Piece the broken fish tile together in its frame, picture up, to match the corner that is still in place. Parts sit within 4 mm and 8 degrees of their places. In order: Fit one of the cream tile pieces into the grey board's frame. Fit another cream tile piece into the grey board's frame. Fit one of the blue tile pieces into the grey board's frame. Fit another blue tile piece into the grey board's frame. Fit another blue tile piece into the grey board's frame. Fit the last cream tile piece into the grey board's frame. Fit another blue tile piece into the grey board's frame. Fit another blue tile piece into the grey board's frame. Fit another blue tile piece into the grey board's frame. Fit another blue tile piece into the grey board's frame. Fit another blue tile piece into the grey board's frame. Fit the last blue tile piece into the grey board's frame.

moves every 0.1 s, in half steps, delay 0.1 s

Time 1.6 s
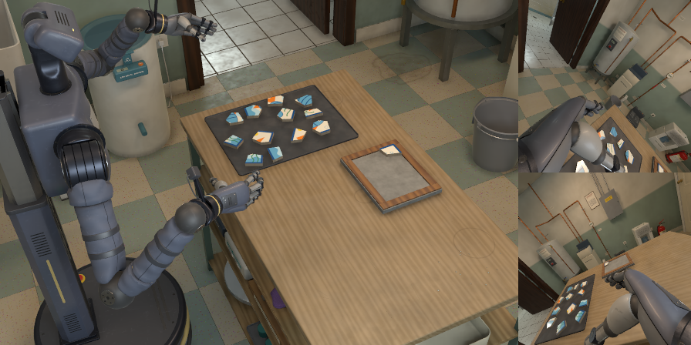C543 R475798569497539592600496505096t515488623i521606624m504606625r487607622l472604602e399841515 L453775712588537471477480405096t515512623i521394624m504394625r487393622l472396602e359811732

hold
R500496500 L500496500
R500486500e500486500 L500486500e500486500
R500472500e499470502 L500472500e498472499
R500460500e500460500 L498460499e500460500
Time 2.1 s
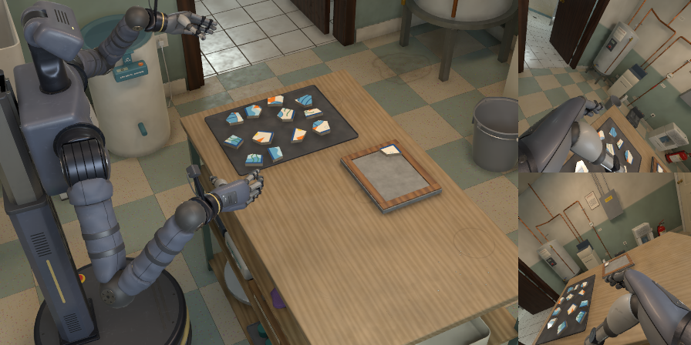C543 R475796569496539592600496505096t515488623i521606624m504606625r487607622l472604602e399840515 L453773712588537471477480405096t515512623i521394624m504394625r487393622l472396602e359810732

R498450499e505456496 L498450499e506454501
R500448500e508454495 L500448500e508452503
R500454500e503456499 L502454501e503456502
R500460500e499460502 L500460500e498460499
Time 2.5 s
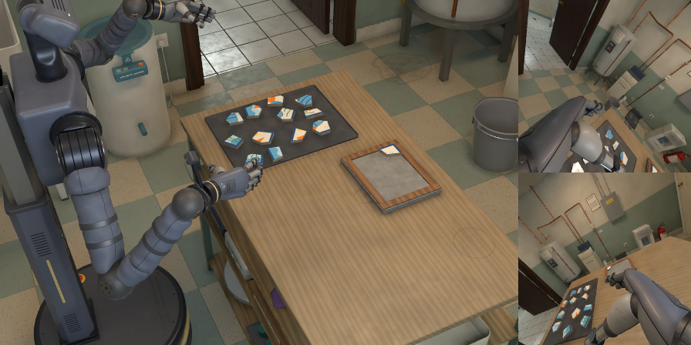C543 R475785569497539592600496505096t515488623i521606624m504606625r487607622l472604602e400830515 L453762712588537471477480405096t515512623i521394624m504394625r487393622l472396602e360801733

R500460500e497460501 L498460499e498460499
R500458500e500458500 L498458499e500458500
R500460500e498458499 L500458500e500458500
R500460500e497460501 L502460501e500458500
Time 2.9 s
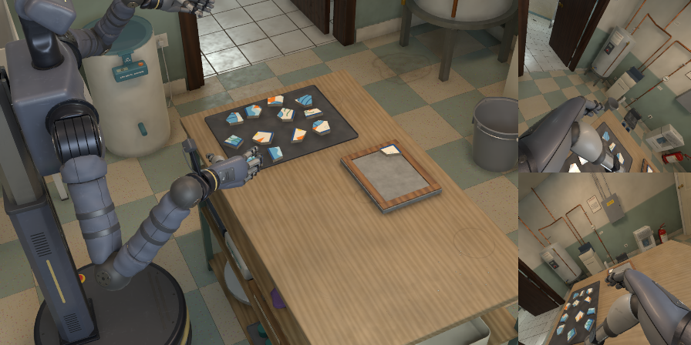C543 R475778569497539592600496505096t515488623i521606624m504606625r487607622l472604602e400821515 L453754712588537471477480405096t515512623i521394624m504394625r487393622l472396602e360791733

R500460500e500460500 L500460500e500458500
R500460500e500460500 L500460500e500460500
R500462500e496462502 L500462500e498462499
R500470500e491464506 L500470500e490466496
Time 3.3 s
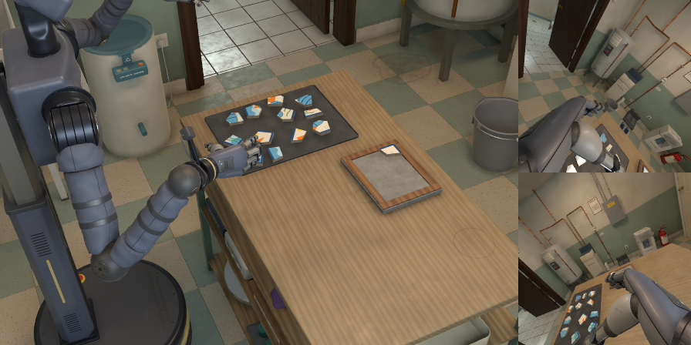C543 R475768569497539592600496505096t515488623i521606624m504606625r487607622l472604602e400812515 L453744712588537471477480405096t515512623i521394624m504394625r487393622l472396602e360782733

R500484500e490476505 L498484499e490480496
Re494492501 Le496494500
hold
R500498500
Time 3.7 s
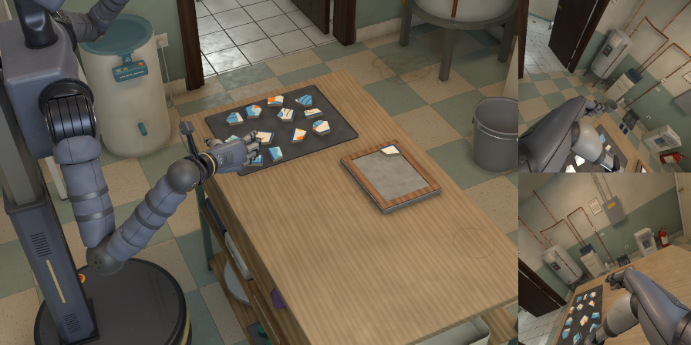C543 R475765569497539592600496505096t515488623i521606624m504606625r487607622l472604602e398807515 L453742712588537471477480405096t515512623i521394624m504394625r487393622l472396602e359778732

hold
hold
B500500498
B500500491
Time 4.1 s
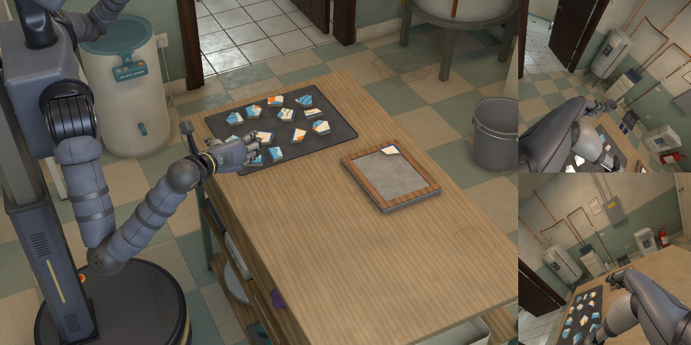C543 R475765569497539592600496505096t515488623i521606624m504606625r487607622l472604602e399807515 L453742712588537471477480405096t515512623i521394624m504394625r487393622l472396602e359778732

B500500481
B500500471
R500500496 L502500497 B500500462
B500500454
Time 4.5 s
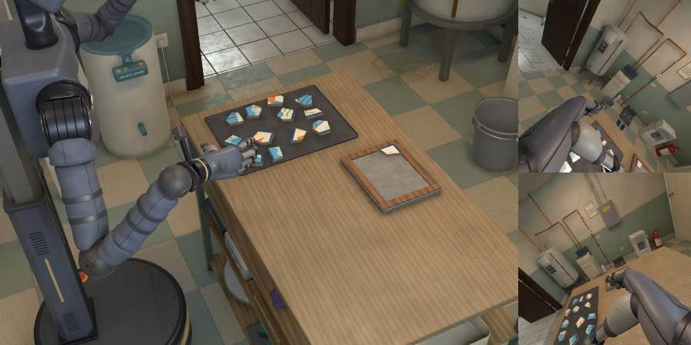C543 R473765561502539592600496499096t515488623i521606624m504606625r487607622l472604602e394807513 L460742705586537465471480407096t515512623i521394624m504394625r487393622l472396602e365778732

L501498498 B500500446
R498500499 L501498498 B500500439
B500500433
B500500428
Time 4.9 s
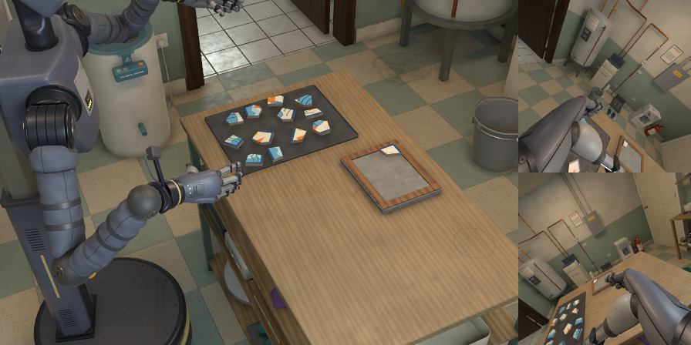C543 R464765541518539590598496482096t515488623i521606624m504606625r487607622l472604602e379807507 L476742685579537451455480413096t515512623i521394624m504394625r487393622l472396602e386778728

B500500424
B500500421
L501500498 B500500420
B500500419
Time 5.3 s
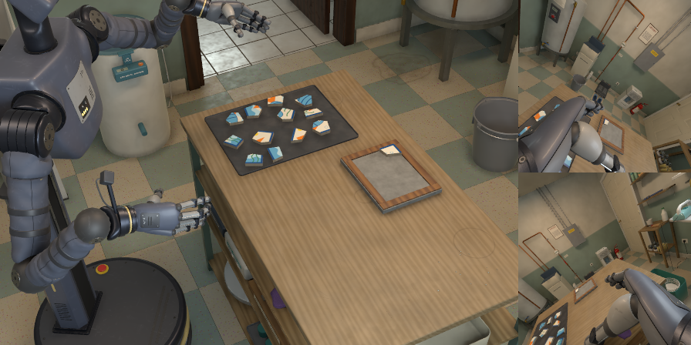C543 R446765517538539584591496460096t515488623i521606624m504606625r487607622l472604602e357807504 L492742654566537434436480426096t515512623i521394624m504394625r487393622l472396602e413778717

B500500420
B500500422
B500500426
B500500430
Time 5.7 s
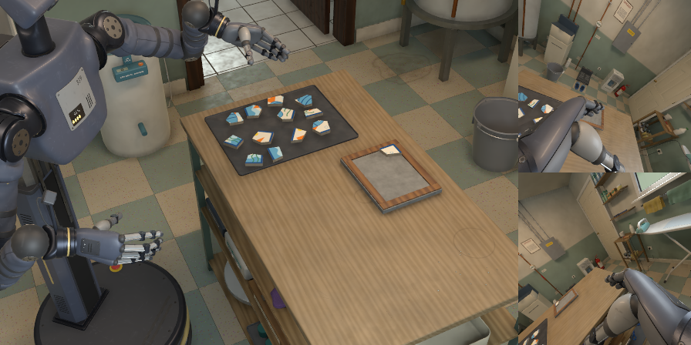C543 R423765496557539572579496439096t515488623i521606624m504606625r487607622l472604602e333807505 L500742619548537420421480443096t515512623i521394624m504394625r487393622l472396602e439778698

B500500435
L499500502 B500500442
B500500450
L500498504 B500500458
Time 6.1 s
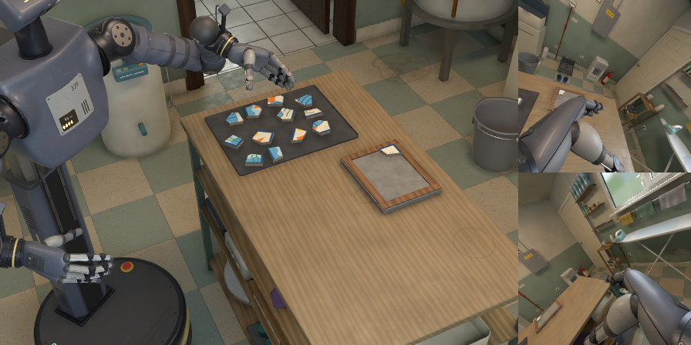C543 R402765485570539560566496425096t515488623i521606624m504606625r487607622l472604602e314807511 L500742590532537413411480459096t515512623i521394624m504394625r487393622l472396602e456778679

B500500466
R502500501 L501500503 B500500475
B500500485
R503500502 L501500503 B501500495
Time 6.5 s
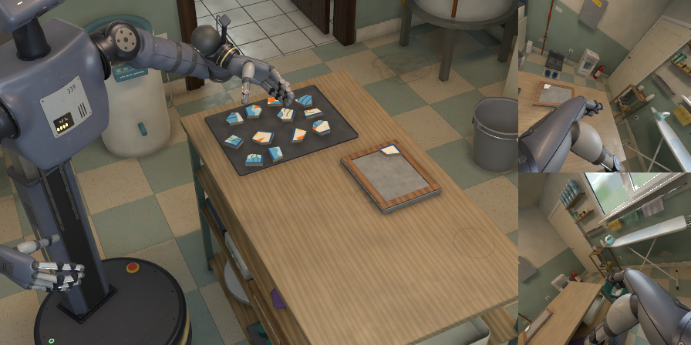C543 R390765481575539553559496419096t515488623i521606624m504606625r487607622l472604602e304807516 L499742577524537410408480467096t515512623i521394624m504394625r487393622l472396602e464778667

B508500501
R502498501 B520500505
B533500507
B544500510
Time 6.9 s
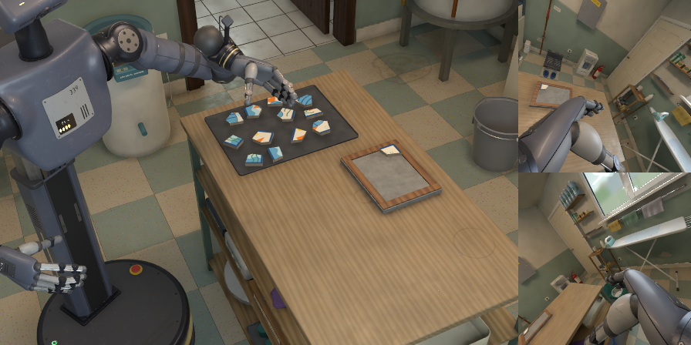C543 R394764478575539553559496419096t515488623i521606624m504606625r487607622l472604602e307807513 L502741575524536410408480467096t515512623i521394624m504394625r487393622l472396602e467778665

B553501511
B559501513
B562501512
B562501511
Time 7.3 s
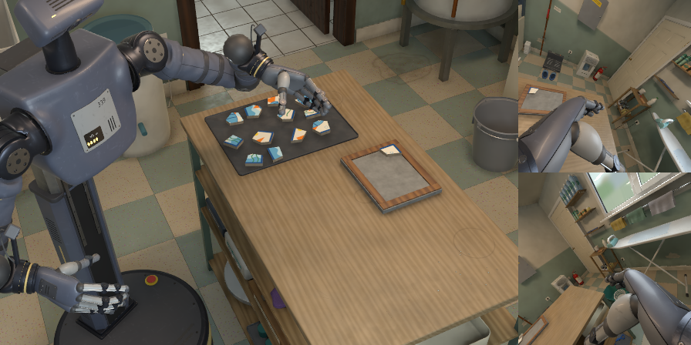C543 R419765465573539556562496421096t515488623i521606624m504606625r487607622l472604602e327807498 L523742565527537411409480464096t515512623i521394624m504394625r487393622l472396602e482778655

B559501511
B554500509
B546500508
B535500508
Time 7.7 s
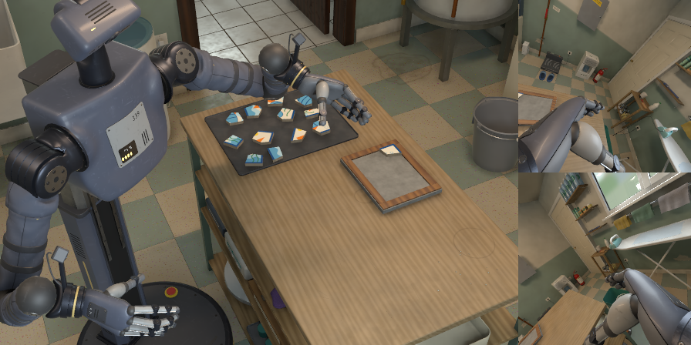C543 R443765451571539558564497423096t515488623i521606624m504606625r487607622l472604602e351807482 L544742554529537412410479461096t515512623i521394624m504394625r487393622l472396602e501778644

B523500506
hold
hold
hold
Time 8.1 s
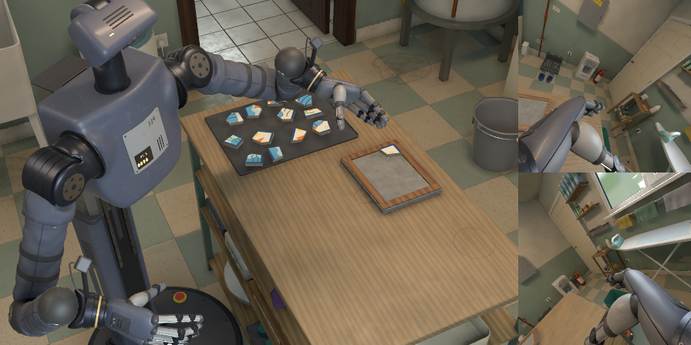C543 R452765447570539559565497424096t515488623i521606624m504606625r487607622l472604602e362807475 L552742552531537412411479460096t515512623i521394624m504394625r487393622l472396602e509778639

hold
hold
hold
hold
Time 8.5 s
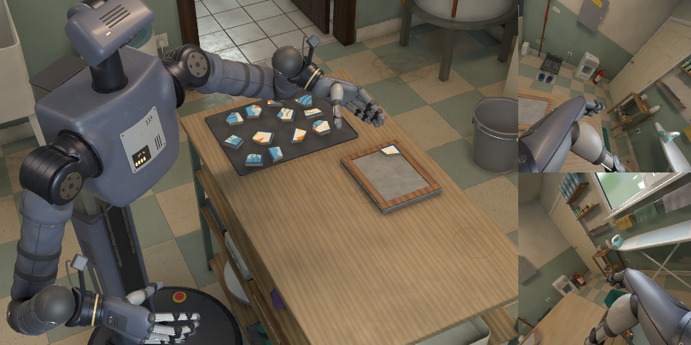C543 R451765448571539559565496424096t515488623i521606624m504606625r487607622l472604602e361807476 L550741553531537412411480460096t515512623i521394624m504394625r487393622l472396602e509778639

hold
hold
Li499500500m500505500r500501500
Li497500500m500529496r500518501l500505503
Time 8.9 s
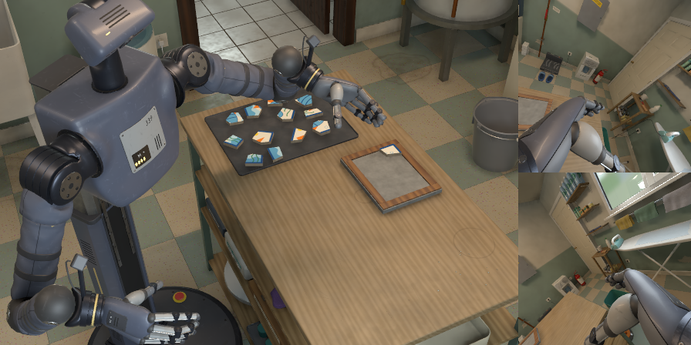C543 R450765448571539559565496424096t515488623i521606624m504606625r487607622l472604602e361807476 L550741553531537412411480460096t515512623i521394624m504394625r487393622l472396602e509778639

Li496500500m501554477r501547490l503533506
Li495500500m502553460r502563461l507560489
Lm502532455r502545449l507558460
Lr501519457l502531454
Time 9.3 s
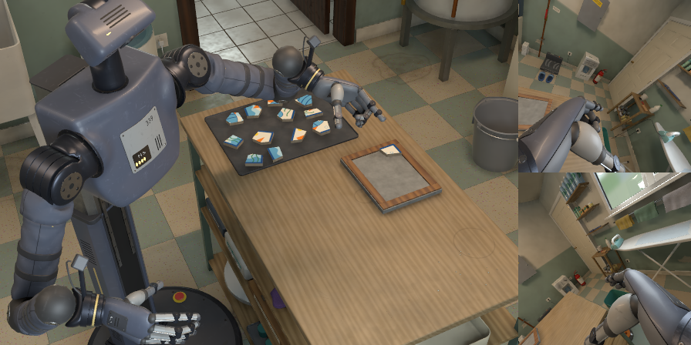C543 R451765448571539559565496424096t515488623i521606624m504606625r487607622l472604602e361807476 L551742552531537412411480460074t515512623i516395624m505451595r489452599l477444602e509778639

Lm500501489l501507471
Lm500501496r501500494l500499489
Lr501500498l501499496
L502502501r500500498
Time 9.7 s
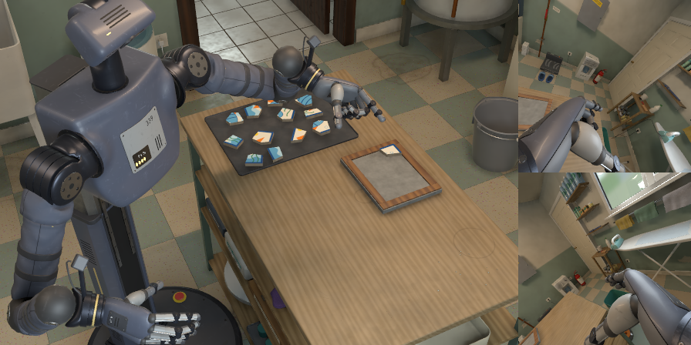C543 R451765448571539559565496424096t515488623i521606624m504606625r487607622l472604602e361807476 L551742552531537412411480460072t515512623i515395624m506456575r490460568l478462562e509778639

L507506507503498502500
L519514519508498503500r500500499l500500499e493504507
L532524532511496505500e488508511
L544536546516494508500e483510516
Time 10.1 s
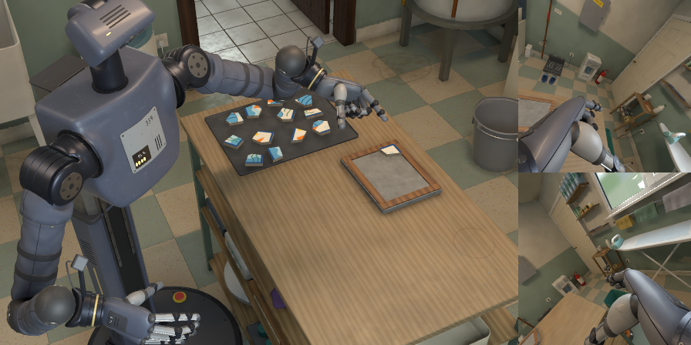C543 R451765448571539559565496424096t515488623i521606624m504606625r487607622l472604602e361807476 L553744555531541414411480458072t515512623i515395624m506457574r490460566l479461560e508778640

L554546562521494511500e477510521
L560558578525494513500e473510528
L562568597528492515500e468510532
L560574615531494519500e466508535
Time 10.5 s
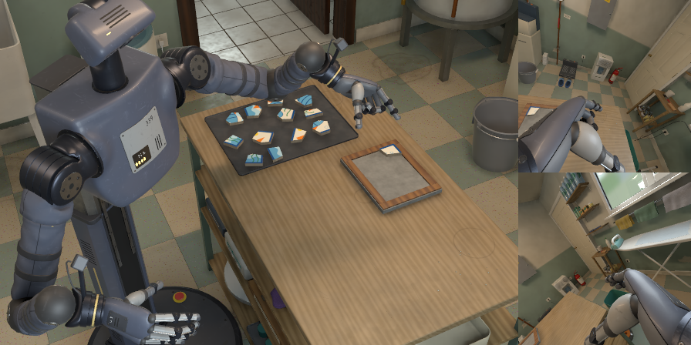C543 R451765448571539559565496424096t515488623i521606624m504606625r487607622l472604602e361807476 L564754568531554422415480452072t515512623i515395624m506457574r490460566l478461560e503780645

L554580633531496522500e461504539
L545586651530498523500e457502542
L530588667531500526500e454498544
L516584679530502528500
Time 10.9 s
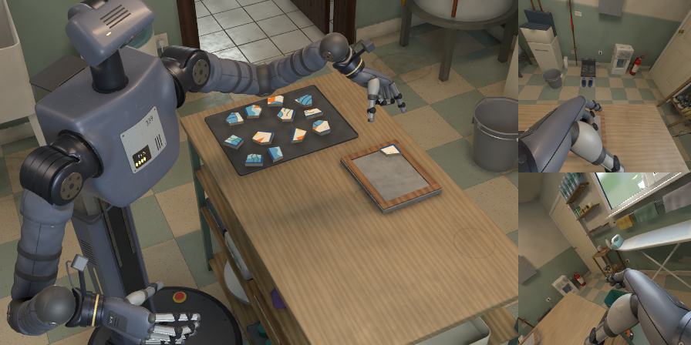C543 R451765448571539559565496424096t515488623i521606624m504606625r487607622l472604602e361807476 L576774601520577439420477445072t515512623i515395624m506457574r490460566l478461560e495782653

L498578689527506529500
L480570695523508528500e452482548
L464558694519510526500e452476548
L449544692517514525500e455470545
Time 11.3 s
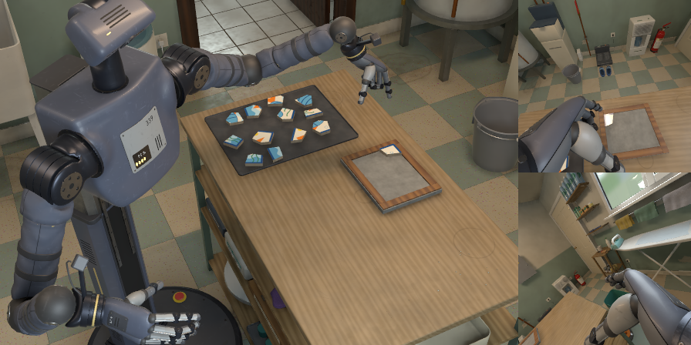C543 R451765448571539559565496424096t515488623i521606624m504606625r487607622l472604602e361807476 L573791643500588453422470445072t515512623i515395624m506457574r490460566l478461560e484779663

L437530685515516521500e457466542
L428516672511516516500e459462540
L422504659508516514500e461458537
L422494644505518510500e467458531
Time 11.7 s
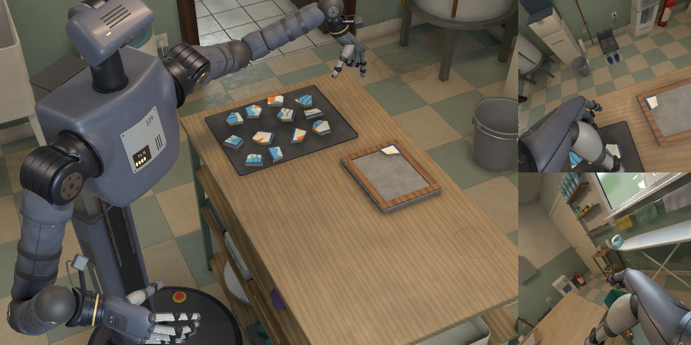C543 R451765448571539559565496424096t515488623i521606624m504606625r487607622l472604602e361807475 L558797683482590461421463451072t515512623i515395624m506457574r490460566l478461560e475772672

L422484628504520505500e471458527
L426478612503520502500e475458525
L433476597503520499500e482458522
L440474581502518497500e484462518
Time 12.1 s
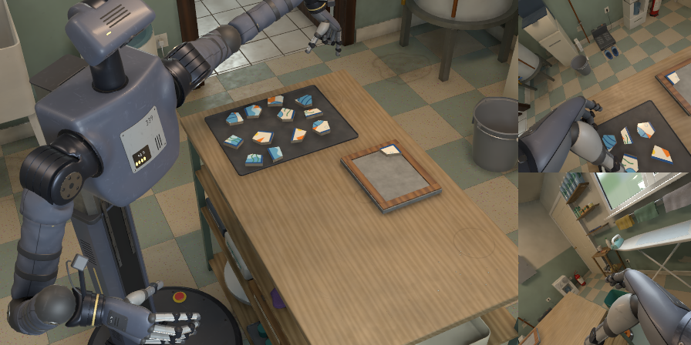C543 R451765448571539559565496424096t515488623i521606624m504606625r487607622l472604602e361807476 L541794710474590466416461462072t515512623i515395624m506457574r490460566l478461560e468763678

L447474566502516497500e486464515
L455476554502516497500e491468511
L464478543503514495500e490474508
L473482532503512495500
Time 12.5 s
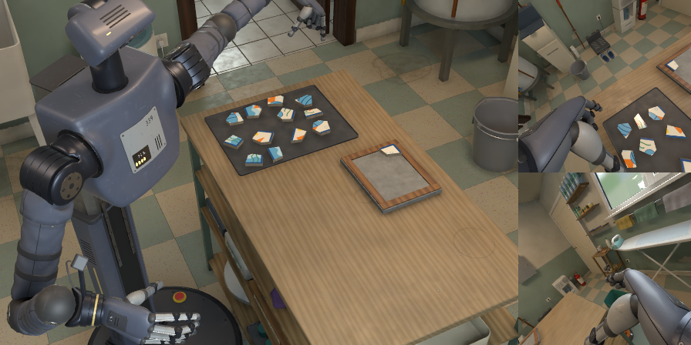C543 R451765448571539559565496424096t515488623i521606624m504606625r487607622l472604602e361807475 L530788724473591470411464473072t515512623i515395624m506457574r490460566l478461560e466755682

L479486522502508497500
L487492513501506498500
L493496507
hold
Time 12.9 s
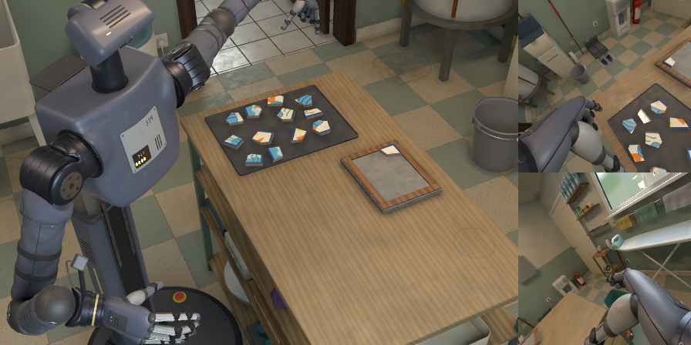C543 R451765448571539559565496424096t515488623i521606624m504606625r487607622l472604602e361807475 L527786728474593473408467478072t515512623i515395624m506457574r490460566l478461560e465752683

hold
hold
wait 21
L502510489504508498500t500493502i500513502
L506524475509520496500t500488502i500516502e487538494
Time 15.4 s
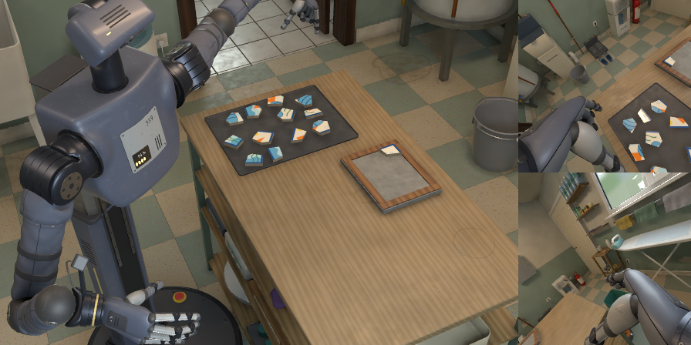C543 R451765448571539559565496424096t515488623i521606624m504606625r487607622l472604602e361807476 L526786728473592473408467478072t515512623i515395624m506457574r490460566l478461560e465752683

L512546454516536493500t500489501i500510501
L519566432522552488500t500489500i500504500
L520582416525562483500t500499500i500504500
L519588408524568480500t500484501i501520500m500500498r500500498l501500498
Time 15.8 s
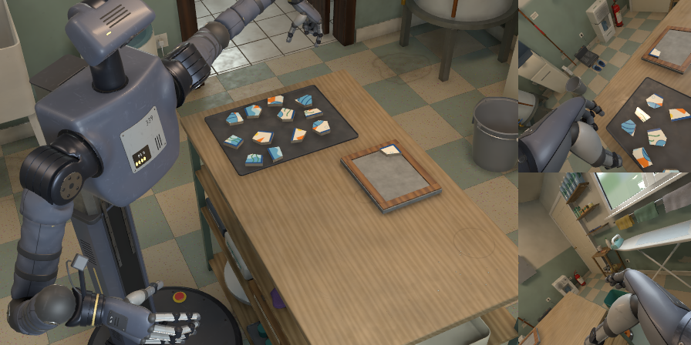C543 R451765448571539559565496424096t515488623i521606624m504606625r487607622l472604602e361807476 L529795720473596491404473499052t515499625i515408626m506457574r490460566l478461560e459764680

L519590408522570476500t500498500i500502500m500499500r499500500l501500500
L518590410520570472500t501481499i501515499m500500498r500500499l500500499
L517592412516570470500t500505499i499490500m500500501r500500501l500500501
L516592413513570468500
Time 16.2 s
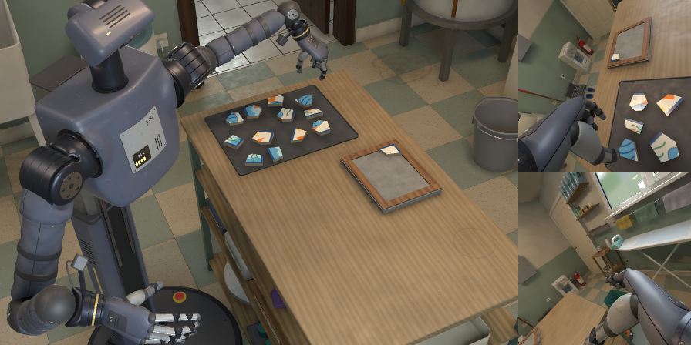C543 R451765448571539559565496424096t515488623i521606624m504606625r487607622l472604602e361807476 L534815701493598518411486544038t515490625i516419626m506456573r490460565l479461559e448780673

L516586421508566468500
L515578431504558472500i500496499
L509558451501542479500
L505534470500526486500
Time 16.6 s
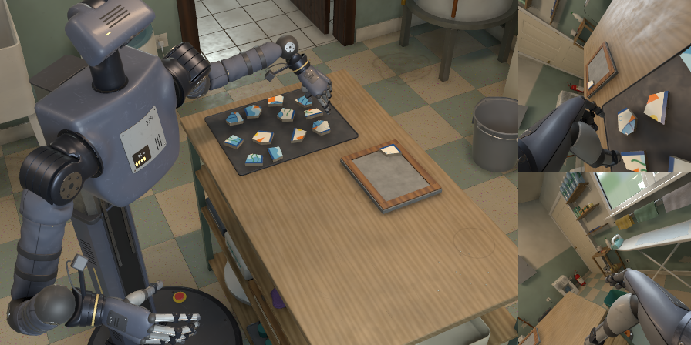C543 R451765448571539559565496424096t515488623i521606624m504606625r487607622l472604602e361807476 L539833684525595521440498580046t515495625i515411626m506457574r490460566l479461560e444791665

L501516487500512493500
L499504497499504497500
L500500500
hold
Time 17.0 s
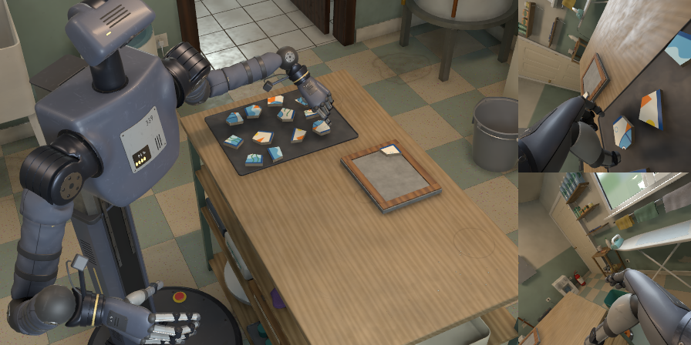C543 R451765448571539559565496424096t515488623i521606624m504606625r487607622l472604602e361807476 L540838680534593517451501587047t515496625i515411625m506457574r490460566l479461560e444793662

L500502500
L499510502
L499522502
L498532499
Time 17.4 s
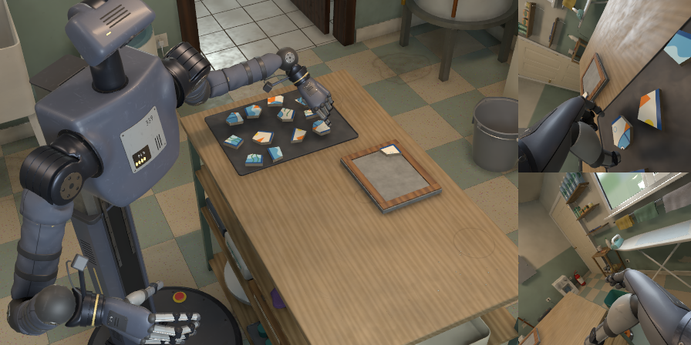C543 R451765448571539559565496424096t515488623i521606624m504606625r487607622l472604602e361807476 L540839680534593517451502587047t515496625i515411625m506457574r490460566l479461560e444794662

L498536499
L499532502
L500524500
L498514499499502502500
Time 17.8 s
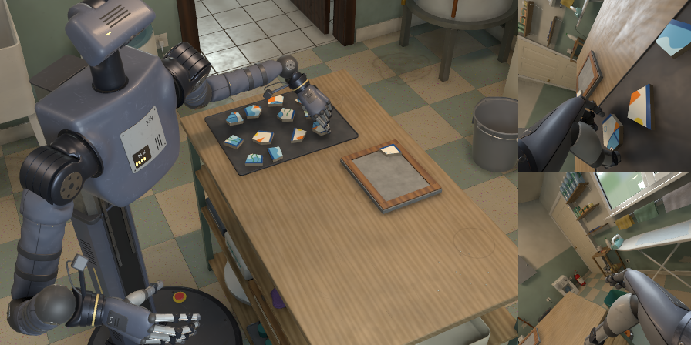C543 R451765448571539559565496424096t515488623i521606624m504606625r487607622l472604602e361807476 L540846680534593517451502587047t515496625i515411625m506457574r490460566l479461560e445796660

L498506499
hold
hold
L500504500
hold
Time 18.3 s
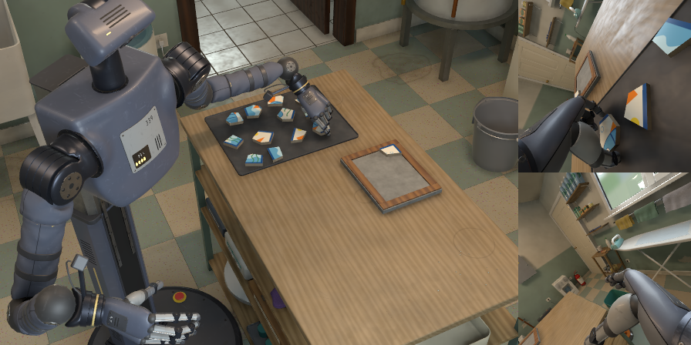C543 R451765448571539559565496424096t515488623i521606624m504606625r487607622l472604602e361807476 L540848680533593517451502587047t515496625i515411625m506457574r490460566l479461560e445796660

L499504502
L499504502500500500500
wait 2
L502500501t501493500i500509500
L502498501t501489500i500511500
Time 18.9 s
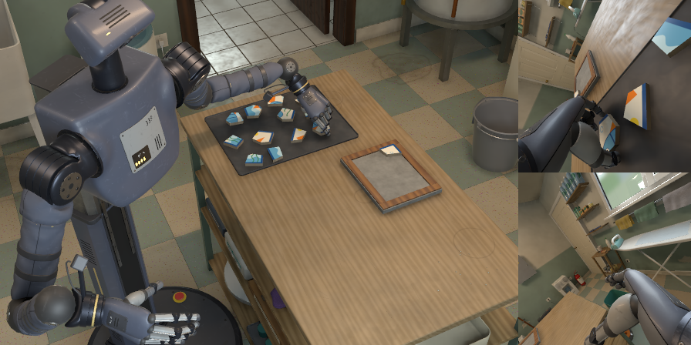C543 R451765448571539559565496424096t515488623i521606624m504606625r487607622l472604602e361807476 L539848680533593517451501587047t514496625i515411625m506457574r490460566l479461560e445796660

Li500505500
L500498500t500501500i500501500
Lt500498500i500505500m500500499r500500499l500500499
Lt500497500i501508500m500500497r500500497l501500497
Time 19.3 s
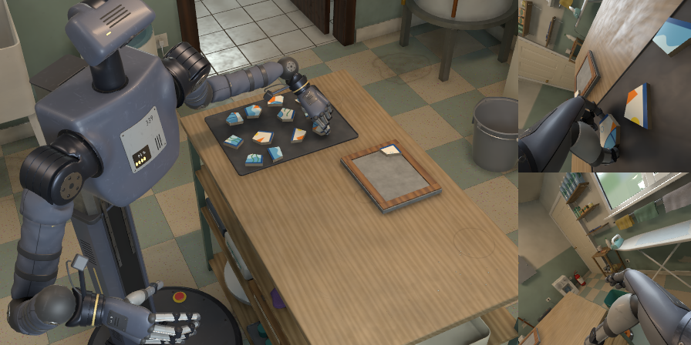C543 R451765448571539559565496424096t515488623i521606624m504606625r487607622l472604602e361807476 L540847680533593517451501587039t515491625i515417625m506457574r490460566l479461560e445796660

Lt500494500
Lt500493500m500500497r500500497
Lm500500497r500500497l500500498
Lm500500497l500500498
L500494500i500506499m500500497r500500497l500500498
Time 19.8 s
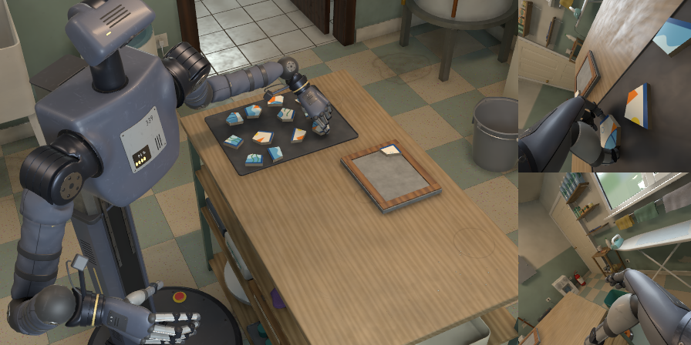C543 R451765448571539559565496424096t515488623i521606624m504606625r487607622l472604602e361807476 L540847680533593517451502587038t515491625i516419626m506456570r490460562l479461556e445796660

L500486500
L500474500m500500497r500499498l500499498
L501466498500498500500
L509462489500490500500
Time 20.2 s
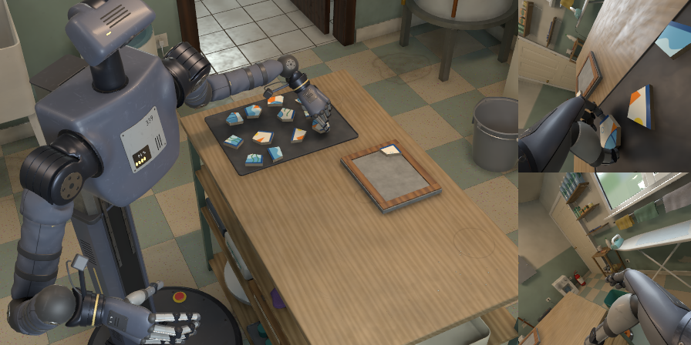C543 R451765448571539559565496424096t515488623i521606624m504606625r487607622l472604602e361807476 L540845680533593517451502587038t515491625i515419625m506456567r490460559l479461554e445795661

L524462477500480500500t501493500i500506500m500499500r499499499l500499499
L549468455500460500500
L570476433498442499500
L585484421499432497500e539544449
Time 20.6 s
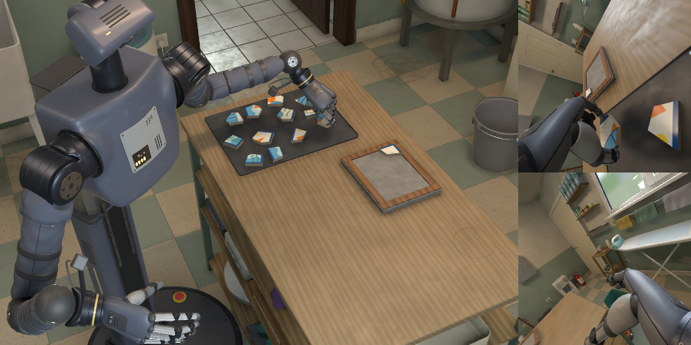C543 R451764448571539559565496424096t515488623i521606624m504606625r487607622l472604602e361807476 L545837675529593522437501578038t515491625i515419625m506456565r490459558l478459553e445796660

L590492417498428496500e564556424
L593496414498426496500e586558400
L595498415499424497500e603550380
L595500415500422496500
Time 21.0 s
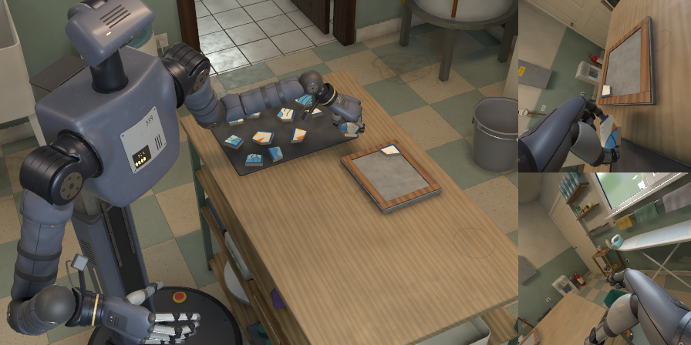C543 R451765448571539559565496424096t515488623i521606624m504606625r487607622l472604602e361807475 L564835658516593533407503536038t515491625i515419625m506455566r490458558l478459552e458807645

L596504414500422496500
L592508416501426498500
L585512424501432498500
L563512440503448499500
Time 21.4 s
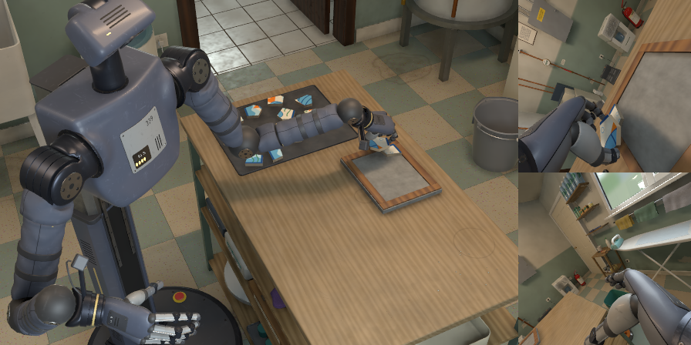C543 R451765448571539559565496424096t515488623i521606624m504606625r487607622l472604602e361807475 L583836641498593537402506479038t515491625i515419625m506455566r490458558l478459552e483809615

L539514461503466499500
L518520483500484500500
L505526496t499494500
L500524500500500500500
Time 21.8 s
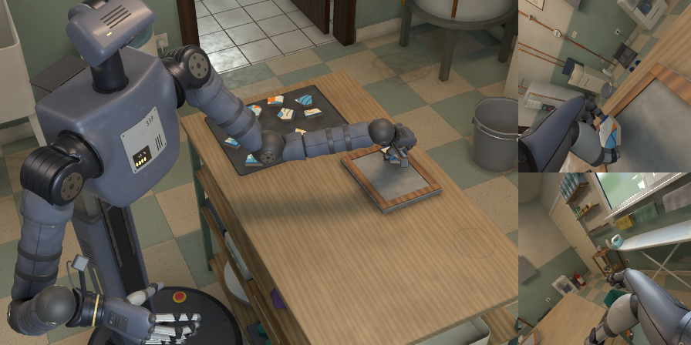C543 R451765448571539559565496424096t515488623i521606624m504606625r487607622l472604602e361807475 L593839631488593536412507453038t516491625i515419625m506455566r490458558l478459552e497802603

L498520499
hold
hold
hold
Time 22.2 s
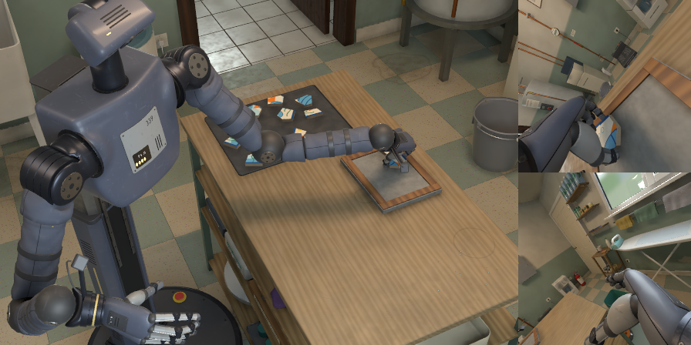C543 R451765448571539559565496424096t515488623i521606624m504606625r487607622l472604602e361807475 L593843631488592536412507453039t515491625i515419625m506455566r490458558l478459552e497802603

L499500502
hold
hold
L503500502
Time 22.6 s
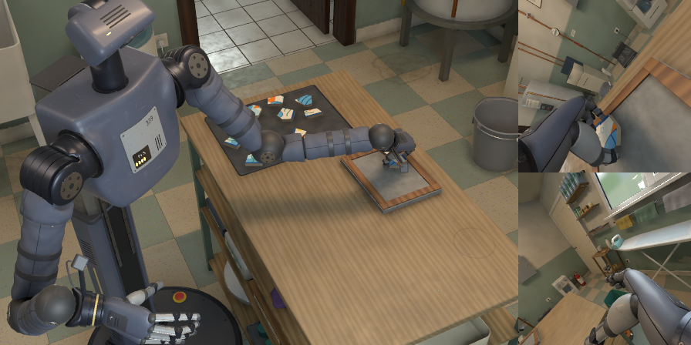C543 R451765448571539559565496424096t515488623i521606624m504606625r487607622l472604602e361807475 L593843631488593536412507453039t515491625i515419625m506455566r490458558l478459552e496802603

L506500506
L506500506499498502500
L502500504
hold
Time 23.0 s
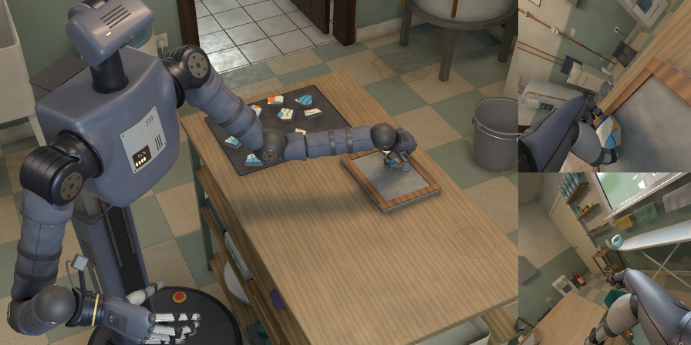C543 R451765448571539559565496424096t515488623i521606624m504606625r487607622l472604602e361807475 L594843632487593535412506452039t515491625i515419625m506455566r490458558l478459552e498801604

L500500500
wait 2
Lt500495500i501505500
Lt500498500i500502500
Lt500501500i500499500
Lt500502500i500498500
Lt500502500i500498500
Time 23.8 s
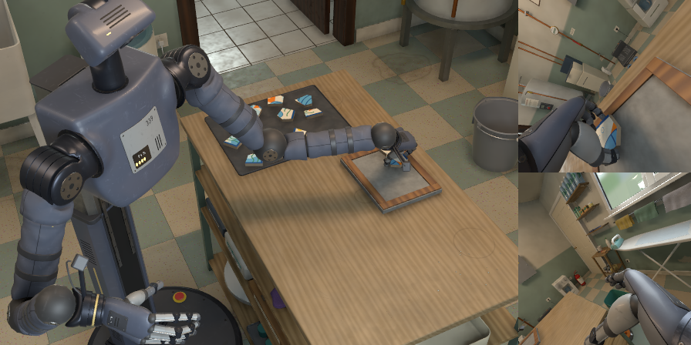C543 R451765448571539559565496424096t515488623i521606624m504606625r487607622l472604602e361807475 L594843633487593535412506452040t515492625i515418625m506455566r490458558l478459552e498801604

hold
Li500496500m500500502r500500502l500500501
L500494500t500499500m500501505l501502503
L500486500m500500506r501503504l501502503
L500474500m500500505r501502504l501501503
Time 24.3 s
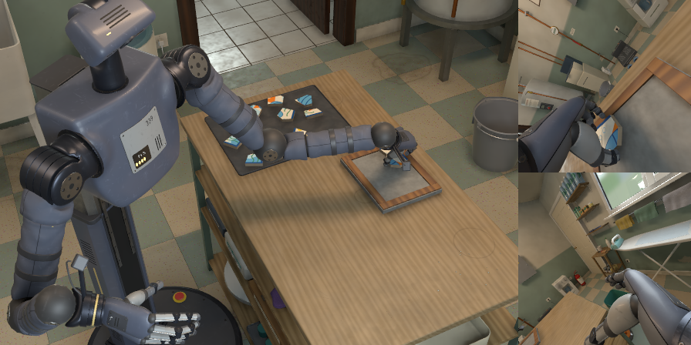C543 R451765448571539559565496424096t515488623i521606624m504606625r487607622l472604602e361807475 L594842633487593536412506453043t515493625i515414625m506456569r490459560l478460554e498801604

L497466501m500500504l501501503
L492474505498494499500r500500502l500500502
L485486509495486497500r500500502l500500502
L468492520490470494500
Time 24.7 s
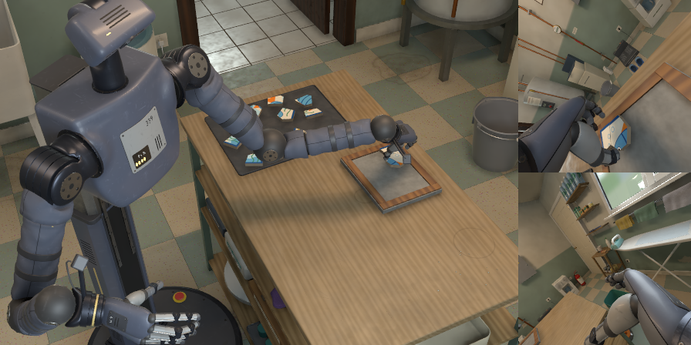C543 R451765448571539559565496424096t515488623i521606624m504606625r487607622l472604602e361807475 L593837633487593534414506450042t515492625i515414625m506456574r491461564l479461557e498801603

L450492530486454492500l500500502
L432494540482440487500r499499501
L420494545481430481500
L411496548486422477500
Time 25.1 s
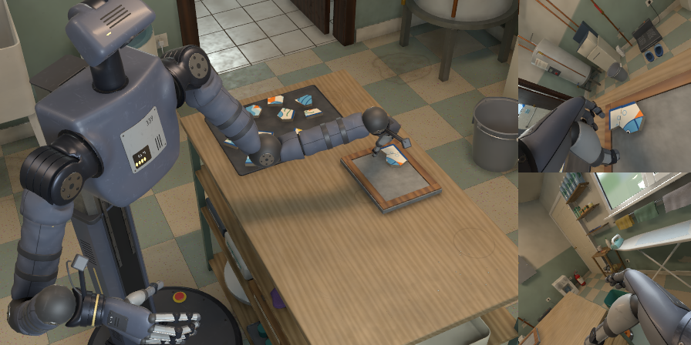C543 R451765448571539559565496424096t515488623i521606624m504606625r487607622l472604602e361807475 L581836640486597518439505421042t515492625i515414625m506456574r490460565l479461559e495804601

L408498549487418475500
L408500549491418473500
L407502548495418474500
L405502547501418472500
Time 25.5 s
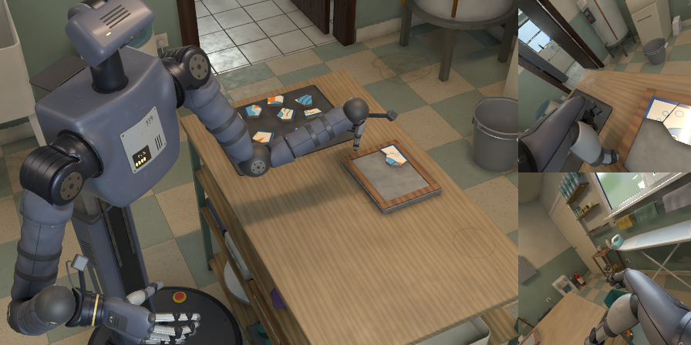C543 R451765448571539559565496424096t515488623i521606624m504606625r487607622l472604602e361807475 L562835649500600504495504400042t515492625i515414625m506456574r490460566l478461560e487808597

L406500545505418473500
L407502543510418473500
L410506543514418473500
L413512542518420478500e483506489
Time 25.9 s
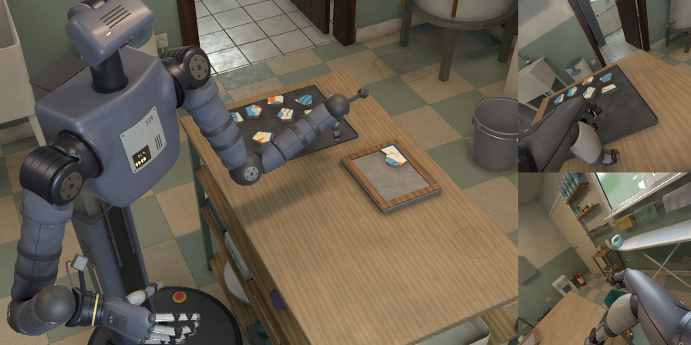C543 R451765448571539559565496424096t515488623i521606624m504606625r487607622l472604602e361807475 L542836659517598514554502416042t515492625i515413625m506456574r490460566l478461560e481810591

L417516538519424481500e489504495
L429518534518434486500
L444520526518446490500
L463518517512464496500
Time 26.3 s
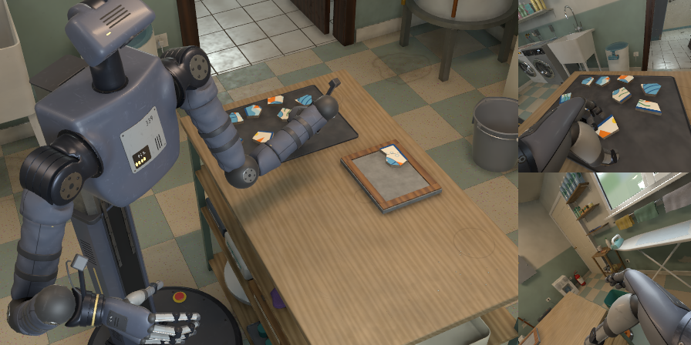C543 R451765448571539559565496424096t515488623i521606624m504606625r487607622l472604602e361807475 L525839668517592536590501455042t515492625i515413625m506456574r490460566l478461560e479811589

L479514511507480497500
L490506505503490499500
hold
hold
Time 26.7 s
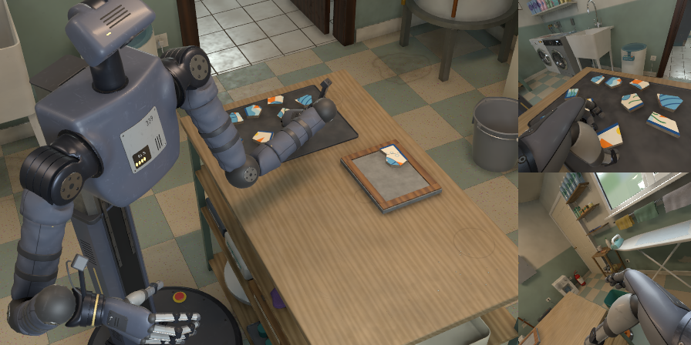C543 R451765448571539559565496424096t515488623i521606624m504606625r487607622l472604602e361807475 L521841670513589543595501469042t515492625i515413625m506456574r490460566l478461560e479811589

hold
L502508501t500494500i500505500
L502516501t500492500
L500518500
L500516500t500498500i500505500
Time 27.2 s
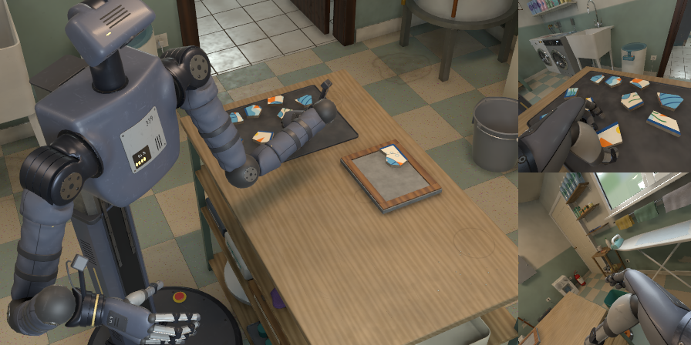C543 R451765448571539559565496424096t515488623i521606624m504606625r487607622l472604602e361807475 L521843670513590543595502469036t515488625i515417625m506456574r490460566l478461560e479811590

L500516500t500499500
L500516500t500498500i500505500l500500499
L500512500t500499500i500501500l501500500
L500508500t500497499i500504499
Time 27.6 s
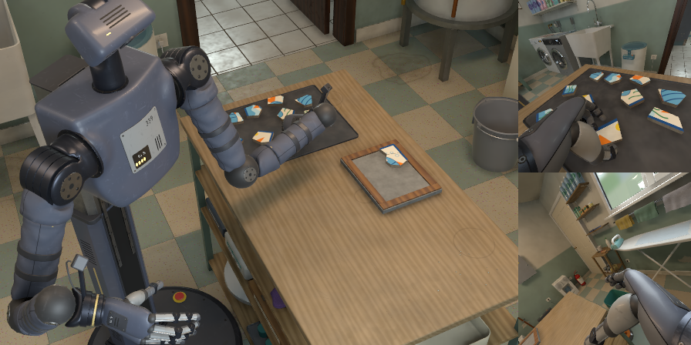C543 R451765448571539559565496424096t515488623i521606624m504606625r487607622l472604602e361807475 L521846670513590543595502469031t515485625i515422625m506456574r490460566l478461560e478811590

Lt500500499i500499500
Li500499500
hold
hold
Lt500496500i500504500
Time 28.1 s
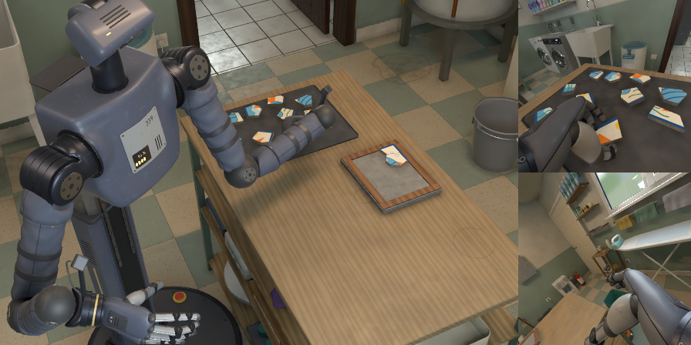C543 R451765448571539559565496424096t515488623i521606624m504606625r487607622l472604602e361807475 L521847670513590543595502469030t515484624i515422625m506456574r490460566l479461560e478811590

Lt500489500i500511500
Lt500496500i500504500l500500499
Li500502500l499500500
Lt500499500i500503499l500499500
Lt501494499i501508498m500500498r500500498l500499498
Li501507499m500500497r500500497
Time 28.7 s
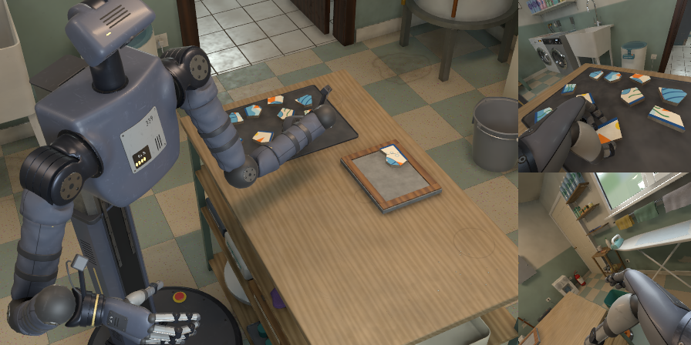C543 R451765448571539559565496424096t515488623i521606624m504606625r487607622l472604602e361807475 L521847670513590543595502469022t515479624i515428625m506456574r490460566l478461559e478811590

L500494500m500500497l501500497
L500486500m500500497r500500497l501499498
L500476500m500500497r500500497l501499498
L500468500m500500497l500500498
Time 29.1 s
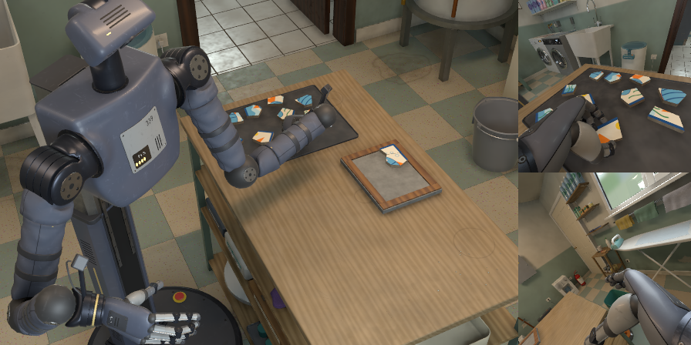C543 R451765448571539559565496424096t515488623i521606624m504606625r487607622l472604602e361807475 L521846670513590543595502469021t515478624i516429625m506456571r490460562l479460556e478811590

L508466495500506500500m500500497r500499497l500500498
L516470489500516500500
L533474478502534501500
L551476468502550501500e463514503
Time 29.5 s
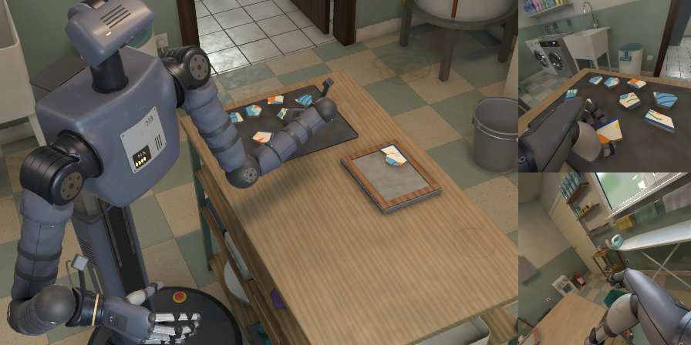C543 R451765448571539559565496424096t515488623i521606624m504606625r487607622l472604602e361807475 L522840670514590542594501465021t515478624i516429625m506456567r490459560l478460554e479811588

L570480459502566501500e445524527
L582488452502578501500e440524543
L589494447502586501500m500500499r500499499l500500499e449520541
L593496445502590501500e454516566
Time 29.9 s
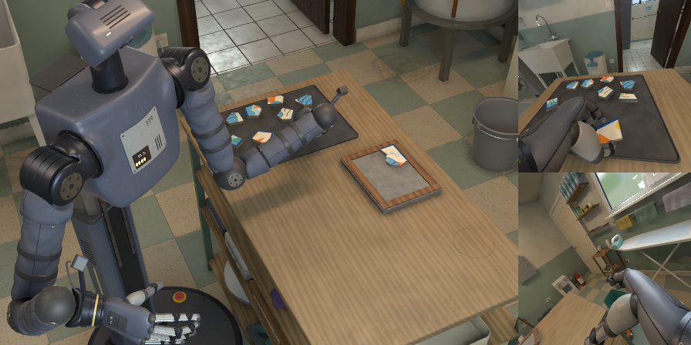C543 R451765448571539559565496424096t515488623i521606624m504606625r487607622l472604602e361807475 L538835660531589532566503425021t515478624i516429625m506456567r490459559l478459554e469815593

L596496444503590499500e459510611
L596498444503590499500e473498638
L597502447503590499500e492488622
L597504447501592498500e511480596
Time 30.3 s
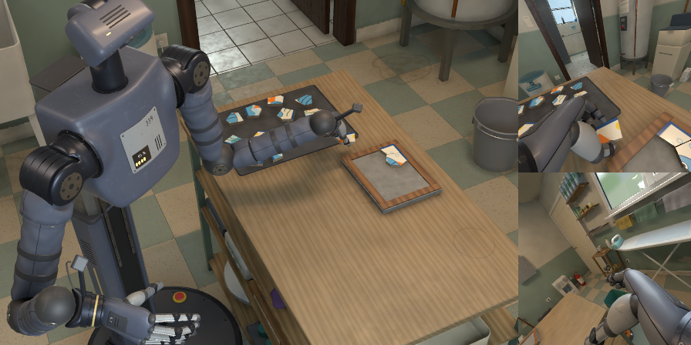C543 R451765448571539559565496424096t515488623i521606624m504606625r487607622l472604602e361807476 L559834647544589508506506400021t515478624i516429625m506456566r490458558l478459553e461816613

L599502444501592498500e525472584
L600502445501590498500e544462584
L599504446499588497500e560450585
L596506452500584496500
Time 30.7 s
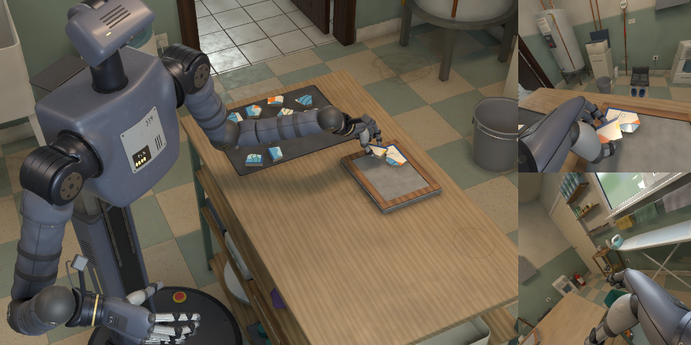C543 R451765448571539559565496424096t515488623i521606624m504606625r487607622l472604602e361807475 L580836634539590480442507419021t515478624i516429625m506456566r490458558l478459553e467811632

L585506459500574496500
L571506466498560496500
L546504479498540496500
L527504491499522497500
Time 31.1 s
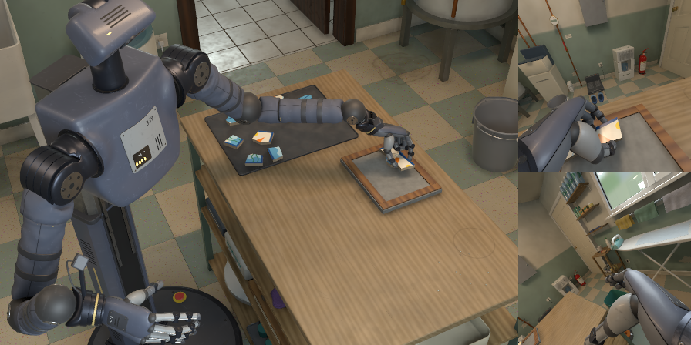C543 R451765448571539559565496424096t515488623i521606624m504606625r487607622l472604602e361807475 L597838623524589462408508461021t515478624i516429625m506456566r490458558l478459553e483798645

L513512498
L505520503
L502522501498500499500
L500516500
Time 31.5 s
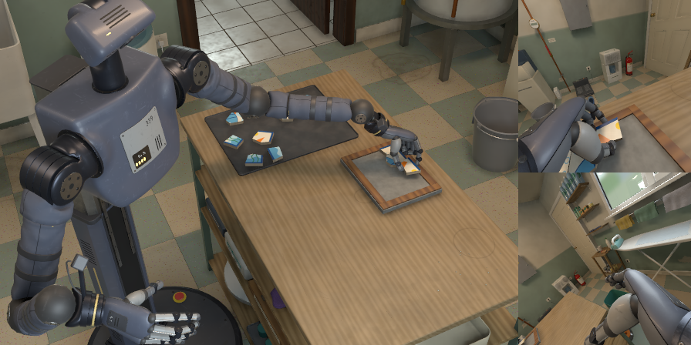C543 R451765448571539559565496424096t515488623i521606624m504606625r487607622l472604602e361807475 L601841622521589460405509471021t515478624i516429625m506456566r490458558l478459553e488795645

L500506500
hold
hold
L500500504
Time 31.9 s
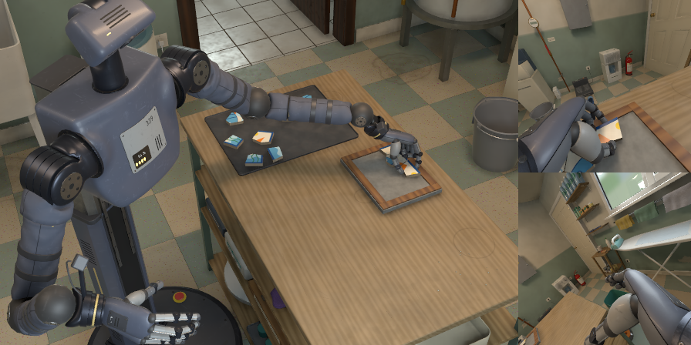C543 R451765448571539559565496424096t515488623i521606624m504606625r487607622l472604602e361807475 L601843622521589459405509471021t515478624i516429625m506456566r490458558l478459553e488795644

L499500509
L499500509
hold
L499500502
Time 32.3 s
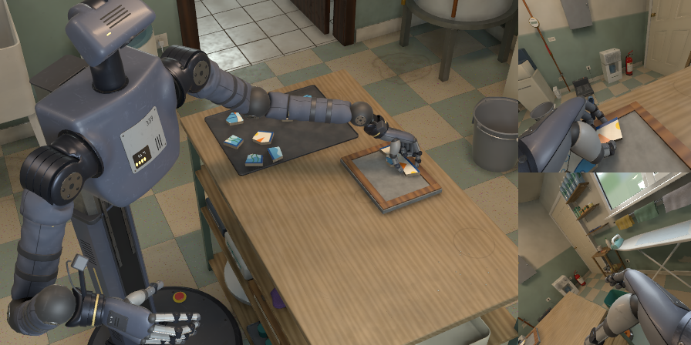C543 R451765448571539559565496424096t515488623i521606624m504606625r487607622l472604602e361807475 L601843623521589459405509471021t515478624i516429625m506456566r490458558l478459553e488795645

hold
L500500500500498500500
hold
hold
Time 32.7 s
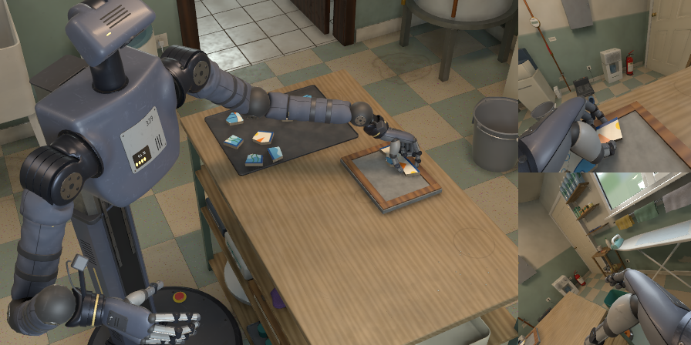C543 R451765448571539559565496424096t515488623i521606624m504606625r487607622l472604602e361807475 L601844623522589459405509470021t515478624i516429625m506456566r490458558l478459553e488795645

Lt500496499i500504499
Lt500499500i500501500
Lt500501500i500499500
Lt500502500i500498500
Lt500503500i500497500
Lt500504500i500496500
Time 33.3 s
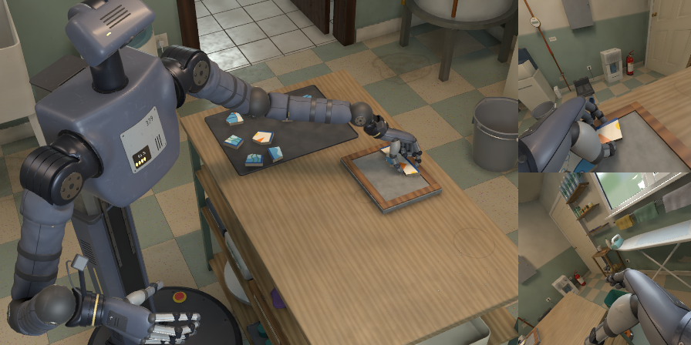C543 R451765448571539559565496424096t515488623i521606624m504606625r487607622l472604602e361807475 L601844623522589459405509470023t515479624i515428625m506456566r490458558l478459553e488795645

Li500496500m500500503r500500502l500500502
hold
Lm500500502
Lt500501500r500501501l500501501
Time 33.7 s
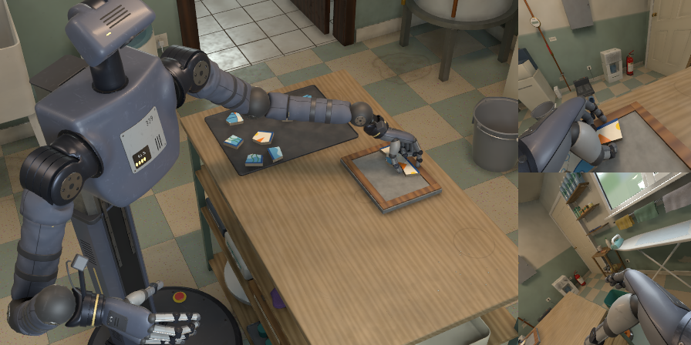C543 R451765448571539559565496424096t515488623i521606624m504606625r487607622l472604602e361807475 L601844623522589459405509470028t515483624i515423625m506456568r490458559l478459554e488795645

L499498502
L499494502t500501500
L500486500m500500502r500500501l501500501
L500474500i500499500m500500504r500500502l501500502
L497466501m500500504r500501503l501501503
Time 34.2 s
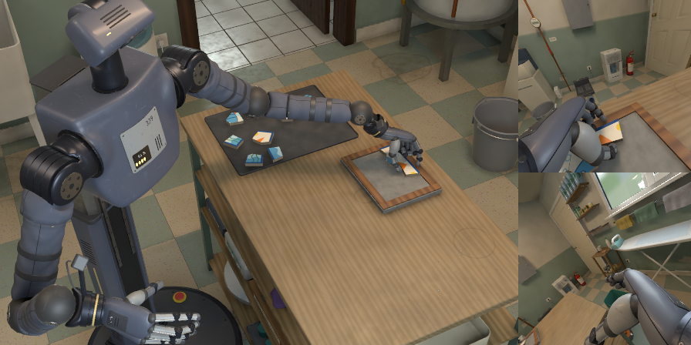C543 R451765448571539559565496424096t515488623i521606624m504606625r487607622l472604602e361807475 L601842623522589459405509470029t515484624i515423625m506456569r490459561l478460555e487795645

L492472505500502500500m500500504r500501503
L485486512502504501500r500500502l500500502
L469492528503508502500r500500502
L452492543503510502500r500500502
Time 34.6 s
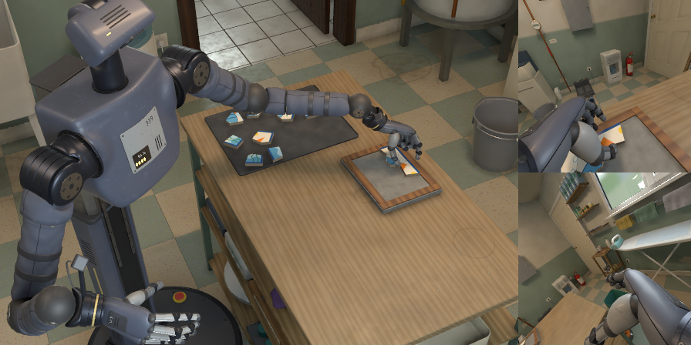C543 R451765448571539559565496424096t515488623i521606624m504606625r487607622l472604602e361807475 L599837624521589460405509471029t515484624i515422625m506456574r490460564l479461558e486793648

L432494559503514502500
L418496571505516503500l501500501
L411496579507518504500
L407496581508520505500
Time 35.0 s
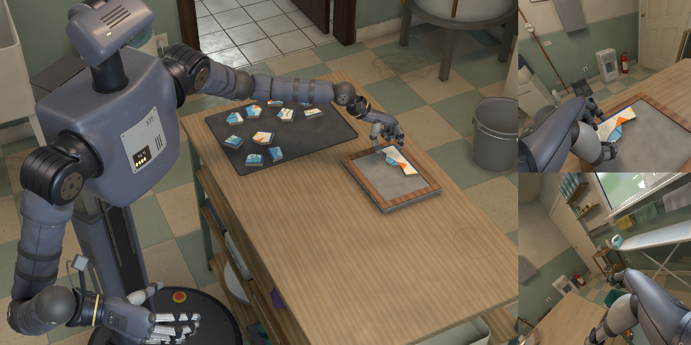C543 R451765448571539559565496424096t515488623i521606624m504606625r487607622l472604602e361807475 L585836637516591461402508481029t515484624i515422625m506456574r490460566l478461559e474789661

L406498583508520505500
L403502583507520504500
L403500583507520504500
L403500583508520503500
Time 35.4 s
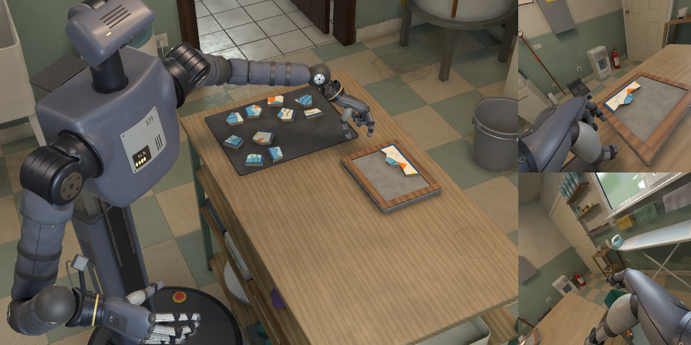C543 R451765448571539559565496424096t515488623i521606624m504606625r487607622l472604602e361807475 L564835655507593465400506496029t515484624i515422625m506456574r490460566l479461560e457782671

L405502585508520503500
L405504585508520503500
L404506582510520504500
L404508582510520504500
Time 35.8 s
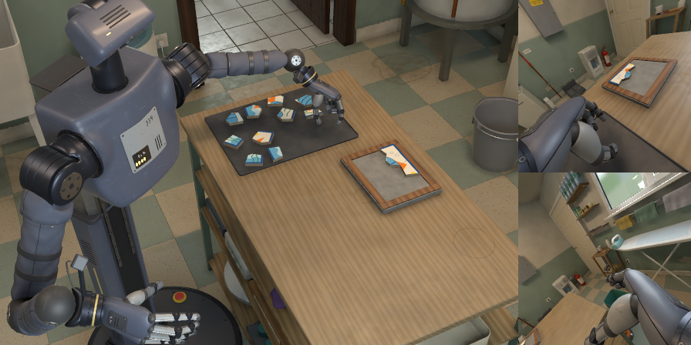C543 R451765448571539559565496424096t515488623i521606624m504606625r487607622l472604602e361807475 L543835673501595470401505511029t515484624i515422625m506456574r490460566l479461560e443780673

L408512579509520501500
L414514574507518500500
L426516562506516501500e481486504
L443516549506514501500
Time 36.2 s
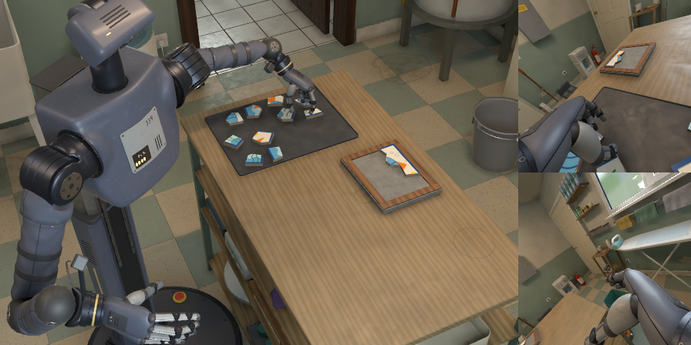C543 R451765448571539559565496424096t515488623i521606624m504606625r487607622l472604602e361807475 L522838691497597476403503525029t515484624i515422625m506456574r490460566l479461560e434779673

L463514533
L478512520502504501500
L490508508
hold
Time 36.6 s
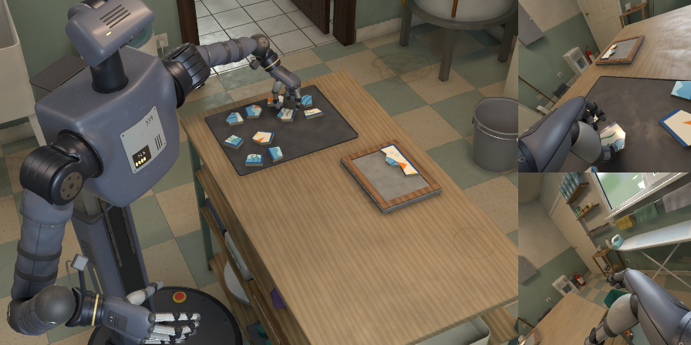C543 R451765448571539559565496424096t515488623i521606624m504606625r487607622l472604602e361807475 L513841699495598479405502531029t515484624i515422625m506456574r490460566l479461560e433777673

hold
hold
L500506500t500508500i500493500
L500514500
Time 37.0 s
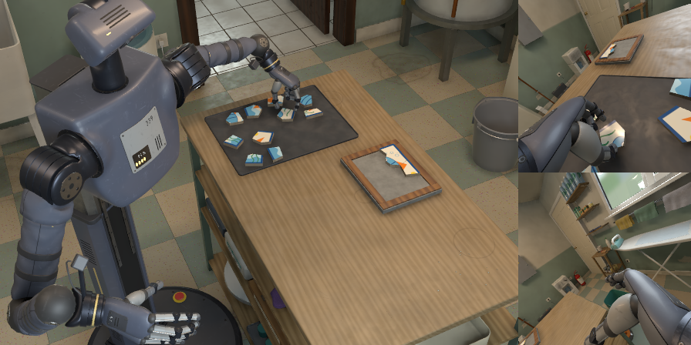C543 R451765448571539559565496424096t515488623i521606624m504606625r487607622l472604602e361807475 L513841699494598479405501532030t515484624i515422625m506456574r490460566l479461560e433777673

L501518498
L500518500
L500516500
L500516500
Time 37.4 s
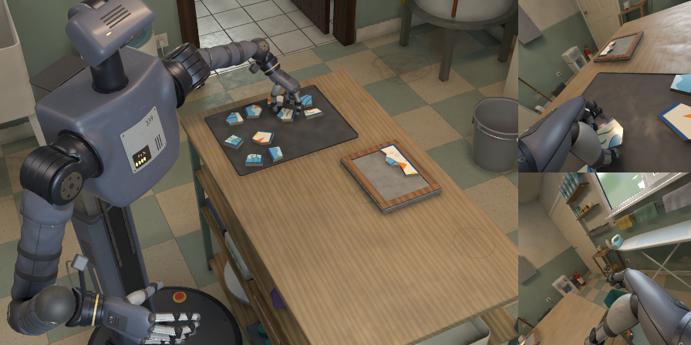C543 R451765448571539559565496424096t515488623i521606624m504606625r487607622l472604602e361807475 L513845699494598479405501532040t515491624i515416625m506456574r490460566l479461560e434779673

L500512500
L500508500
hold
hold
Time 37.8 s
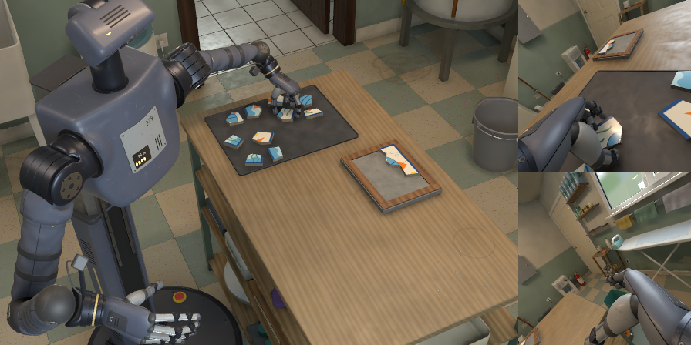C543 R451765448571539559565496424096t515488623i521606624m504606625r487607622l472604602e361807475 L513847699494598479405501532041t515492624i515415625m506456574r490460566l479461560e435780672

hold
Lt500490500i500509500
Lt500496500i500503500
Lt500492500i500507500m500500498r500500498l500500498
Lt500497500i500505500m500500501r499500500l500500499
Lm500500501
Lt500499500i500502500m500500501r500500501l500500501
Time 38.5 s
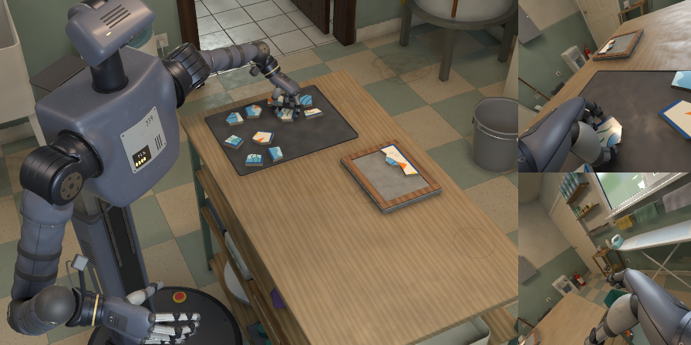C543 R451765448571539559565496424096t515488623i521606624m504606625r487607622l472604602e361807475 L513847699494598479405501532031t515485624i515422626m506456574r490460565l479461559e435780672

Lt501494499i501505499m500500497r500499498l500500499
Lr501500497l501500497
L500496500t501493499i501507499m500500497r500500497
L500490500t500493500m500500497r500500497
L500482500m500500497r500500497l500500498
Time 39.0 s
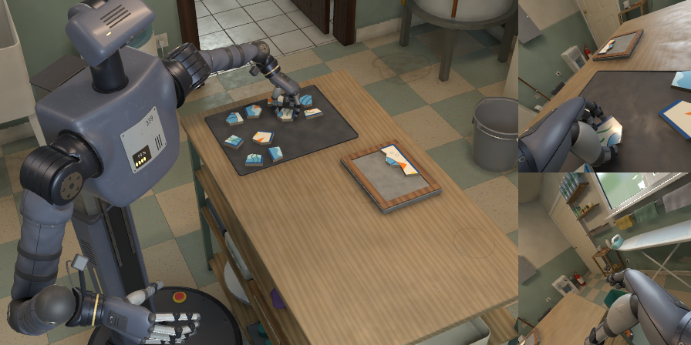C543 R451765448571539559565496424096t515488623i521606624m504606625r487607622l472604602e361807475 L513847699494598479405501532030t515485624i516422625m506456571r490460563l479461556e435780672

L498472499m500500497l500500498
L503466495500496500500
L512464489500490500500m500500497r500499498l500499498e483504494
L525470475500474500500e476514485
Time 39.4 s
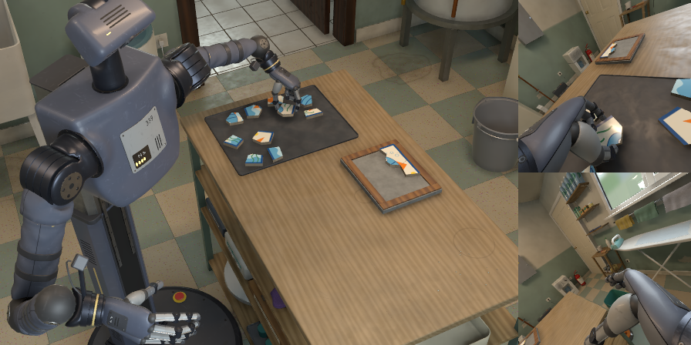C543 R451765448571539559565496424096t515488623i521606624m504606625r487607622l472604602e361807475 L513841698495598479405501530030t515485624i516423625m506456568r490460560l479461554e433778673

L544474456500456500500e470528472
L559480440501442498500m500499499r500499499l500499499e477556453
L570486428499430497500e498586428
L577490425499424497500e518590422
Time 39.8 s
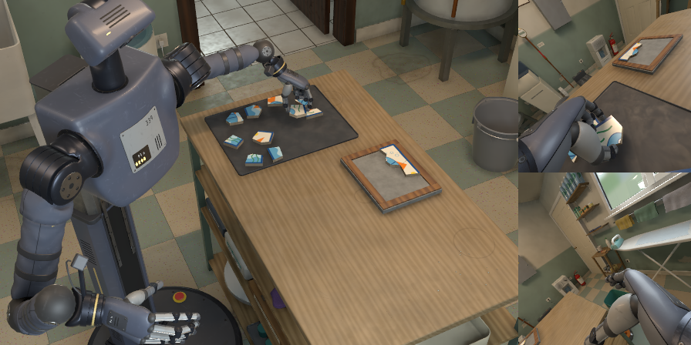C543 R451765448571539559565496424096t515488623i521606624m504606625r487607622l472604602e361807476 L524836688503598479400502495031t515485624i516423625m506456565r490459558l478459553e428785667

L578494424501422498500e540582421
L579498422501422498500e561580413
L579498422501420498500
L580500425501420498500
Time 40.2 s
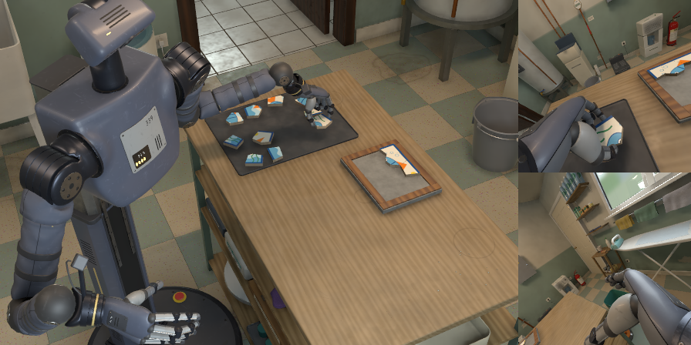C543 R451765448571539559565496424096t515488623i521606624m504606625r487607622l472604602e361807475 L541835671515598484419503441031t515485624i516423625m506455565r490458558l478459552e436804649

L582502421503418499500
L585504416503414499500
L587506413502414501500
L586510415502416501500e645476388
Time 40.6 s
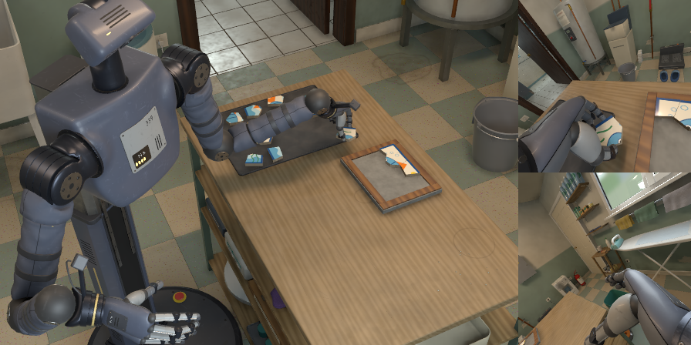C543 R451765448571539559565496424096t515488623i521606624m504606625r487607622l472604602e361807475 L560835654523597497469504405031t515485624i516423625m506455565r490458558l478459552e461815623

L578510424503424502500e632456410
L566512435503436502500
L546510456502456501500
L526510474502474501500
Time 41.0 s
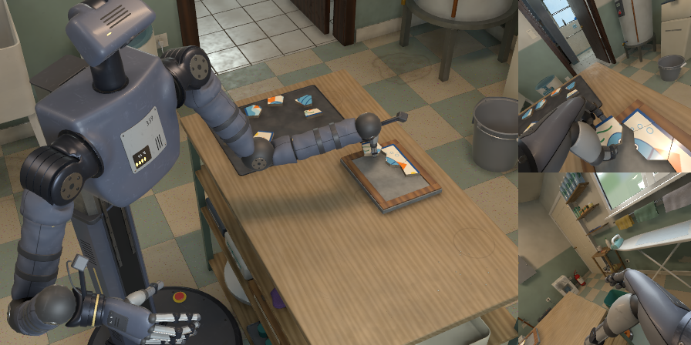C543 R451765448571539559565496424096t515488623i521606624m504606625r487607622l472604602e361807475 L576838639520597510521506402031t515485624i516423625m506455565r490458558l478459552e490807602

L509516489500488500500
L501522498
L499522502
L500518500500500500500
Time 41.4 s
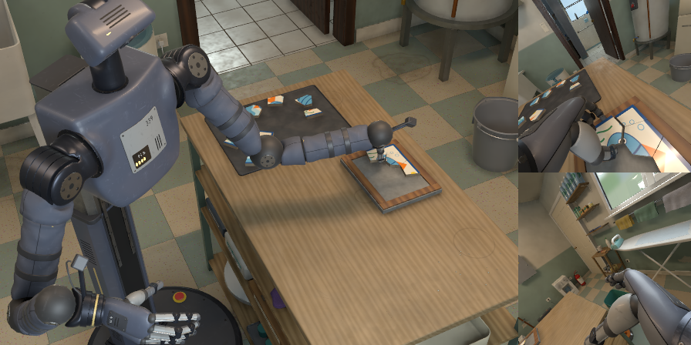C543 R451765448571539559565496424096t515488623i521606624m504606625r487607622l472604602e361807476 L578841637519597512529506405031t515485624i516423625m506455565r490458558l478459552e496802598

hold
L500502500t502493499
hold
hold
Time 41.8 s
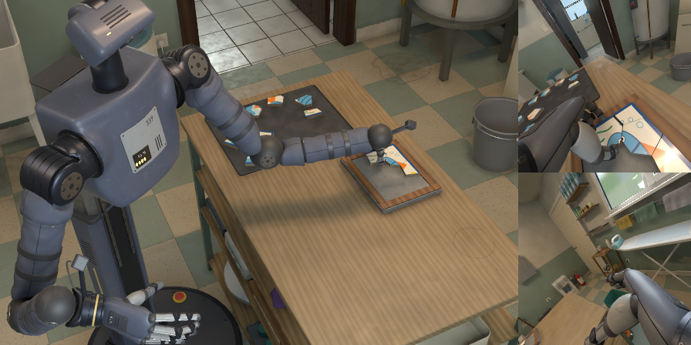C543 R451765448571539559565496424096t515488623i521606624m504606625r487607622l472604602e361807475 L578843637519597512529507405031t515485624i516423625m506455565r490458558l478459552e496803598

L502500504
L506500506498498499500
hold
L503500502
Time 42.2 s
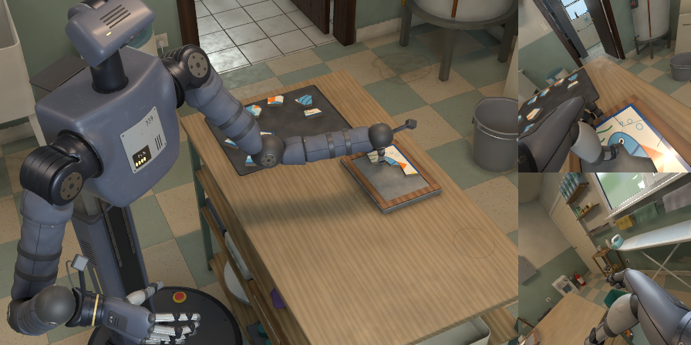C543 R451765448571539559565496424096t515488623i521606624m504606625r487607622l472604602e361807475 L579843637519597512530506405031t516485624i516423625m506455565r490458558l478459552e496802599

hold
Lt500494500i500507500
hold
hold
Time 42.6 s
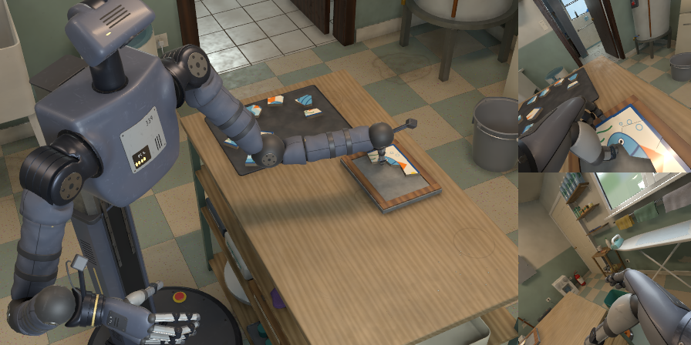C543 R451765448571539559565496424096t515488623i521606624m504606625r487607622l472604602e361807475 L579843638519597512530506405031t515485624i515423625m506455565r490458558l478459552e497802599

Lt500495499i500505499
Lt500498500i500501500
Lt500501500i500499500
Lt500502500i500498500
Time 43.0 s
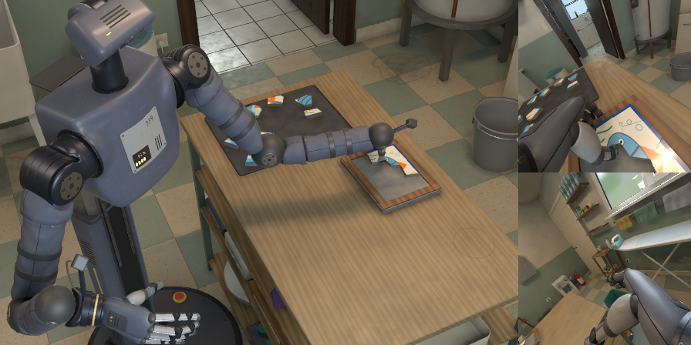C543 R451765448571539559565496424096t515488623i521606624m504606625r487607622l472604602e361807475 L579843638519597512530506405032t515486624i515422626m506455565r490458558l478459552e497802599

Lt500503500i500497500
Lt501504500i501496500
Lt500504500i500495500m500501504r500501503l500502502
Lt500503500i500496500m500500506r500501504l501502503
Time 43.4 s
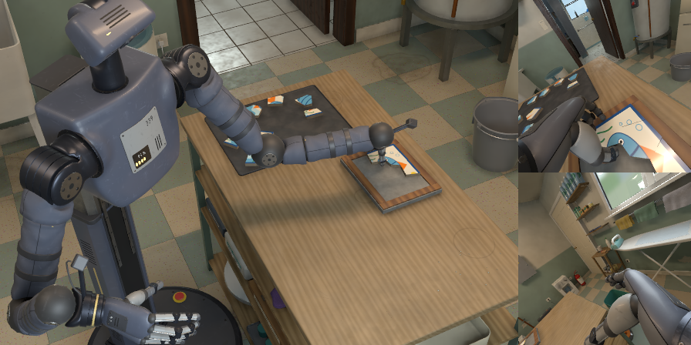C543 R451765448571539559565496424096t515488623i521606624m504606625r487607622l472604602e361807475 L579843638519597512530506405037t515489625i515418626m506455565r490458558l478459552e497802599

Lm500501507l500501502
Lm500500505l500500502
Lr500500502l500500502
L500494500m500500502
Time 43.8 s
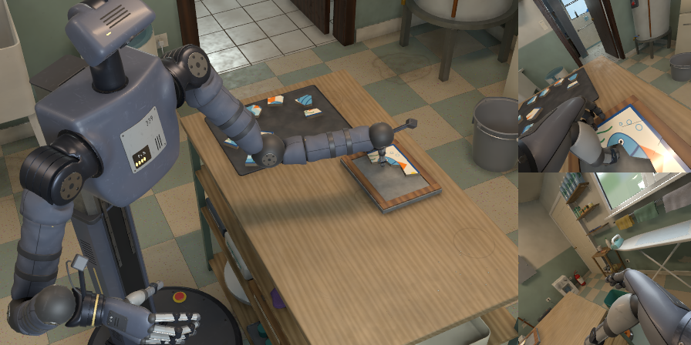C543 R451765448571539559565496424096t515488623i521606624m504606625r487607622l472604602e361807475 L579843638519597512530506405040t515491625i515415626m506456573r490459562l478461556e497802599

L500484500r500500502l500500502
L500474500r500500502
L497468501l500500502
L492474505499500502500r500500502
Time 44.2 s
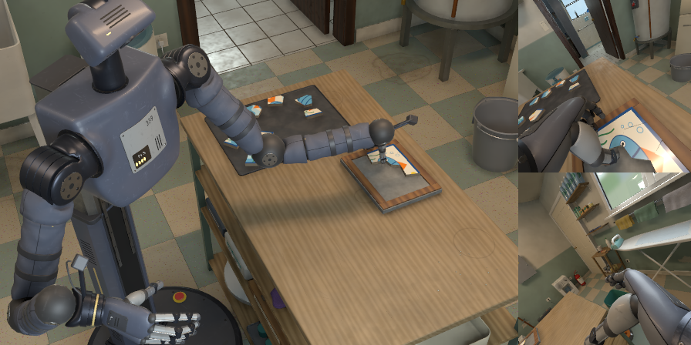C543 R451765448571539559565496424096t515488623i521606624m504606625r487607622l472604602e361807475 L579839638519597512530506405041t515491624i515415626m506456574r490460565l478461558e497802599

L485486509498502503500
L467494519499502506500l501500501
L449494529497502508500
L428494540496504510500
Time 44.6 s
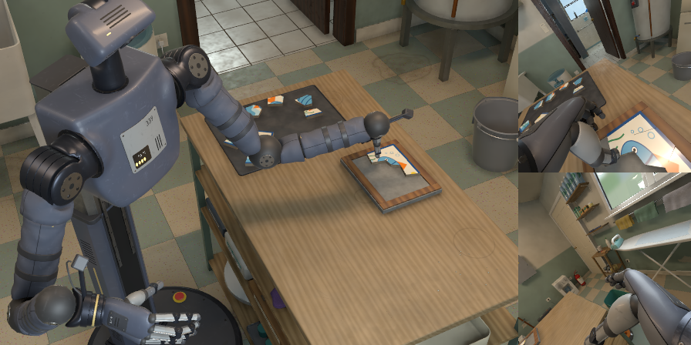C543 R451765448571539559565496424096t515488623i521606624m504606625r487607622l472604602e361807475 L574836641516598510529505404041t515491624i515415626m506456574r490460566l479461559e495803600

L413496549495506511500
L401498556496506514500
L395498559495506516500e431530542
L394498561494506517500e429526545
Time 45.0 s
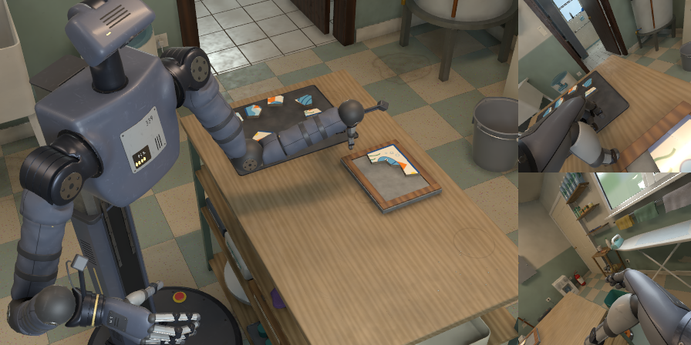C543 R451765448571539559565496424096t515488623i521606624m504606625r487607622l472604602e361807475 L554835651508599506524504403041t515491624i515415626m506456574r490460566l479461560e482811605

L393500563496506518500e430520541
L391500562497506517500e427516537
L392500560497506517500e426512536
L392500560497506517500e426506536
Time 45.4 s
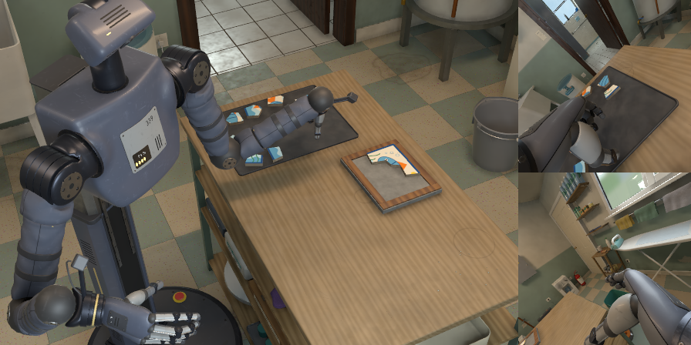C543 R451765448571539559565496424096t515488623i521606624m504606625r487607622l472604602e361807475 L530835665496600503519504402041t515491624i515415626m506456574r490460566l479461560e466815614

L392502560496506518500e426502536
L392502560496506518500e425498533
L394504561497506517500e424496528
L394506561498506515500e423492525
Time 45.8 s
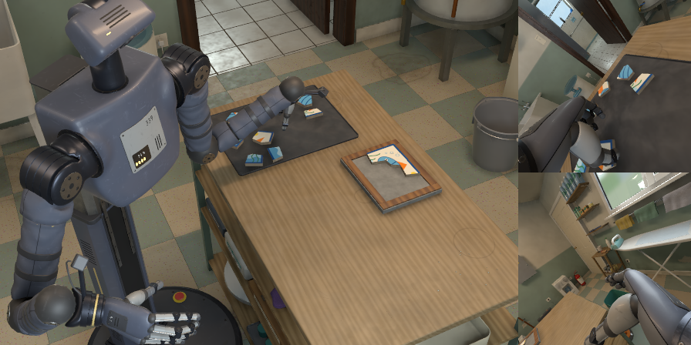C543 R451765448571539559565496424096t515488623i521606624m504606625r487607622l472604602e361807476 L505835678483599500514502401041t515491624i515415626m506456574r490460566l479461560e449816622

L393510558497506517500e422488522
L399512557498506515500e427484518
L408514553498506515500e435482514
L424516542499504513500e447484509
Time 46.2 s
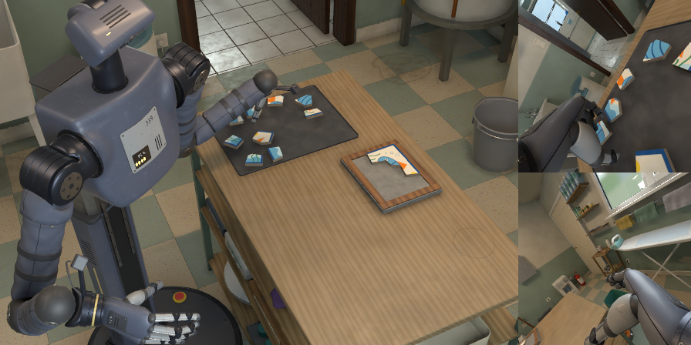C543 R451765448571539559565496424096t515488623i521606624m504606625r487607622l472604602e361807475 L482838690472596499509501400041t515491624i515415626m506456574r490460566l479461560e433814626

L440516531501504510500
L461512521501502506500
L478510512
L491506506499500502500
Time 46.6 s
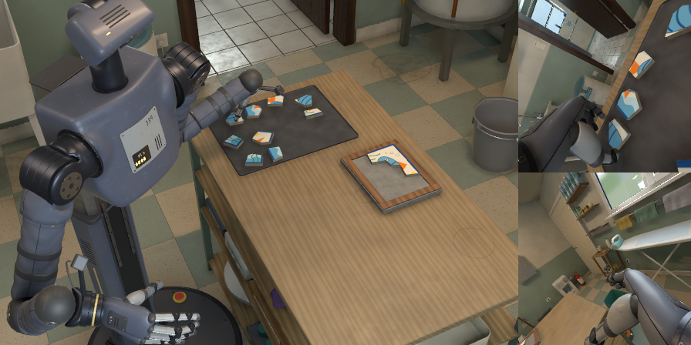C543 R451765448571539559565496424096t515488623i521606624m504606625r487607622l472604602e361807476 L471840696466594499507501400041t515491624i515415626m506456574r490460566l479461560e423811627

hold
hold
hold
L501510498
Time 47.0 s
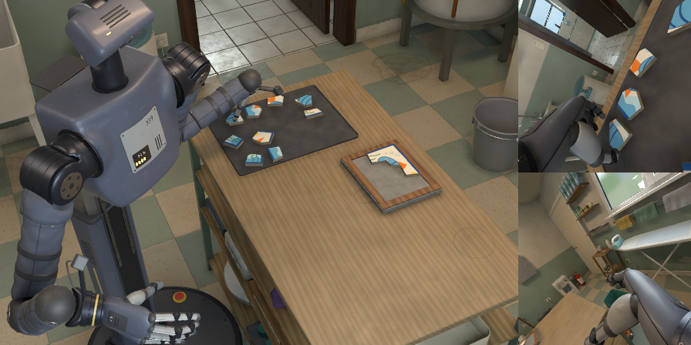C543 R451765448571539559565496424096t515488623i521606624m504606625r487607622l472604602e361807476 L470841697465594499507501400041t515491624i515415626m506456574r490460566l479461560e423811628

L501522498
L500526500
L500524500
L500518500
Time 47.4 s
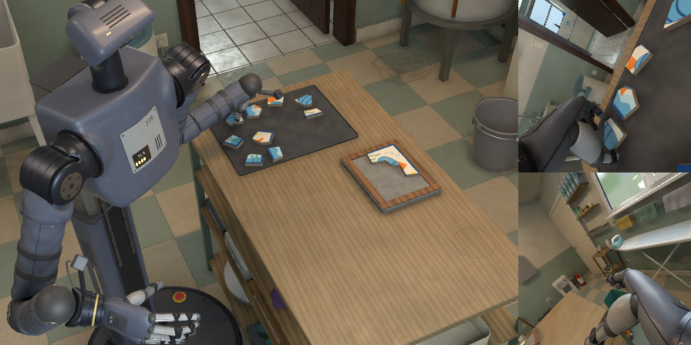C543 R451765448571539559565496424096t515488623i521606624m504606625r487607622l472604602e361807476 L470845697465594499507501400041t515491624i515415626m506456574r490460566l479461560e423811627

L500510500
hold
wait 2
Lt500492500i500507500
Lt500499500i500501500
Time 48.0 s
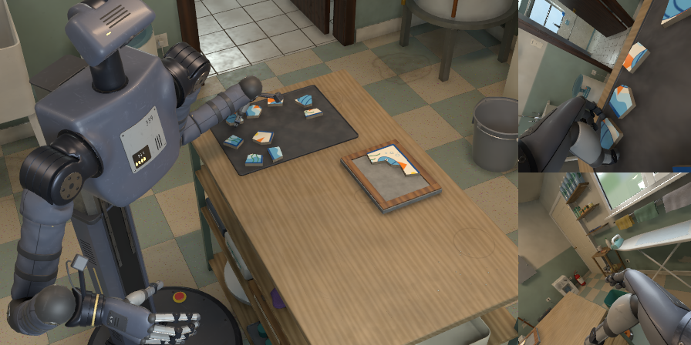C543 R451765448571539559565496424096t515488623i521606624m504606625r487607622l472604602e361807476 L470847697465594499507501400041t515491624i515415626m506456574r490460566l479461560e423811626

Lt500495500i500505500m500500498r500500498l500500499
Lt500497500i500505500m499500500r499500500l500501500
Li500505500m500500501l500500501
Lt500501500i500501500m500500501r500500501l500500501
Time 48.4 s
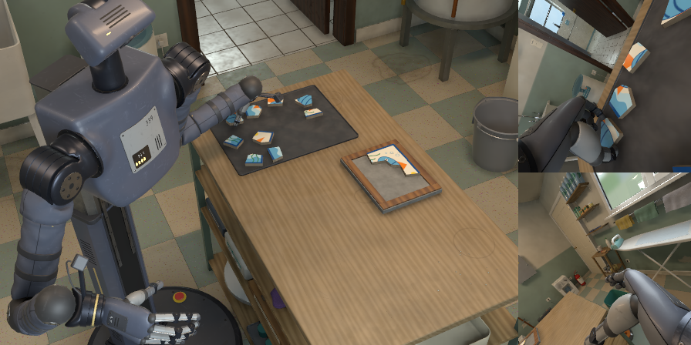C543 R451765448571539559565496424096t515488623i521606624m504606625r487607622l472604602e361807476 L470847697465594499507501400033t515486625i515421626m506456573r490460565l479461559e423811626

Lt500497499i500504499r500500499l500500499
Lt501494499i501507499m500500497r500500497l500500497
L500498500502502501500i501506499l501500497
L500492500t501492500i501506500m500500497r500500497l501499497
L500480500500500500500t500493500m500500497r500500497
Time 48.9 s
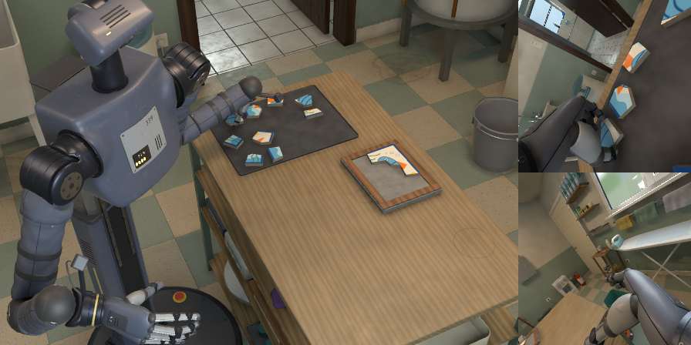C543 R451765448571539559565496424096t515488623i521606624m504606625r487607622l472604602e361807476 L470847697465594499506501400032t515486624i515423625m506456572r490460564l479461558e423811626

L500470500i500507499m500500497l500500498
L503468499500502500500m500500497r500500497l500500498
L509474494500508500500
L521478485500518500500m500500497r500499498l500499498
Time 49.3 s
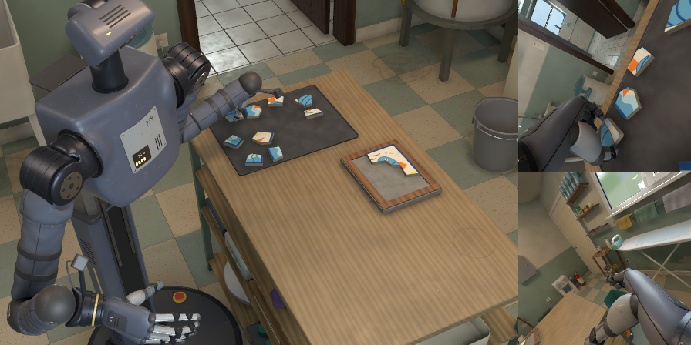C543 R451765448571539559565496424096t515488623i521606624m504606625r487607622l472604602e361807476 L470842697465594499505501400031t515486625i515423625m506456569r490460561l479461555e423811627

L536480473500530500500e483494504
L553482460500544500500e479492503
L569486446500558500500m500499499r500499499e476490504
L581488438500570500500
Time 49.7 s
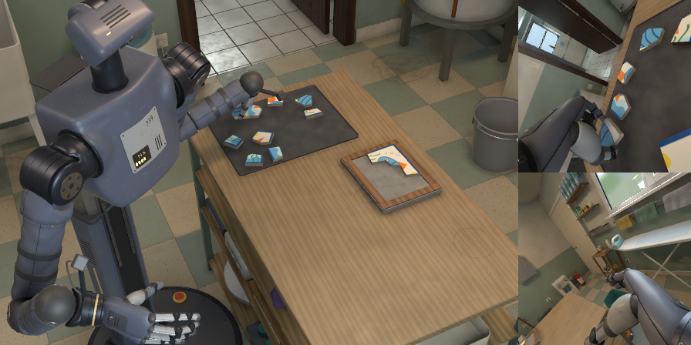C543 R451765448571539559565496424096t515488623i521606624m504606625r487607622l472604602e361807476 L478837691466594507483502401031t515486625i515423625m506456566r490459559l478460553e420810628

L591490429498580499500
L598492427498584499500e481478538
L600496426498586499500e489470559
L600500426498588499500e503468568
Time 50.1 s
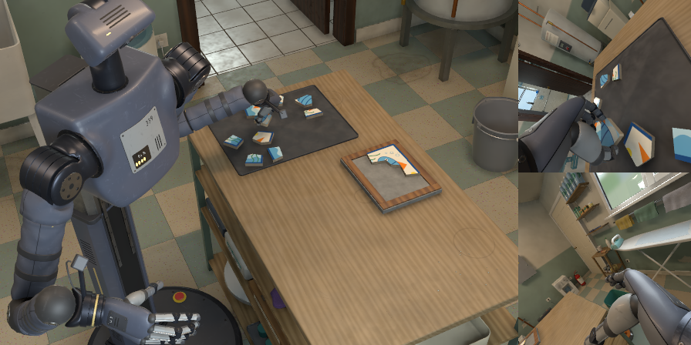C543 R451765448571539559565496424096t515488623i521606624m504606625r487607622l472604602e361807475 L498835677475594525432501426032t515486625i515423625m506455565r490458558l478460553e416806632

L599500425498588499500e517468572
L600500426498588499500e531466578
L599500428498588499500e549460587
L599500428498588499500e568450592
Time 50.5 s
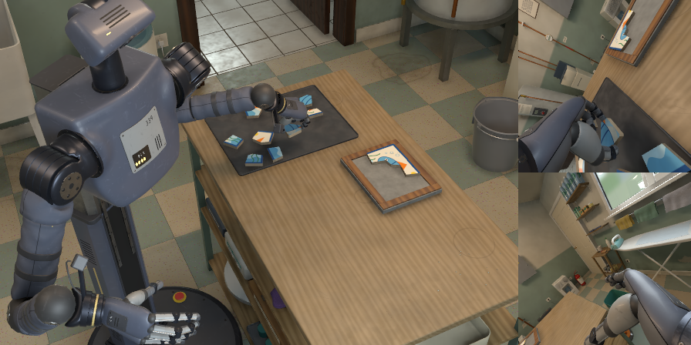C543 R451765448571539559565496424096t515488623i521606624m504606625r487607622l472604602e361807476 L520835661495594535401501483032t515486625i515423625m506455565r490458558l478460553e419799648

L601498429498588499500
L602500431498588499500
L602502431498588499500
L598502434498584499500t499493499
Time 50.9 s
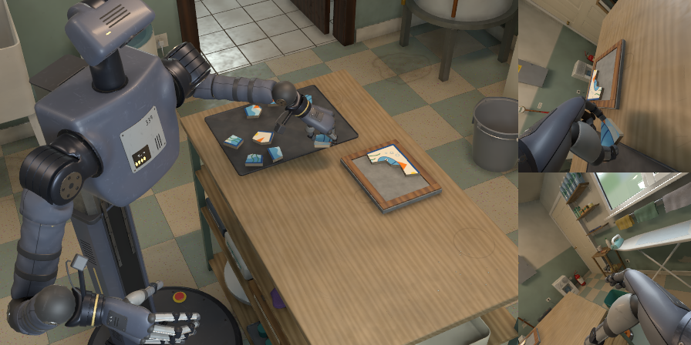C543 R451765448571539559565496424096t515488623i521606624m504606625r487607622l472604602e361807476 L542836646516594531412500547032t515486625i515423625m506455565r490458558l478460553e438787667

L593502438497578498500e643418535
L589502445497572498500e634446504
L582502452498564499500
L574502457498558499500e605490464
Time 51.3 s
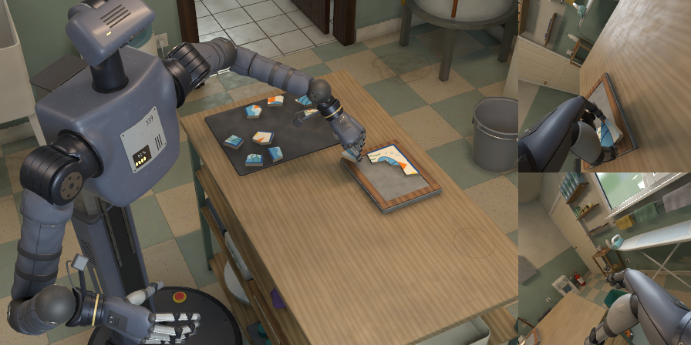C543 R451765448571539559565496424096t515488623i521606624m504606625r487607622l472604602e361807476 L562837631530594516453500589032t515486624i515423625m506455565r490458558l478460553e468771675

L564502462499552497500e590504454
L555502468499546497500
L541504476498534499500
L525504483498520499500
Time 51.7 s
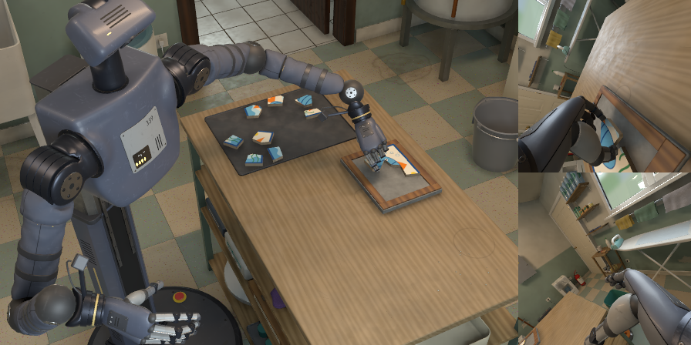C543 R451765448571539559565496424096t515488623i521606624m504606625r487607622l472604602e361807475 L576838622534594502491501600032t514486624i515423625m506455565r490458558l478460553e488772666

L510510492501510498500
L504520498
L500522500
L500516500
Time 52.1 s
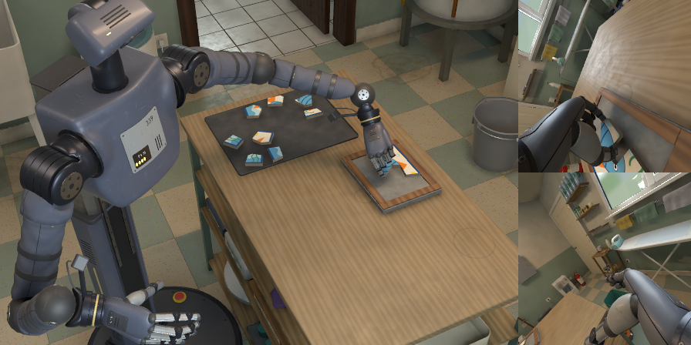C543 R451765448571539559565496424096t515488623i521606624m504606625r487607622l472604602e361807475 L580841620535594499501501600032t514486624i515423625m506455565r490458558l478460553e492776660

L500510500
L500504500
hold
hold
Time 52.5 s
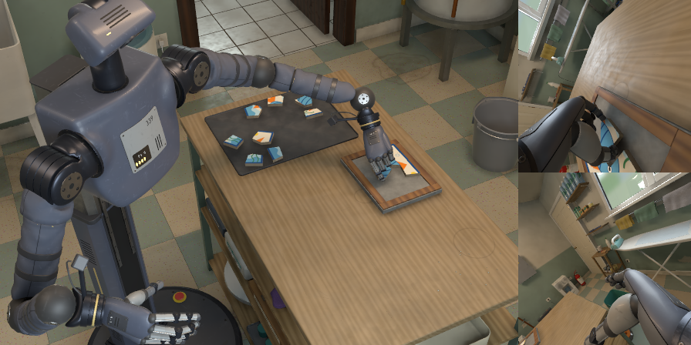C543 R451765448571539559565496424096t515488623i521606624m504606625r487607622l472604602e361807476 L580844620535594499501501600032t514486624i515423625m506455565r490458558l478460553e492778659

Lt501495500i501504500
Lt500499500i500501500
Lt500501500i500499500
Lt500503500i500498500
Lt500503500i500497500
hold
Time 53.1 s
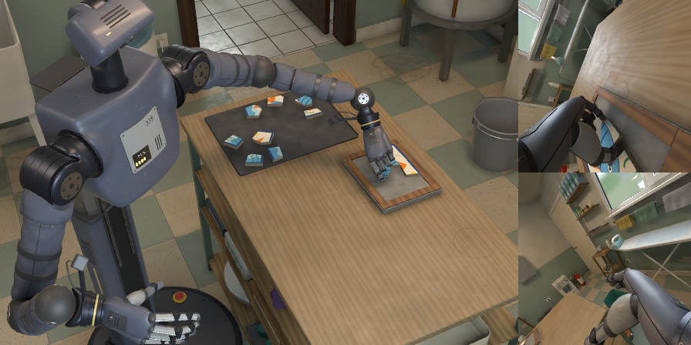C543 R451765448571539559565496424096t515488623i521606624m504606625r487607622l472604602e361807475 L580844620535594499501501600036t515488624i515420625m506455565r490458558l478460553e492778659

Lt500501500i500498500m500501502r500500502l500500502
Lm500501505
L500500500503500499500t500499500i500499500m500501507
L501496498513500498500m500500506r500500502l500500502
L501494494522500499500m500500504
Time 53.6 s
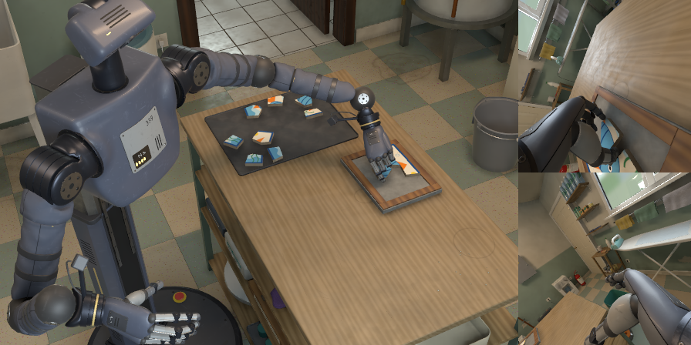C543 R451765448571539559565496424096t515488623i521606624m504606625r487607622l472604602e361807475 L580844620535594501501499600036t515489624i515418625m506457571r490458560l478460555e492778659

L503492495525500501500r500500502
L506494499521500501500m500500501r500500502l500500502
L504496509512500500500
L500498519r500500502
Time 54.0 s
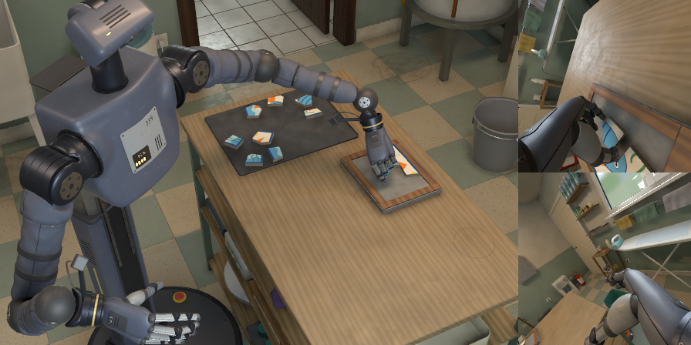C543 R451765448571539559565496424096t515488623i521606624m504606625r487607622l472604602e361807476 L581842620535592516501483599036t515489624i515418625m506457574r490458563l478460557e495774659

L500500523r500500502l501500501
L501500522
L500500514r500501501
Lr500501501l500501501
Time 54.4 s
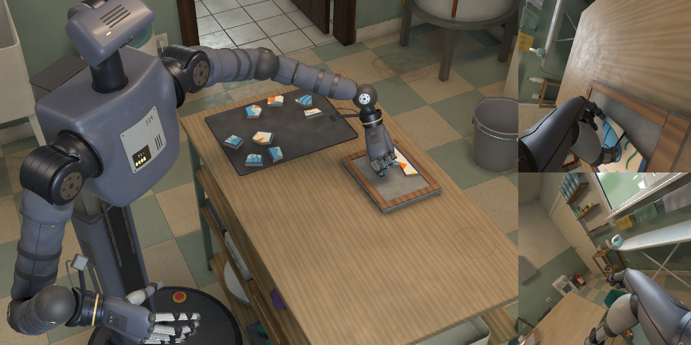C543 R451765448571539559565496424096t515488623i521606624m504606625r487607622l472604602e361807476 L581842625535592516501482598036t515489624i515418625m506457574r490458565l479460558e495772660

L499500497
L500500493
hold
hold
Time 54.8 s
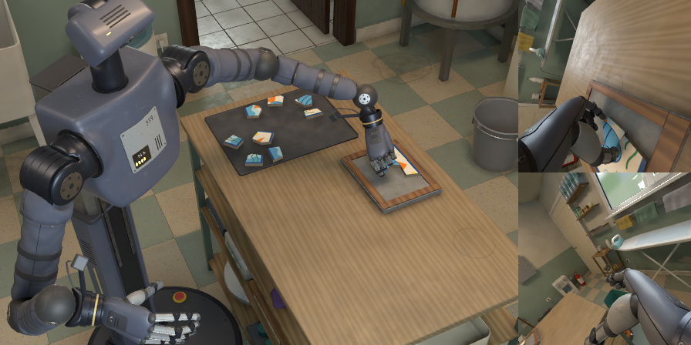C543 R451765448571539559565496424096t515488623i521606624m504606625r487607622l472604602e361807475 L581842624535592516501482598036t515488624i515418625m506457574r490459566l478461559e495772660

hold
L499492497
L499482494
L499472494
L499470497
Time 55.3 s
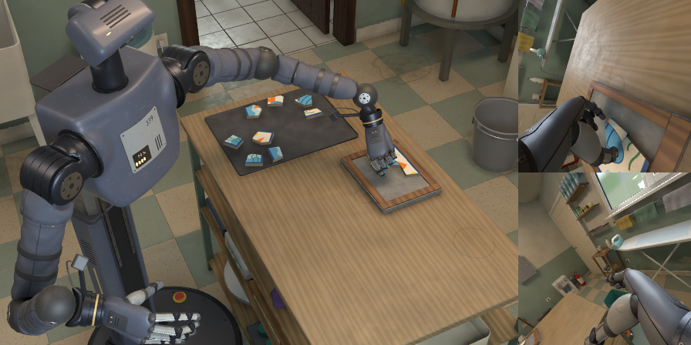C543 R451765448571539559565496424096t515488623i521606624m504606625r487607622l472604602e361807475 L581840623535592516501482598036t515488624i515418625m506457574r490460566l478461559e495772661

L497478501500498500500
L493490503499492502500
L485496505498482503500e490476520
L476498509498472503500
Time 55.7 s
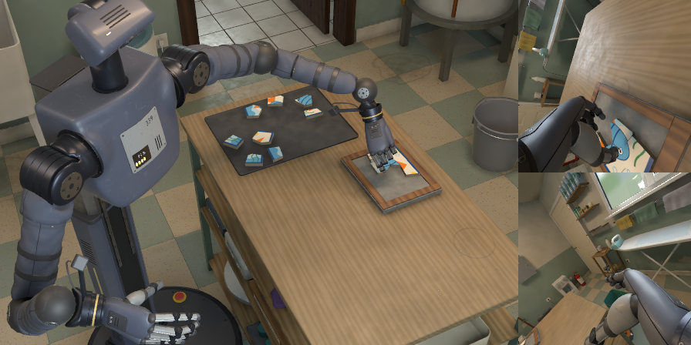C543 R451765448571539559565496424096t515488623i521606624m504606625r487607622l472604602e361807475 L580836623535592517500482598036t515488624i515418625m506457574r490460566l478461559e494768663

L464498516499462506500
L456498517496452510500
L452498517494446510500e469456535
L450498516492444509500e451500529
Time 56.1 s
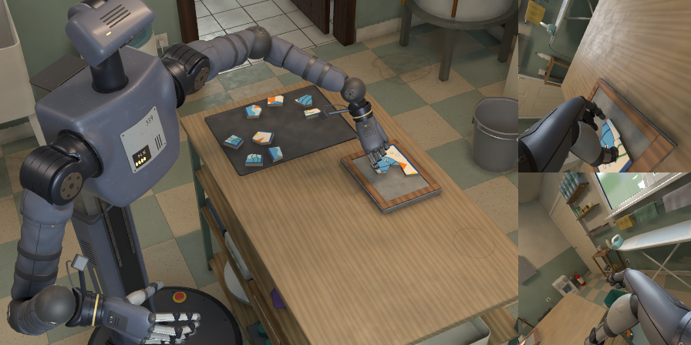C543 R451765448571539559565496424096t515488623i521606624m504606625r487607622l472604602e361807476 L572836626524594524472483595036t515488624i515418625m506457574r490460566l478461559e490758670

L444500522492436509500e429532527
L434500530489424510500e412548523
L427498534486416508500
L426498536485414505500
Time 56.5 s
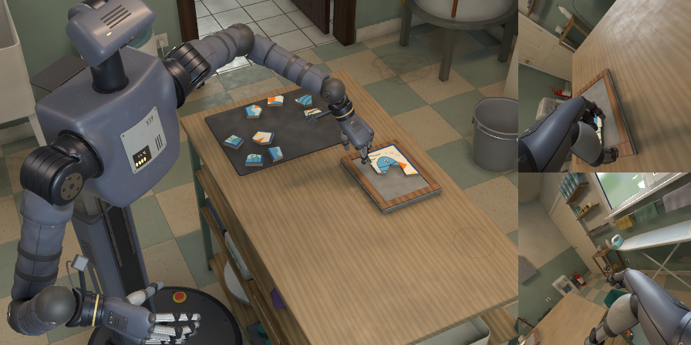C543 R451765448571539559565496424096t515488623i521606624m504606625r487607622l472604602e361807475 L559835631506597524432486572036t515488624i515418625m506457574r490459566l478461559e476763676

L424498535485412505500
L422500534485412502500
L422502534484414499500
L421502533483414497500
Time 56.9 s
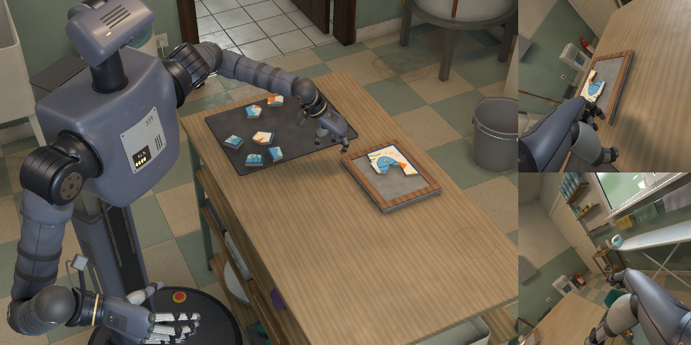C543 R451765448571539559565496424096t515488623i521606624m504606625r487607622l472604602e361807475 L542835638492599511402490517036t515488624i515418625m506457574r490459566l478461559e452777675

L419502532484414495500
L419502532485414493500
L417502531486414492500e407548423
L417504528490414489500e414538418
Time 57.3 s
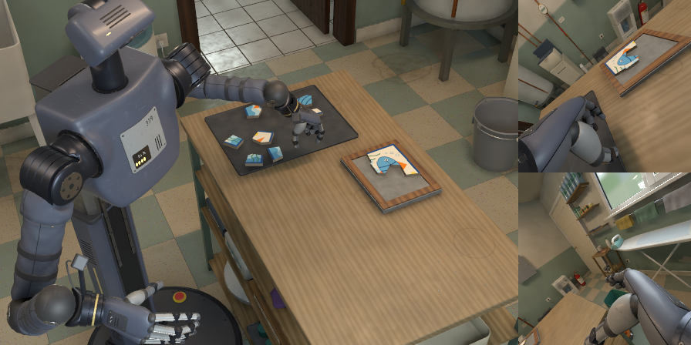C543 R451765448571539559565496424096t515488623i521606624m504606625r487607622l472604602e361807475 L525835646495600494411493455036t515488624i515418625m506457574r490459566l478461559e428790663

L418506526493414489500e423528419
L418506526494414487500e432512434
L419506525495414485500e441512432
L419508525498414485500e449512431
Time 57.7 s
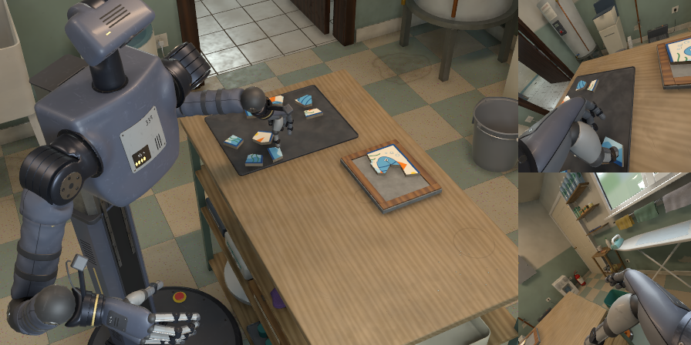C543 R451765448571539559565496424096t515488623i521606624m504606625r487607622l472604602e361807476 L507835653512599490456496410036t515488624i515418625m506457574r490459566l478461559e410795647

L420510523501416484500e463500453
L421514521504416486500e473488486
L426516520505420489500e486488503
L432516519506424490500e496492510
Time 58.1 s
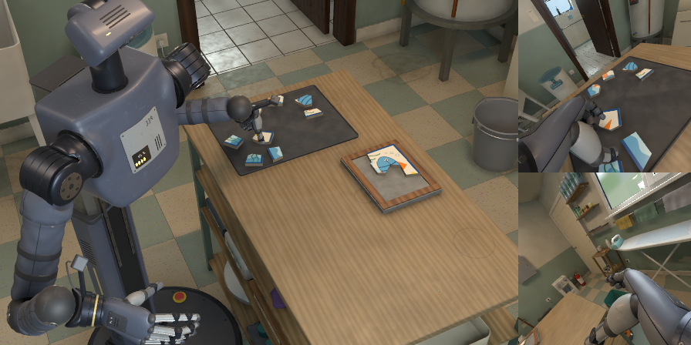C543 R451765448571539559565496424096t515488623i521606624m504606625r487607622l472604602e361807476 L489836659527596504518499402036t515488624i515418625m506457574r490459566l478461559e400794637

L438516516507430493500e501502498
L447516514507440493500e506508494
L458516511506450494500e506506501
L466514509504462498500e509506501
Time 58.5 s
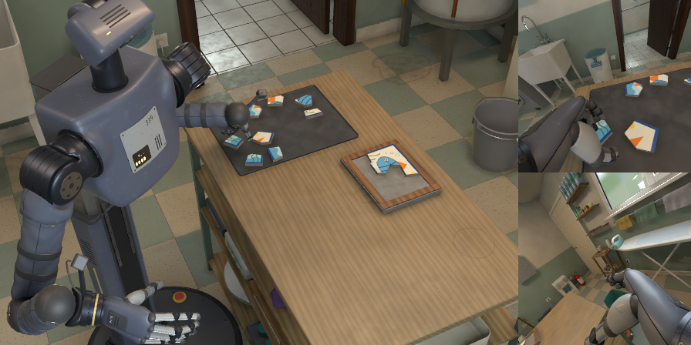C543 R451765448571539559565496424096t515488623i521606624m504606625r487607622l472604602e361807476 L475838664528593524565501424036t515488624i515418625m506457574r490459566l478461559e399793637

L477512507503474499500e507506497
L488510504502484501500e506504501
L494506501500492500500e506500506
hold
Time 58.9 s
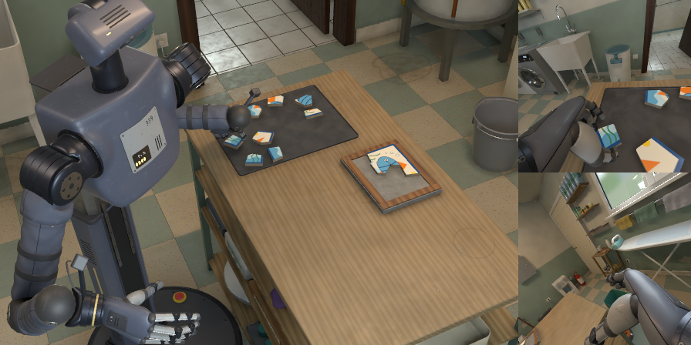C543 R451764448571539559565496424096t515488623i521606624m504606625r487607622l472604602e361807475 L469841667523592533580502440036t515488624i515418625m506457574r490459566l478461559e400794637

L500502500500500500500
hold
hold
L501510498
L501522498
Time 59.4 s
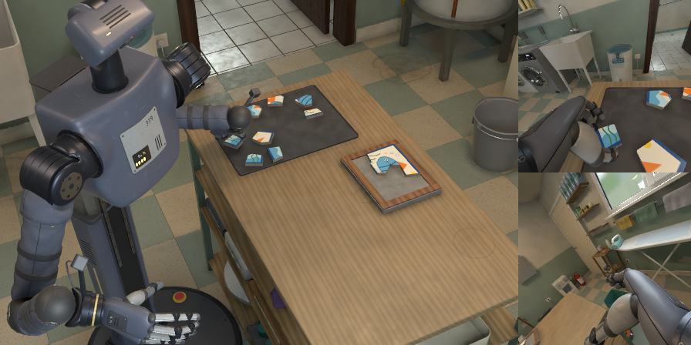C543 R451765448571539559565496424096t515488623i521606624m504606625r487607622l472604602e361807475 L469841667522592533581502441036t515488624i515418625m506457574r490459566l478461559e400794637

L500526500
L500524500
L500516500
L500508500
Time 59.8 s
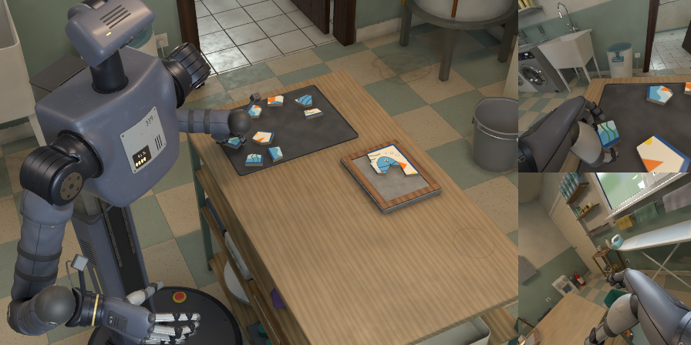C543 R451765448571539559565496424096t515488623i521606624m504606625r487607622l472604602e361807475 L469846666522592533581502441036t515488624i515418625m506457574r490459566l478461559e400795636

hold
hold
hold
Lt500492500i500508500
Lt500498500i500502500
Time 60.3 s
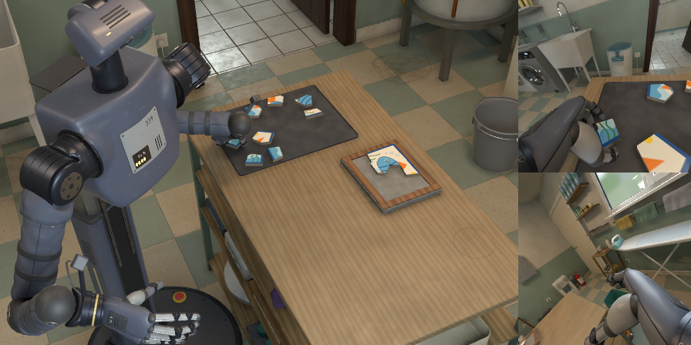C543 R451765448571539559565496424096t515488623i521606624m504606625r487607622l472604602e361807475 L469847666522592533581502441036t515488624i515418625m506457574r490459566l478461559e400796635

Lt501494500i501507500m500500498r500500498l501500499
Lt500496500i500505500m500500501r500500501l501500500
Lm500500501r500500501
Lt500499500i500501500l500500501
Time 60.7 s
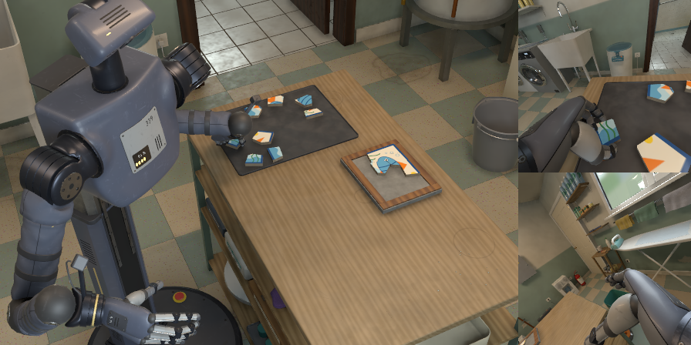C543 R451765448571539559565496424096t515488623i521606624m504606625r487607622l472604602e361807475 L469847666522592533581502441028t515483625i515424626m506457574r490460565l479461559e400796635

Lt501495499i501505499m500500498r500500498l500500499
Lt501494499i501506499m500500497r500500497l500500497
L500498500t500493499i500508499m500500497
L500492500i500507499m500500497r500500497
L500482500m500500497r500500497l500500498
L500472500m500500497l500499498e500492512
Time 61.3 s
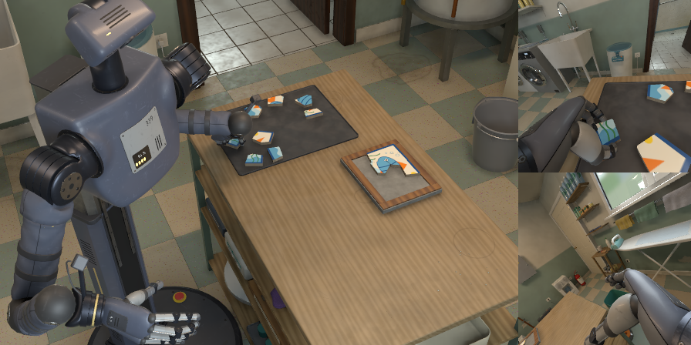C543 R451765448571539559565496424096t515488623i521606624m504606625r487607622l472604602e361807475 L469846666522592533581502441027t515482624i515425625m506457571r490460563l479461556e400795636

L506466499500504500500m500500497r500500497l500499498
L517464496500510500500
L536466487500526500500m500499498r499499498l500499498
L564470476498544499500e519486545
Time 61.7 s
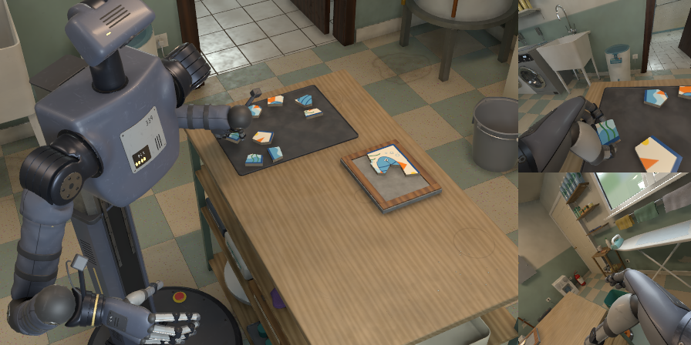C543 R451765448571539559565496424096t515488623i521606624m504606625r487607622l472604602e361807476 L471840666523592532579502438027t515482624i515425625m506456567r490460560l479460554e401794638

L588476468499562497500e533482561
L609484462498576499500e544480570
L620490459498582499500e554476572
L625496458497586498500e562470574
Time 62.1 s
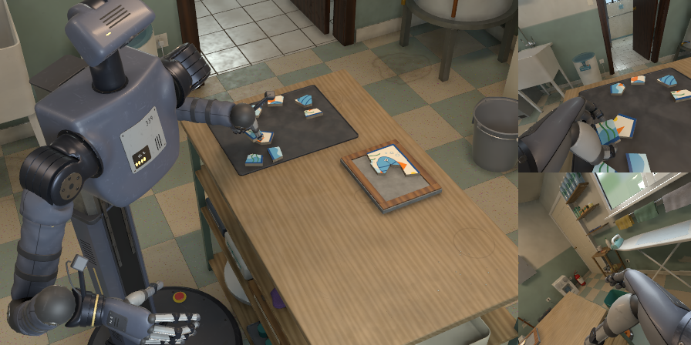C543 R451765448571539559565496424096t515488623i521606624m504606625r487607622l472604602e361807476 L490834659535592518545501411027t515482624i515425625m506456566r490459559l478459553e408791650

L625500458497586498500e569464574
L626498456497586498500e578458572
L628498457497588501500e581458562
L631500457497588501500e583470545
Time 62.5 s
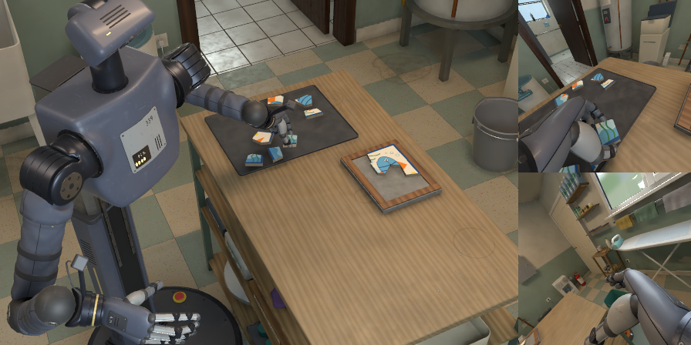C543 R451765448571539559565496424096t515488623i521606624m504606625r487607622l472604602e361807475 L517834649539592492482499402027t515483624i515425625m506456566r490459558l478459553e423784666

L631502457496586500500e597462544
L630506458496586500500e616450541
L623508461497580501500e622448531
L609508464497570501500e626436522
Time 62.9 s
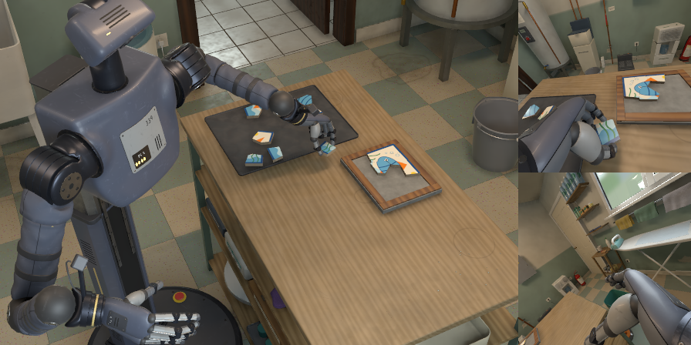C543 R451765448571539559565496424096t515488623i521606624m504606625r487607622l472604602e361807476 L544835638524592468426496433027t515483624i515425625m506456566r490459558l478459553e445775676

L584508475498552499500e613432511
L553506486499532497500
L528510494498516499500
L511518497498506499500
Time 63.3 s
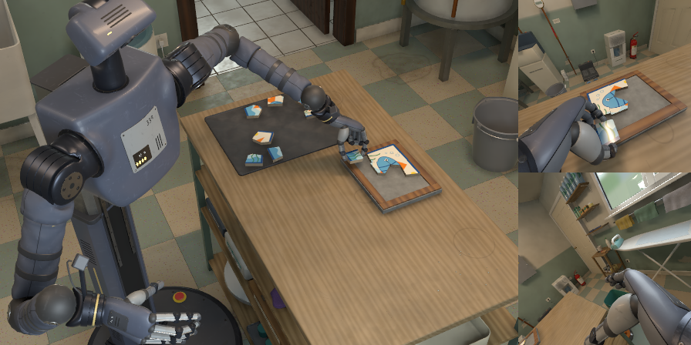C543 R451765448571539559565496424096t515488623i521606624m504606625r487607622l472604602e361807476 L562838632509592461405495468027t515482624i515425625m506456566r490459558l478459553e469762679

L503522499
L499520502
L499512502
hold
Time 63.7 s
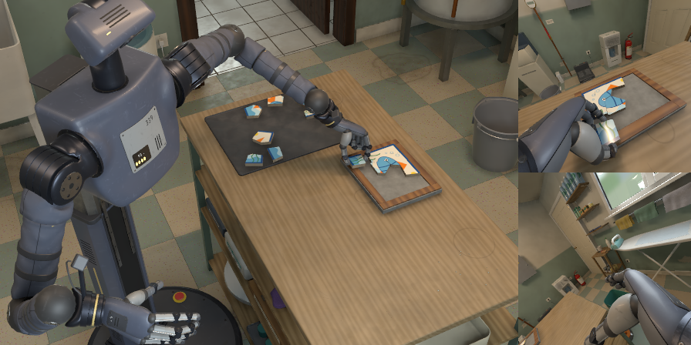C543 R451765448571539559565496424096t515488623i521606624m504606625r487607622l472604602e361807476 L563842631508591460405495471027t515482624i515425625m506456566r490459558l478459553e471763678

hold
hold
Lt500496500i500503500
Lt500499500i500501500
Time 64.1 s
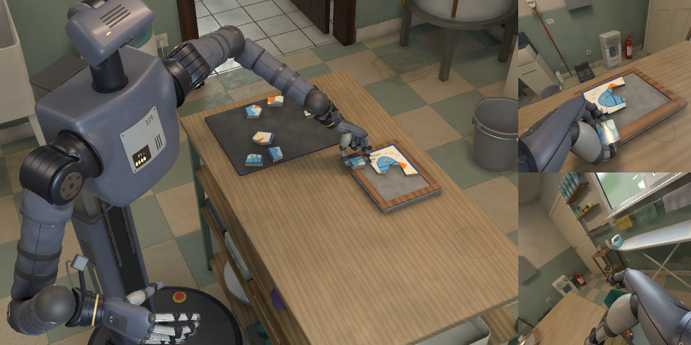C543 R451765448571539559565496424096t515488623i521606624m504606625r487607622l472604602e361807476 L563842631508591460405495470027t515482624i515425625m506456566r490459558l478459553e471763677

Lt500502500i500498500
Lt500503500i500497500
Lt500503500i500497500
hold
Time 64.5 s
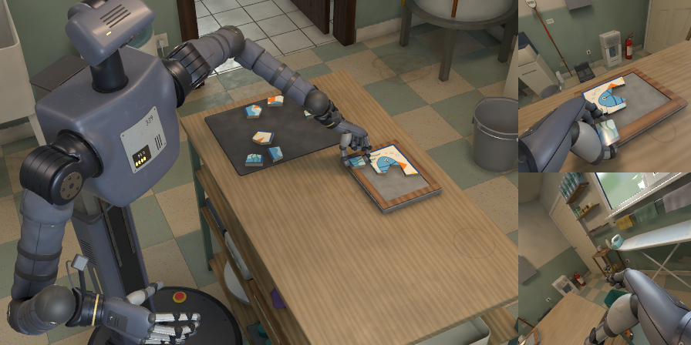C543 R451765448571539559565496424096t515488623i521606624m504606625r487607622l472604602e361807476 L563842631508591460405495470030t514484625i515423625m506456566r490459558l478459553e471763677

Lm500500502r500500502l500500502
Li500499500m500501505r500500503l501502503
L500498500501500494500m500500506r500500504l500501503
L498496499504500486500m500501505r500500504
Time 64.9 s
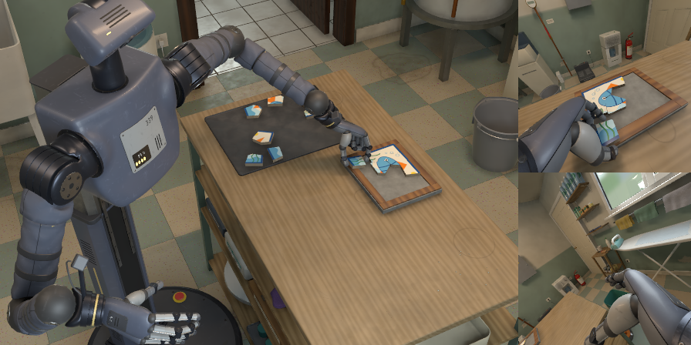C543 R451765448571539559565496424096t515488623i521606624m504606625r487607622l472604602e361807476 L563842631508591460405495470033t514486625i515421625m506456568r490459560l478459554e471763677

L497496498505500480500m500500503l500500502
L496496495505500480500m500500502r500500502
L501496498505500484500r500500502
L513498506m500500501l500500502
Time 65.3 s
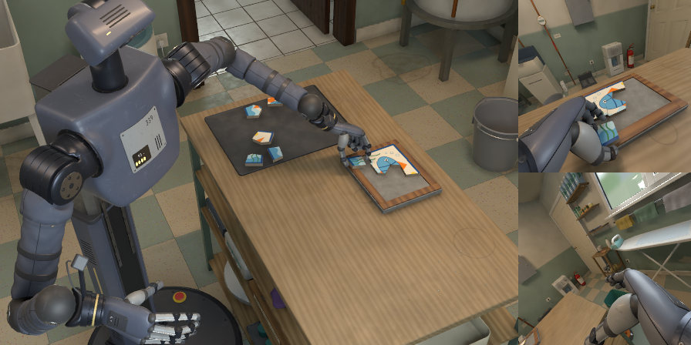C543 R451765448571539559565496424096t515488623i521606624m504606625r487607622l472604602e361807476 L563841631519591463405508471033t514486625i515421625m506456573r490459564l478460557e463773676

L520500510
L523502512r500501501l501500501
L519502512l501500501
L512498507l501501501
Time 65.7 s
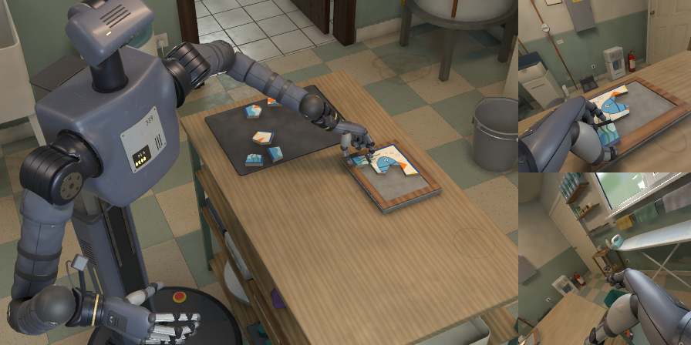C543 R451765448571539559565496424096t515488623i521606624m504606625r487607622l472604602e361807476 L567842633522591465405512471033t514486625i515421625m506456574r490459566l478460559e464773675

hold
L495500497
L492502497
hold
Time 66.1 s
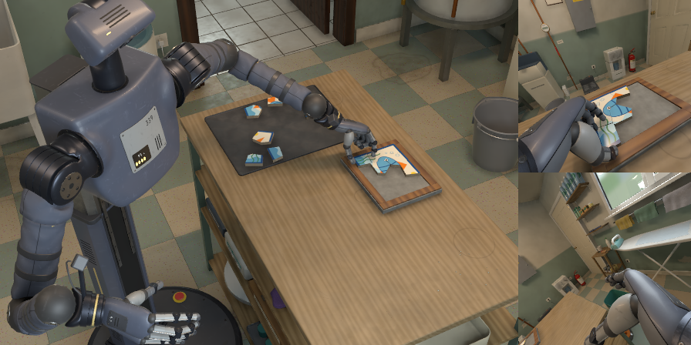C543 R451765448571539559565496424096t515488623i521606624m504606625r487607622l472604602e361807476 L568841633522591465405512471033t514486625i515421625m506456574r490460566l479461560e465773675

L498500499
hold
hold
L498492499t501506500i501493500
L497482498
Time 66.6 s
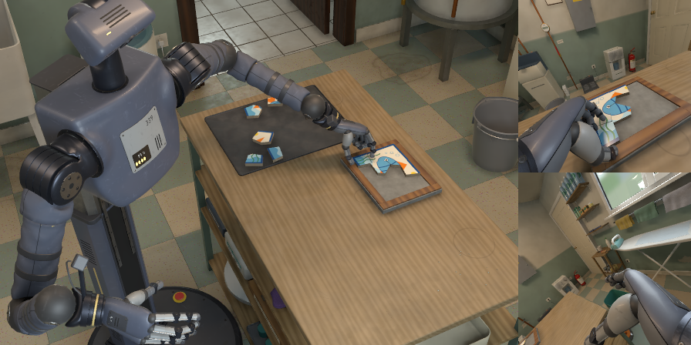C543 R451765448571539559565496424096t515488623i521606624m504606625r487607622l472604602e361807476 L567842633522591465405512471033t514486625i515421625m506456574r490460566l479461560e465773675

L495472497i500494500e498480511
L494468499
L488478504500494500500t500501500
L474492512499488502500
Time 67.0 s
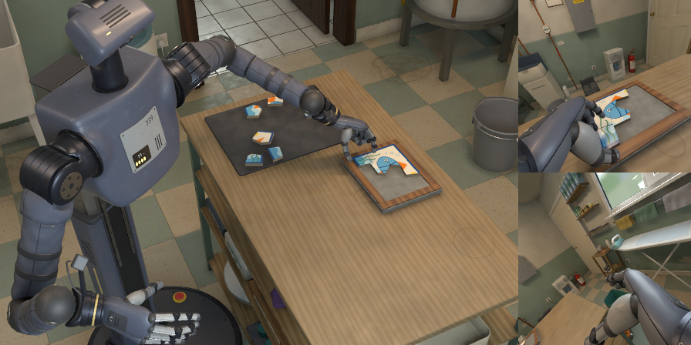C543 R451765448571539559565496424096t515488623i521606624m504606625r487607622l472604602e361807476 L566836633522591465405512471042t515492625i515414626m506456574r490460566l479461560e464770677

L446500526499476502500
L424500540499464502500e396546485
L401500549496456502500e378546473
L392500553496450502500e371542462
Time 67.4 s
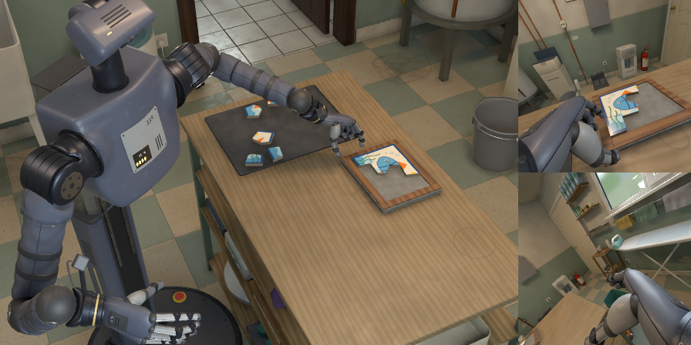C543 R451765448571539559565496424096t515488623i521606624m504606625r487607622l472604602e361807476 L556835638527591468412510454043t515493625i515414626m506456574r490460566l479461560e449777675

L388502555496448502500e373534451
L388502555496448502500e378524443
L388500555496448502500
L388502555496448502500
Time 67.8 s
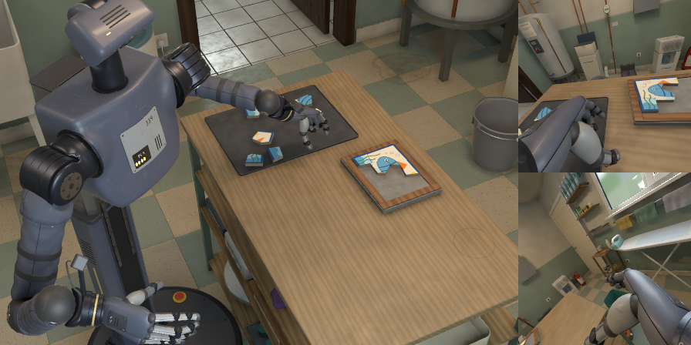C543 R451765448571539559565496424096t515488623i521606624m504606625r487607622l472604602e361807475 L532835651536590478435507424043t515493625i515414626m506456574r490460566l479461560e421784665

L389508553494448501500
L392514553494448501500
L399518548494452501500
L414522540497460501500e448490447
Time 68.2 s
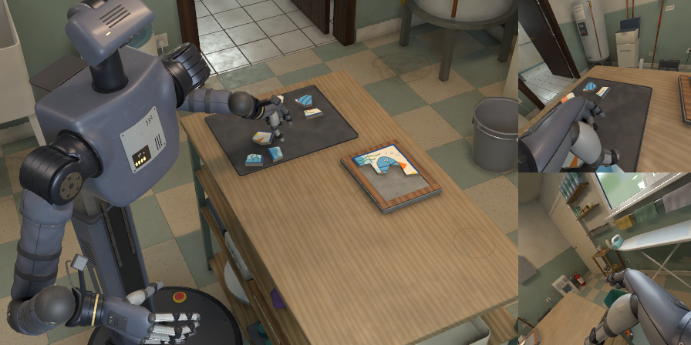C543 R451765448571539559565496424096t515488623i521606624m504606625r487607622l472604602e361807476 L508836663542590490469504405043t515493625i515414626m506456574r490460566l479461560e399786648

L440522528497472501500e469480485
L465520518499482502500e486480508
L485512509e496488510
L498504503500498500500
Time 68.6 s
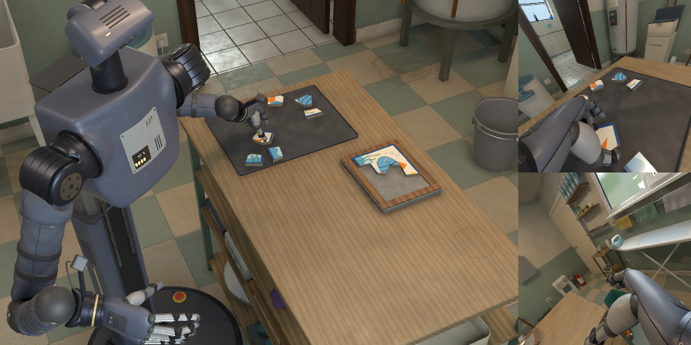C543 R451765448571539559565496424096t515488623i521606624m504606625r487607622l472604602e361807475 L494840670543590498492502400043t515493625i515414626m506456574r490460566l479461560e391783642

hold
hold
L500510500
L500522500
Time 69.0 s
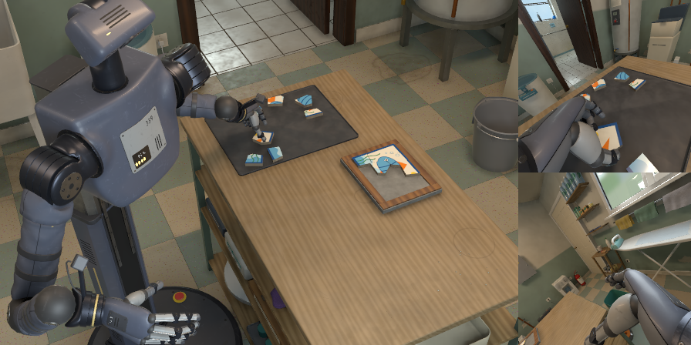C543 R451765448571539559565496424096t515488623i521606624m504606625r487607622l472604602e361807476 L493841670543590498493502400043t515493625i515414626m506456574r490460566l479461560e391782642

L500526500e504506500
L500524500e505498510
L500516500e506494513
L500510500e503494514
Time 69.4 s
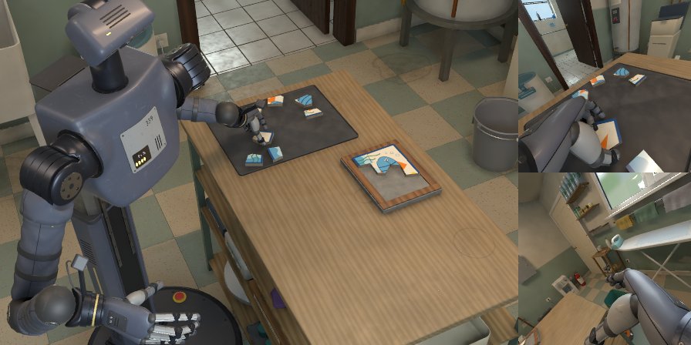C543 R451765448571539559565496424096t515488623i521606624m504606625r487607622l472604602e361807475 L493846670543590498493502400043t515493625i515414626m506456574r490460566l479461560e392783642

Le503496511
hold
hold
hold
Lt499493500i500508500
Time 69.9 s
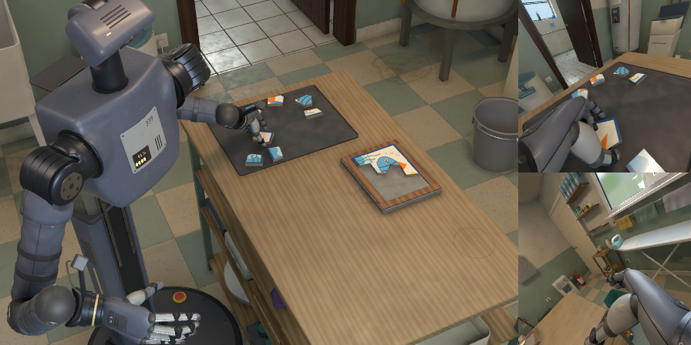C543 R451765448571539559565496424096t515488623i521606624m504606625r487607622l472604602e361807475 L493847670543590498492502400043t515493625i515414626m506456574r490460566l479461560e393782644

Lt499489500i500511500
Lt500500499i500502500
Lt501497500i501503500m500500499r500500499l500500499
Lt501495500i501504500m500500497r500500497l501500497
Lt501493500i501506500
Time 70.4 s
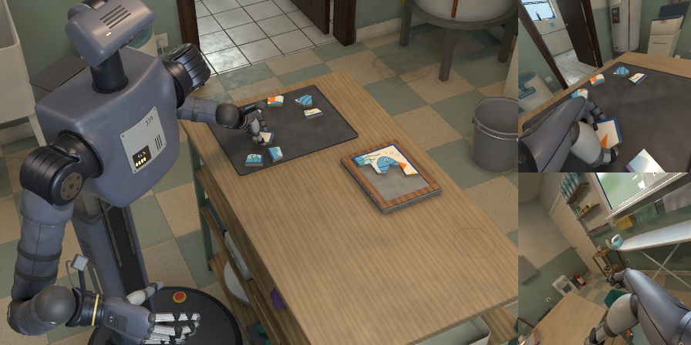C543 R451765448571539559565496424096t515488623i521606624m504606625r487607622l472604602e361807475 L493847670543590498492502400036t515489624i515419626m506456574r490460566l479461560e393782644

L500496500t500493499i500507499m500500497r500500497l501500497
L500492500t500493499m500500497r500500497l500500497
L500482500m500500497
L500470500m500500497r500500497l500499498
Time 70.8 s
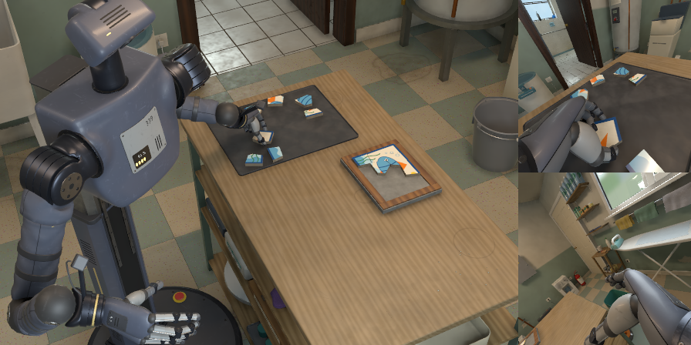C543 R451765448571539559565496424096t515488623i521606624m504606625r487607622l472604602e361807475 L494846670543590498493502400033t515487624i515421625m506456570r490460562l479461556e393782644

L503468499m500500497r500499498
L509472496500502500500
L525476487500506500500m500499498r500499499l500499499
L544478475500512500500e530506528
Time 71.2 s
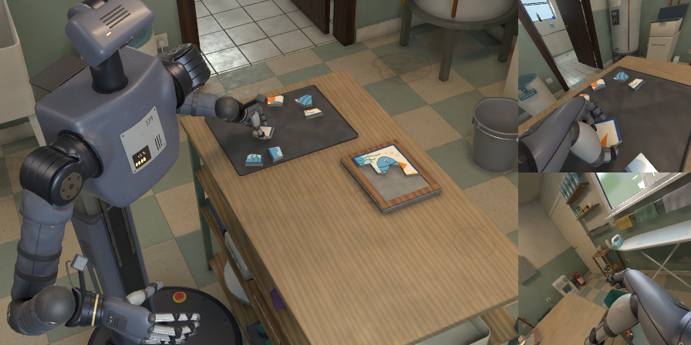C543 R451765448571539559565496424096t515488623i521606624m504606625r487607622l472604602e361807475 L494840670543590498492502400033t515486624i515421625m506456567r490460560l479460554e392780646

L563482464500516500500e547516534
L581484454500520500500r500499499e564528537
L594488448500524500500e583536537
L603492441500526500500e595538536
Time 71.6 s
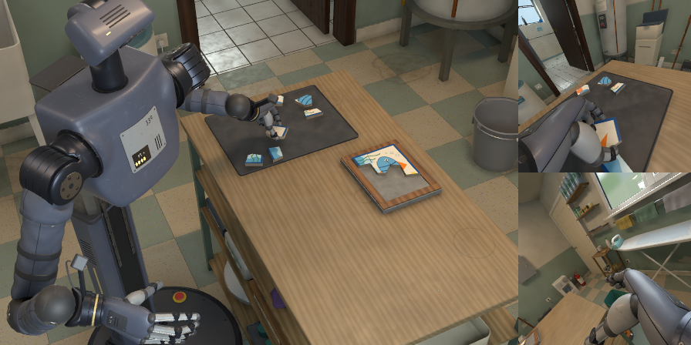C543 R451765448571539559565496424096t515488623i521606624m504606625r487607622l472604602e361807476 L507836662543590493481502402034t515486624i515421625m506455565r490459559l478459553e402784653

L608494440500526500500e606536531
L609496438500528500500e610532524
L610498437501528498500e612526518
L610498437501528498500e613520511
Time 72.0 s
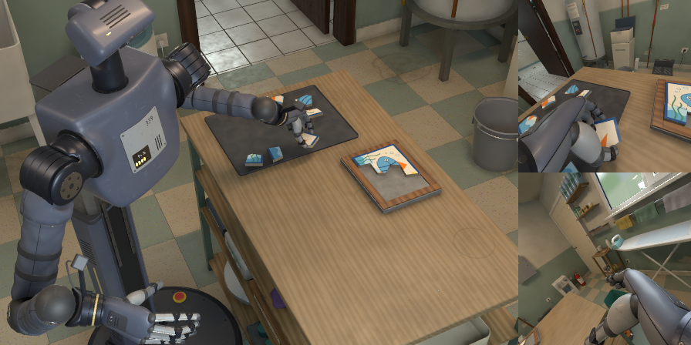C543 R451765448571539559565496424096t515488623i521606624m504606625r487607622l472604602e361807475 L530835649540590485461502408034t515486624i515421625m506455565r490459559l478459553e425792660

L609498438500528500500e614512505
L609498438500526500500e613508497
L609498438501526498500e611502492
L609500438501528498500e608498485
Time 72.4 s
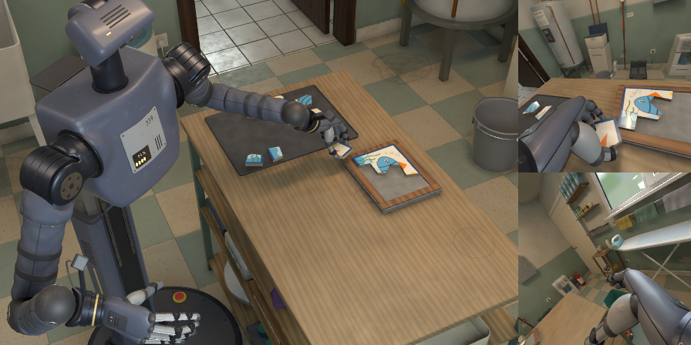C543 R451764448571539559565496424096t515488623i521606624m504606625r487607622l472604602e361807475 L555835635537590478443502418034t515486624i515421625m506455565r490459559l478459553e450795661

L610502437500528500500e606494477
L610504437498528499500e603494467
L606504439498526499500e595492460
L597508443501524498500e587492455
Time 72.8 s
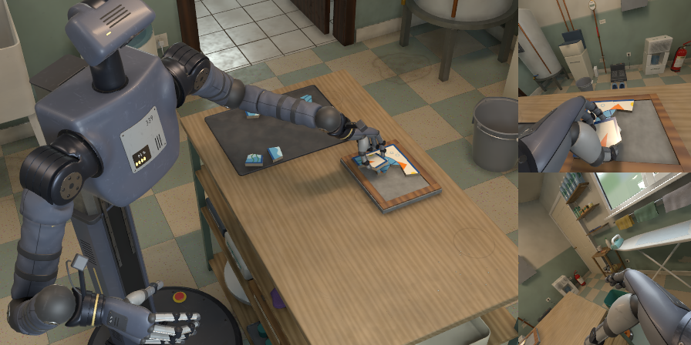C543 R451765448571539559565496424096t515488623i521606624m504606625r487607622l472604602e361807476 L579836621531590471428503431034t515486624i515421625m506455565r490459559l478459553e473794656

L586508450501522498500
L569510458498518499500
L550508470498512499500
L529508480498508499500
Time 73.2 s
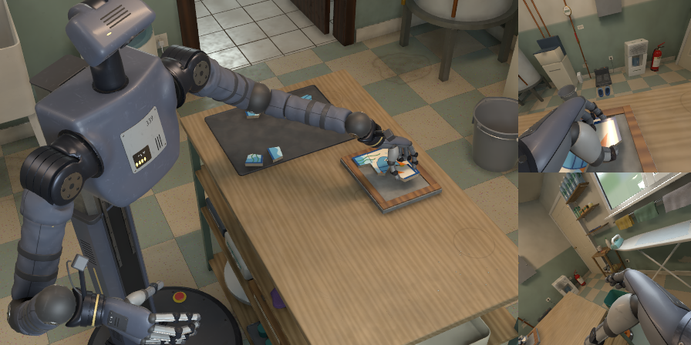C543 R451765448571539559565496424096t515488623i521606624m504606625r487607622l472604602e361807475 L598837611527590467417504444033t515486624i515421625m506455565r490459559l478459553e490792646

L512514489
L503522495500502500500
L499526497
L500518500
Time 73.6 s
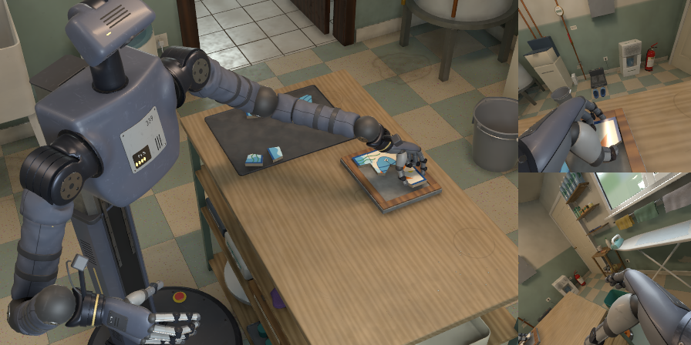C543 R451765448571539559565496424096t515488623i521606624m504606625r487607622l472604602e361807475 L602840608525590465415503447033t515486624i515421625m506455565r490459559l478459553e493793642

L498512499
hold
hold
hold
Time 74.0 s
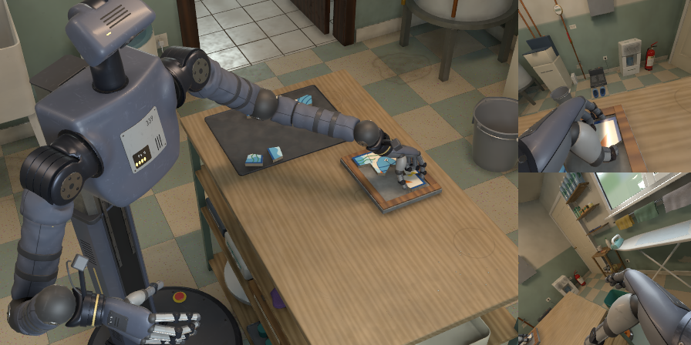C543 R451765448571539559565496424096t515488623i521606624m504606625r487607622l472604602e361807475 L602844608525590465415503447033t515486624i515421625m506455565r490459559l478459553e493793641

L504498500501500498500
L511498502502500497500
L512498503505500496500
L511498502505500496500
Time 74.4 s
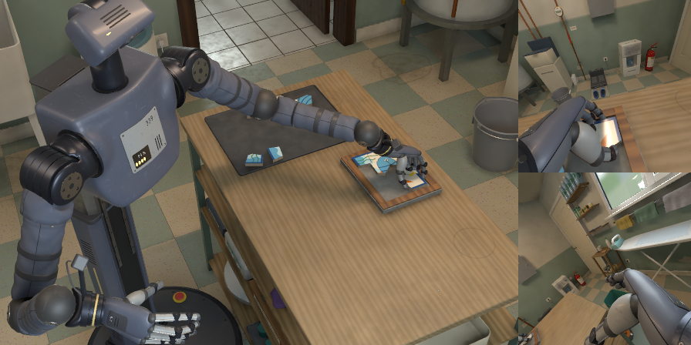C543 R451765448571539559565496424096t515488623i521606624m504606625r487607622l472604602e361807475 L603843608526590466415505447033t515486624i515421625m506455565r490459559l478459553e494793640

L508500503504500498500
L504500500
Lt499493500i501507500
L500498500
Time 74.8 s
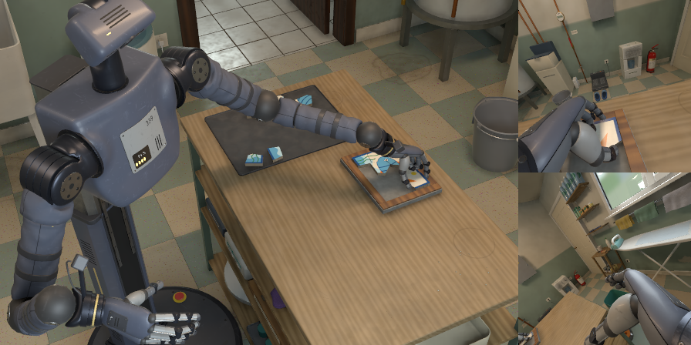C543 R451765448571539559565496424096t515488623i521606624m504606625r487607622l472604602e361807475 L605843608528591469415508447033t515486624i515421625m506455565r490459559l478459553e495793639

hold
hold
Lt500495499i500505499
Lt500498500i500502500
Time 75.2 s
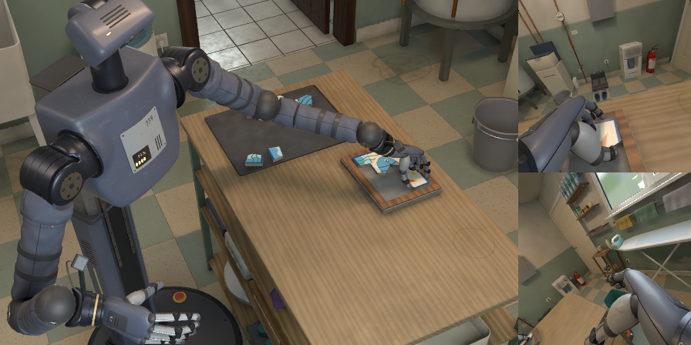C543 R451765448571539559565496424096t515488623i521606624m504606625r487607622l472604602e361807475 L605843608528591469415508447033t514486625i515421626m506455565r490459559l478459553e495793639

L500500500t500501500i500499500
Lt500502500i500498500
Lt500503500i500497500
Lt500503500
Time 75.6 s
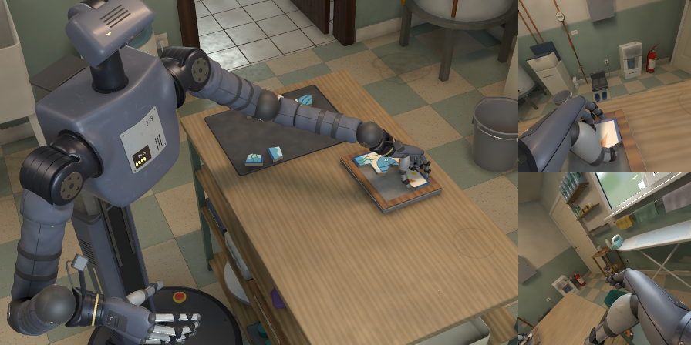C543 R451765448571539559565496424096t515488623i521606624m504606625r487607622l472604602e361807475 L605843608528591469415508447036t514488625i515419626m506455565r490459559l478459553e495793639

Li500498500m500501503r500500502l500500502
Lt501501500m500501505l500501504
Lt501500500m500501507
L500494500r500500502l501501504
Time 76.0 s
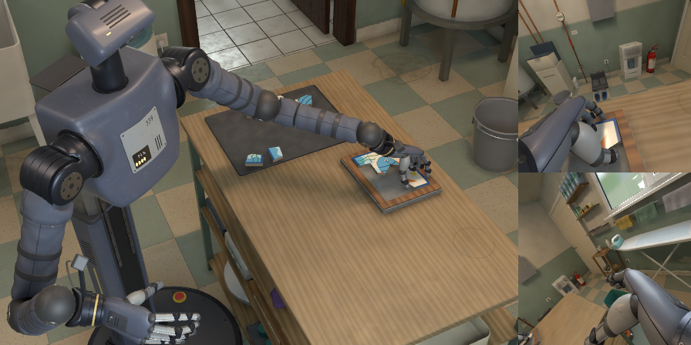C543 R451765448571539559565496424096t515488623i521606624m504606625r487607622l472604602e361807475 L605843608528591469415508447039t514490625i515417626m506456569r490459560l478460556e495793639

L500484500m500500503
L499472502m500500502r500500502l500500502
L499468502r500500502l500500501
L494474506500498500500
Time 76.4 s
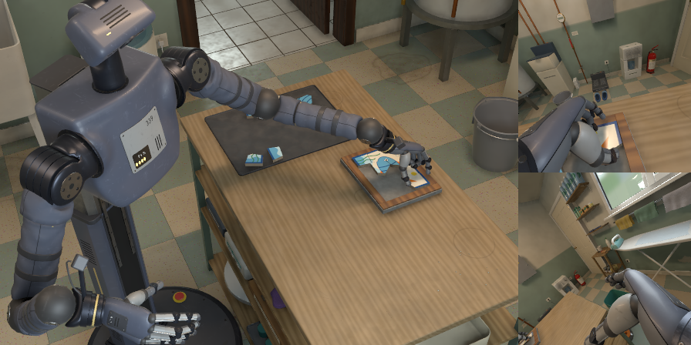C543 R451765448571539559565496424096t515488623i521606624m504606625r487607622l472604602e361807475 L605839608528591469415508447039t515490625i515417626m506457574r490459563l479461559e495793640

L488486516500494500500r500500502
L473492535500486500500
L458494552498478499500e463502536
L442496570497470501500r500501501e449502544
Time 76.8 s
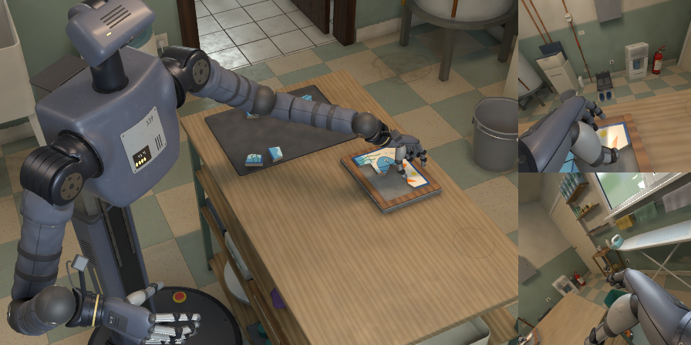C543 R451765448571539559565496424096t515488623i521606624m504606625r487607622l472604602e361807475 L601836614530591471420508441039t515490625i515417626m506457574r490459565l479461559e492792644

L432496583497464501500e439506545
L426498593497460501500r500501501
L421500597497460501500
L420502598497458501500
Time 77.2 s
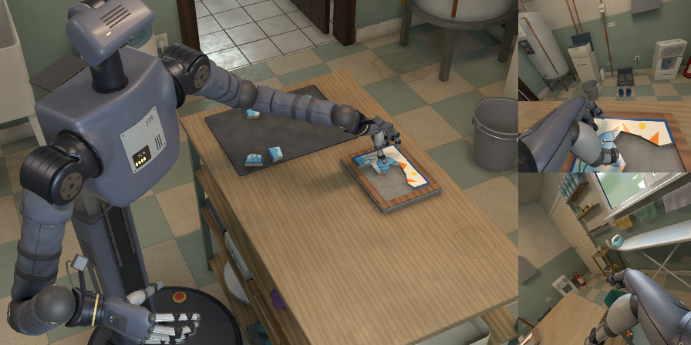C543 R451765448571539559565496424096t515488623i521606624m504606625r487607622l472604602e361807476 L586835633538590478439507421039t515490625i515417626m506457574r490460566l479461559e479794653

L421502600499458502500e431506523
L420502598499458502500e433504520
L420502598497456501500e433506513
L420502601497456501500e435506506
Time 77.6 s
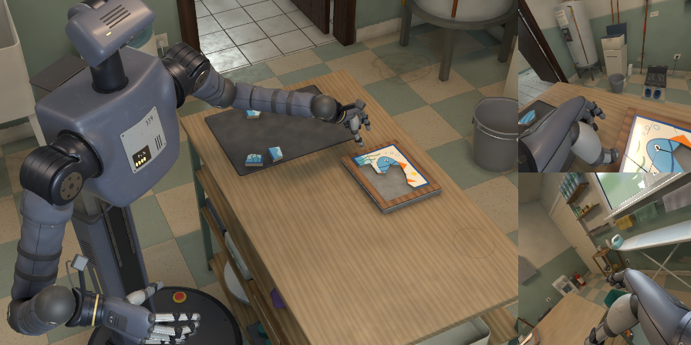C543 R451765448571539559565496424096t515488623i521606624m504606625r487607622l472604602e361807475 L569835654543590489466505406039t515490625i515417626m506457574r490460566l479461559e463795659

L421504600498458499500e440506502
L420506598498458499500e443506500
L421510597498458499500e450506497
L425514594498458499500e457504494
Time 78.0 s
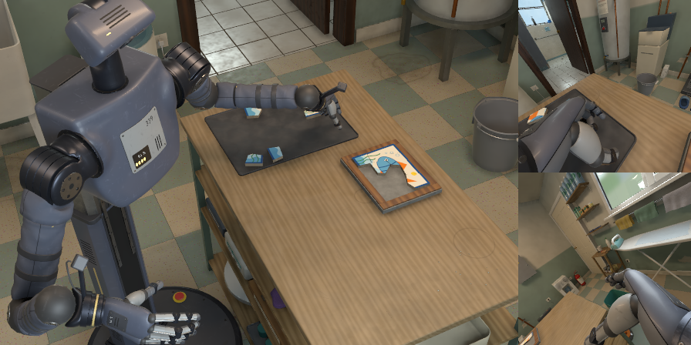C543 R451765448571539559565496424096t515488623i521606624m504606625r487607622l472604602e361807475 L551835677545589501497503400039t515490625i515417626m506457574r490460566l479461559e450796660

L431516589498462499500e465504492
L442518574500468500500e474504493
L451518559500474500500e483504494
L468516539500482500500
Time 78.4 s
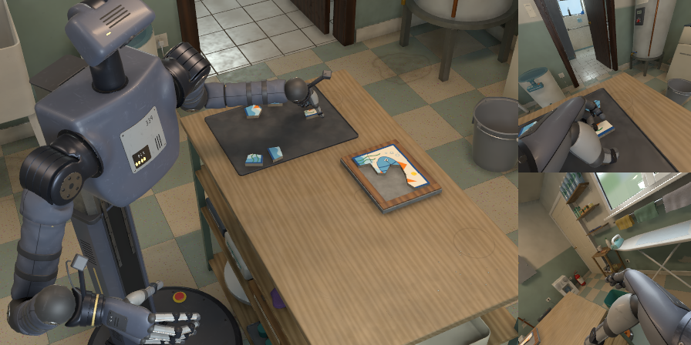C543 R451765448571539559565496424096t515488623i521606624m504606625r487607622l472604602e361807475 L537839695544589512523502403039t515490625i515417626m506457574r490460566l479461559e441797658

L483510523500490500500
L493506507
L497502501500498500500
hold
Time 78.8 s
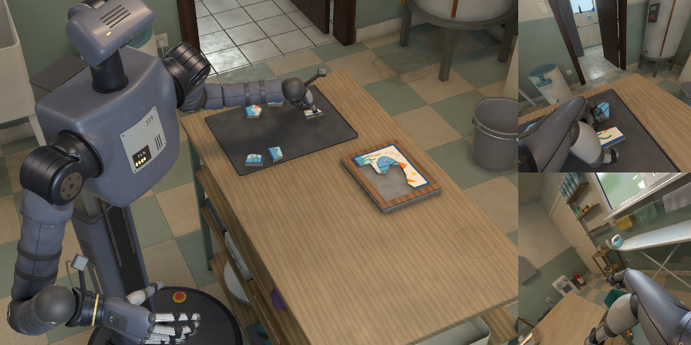C543 R451765448571539559565496424096t515488623i521606624m504606625r487607622l472604602e361807475 L534841699543589515530501405039t515490625i515417626m506457574r490460566l479461559e440798658

hold
L500508500t500496500i500504500
L502514501
L500518500t500496500i500504500
L501518498t500496500i500505500
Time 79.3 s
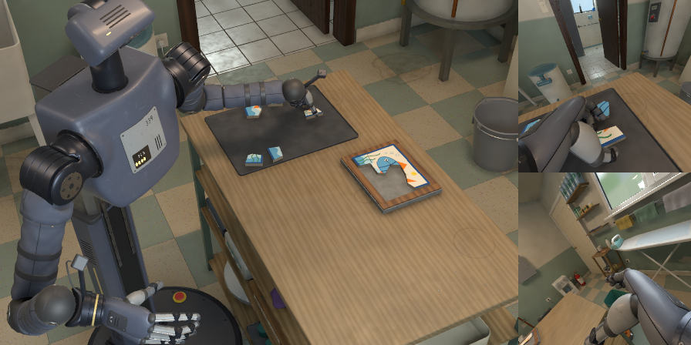C543 R451765448571539559565496424096t515488623i521606624m504606625r487607622l472604602e361807475 L534842699543589515530502405035t515488625i515419626m506457574r490460566l479461559e440798657

L501516498i500505500
L500514500t500496500
L499512502t500499500
L500508500t501495499i501507499m500500499r500500499l500500499
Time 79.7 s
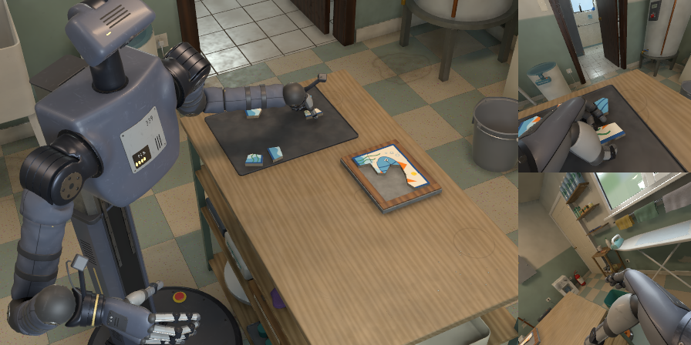C543 R451765448571539559565496424096t515488623i521606624m504606625r487607622l472604602e361807475 L534846699543589515530502405028t515484625i515424626m506457574r490460566l479461559e440799656

Lt500498500i500501500m500500501r499500500l500500501
hold
Lm500500501r500500501
hold
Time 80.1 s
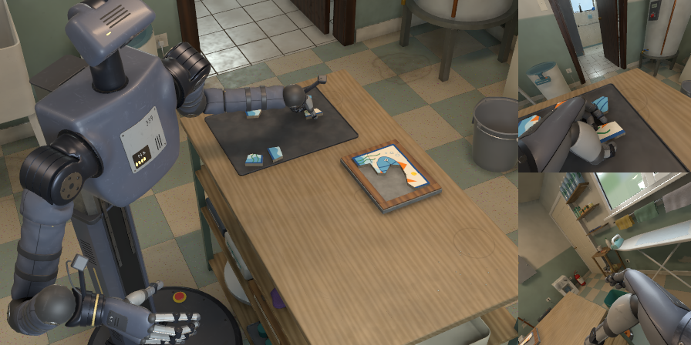C543 R451765448571539559565496424096t515488623i521606624m504606625r487607622l472604602e361807475 L534847699543589515530502405025t515481624i515426626m506457575r490460566l478461560e441799655

Lt500496500i500505500
Lt500488500i500511500
Lt500495499i500505499m500500499r500500499l501500499
Lt500498500i500504500r499500500l501500500
Lt500497499i500505499
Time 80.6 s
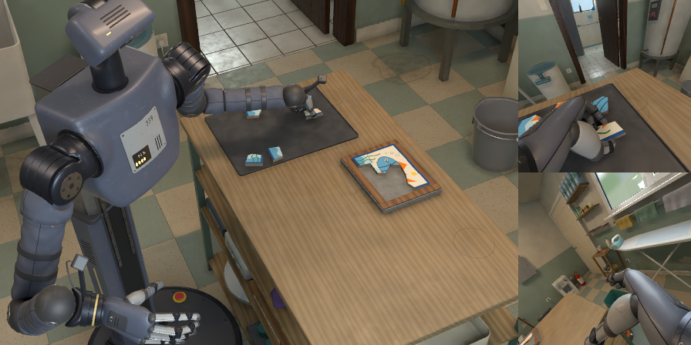C543 R451765448571539559565496424096t515488623i521606624m504606625r487607622l472604602e361807475 L534847699543589515530501405016t515475625i515432626m506457574r490460566l479461560e441799655

Lt501492499i501509499m500500497r500499498l500500498
Li501508498m500500497r500500497
L500494500m500500497
L500486500m500500497r500500497l501500497
L500476500m500500497r500500497e498490511
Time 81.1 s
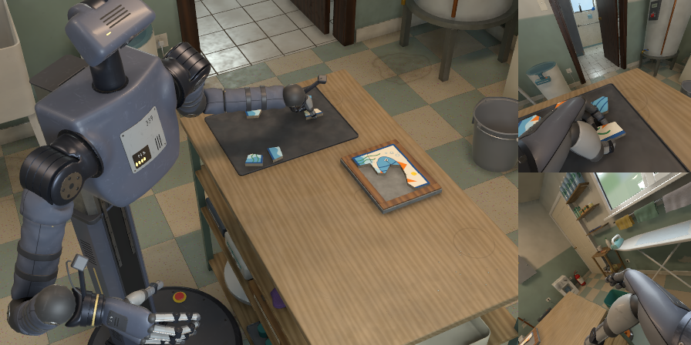C543 R451765448571539559565496424096t515488623i521606624m504606625r487607622l472604602e361807475 L534847699543589515530501405015t515475625i515433626m506457571r490460564l479461558e441799655

L500468500m500500497e499488513
L503468495m500500497r500499497l500500498
L511472483
L522474462
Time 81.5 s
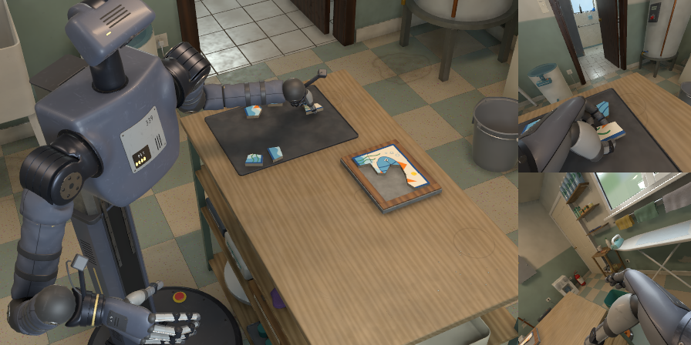C543 R451765448571539559565496424096t515488623i521606624m504606625r487607622l472604602e361807476 L534841699543589515530502405015t515475625i515433625m506457567r490460561l479460555e440798657

L533478443497498501500m500499499r500499499l500499499
L545482424e549514486
L555486407498498499500e559516480
L561490399498498499500e568518470
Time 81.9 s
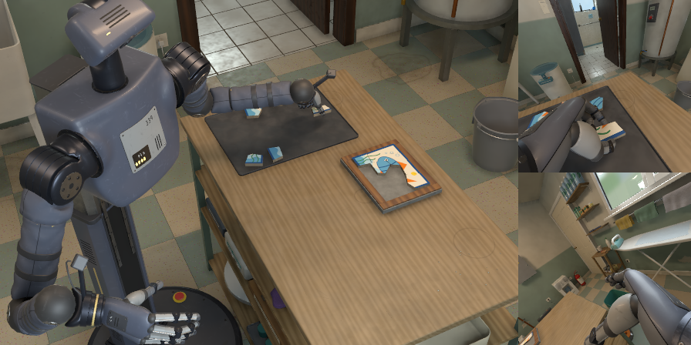C543 R451765448571539559565496424096t515488623i521606624m504606625r487607622l472604602e361807476 L541836687543589514531500405016t515475625i515433625m506456565r490459559l478460553e447800655

L564494394496498500500e575520459
L565496392e579518453
L563500391e578516447
L563500391497498498500e578512440
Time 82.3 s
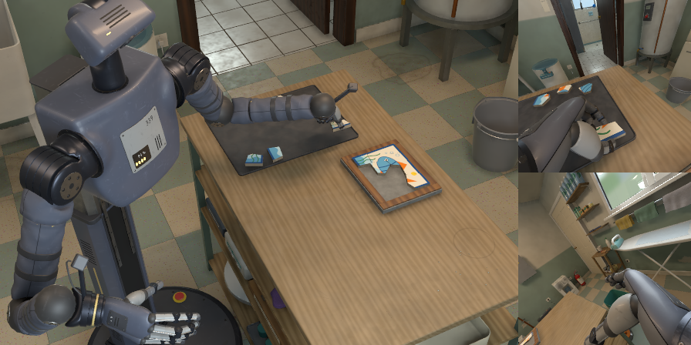C543 R451765448571539559565496424096t515488623i521606624m504606625r487607622l472604602e361807476 L554835664543589513532498405016t515475625i515433625m506456565r490458559l478459553e463804647

L563500391e577508433
L563500391496498500500e574502426
L563500391e573496421
L565502392496500500500e571490417
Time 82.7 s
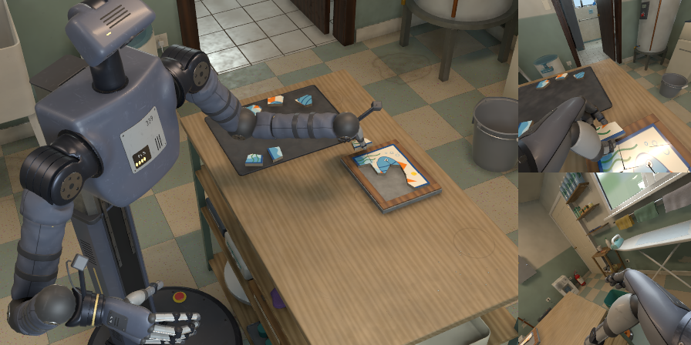C543 R451765448571539559565496424096t515488623i521606624m504606625r487607622l472604602e361807475 L568835640544589513534496406016t515475625i515433625m506456565r490458559l478459553e480806632

L562504393e566486414
L560506396497498498500e561478413
L556508403e556472417
L549510417
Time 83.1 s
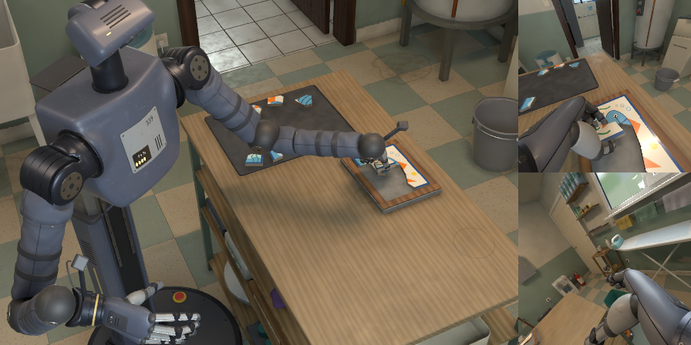C543 R451765448571539559565496424096t515488623i521606624m504606625r487607622l472604602e361807476 L582836617544589511535494407016t515475625i515433625m506456565r490458559l478459553e495802614

L538510434498500499500
L525508457
L512508477498500499500
L505516492
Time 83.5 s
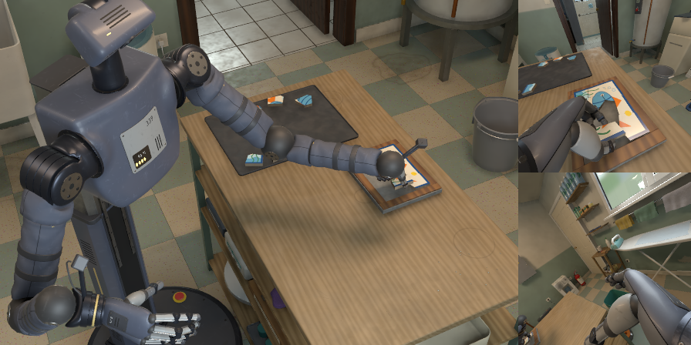C543 R451765448571539559565496424096t515488623i521606624m504606625r487607622l472604602e361807476 L591838602544589511536494407016t515475625i515433625m506456565r490458559l478459553e504796600

L501524498498500499500
L500522500
L499516502
L500508500
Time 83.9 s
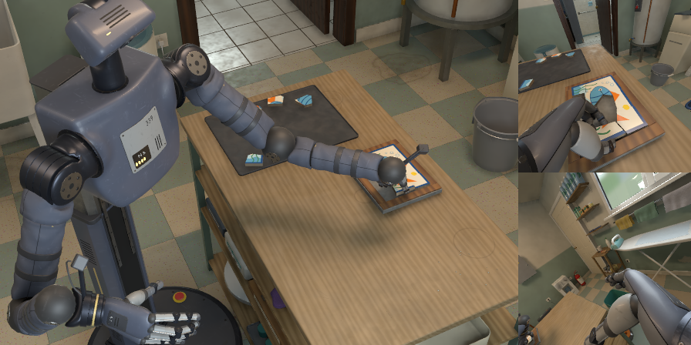C543 R451765448571539559565496424096t515488623i521606624m504606625r487607622l472604602e361807476 L592842601545589510536493407016t515475625i515433625m506456565r490458559l478459553e504796598

hold
hold
L502498501
L505500503498500499500
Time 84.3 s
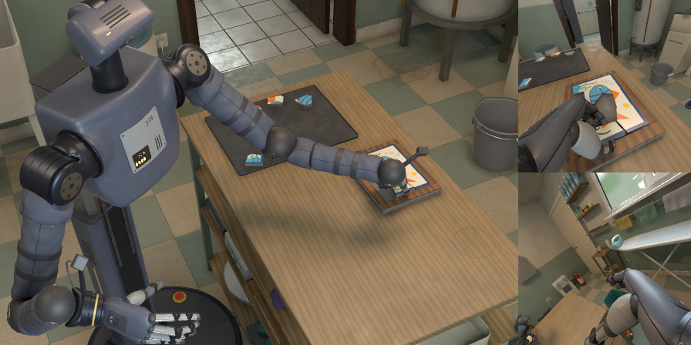C543 R451765448571539559565496424096t515488623i521606624m504606625r487607622l472604602e361807475 L592843601545589510536493407016t515475625i515433625m506456565r490458559l478459553e504796598

L505500503
L503500502
hold
hold
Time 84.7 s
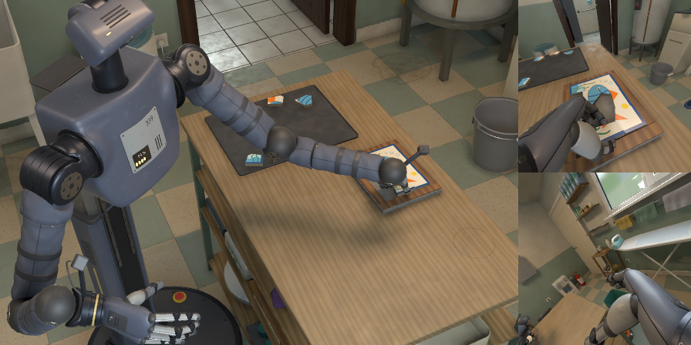C543 R451765448571539559565496424096t515488623i521606624m504606625r487607622l472604602e361807475 L593843601545589509536492407016t515475625i515433625m506456565r490458559l478459553e504795598

hold
L499500502t500496499i500503499
Lt500499500i500501500
Lt500502500i500499500
Lt500503500i500497500
Lt500504500i500496500
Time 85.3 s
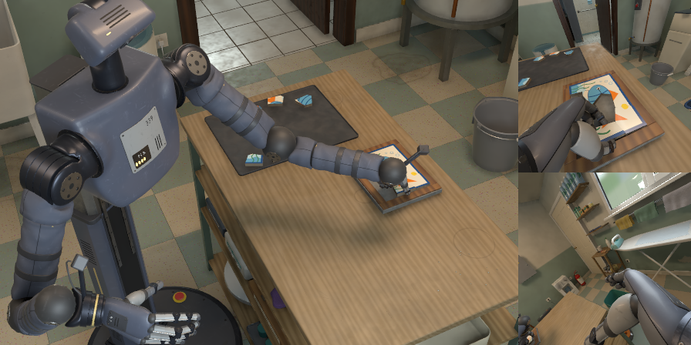C543 R451765448571539559565496424096t515488623i521606624m504606625r487607622l472604602e361807475 L593843601545589509536492407018t515477625i515432626m506456565r490458559l478459553e504795598

Lt500505500i500494500m500500502r500500502l500500501
Lm500501505r500500503l500500502
Lt500502500m500500506r500500504
Lm500500506l500500502
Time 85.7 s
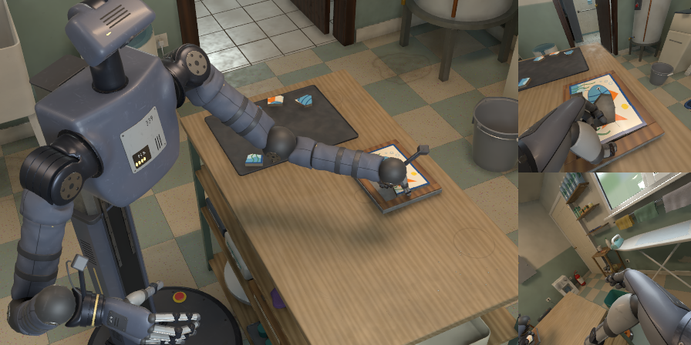C543 R451765448571539559565496424096t515488623i521606624m504606625r487607622l472604602e361807476 L593843601545589509536492407025t515481625i515426626m506456569r490459561l478460555e504795598

Lr500500502
L500496500m500500503r500500502l500500502
L500490500r500500502
L500480500l500500502
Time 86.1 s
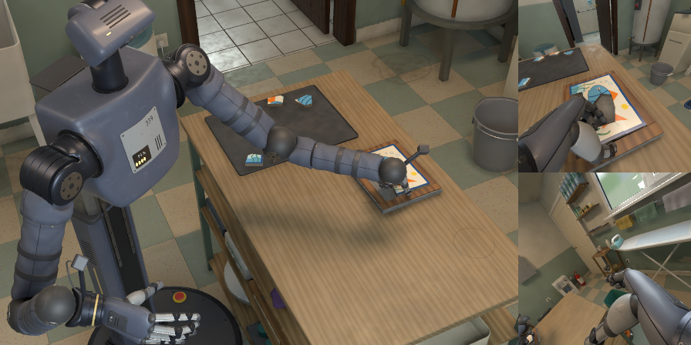C543 R451765448571539559565496424096t515488623i521606624m504606625r487607622l472604602e361807476 L593843601545589509536492407026t515482625i515426626m506456574r490459564l478460557e504795598

L500470500r500501501
L498470503500502500500r500501501
L494480510499506502500l501501501
L488492523500516504500l501501501
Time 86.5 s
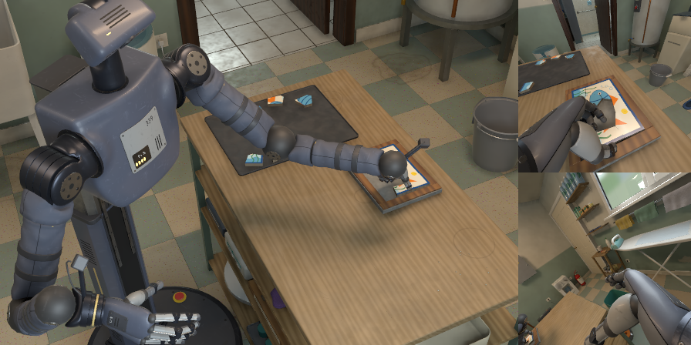C543 R451765448571539559565496424096t515488623i521606624m504606625r487607622l472604602e361807476 L592837602545589509535492407026t515482625i515425626m506456574r490459565l478460558e504796599

L480494539499530509500r500500501
L471494562499544513500
L460494579499556516500e443522622
L455496592503568518500e434508643
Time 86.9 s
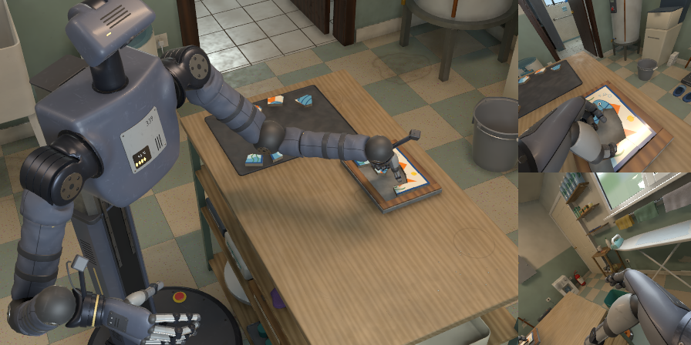C543 R451765448571539559565497424096t515488623i521606624m504606625r487607622l472604602e361807476 L587836612539592497510493401026t515482625i515425626m506456574r490460566l479461559e497801612

L449496600504576519500e426490649
L446496605508580521500e421470649
L445496607512582522500e420448643
L443500606516584519500
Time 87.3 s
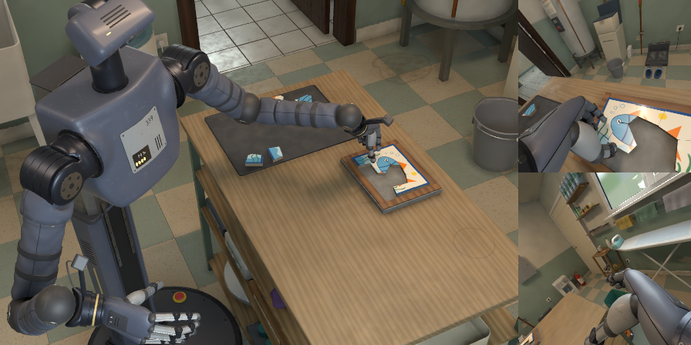C543 R451765448571539559565496424096t515488623i521606624m504606625r487607622l472604602e361807475 L575835633519597485455495411026t515482625i515425626m506456574r490460566l479461559e482799644

L442500605518584516500
L440500604519584514500
L440500604521584511500
L442502601522582507500
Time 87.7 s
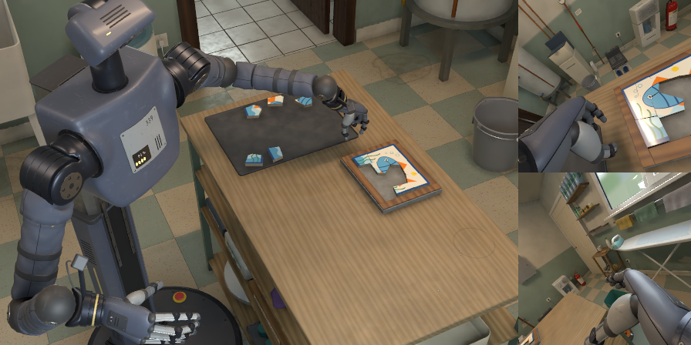C543 R451765448571539559565496424096t515488623i521606624m504606625r487607622l472604602e361807475 L562835656499600493411496454026t515482625i515425626m506456574r490460566l479461559e464783669

L442502596522576502500
L446502587520570498500
L452504576518562497500
L460504567517554496500
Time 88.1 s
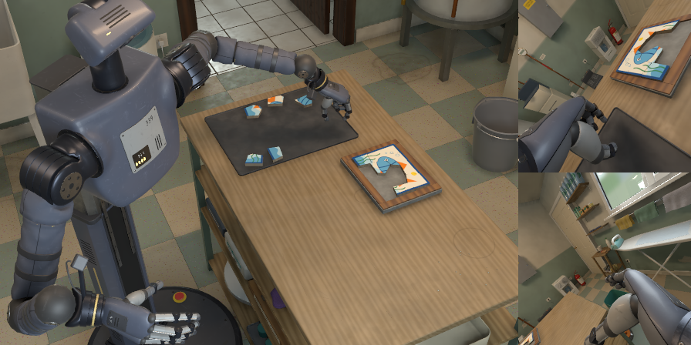C543 R451765448571539559565496424096t515488623i521606624m504606625r487607622l472604602e361807476 L550835677499600510400499508026t515482625i515425626m506456574r490460566l479461559e451767680

L463504564514550497500e474486505
L463506564513548494500e467530489
L461506563512550491500e468560475
L459508562512552491500e482568468
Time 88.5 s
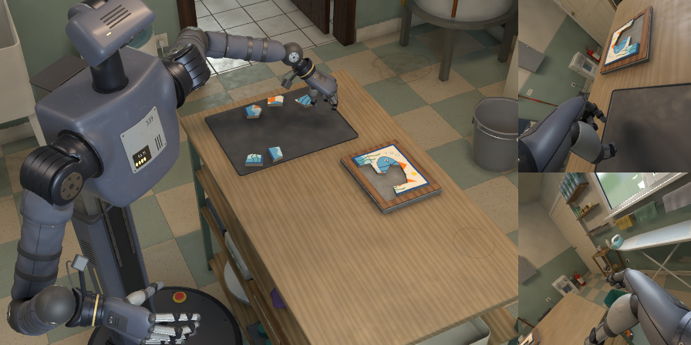C543 R451765448571539559565496424096t515488623i521606624m504606625r487607622l472604602e361807476 L542836691509598519410500543026t515482625i515425626m506456574r490460566l479461559e444765681

L457510570512558491500e504564467
L451516578512564489500e527544479
L453518575510560487500
L464514562510550487500
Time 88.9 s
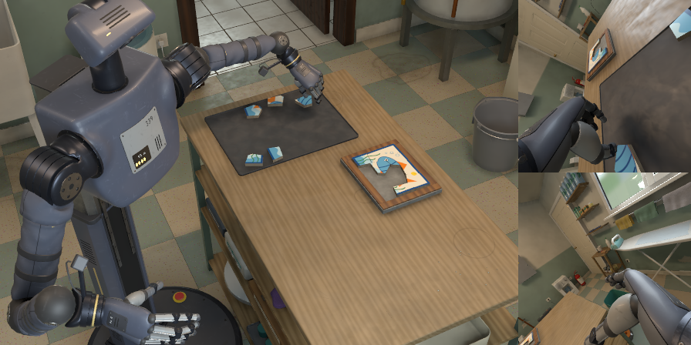C543 R451765448571539559565496424096t515488623i521606624m504606625r487607622l472604602e361807475 L533838707525595519436502577026t515482625i515425626m506456574r490460566l479461559e444778675

L474512545508536491500
L485510528505522496500
L494506513501510498500
L498502503
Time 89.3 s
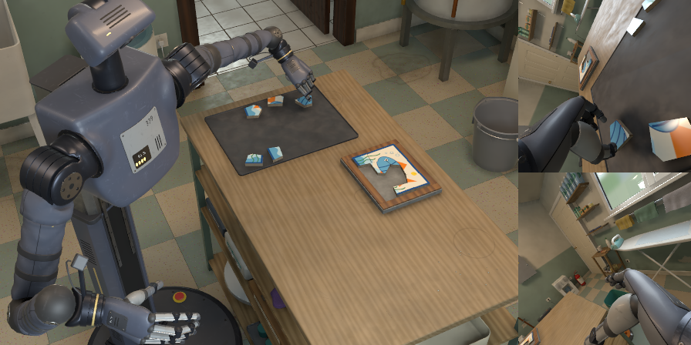C543 R451765448571539559565496424096t515488623i521606624m504606625r487607622l472604602e361807475 L528841715535592515456502590026t515482625i515425626m506456574r490460566l479461559e453776675

L497502501502500501500
hold
hold
L500504500t500507500i500492500
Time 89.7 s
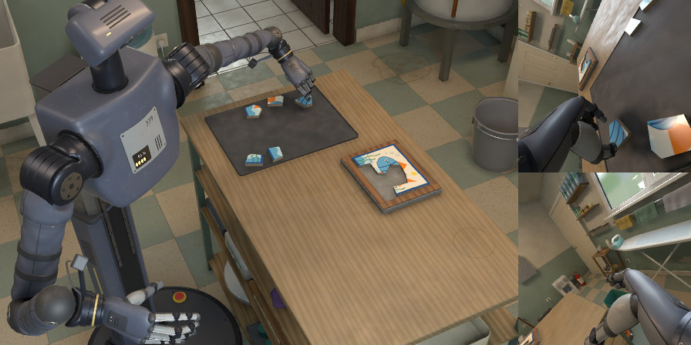C543 R451765448571539559565496424096t515488623i521606624m504606625r487607622l472604602e361807475 L528841715535592516457502590026t515482625i515425626m506456574r490460566l479461559e454776675

L500512500
L500516500
L500516500
L500516500
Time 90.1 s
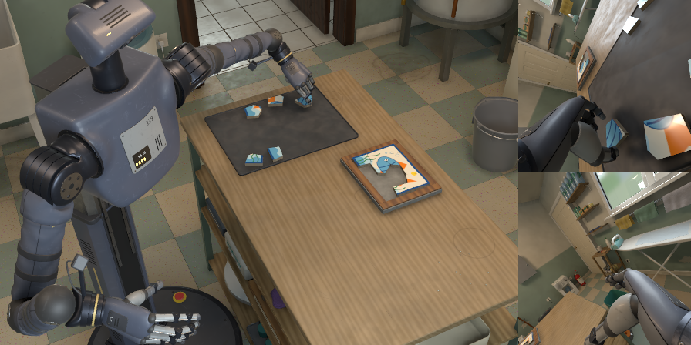C543 R451765448571539559565496424096t515488623i521606624m504606625r487607622l472604602e361807475 L528844715535592516457501590036t515488625i515418626m506456574r490460566l479461559e455777675

L500516500
L500514500
L500508500
L500504500
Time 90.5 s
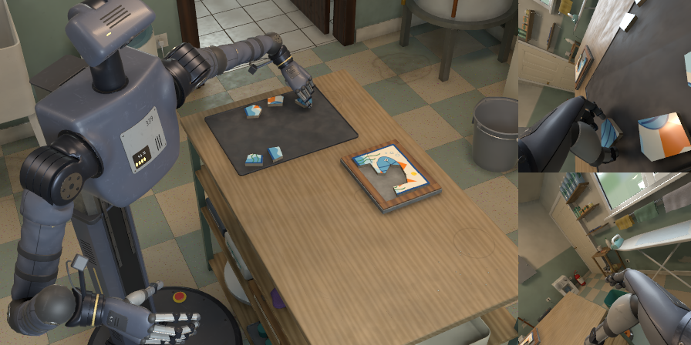C543 R451765448571539559565496424096t515488623i521606624m504606625r487607622l472604602e361807475 L528847715535592516456501590036t515488625i515418626m506456574r490460566l479461559e457778674

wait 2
Lt501497500
Lt501493500i500509500
Lt500493500i500512500
Li500510500
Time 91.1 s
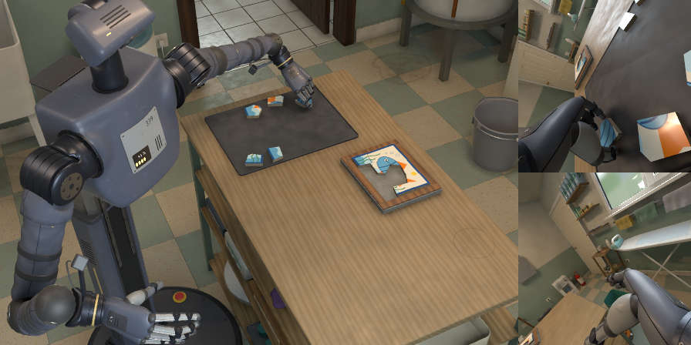C543 R451765448571539559565496424096t515488623i521606624m504606625r487607622l472604602e361807475 L528847715535592516456501590033t515486625i515419626m506456574r490460566l479461559e458778674

Lt500500499i500501500
Lt501494499i501504499m500500499r500500499l500500499
Lt501492499i501506499m500500497r500500497l500500497
L500496500i500507499
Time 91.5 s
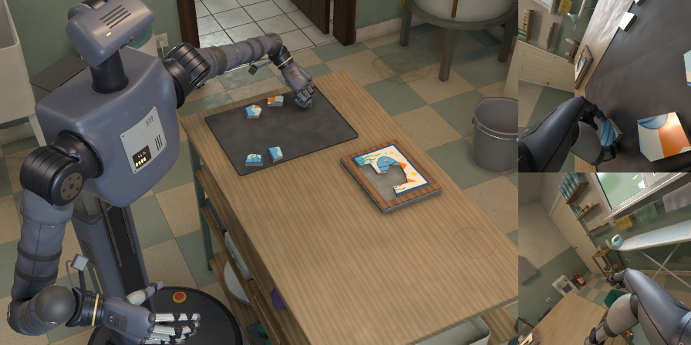C543 R451765448571539559565496424096t515488623i521606624m504606625r487607622l472604602e361807475 L528847715535592516456501590028t515483624i515425626m506456574r490460566l479461559e458778674

L500490500i500507499m500500497r500500497
L500480500m500500497r500500497l501499498
L500470500t500493499m500500497l501499498
L500466500500494500500m500500497r500500497l500499498
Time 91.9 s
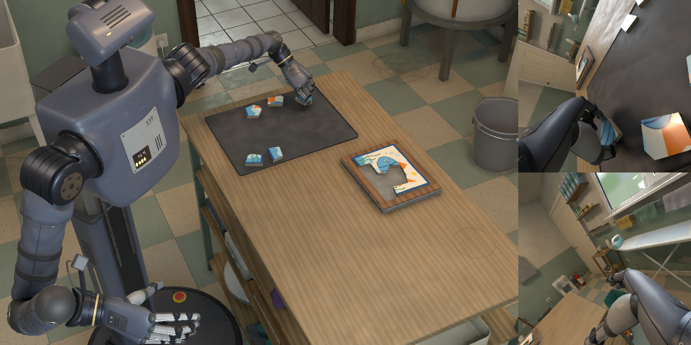C543 R451765448571539559565496424096t515488623i521606624m504606625r487607622l472604602e361807475 L528844715535592516456501590027t515483624i515425626m507456570r490460562l479460556e456777674

L501466498500484500500
L502472497500468500500m500500497r500499498l500500498
L505476496500448500500
L505484496500432500500e424506490
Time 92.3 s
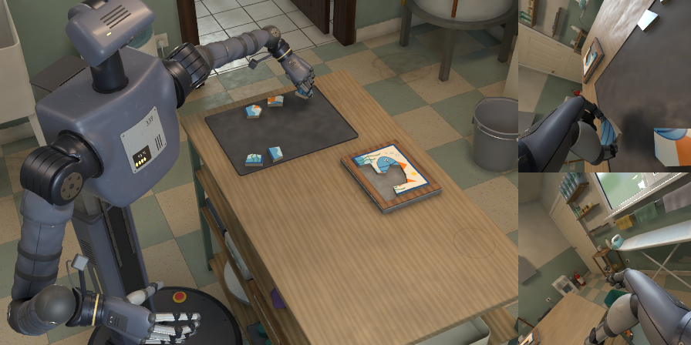C543 R451765448571539559565496424096t515488623i521606624m504606625r487607622l472604602e361807475 L529838715531592522441501581027t515483624i515425626m507456566r490459559l478459553e448777675

L508492495500426500500e434504489
L509498494498424499500e454528476
L510500495498424499500e474548463
L512500496501422498500e493548462
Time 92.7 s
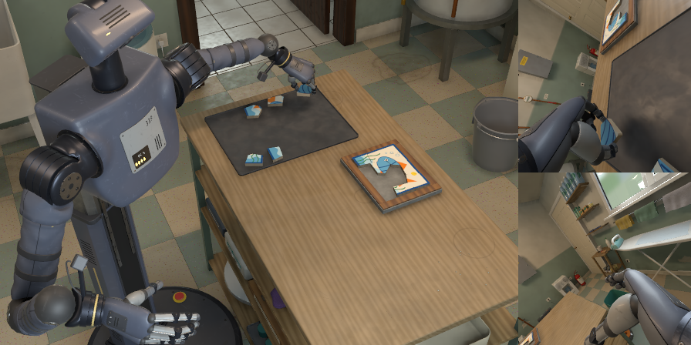C543 R451765448571539559565496424096t515488623i521606624m504606625r487607622l472604602e361807475 L529836715515593535407501538027t515483624i515425626m507456566r490459559l479460553e434780672

L512504496501422498500e511552460
L510510499501422498500e531562454
L509520501500426500500e549564448
L509526501499440502500
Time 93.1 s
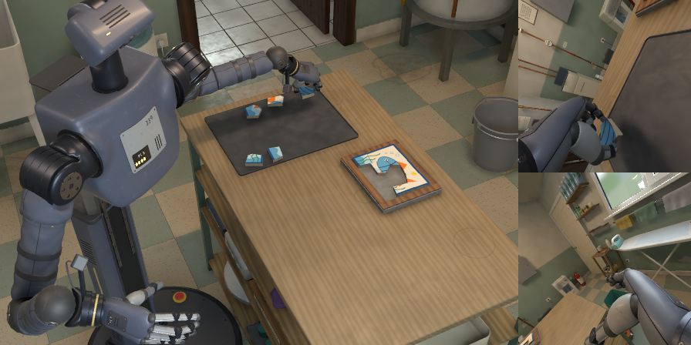C543 R451765448571539559565496424096t515488623i521606624m504606625r487607622l472604602e361807476 L531838715495592538402502481027t515483624i515425626m507456565r490459559l479460553e436792663

L504526500501460503500
L500526500502478501500
L498528499
L500526500
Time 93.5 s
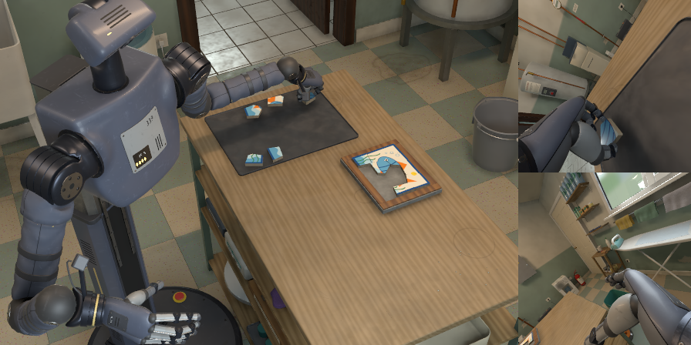C543 R451765448571539559565496424096t515488623i521606624m504606625r487607622l472604602e361807475 L532843715485592535410502457027t515483624i515425626m507456565r490459559l479460553e444800655

L500520500
L500512500
hold
hold
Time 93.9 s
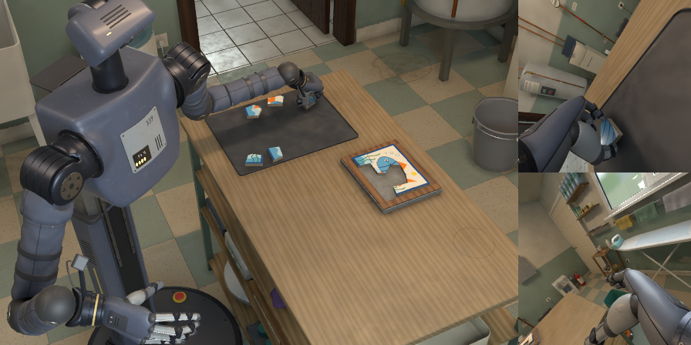C543 R451765448571539559565496424096t515488623i521606624m504606625r487607622l472604602e361807475 L532847715485592535410502457027t515483624i515425626m507456565r490459559l479460553e445801654

hold
Lt500497500i501504500
Lt499500500i500501500
Lt500502500i500498500
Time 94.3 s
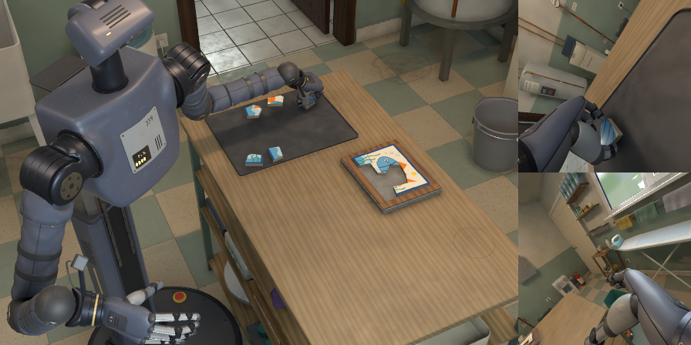C543 R451765448571539559565496424096t515488623i521606624m504606625r487607622l472604602e361807475 L532847715485592535410502457028t515483624i515425626m507456565r490459559l479460553e445801654

Lt500503500i500497500
Lt500504500i500496500
Lt500505500i500494500m500500502r500500502l500500502
Lt500503500m500501505r500501504l500500503
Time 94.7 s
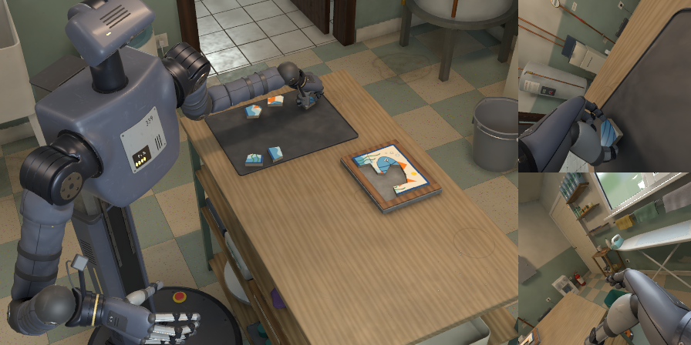C543 R451765448571539559565496424096t515488623i521606624m504606625r487607622l472604602e361807475 L532847715485592535410502457033t515487624i515421626m507456566r490459559l479460553e445801654

Lm500500506r500501504l500501503
Lm500500506r500501505l500500503
Lr500500502l500500502
L500496500r500500502l500500502
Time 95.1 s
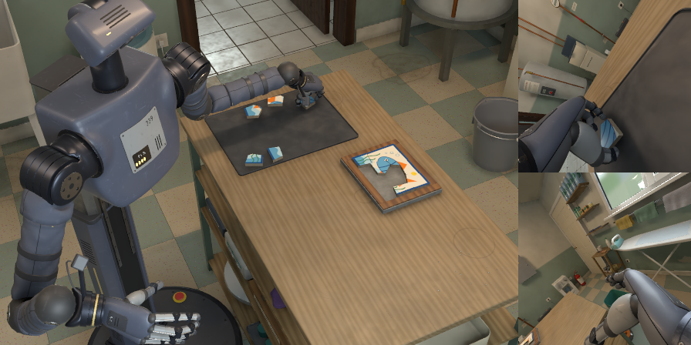C543 R451765448571539559565496424096t515488623i521606624m504606625r487607622l472604602e361807475 L532847715485592535410502457037t515489624i515417626m507456572r490460564l478460557e445801654

L500490500m500500501r500500501
L500480500l500500501
L500470500l501501502
L498462503492500497500
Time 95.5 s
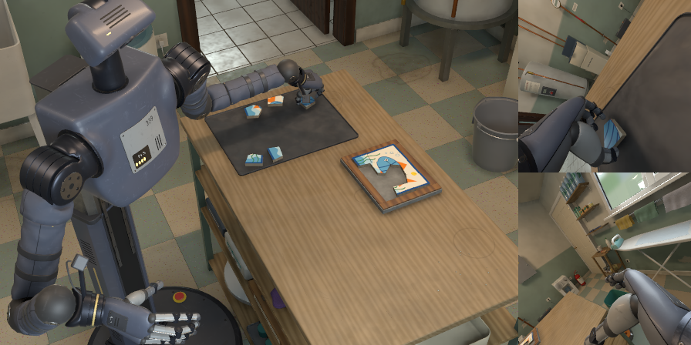C543 R451765448571539559565496424096t515488623i521606624m504606625r487607622l472604602e361807475 L532844715485592536410502457037t515489624i515417626m507457574r490460565l478460558e445801654

L497460505478500491500
L495466508459500482500
L493476515443500474500
L492490516433500468500
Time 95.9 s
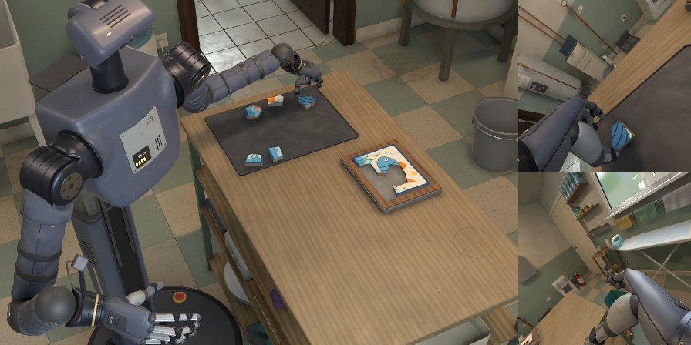C543 R451765448571539559565496424096t515488623i521606624m504606625r487607622l472604602e361807475 L531837715494599514410501456037t515489624i515417626m507456574r491460566l479461560e444798658

L492508516430500466500
L496522514437502468500
L498528511452502475500
L499524506469500485500
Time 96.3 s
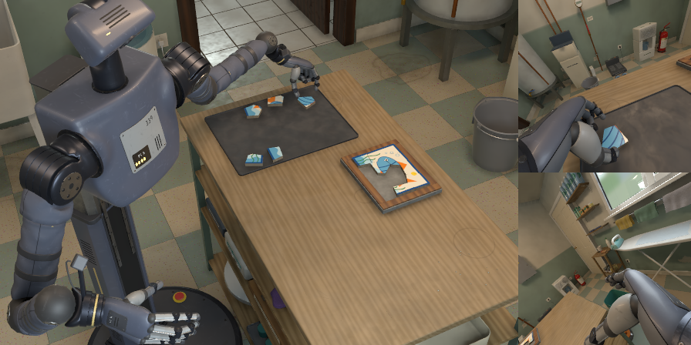C543 R451765448571539559565496424096t515488623i521606624m504606625r487607622l472604602e361807475 L531839717517593467410501457037t515489624i515417626m507456574r491460566l479461560e449794662

L497512501
hold
L498500499
hold
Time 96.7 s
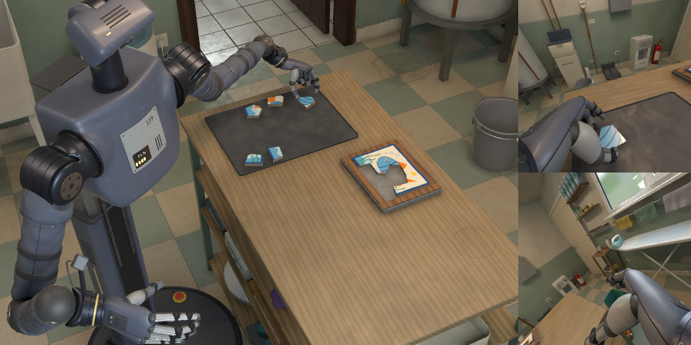C543 R451765448571539559565496424096t515488623i521606624m504606625r487607622l472604602e361807475 L531841717521589459410501457037t515489624i515417626m507456574r491460566l479461560e453792664

L500506500500500500500
L500516500
L500524500
L500526500
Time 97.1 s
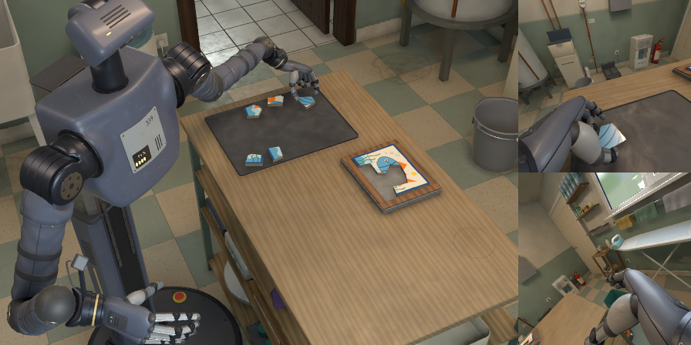C543 R451765448571539559565496424096t515488623i521606624m504606625r487607622l472604602e361807475 L531843717521589459410501457037t515489624i515417626m507456574r491460566l479461560e454792663

L501522498
L501512498500502500500
L500506500
hold
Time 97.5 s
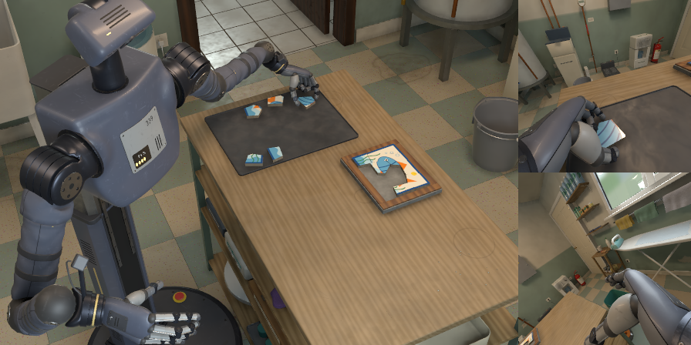C543 R451765448571539559565496424096t515488623i521606624m504606625r487607622l472604602e361807475 L531847717521589458409501457037t515489624i515417626m507456574r491460566l479461560e456792663

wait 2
Lt500492500i500508500
Lt500498500i500501500
Lt500494499i501506499m500500499r500500499l500500498
Lt500496500i500506500m500500501r499500500l500499500
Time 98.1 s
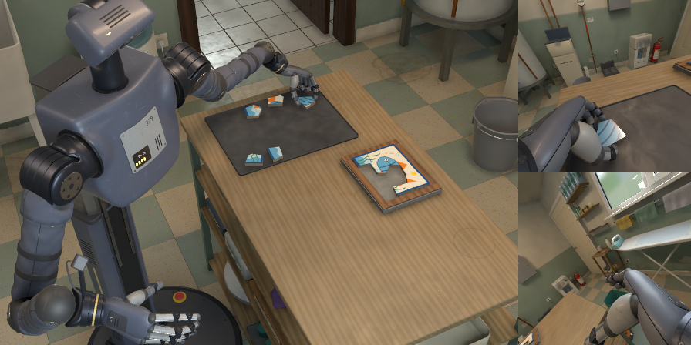C543 R451765448571539559565496424096t515488623i521606624m504606625r487607622l472604602e361807475 L531847717521589458409501458031t515485625i515422626m507456574r491460566l479461560e456792663

Li500505500l500500501
Lt500499500i500501500m500500501r500500501l500500501
Lt500495499i501504499m500500498r500500499l500500499
L500500500i501506499m500500497r500500497l501500497
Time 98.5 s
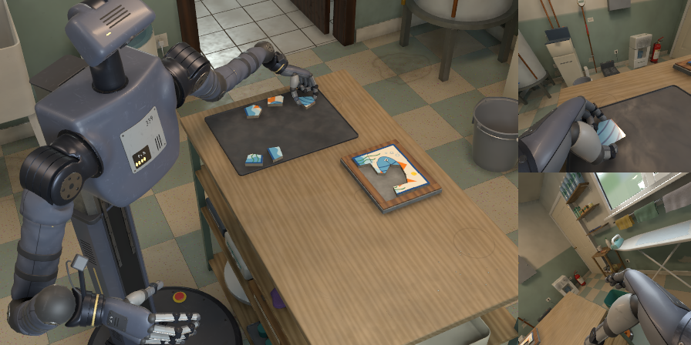C543 R451765448571539559565496424096t515488623i521606624m504606625r487607622l472604602e361807475 L531847717521589458409501458029t515484624i515423626m507457574r490460566l479461560e456792663

L500496500t500493499i500507499m500500497
L500490500i500507499m500500497r500500497l501500497
L500482500m500500497r500500497
L500470500m500500497l500500498
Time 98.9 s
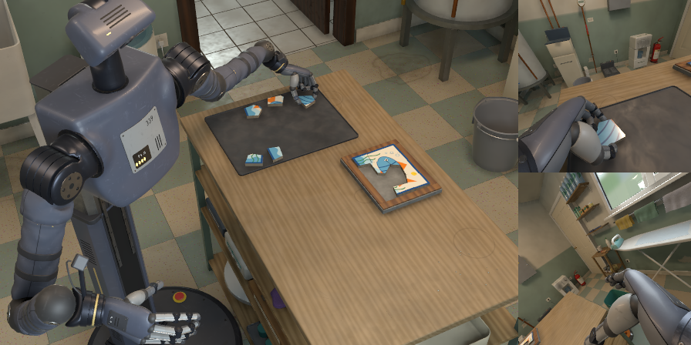C543 R451765448571539559565496424096t515488623i521606624m504606625r487607622l472604602e361807475 L531846717521589458409501458027t515483624i515424625m507456571r490460562l479461556e456792663

L502466497500498500500m500500497r500499497l500500498
L507470488500496500500
L515476472500492500500m500500497l500499498
L525480452500486500500
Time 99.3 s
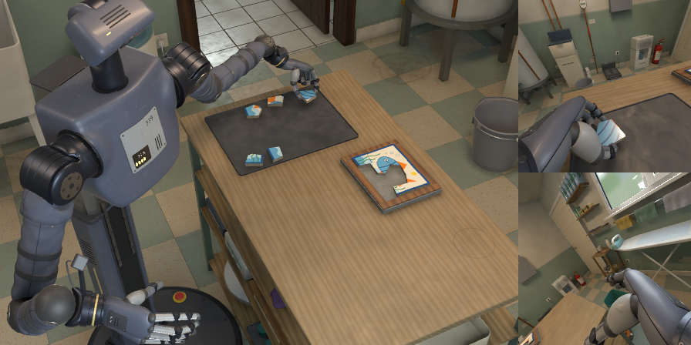C543 R451765448571539559565496424096t515488623i521606624m504606625r487607622l472604602e361807475 L532840715521589459410501455027t515483624i515425625m507456567r490460559l479461554e453793663

L536482431500480500500m500499498r500499499l500499499e480546450
L548482412498474499500e486552435
L556488398498470499500
L562492390500470500500
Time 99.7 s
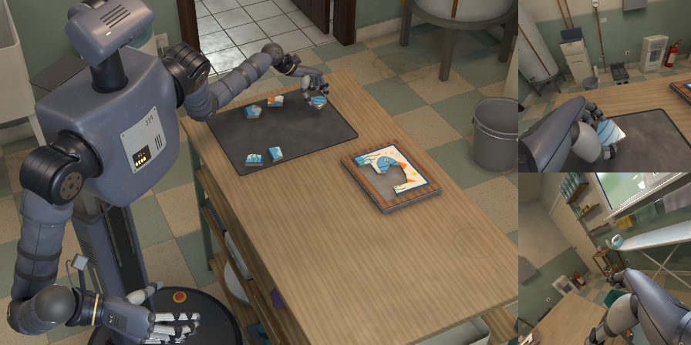C543 R451765448571539559565496424096t515488623i521606624m504606625r487607622l472604602e361807475 L541836699528589463419501441028t515483624i515425625m507456565r490459558l478459553e448802653

L564496386500468500500
L564498386498466499500e537544403
L563498388498468499500e548538393
L563498388500468500500
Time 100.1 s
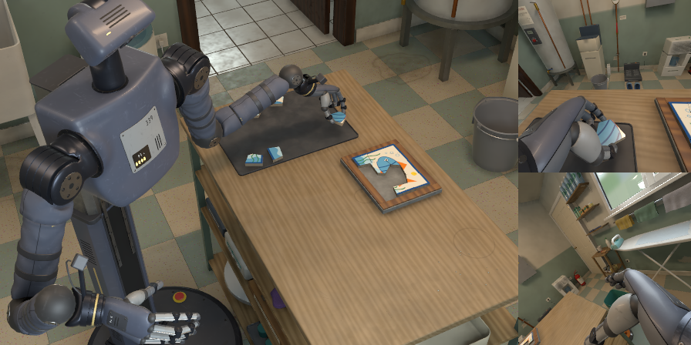C543 R451765448571539559565496424096t515488623i521606624m504606625r487607622l472604602e361807476 L555835674536588471436501423028t515483624i515425625m507455565r490459558l478459553e452812634

L563500388500466500500
L563500388500466500500
L563502388502468501500
L563504388502468501500
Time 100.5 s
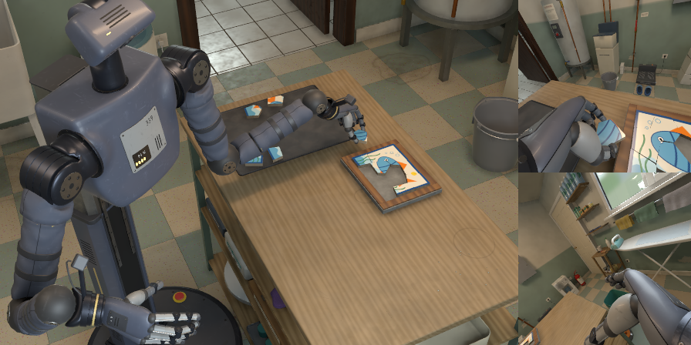C543 R451765448571539559565496424096t515488623i521606624m504606625r487607622l472604602e361807476 L569835650543588480457501410028t515483624i515425625m507455565r490459558l478459553e465816609

L559506391500468500500e554474395
L558508395500468500500e548472424
L552508405502472501500e542478467
L543510423502476501500e534484498
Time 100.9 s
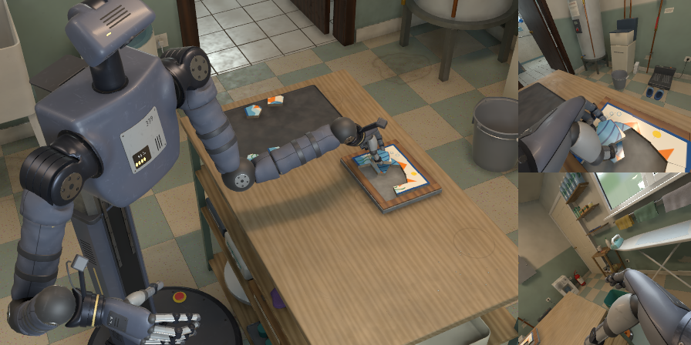C543 R451765448571539559565496424096t515488623i521606624m504606625r487607622l472604602e361807476 L582837627546588491479501402028t515483624i515425625m507455565r490459558l478459553e477811587

L530510448500482500500e528490508
L519508469498490499500e519494507
L510512485e510498514
L501522494499498502500e501504524
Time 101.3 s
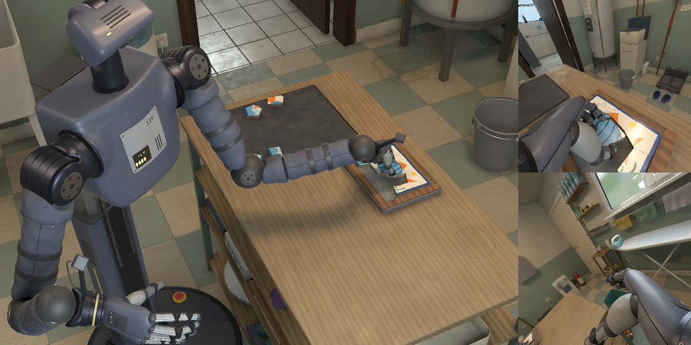C543 R451765448571539559565496424096t515488623i521606624m504606625r487607622l472604602e361807475 L588839617547588497490501400028t515483624i515425625m507455565r490459558l478459553e483809587

L498526499e498506529
L499520502500500500500e497506527
L499512502e497504517
hold
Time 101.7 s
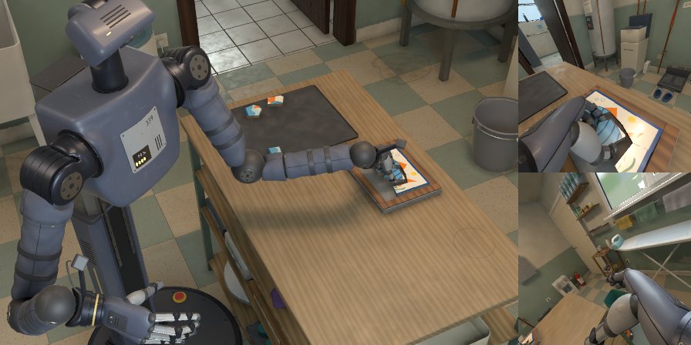C543 R451765448571539559565496424096t515488623i521606624m504606625r487607622l472604602e361807476 L588844616546589497491502400028t515483624i515425625m507455565r490459558l478459553e483809592

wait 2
L500500500
Lt500497500i500503500
Lt499500500i500501500
Lt500502500i500498500
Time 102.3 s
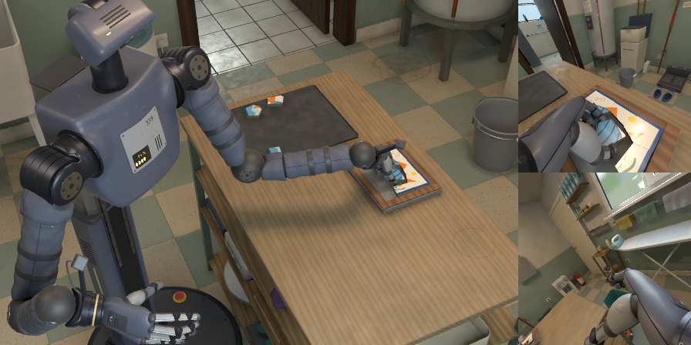C543 R451765448571539559565496424096t515488623i521606624m504606625r487607622l472604602e361807475 L588844616546589497491501400028t515483624i515424625m507455565r490459558l478459553e483810593

Lt500503500i500497500
hold
Lm500500501r500500501l500500501
L500498500506500499500m500501505r500501504l500500502
L498494496515500498500m500501507l500500503e498502518
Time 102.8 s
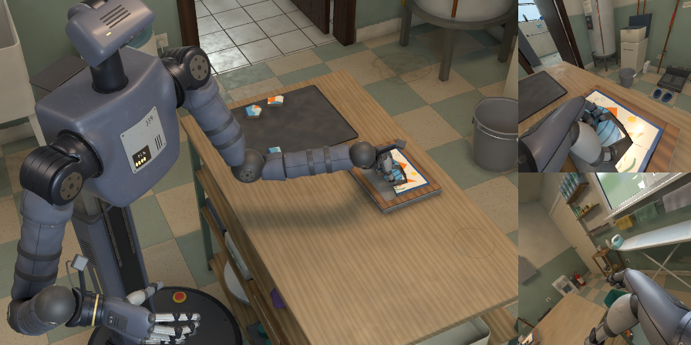C543 R451765448571539559565496424096t515488623i521606624m504606625r487607622l472604602e361807475 L588844616546589497491501400033t514486624i515421625m507455565r490459558l478459553e483810593

L493492496523500498500m500500506r500501504l500500503e497504531
L491492499523500498500m500500504r500500504e496506533
L493496503517500499500m500500503r500500502l500500502e500504531
L500498512r500500502
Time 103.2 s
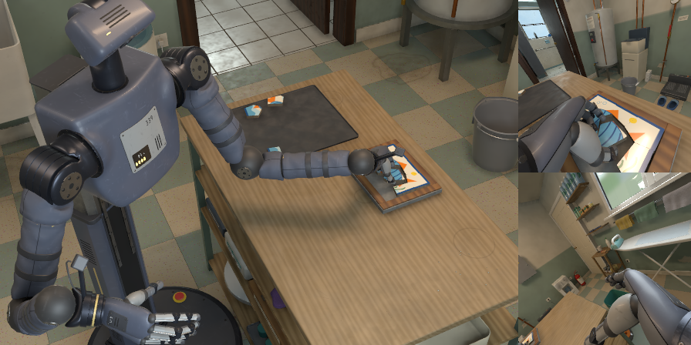C543 R451765448571539559565496424096t515488623i521606624m504606625r487607622l472604602e361807476 L587842616548587509491516402033t514486624i515421625m507456572r490460563l478459556e482810598

L507500519l501501503e508496521
L510500522e509496520
L506500520r500500501
L504500512
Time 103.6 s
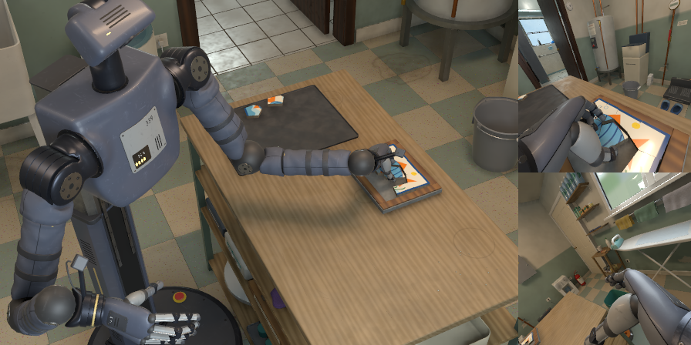C543 R451765448571539559565496424096t515488623i521606624m504606625r487607622l472604602e361807476 L588842620548587513491519402033t514487624i515421625m507456574r490460565l479460559e483810603

L501500503t501499500
L497500493e500500507
L495500492i500499500e501500510
hold
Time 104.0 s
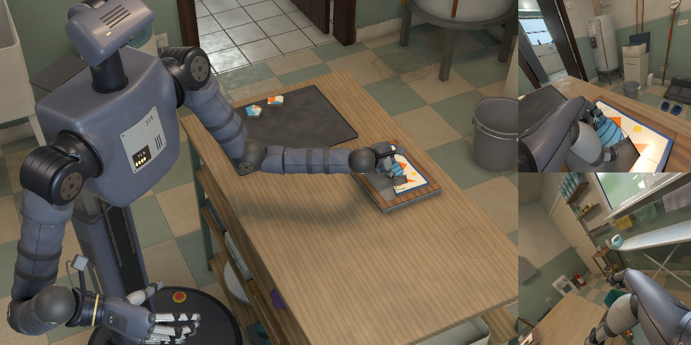C543 R451765448571539559565496424096t515488623i521606624m504606625r487607622l472604602e361807476 L588842620548587512491519402032t515486624i515421625m507456574r490460566l479460560e483810604

hold
L499492497t500504500i501496500
L499482494t500505500i501495500
L499474494t500505500
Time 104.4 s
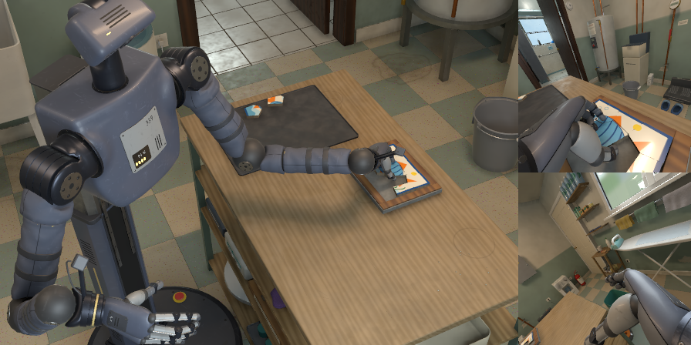C543 R451765448571539559565496424096t515488623i521606624m504606625r487607622l472604602e361807476 L588841620548587512491519402033t515486624i515420625m507456574r490460566l479460560e483810605

L498468499
L494478506500496500500
L487490513500492500500
L475498529498486499500
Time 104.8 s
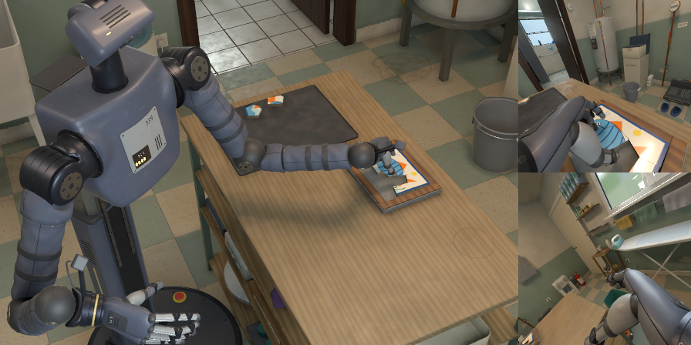C543 R451765448571539559565496424096t515488623i521606624m504606625r487607622l472604602e361807476 L587836620548587513492519402040t515491624i515416625m507456574r490460566l479460560e484810604

L460498546497478501500
L445498562497470501500
L434498576497464501500
L423500589496458500500e474510519
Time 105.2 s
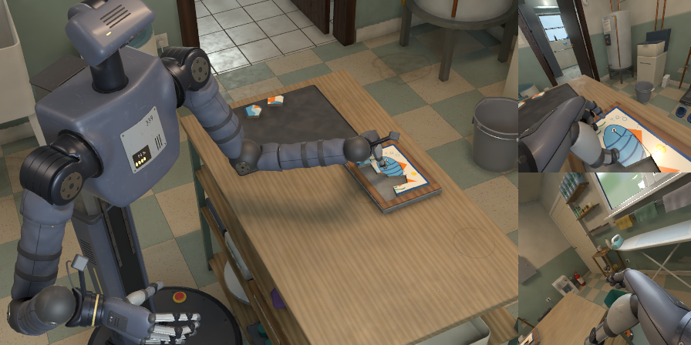C543 R451765448571539559565496424096t515488623i521606624m504606625r487607622l472604602e361807476 L581835627546587517504517402040t515491624i515416625m507456574r490460566l479460560e480812606

L419500596496454500500e476508523
L418500597496454500500e479506522
L418500597496454500500e481504519
L415500598497452498500e486504519
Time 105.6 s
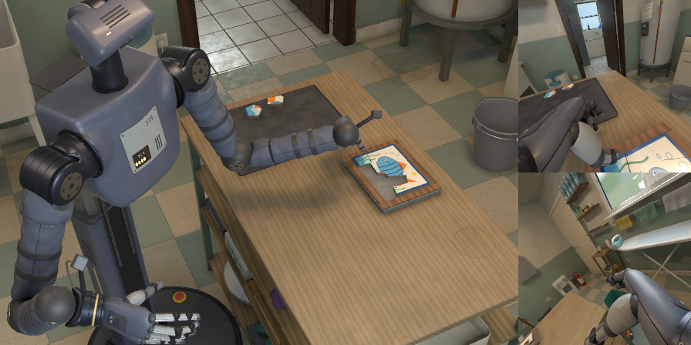C543 R451765448571539559565496424096t515488623i521606624m504606625r487607622l472604602e361807476 L561835650538588529539513409040t515491624i515416625m507456574r490460566l479460560e474814610

L415498598497452498500e489502521
L418498597497452498500e493498526
L420500598495454497500e503496514
L417502599495454497500e511496505
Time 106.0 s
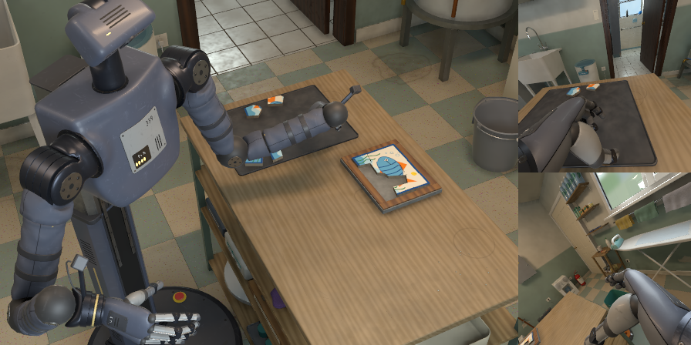C543 R451765448571539559565496424096t515488623i521606624m504606625r487607622l472604602e361807475 L543835671528588538569510428040t515491624i515416625m507456574r490460566l479460560e471814615

L418502597498454496500e521494504
L418506597499452497500e525490513
L419510596499454497500
L423512593498456496500
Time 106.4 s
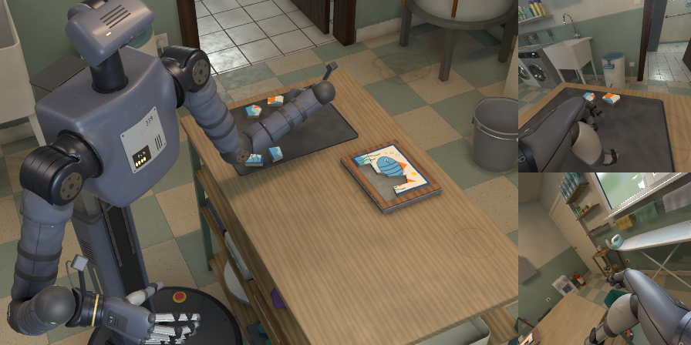C543 R451765448571539559565496424096t515488623i521606624m504606625r487607622l472604602e361807476 L524836693516589543589505456040t515491624i515416625m507456574r490460566l479460560e474813617

L430514586498460496500
L441514569499468497500
L453514553501474498500
L471512536500482500500
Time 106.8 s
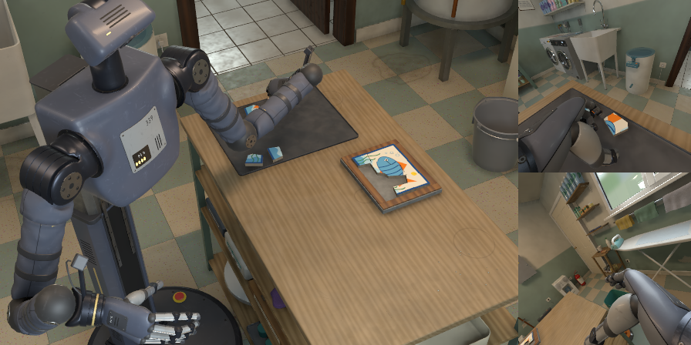C543 R451764448571539559565496424096t515488623i521606624m504606625r487607622l472604602e361807475 L508839711506589545599502484040t515491624i515416625m507456574r490460566l479460560e478809626

L485508521500490500500
L493504507
L497502501
hold
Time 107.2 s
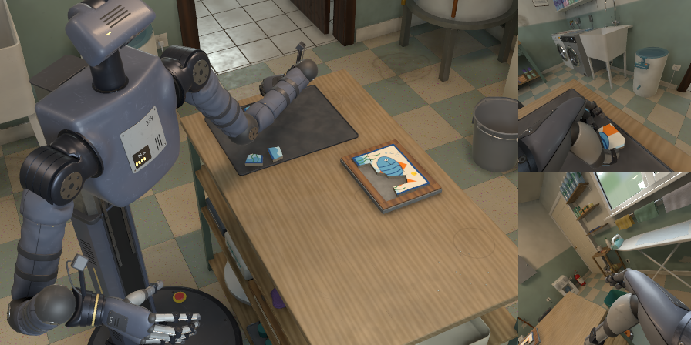C543 R451765448571539559565496424096t515488623i521606624m504606625r487607622l472604602e361807475 L504841717502589545600501493040t515491624i515416625m507456574r490460566l479460560e479807630

hold
L500512500
L500522500
L500526500
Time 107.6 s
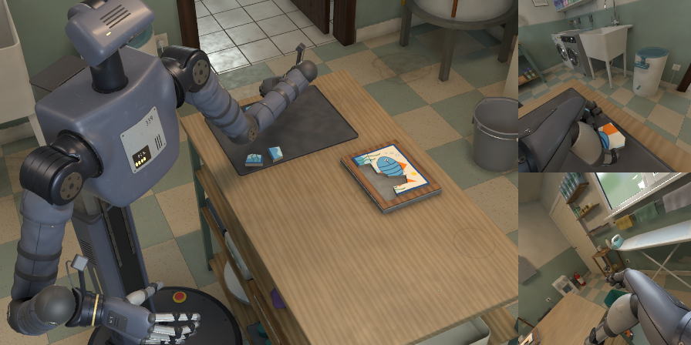C543 R451765448571539559565496424096t515488623i521606624m504606625r487607622l472604602e361807476 L504843717502589545600502493040t515491624i515416625m507456574r490460566l479460560e478807630

L500524500
L501516498
L500508500
hold
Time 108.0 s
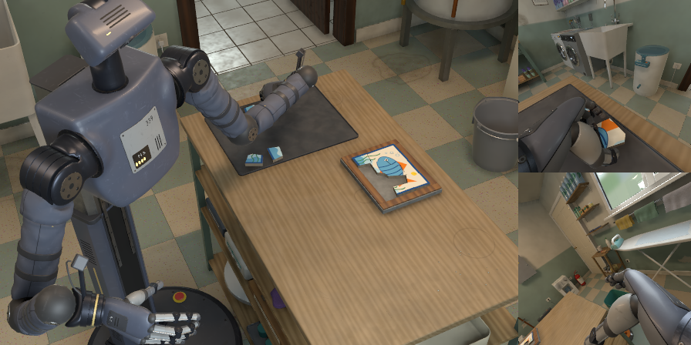C543 R451765448571539559565496424096t515488623i521606624m504606625r487607622l472604602e361807475 L504847717502589545600502493040t515491624i515416625m507456574r490460566l479460560e478808630

hold
L500500500
hold
Lt500494500i500504500
Li500511500
Lt500494500
Lt500496500i500505500
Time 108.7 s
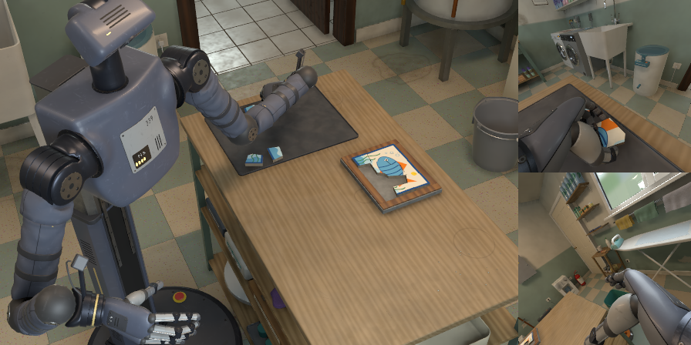C543 R451765448571539559565496424096t515488623i521606624m504606625r487607622l472604602e361807476 L504847717502589545600502493033t515487624i515422625m507456574r490460566l479460560e478808630

Lt500498500i500501500
Lt500493499i500505499m500500498r500500498l500500498
Lm500500497r500500497
L500494500t500493499i500507499m500500497l500500497
L500486500m500500497r500500497
L500476500m500500497r500500497l501500498
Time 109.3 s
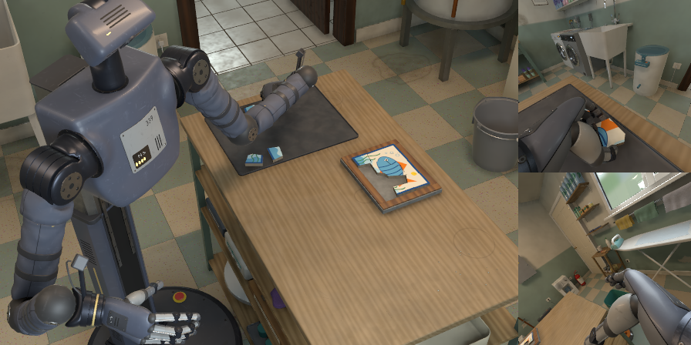C543 R451765448571539559565496424096t515488623i521606624m504606625r487607622l472604602e361807476 L504846717502589545600502493031t515486624i515423625m507456571r490460563l479460557e478808630

L501468498m500500497l500499498
L504468493500504500500m500500497r500500497l500500498
L510476487500510500500
L520480472500524500500m500499498r499499498l500499498
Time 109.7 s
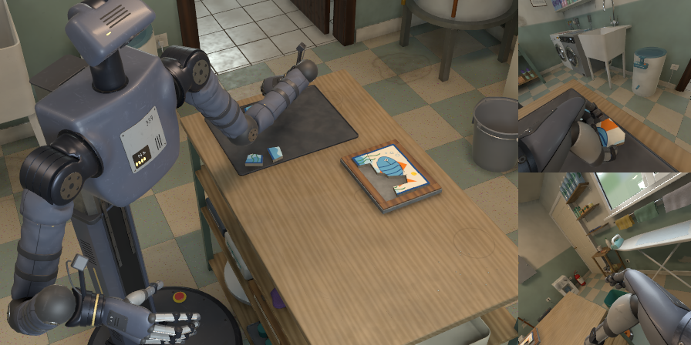C543 R451765448571539559565496424096t515488623i521606624m504606625r487607622l472604602e361807475 L504840716503589545600502490031t515486624i515423625m507456567r491460560l479460555e478808630

L529482457500536500500e465524466
L543484439500550500500e449530457
L553486427500564500500m500500499r500498499
L562488416500574500500
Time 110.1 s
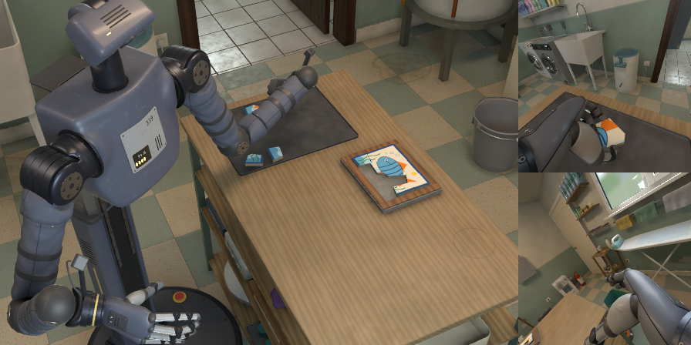C543 R451765448571539559565496424096t515488623i521606624m504606625r487607622l472604602e361807475 L513837705517589542592501460032t515486624i515423625m507455566r490459559l478459553e472812623

L569492409500580500500
L571496405501584498500e427514473
L573498406501584498500e428508491
L573500406500584500500e439504507
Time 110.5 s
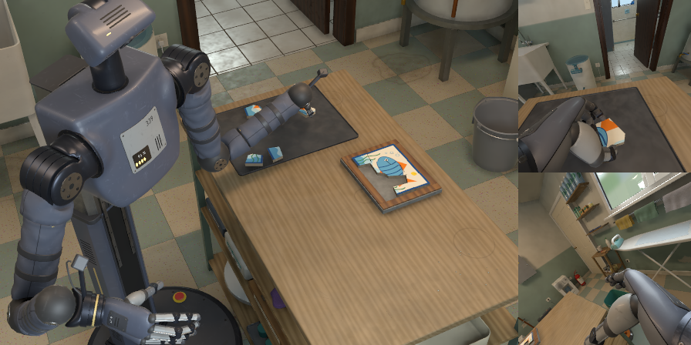C543 R451765448571539559565496424096t515488623i521606624m504606625r487607622l472604602e361807475 L528835684538589525552502415031t515486624i515423625m507456565r490458558l478459553e457817614

L575500406498586499500e450500520
L579498408498586499500e455490561
L579498408498586499500e462474611
L577500407498586499500e483466614
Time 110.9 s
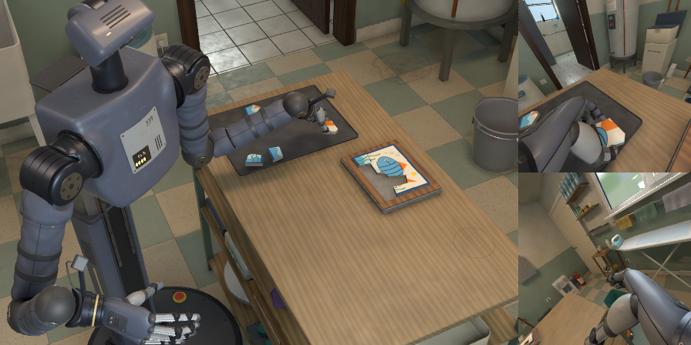C543 R451765448571539559565496424096t515488623i521606624m504606625r487607622l472604602e361807476 L546835662545589498491502400031t515486624i515423625m507456565r490458558l478459553e446817619

L579502408498586499500e512466595
L581502407498586499500e535464583
L583502405500586500500e558456581
L583504408500584500500e579448577
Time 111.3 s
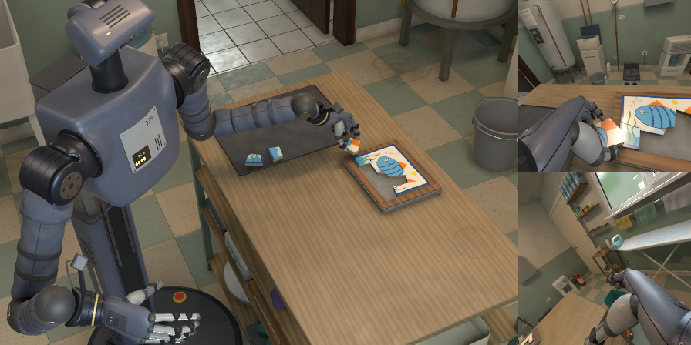C543 R451765448571539559565496424096t515488623i521606624m504606625r487607622l472604602e361807475 L562836640534589471433501426031t515486624i515423625m507456565r490458558l478459553e448810640

L582504410498582499500
L577506418498576499500
L570506426498568499500
L559504440498556499500
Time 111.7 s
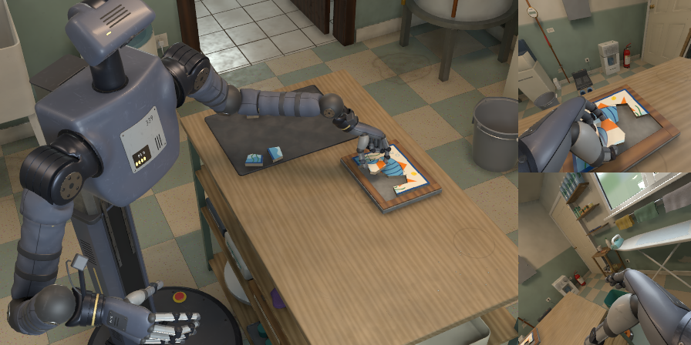C543 R451765448571539559565496424096t515488623i521606624m504606625r487607622l472604602e361807476 L577838620511589457403501477031t515486624i515423625m507456565r490458558l478459553e467798654

L548502457498542499500
L532502475501528498500
L519504488501514498500
L509514496500506500500
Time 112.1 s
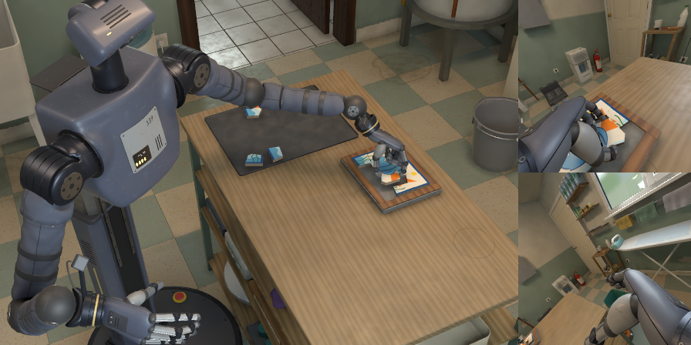C543 R451765448571539559565496424096t515488623i521606624m504606625r487607622l472604602e361807476 L585839610499589455400501506031t515486624i515423625m507456565r490458558l478459553e484791652

L503522499
L502520501
L501514503
L501508503
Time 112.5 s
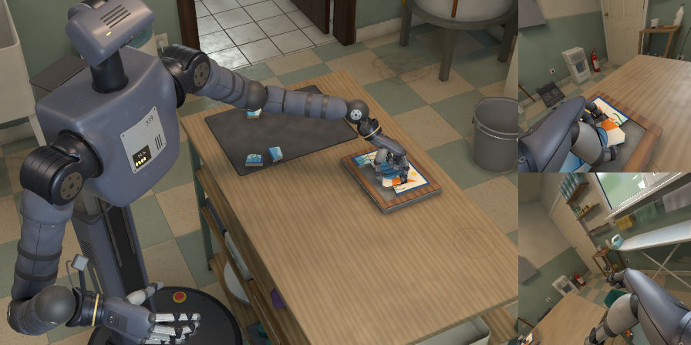C543 R451765448571539559565496424096t515488623i521606624m504606625r487607622l472604602e361807476 L586843610498589455400501507031t515486624i515423625m507456565r490458558l478459553e485792650

hold
hold
hold
Lt500497500i501504500
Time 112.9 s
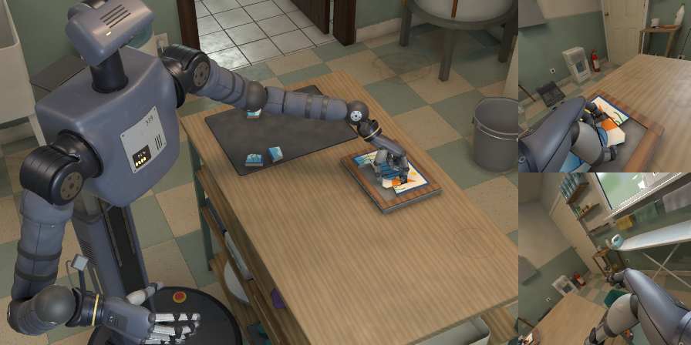C543 R451765448571539559565496424096t515488623i521606624m504606625r487607622l472604602e361807476 L586844610498589455400501507031t515486624i515423625m507456565r490458558l478459553e485793650

Lt501500500i500501500
Lt500502500i500498500
Lt500503500i500497500
Li500497500
Li500497500m500500501r500500501l500500501
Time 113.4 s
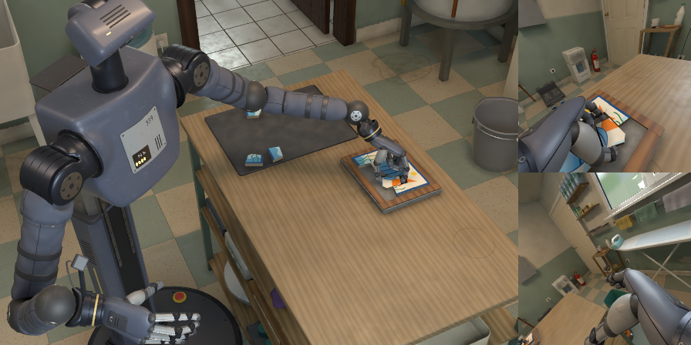C543 R451765448571539559565496424096t515488623i521606624m504606625r487607622l472604602e361807476 L586844610498589455400501507034t515488624i515421625m507456565r490458558l478459553e485793650

Lm500501505r500501504l500502503
Lm500500506
L498498499499500494500t500499500m500500506r500500504l500500502
L497494498500500486500m500500504r500500502l501500502
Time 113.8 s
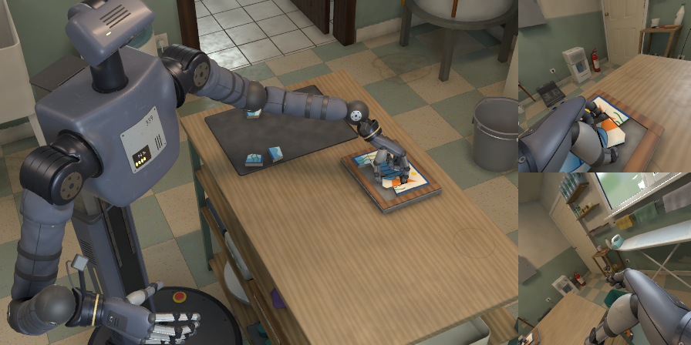C543 R451765448571539559565496424096t515488623i521606624m504606625r487607622l472604602e361807476 L586844610498589455400502507037t515489624i515418625m507456570r490459561l478461556e485793650

L494492494498500480500r500500502
L495492490499500478500m500500502r500500502l500500502
L501496491499500483500r500500502l500500502
L509500496
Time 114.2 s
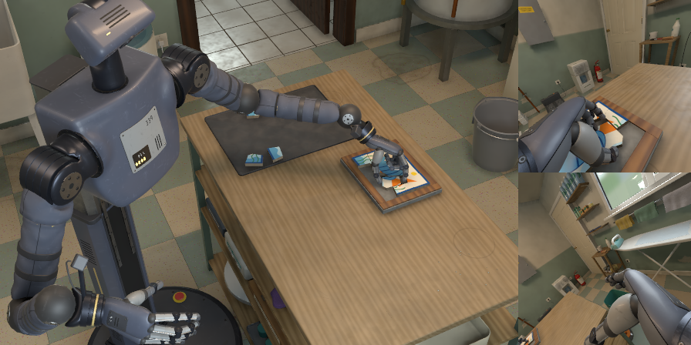C543 R451765448571539559565496424096t515488623i521606624m504606625r487607622l472604602e361807476 L586842609511588454402516507036t515488624i515418625m507456574r490458564l478460558e480795650

L521500501r500501501
L524500503l501501501
L520500503r500501501
L512500503
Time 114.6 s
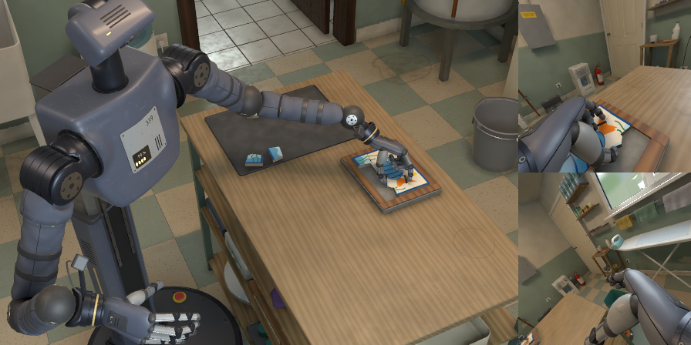C543 R451765448571539559565496424096t515488623i521606624m504606625r487607622l472604602e361807476 L590842609513588454402518507036t515488624i515418625m507456574r490459565l479461560e482796648

L504498500
L494498499
L491500499
hold
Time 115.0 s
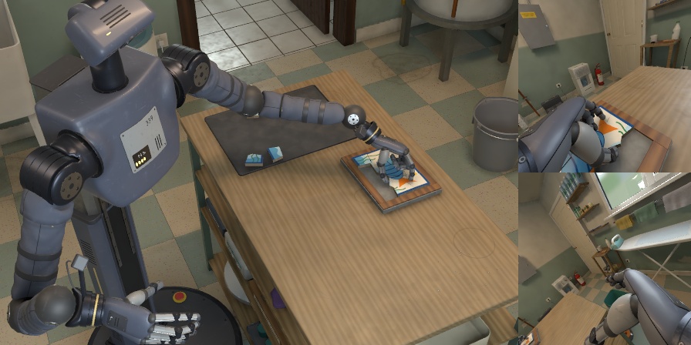C543 R451765448571539559565496424096t515488623i521606624m504606625r487607622l472604602e361807476 L590842609513588454402518507036t515488624i515418625m507456574r490460566l479461560e483795648

hold
hold
L498492499t500506500i500494500
L496482500
L496472500
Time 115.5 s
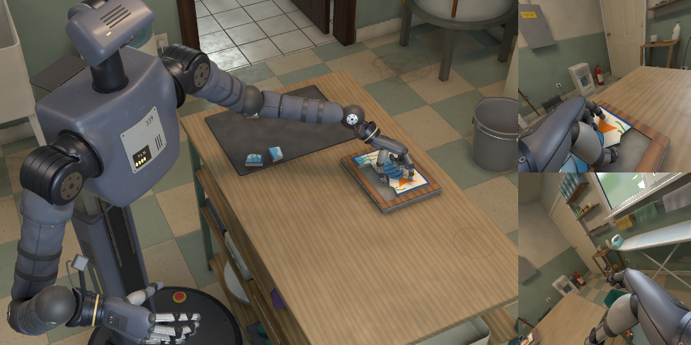C543 R451765448571539559565496424096t515488623i521606624m504606625r487607622l472604602e361807476 L590841609513588454402518507040t515491624i515415625m507456574r490460566l479461560e482795649

L494470501
L491478504
L486490510500498500500
L472498525501496503500
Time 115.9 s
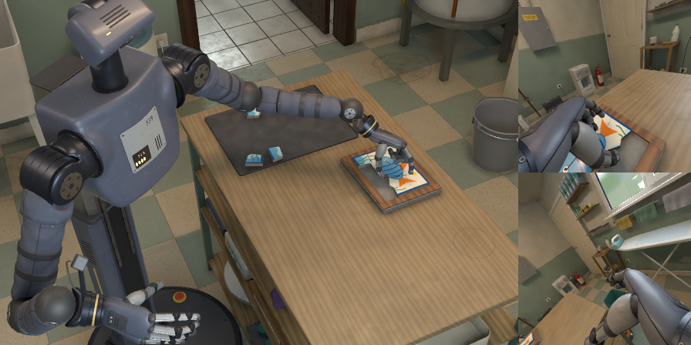C543 R451765448571539559565496424096t515488623i521606624m504606625r487607622l472604602e361807476 L588836609513588454402518507045t515494624i515412625m507456574r490460566l479461560e481794651

L459498540501496503500
L441498557501494503500
L426498569501490503500
L413498580500490504500
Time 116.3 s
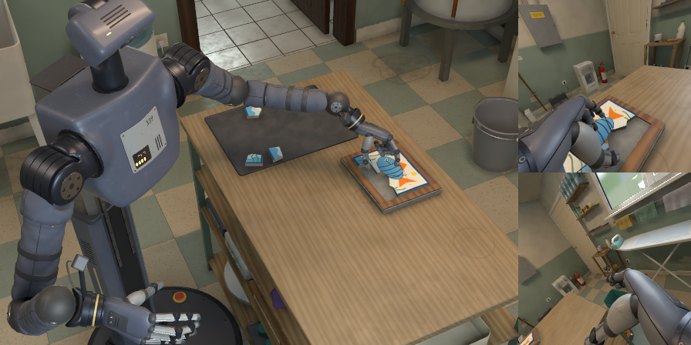C543 R451765448571539559565496424096t515488623i521606624m504606625r487607622l472604602e361807476 L578835620513588455401516502045t515494624i515412625m507456574r490460566l479461560e472793658

L407500586500490504500
L403500591500488504500
L402500592500488504500
L402502592500488504500
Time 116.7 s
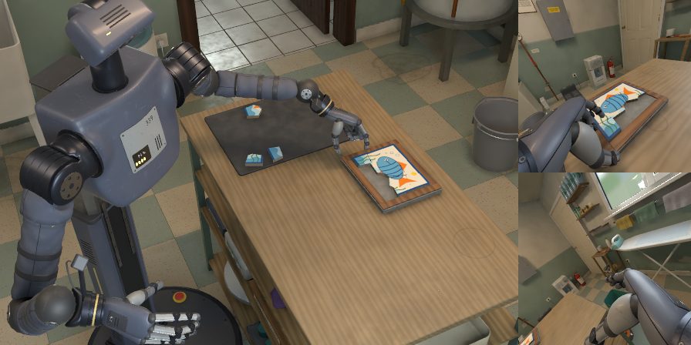C543 R451765448571539559565496424096t515488623i521606624m504606625r487607622l472604602e361807476 L557835639515589456401513493045t515494624i515412625m507456574r490460566l479461560e450789666

L402502592500488504500
L402502592501490506500
L403500591500490507500e419490483
L403500591499488506500e426506468
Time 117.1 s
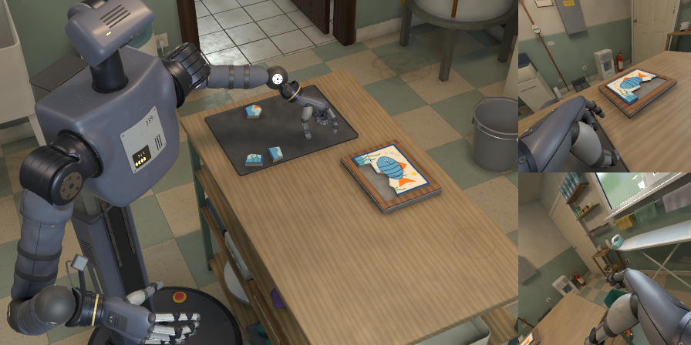C543 R451765448571539559565496424096t515488623i521606624m504606625r487607622l472604602e361807476 L536835659515590458402510485045t515494624i515412625m507456574r490460566l479461560e429784668

L402502592500488504500e435516457
L402504592500488504500e447510464
L403506591500488504500e460512466
L405508592500490504500e468506475
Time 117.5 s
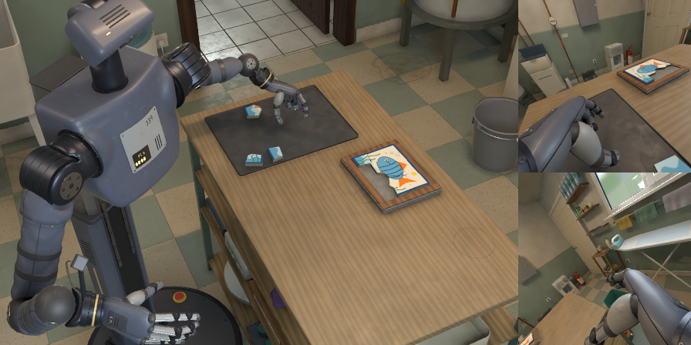C543 R451765448571539559565496424096t515488623i521606624m504606625r487607622l472604602e361807476 L514835679516590459403506475045t515494624i515412625m507456574r490460566l479461560e414786660

L406512590499490506500
L412514584499490506500
L420514575500490504500
L436514561501492503500
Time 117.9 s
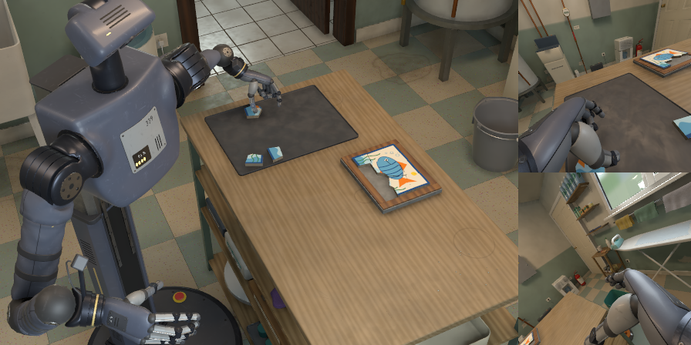C543 R451765448571539559565496424096t515488623i521606624m504606625r487607622l472604602e361807475 L495838698517590459405503468045t515494624i515412625m507456574r490460566l479461560e408785657

L451514545501494503500
L469512530501496503500
L482510517
L493506507
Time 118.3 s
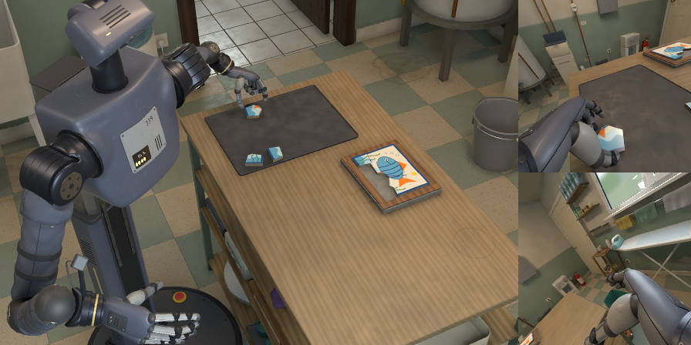C543 R451765448571539559565496424096t515488623i521606624m504606625r487607622l472604602e361807475 L485841707517590460407502464045t515494624i515412625m507456574r490460566l479461560e408784657

hold
hold
hold
L500510500
L500520500
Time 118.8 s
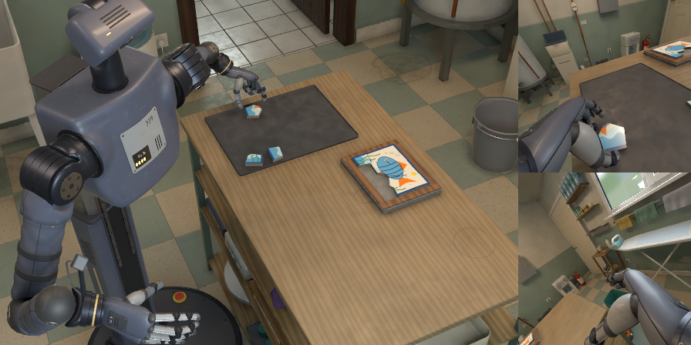C543 R451765448571539559565496424096t515488623i521606624m504606625r487607622l472604602e361807475 L484841707517590460407501464045t515494624i515412625m507456574r490460566l479461560e408784658

L500526500
L500526500
L500518500
L500508500
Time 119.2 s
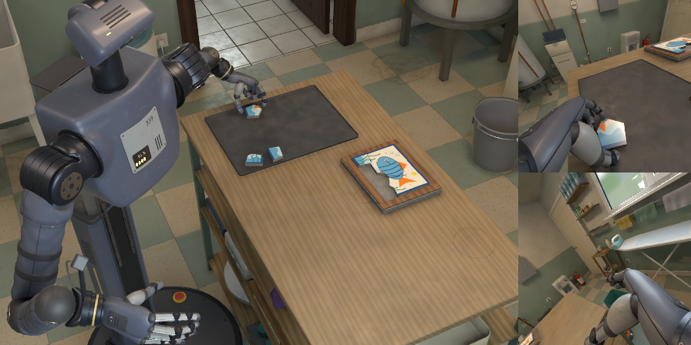C543 R451765448571539559565496424096t515488623i521606624m504606625r487607622l472604602e361807475 L484847707517590460407501464045t515494624i515412625m507456574r490460566l479461560e410786657

hold
hold
Lt500494500i500505500
Lt500488500i500512500
Lt501494500i501505500m500500499r500500499l500500499
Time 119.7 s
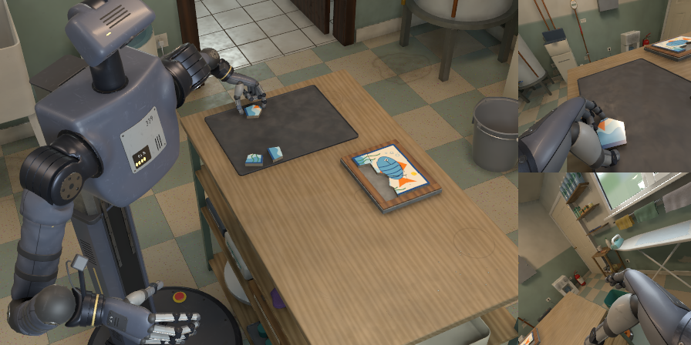C543 R451765448571539559565496424096t515488623i521606624m504606625r487607622l472604602e361807475 L484847707517590460407501464041t515491624i515415625m507456574r490460566l479461560e410786657

L500500500i500502500m500501500r500501500
Lt501498500i501503500
Lt500495500i501508500m500500497r500500498l500499498
Lm500500497r500500497l501500497
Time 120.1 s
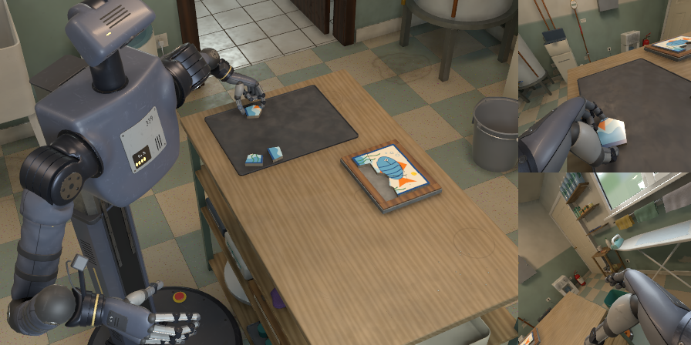C543 R451765448571539559565496424096t515488623i521606624m504606625r487607622l472604602e361807475 L484847707517590460407501464035t515488624i515419625m507457574r490460566l479461559e410786657

L500494500t499493500m500500497r500500497l501500497
L500486500t500492499m500500497r500500497l500500498
L500476500i500506499m500500497r500500497l500500498
L501468498500498500500m500500497l500499498
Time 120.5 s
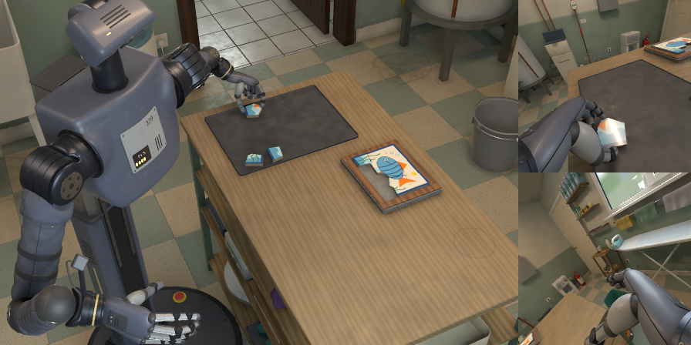C543 R451765448571539559565496424096t515488623i521606624m504606625r487607622l472604602e361807475 L485845707517590460407501464034t514487624i515420626m507457570r490460562l479461556e410786657

L504468493t501494500i500507499m500500497r500499498
L511472486
L527474472499498502500m500499498r500499499l500499499
L542476455
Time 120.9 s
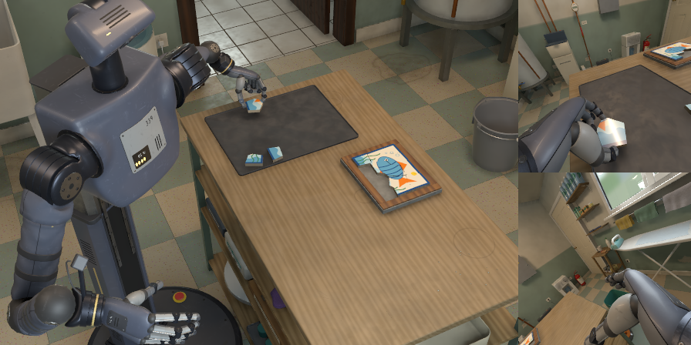C543 R451765448571539559565496424096t515488623i521606624m504606625r487607622l472604602e361807475 L486839705517590461407501463034t515487624i515420625m507456566r490460560l479460554e407784657

L559480435499498502500t501493500r499499499l500499499
L572484422499496502500
L581488411499494502500
L585492405499494502500
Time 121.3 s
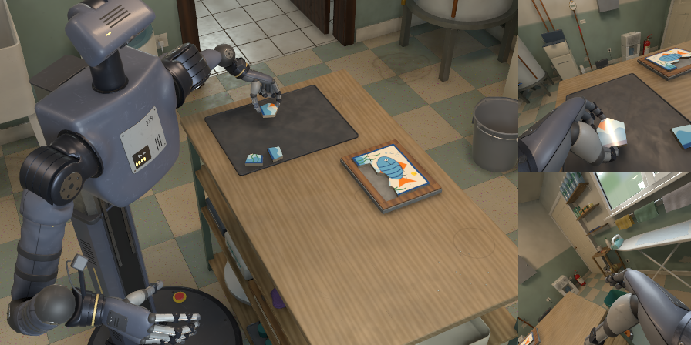C543 R451765448571539559565496424096t515488623i521606624m504606625r487607622l472604602e361807475 L500835691516590461408499461034t515487625i515420625m507456565r490459559l478459553e405784656

L589494402499496502500
L590496401499496502500
L592498402499494502500
L591500403499494502500
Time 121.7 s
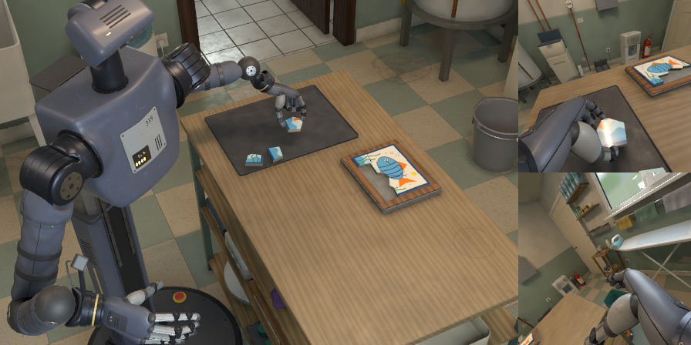C543 R451765448571539559565496424096t515488623i521606624m504606625r487607622l472604602e361807475 L519834669516591461409498458034t515487625i515420625m507456565r490459559l478459553e411788656

L588500404499494502500
L589498402499494502500
L589500402498494503500
L588500404498494503500
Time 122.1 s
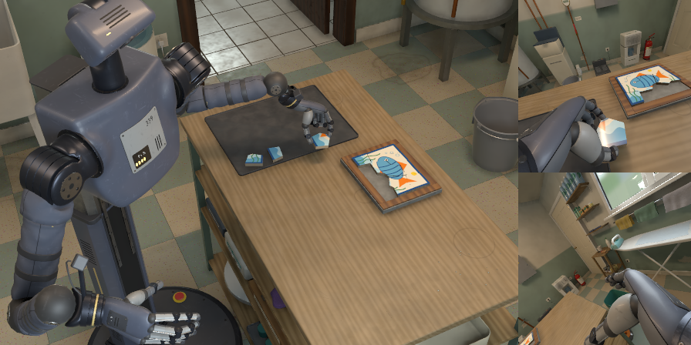C543 R451765448571539559565496424096t515488623i521606624m504606625r487607622l472604602e361807475 L539834648516590461411496454034t515487625i515420625m507456565r490459559l478459553e427798654

L588504404499494502500
L588504404499496502500
L582506410499496502500
L575508417499496502500
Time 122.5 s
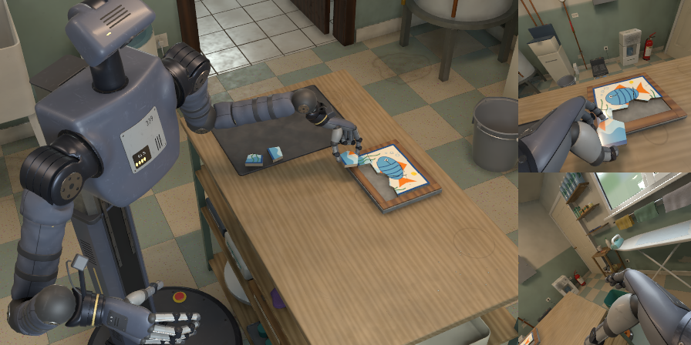C543 R451765448571539559565496424096t515488623i521606624m504606625r487607622l472604602e361807475 L559835627516590460413494451034t515487625i515420625m507456565r490459559l478459553e448807645

L562510430499496502500
L550508446500496500500
L531508465
L516508482
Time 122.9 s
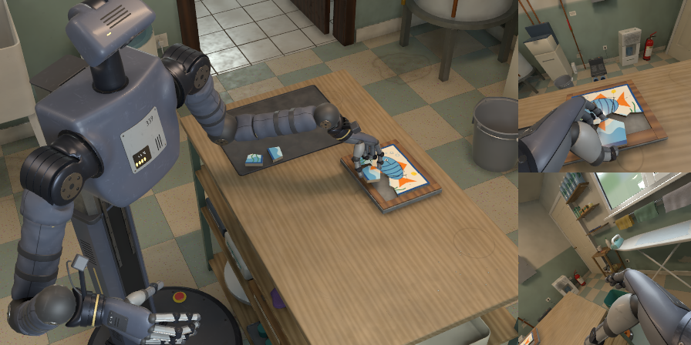C543 R451765448571539559565496424096t515488623i521606624m504606625r487607622l472604602e361807475 L571837614516590461415493448034t515487625i515420625m507456565r490459559l478459553e464810635

L505516492
L501524498
L500522500
L499514502
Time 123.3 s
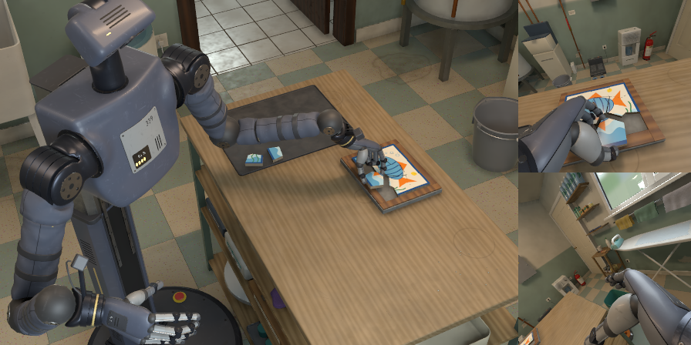C543 R451765448571539559565496424096t515488623i521606624m504606625r487607622l472604602e361807475 L573841612516590461415493448034t515487625i515420625m507456565r490459559l478459553e466811632

L500506500
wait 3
Lt500496500i501503500
Lt501500500i500501500
Lt500502500i500498500
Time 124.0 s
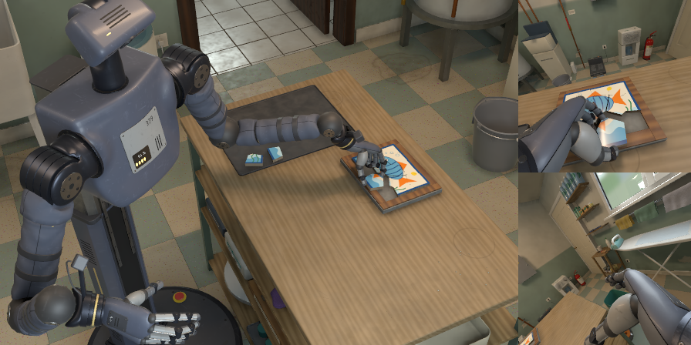C543 R451765448571539559565496424096t515488623i521606624m504606625r487607622l472604602e361807475 L573842611517590461415493448035t515487625i515420625m507456565r490459559l478459553e465811632

Lt500503500i500497500
Lt500503500i500497500
Lt500502500
L498498499502500497500m500501504r500500502l500501502
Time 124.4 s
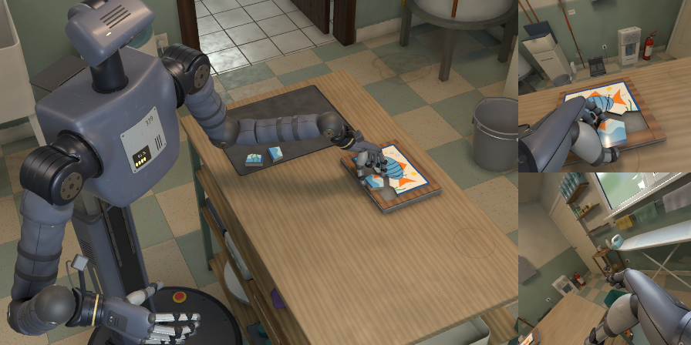C543 R451765448571539559565496424096t515488623i521606624m504606625r487607622l472604602e361807475 L573842611517590460415493448039t515490625i515417625m507456565r490459559l478459553e465811632

L498496499508500486500i500499500m500500506l500501504
L498496496512500481500m500500506
L497496493512500481500m500500505r500500502l500500502
L502496497508500486500r500500502l500500502
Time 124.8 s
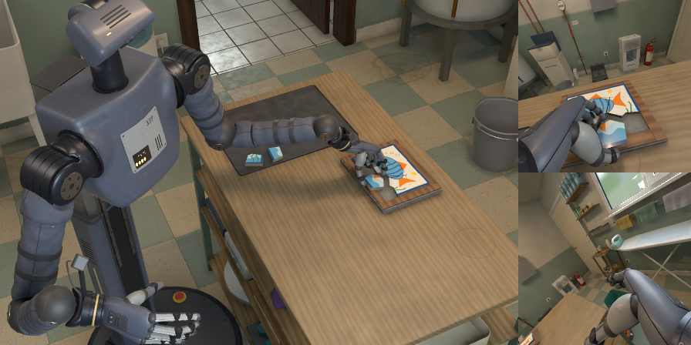C543 R451765448571539559565496424096t515488623i521606624m504606625r487607622l472604602e361807475 L573842611524591465415502448040t515491625i515416625m507456571r490459561l478460556e462812631

L511500505504500493500r500500502
L520502510r500500502
L523500512r500500502l501500501
L520498510r500500502
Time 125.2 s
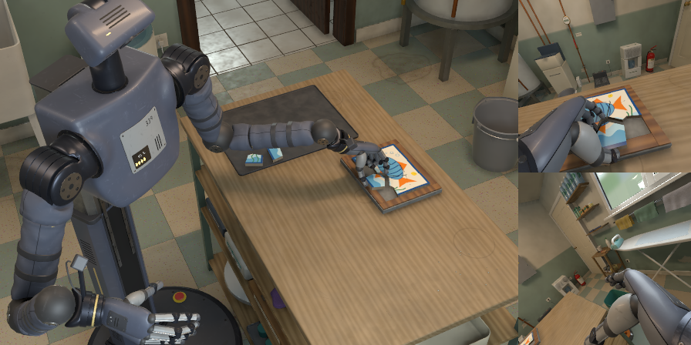C543 R451765448571539559565496424096t515488623i521606624m504606625r487607622l472604602e361807475 L575841612530590469415510448041t515492625i515416625m507456574r490459563l478460558e461813630

L513500506
L503500502r500501501l500501501
L495500497r500501501
L492498497
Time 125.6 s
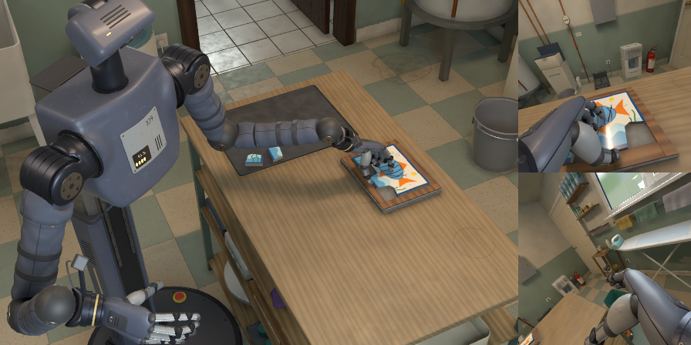C543 R451765448571539559565496424096t515488623i521606624m504606625r487607622l472604602e361807475 L578841613530590469415510448040t515492625i515416625m507456574r490459565l478460559e464812630

Ll501500500
hold
hold
L497494498t500497500i500505500
L495484497
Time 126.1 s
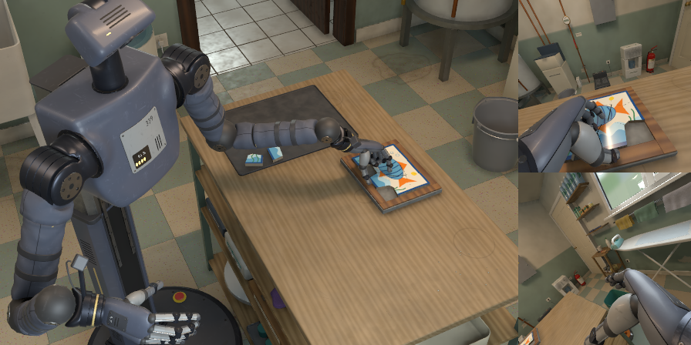C543 R451765448571539559565496424096t515488623i521606624m504606625r487607622l472604602e361807475 L577841613530590469415510448040t515491625i515416625m507456574r490460566l479461559e463812630

L495474497
L496468500t500497500
L487478506t500497500
L474492515499502502500t500500499i500502500
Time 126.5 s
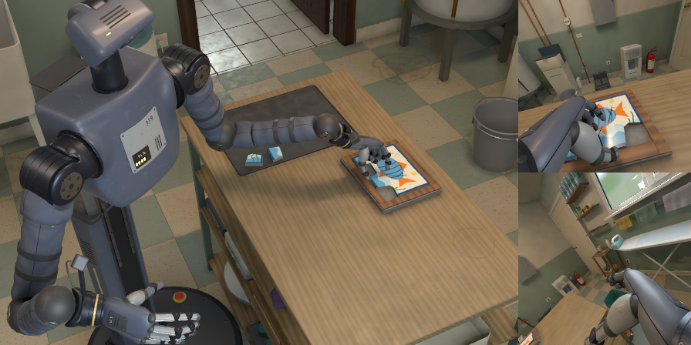C543 R451765448571539559565496424096t515488623i521606624m504606625r487607622l472604602e361807475 L576837612530590469415510448036t515489625i515420625m507456574r490460566l479461559e463812631

L448500527499506502500t500496500i500506500m500500499r500500499l500500499
L424498540499508502500t500499500i500499500m500500501r500500501l500501500
L403498550498510503500i500498500e407474562
L392500555500512504500r500500501l500500501e396462569
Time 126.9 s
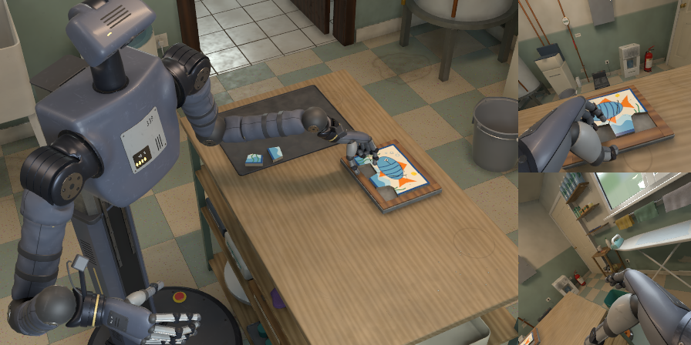C543 R451765448571539559565496424096t515488623i521606624m504606625r487607622l472604602e361807475 L565835618528590467413509451030t515485625i515424625m507456573r490460565l479461559e453811637

L391500557500514504500
L390502556498514503500
L390500556498512503500
L389502558500512504500
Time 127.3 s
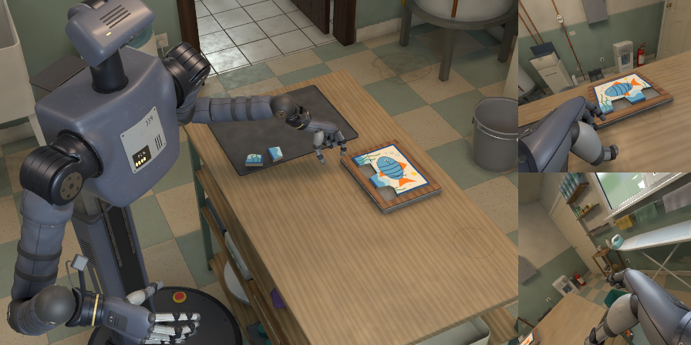C543 R451765448571539559565496424096t515488623i521606624m504606625r487607622l472604602e361807475 L545835628522591465409506458032t515486625i515421625m507456575r490460566l478461560e429801651

L389506558500512504500e399412534
L391512557500512504500e406418515
L402518552500512504500e423418513
L413520545500510504500e445418520
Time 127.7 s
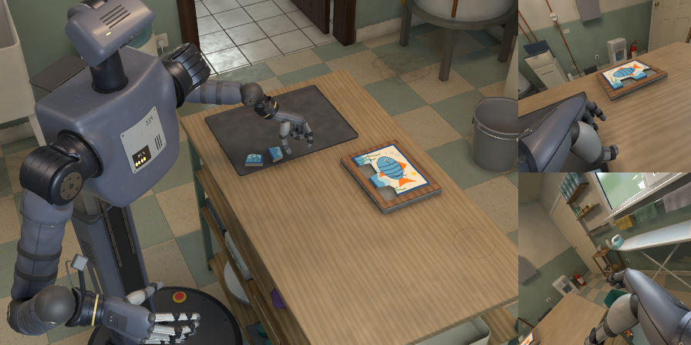C543 R451764448571539559565496424096t515488623i521606624m504606625r487607622l472604602e361807475 L517836642516591463405503468032t515486625i515421625m507456575r490460566l478461560e407783657

L438522532e467440515
L465518518499504502500e483474501
L486512508e493496496
hold
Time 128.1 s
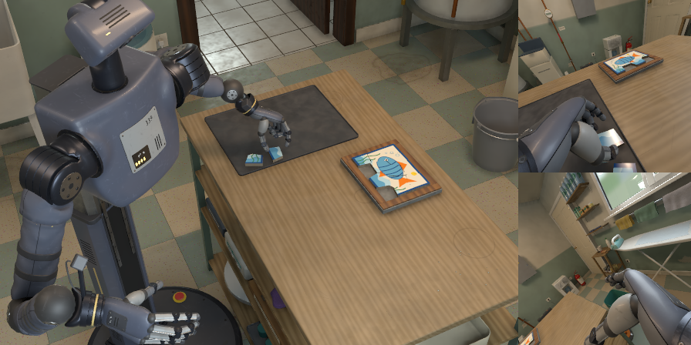C543 R451764448571539559565496424096t515488623i521606624m504606625r487607622l472604602e361807476 L503840650512592462404502473032t515486625i515421625m507456575r490460566l478461560e398771659

hold
hold
L500510500t500496500i500503500m500500499r500500499l501500499
L500522500t500493499i501507499m500500497r500500497l501500497
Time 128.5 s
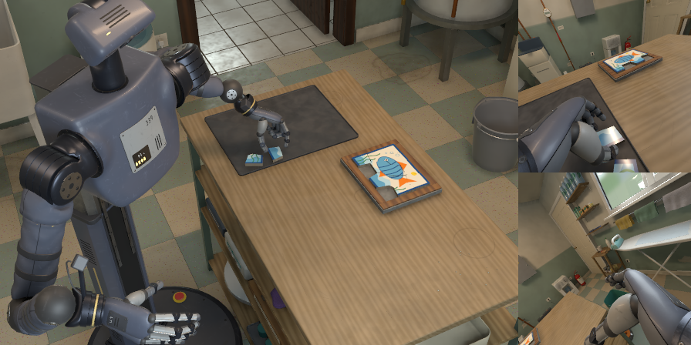C543 R451765448571539559565496424096t515488623i521606624m504606625r487607622l472604602e361807476 L502841650512592462404501473032t515486625i515421625m507456575r490460566l478461560e398771659

L500526500t500497500i500503500m500500499r500500499l501500500
L500524500t500501500i500499500m500500501r500500501l500500501
L500516500
L500508500
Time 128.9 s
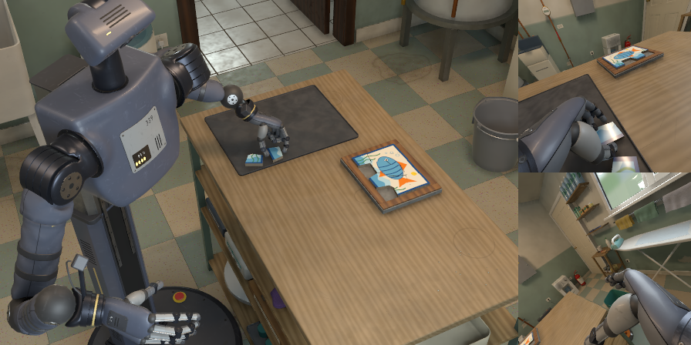C543 R451765448571539559565496424096t515488623i521606624m504606625r487607622l472604602e361807476 L502846650512591461404501473027t515482624i515424625m507456574r490460566l479461559e399773659

L500504500
hold
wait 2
Lt500491500i500508500
Lt500498500i500502500
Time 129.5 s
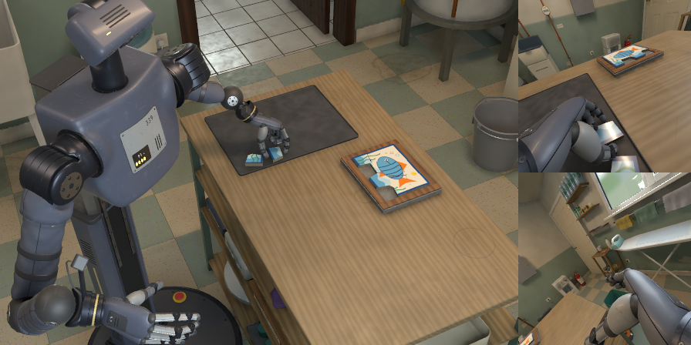C543 R451765448571539559565496424096t515488623i521606624m504606625r487607622l472604602e361807476 L502847650512592462404501473029t515483624i515423625m507456574r490460566l479461560e399774659

Lt500493499i500506499m500500498r500500498l500500498
Lt500496500i500504500m499500500r500500499l501500500
Li500504500r500500501
Lt500499500i500501500m500500501r500500501l500500501
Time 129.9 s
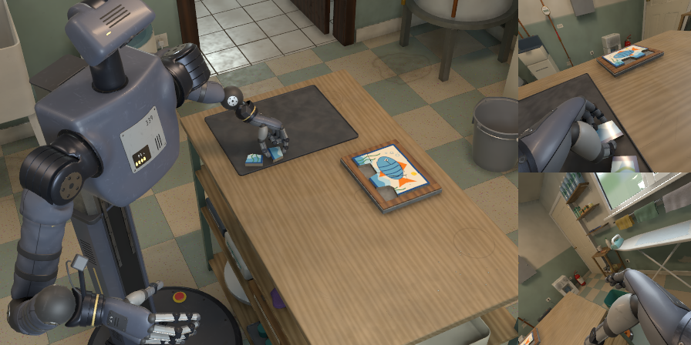C543 R451765448571539559565496424096t515488623i521606624m504606625r487607622l472604602e361807476 L502847650512592462404501473021t515478624i515428625m506456573r490460565l479461559e399774659

Lt500495499i501504499m500500498r500499498l500500498
Lm500500497r500500497
L500496500t500493499i500507499m500500497r500500497l501500497
L500490500m500500497r500500497l501499497
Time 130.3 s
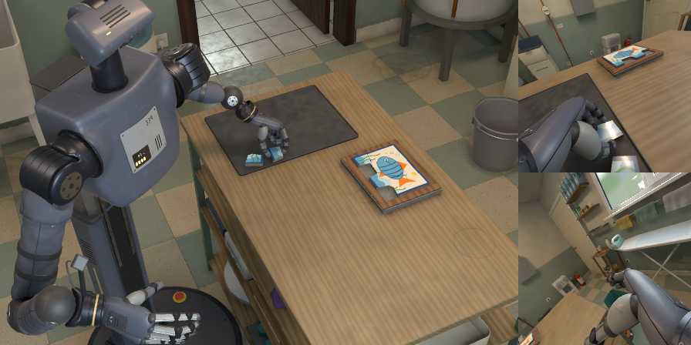C543 R451765448571539559565496424096t515488623i521606624m504606625r487607622l472604602e361807476 L502847650512592461404501473019t515477624i516428625m506456572r490460564l479461558e399774659

L500482500m500500497r500500497
L500472500i501506499m500500497r500500497l500500498
L507464497m500500497r500499497l500500498
L520458491
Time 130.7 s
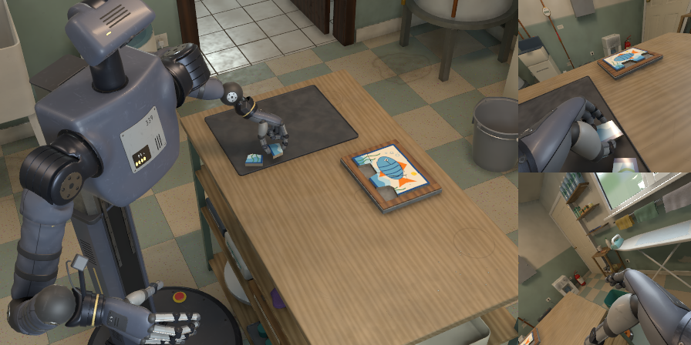C543 R451765448571539559565496424096t515488623i521606624m504606625r487607622l472604602e361807476 L502842650512592462404501473019t515477624i515429625m506456568r490460560l479460555e399772659

L544460478m500499498l500499499
L573468466500498500500e545568488
L596478456500496500500e569598477
L606488451500494500500e592594482
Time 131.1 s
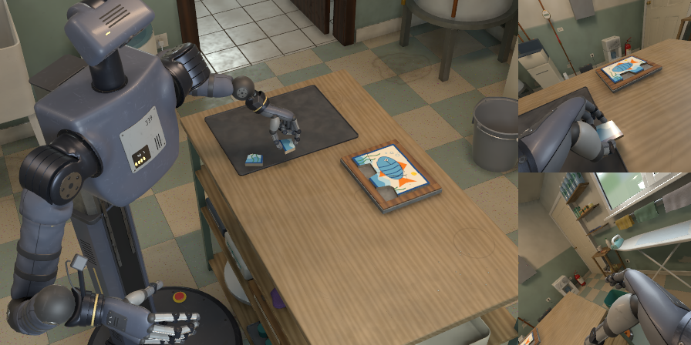C543 R450765448571539559565496424096t515488623i521606624m504606625r487607622l472604602e361807476 L514835644512591462404501472020t515477624i515429625m506455566r490459559l479460553e403778659

L610496448500494500500
L612498449500494500500
L613500448500496500500
L611502447500496500500
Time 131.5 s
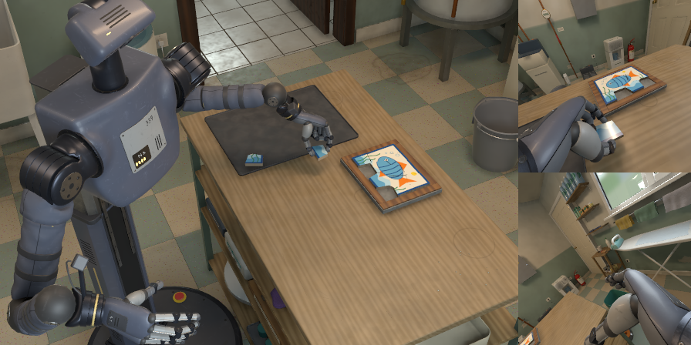C543 R451765448571539559565496424096t515488623i521606624m504606625r487607622l472604602e361807475 L538834633514591462405501468020t515477624i515429625m506455566r490459559l479459553e426796655

L607506449501494498500
L600510454
L580512463500496500500
L554512474
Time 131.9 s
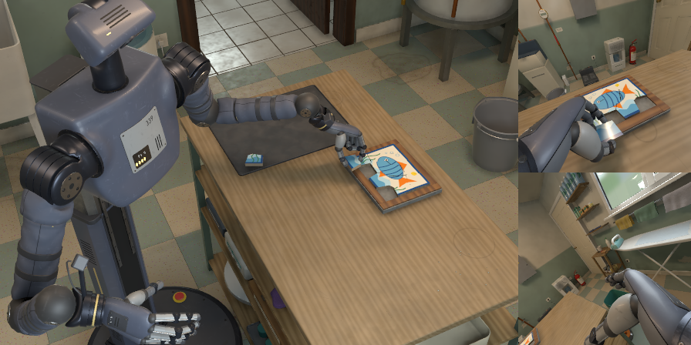C543 R451765448571539559565496424096t515488623i521606624m504606625r487607622l472604602e361807476 L561836623515592463406501465020t515477624i515429625m506455566r490459559l479459553e450804649

L527518486
L509524496
L500524500
L498518499
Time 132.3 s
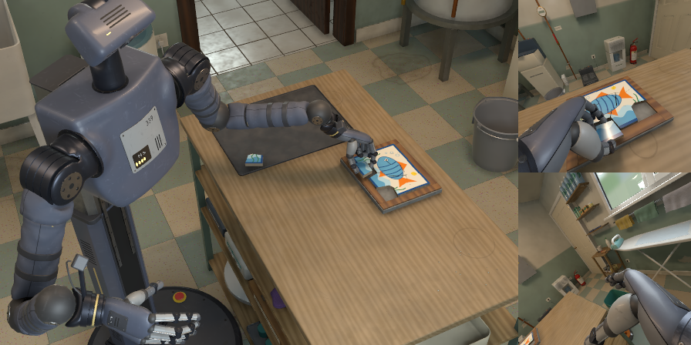C543 R451765448571539559565496424096t515488623i521606624m504606625r487607622l472604602e361807476 L567840620515591462407501464020t515477624i515429625m506455566r490459559l479459553e458806646

L498512499
hold
hold
hold
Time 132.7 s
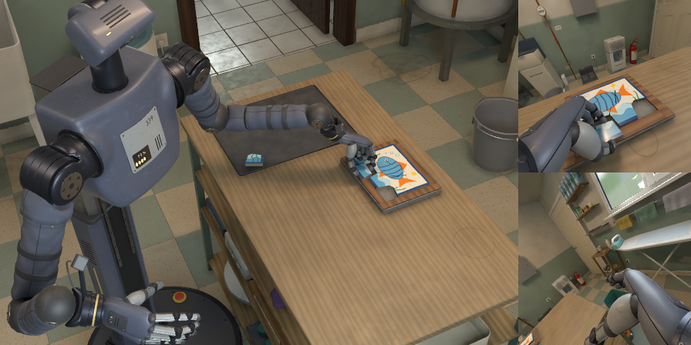C543 R451765448571539559565496424096t515488623i521606624m504606625r487607622l472604602e361807476 L567842620515591463407501464020t515477624i515429625m506455566r490459559l479459553e457806645

Lt501497500i500503500
Lt501500500i500501500
Lt500501500i500498500
Lt499503500i500497500
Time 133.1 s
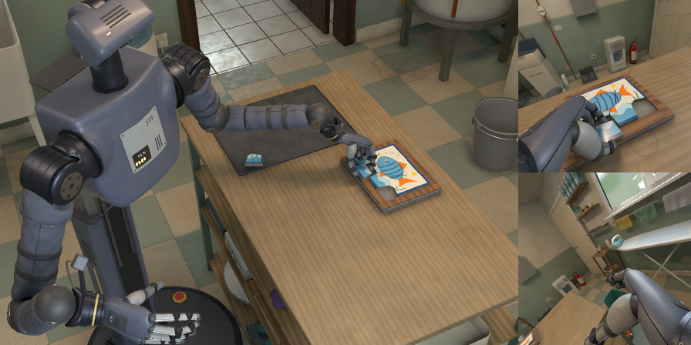C543 R451765448571539559565496424096t515488623i521606624m504606625r487607622l472604602e361807476 L567842620515591462407501464021t515478625i515428625m506455566r490459559l479459553e457806645

hold
Lt500503500
Li500501500m500501504r500501503l500500502
Li500501500m500500505r500501504l500500503
L500500500502500497500i501500500m500500506r500501504l500500503
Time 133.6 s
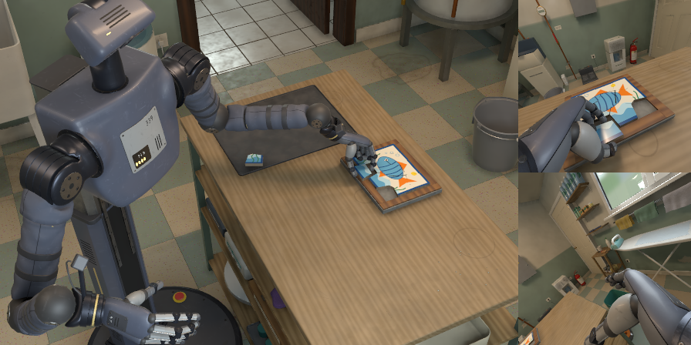C543 R451765448571539559565496424096t515488623i521606624m504606625r487607622l472604602e361807476 L567842620515591462407501464025t515481625i515426625m506456568r490459560l478460554e457806645

L500496500505500489500i500499500m500500505r500500504l500500503
L497494501505500484500m500500502r500500502
L495496504505500484500m500500502r500500502
L501498506505500489500m500500501r500500502l500501501
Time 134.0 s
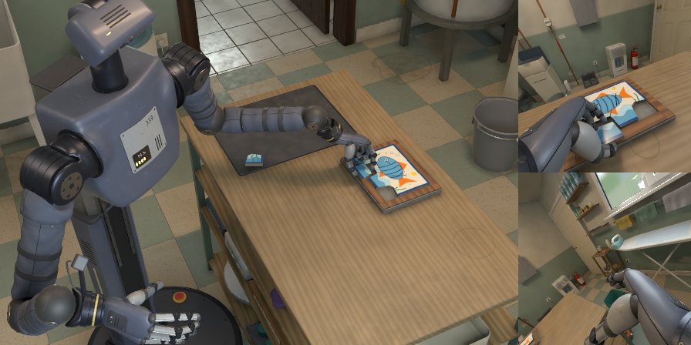C543 R451765448571539559565496424096t515488623i521606624m504606625r487607622l472604602e361807476 L567842620521591465407508465025t515481625i515425625m506456573r490460564l478460558e454807644

L514498508
L520500510l501501502
L522500509
L518500509
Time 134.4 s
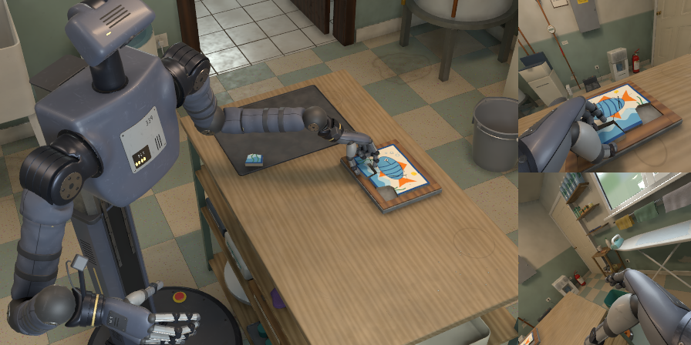C543 R451765448571539559565496424096t515488623i521606624m504606625r487607622l472604602e361807476 L569841622526591467407513465026t515481625i515425625m506456574r490460566l479461559e454807643

L511500505
L502500501
L495498497
L492498497
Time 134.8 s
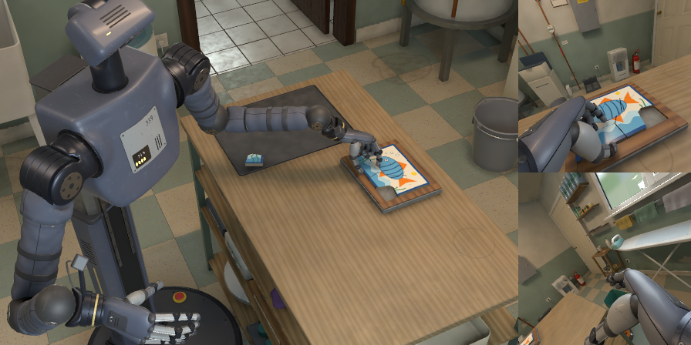C543 R451765448571539559565496424096t515488623i521606624m504606625r487607622l472604602e361807476 L571841623526591467407513465026t515481625i515425625m506456574r490460566l479461560e457807644

hold
hold
hold
L498494499t500506500i500494500
L495484497
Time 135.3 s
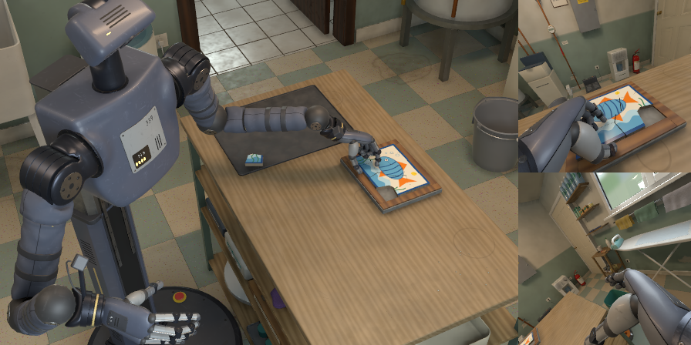C543 R451765448571539559565496424096t515488623i521606624m504606625r487607622l472604602e361807476 L570841622526591467407513465026t515482625i515425625m506456574r490460566l479461560e456807644

L495474497
L494468499
L485478502500496500500
L470492507499490502500
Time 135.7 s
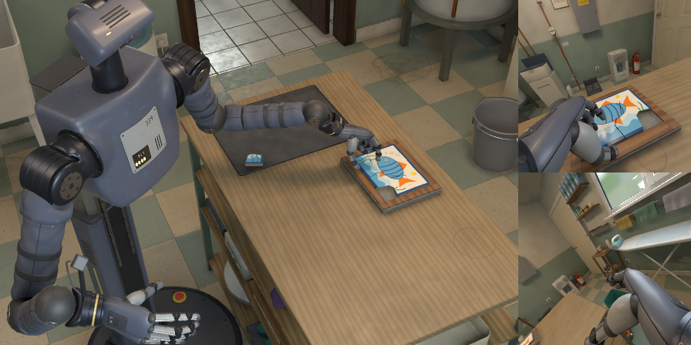C543 R451765448571539559565496424096t515488623i521606624m504606625r487607622l472604602e361807476 L569835622526591467408514464034t515487625i515419625m506456574r490460566l479461560e456807645

L439500514499478502500
L411498522498470503500
L386500528498462503500e390508465
L372500531497458505500e380486489
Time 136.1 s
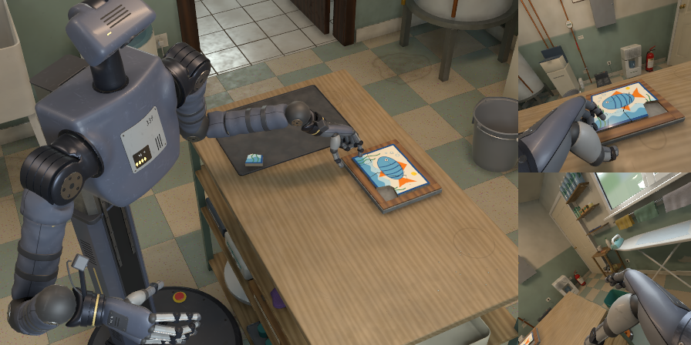C543 R451765448571539559565496424096t515488623i521606624m504606625r487607622l472604602e361807476 L554835626530591471415511448034t515487625i515419625m506456574r490460566l479461560e443810639

L368502533497456505500e379462512
L369502532497454505500e384446524
L369500532497454505500e391434524
L368502531495456504500e395424522
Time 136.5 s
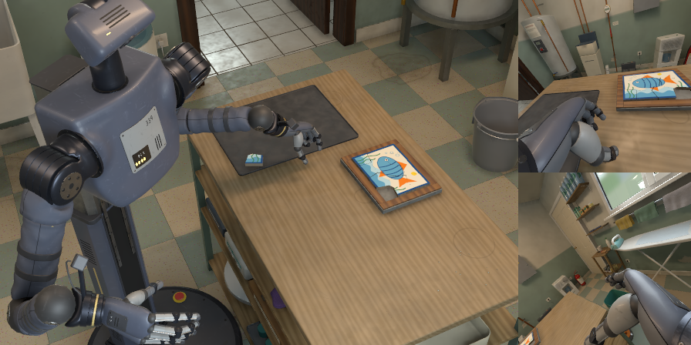C543 R451765448571539559565496424096t515488623i521606624m504606625r487607622l472604602e361807475 L526835633536591480437508423034t515487625i515419625m506456574r490460566l479461560e417803640

L368506531495456504500e394426495
L371512530495456504500e403426482
L383518529495460504500e422422494
L400522525496466502500e445426508
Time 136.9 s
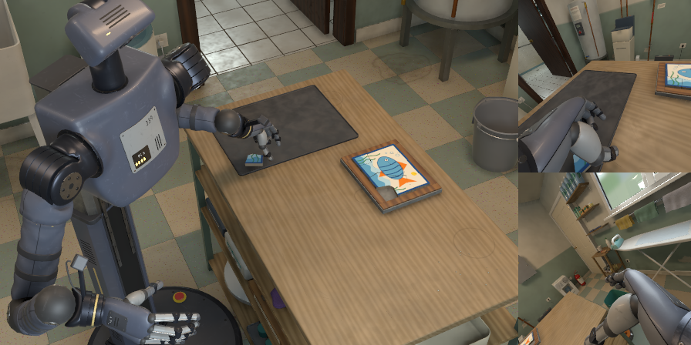C543 R451765448571539559565496424096t515488623i521606624m504606625r487607622l472604602e361807475 L498837640539592489465503406034t515487625i515419625m506456574r490460566l479461560e394787640

L430522518497474501500e470446514
L458520511497484501500e488468516
L481512504e499486509
Le501496506
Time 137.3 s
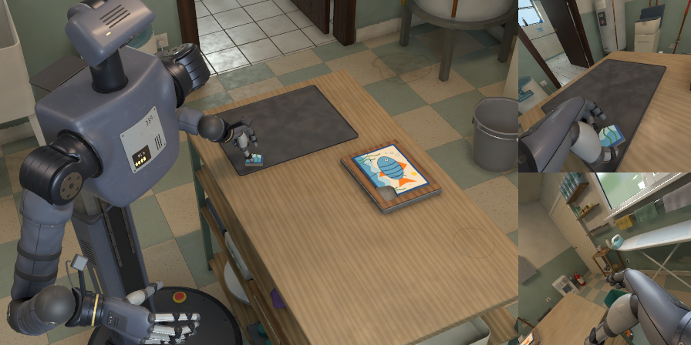C543 R451765448571539559565496424096t515488623i521606624m504606625r487607622l472604602e361807476 L484841644540592494481501402034t515487625i515419625m506456574r490460566l479461560e386775642

hold
hold
L500510500e508502505
L502522501e513504513
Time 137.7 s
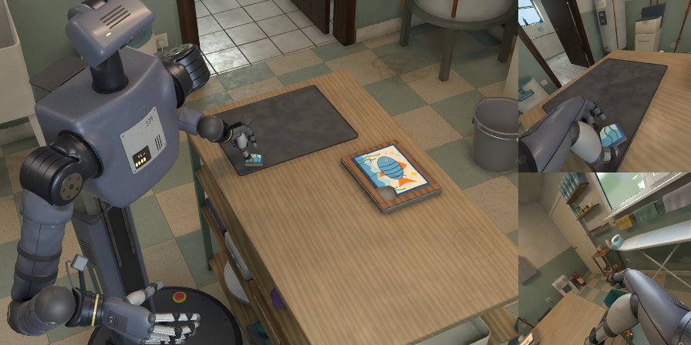C543 R451765448571539559565496424096t515488623i521606624m504606625r487607622l472604602e361807475 L484841644540592494481501402034t515487625i515419625m506456574r490460566l479461560e386774642

L502528501e515506514
L500524500e514506511
L500516500e509504508
L500508500
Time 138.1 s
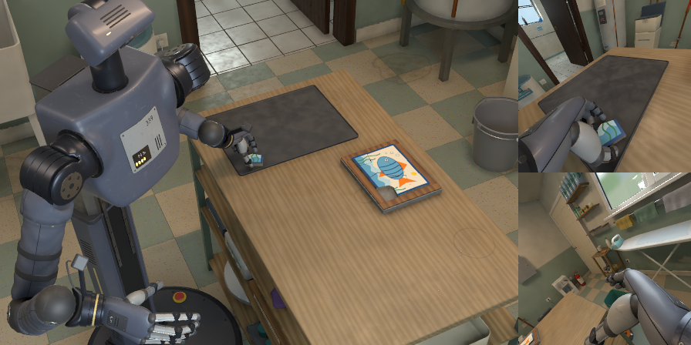C543 R451765448571539559565496424096t515488623i521606624m504606625r487607622l472604602e361807476 L484846644540592494481501402034t515487625i515419625m506456574r490460566l479461560e388775645

L500504500
hold
hold
Lt500494500i500504500
Lt500493500i500511500
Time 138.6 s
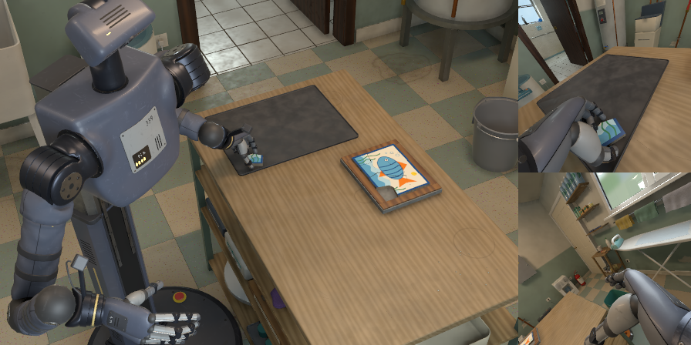C543 R451765448571539559565496424096t515488623i521606624m504606625r487607622l472604602e361807475 L484847644540592494481501402034t515487625i515419625m506456574r490460566l479461560e389776645

hold
Lt500495500i500505500
Lt500497499
Lt501492499i501506499m500500498r500500497l500500498
Lm500500497
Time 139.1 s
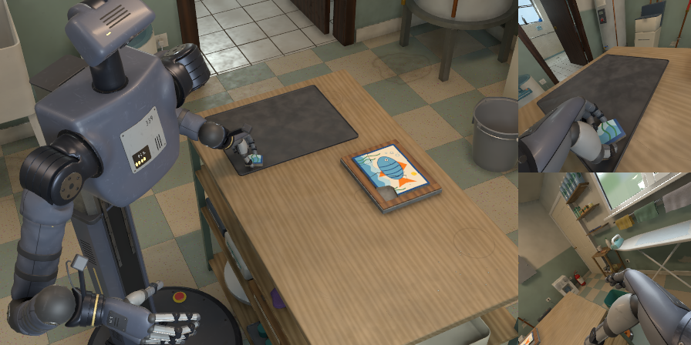C543 R451765448571539559565496424096t515488623i521606624m504606625r487607622l472604602e361807475 L484847644540592494481501402026t515482625i515426626m506456574r490460566l479461560e389775645

L500494500i501508499m500500497r500500497l500500497
L500486500t500493499m500500497r500500497l501500497
L500476500m500500497r500500497
L500468500m500500497r500500497l500500498
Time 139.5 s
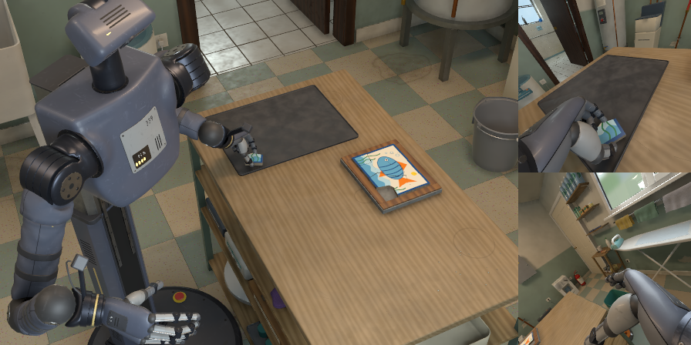C543 R451765448571539559565496424096t515488623i521606624m504606625r487607622l472604602e361807475 L484846644540592494481501402025t515481625i515427626m506456571r490460563l479461557e388775646

L508466495502502501500
L521468489502506501500t501493499m500500497r500499498l500499498e517500522
L543472480500514500500e536512537
L566476470498522499500e555526541
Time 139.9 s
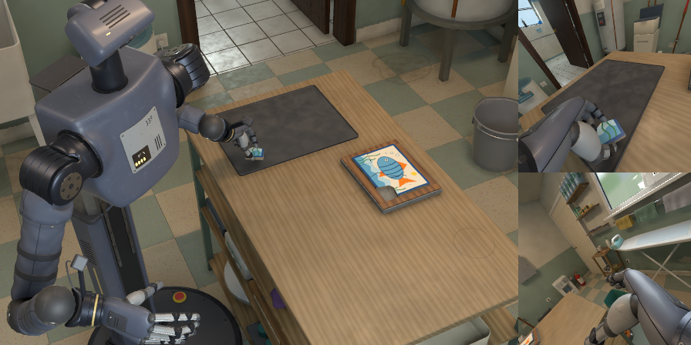C543 R451765448571539559565496424096t515488623i521606624m504606625r487607622l472604602e361807476 L486839643539592494479502402025t515481625i515427626m506456567r491460560l479460555e389774648

L586480460500530500500r499499499l500499499e577542546
L601484452500536500500e601546549
L611490447500538500500e615548546
L612494445500540500500e624540539
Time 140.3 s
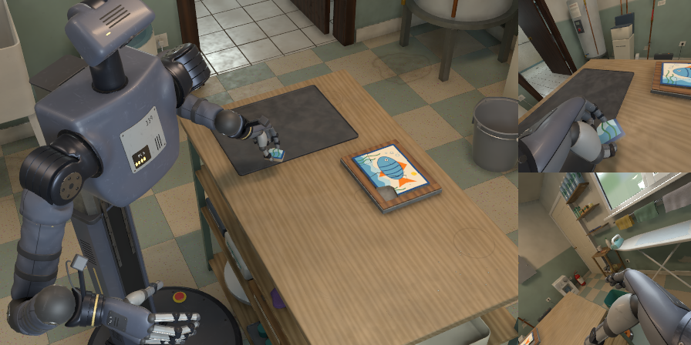C543 R451765448571539559565496424096t515488623i521606624m504606625r487607622l472604602e361807476 L504834634537592485459502409025t515481625i515427626m506456566r490459559l479459553e406782658

L612498445500540500500e627528534
L614500446500540500500e628518525
L614498446498538499500e628510518
L613498443498538499500e626500513
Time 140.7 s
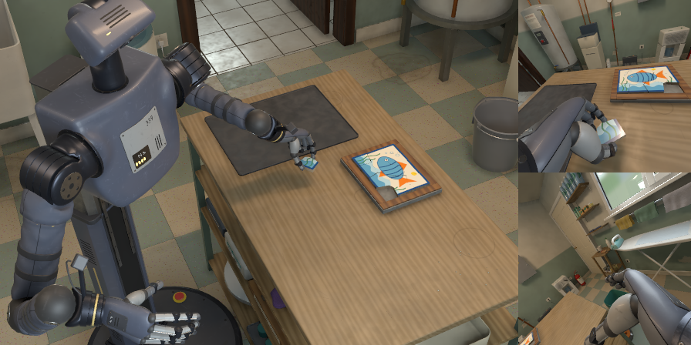C543 R451764448571539559565496424096t515488623i521606624m504606625r487607622l472604602e361807476 L528834622530592475434502425025t515481625i515427626m506456566r490459559l478459553e433789665

L613500443500540500500e624492504
L612502445500540500500e621486498
L609506446498538499500e615482489
L605510448498536499500
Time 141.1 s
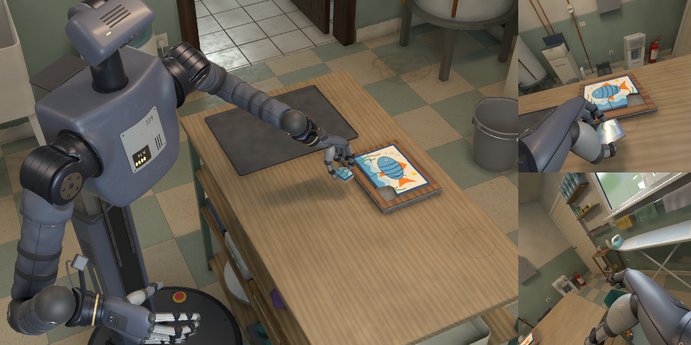C543 R451765448571539559565496424096t515488623i521606624m504606625r487607622l472604602e361807476 L553834609522592467415501447025t515481625i515427626m506456566r490459559l478459553e461787666

L592512454498532499500
L574512464498526499500
L548510476500518500500
L526510485500510500500
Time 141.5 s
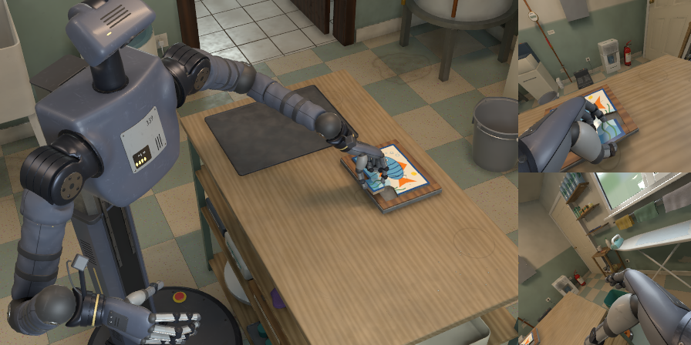C543 R451765448571539559565496424096t515488623i521606624m504606625r487607622l472604602e361807476 L573836599513592463405501469025t515481625i515427626m506456566r490459559l478459553e481784661

L510520492
L502526497498502499500
L498524499
L498516499
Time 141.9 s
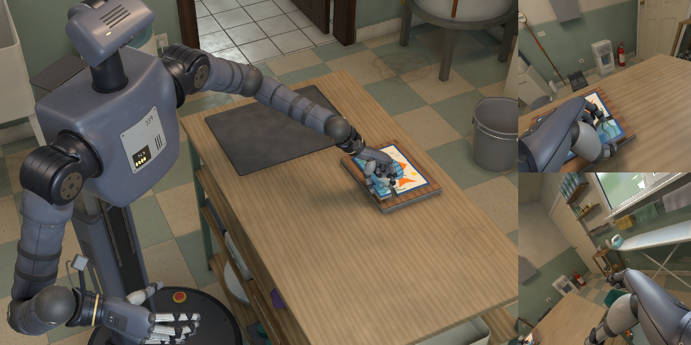C543 R451765448571539559565496424096t515488623i521606624m504606625r487607622l472604602e361807476 L577840597511592462403501474025t515481625i515427626m506456566r490459559l478459553e484786658

L498508499
hold
hold
L500500500t501496499i500504499
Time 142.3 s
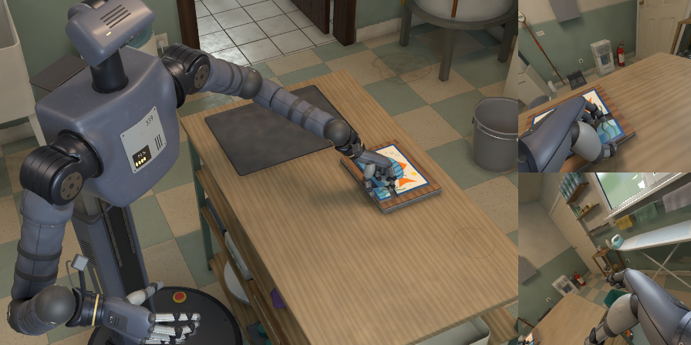C543 R451765448571539559565496424096t515488623i521606624m504606625r487607622l472604602e361807476 L577842597512592462403501474025t515481625i515427626m506456566r490459559l478459553e483787658

Lt501500500i500501500
Lt500501500i500498500
Lt499503500i500497500
Lt499504500i500496500
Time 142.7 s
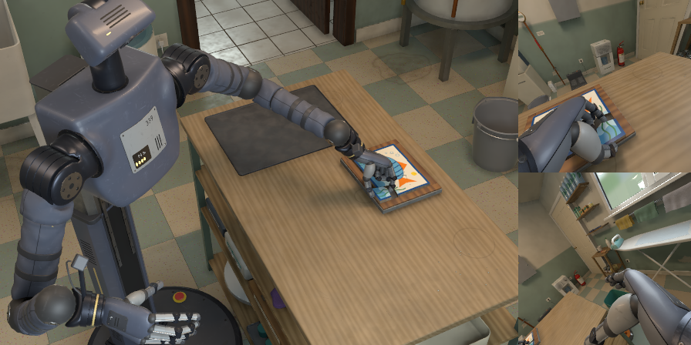C543 R451765448571539559565496424096t515488623i521606624m504606625r487607622l472604602e361807476 L577842597512592462403501474026t515482625i515426626m506456566r490459559l478459553e483787658

Lt500503500
Lt500501500i500498500m500500504r500500502l500500502
Lt500499500m500500506l500500503
L498498499502500497500m500500506l500502505
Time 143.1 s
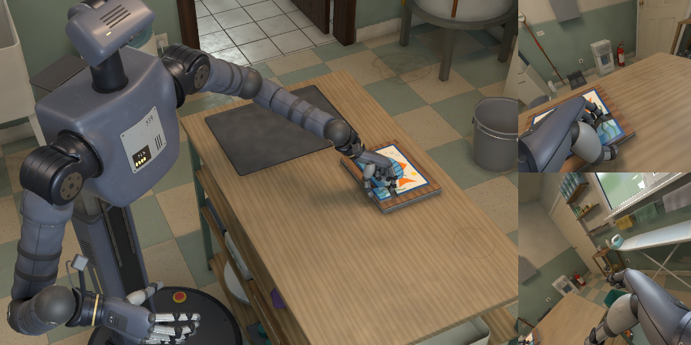C543 R451765448571539559565496424096t515488623i521606624m504606625r487607622l472604602e361807476 L577842597512592462403501474031t515485625i515422626m506456566r490459559l478459553e483787658

L499496497504500490500m500500505r500500502l501502503
L501496491503500488500r500500502l501501503
L502496485504500486500
L509498489504500490500r500500502l500500502
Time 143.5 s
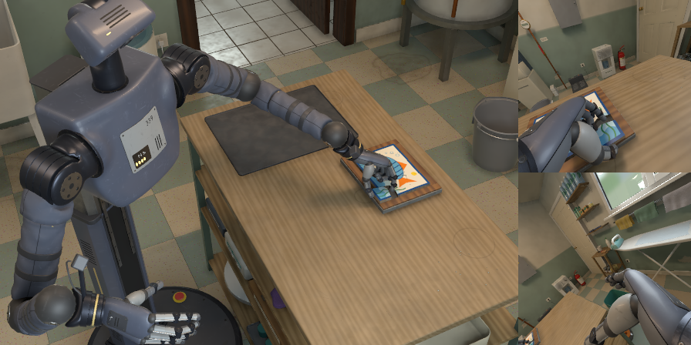C543 R451765448571539559565496424096t515488623i521606624m504606625r487607622l472604602e361807476 L577842596517591463404507474030t515485625i515422626m506456573r490459562l479461558e482789657

L515498502r500500502
L520500513r500500502
L521500515r500500502e514488504
L518500513e511488505
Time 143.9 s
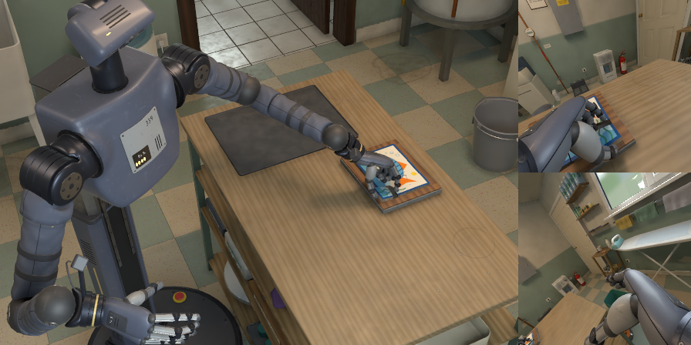C543 R451765448571539559565496424096t515488623i521606624m504606625r487607622l472604602e361807476 L580841596521591465404512474031t515485625i515422626m506456574r490459564l478461560e482790655

L513498510r500501501e506494501
L503500502r500501501e500498500
L495500497e497502501
L493500496e494502501
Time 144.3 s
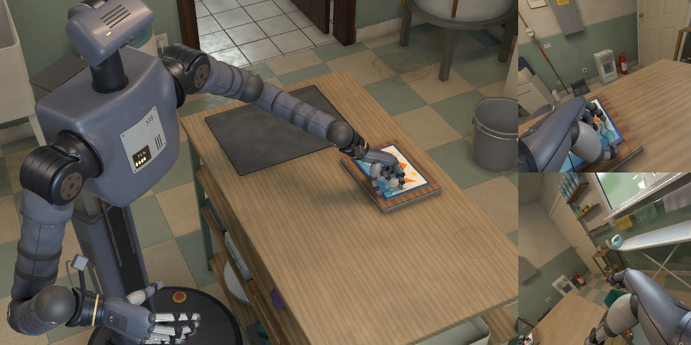C543 R451765448571539559565496424096t515488623i521606624m504606625r487607622l472604602e361807476 L583841598521591465404512474031t515485625i515422626m506456574r490460566l478461560e484788655

Le497502501
hold
hold
hold
L497492498t500507500i500493500
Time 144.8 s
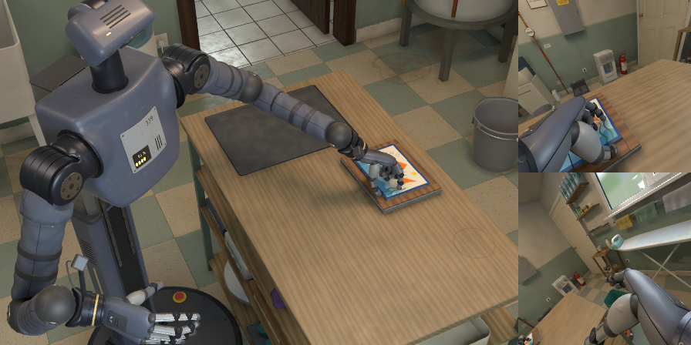C543 R451765448571539559565496424096t515488623i521606624m504606625r487607622l472604602e361807475 L582841598521591465404512474031t515485625i515422626m506456574r490460566l478461560e483789656

L495482497
L497472498
L496468502
L493472519499498506500
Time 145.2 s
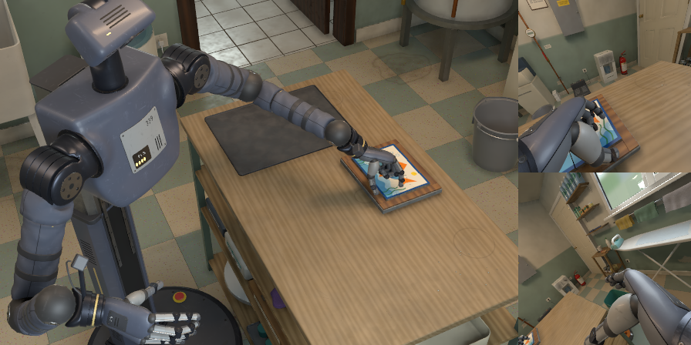C543 R451765448571539559565496424096t515488623i521606624m504606625r487607622l472604602e361807475 L581838597521591465404512474040t515491625i515415626m506456574r490460566l478461560e483788657

L490474543499498513500
L484466575499496525500
L477456601498494534500
L474448613497494538500
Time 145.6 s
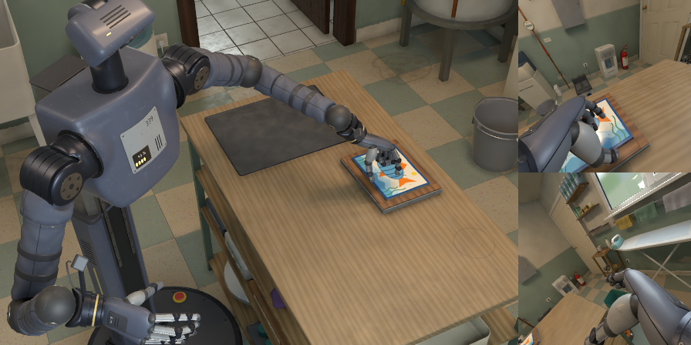C543 R451765448571539559565496424096t515488623i521606624m504606625r487607622l472604602e361807475 L579832607512593464404502472041t515491625i515415626m506456574r490460566l478461560e484777665

L474446613497494538500
L475448612497494538500
L476452607497494538500
L479462586498496529500
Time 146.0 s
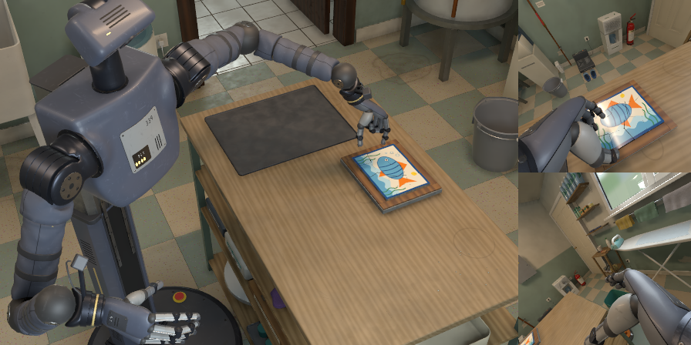C543 R451765448571539559565496424096t515488623i521606624m504606625r487607622l472604602e361807475 L572820631488592462409475468041t515491625i515415626m506456574r490460566l478461560e482758675

L486476560499496521500
L493488531500498512500
hold
hold
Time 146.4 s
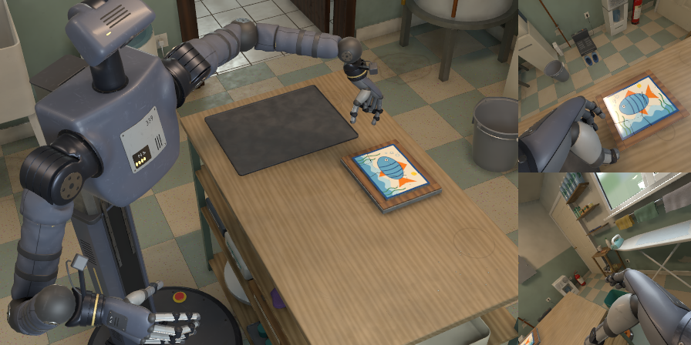C543 R451765448571539559565496424096t515488623i521606624m504606625r487607622l472604602e361807475 L568814644475588460415460466041t515491625i515415626m506456574r490460566l478461560e481757676

hold
hold
hold
hold
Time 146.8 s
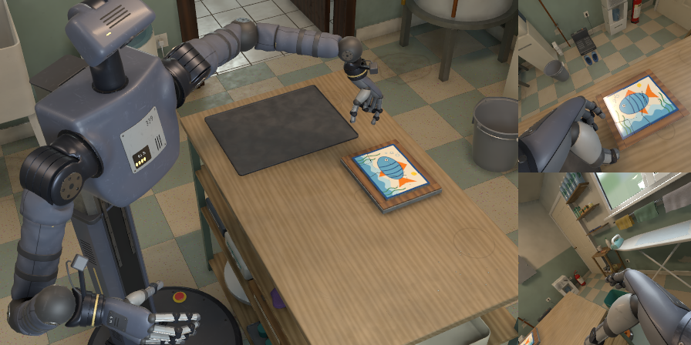C543 R451765448571539559565496424096t515488623i521606624m504606625r487607622l472604602e361807475 L568814644474588460415460466041t515491625i515415626m506456574r490460566l478461560e482757676

L500500500
hold
hold
hold
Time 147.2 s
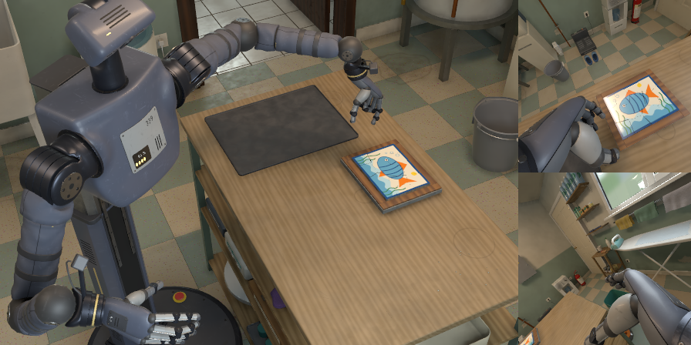C543 R451765448571539559565496424096t515488623i521606624m504606625r487607622l472604602e361807475 L568814644474588460415460466041t515491625i515415626m506456574r490460566l478461560e482757676

done
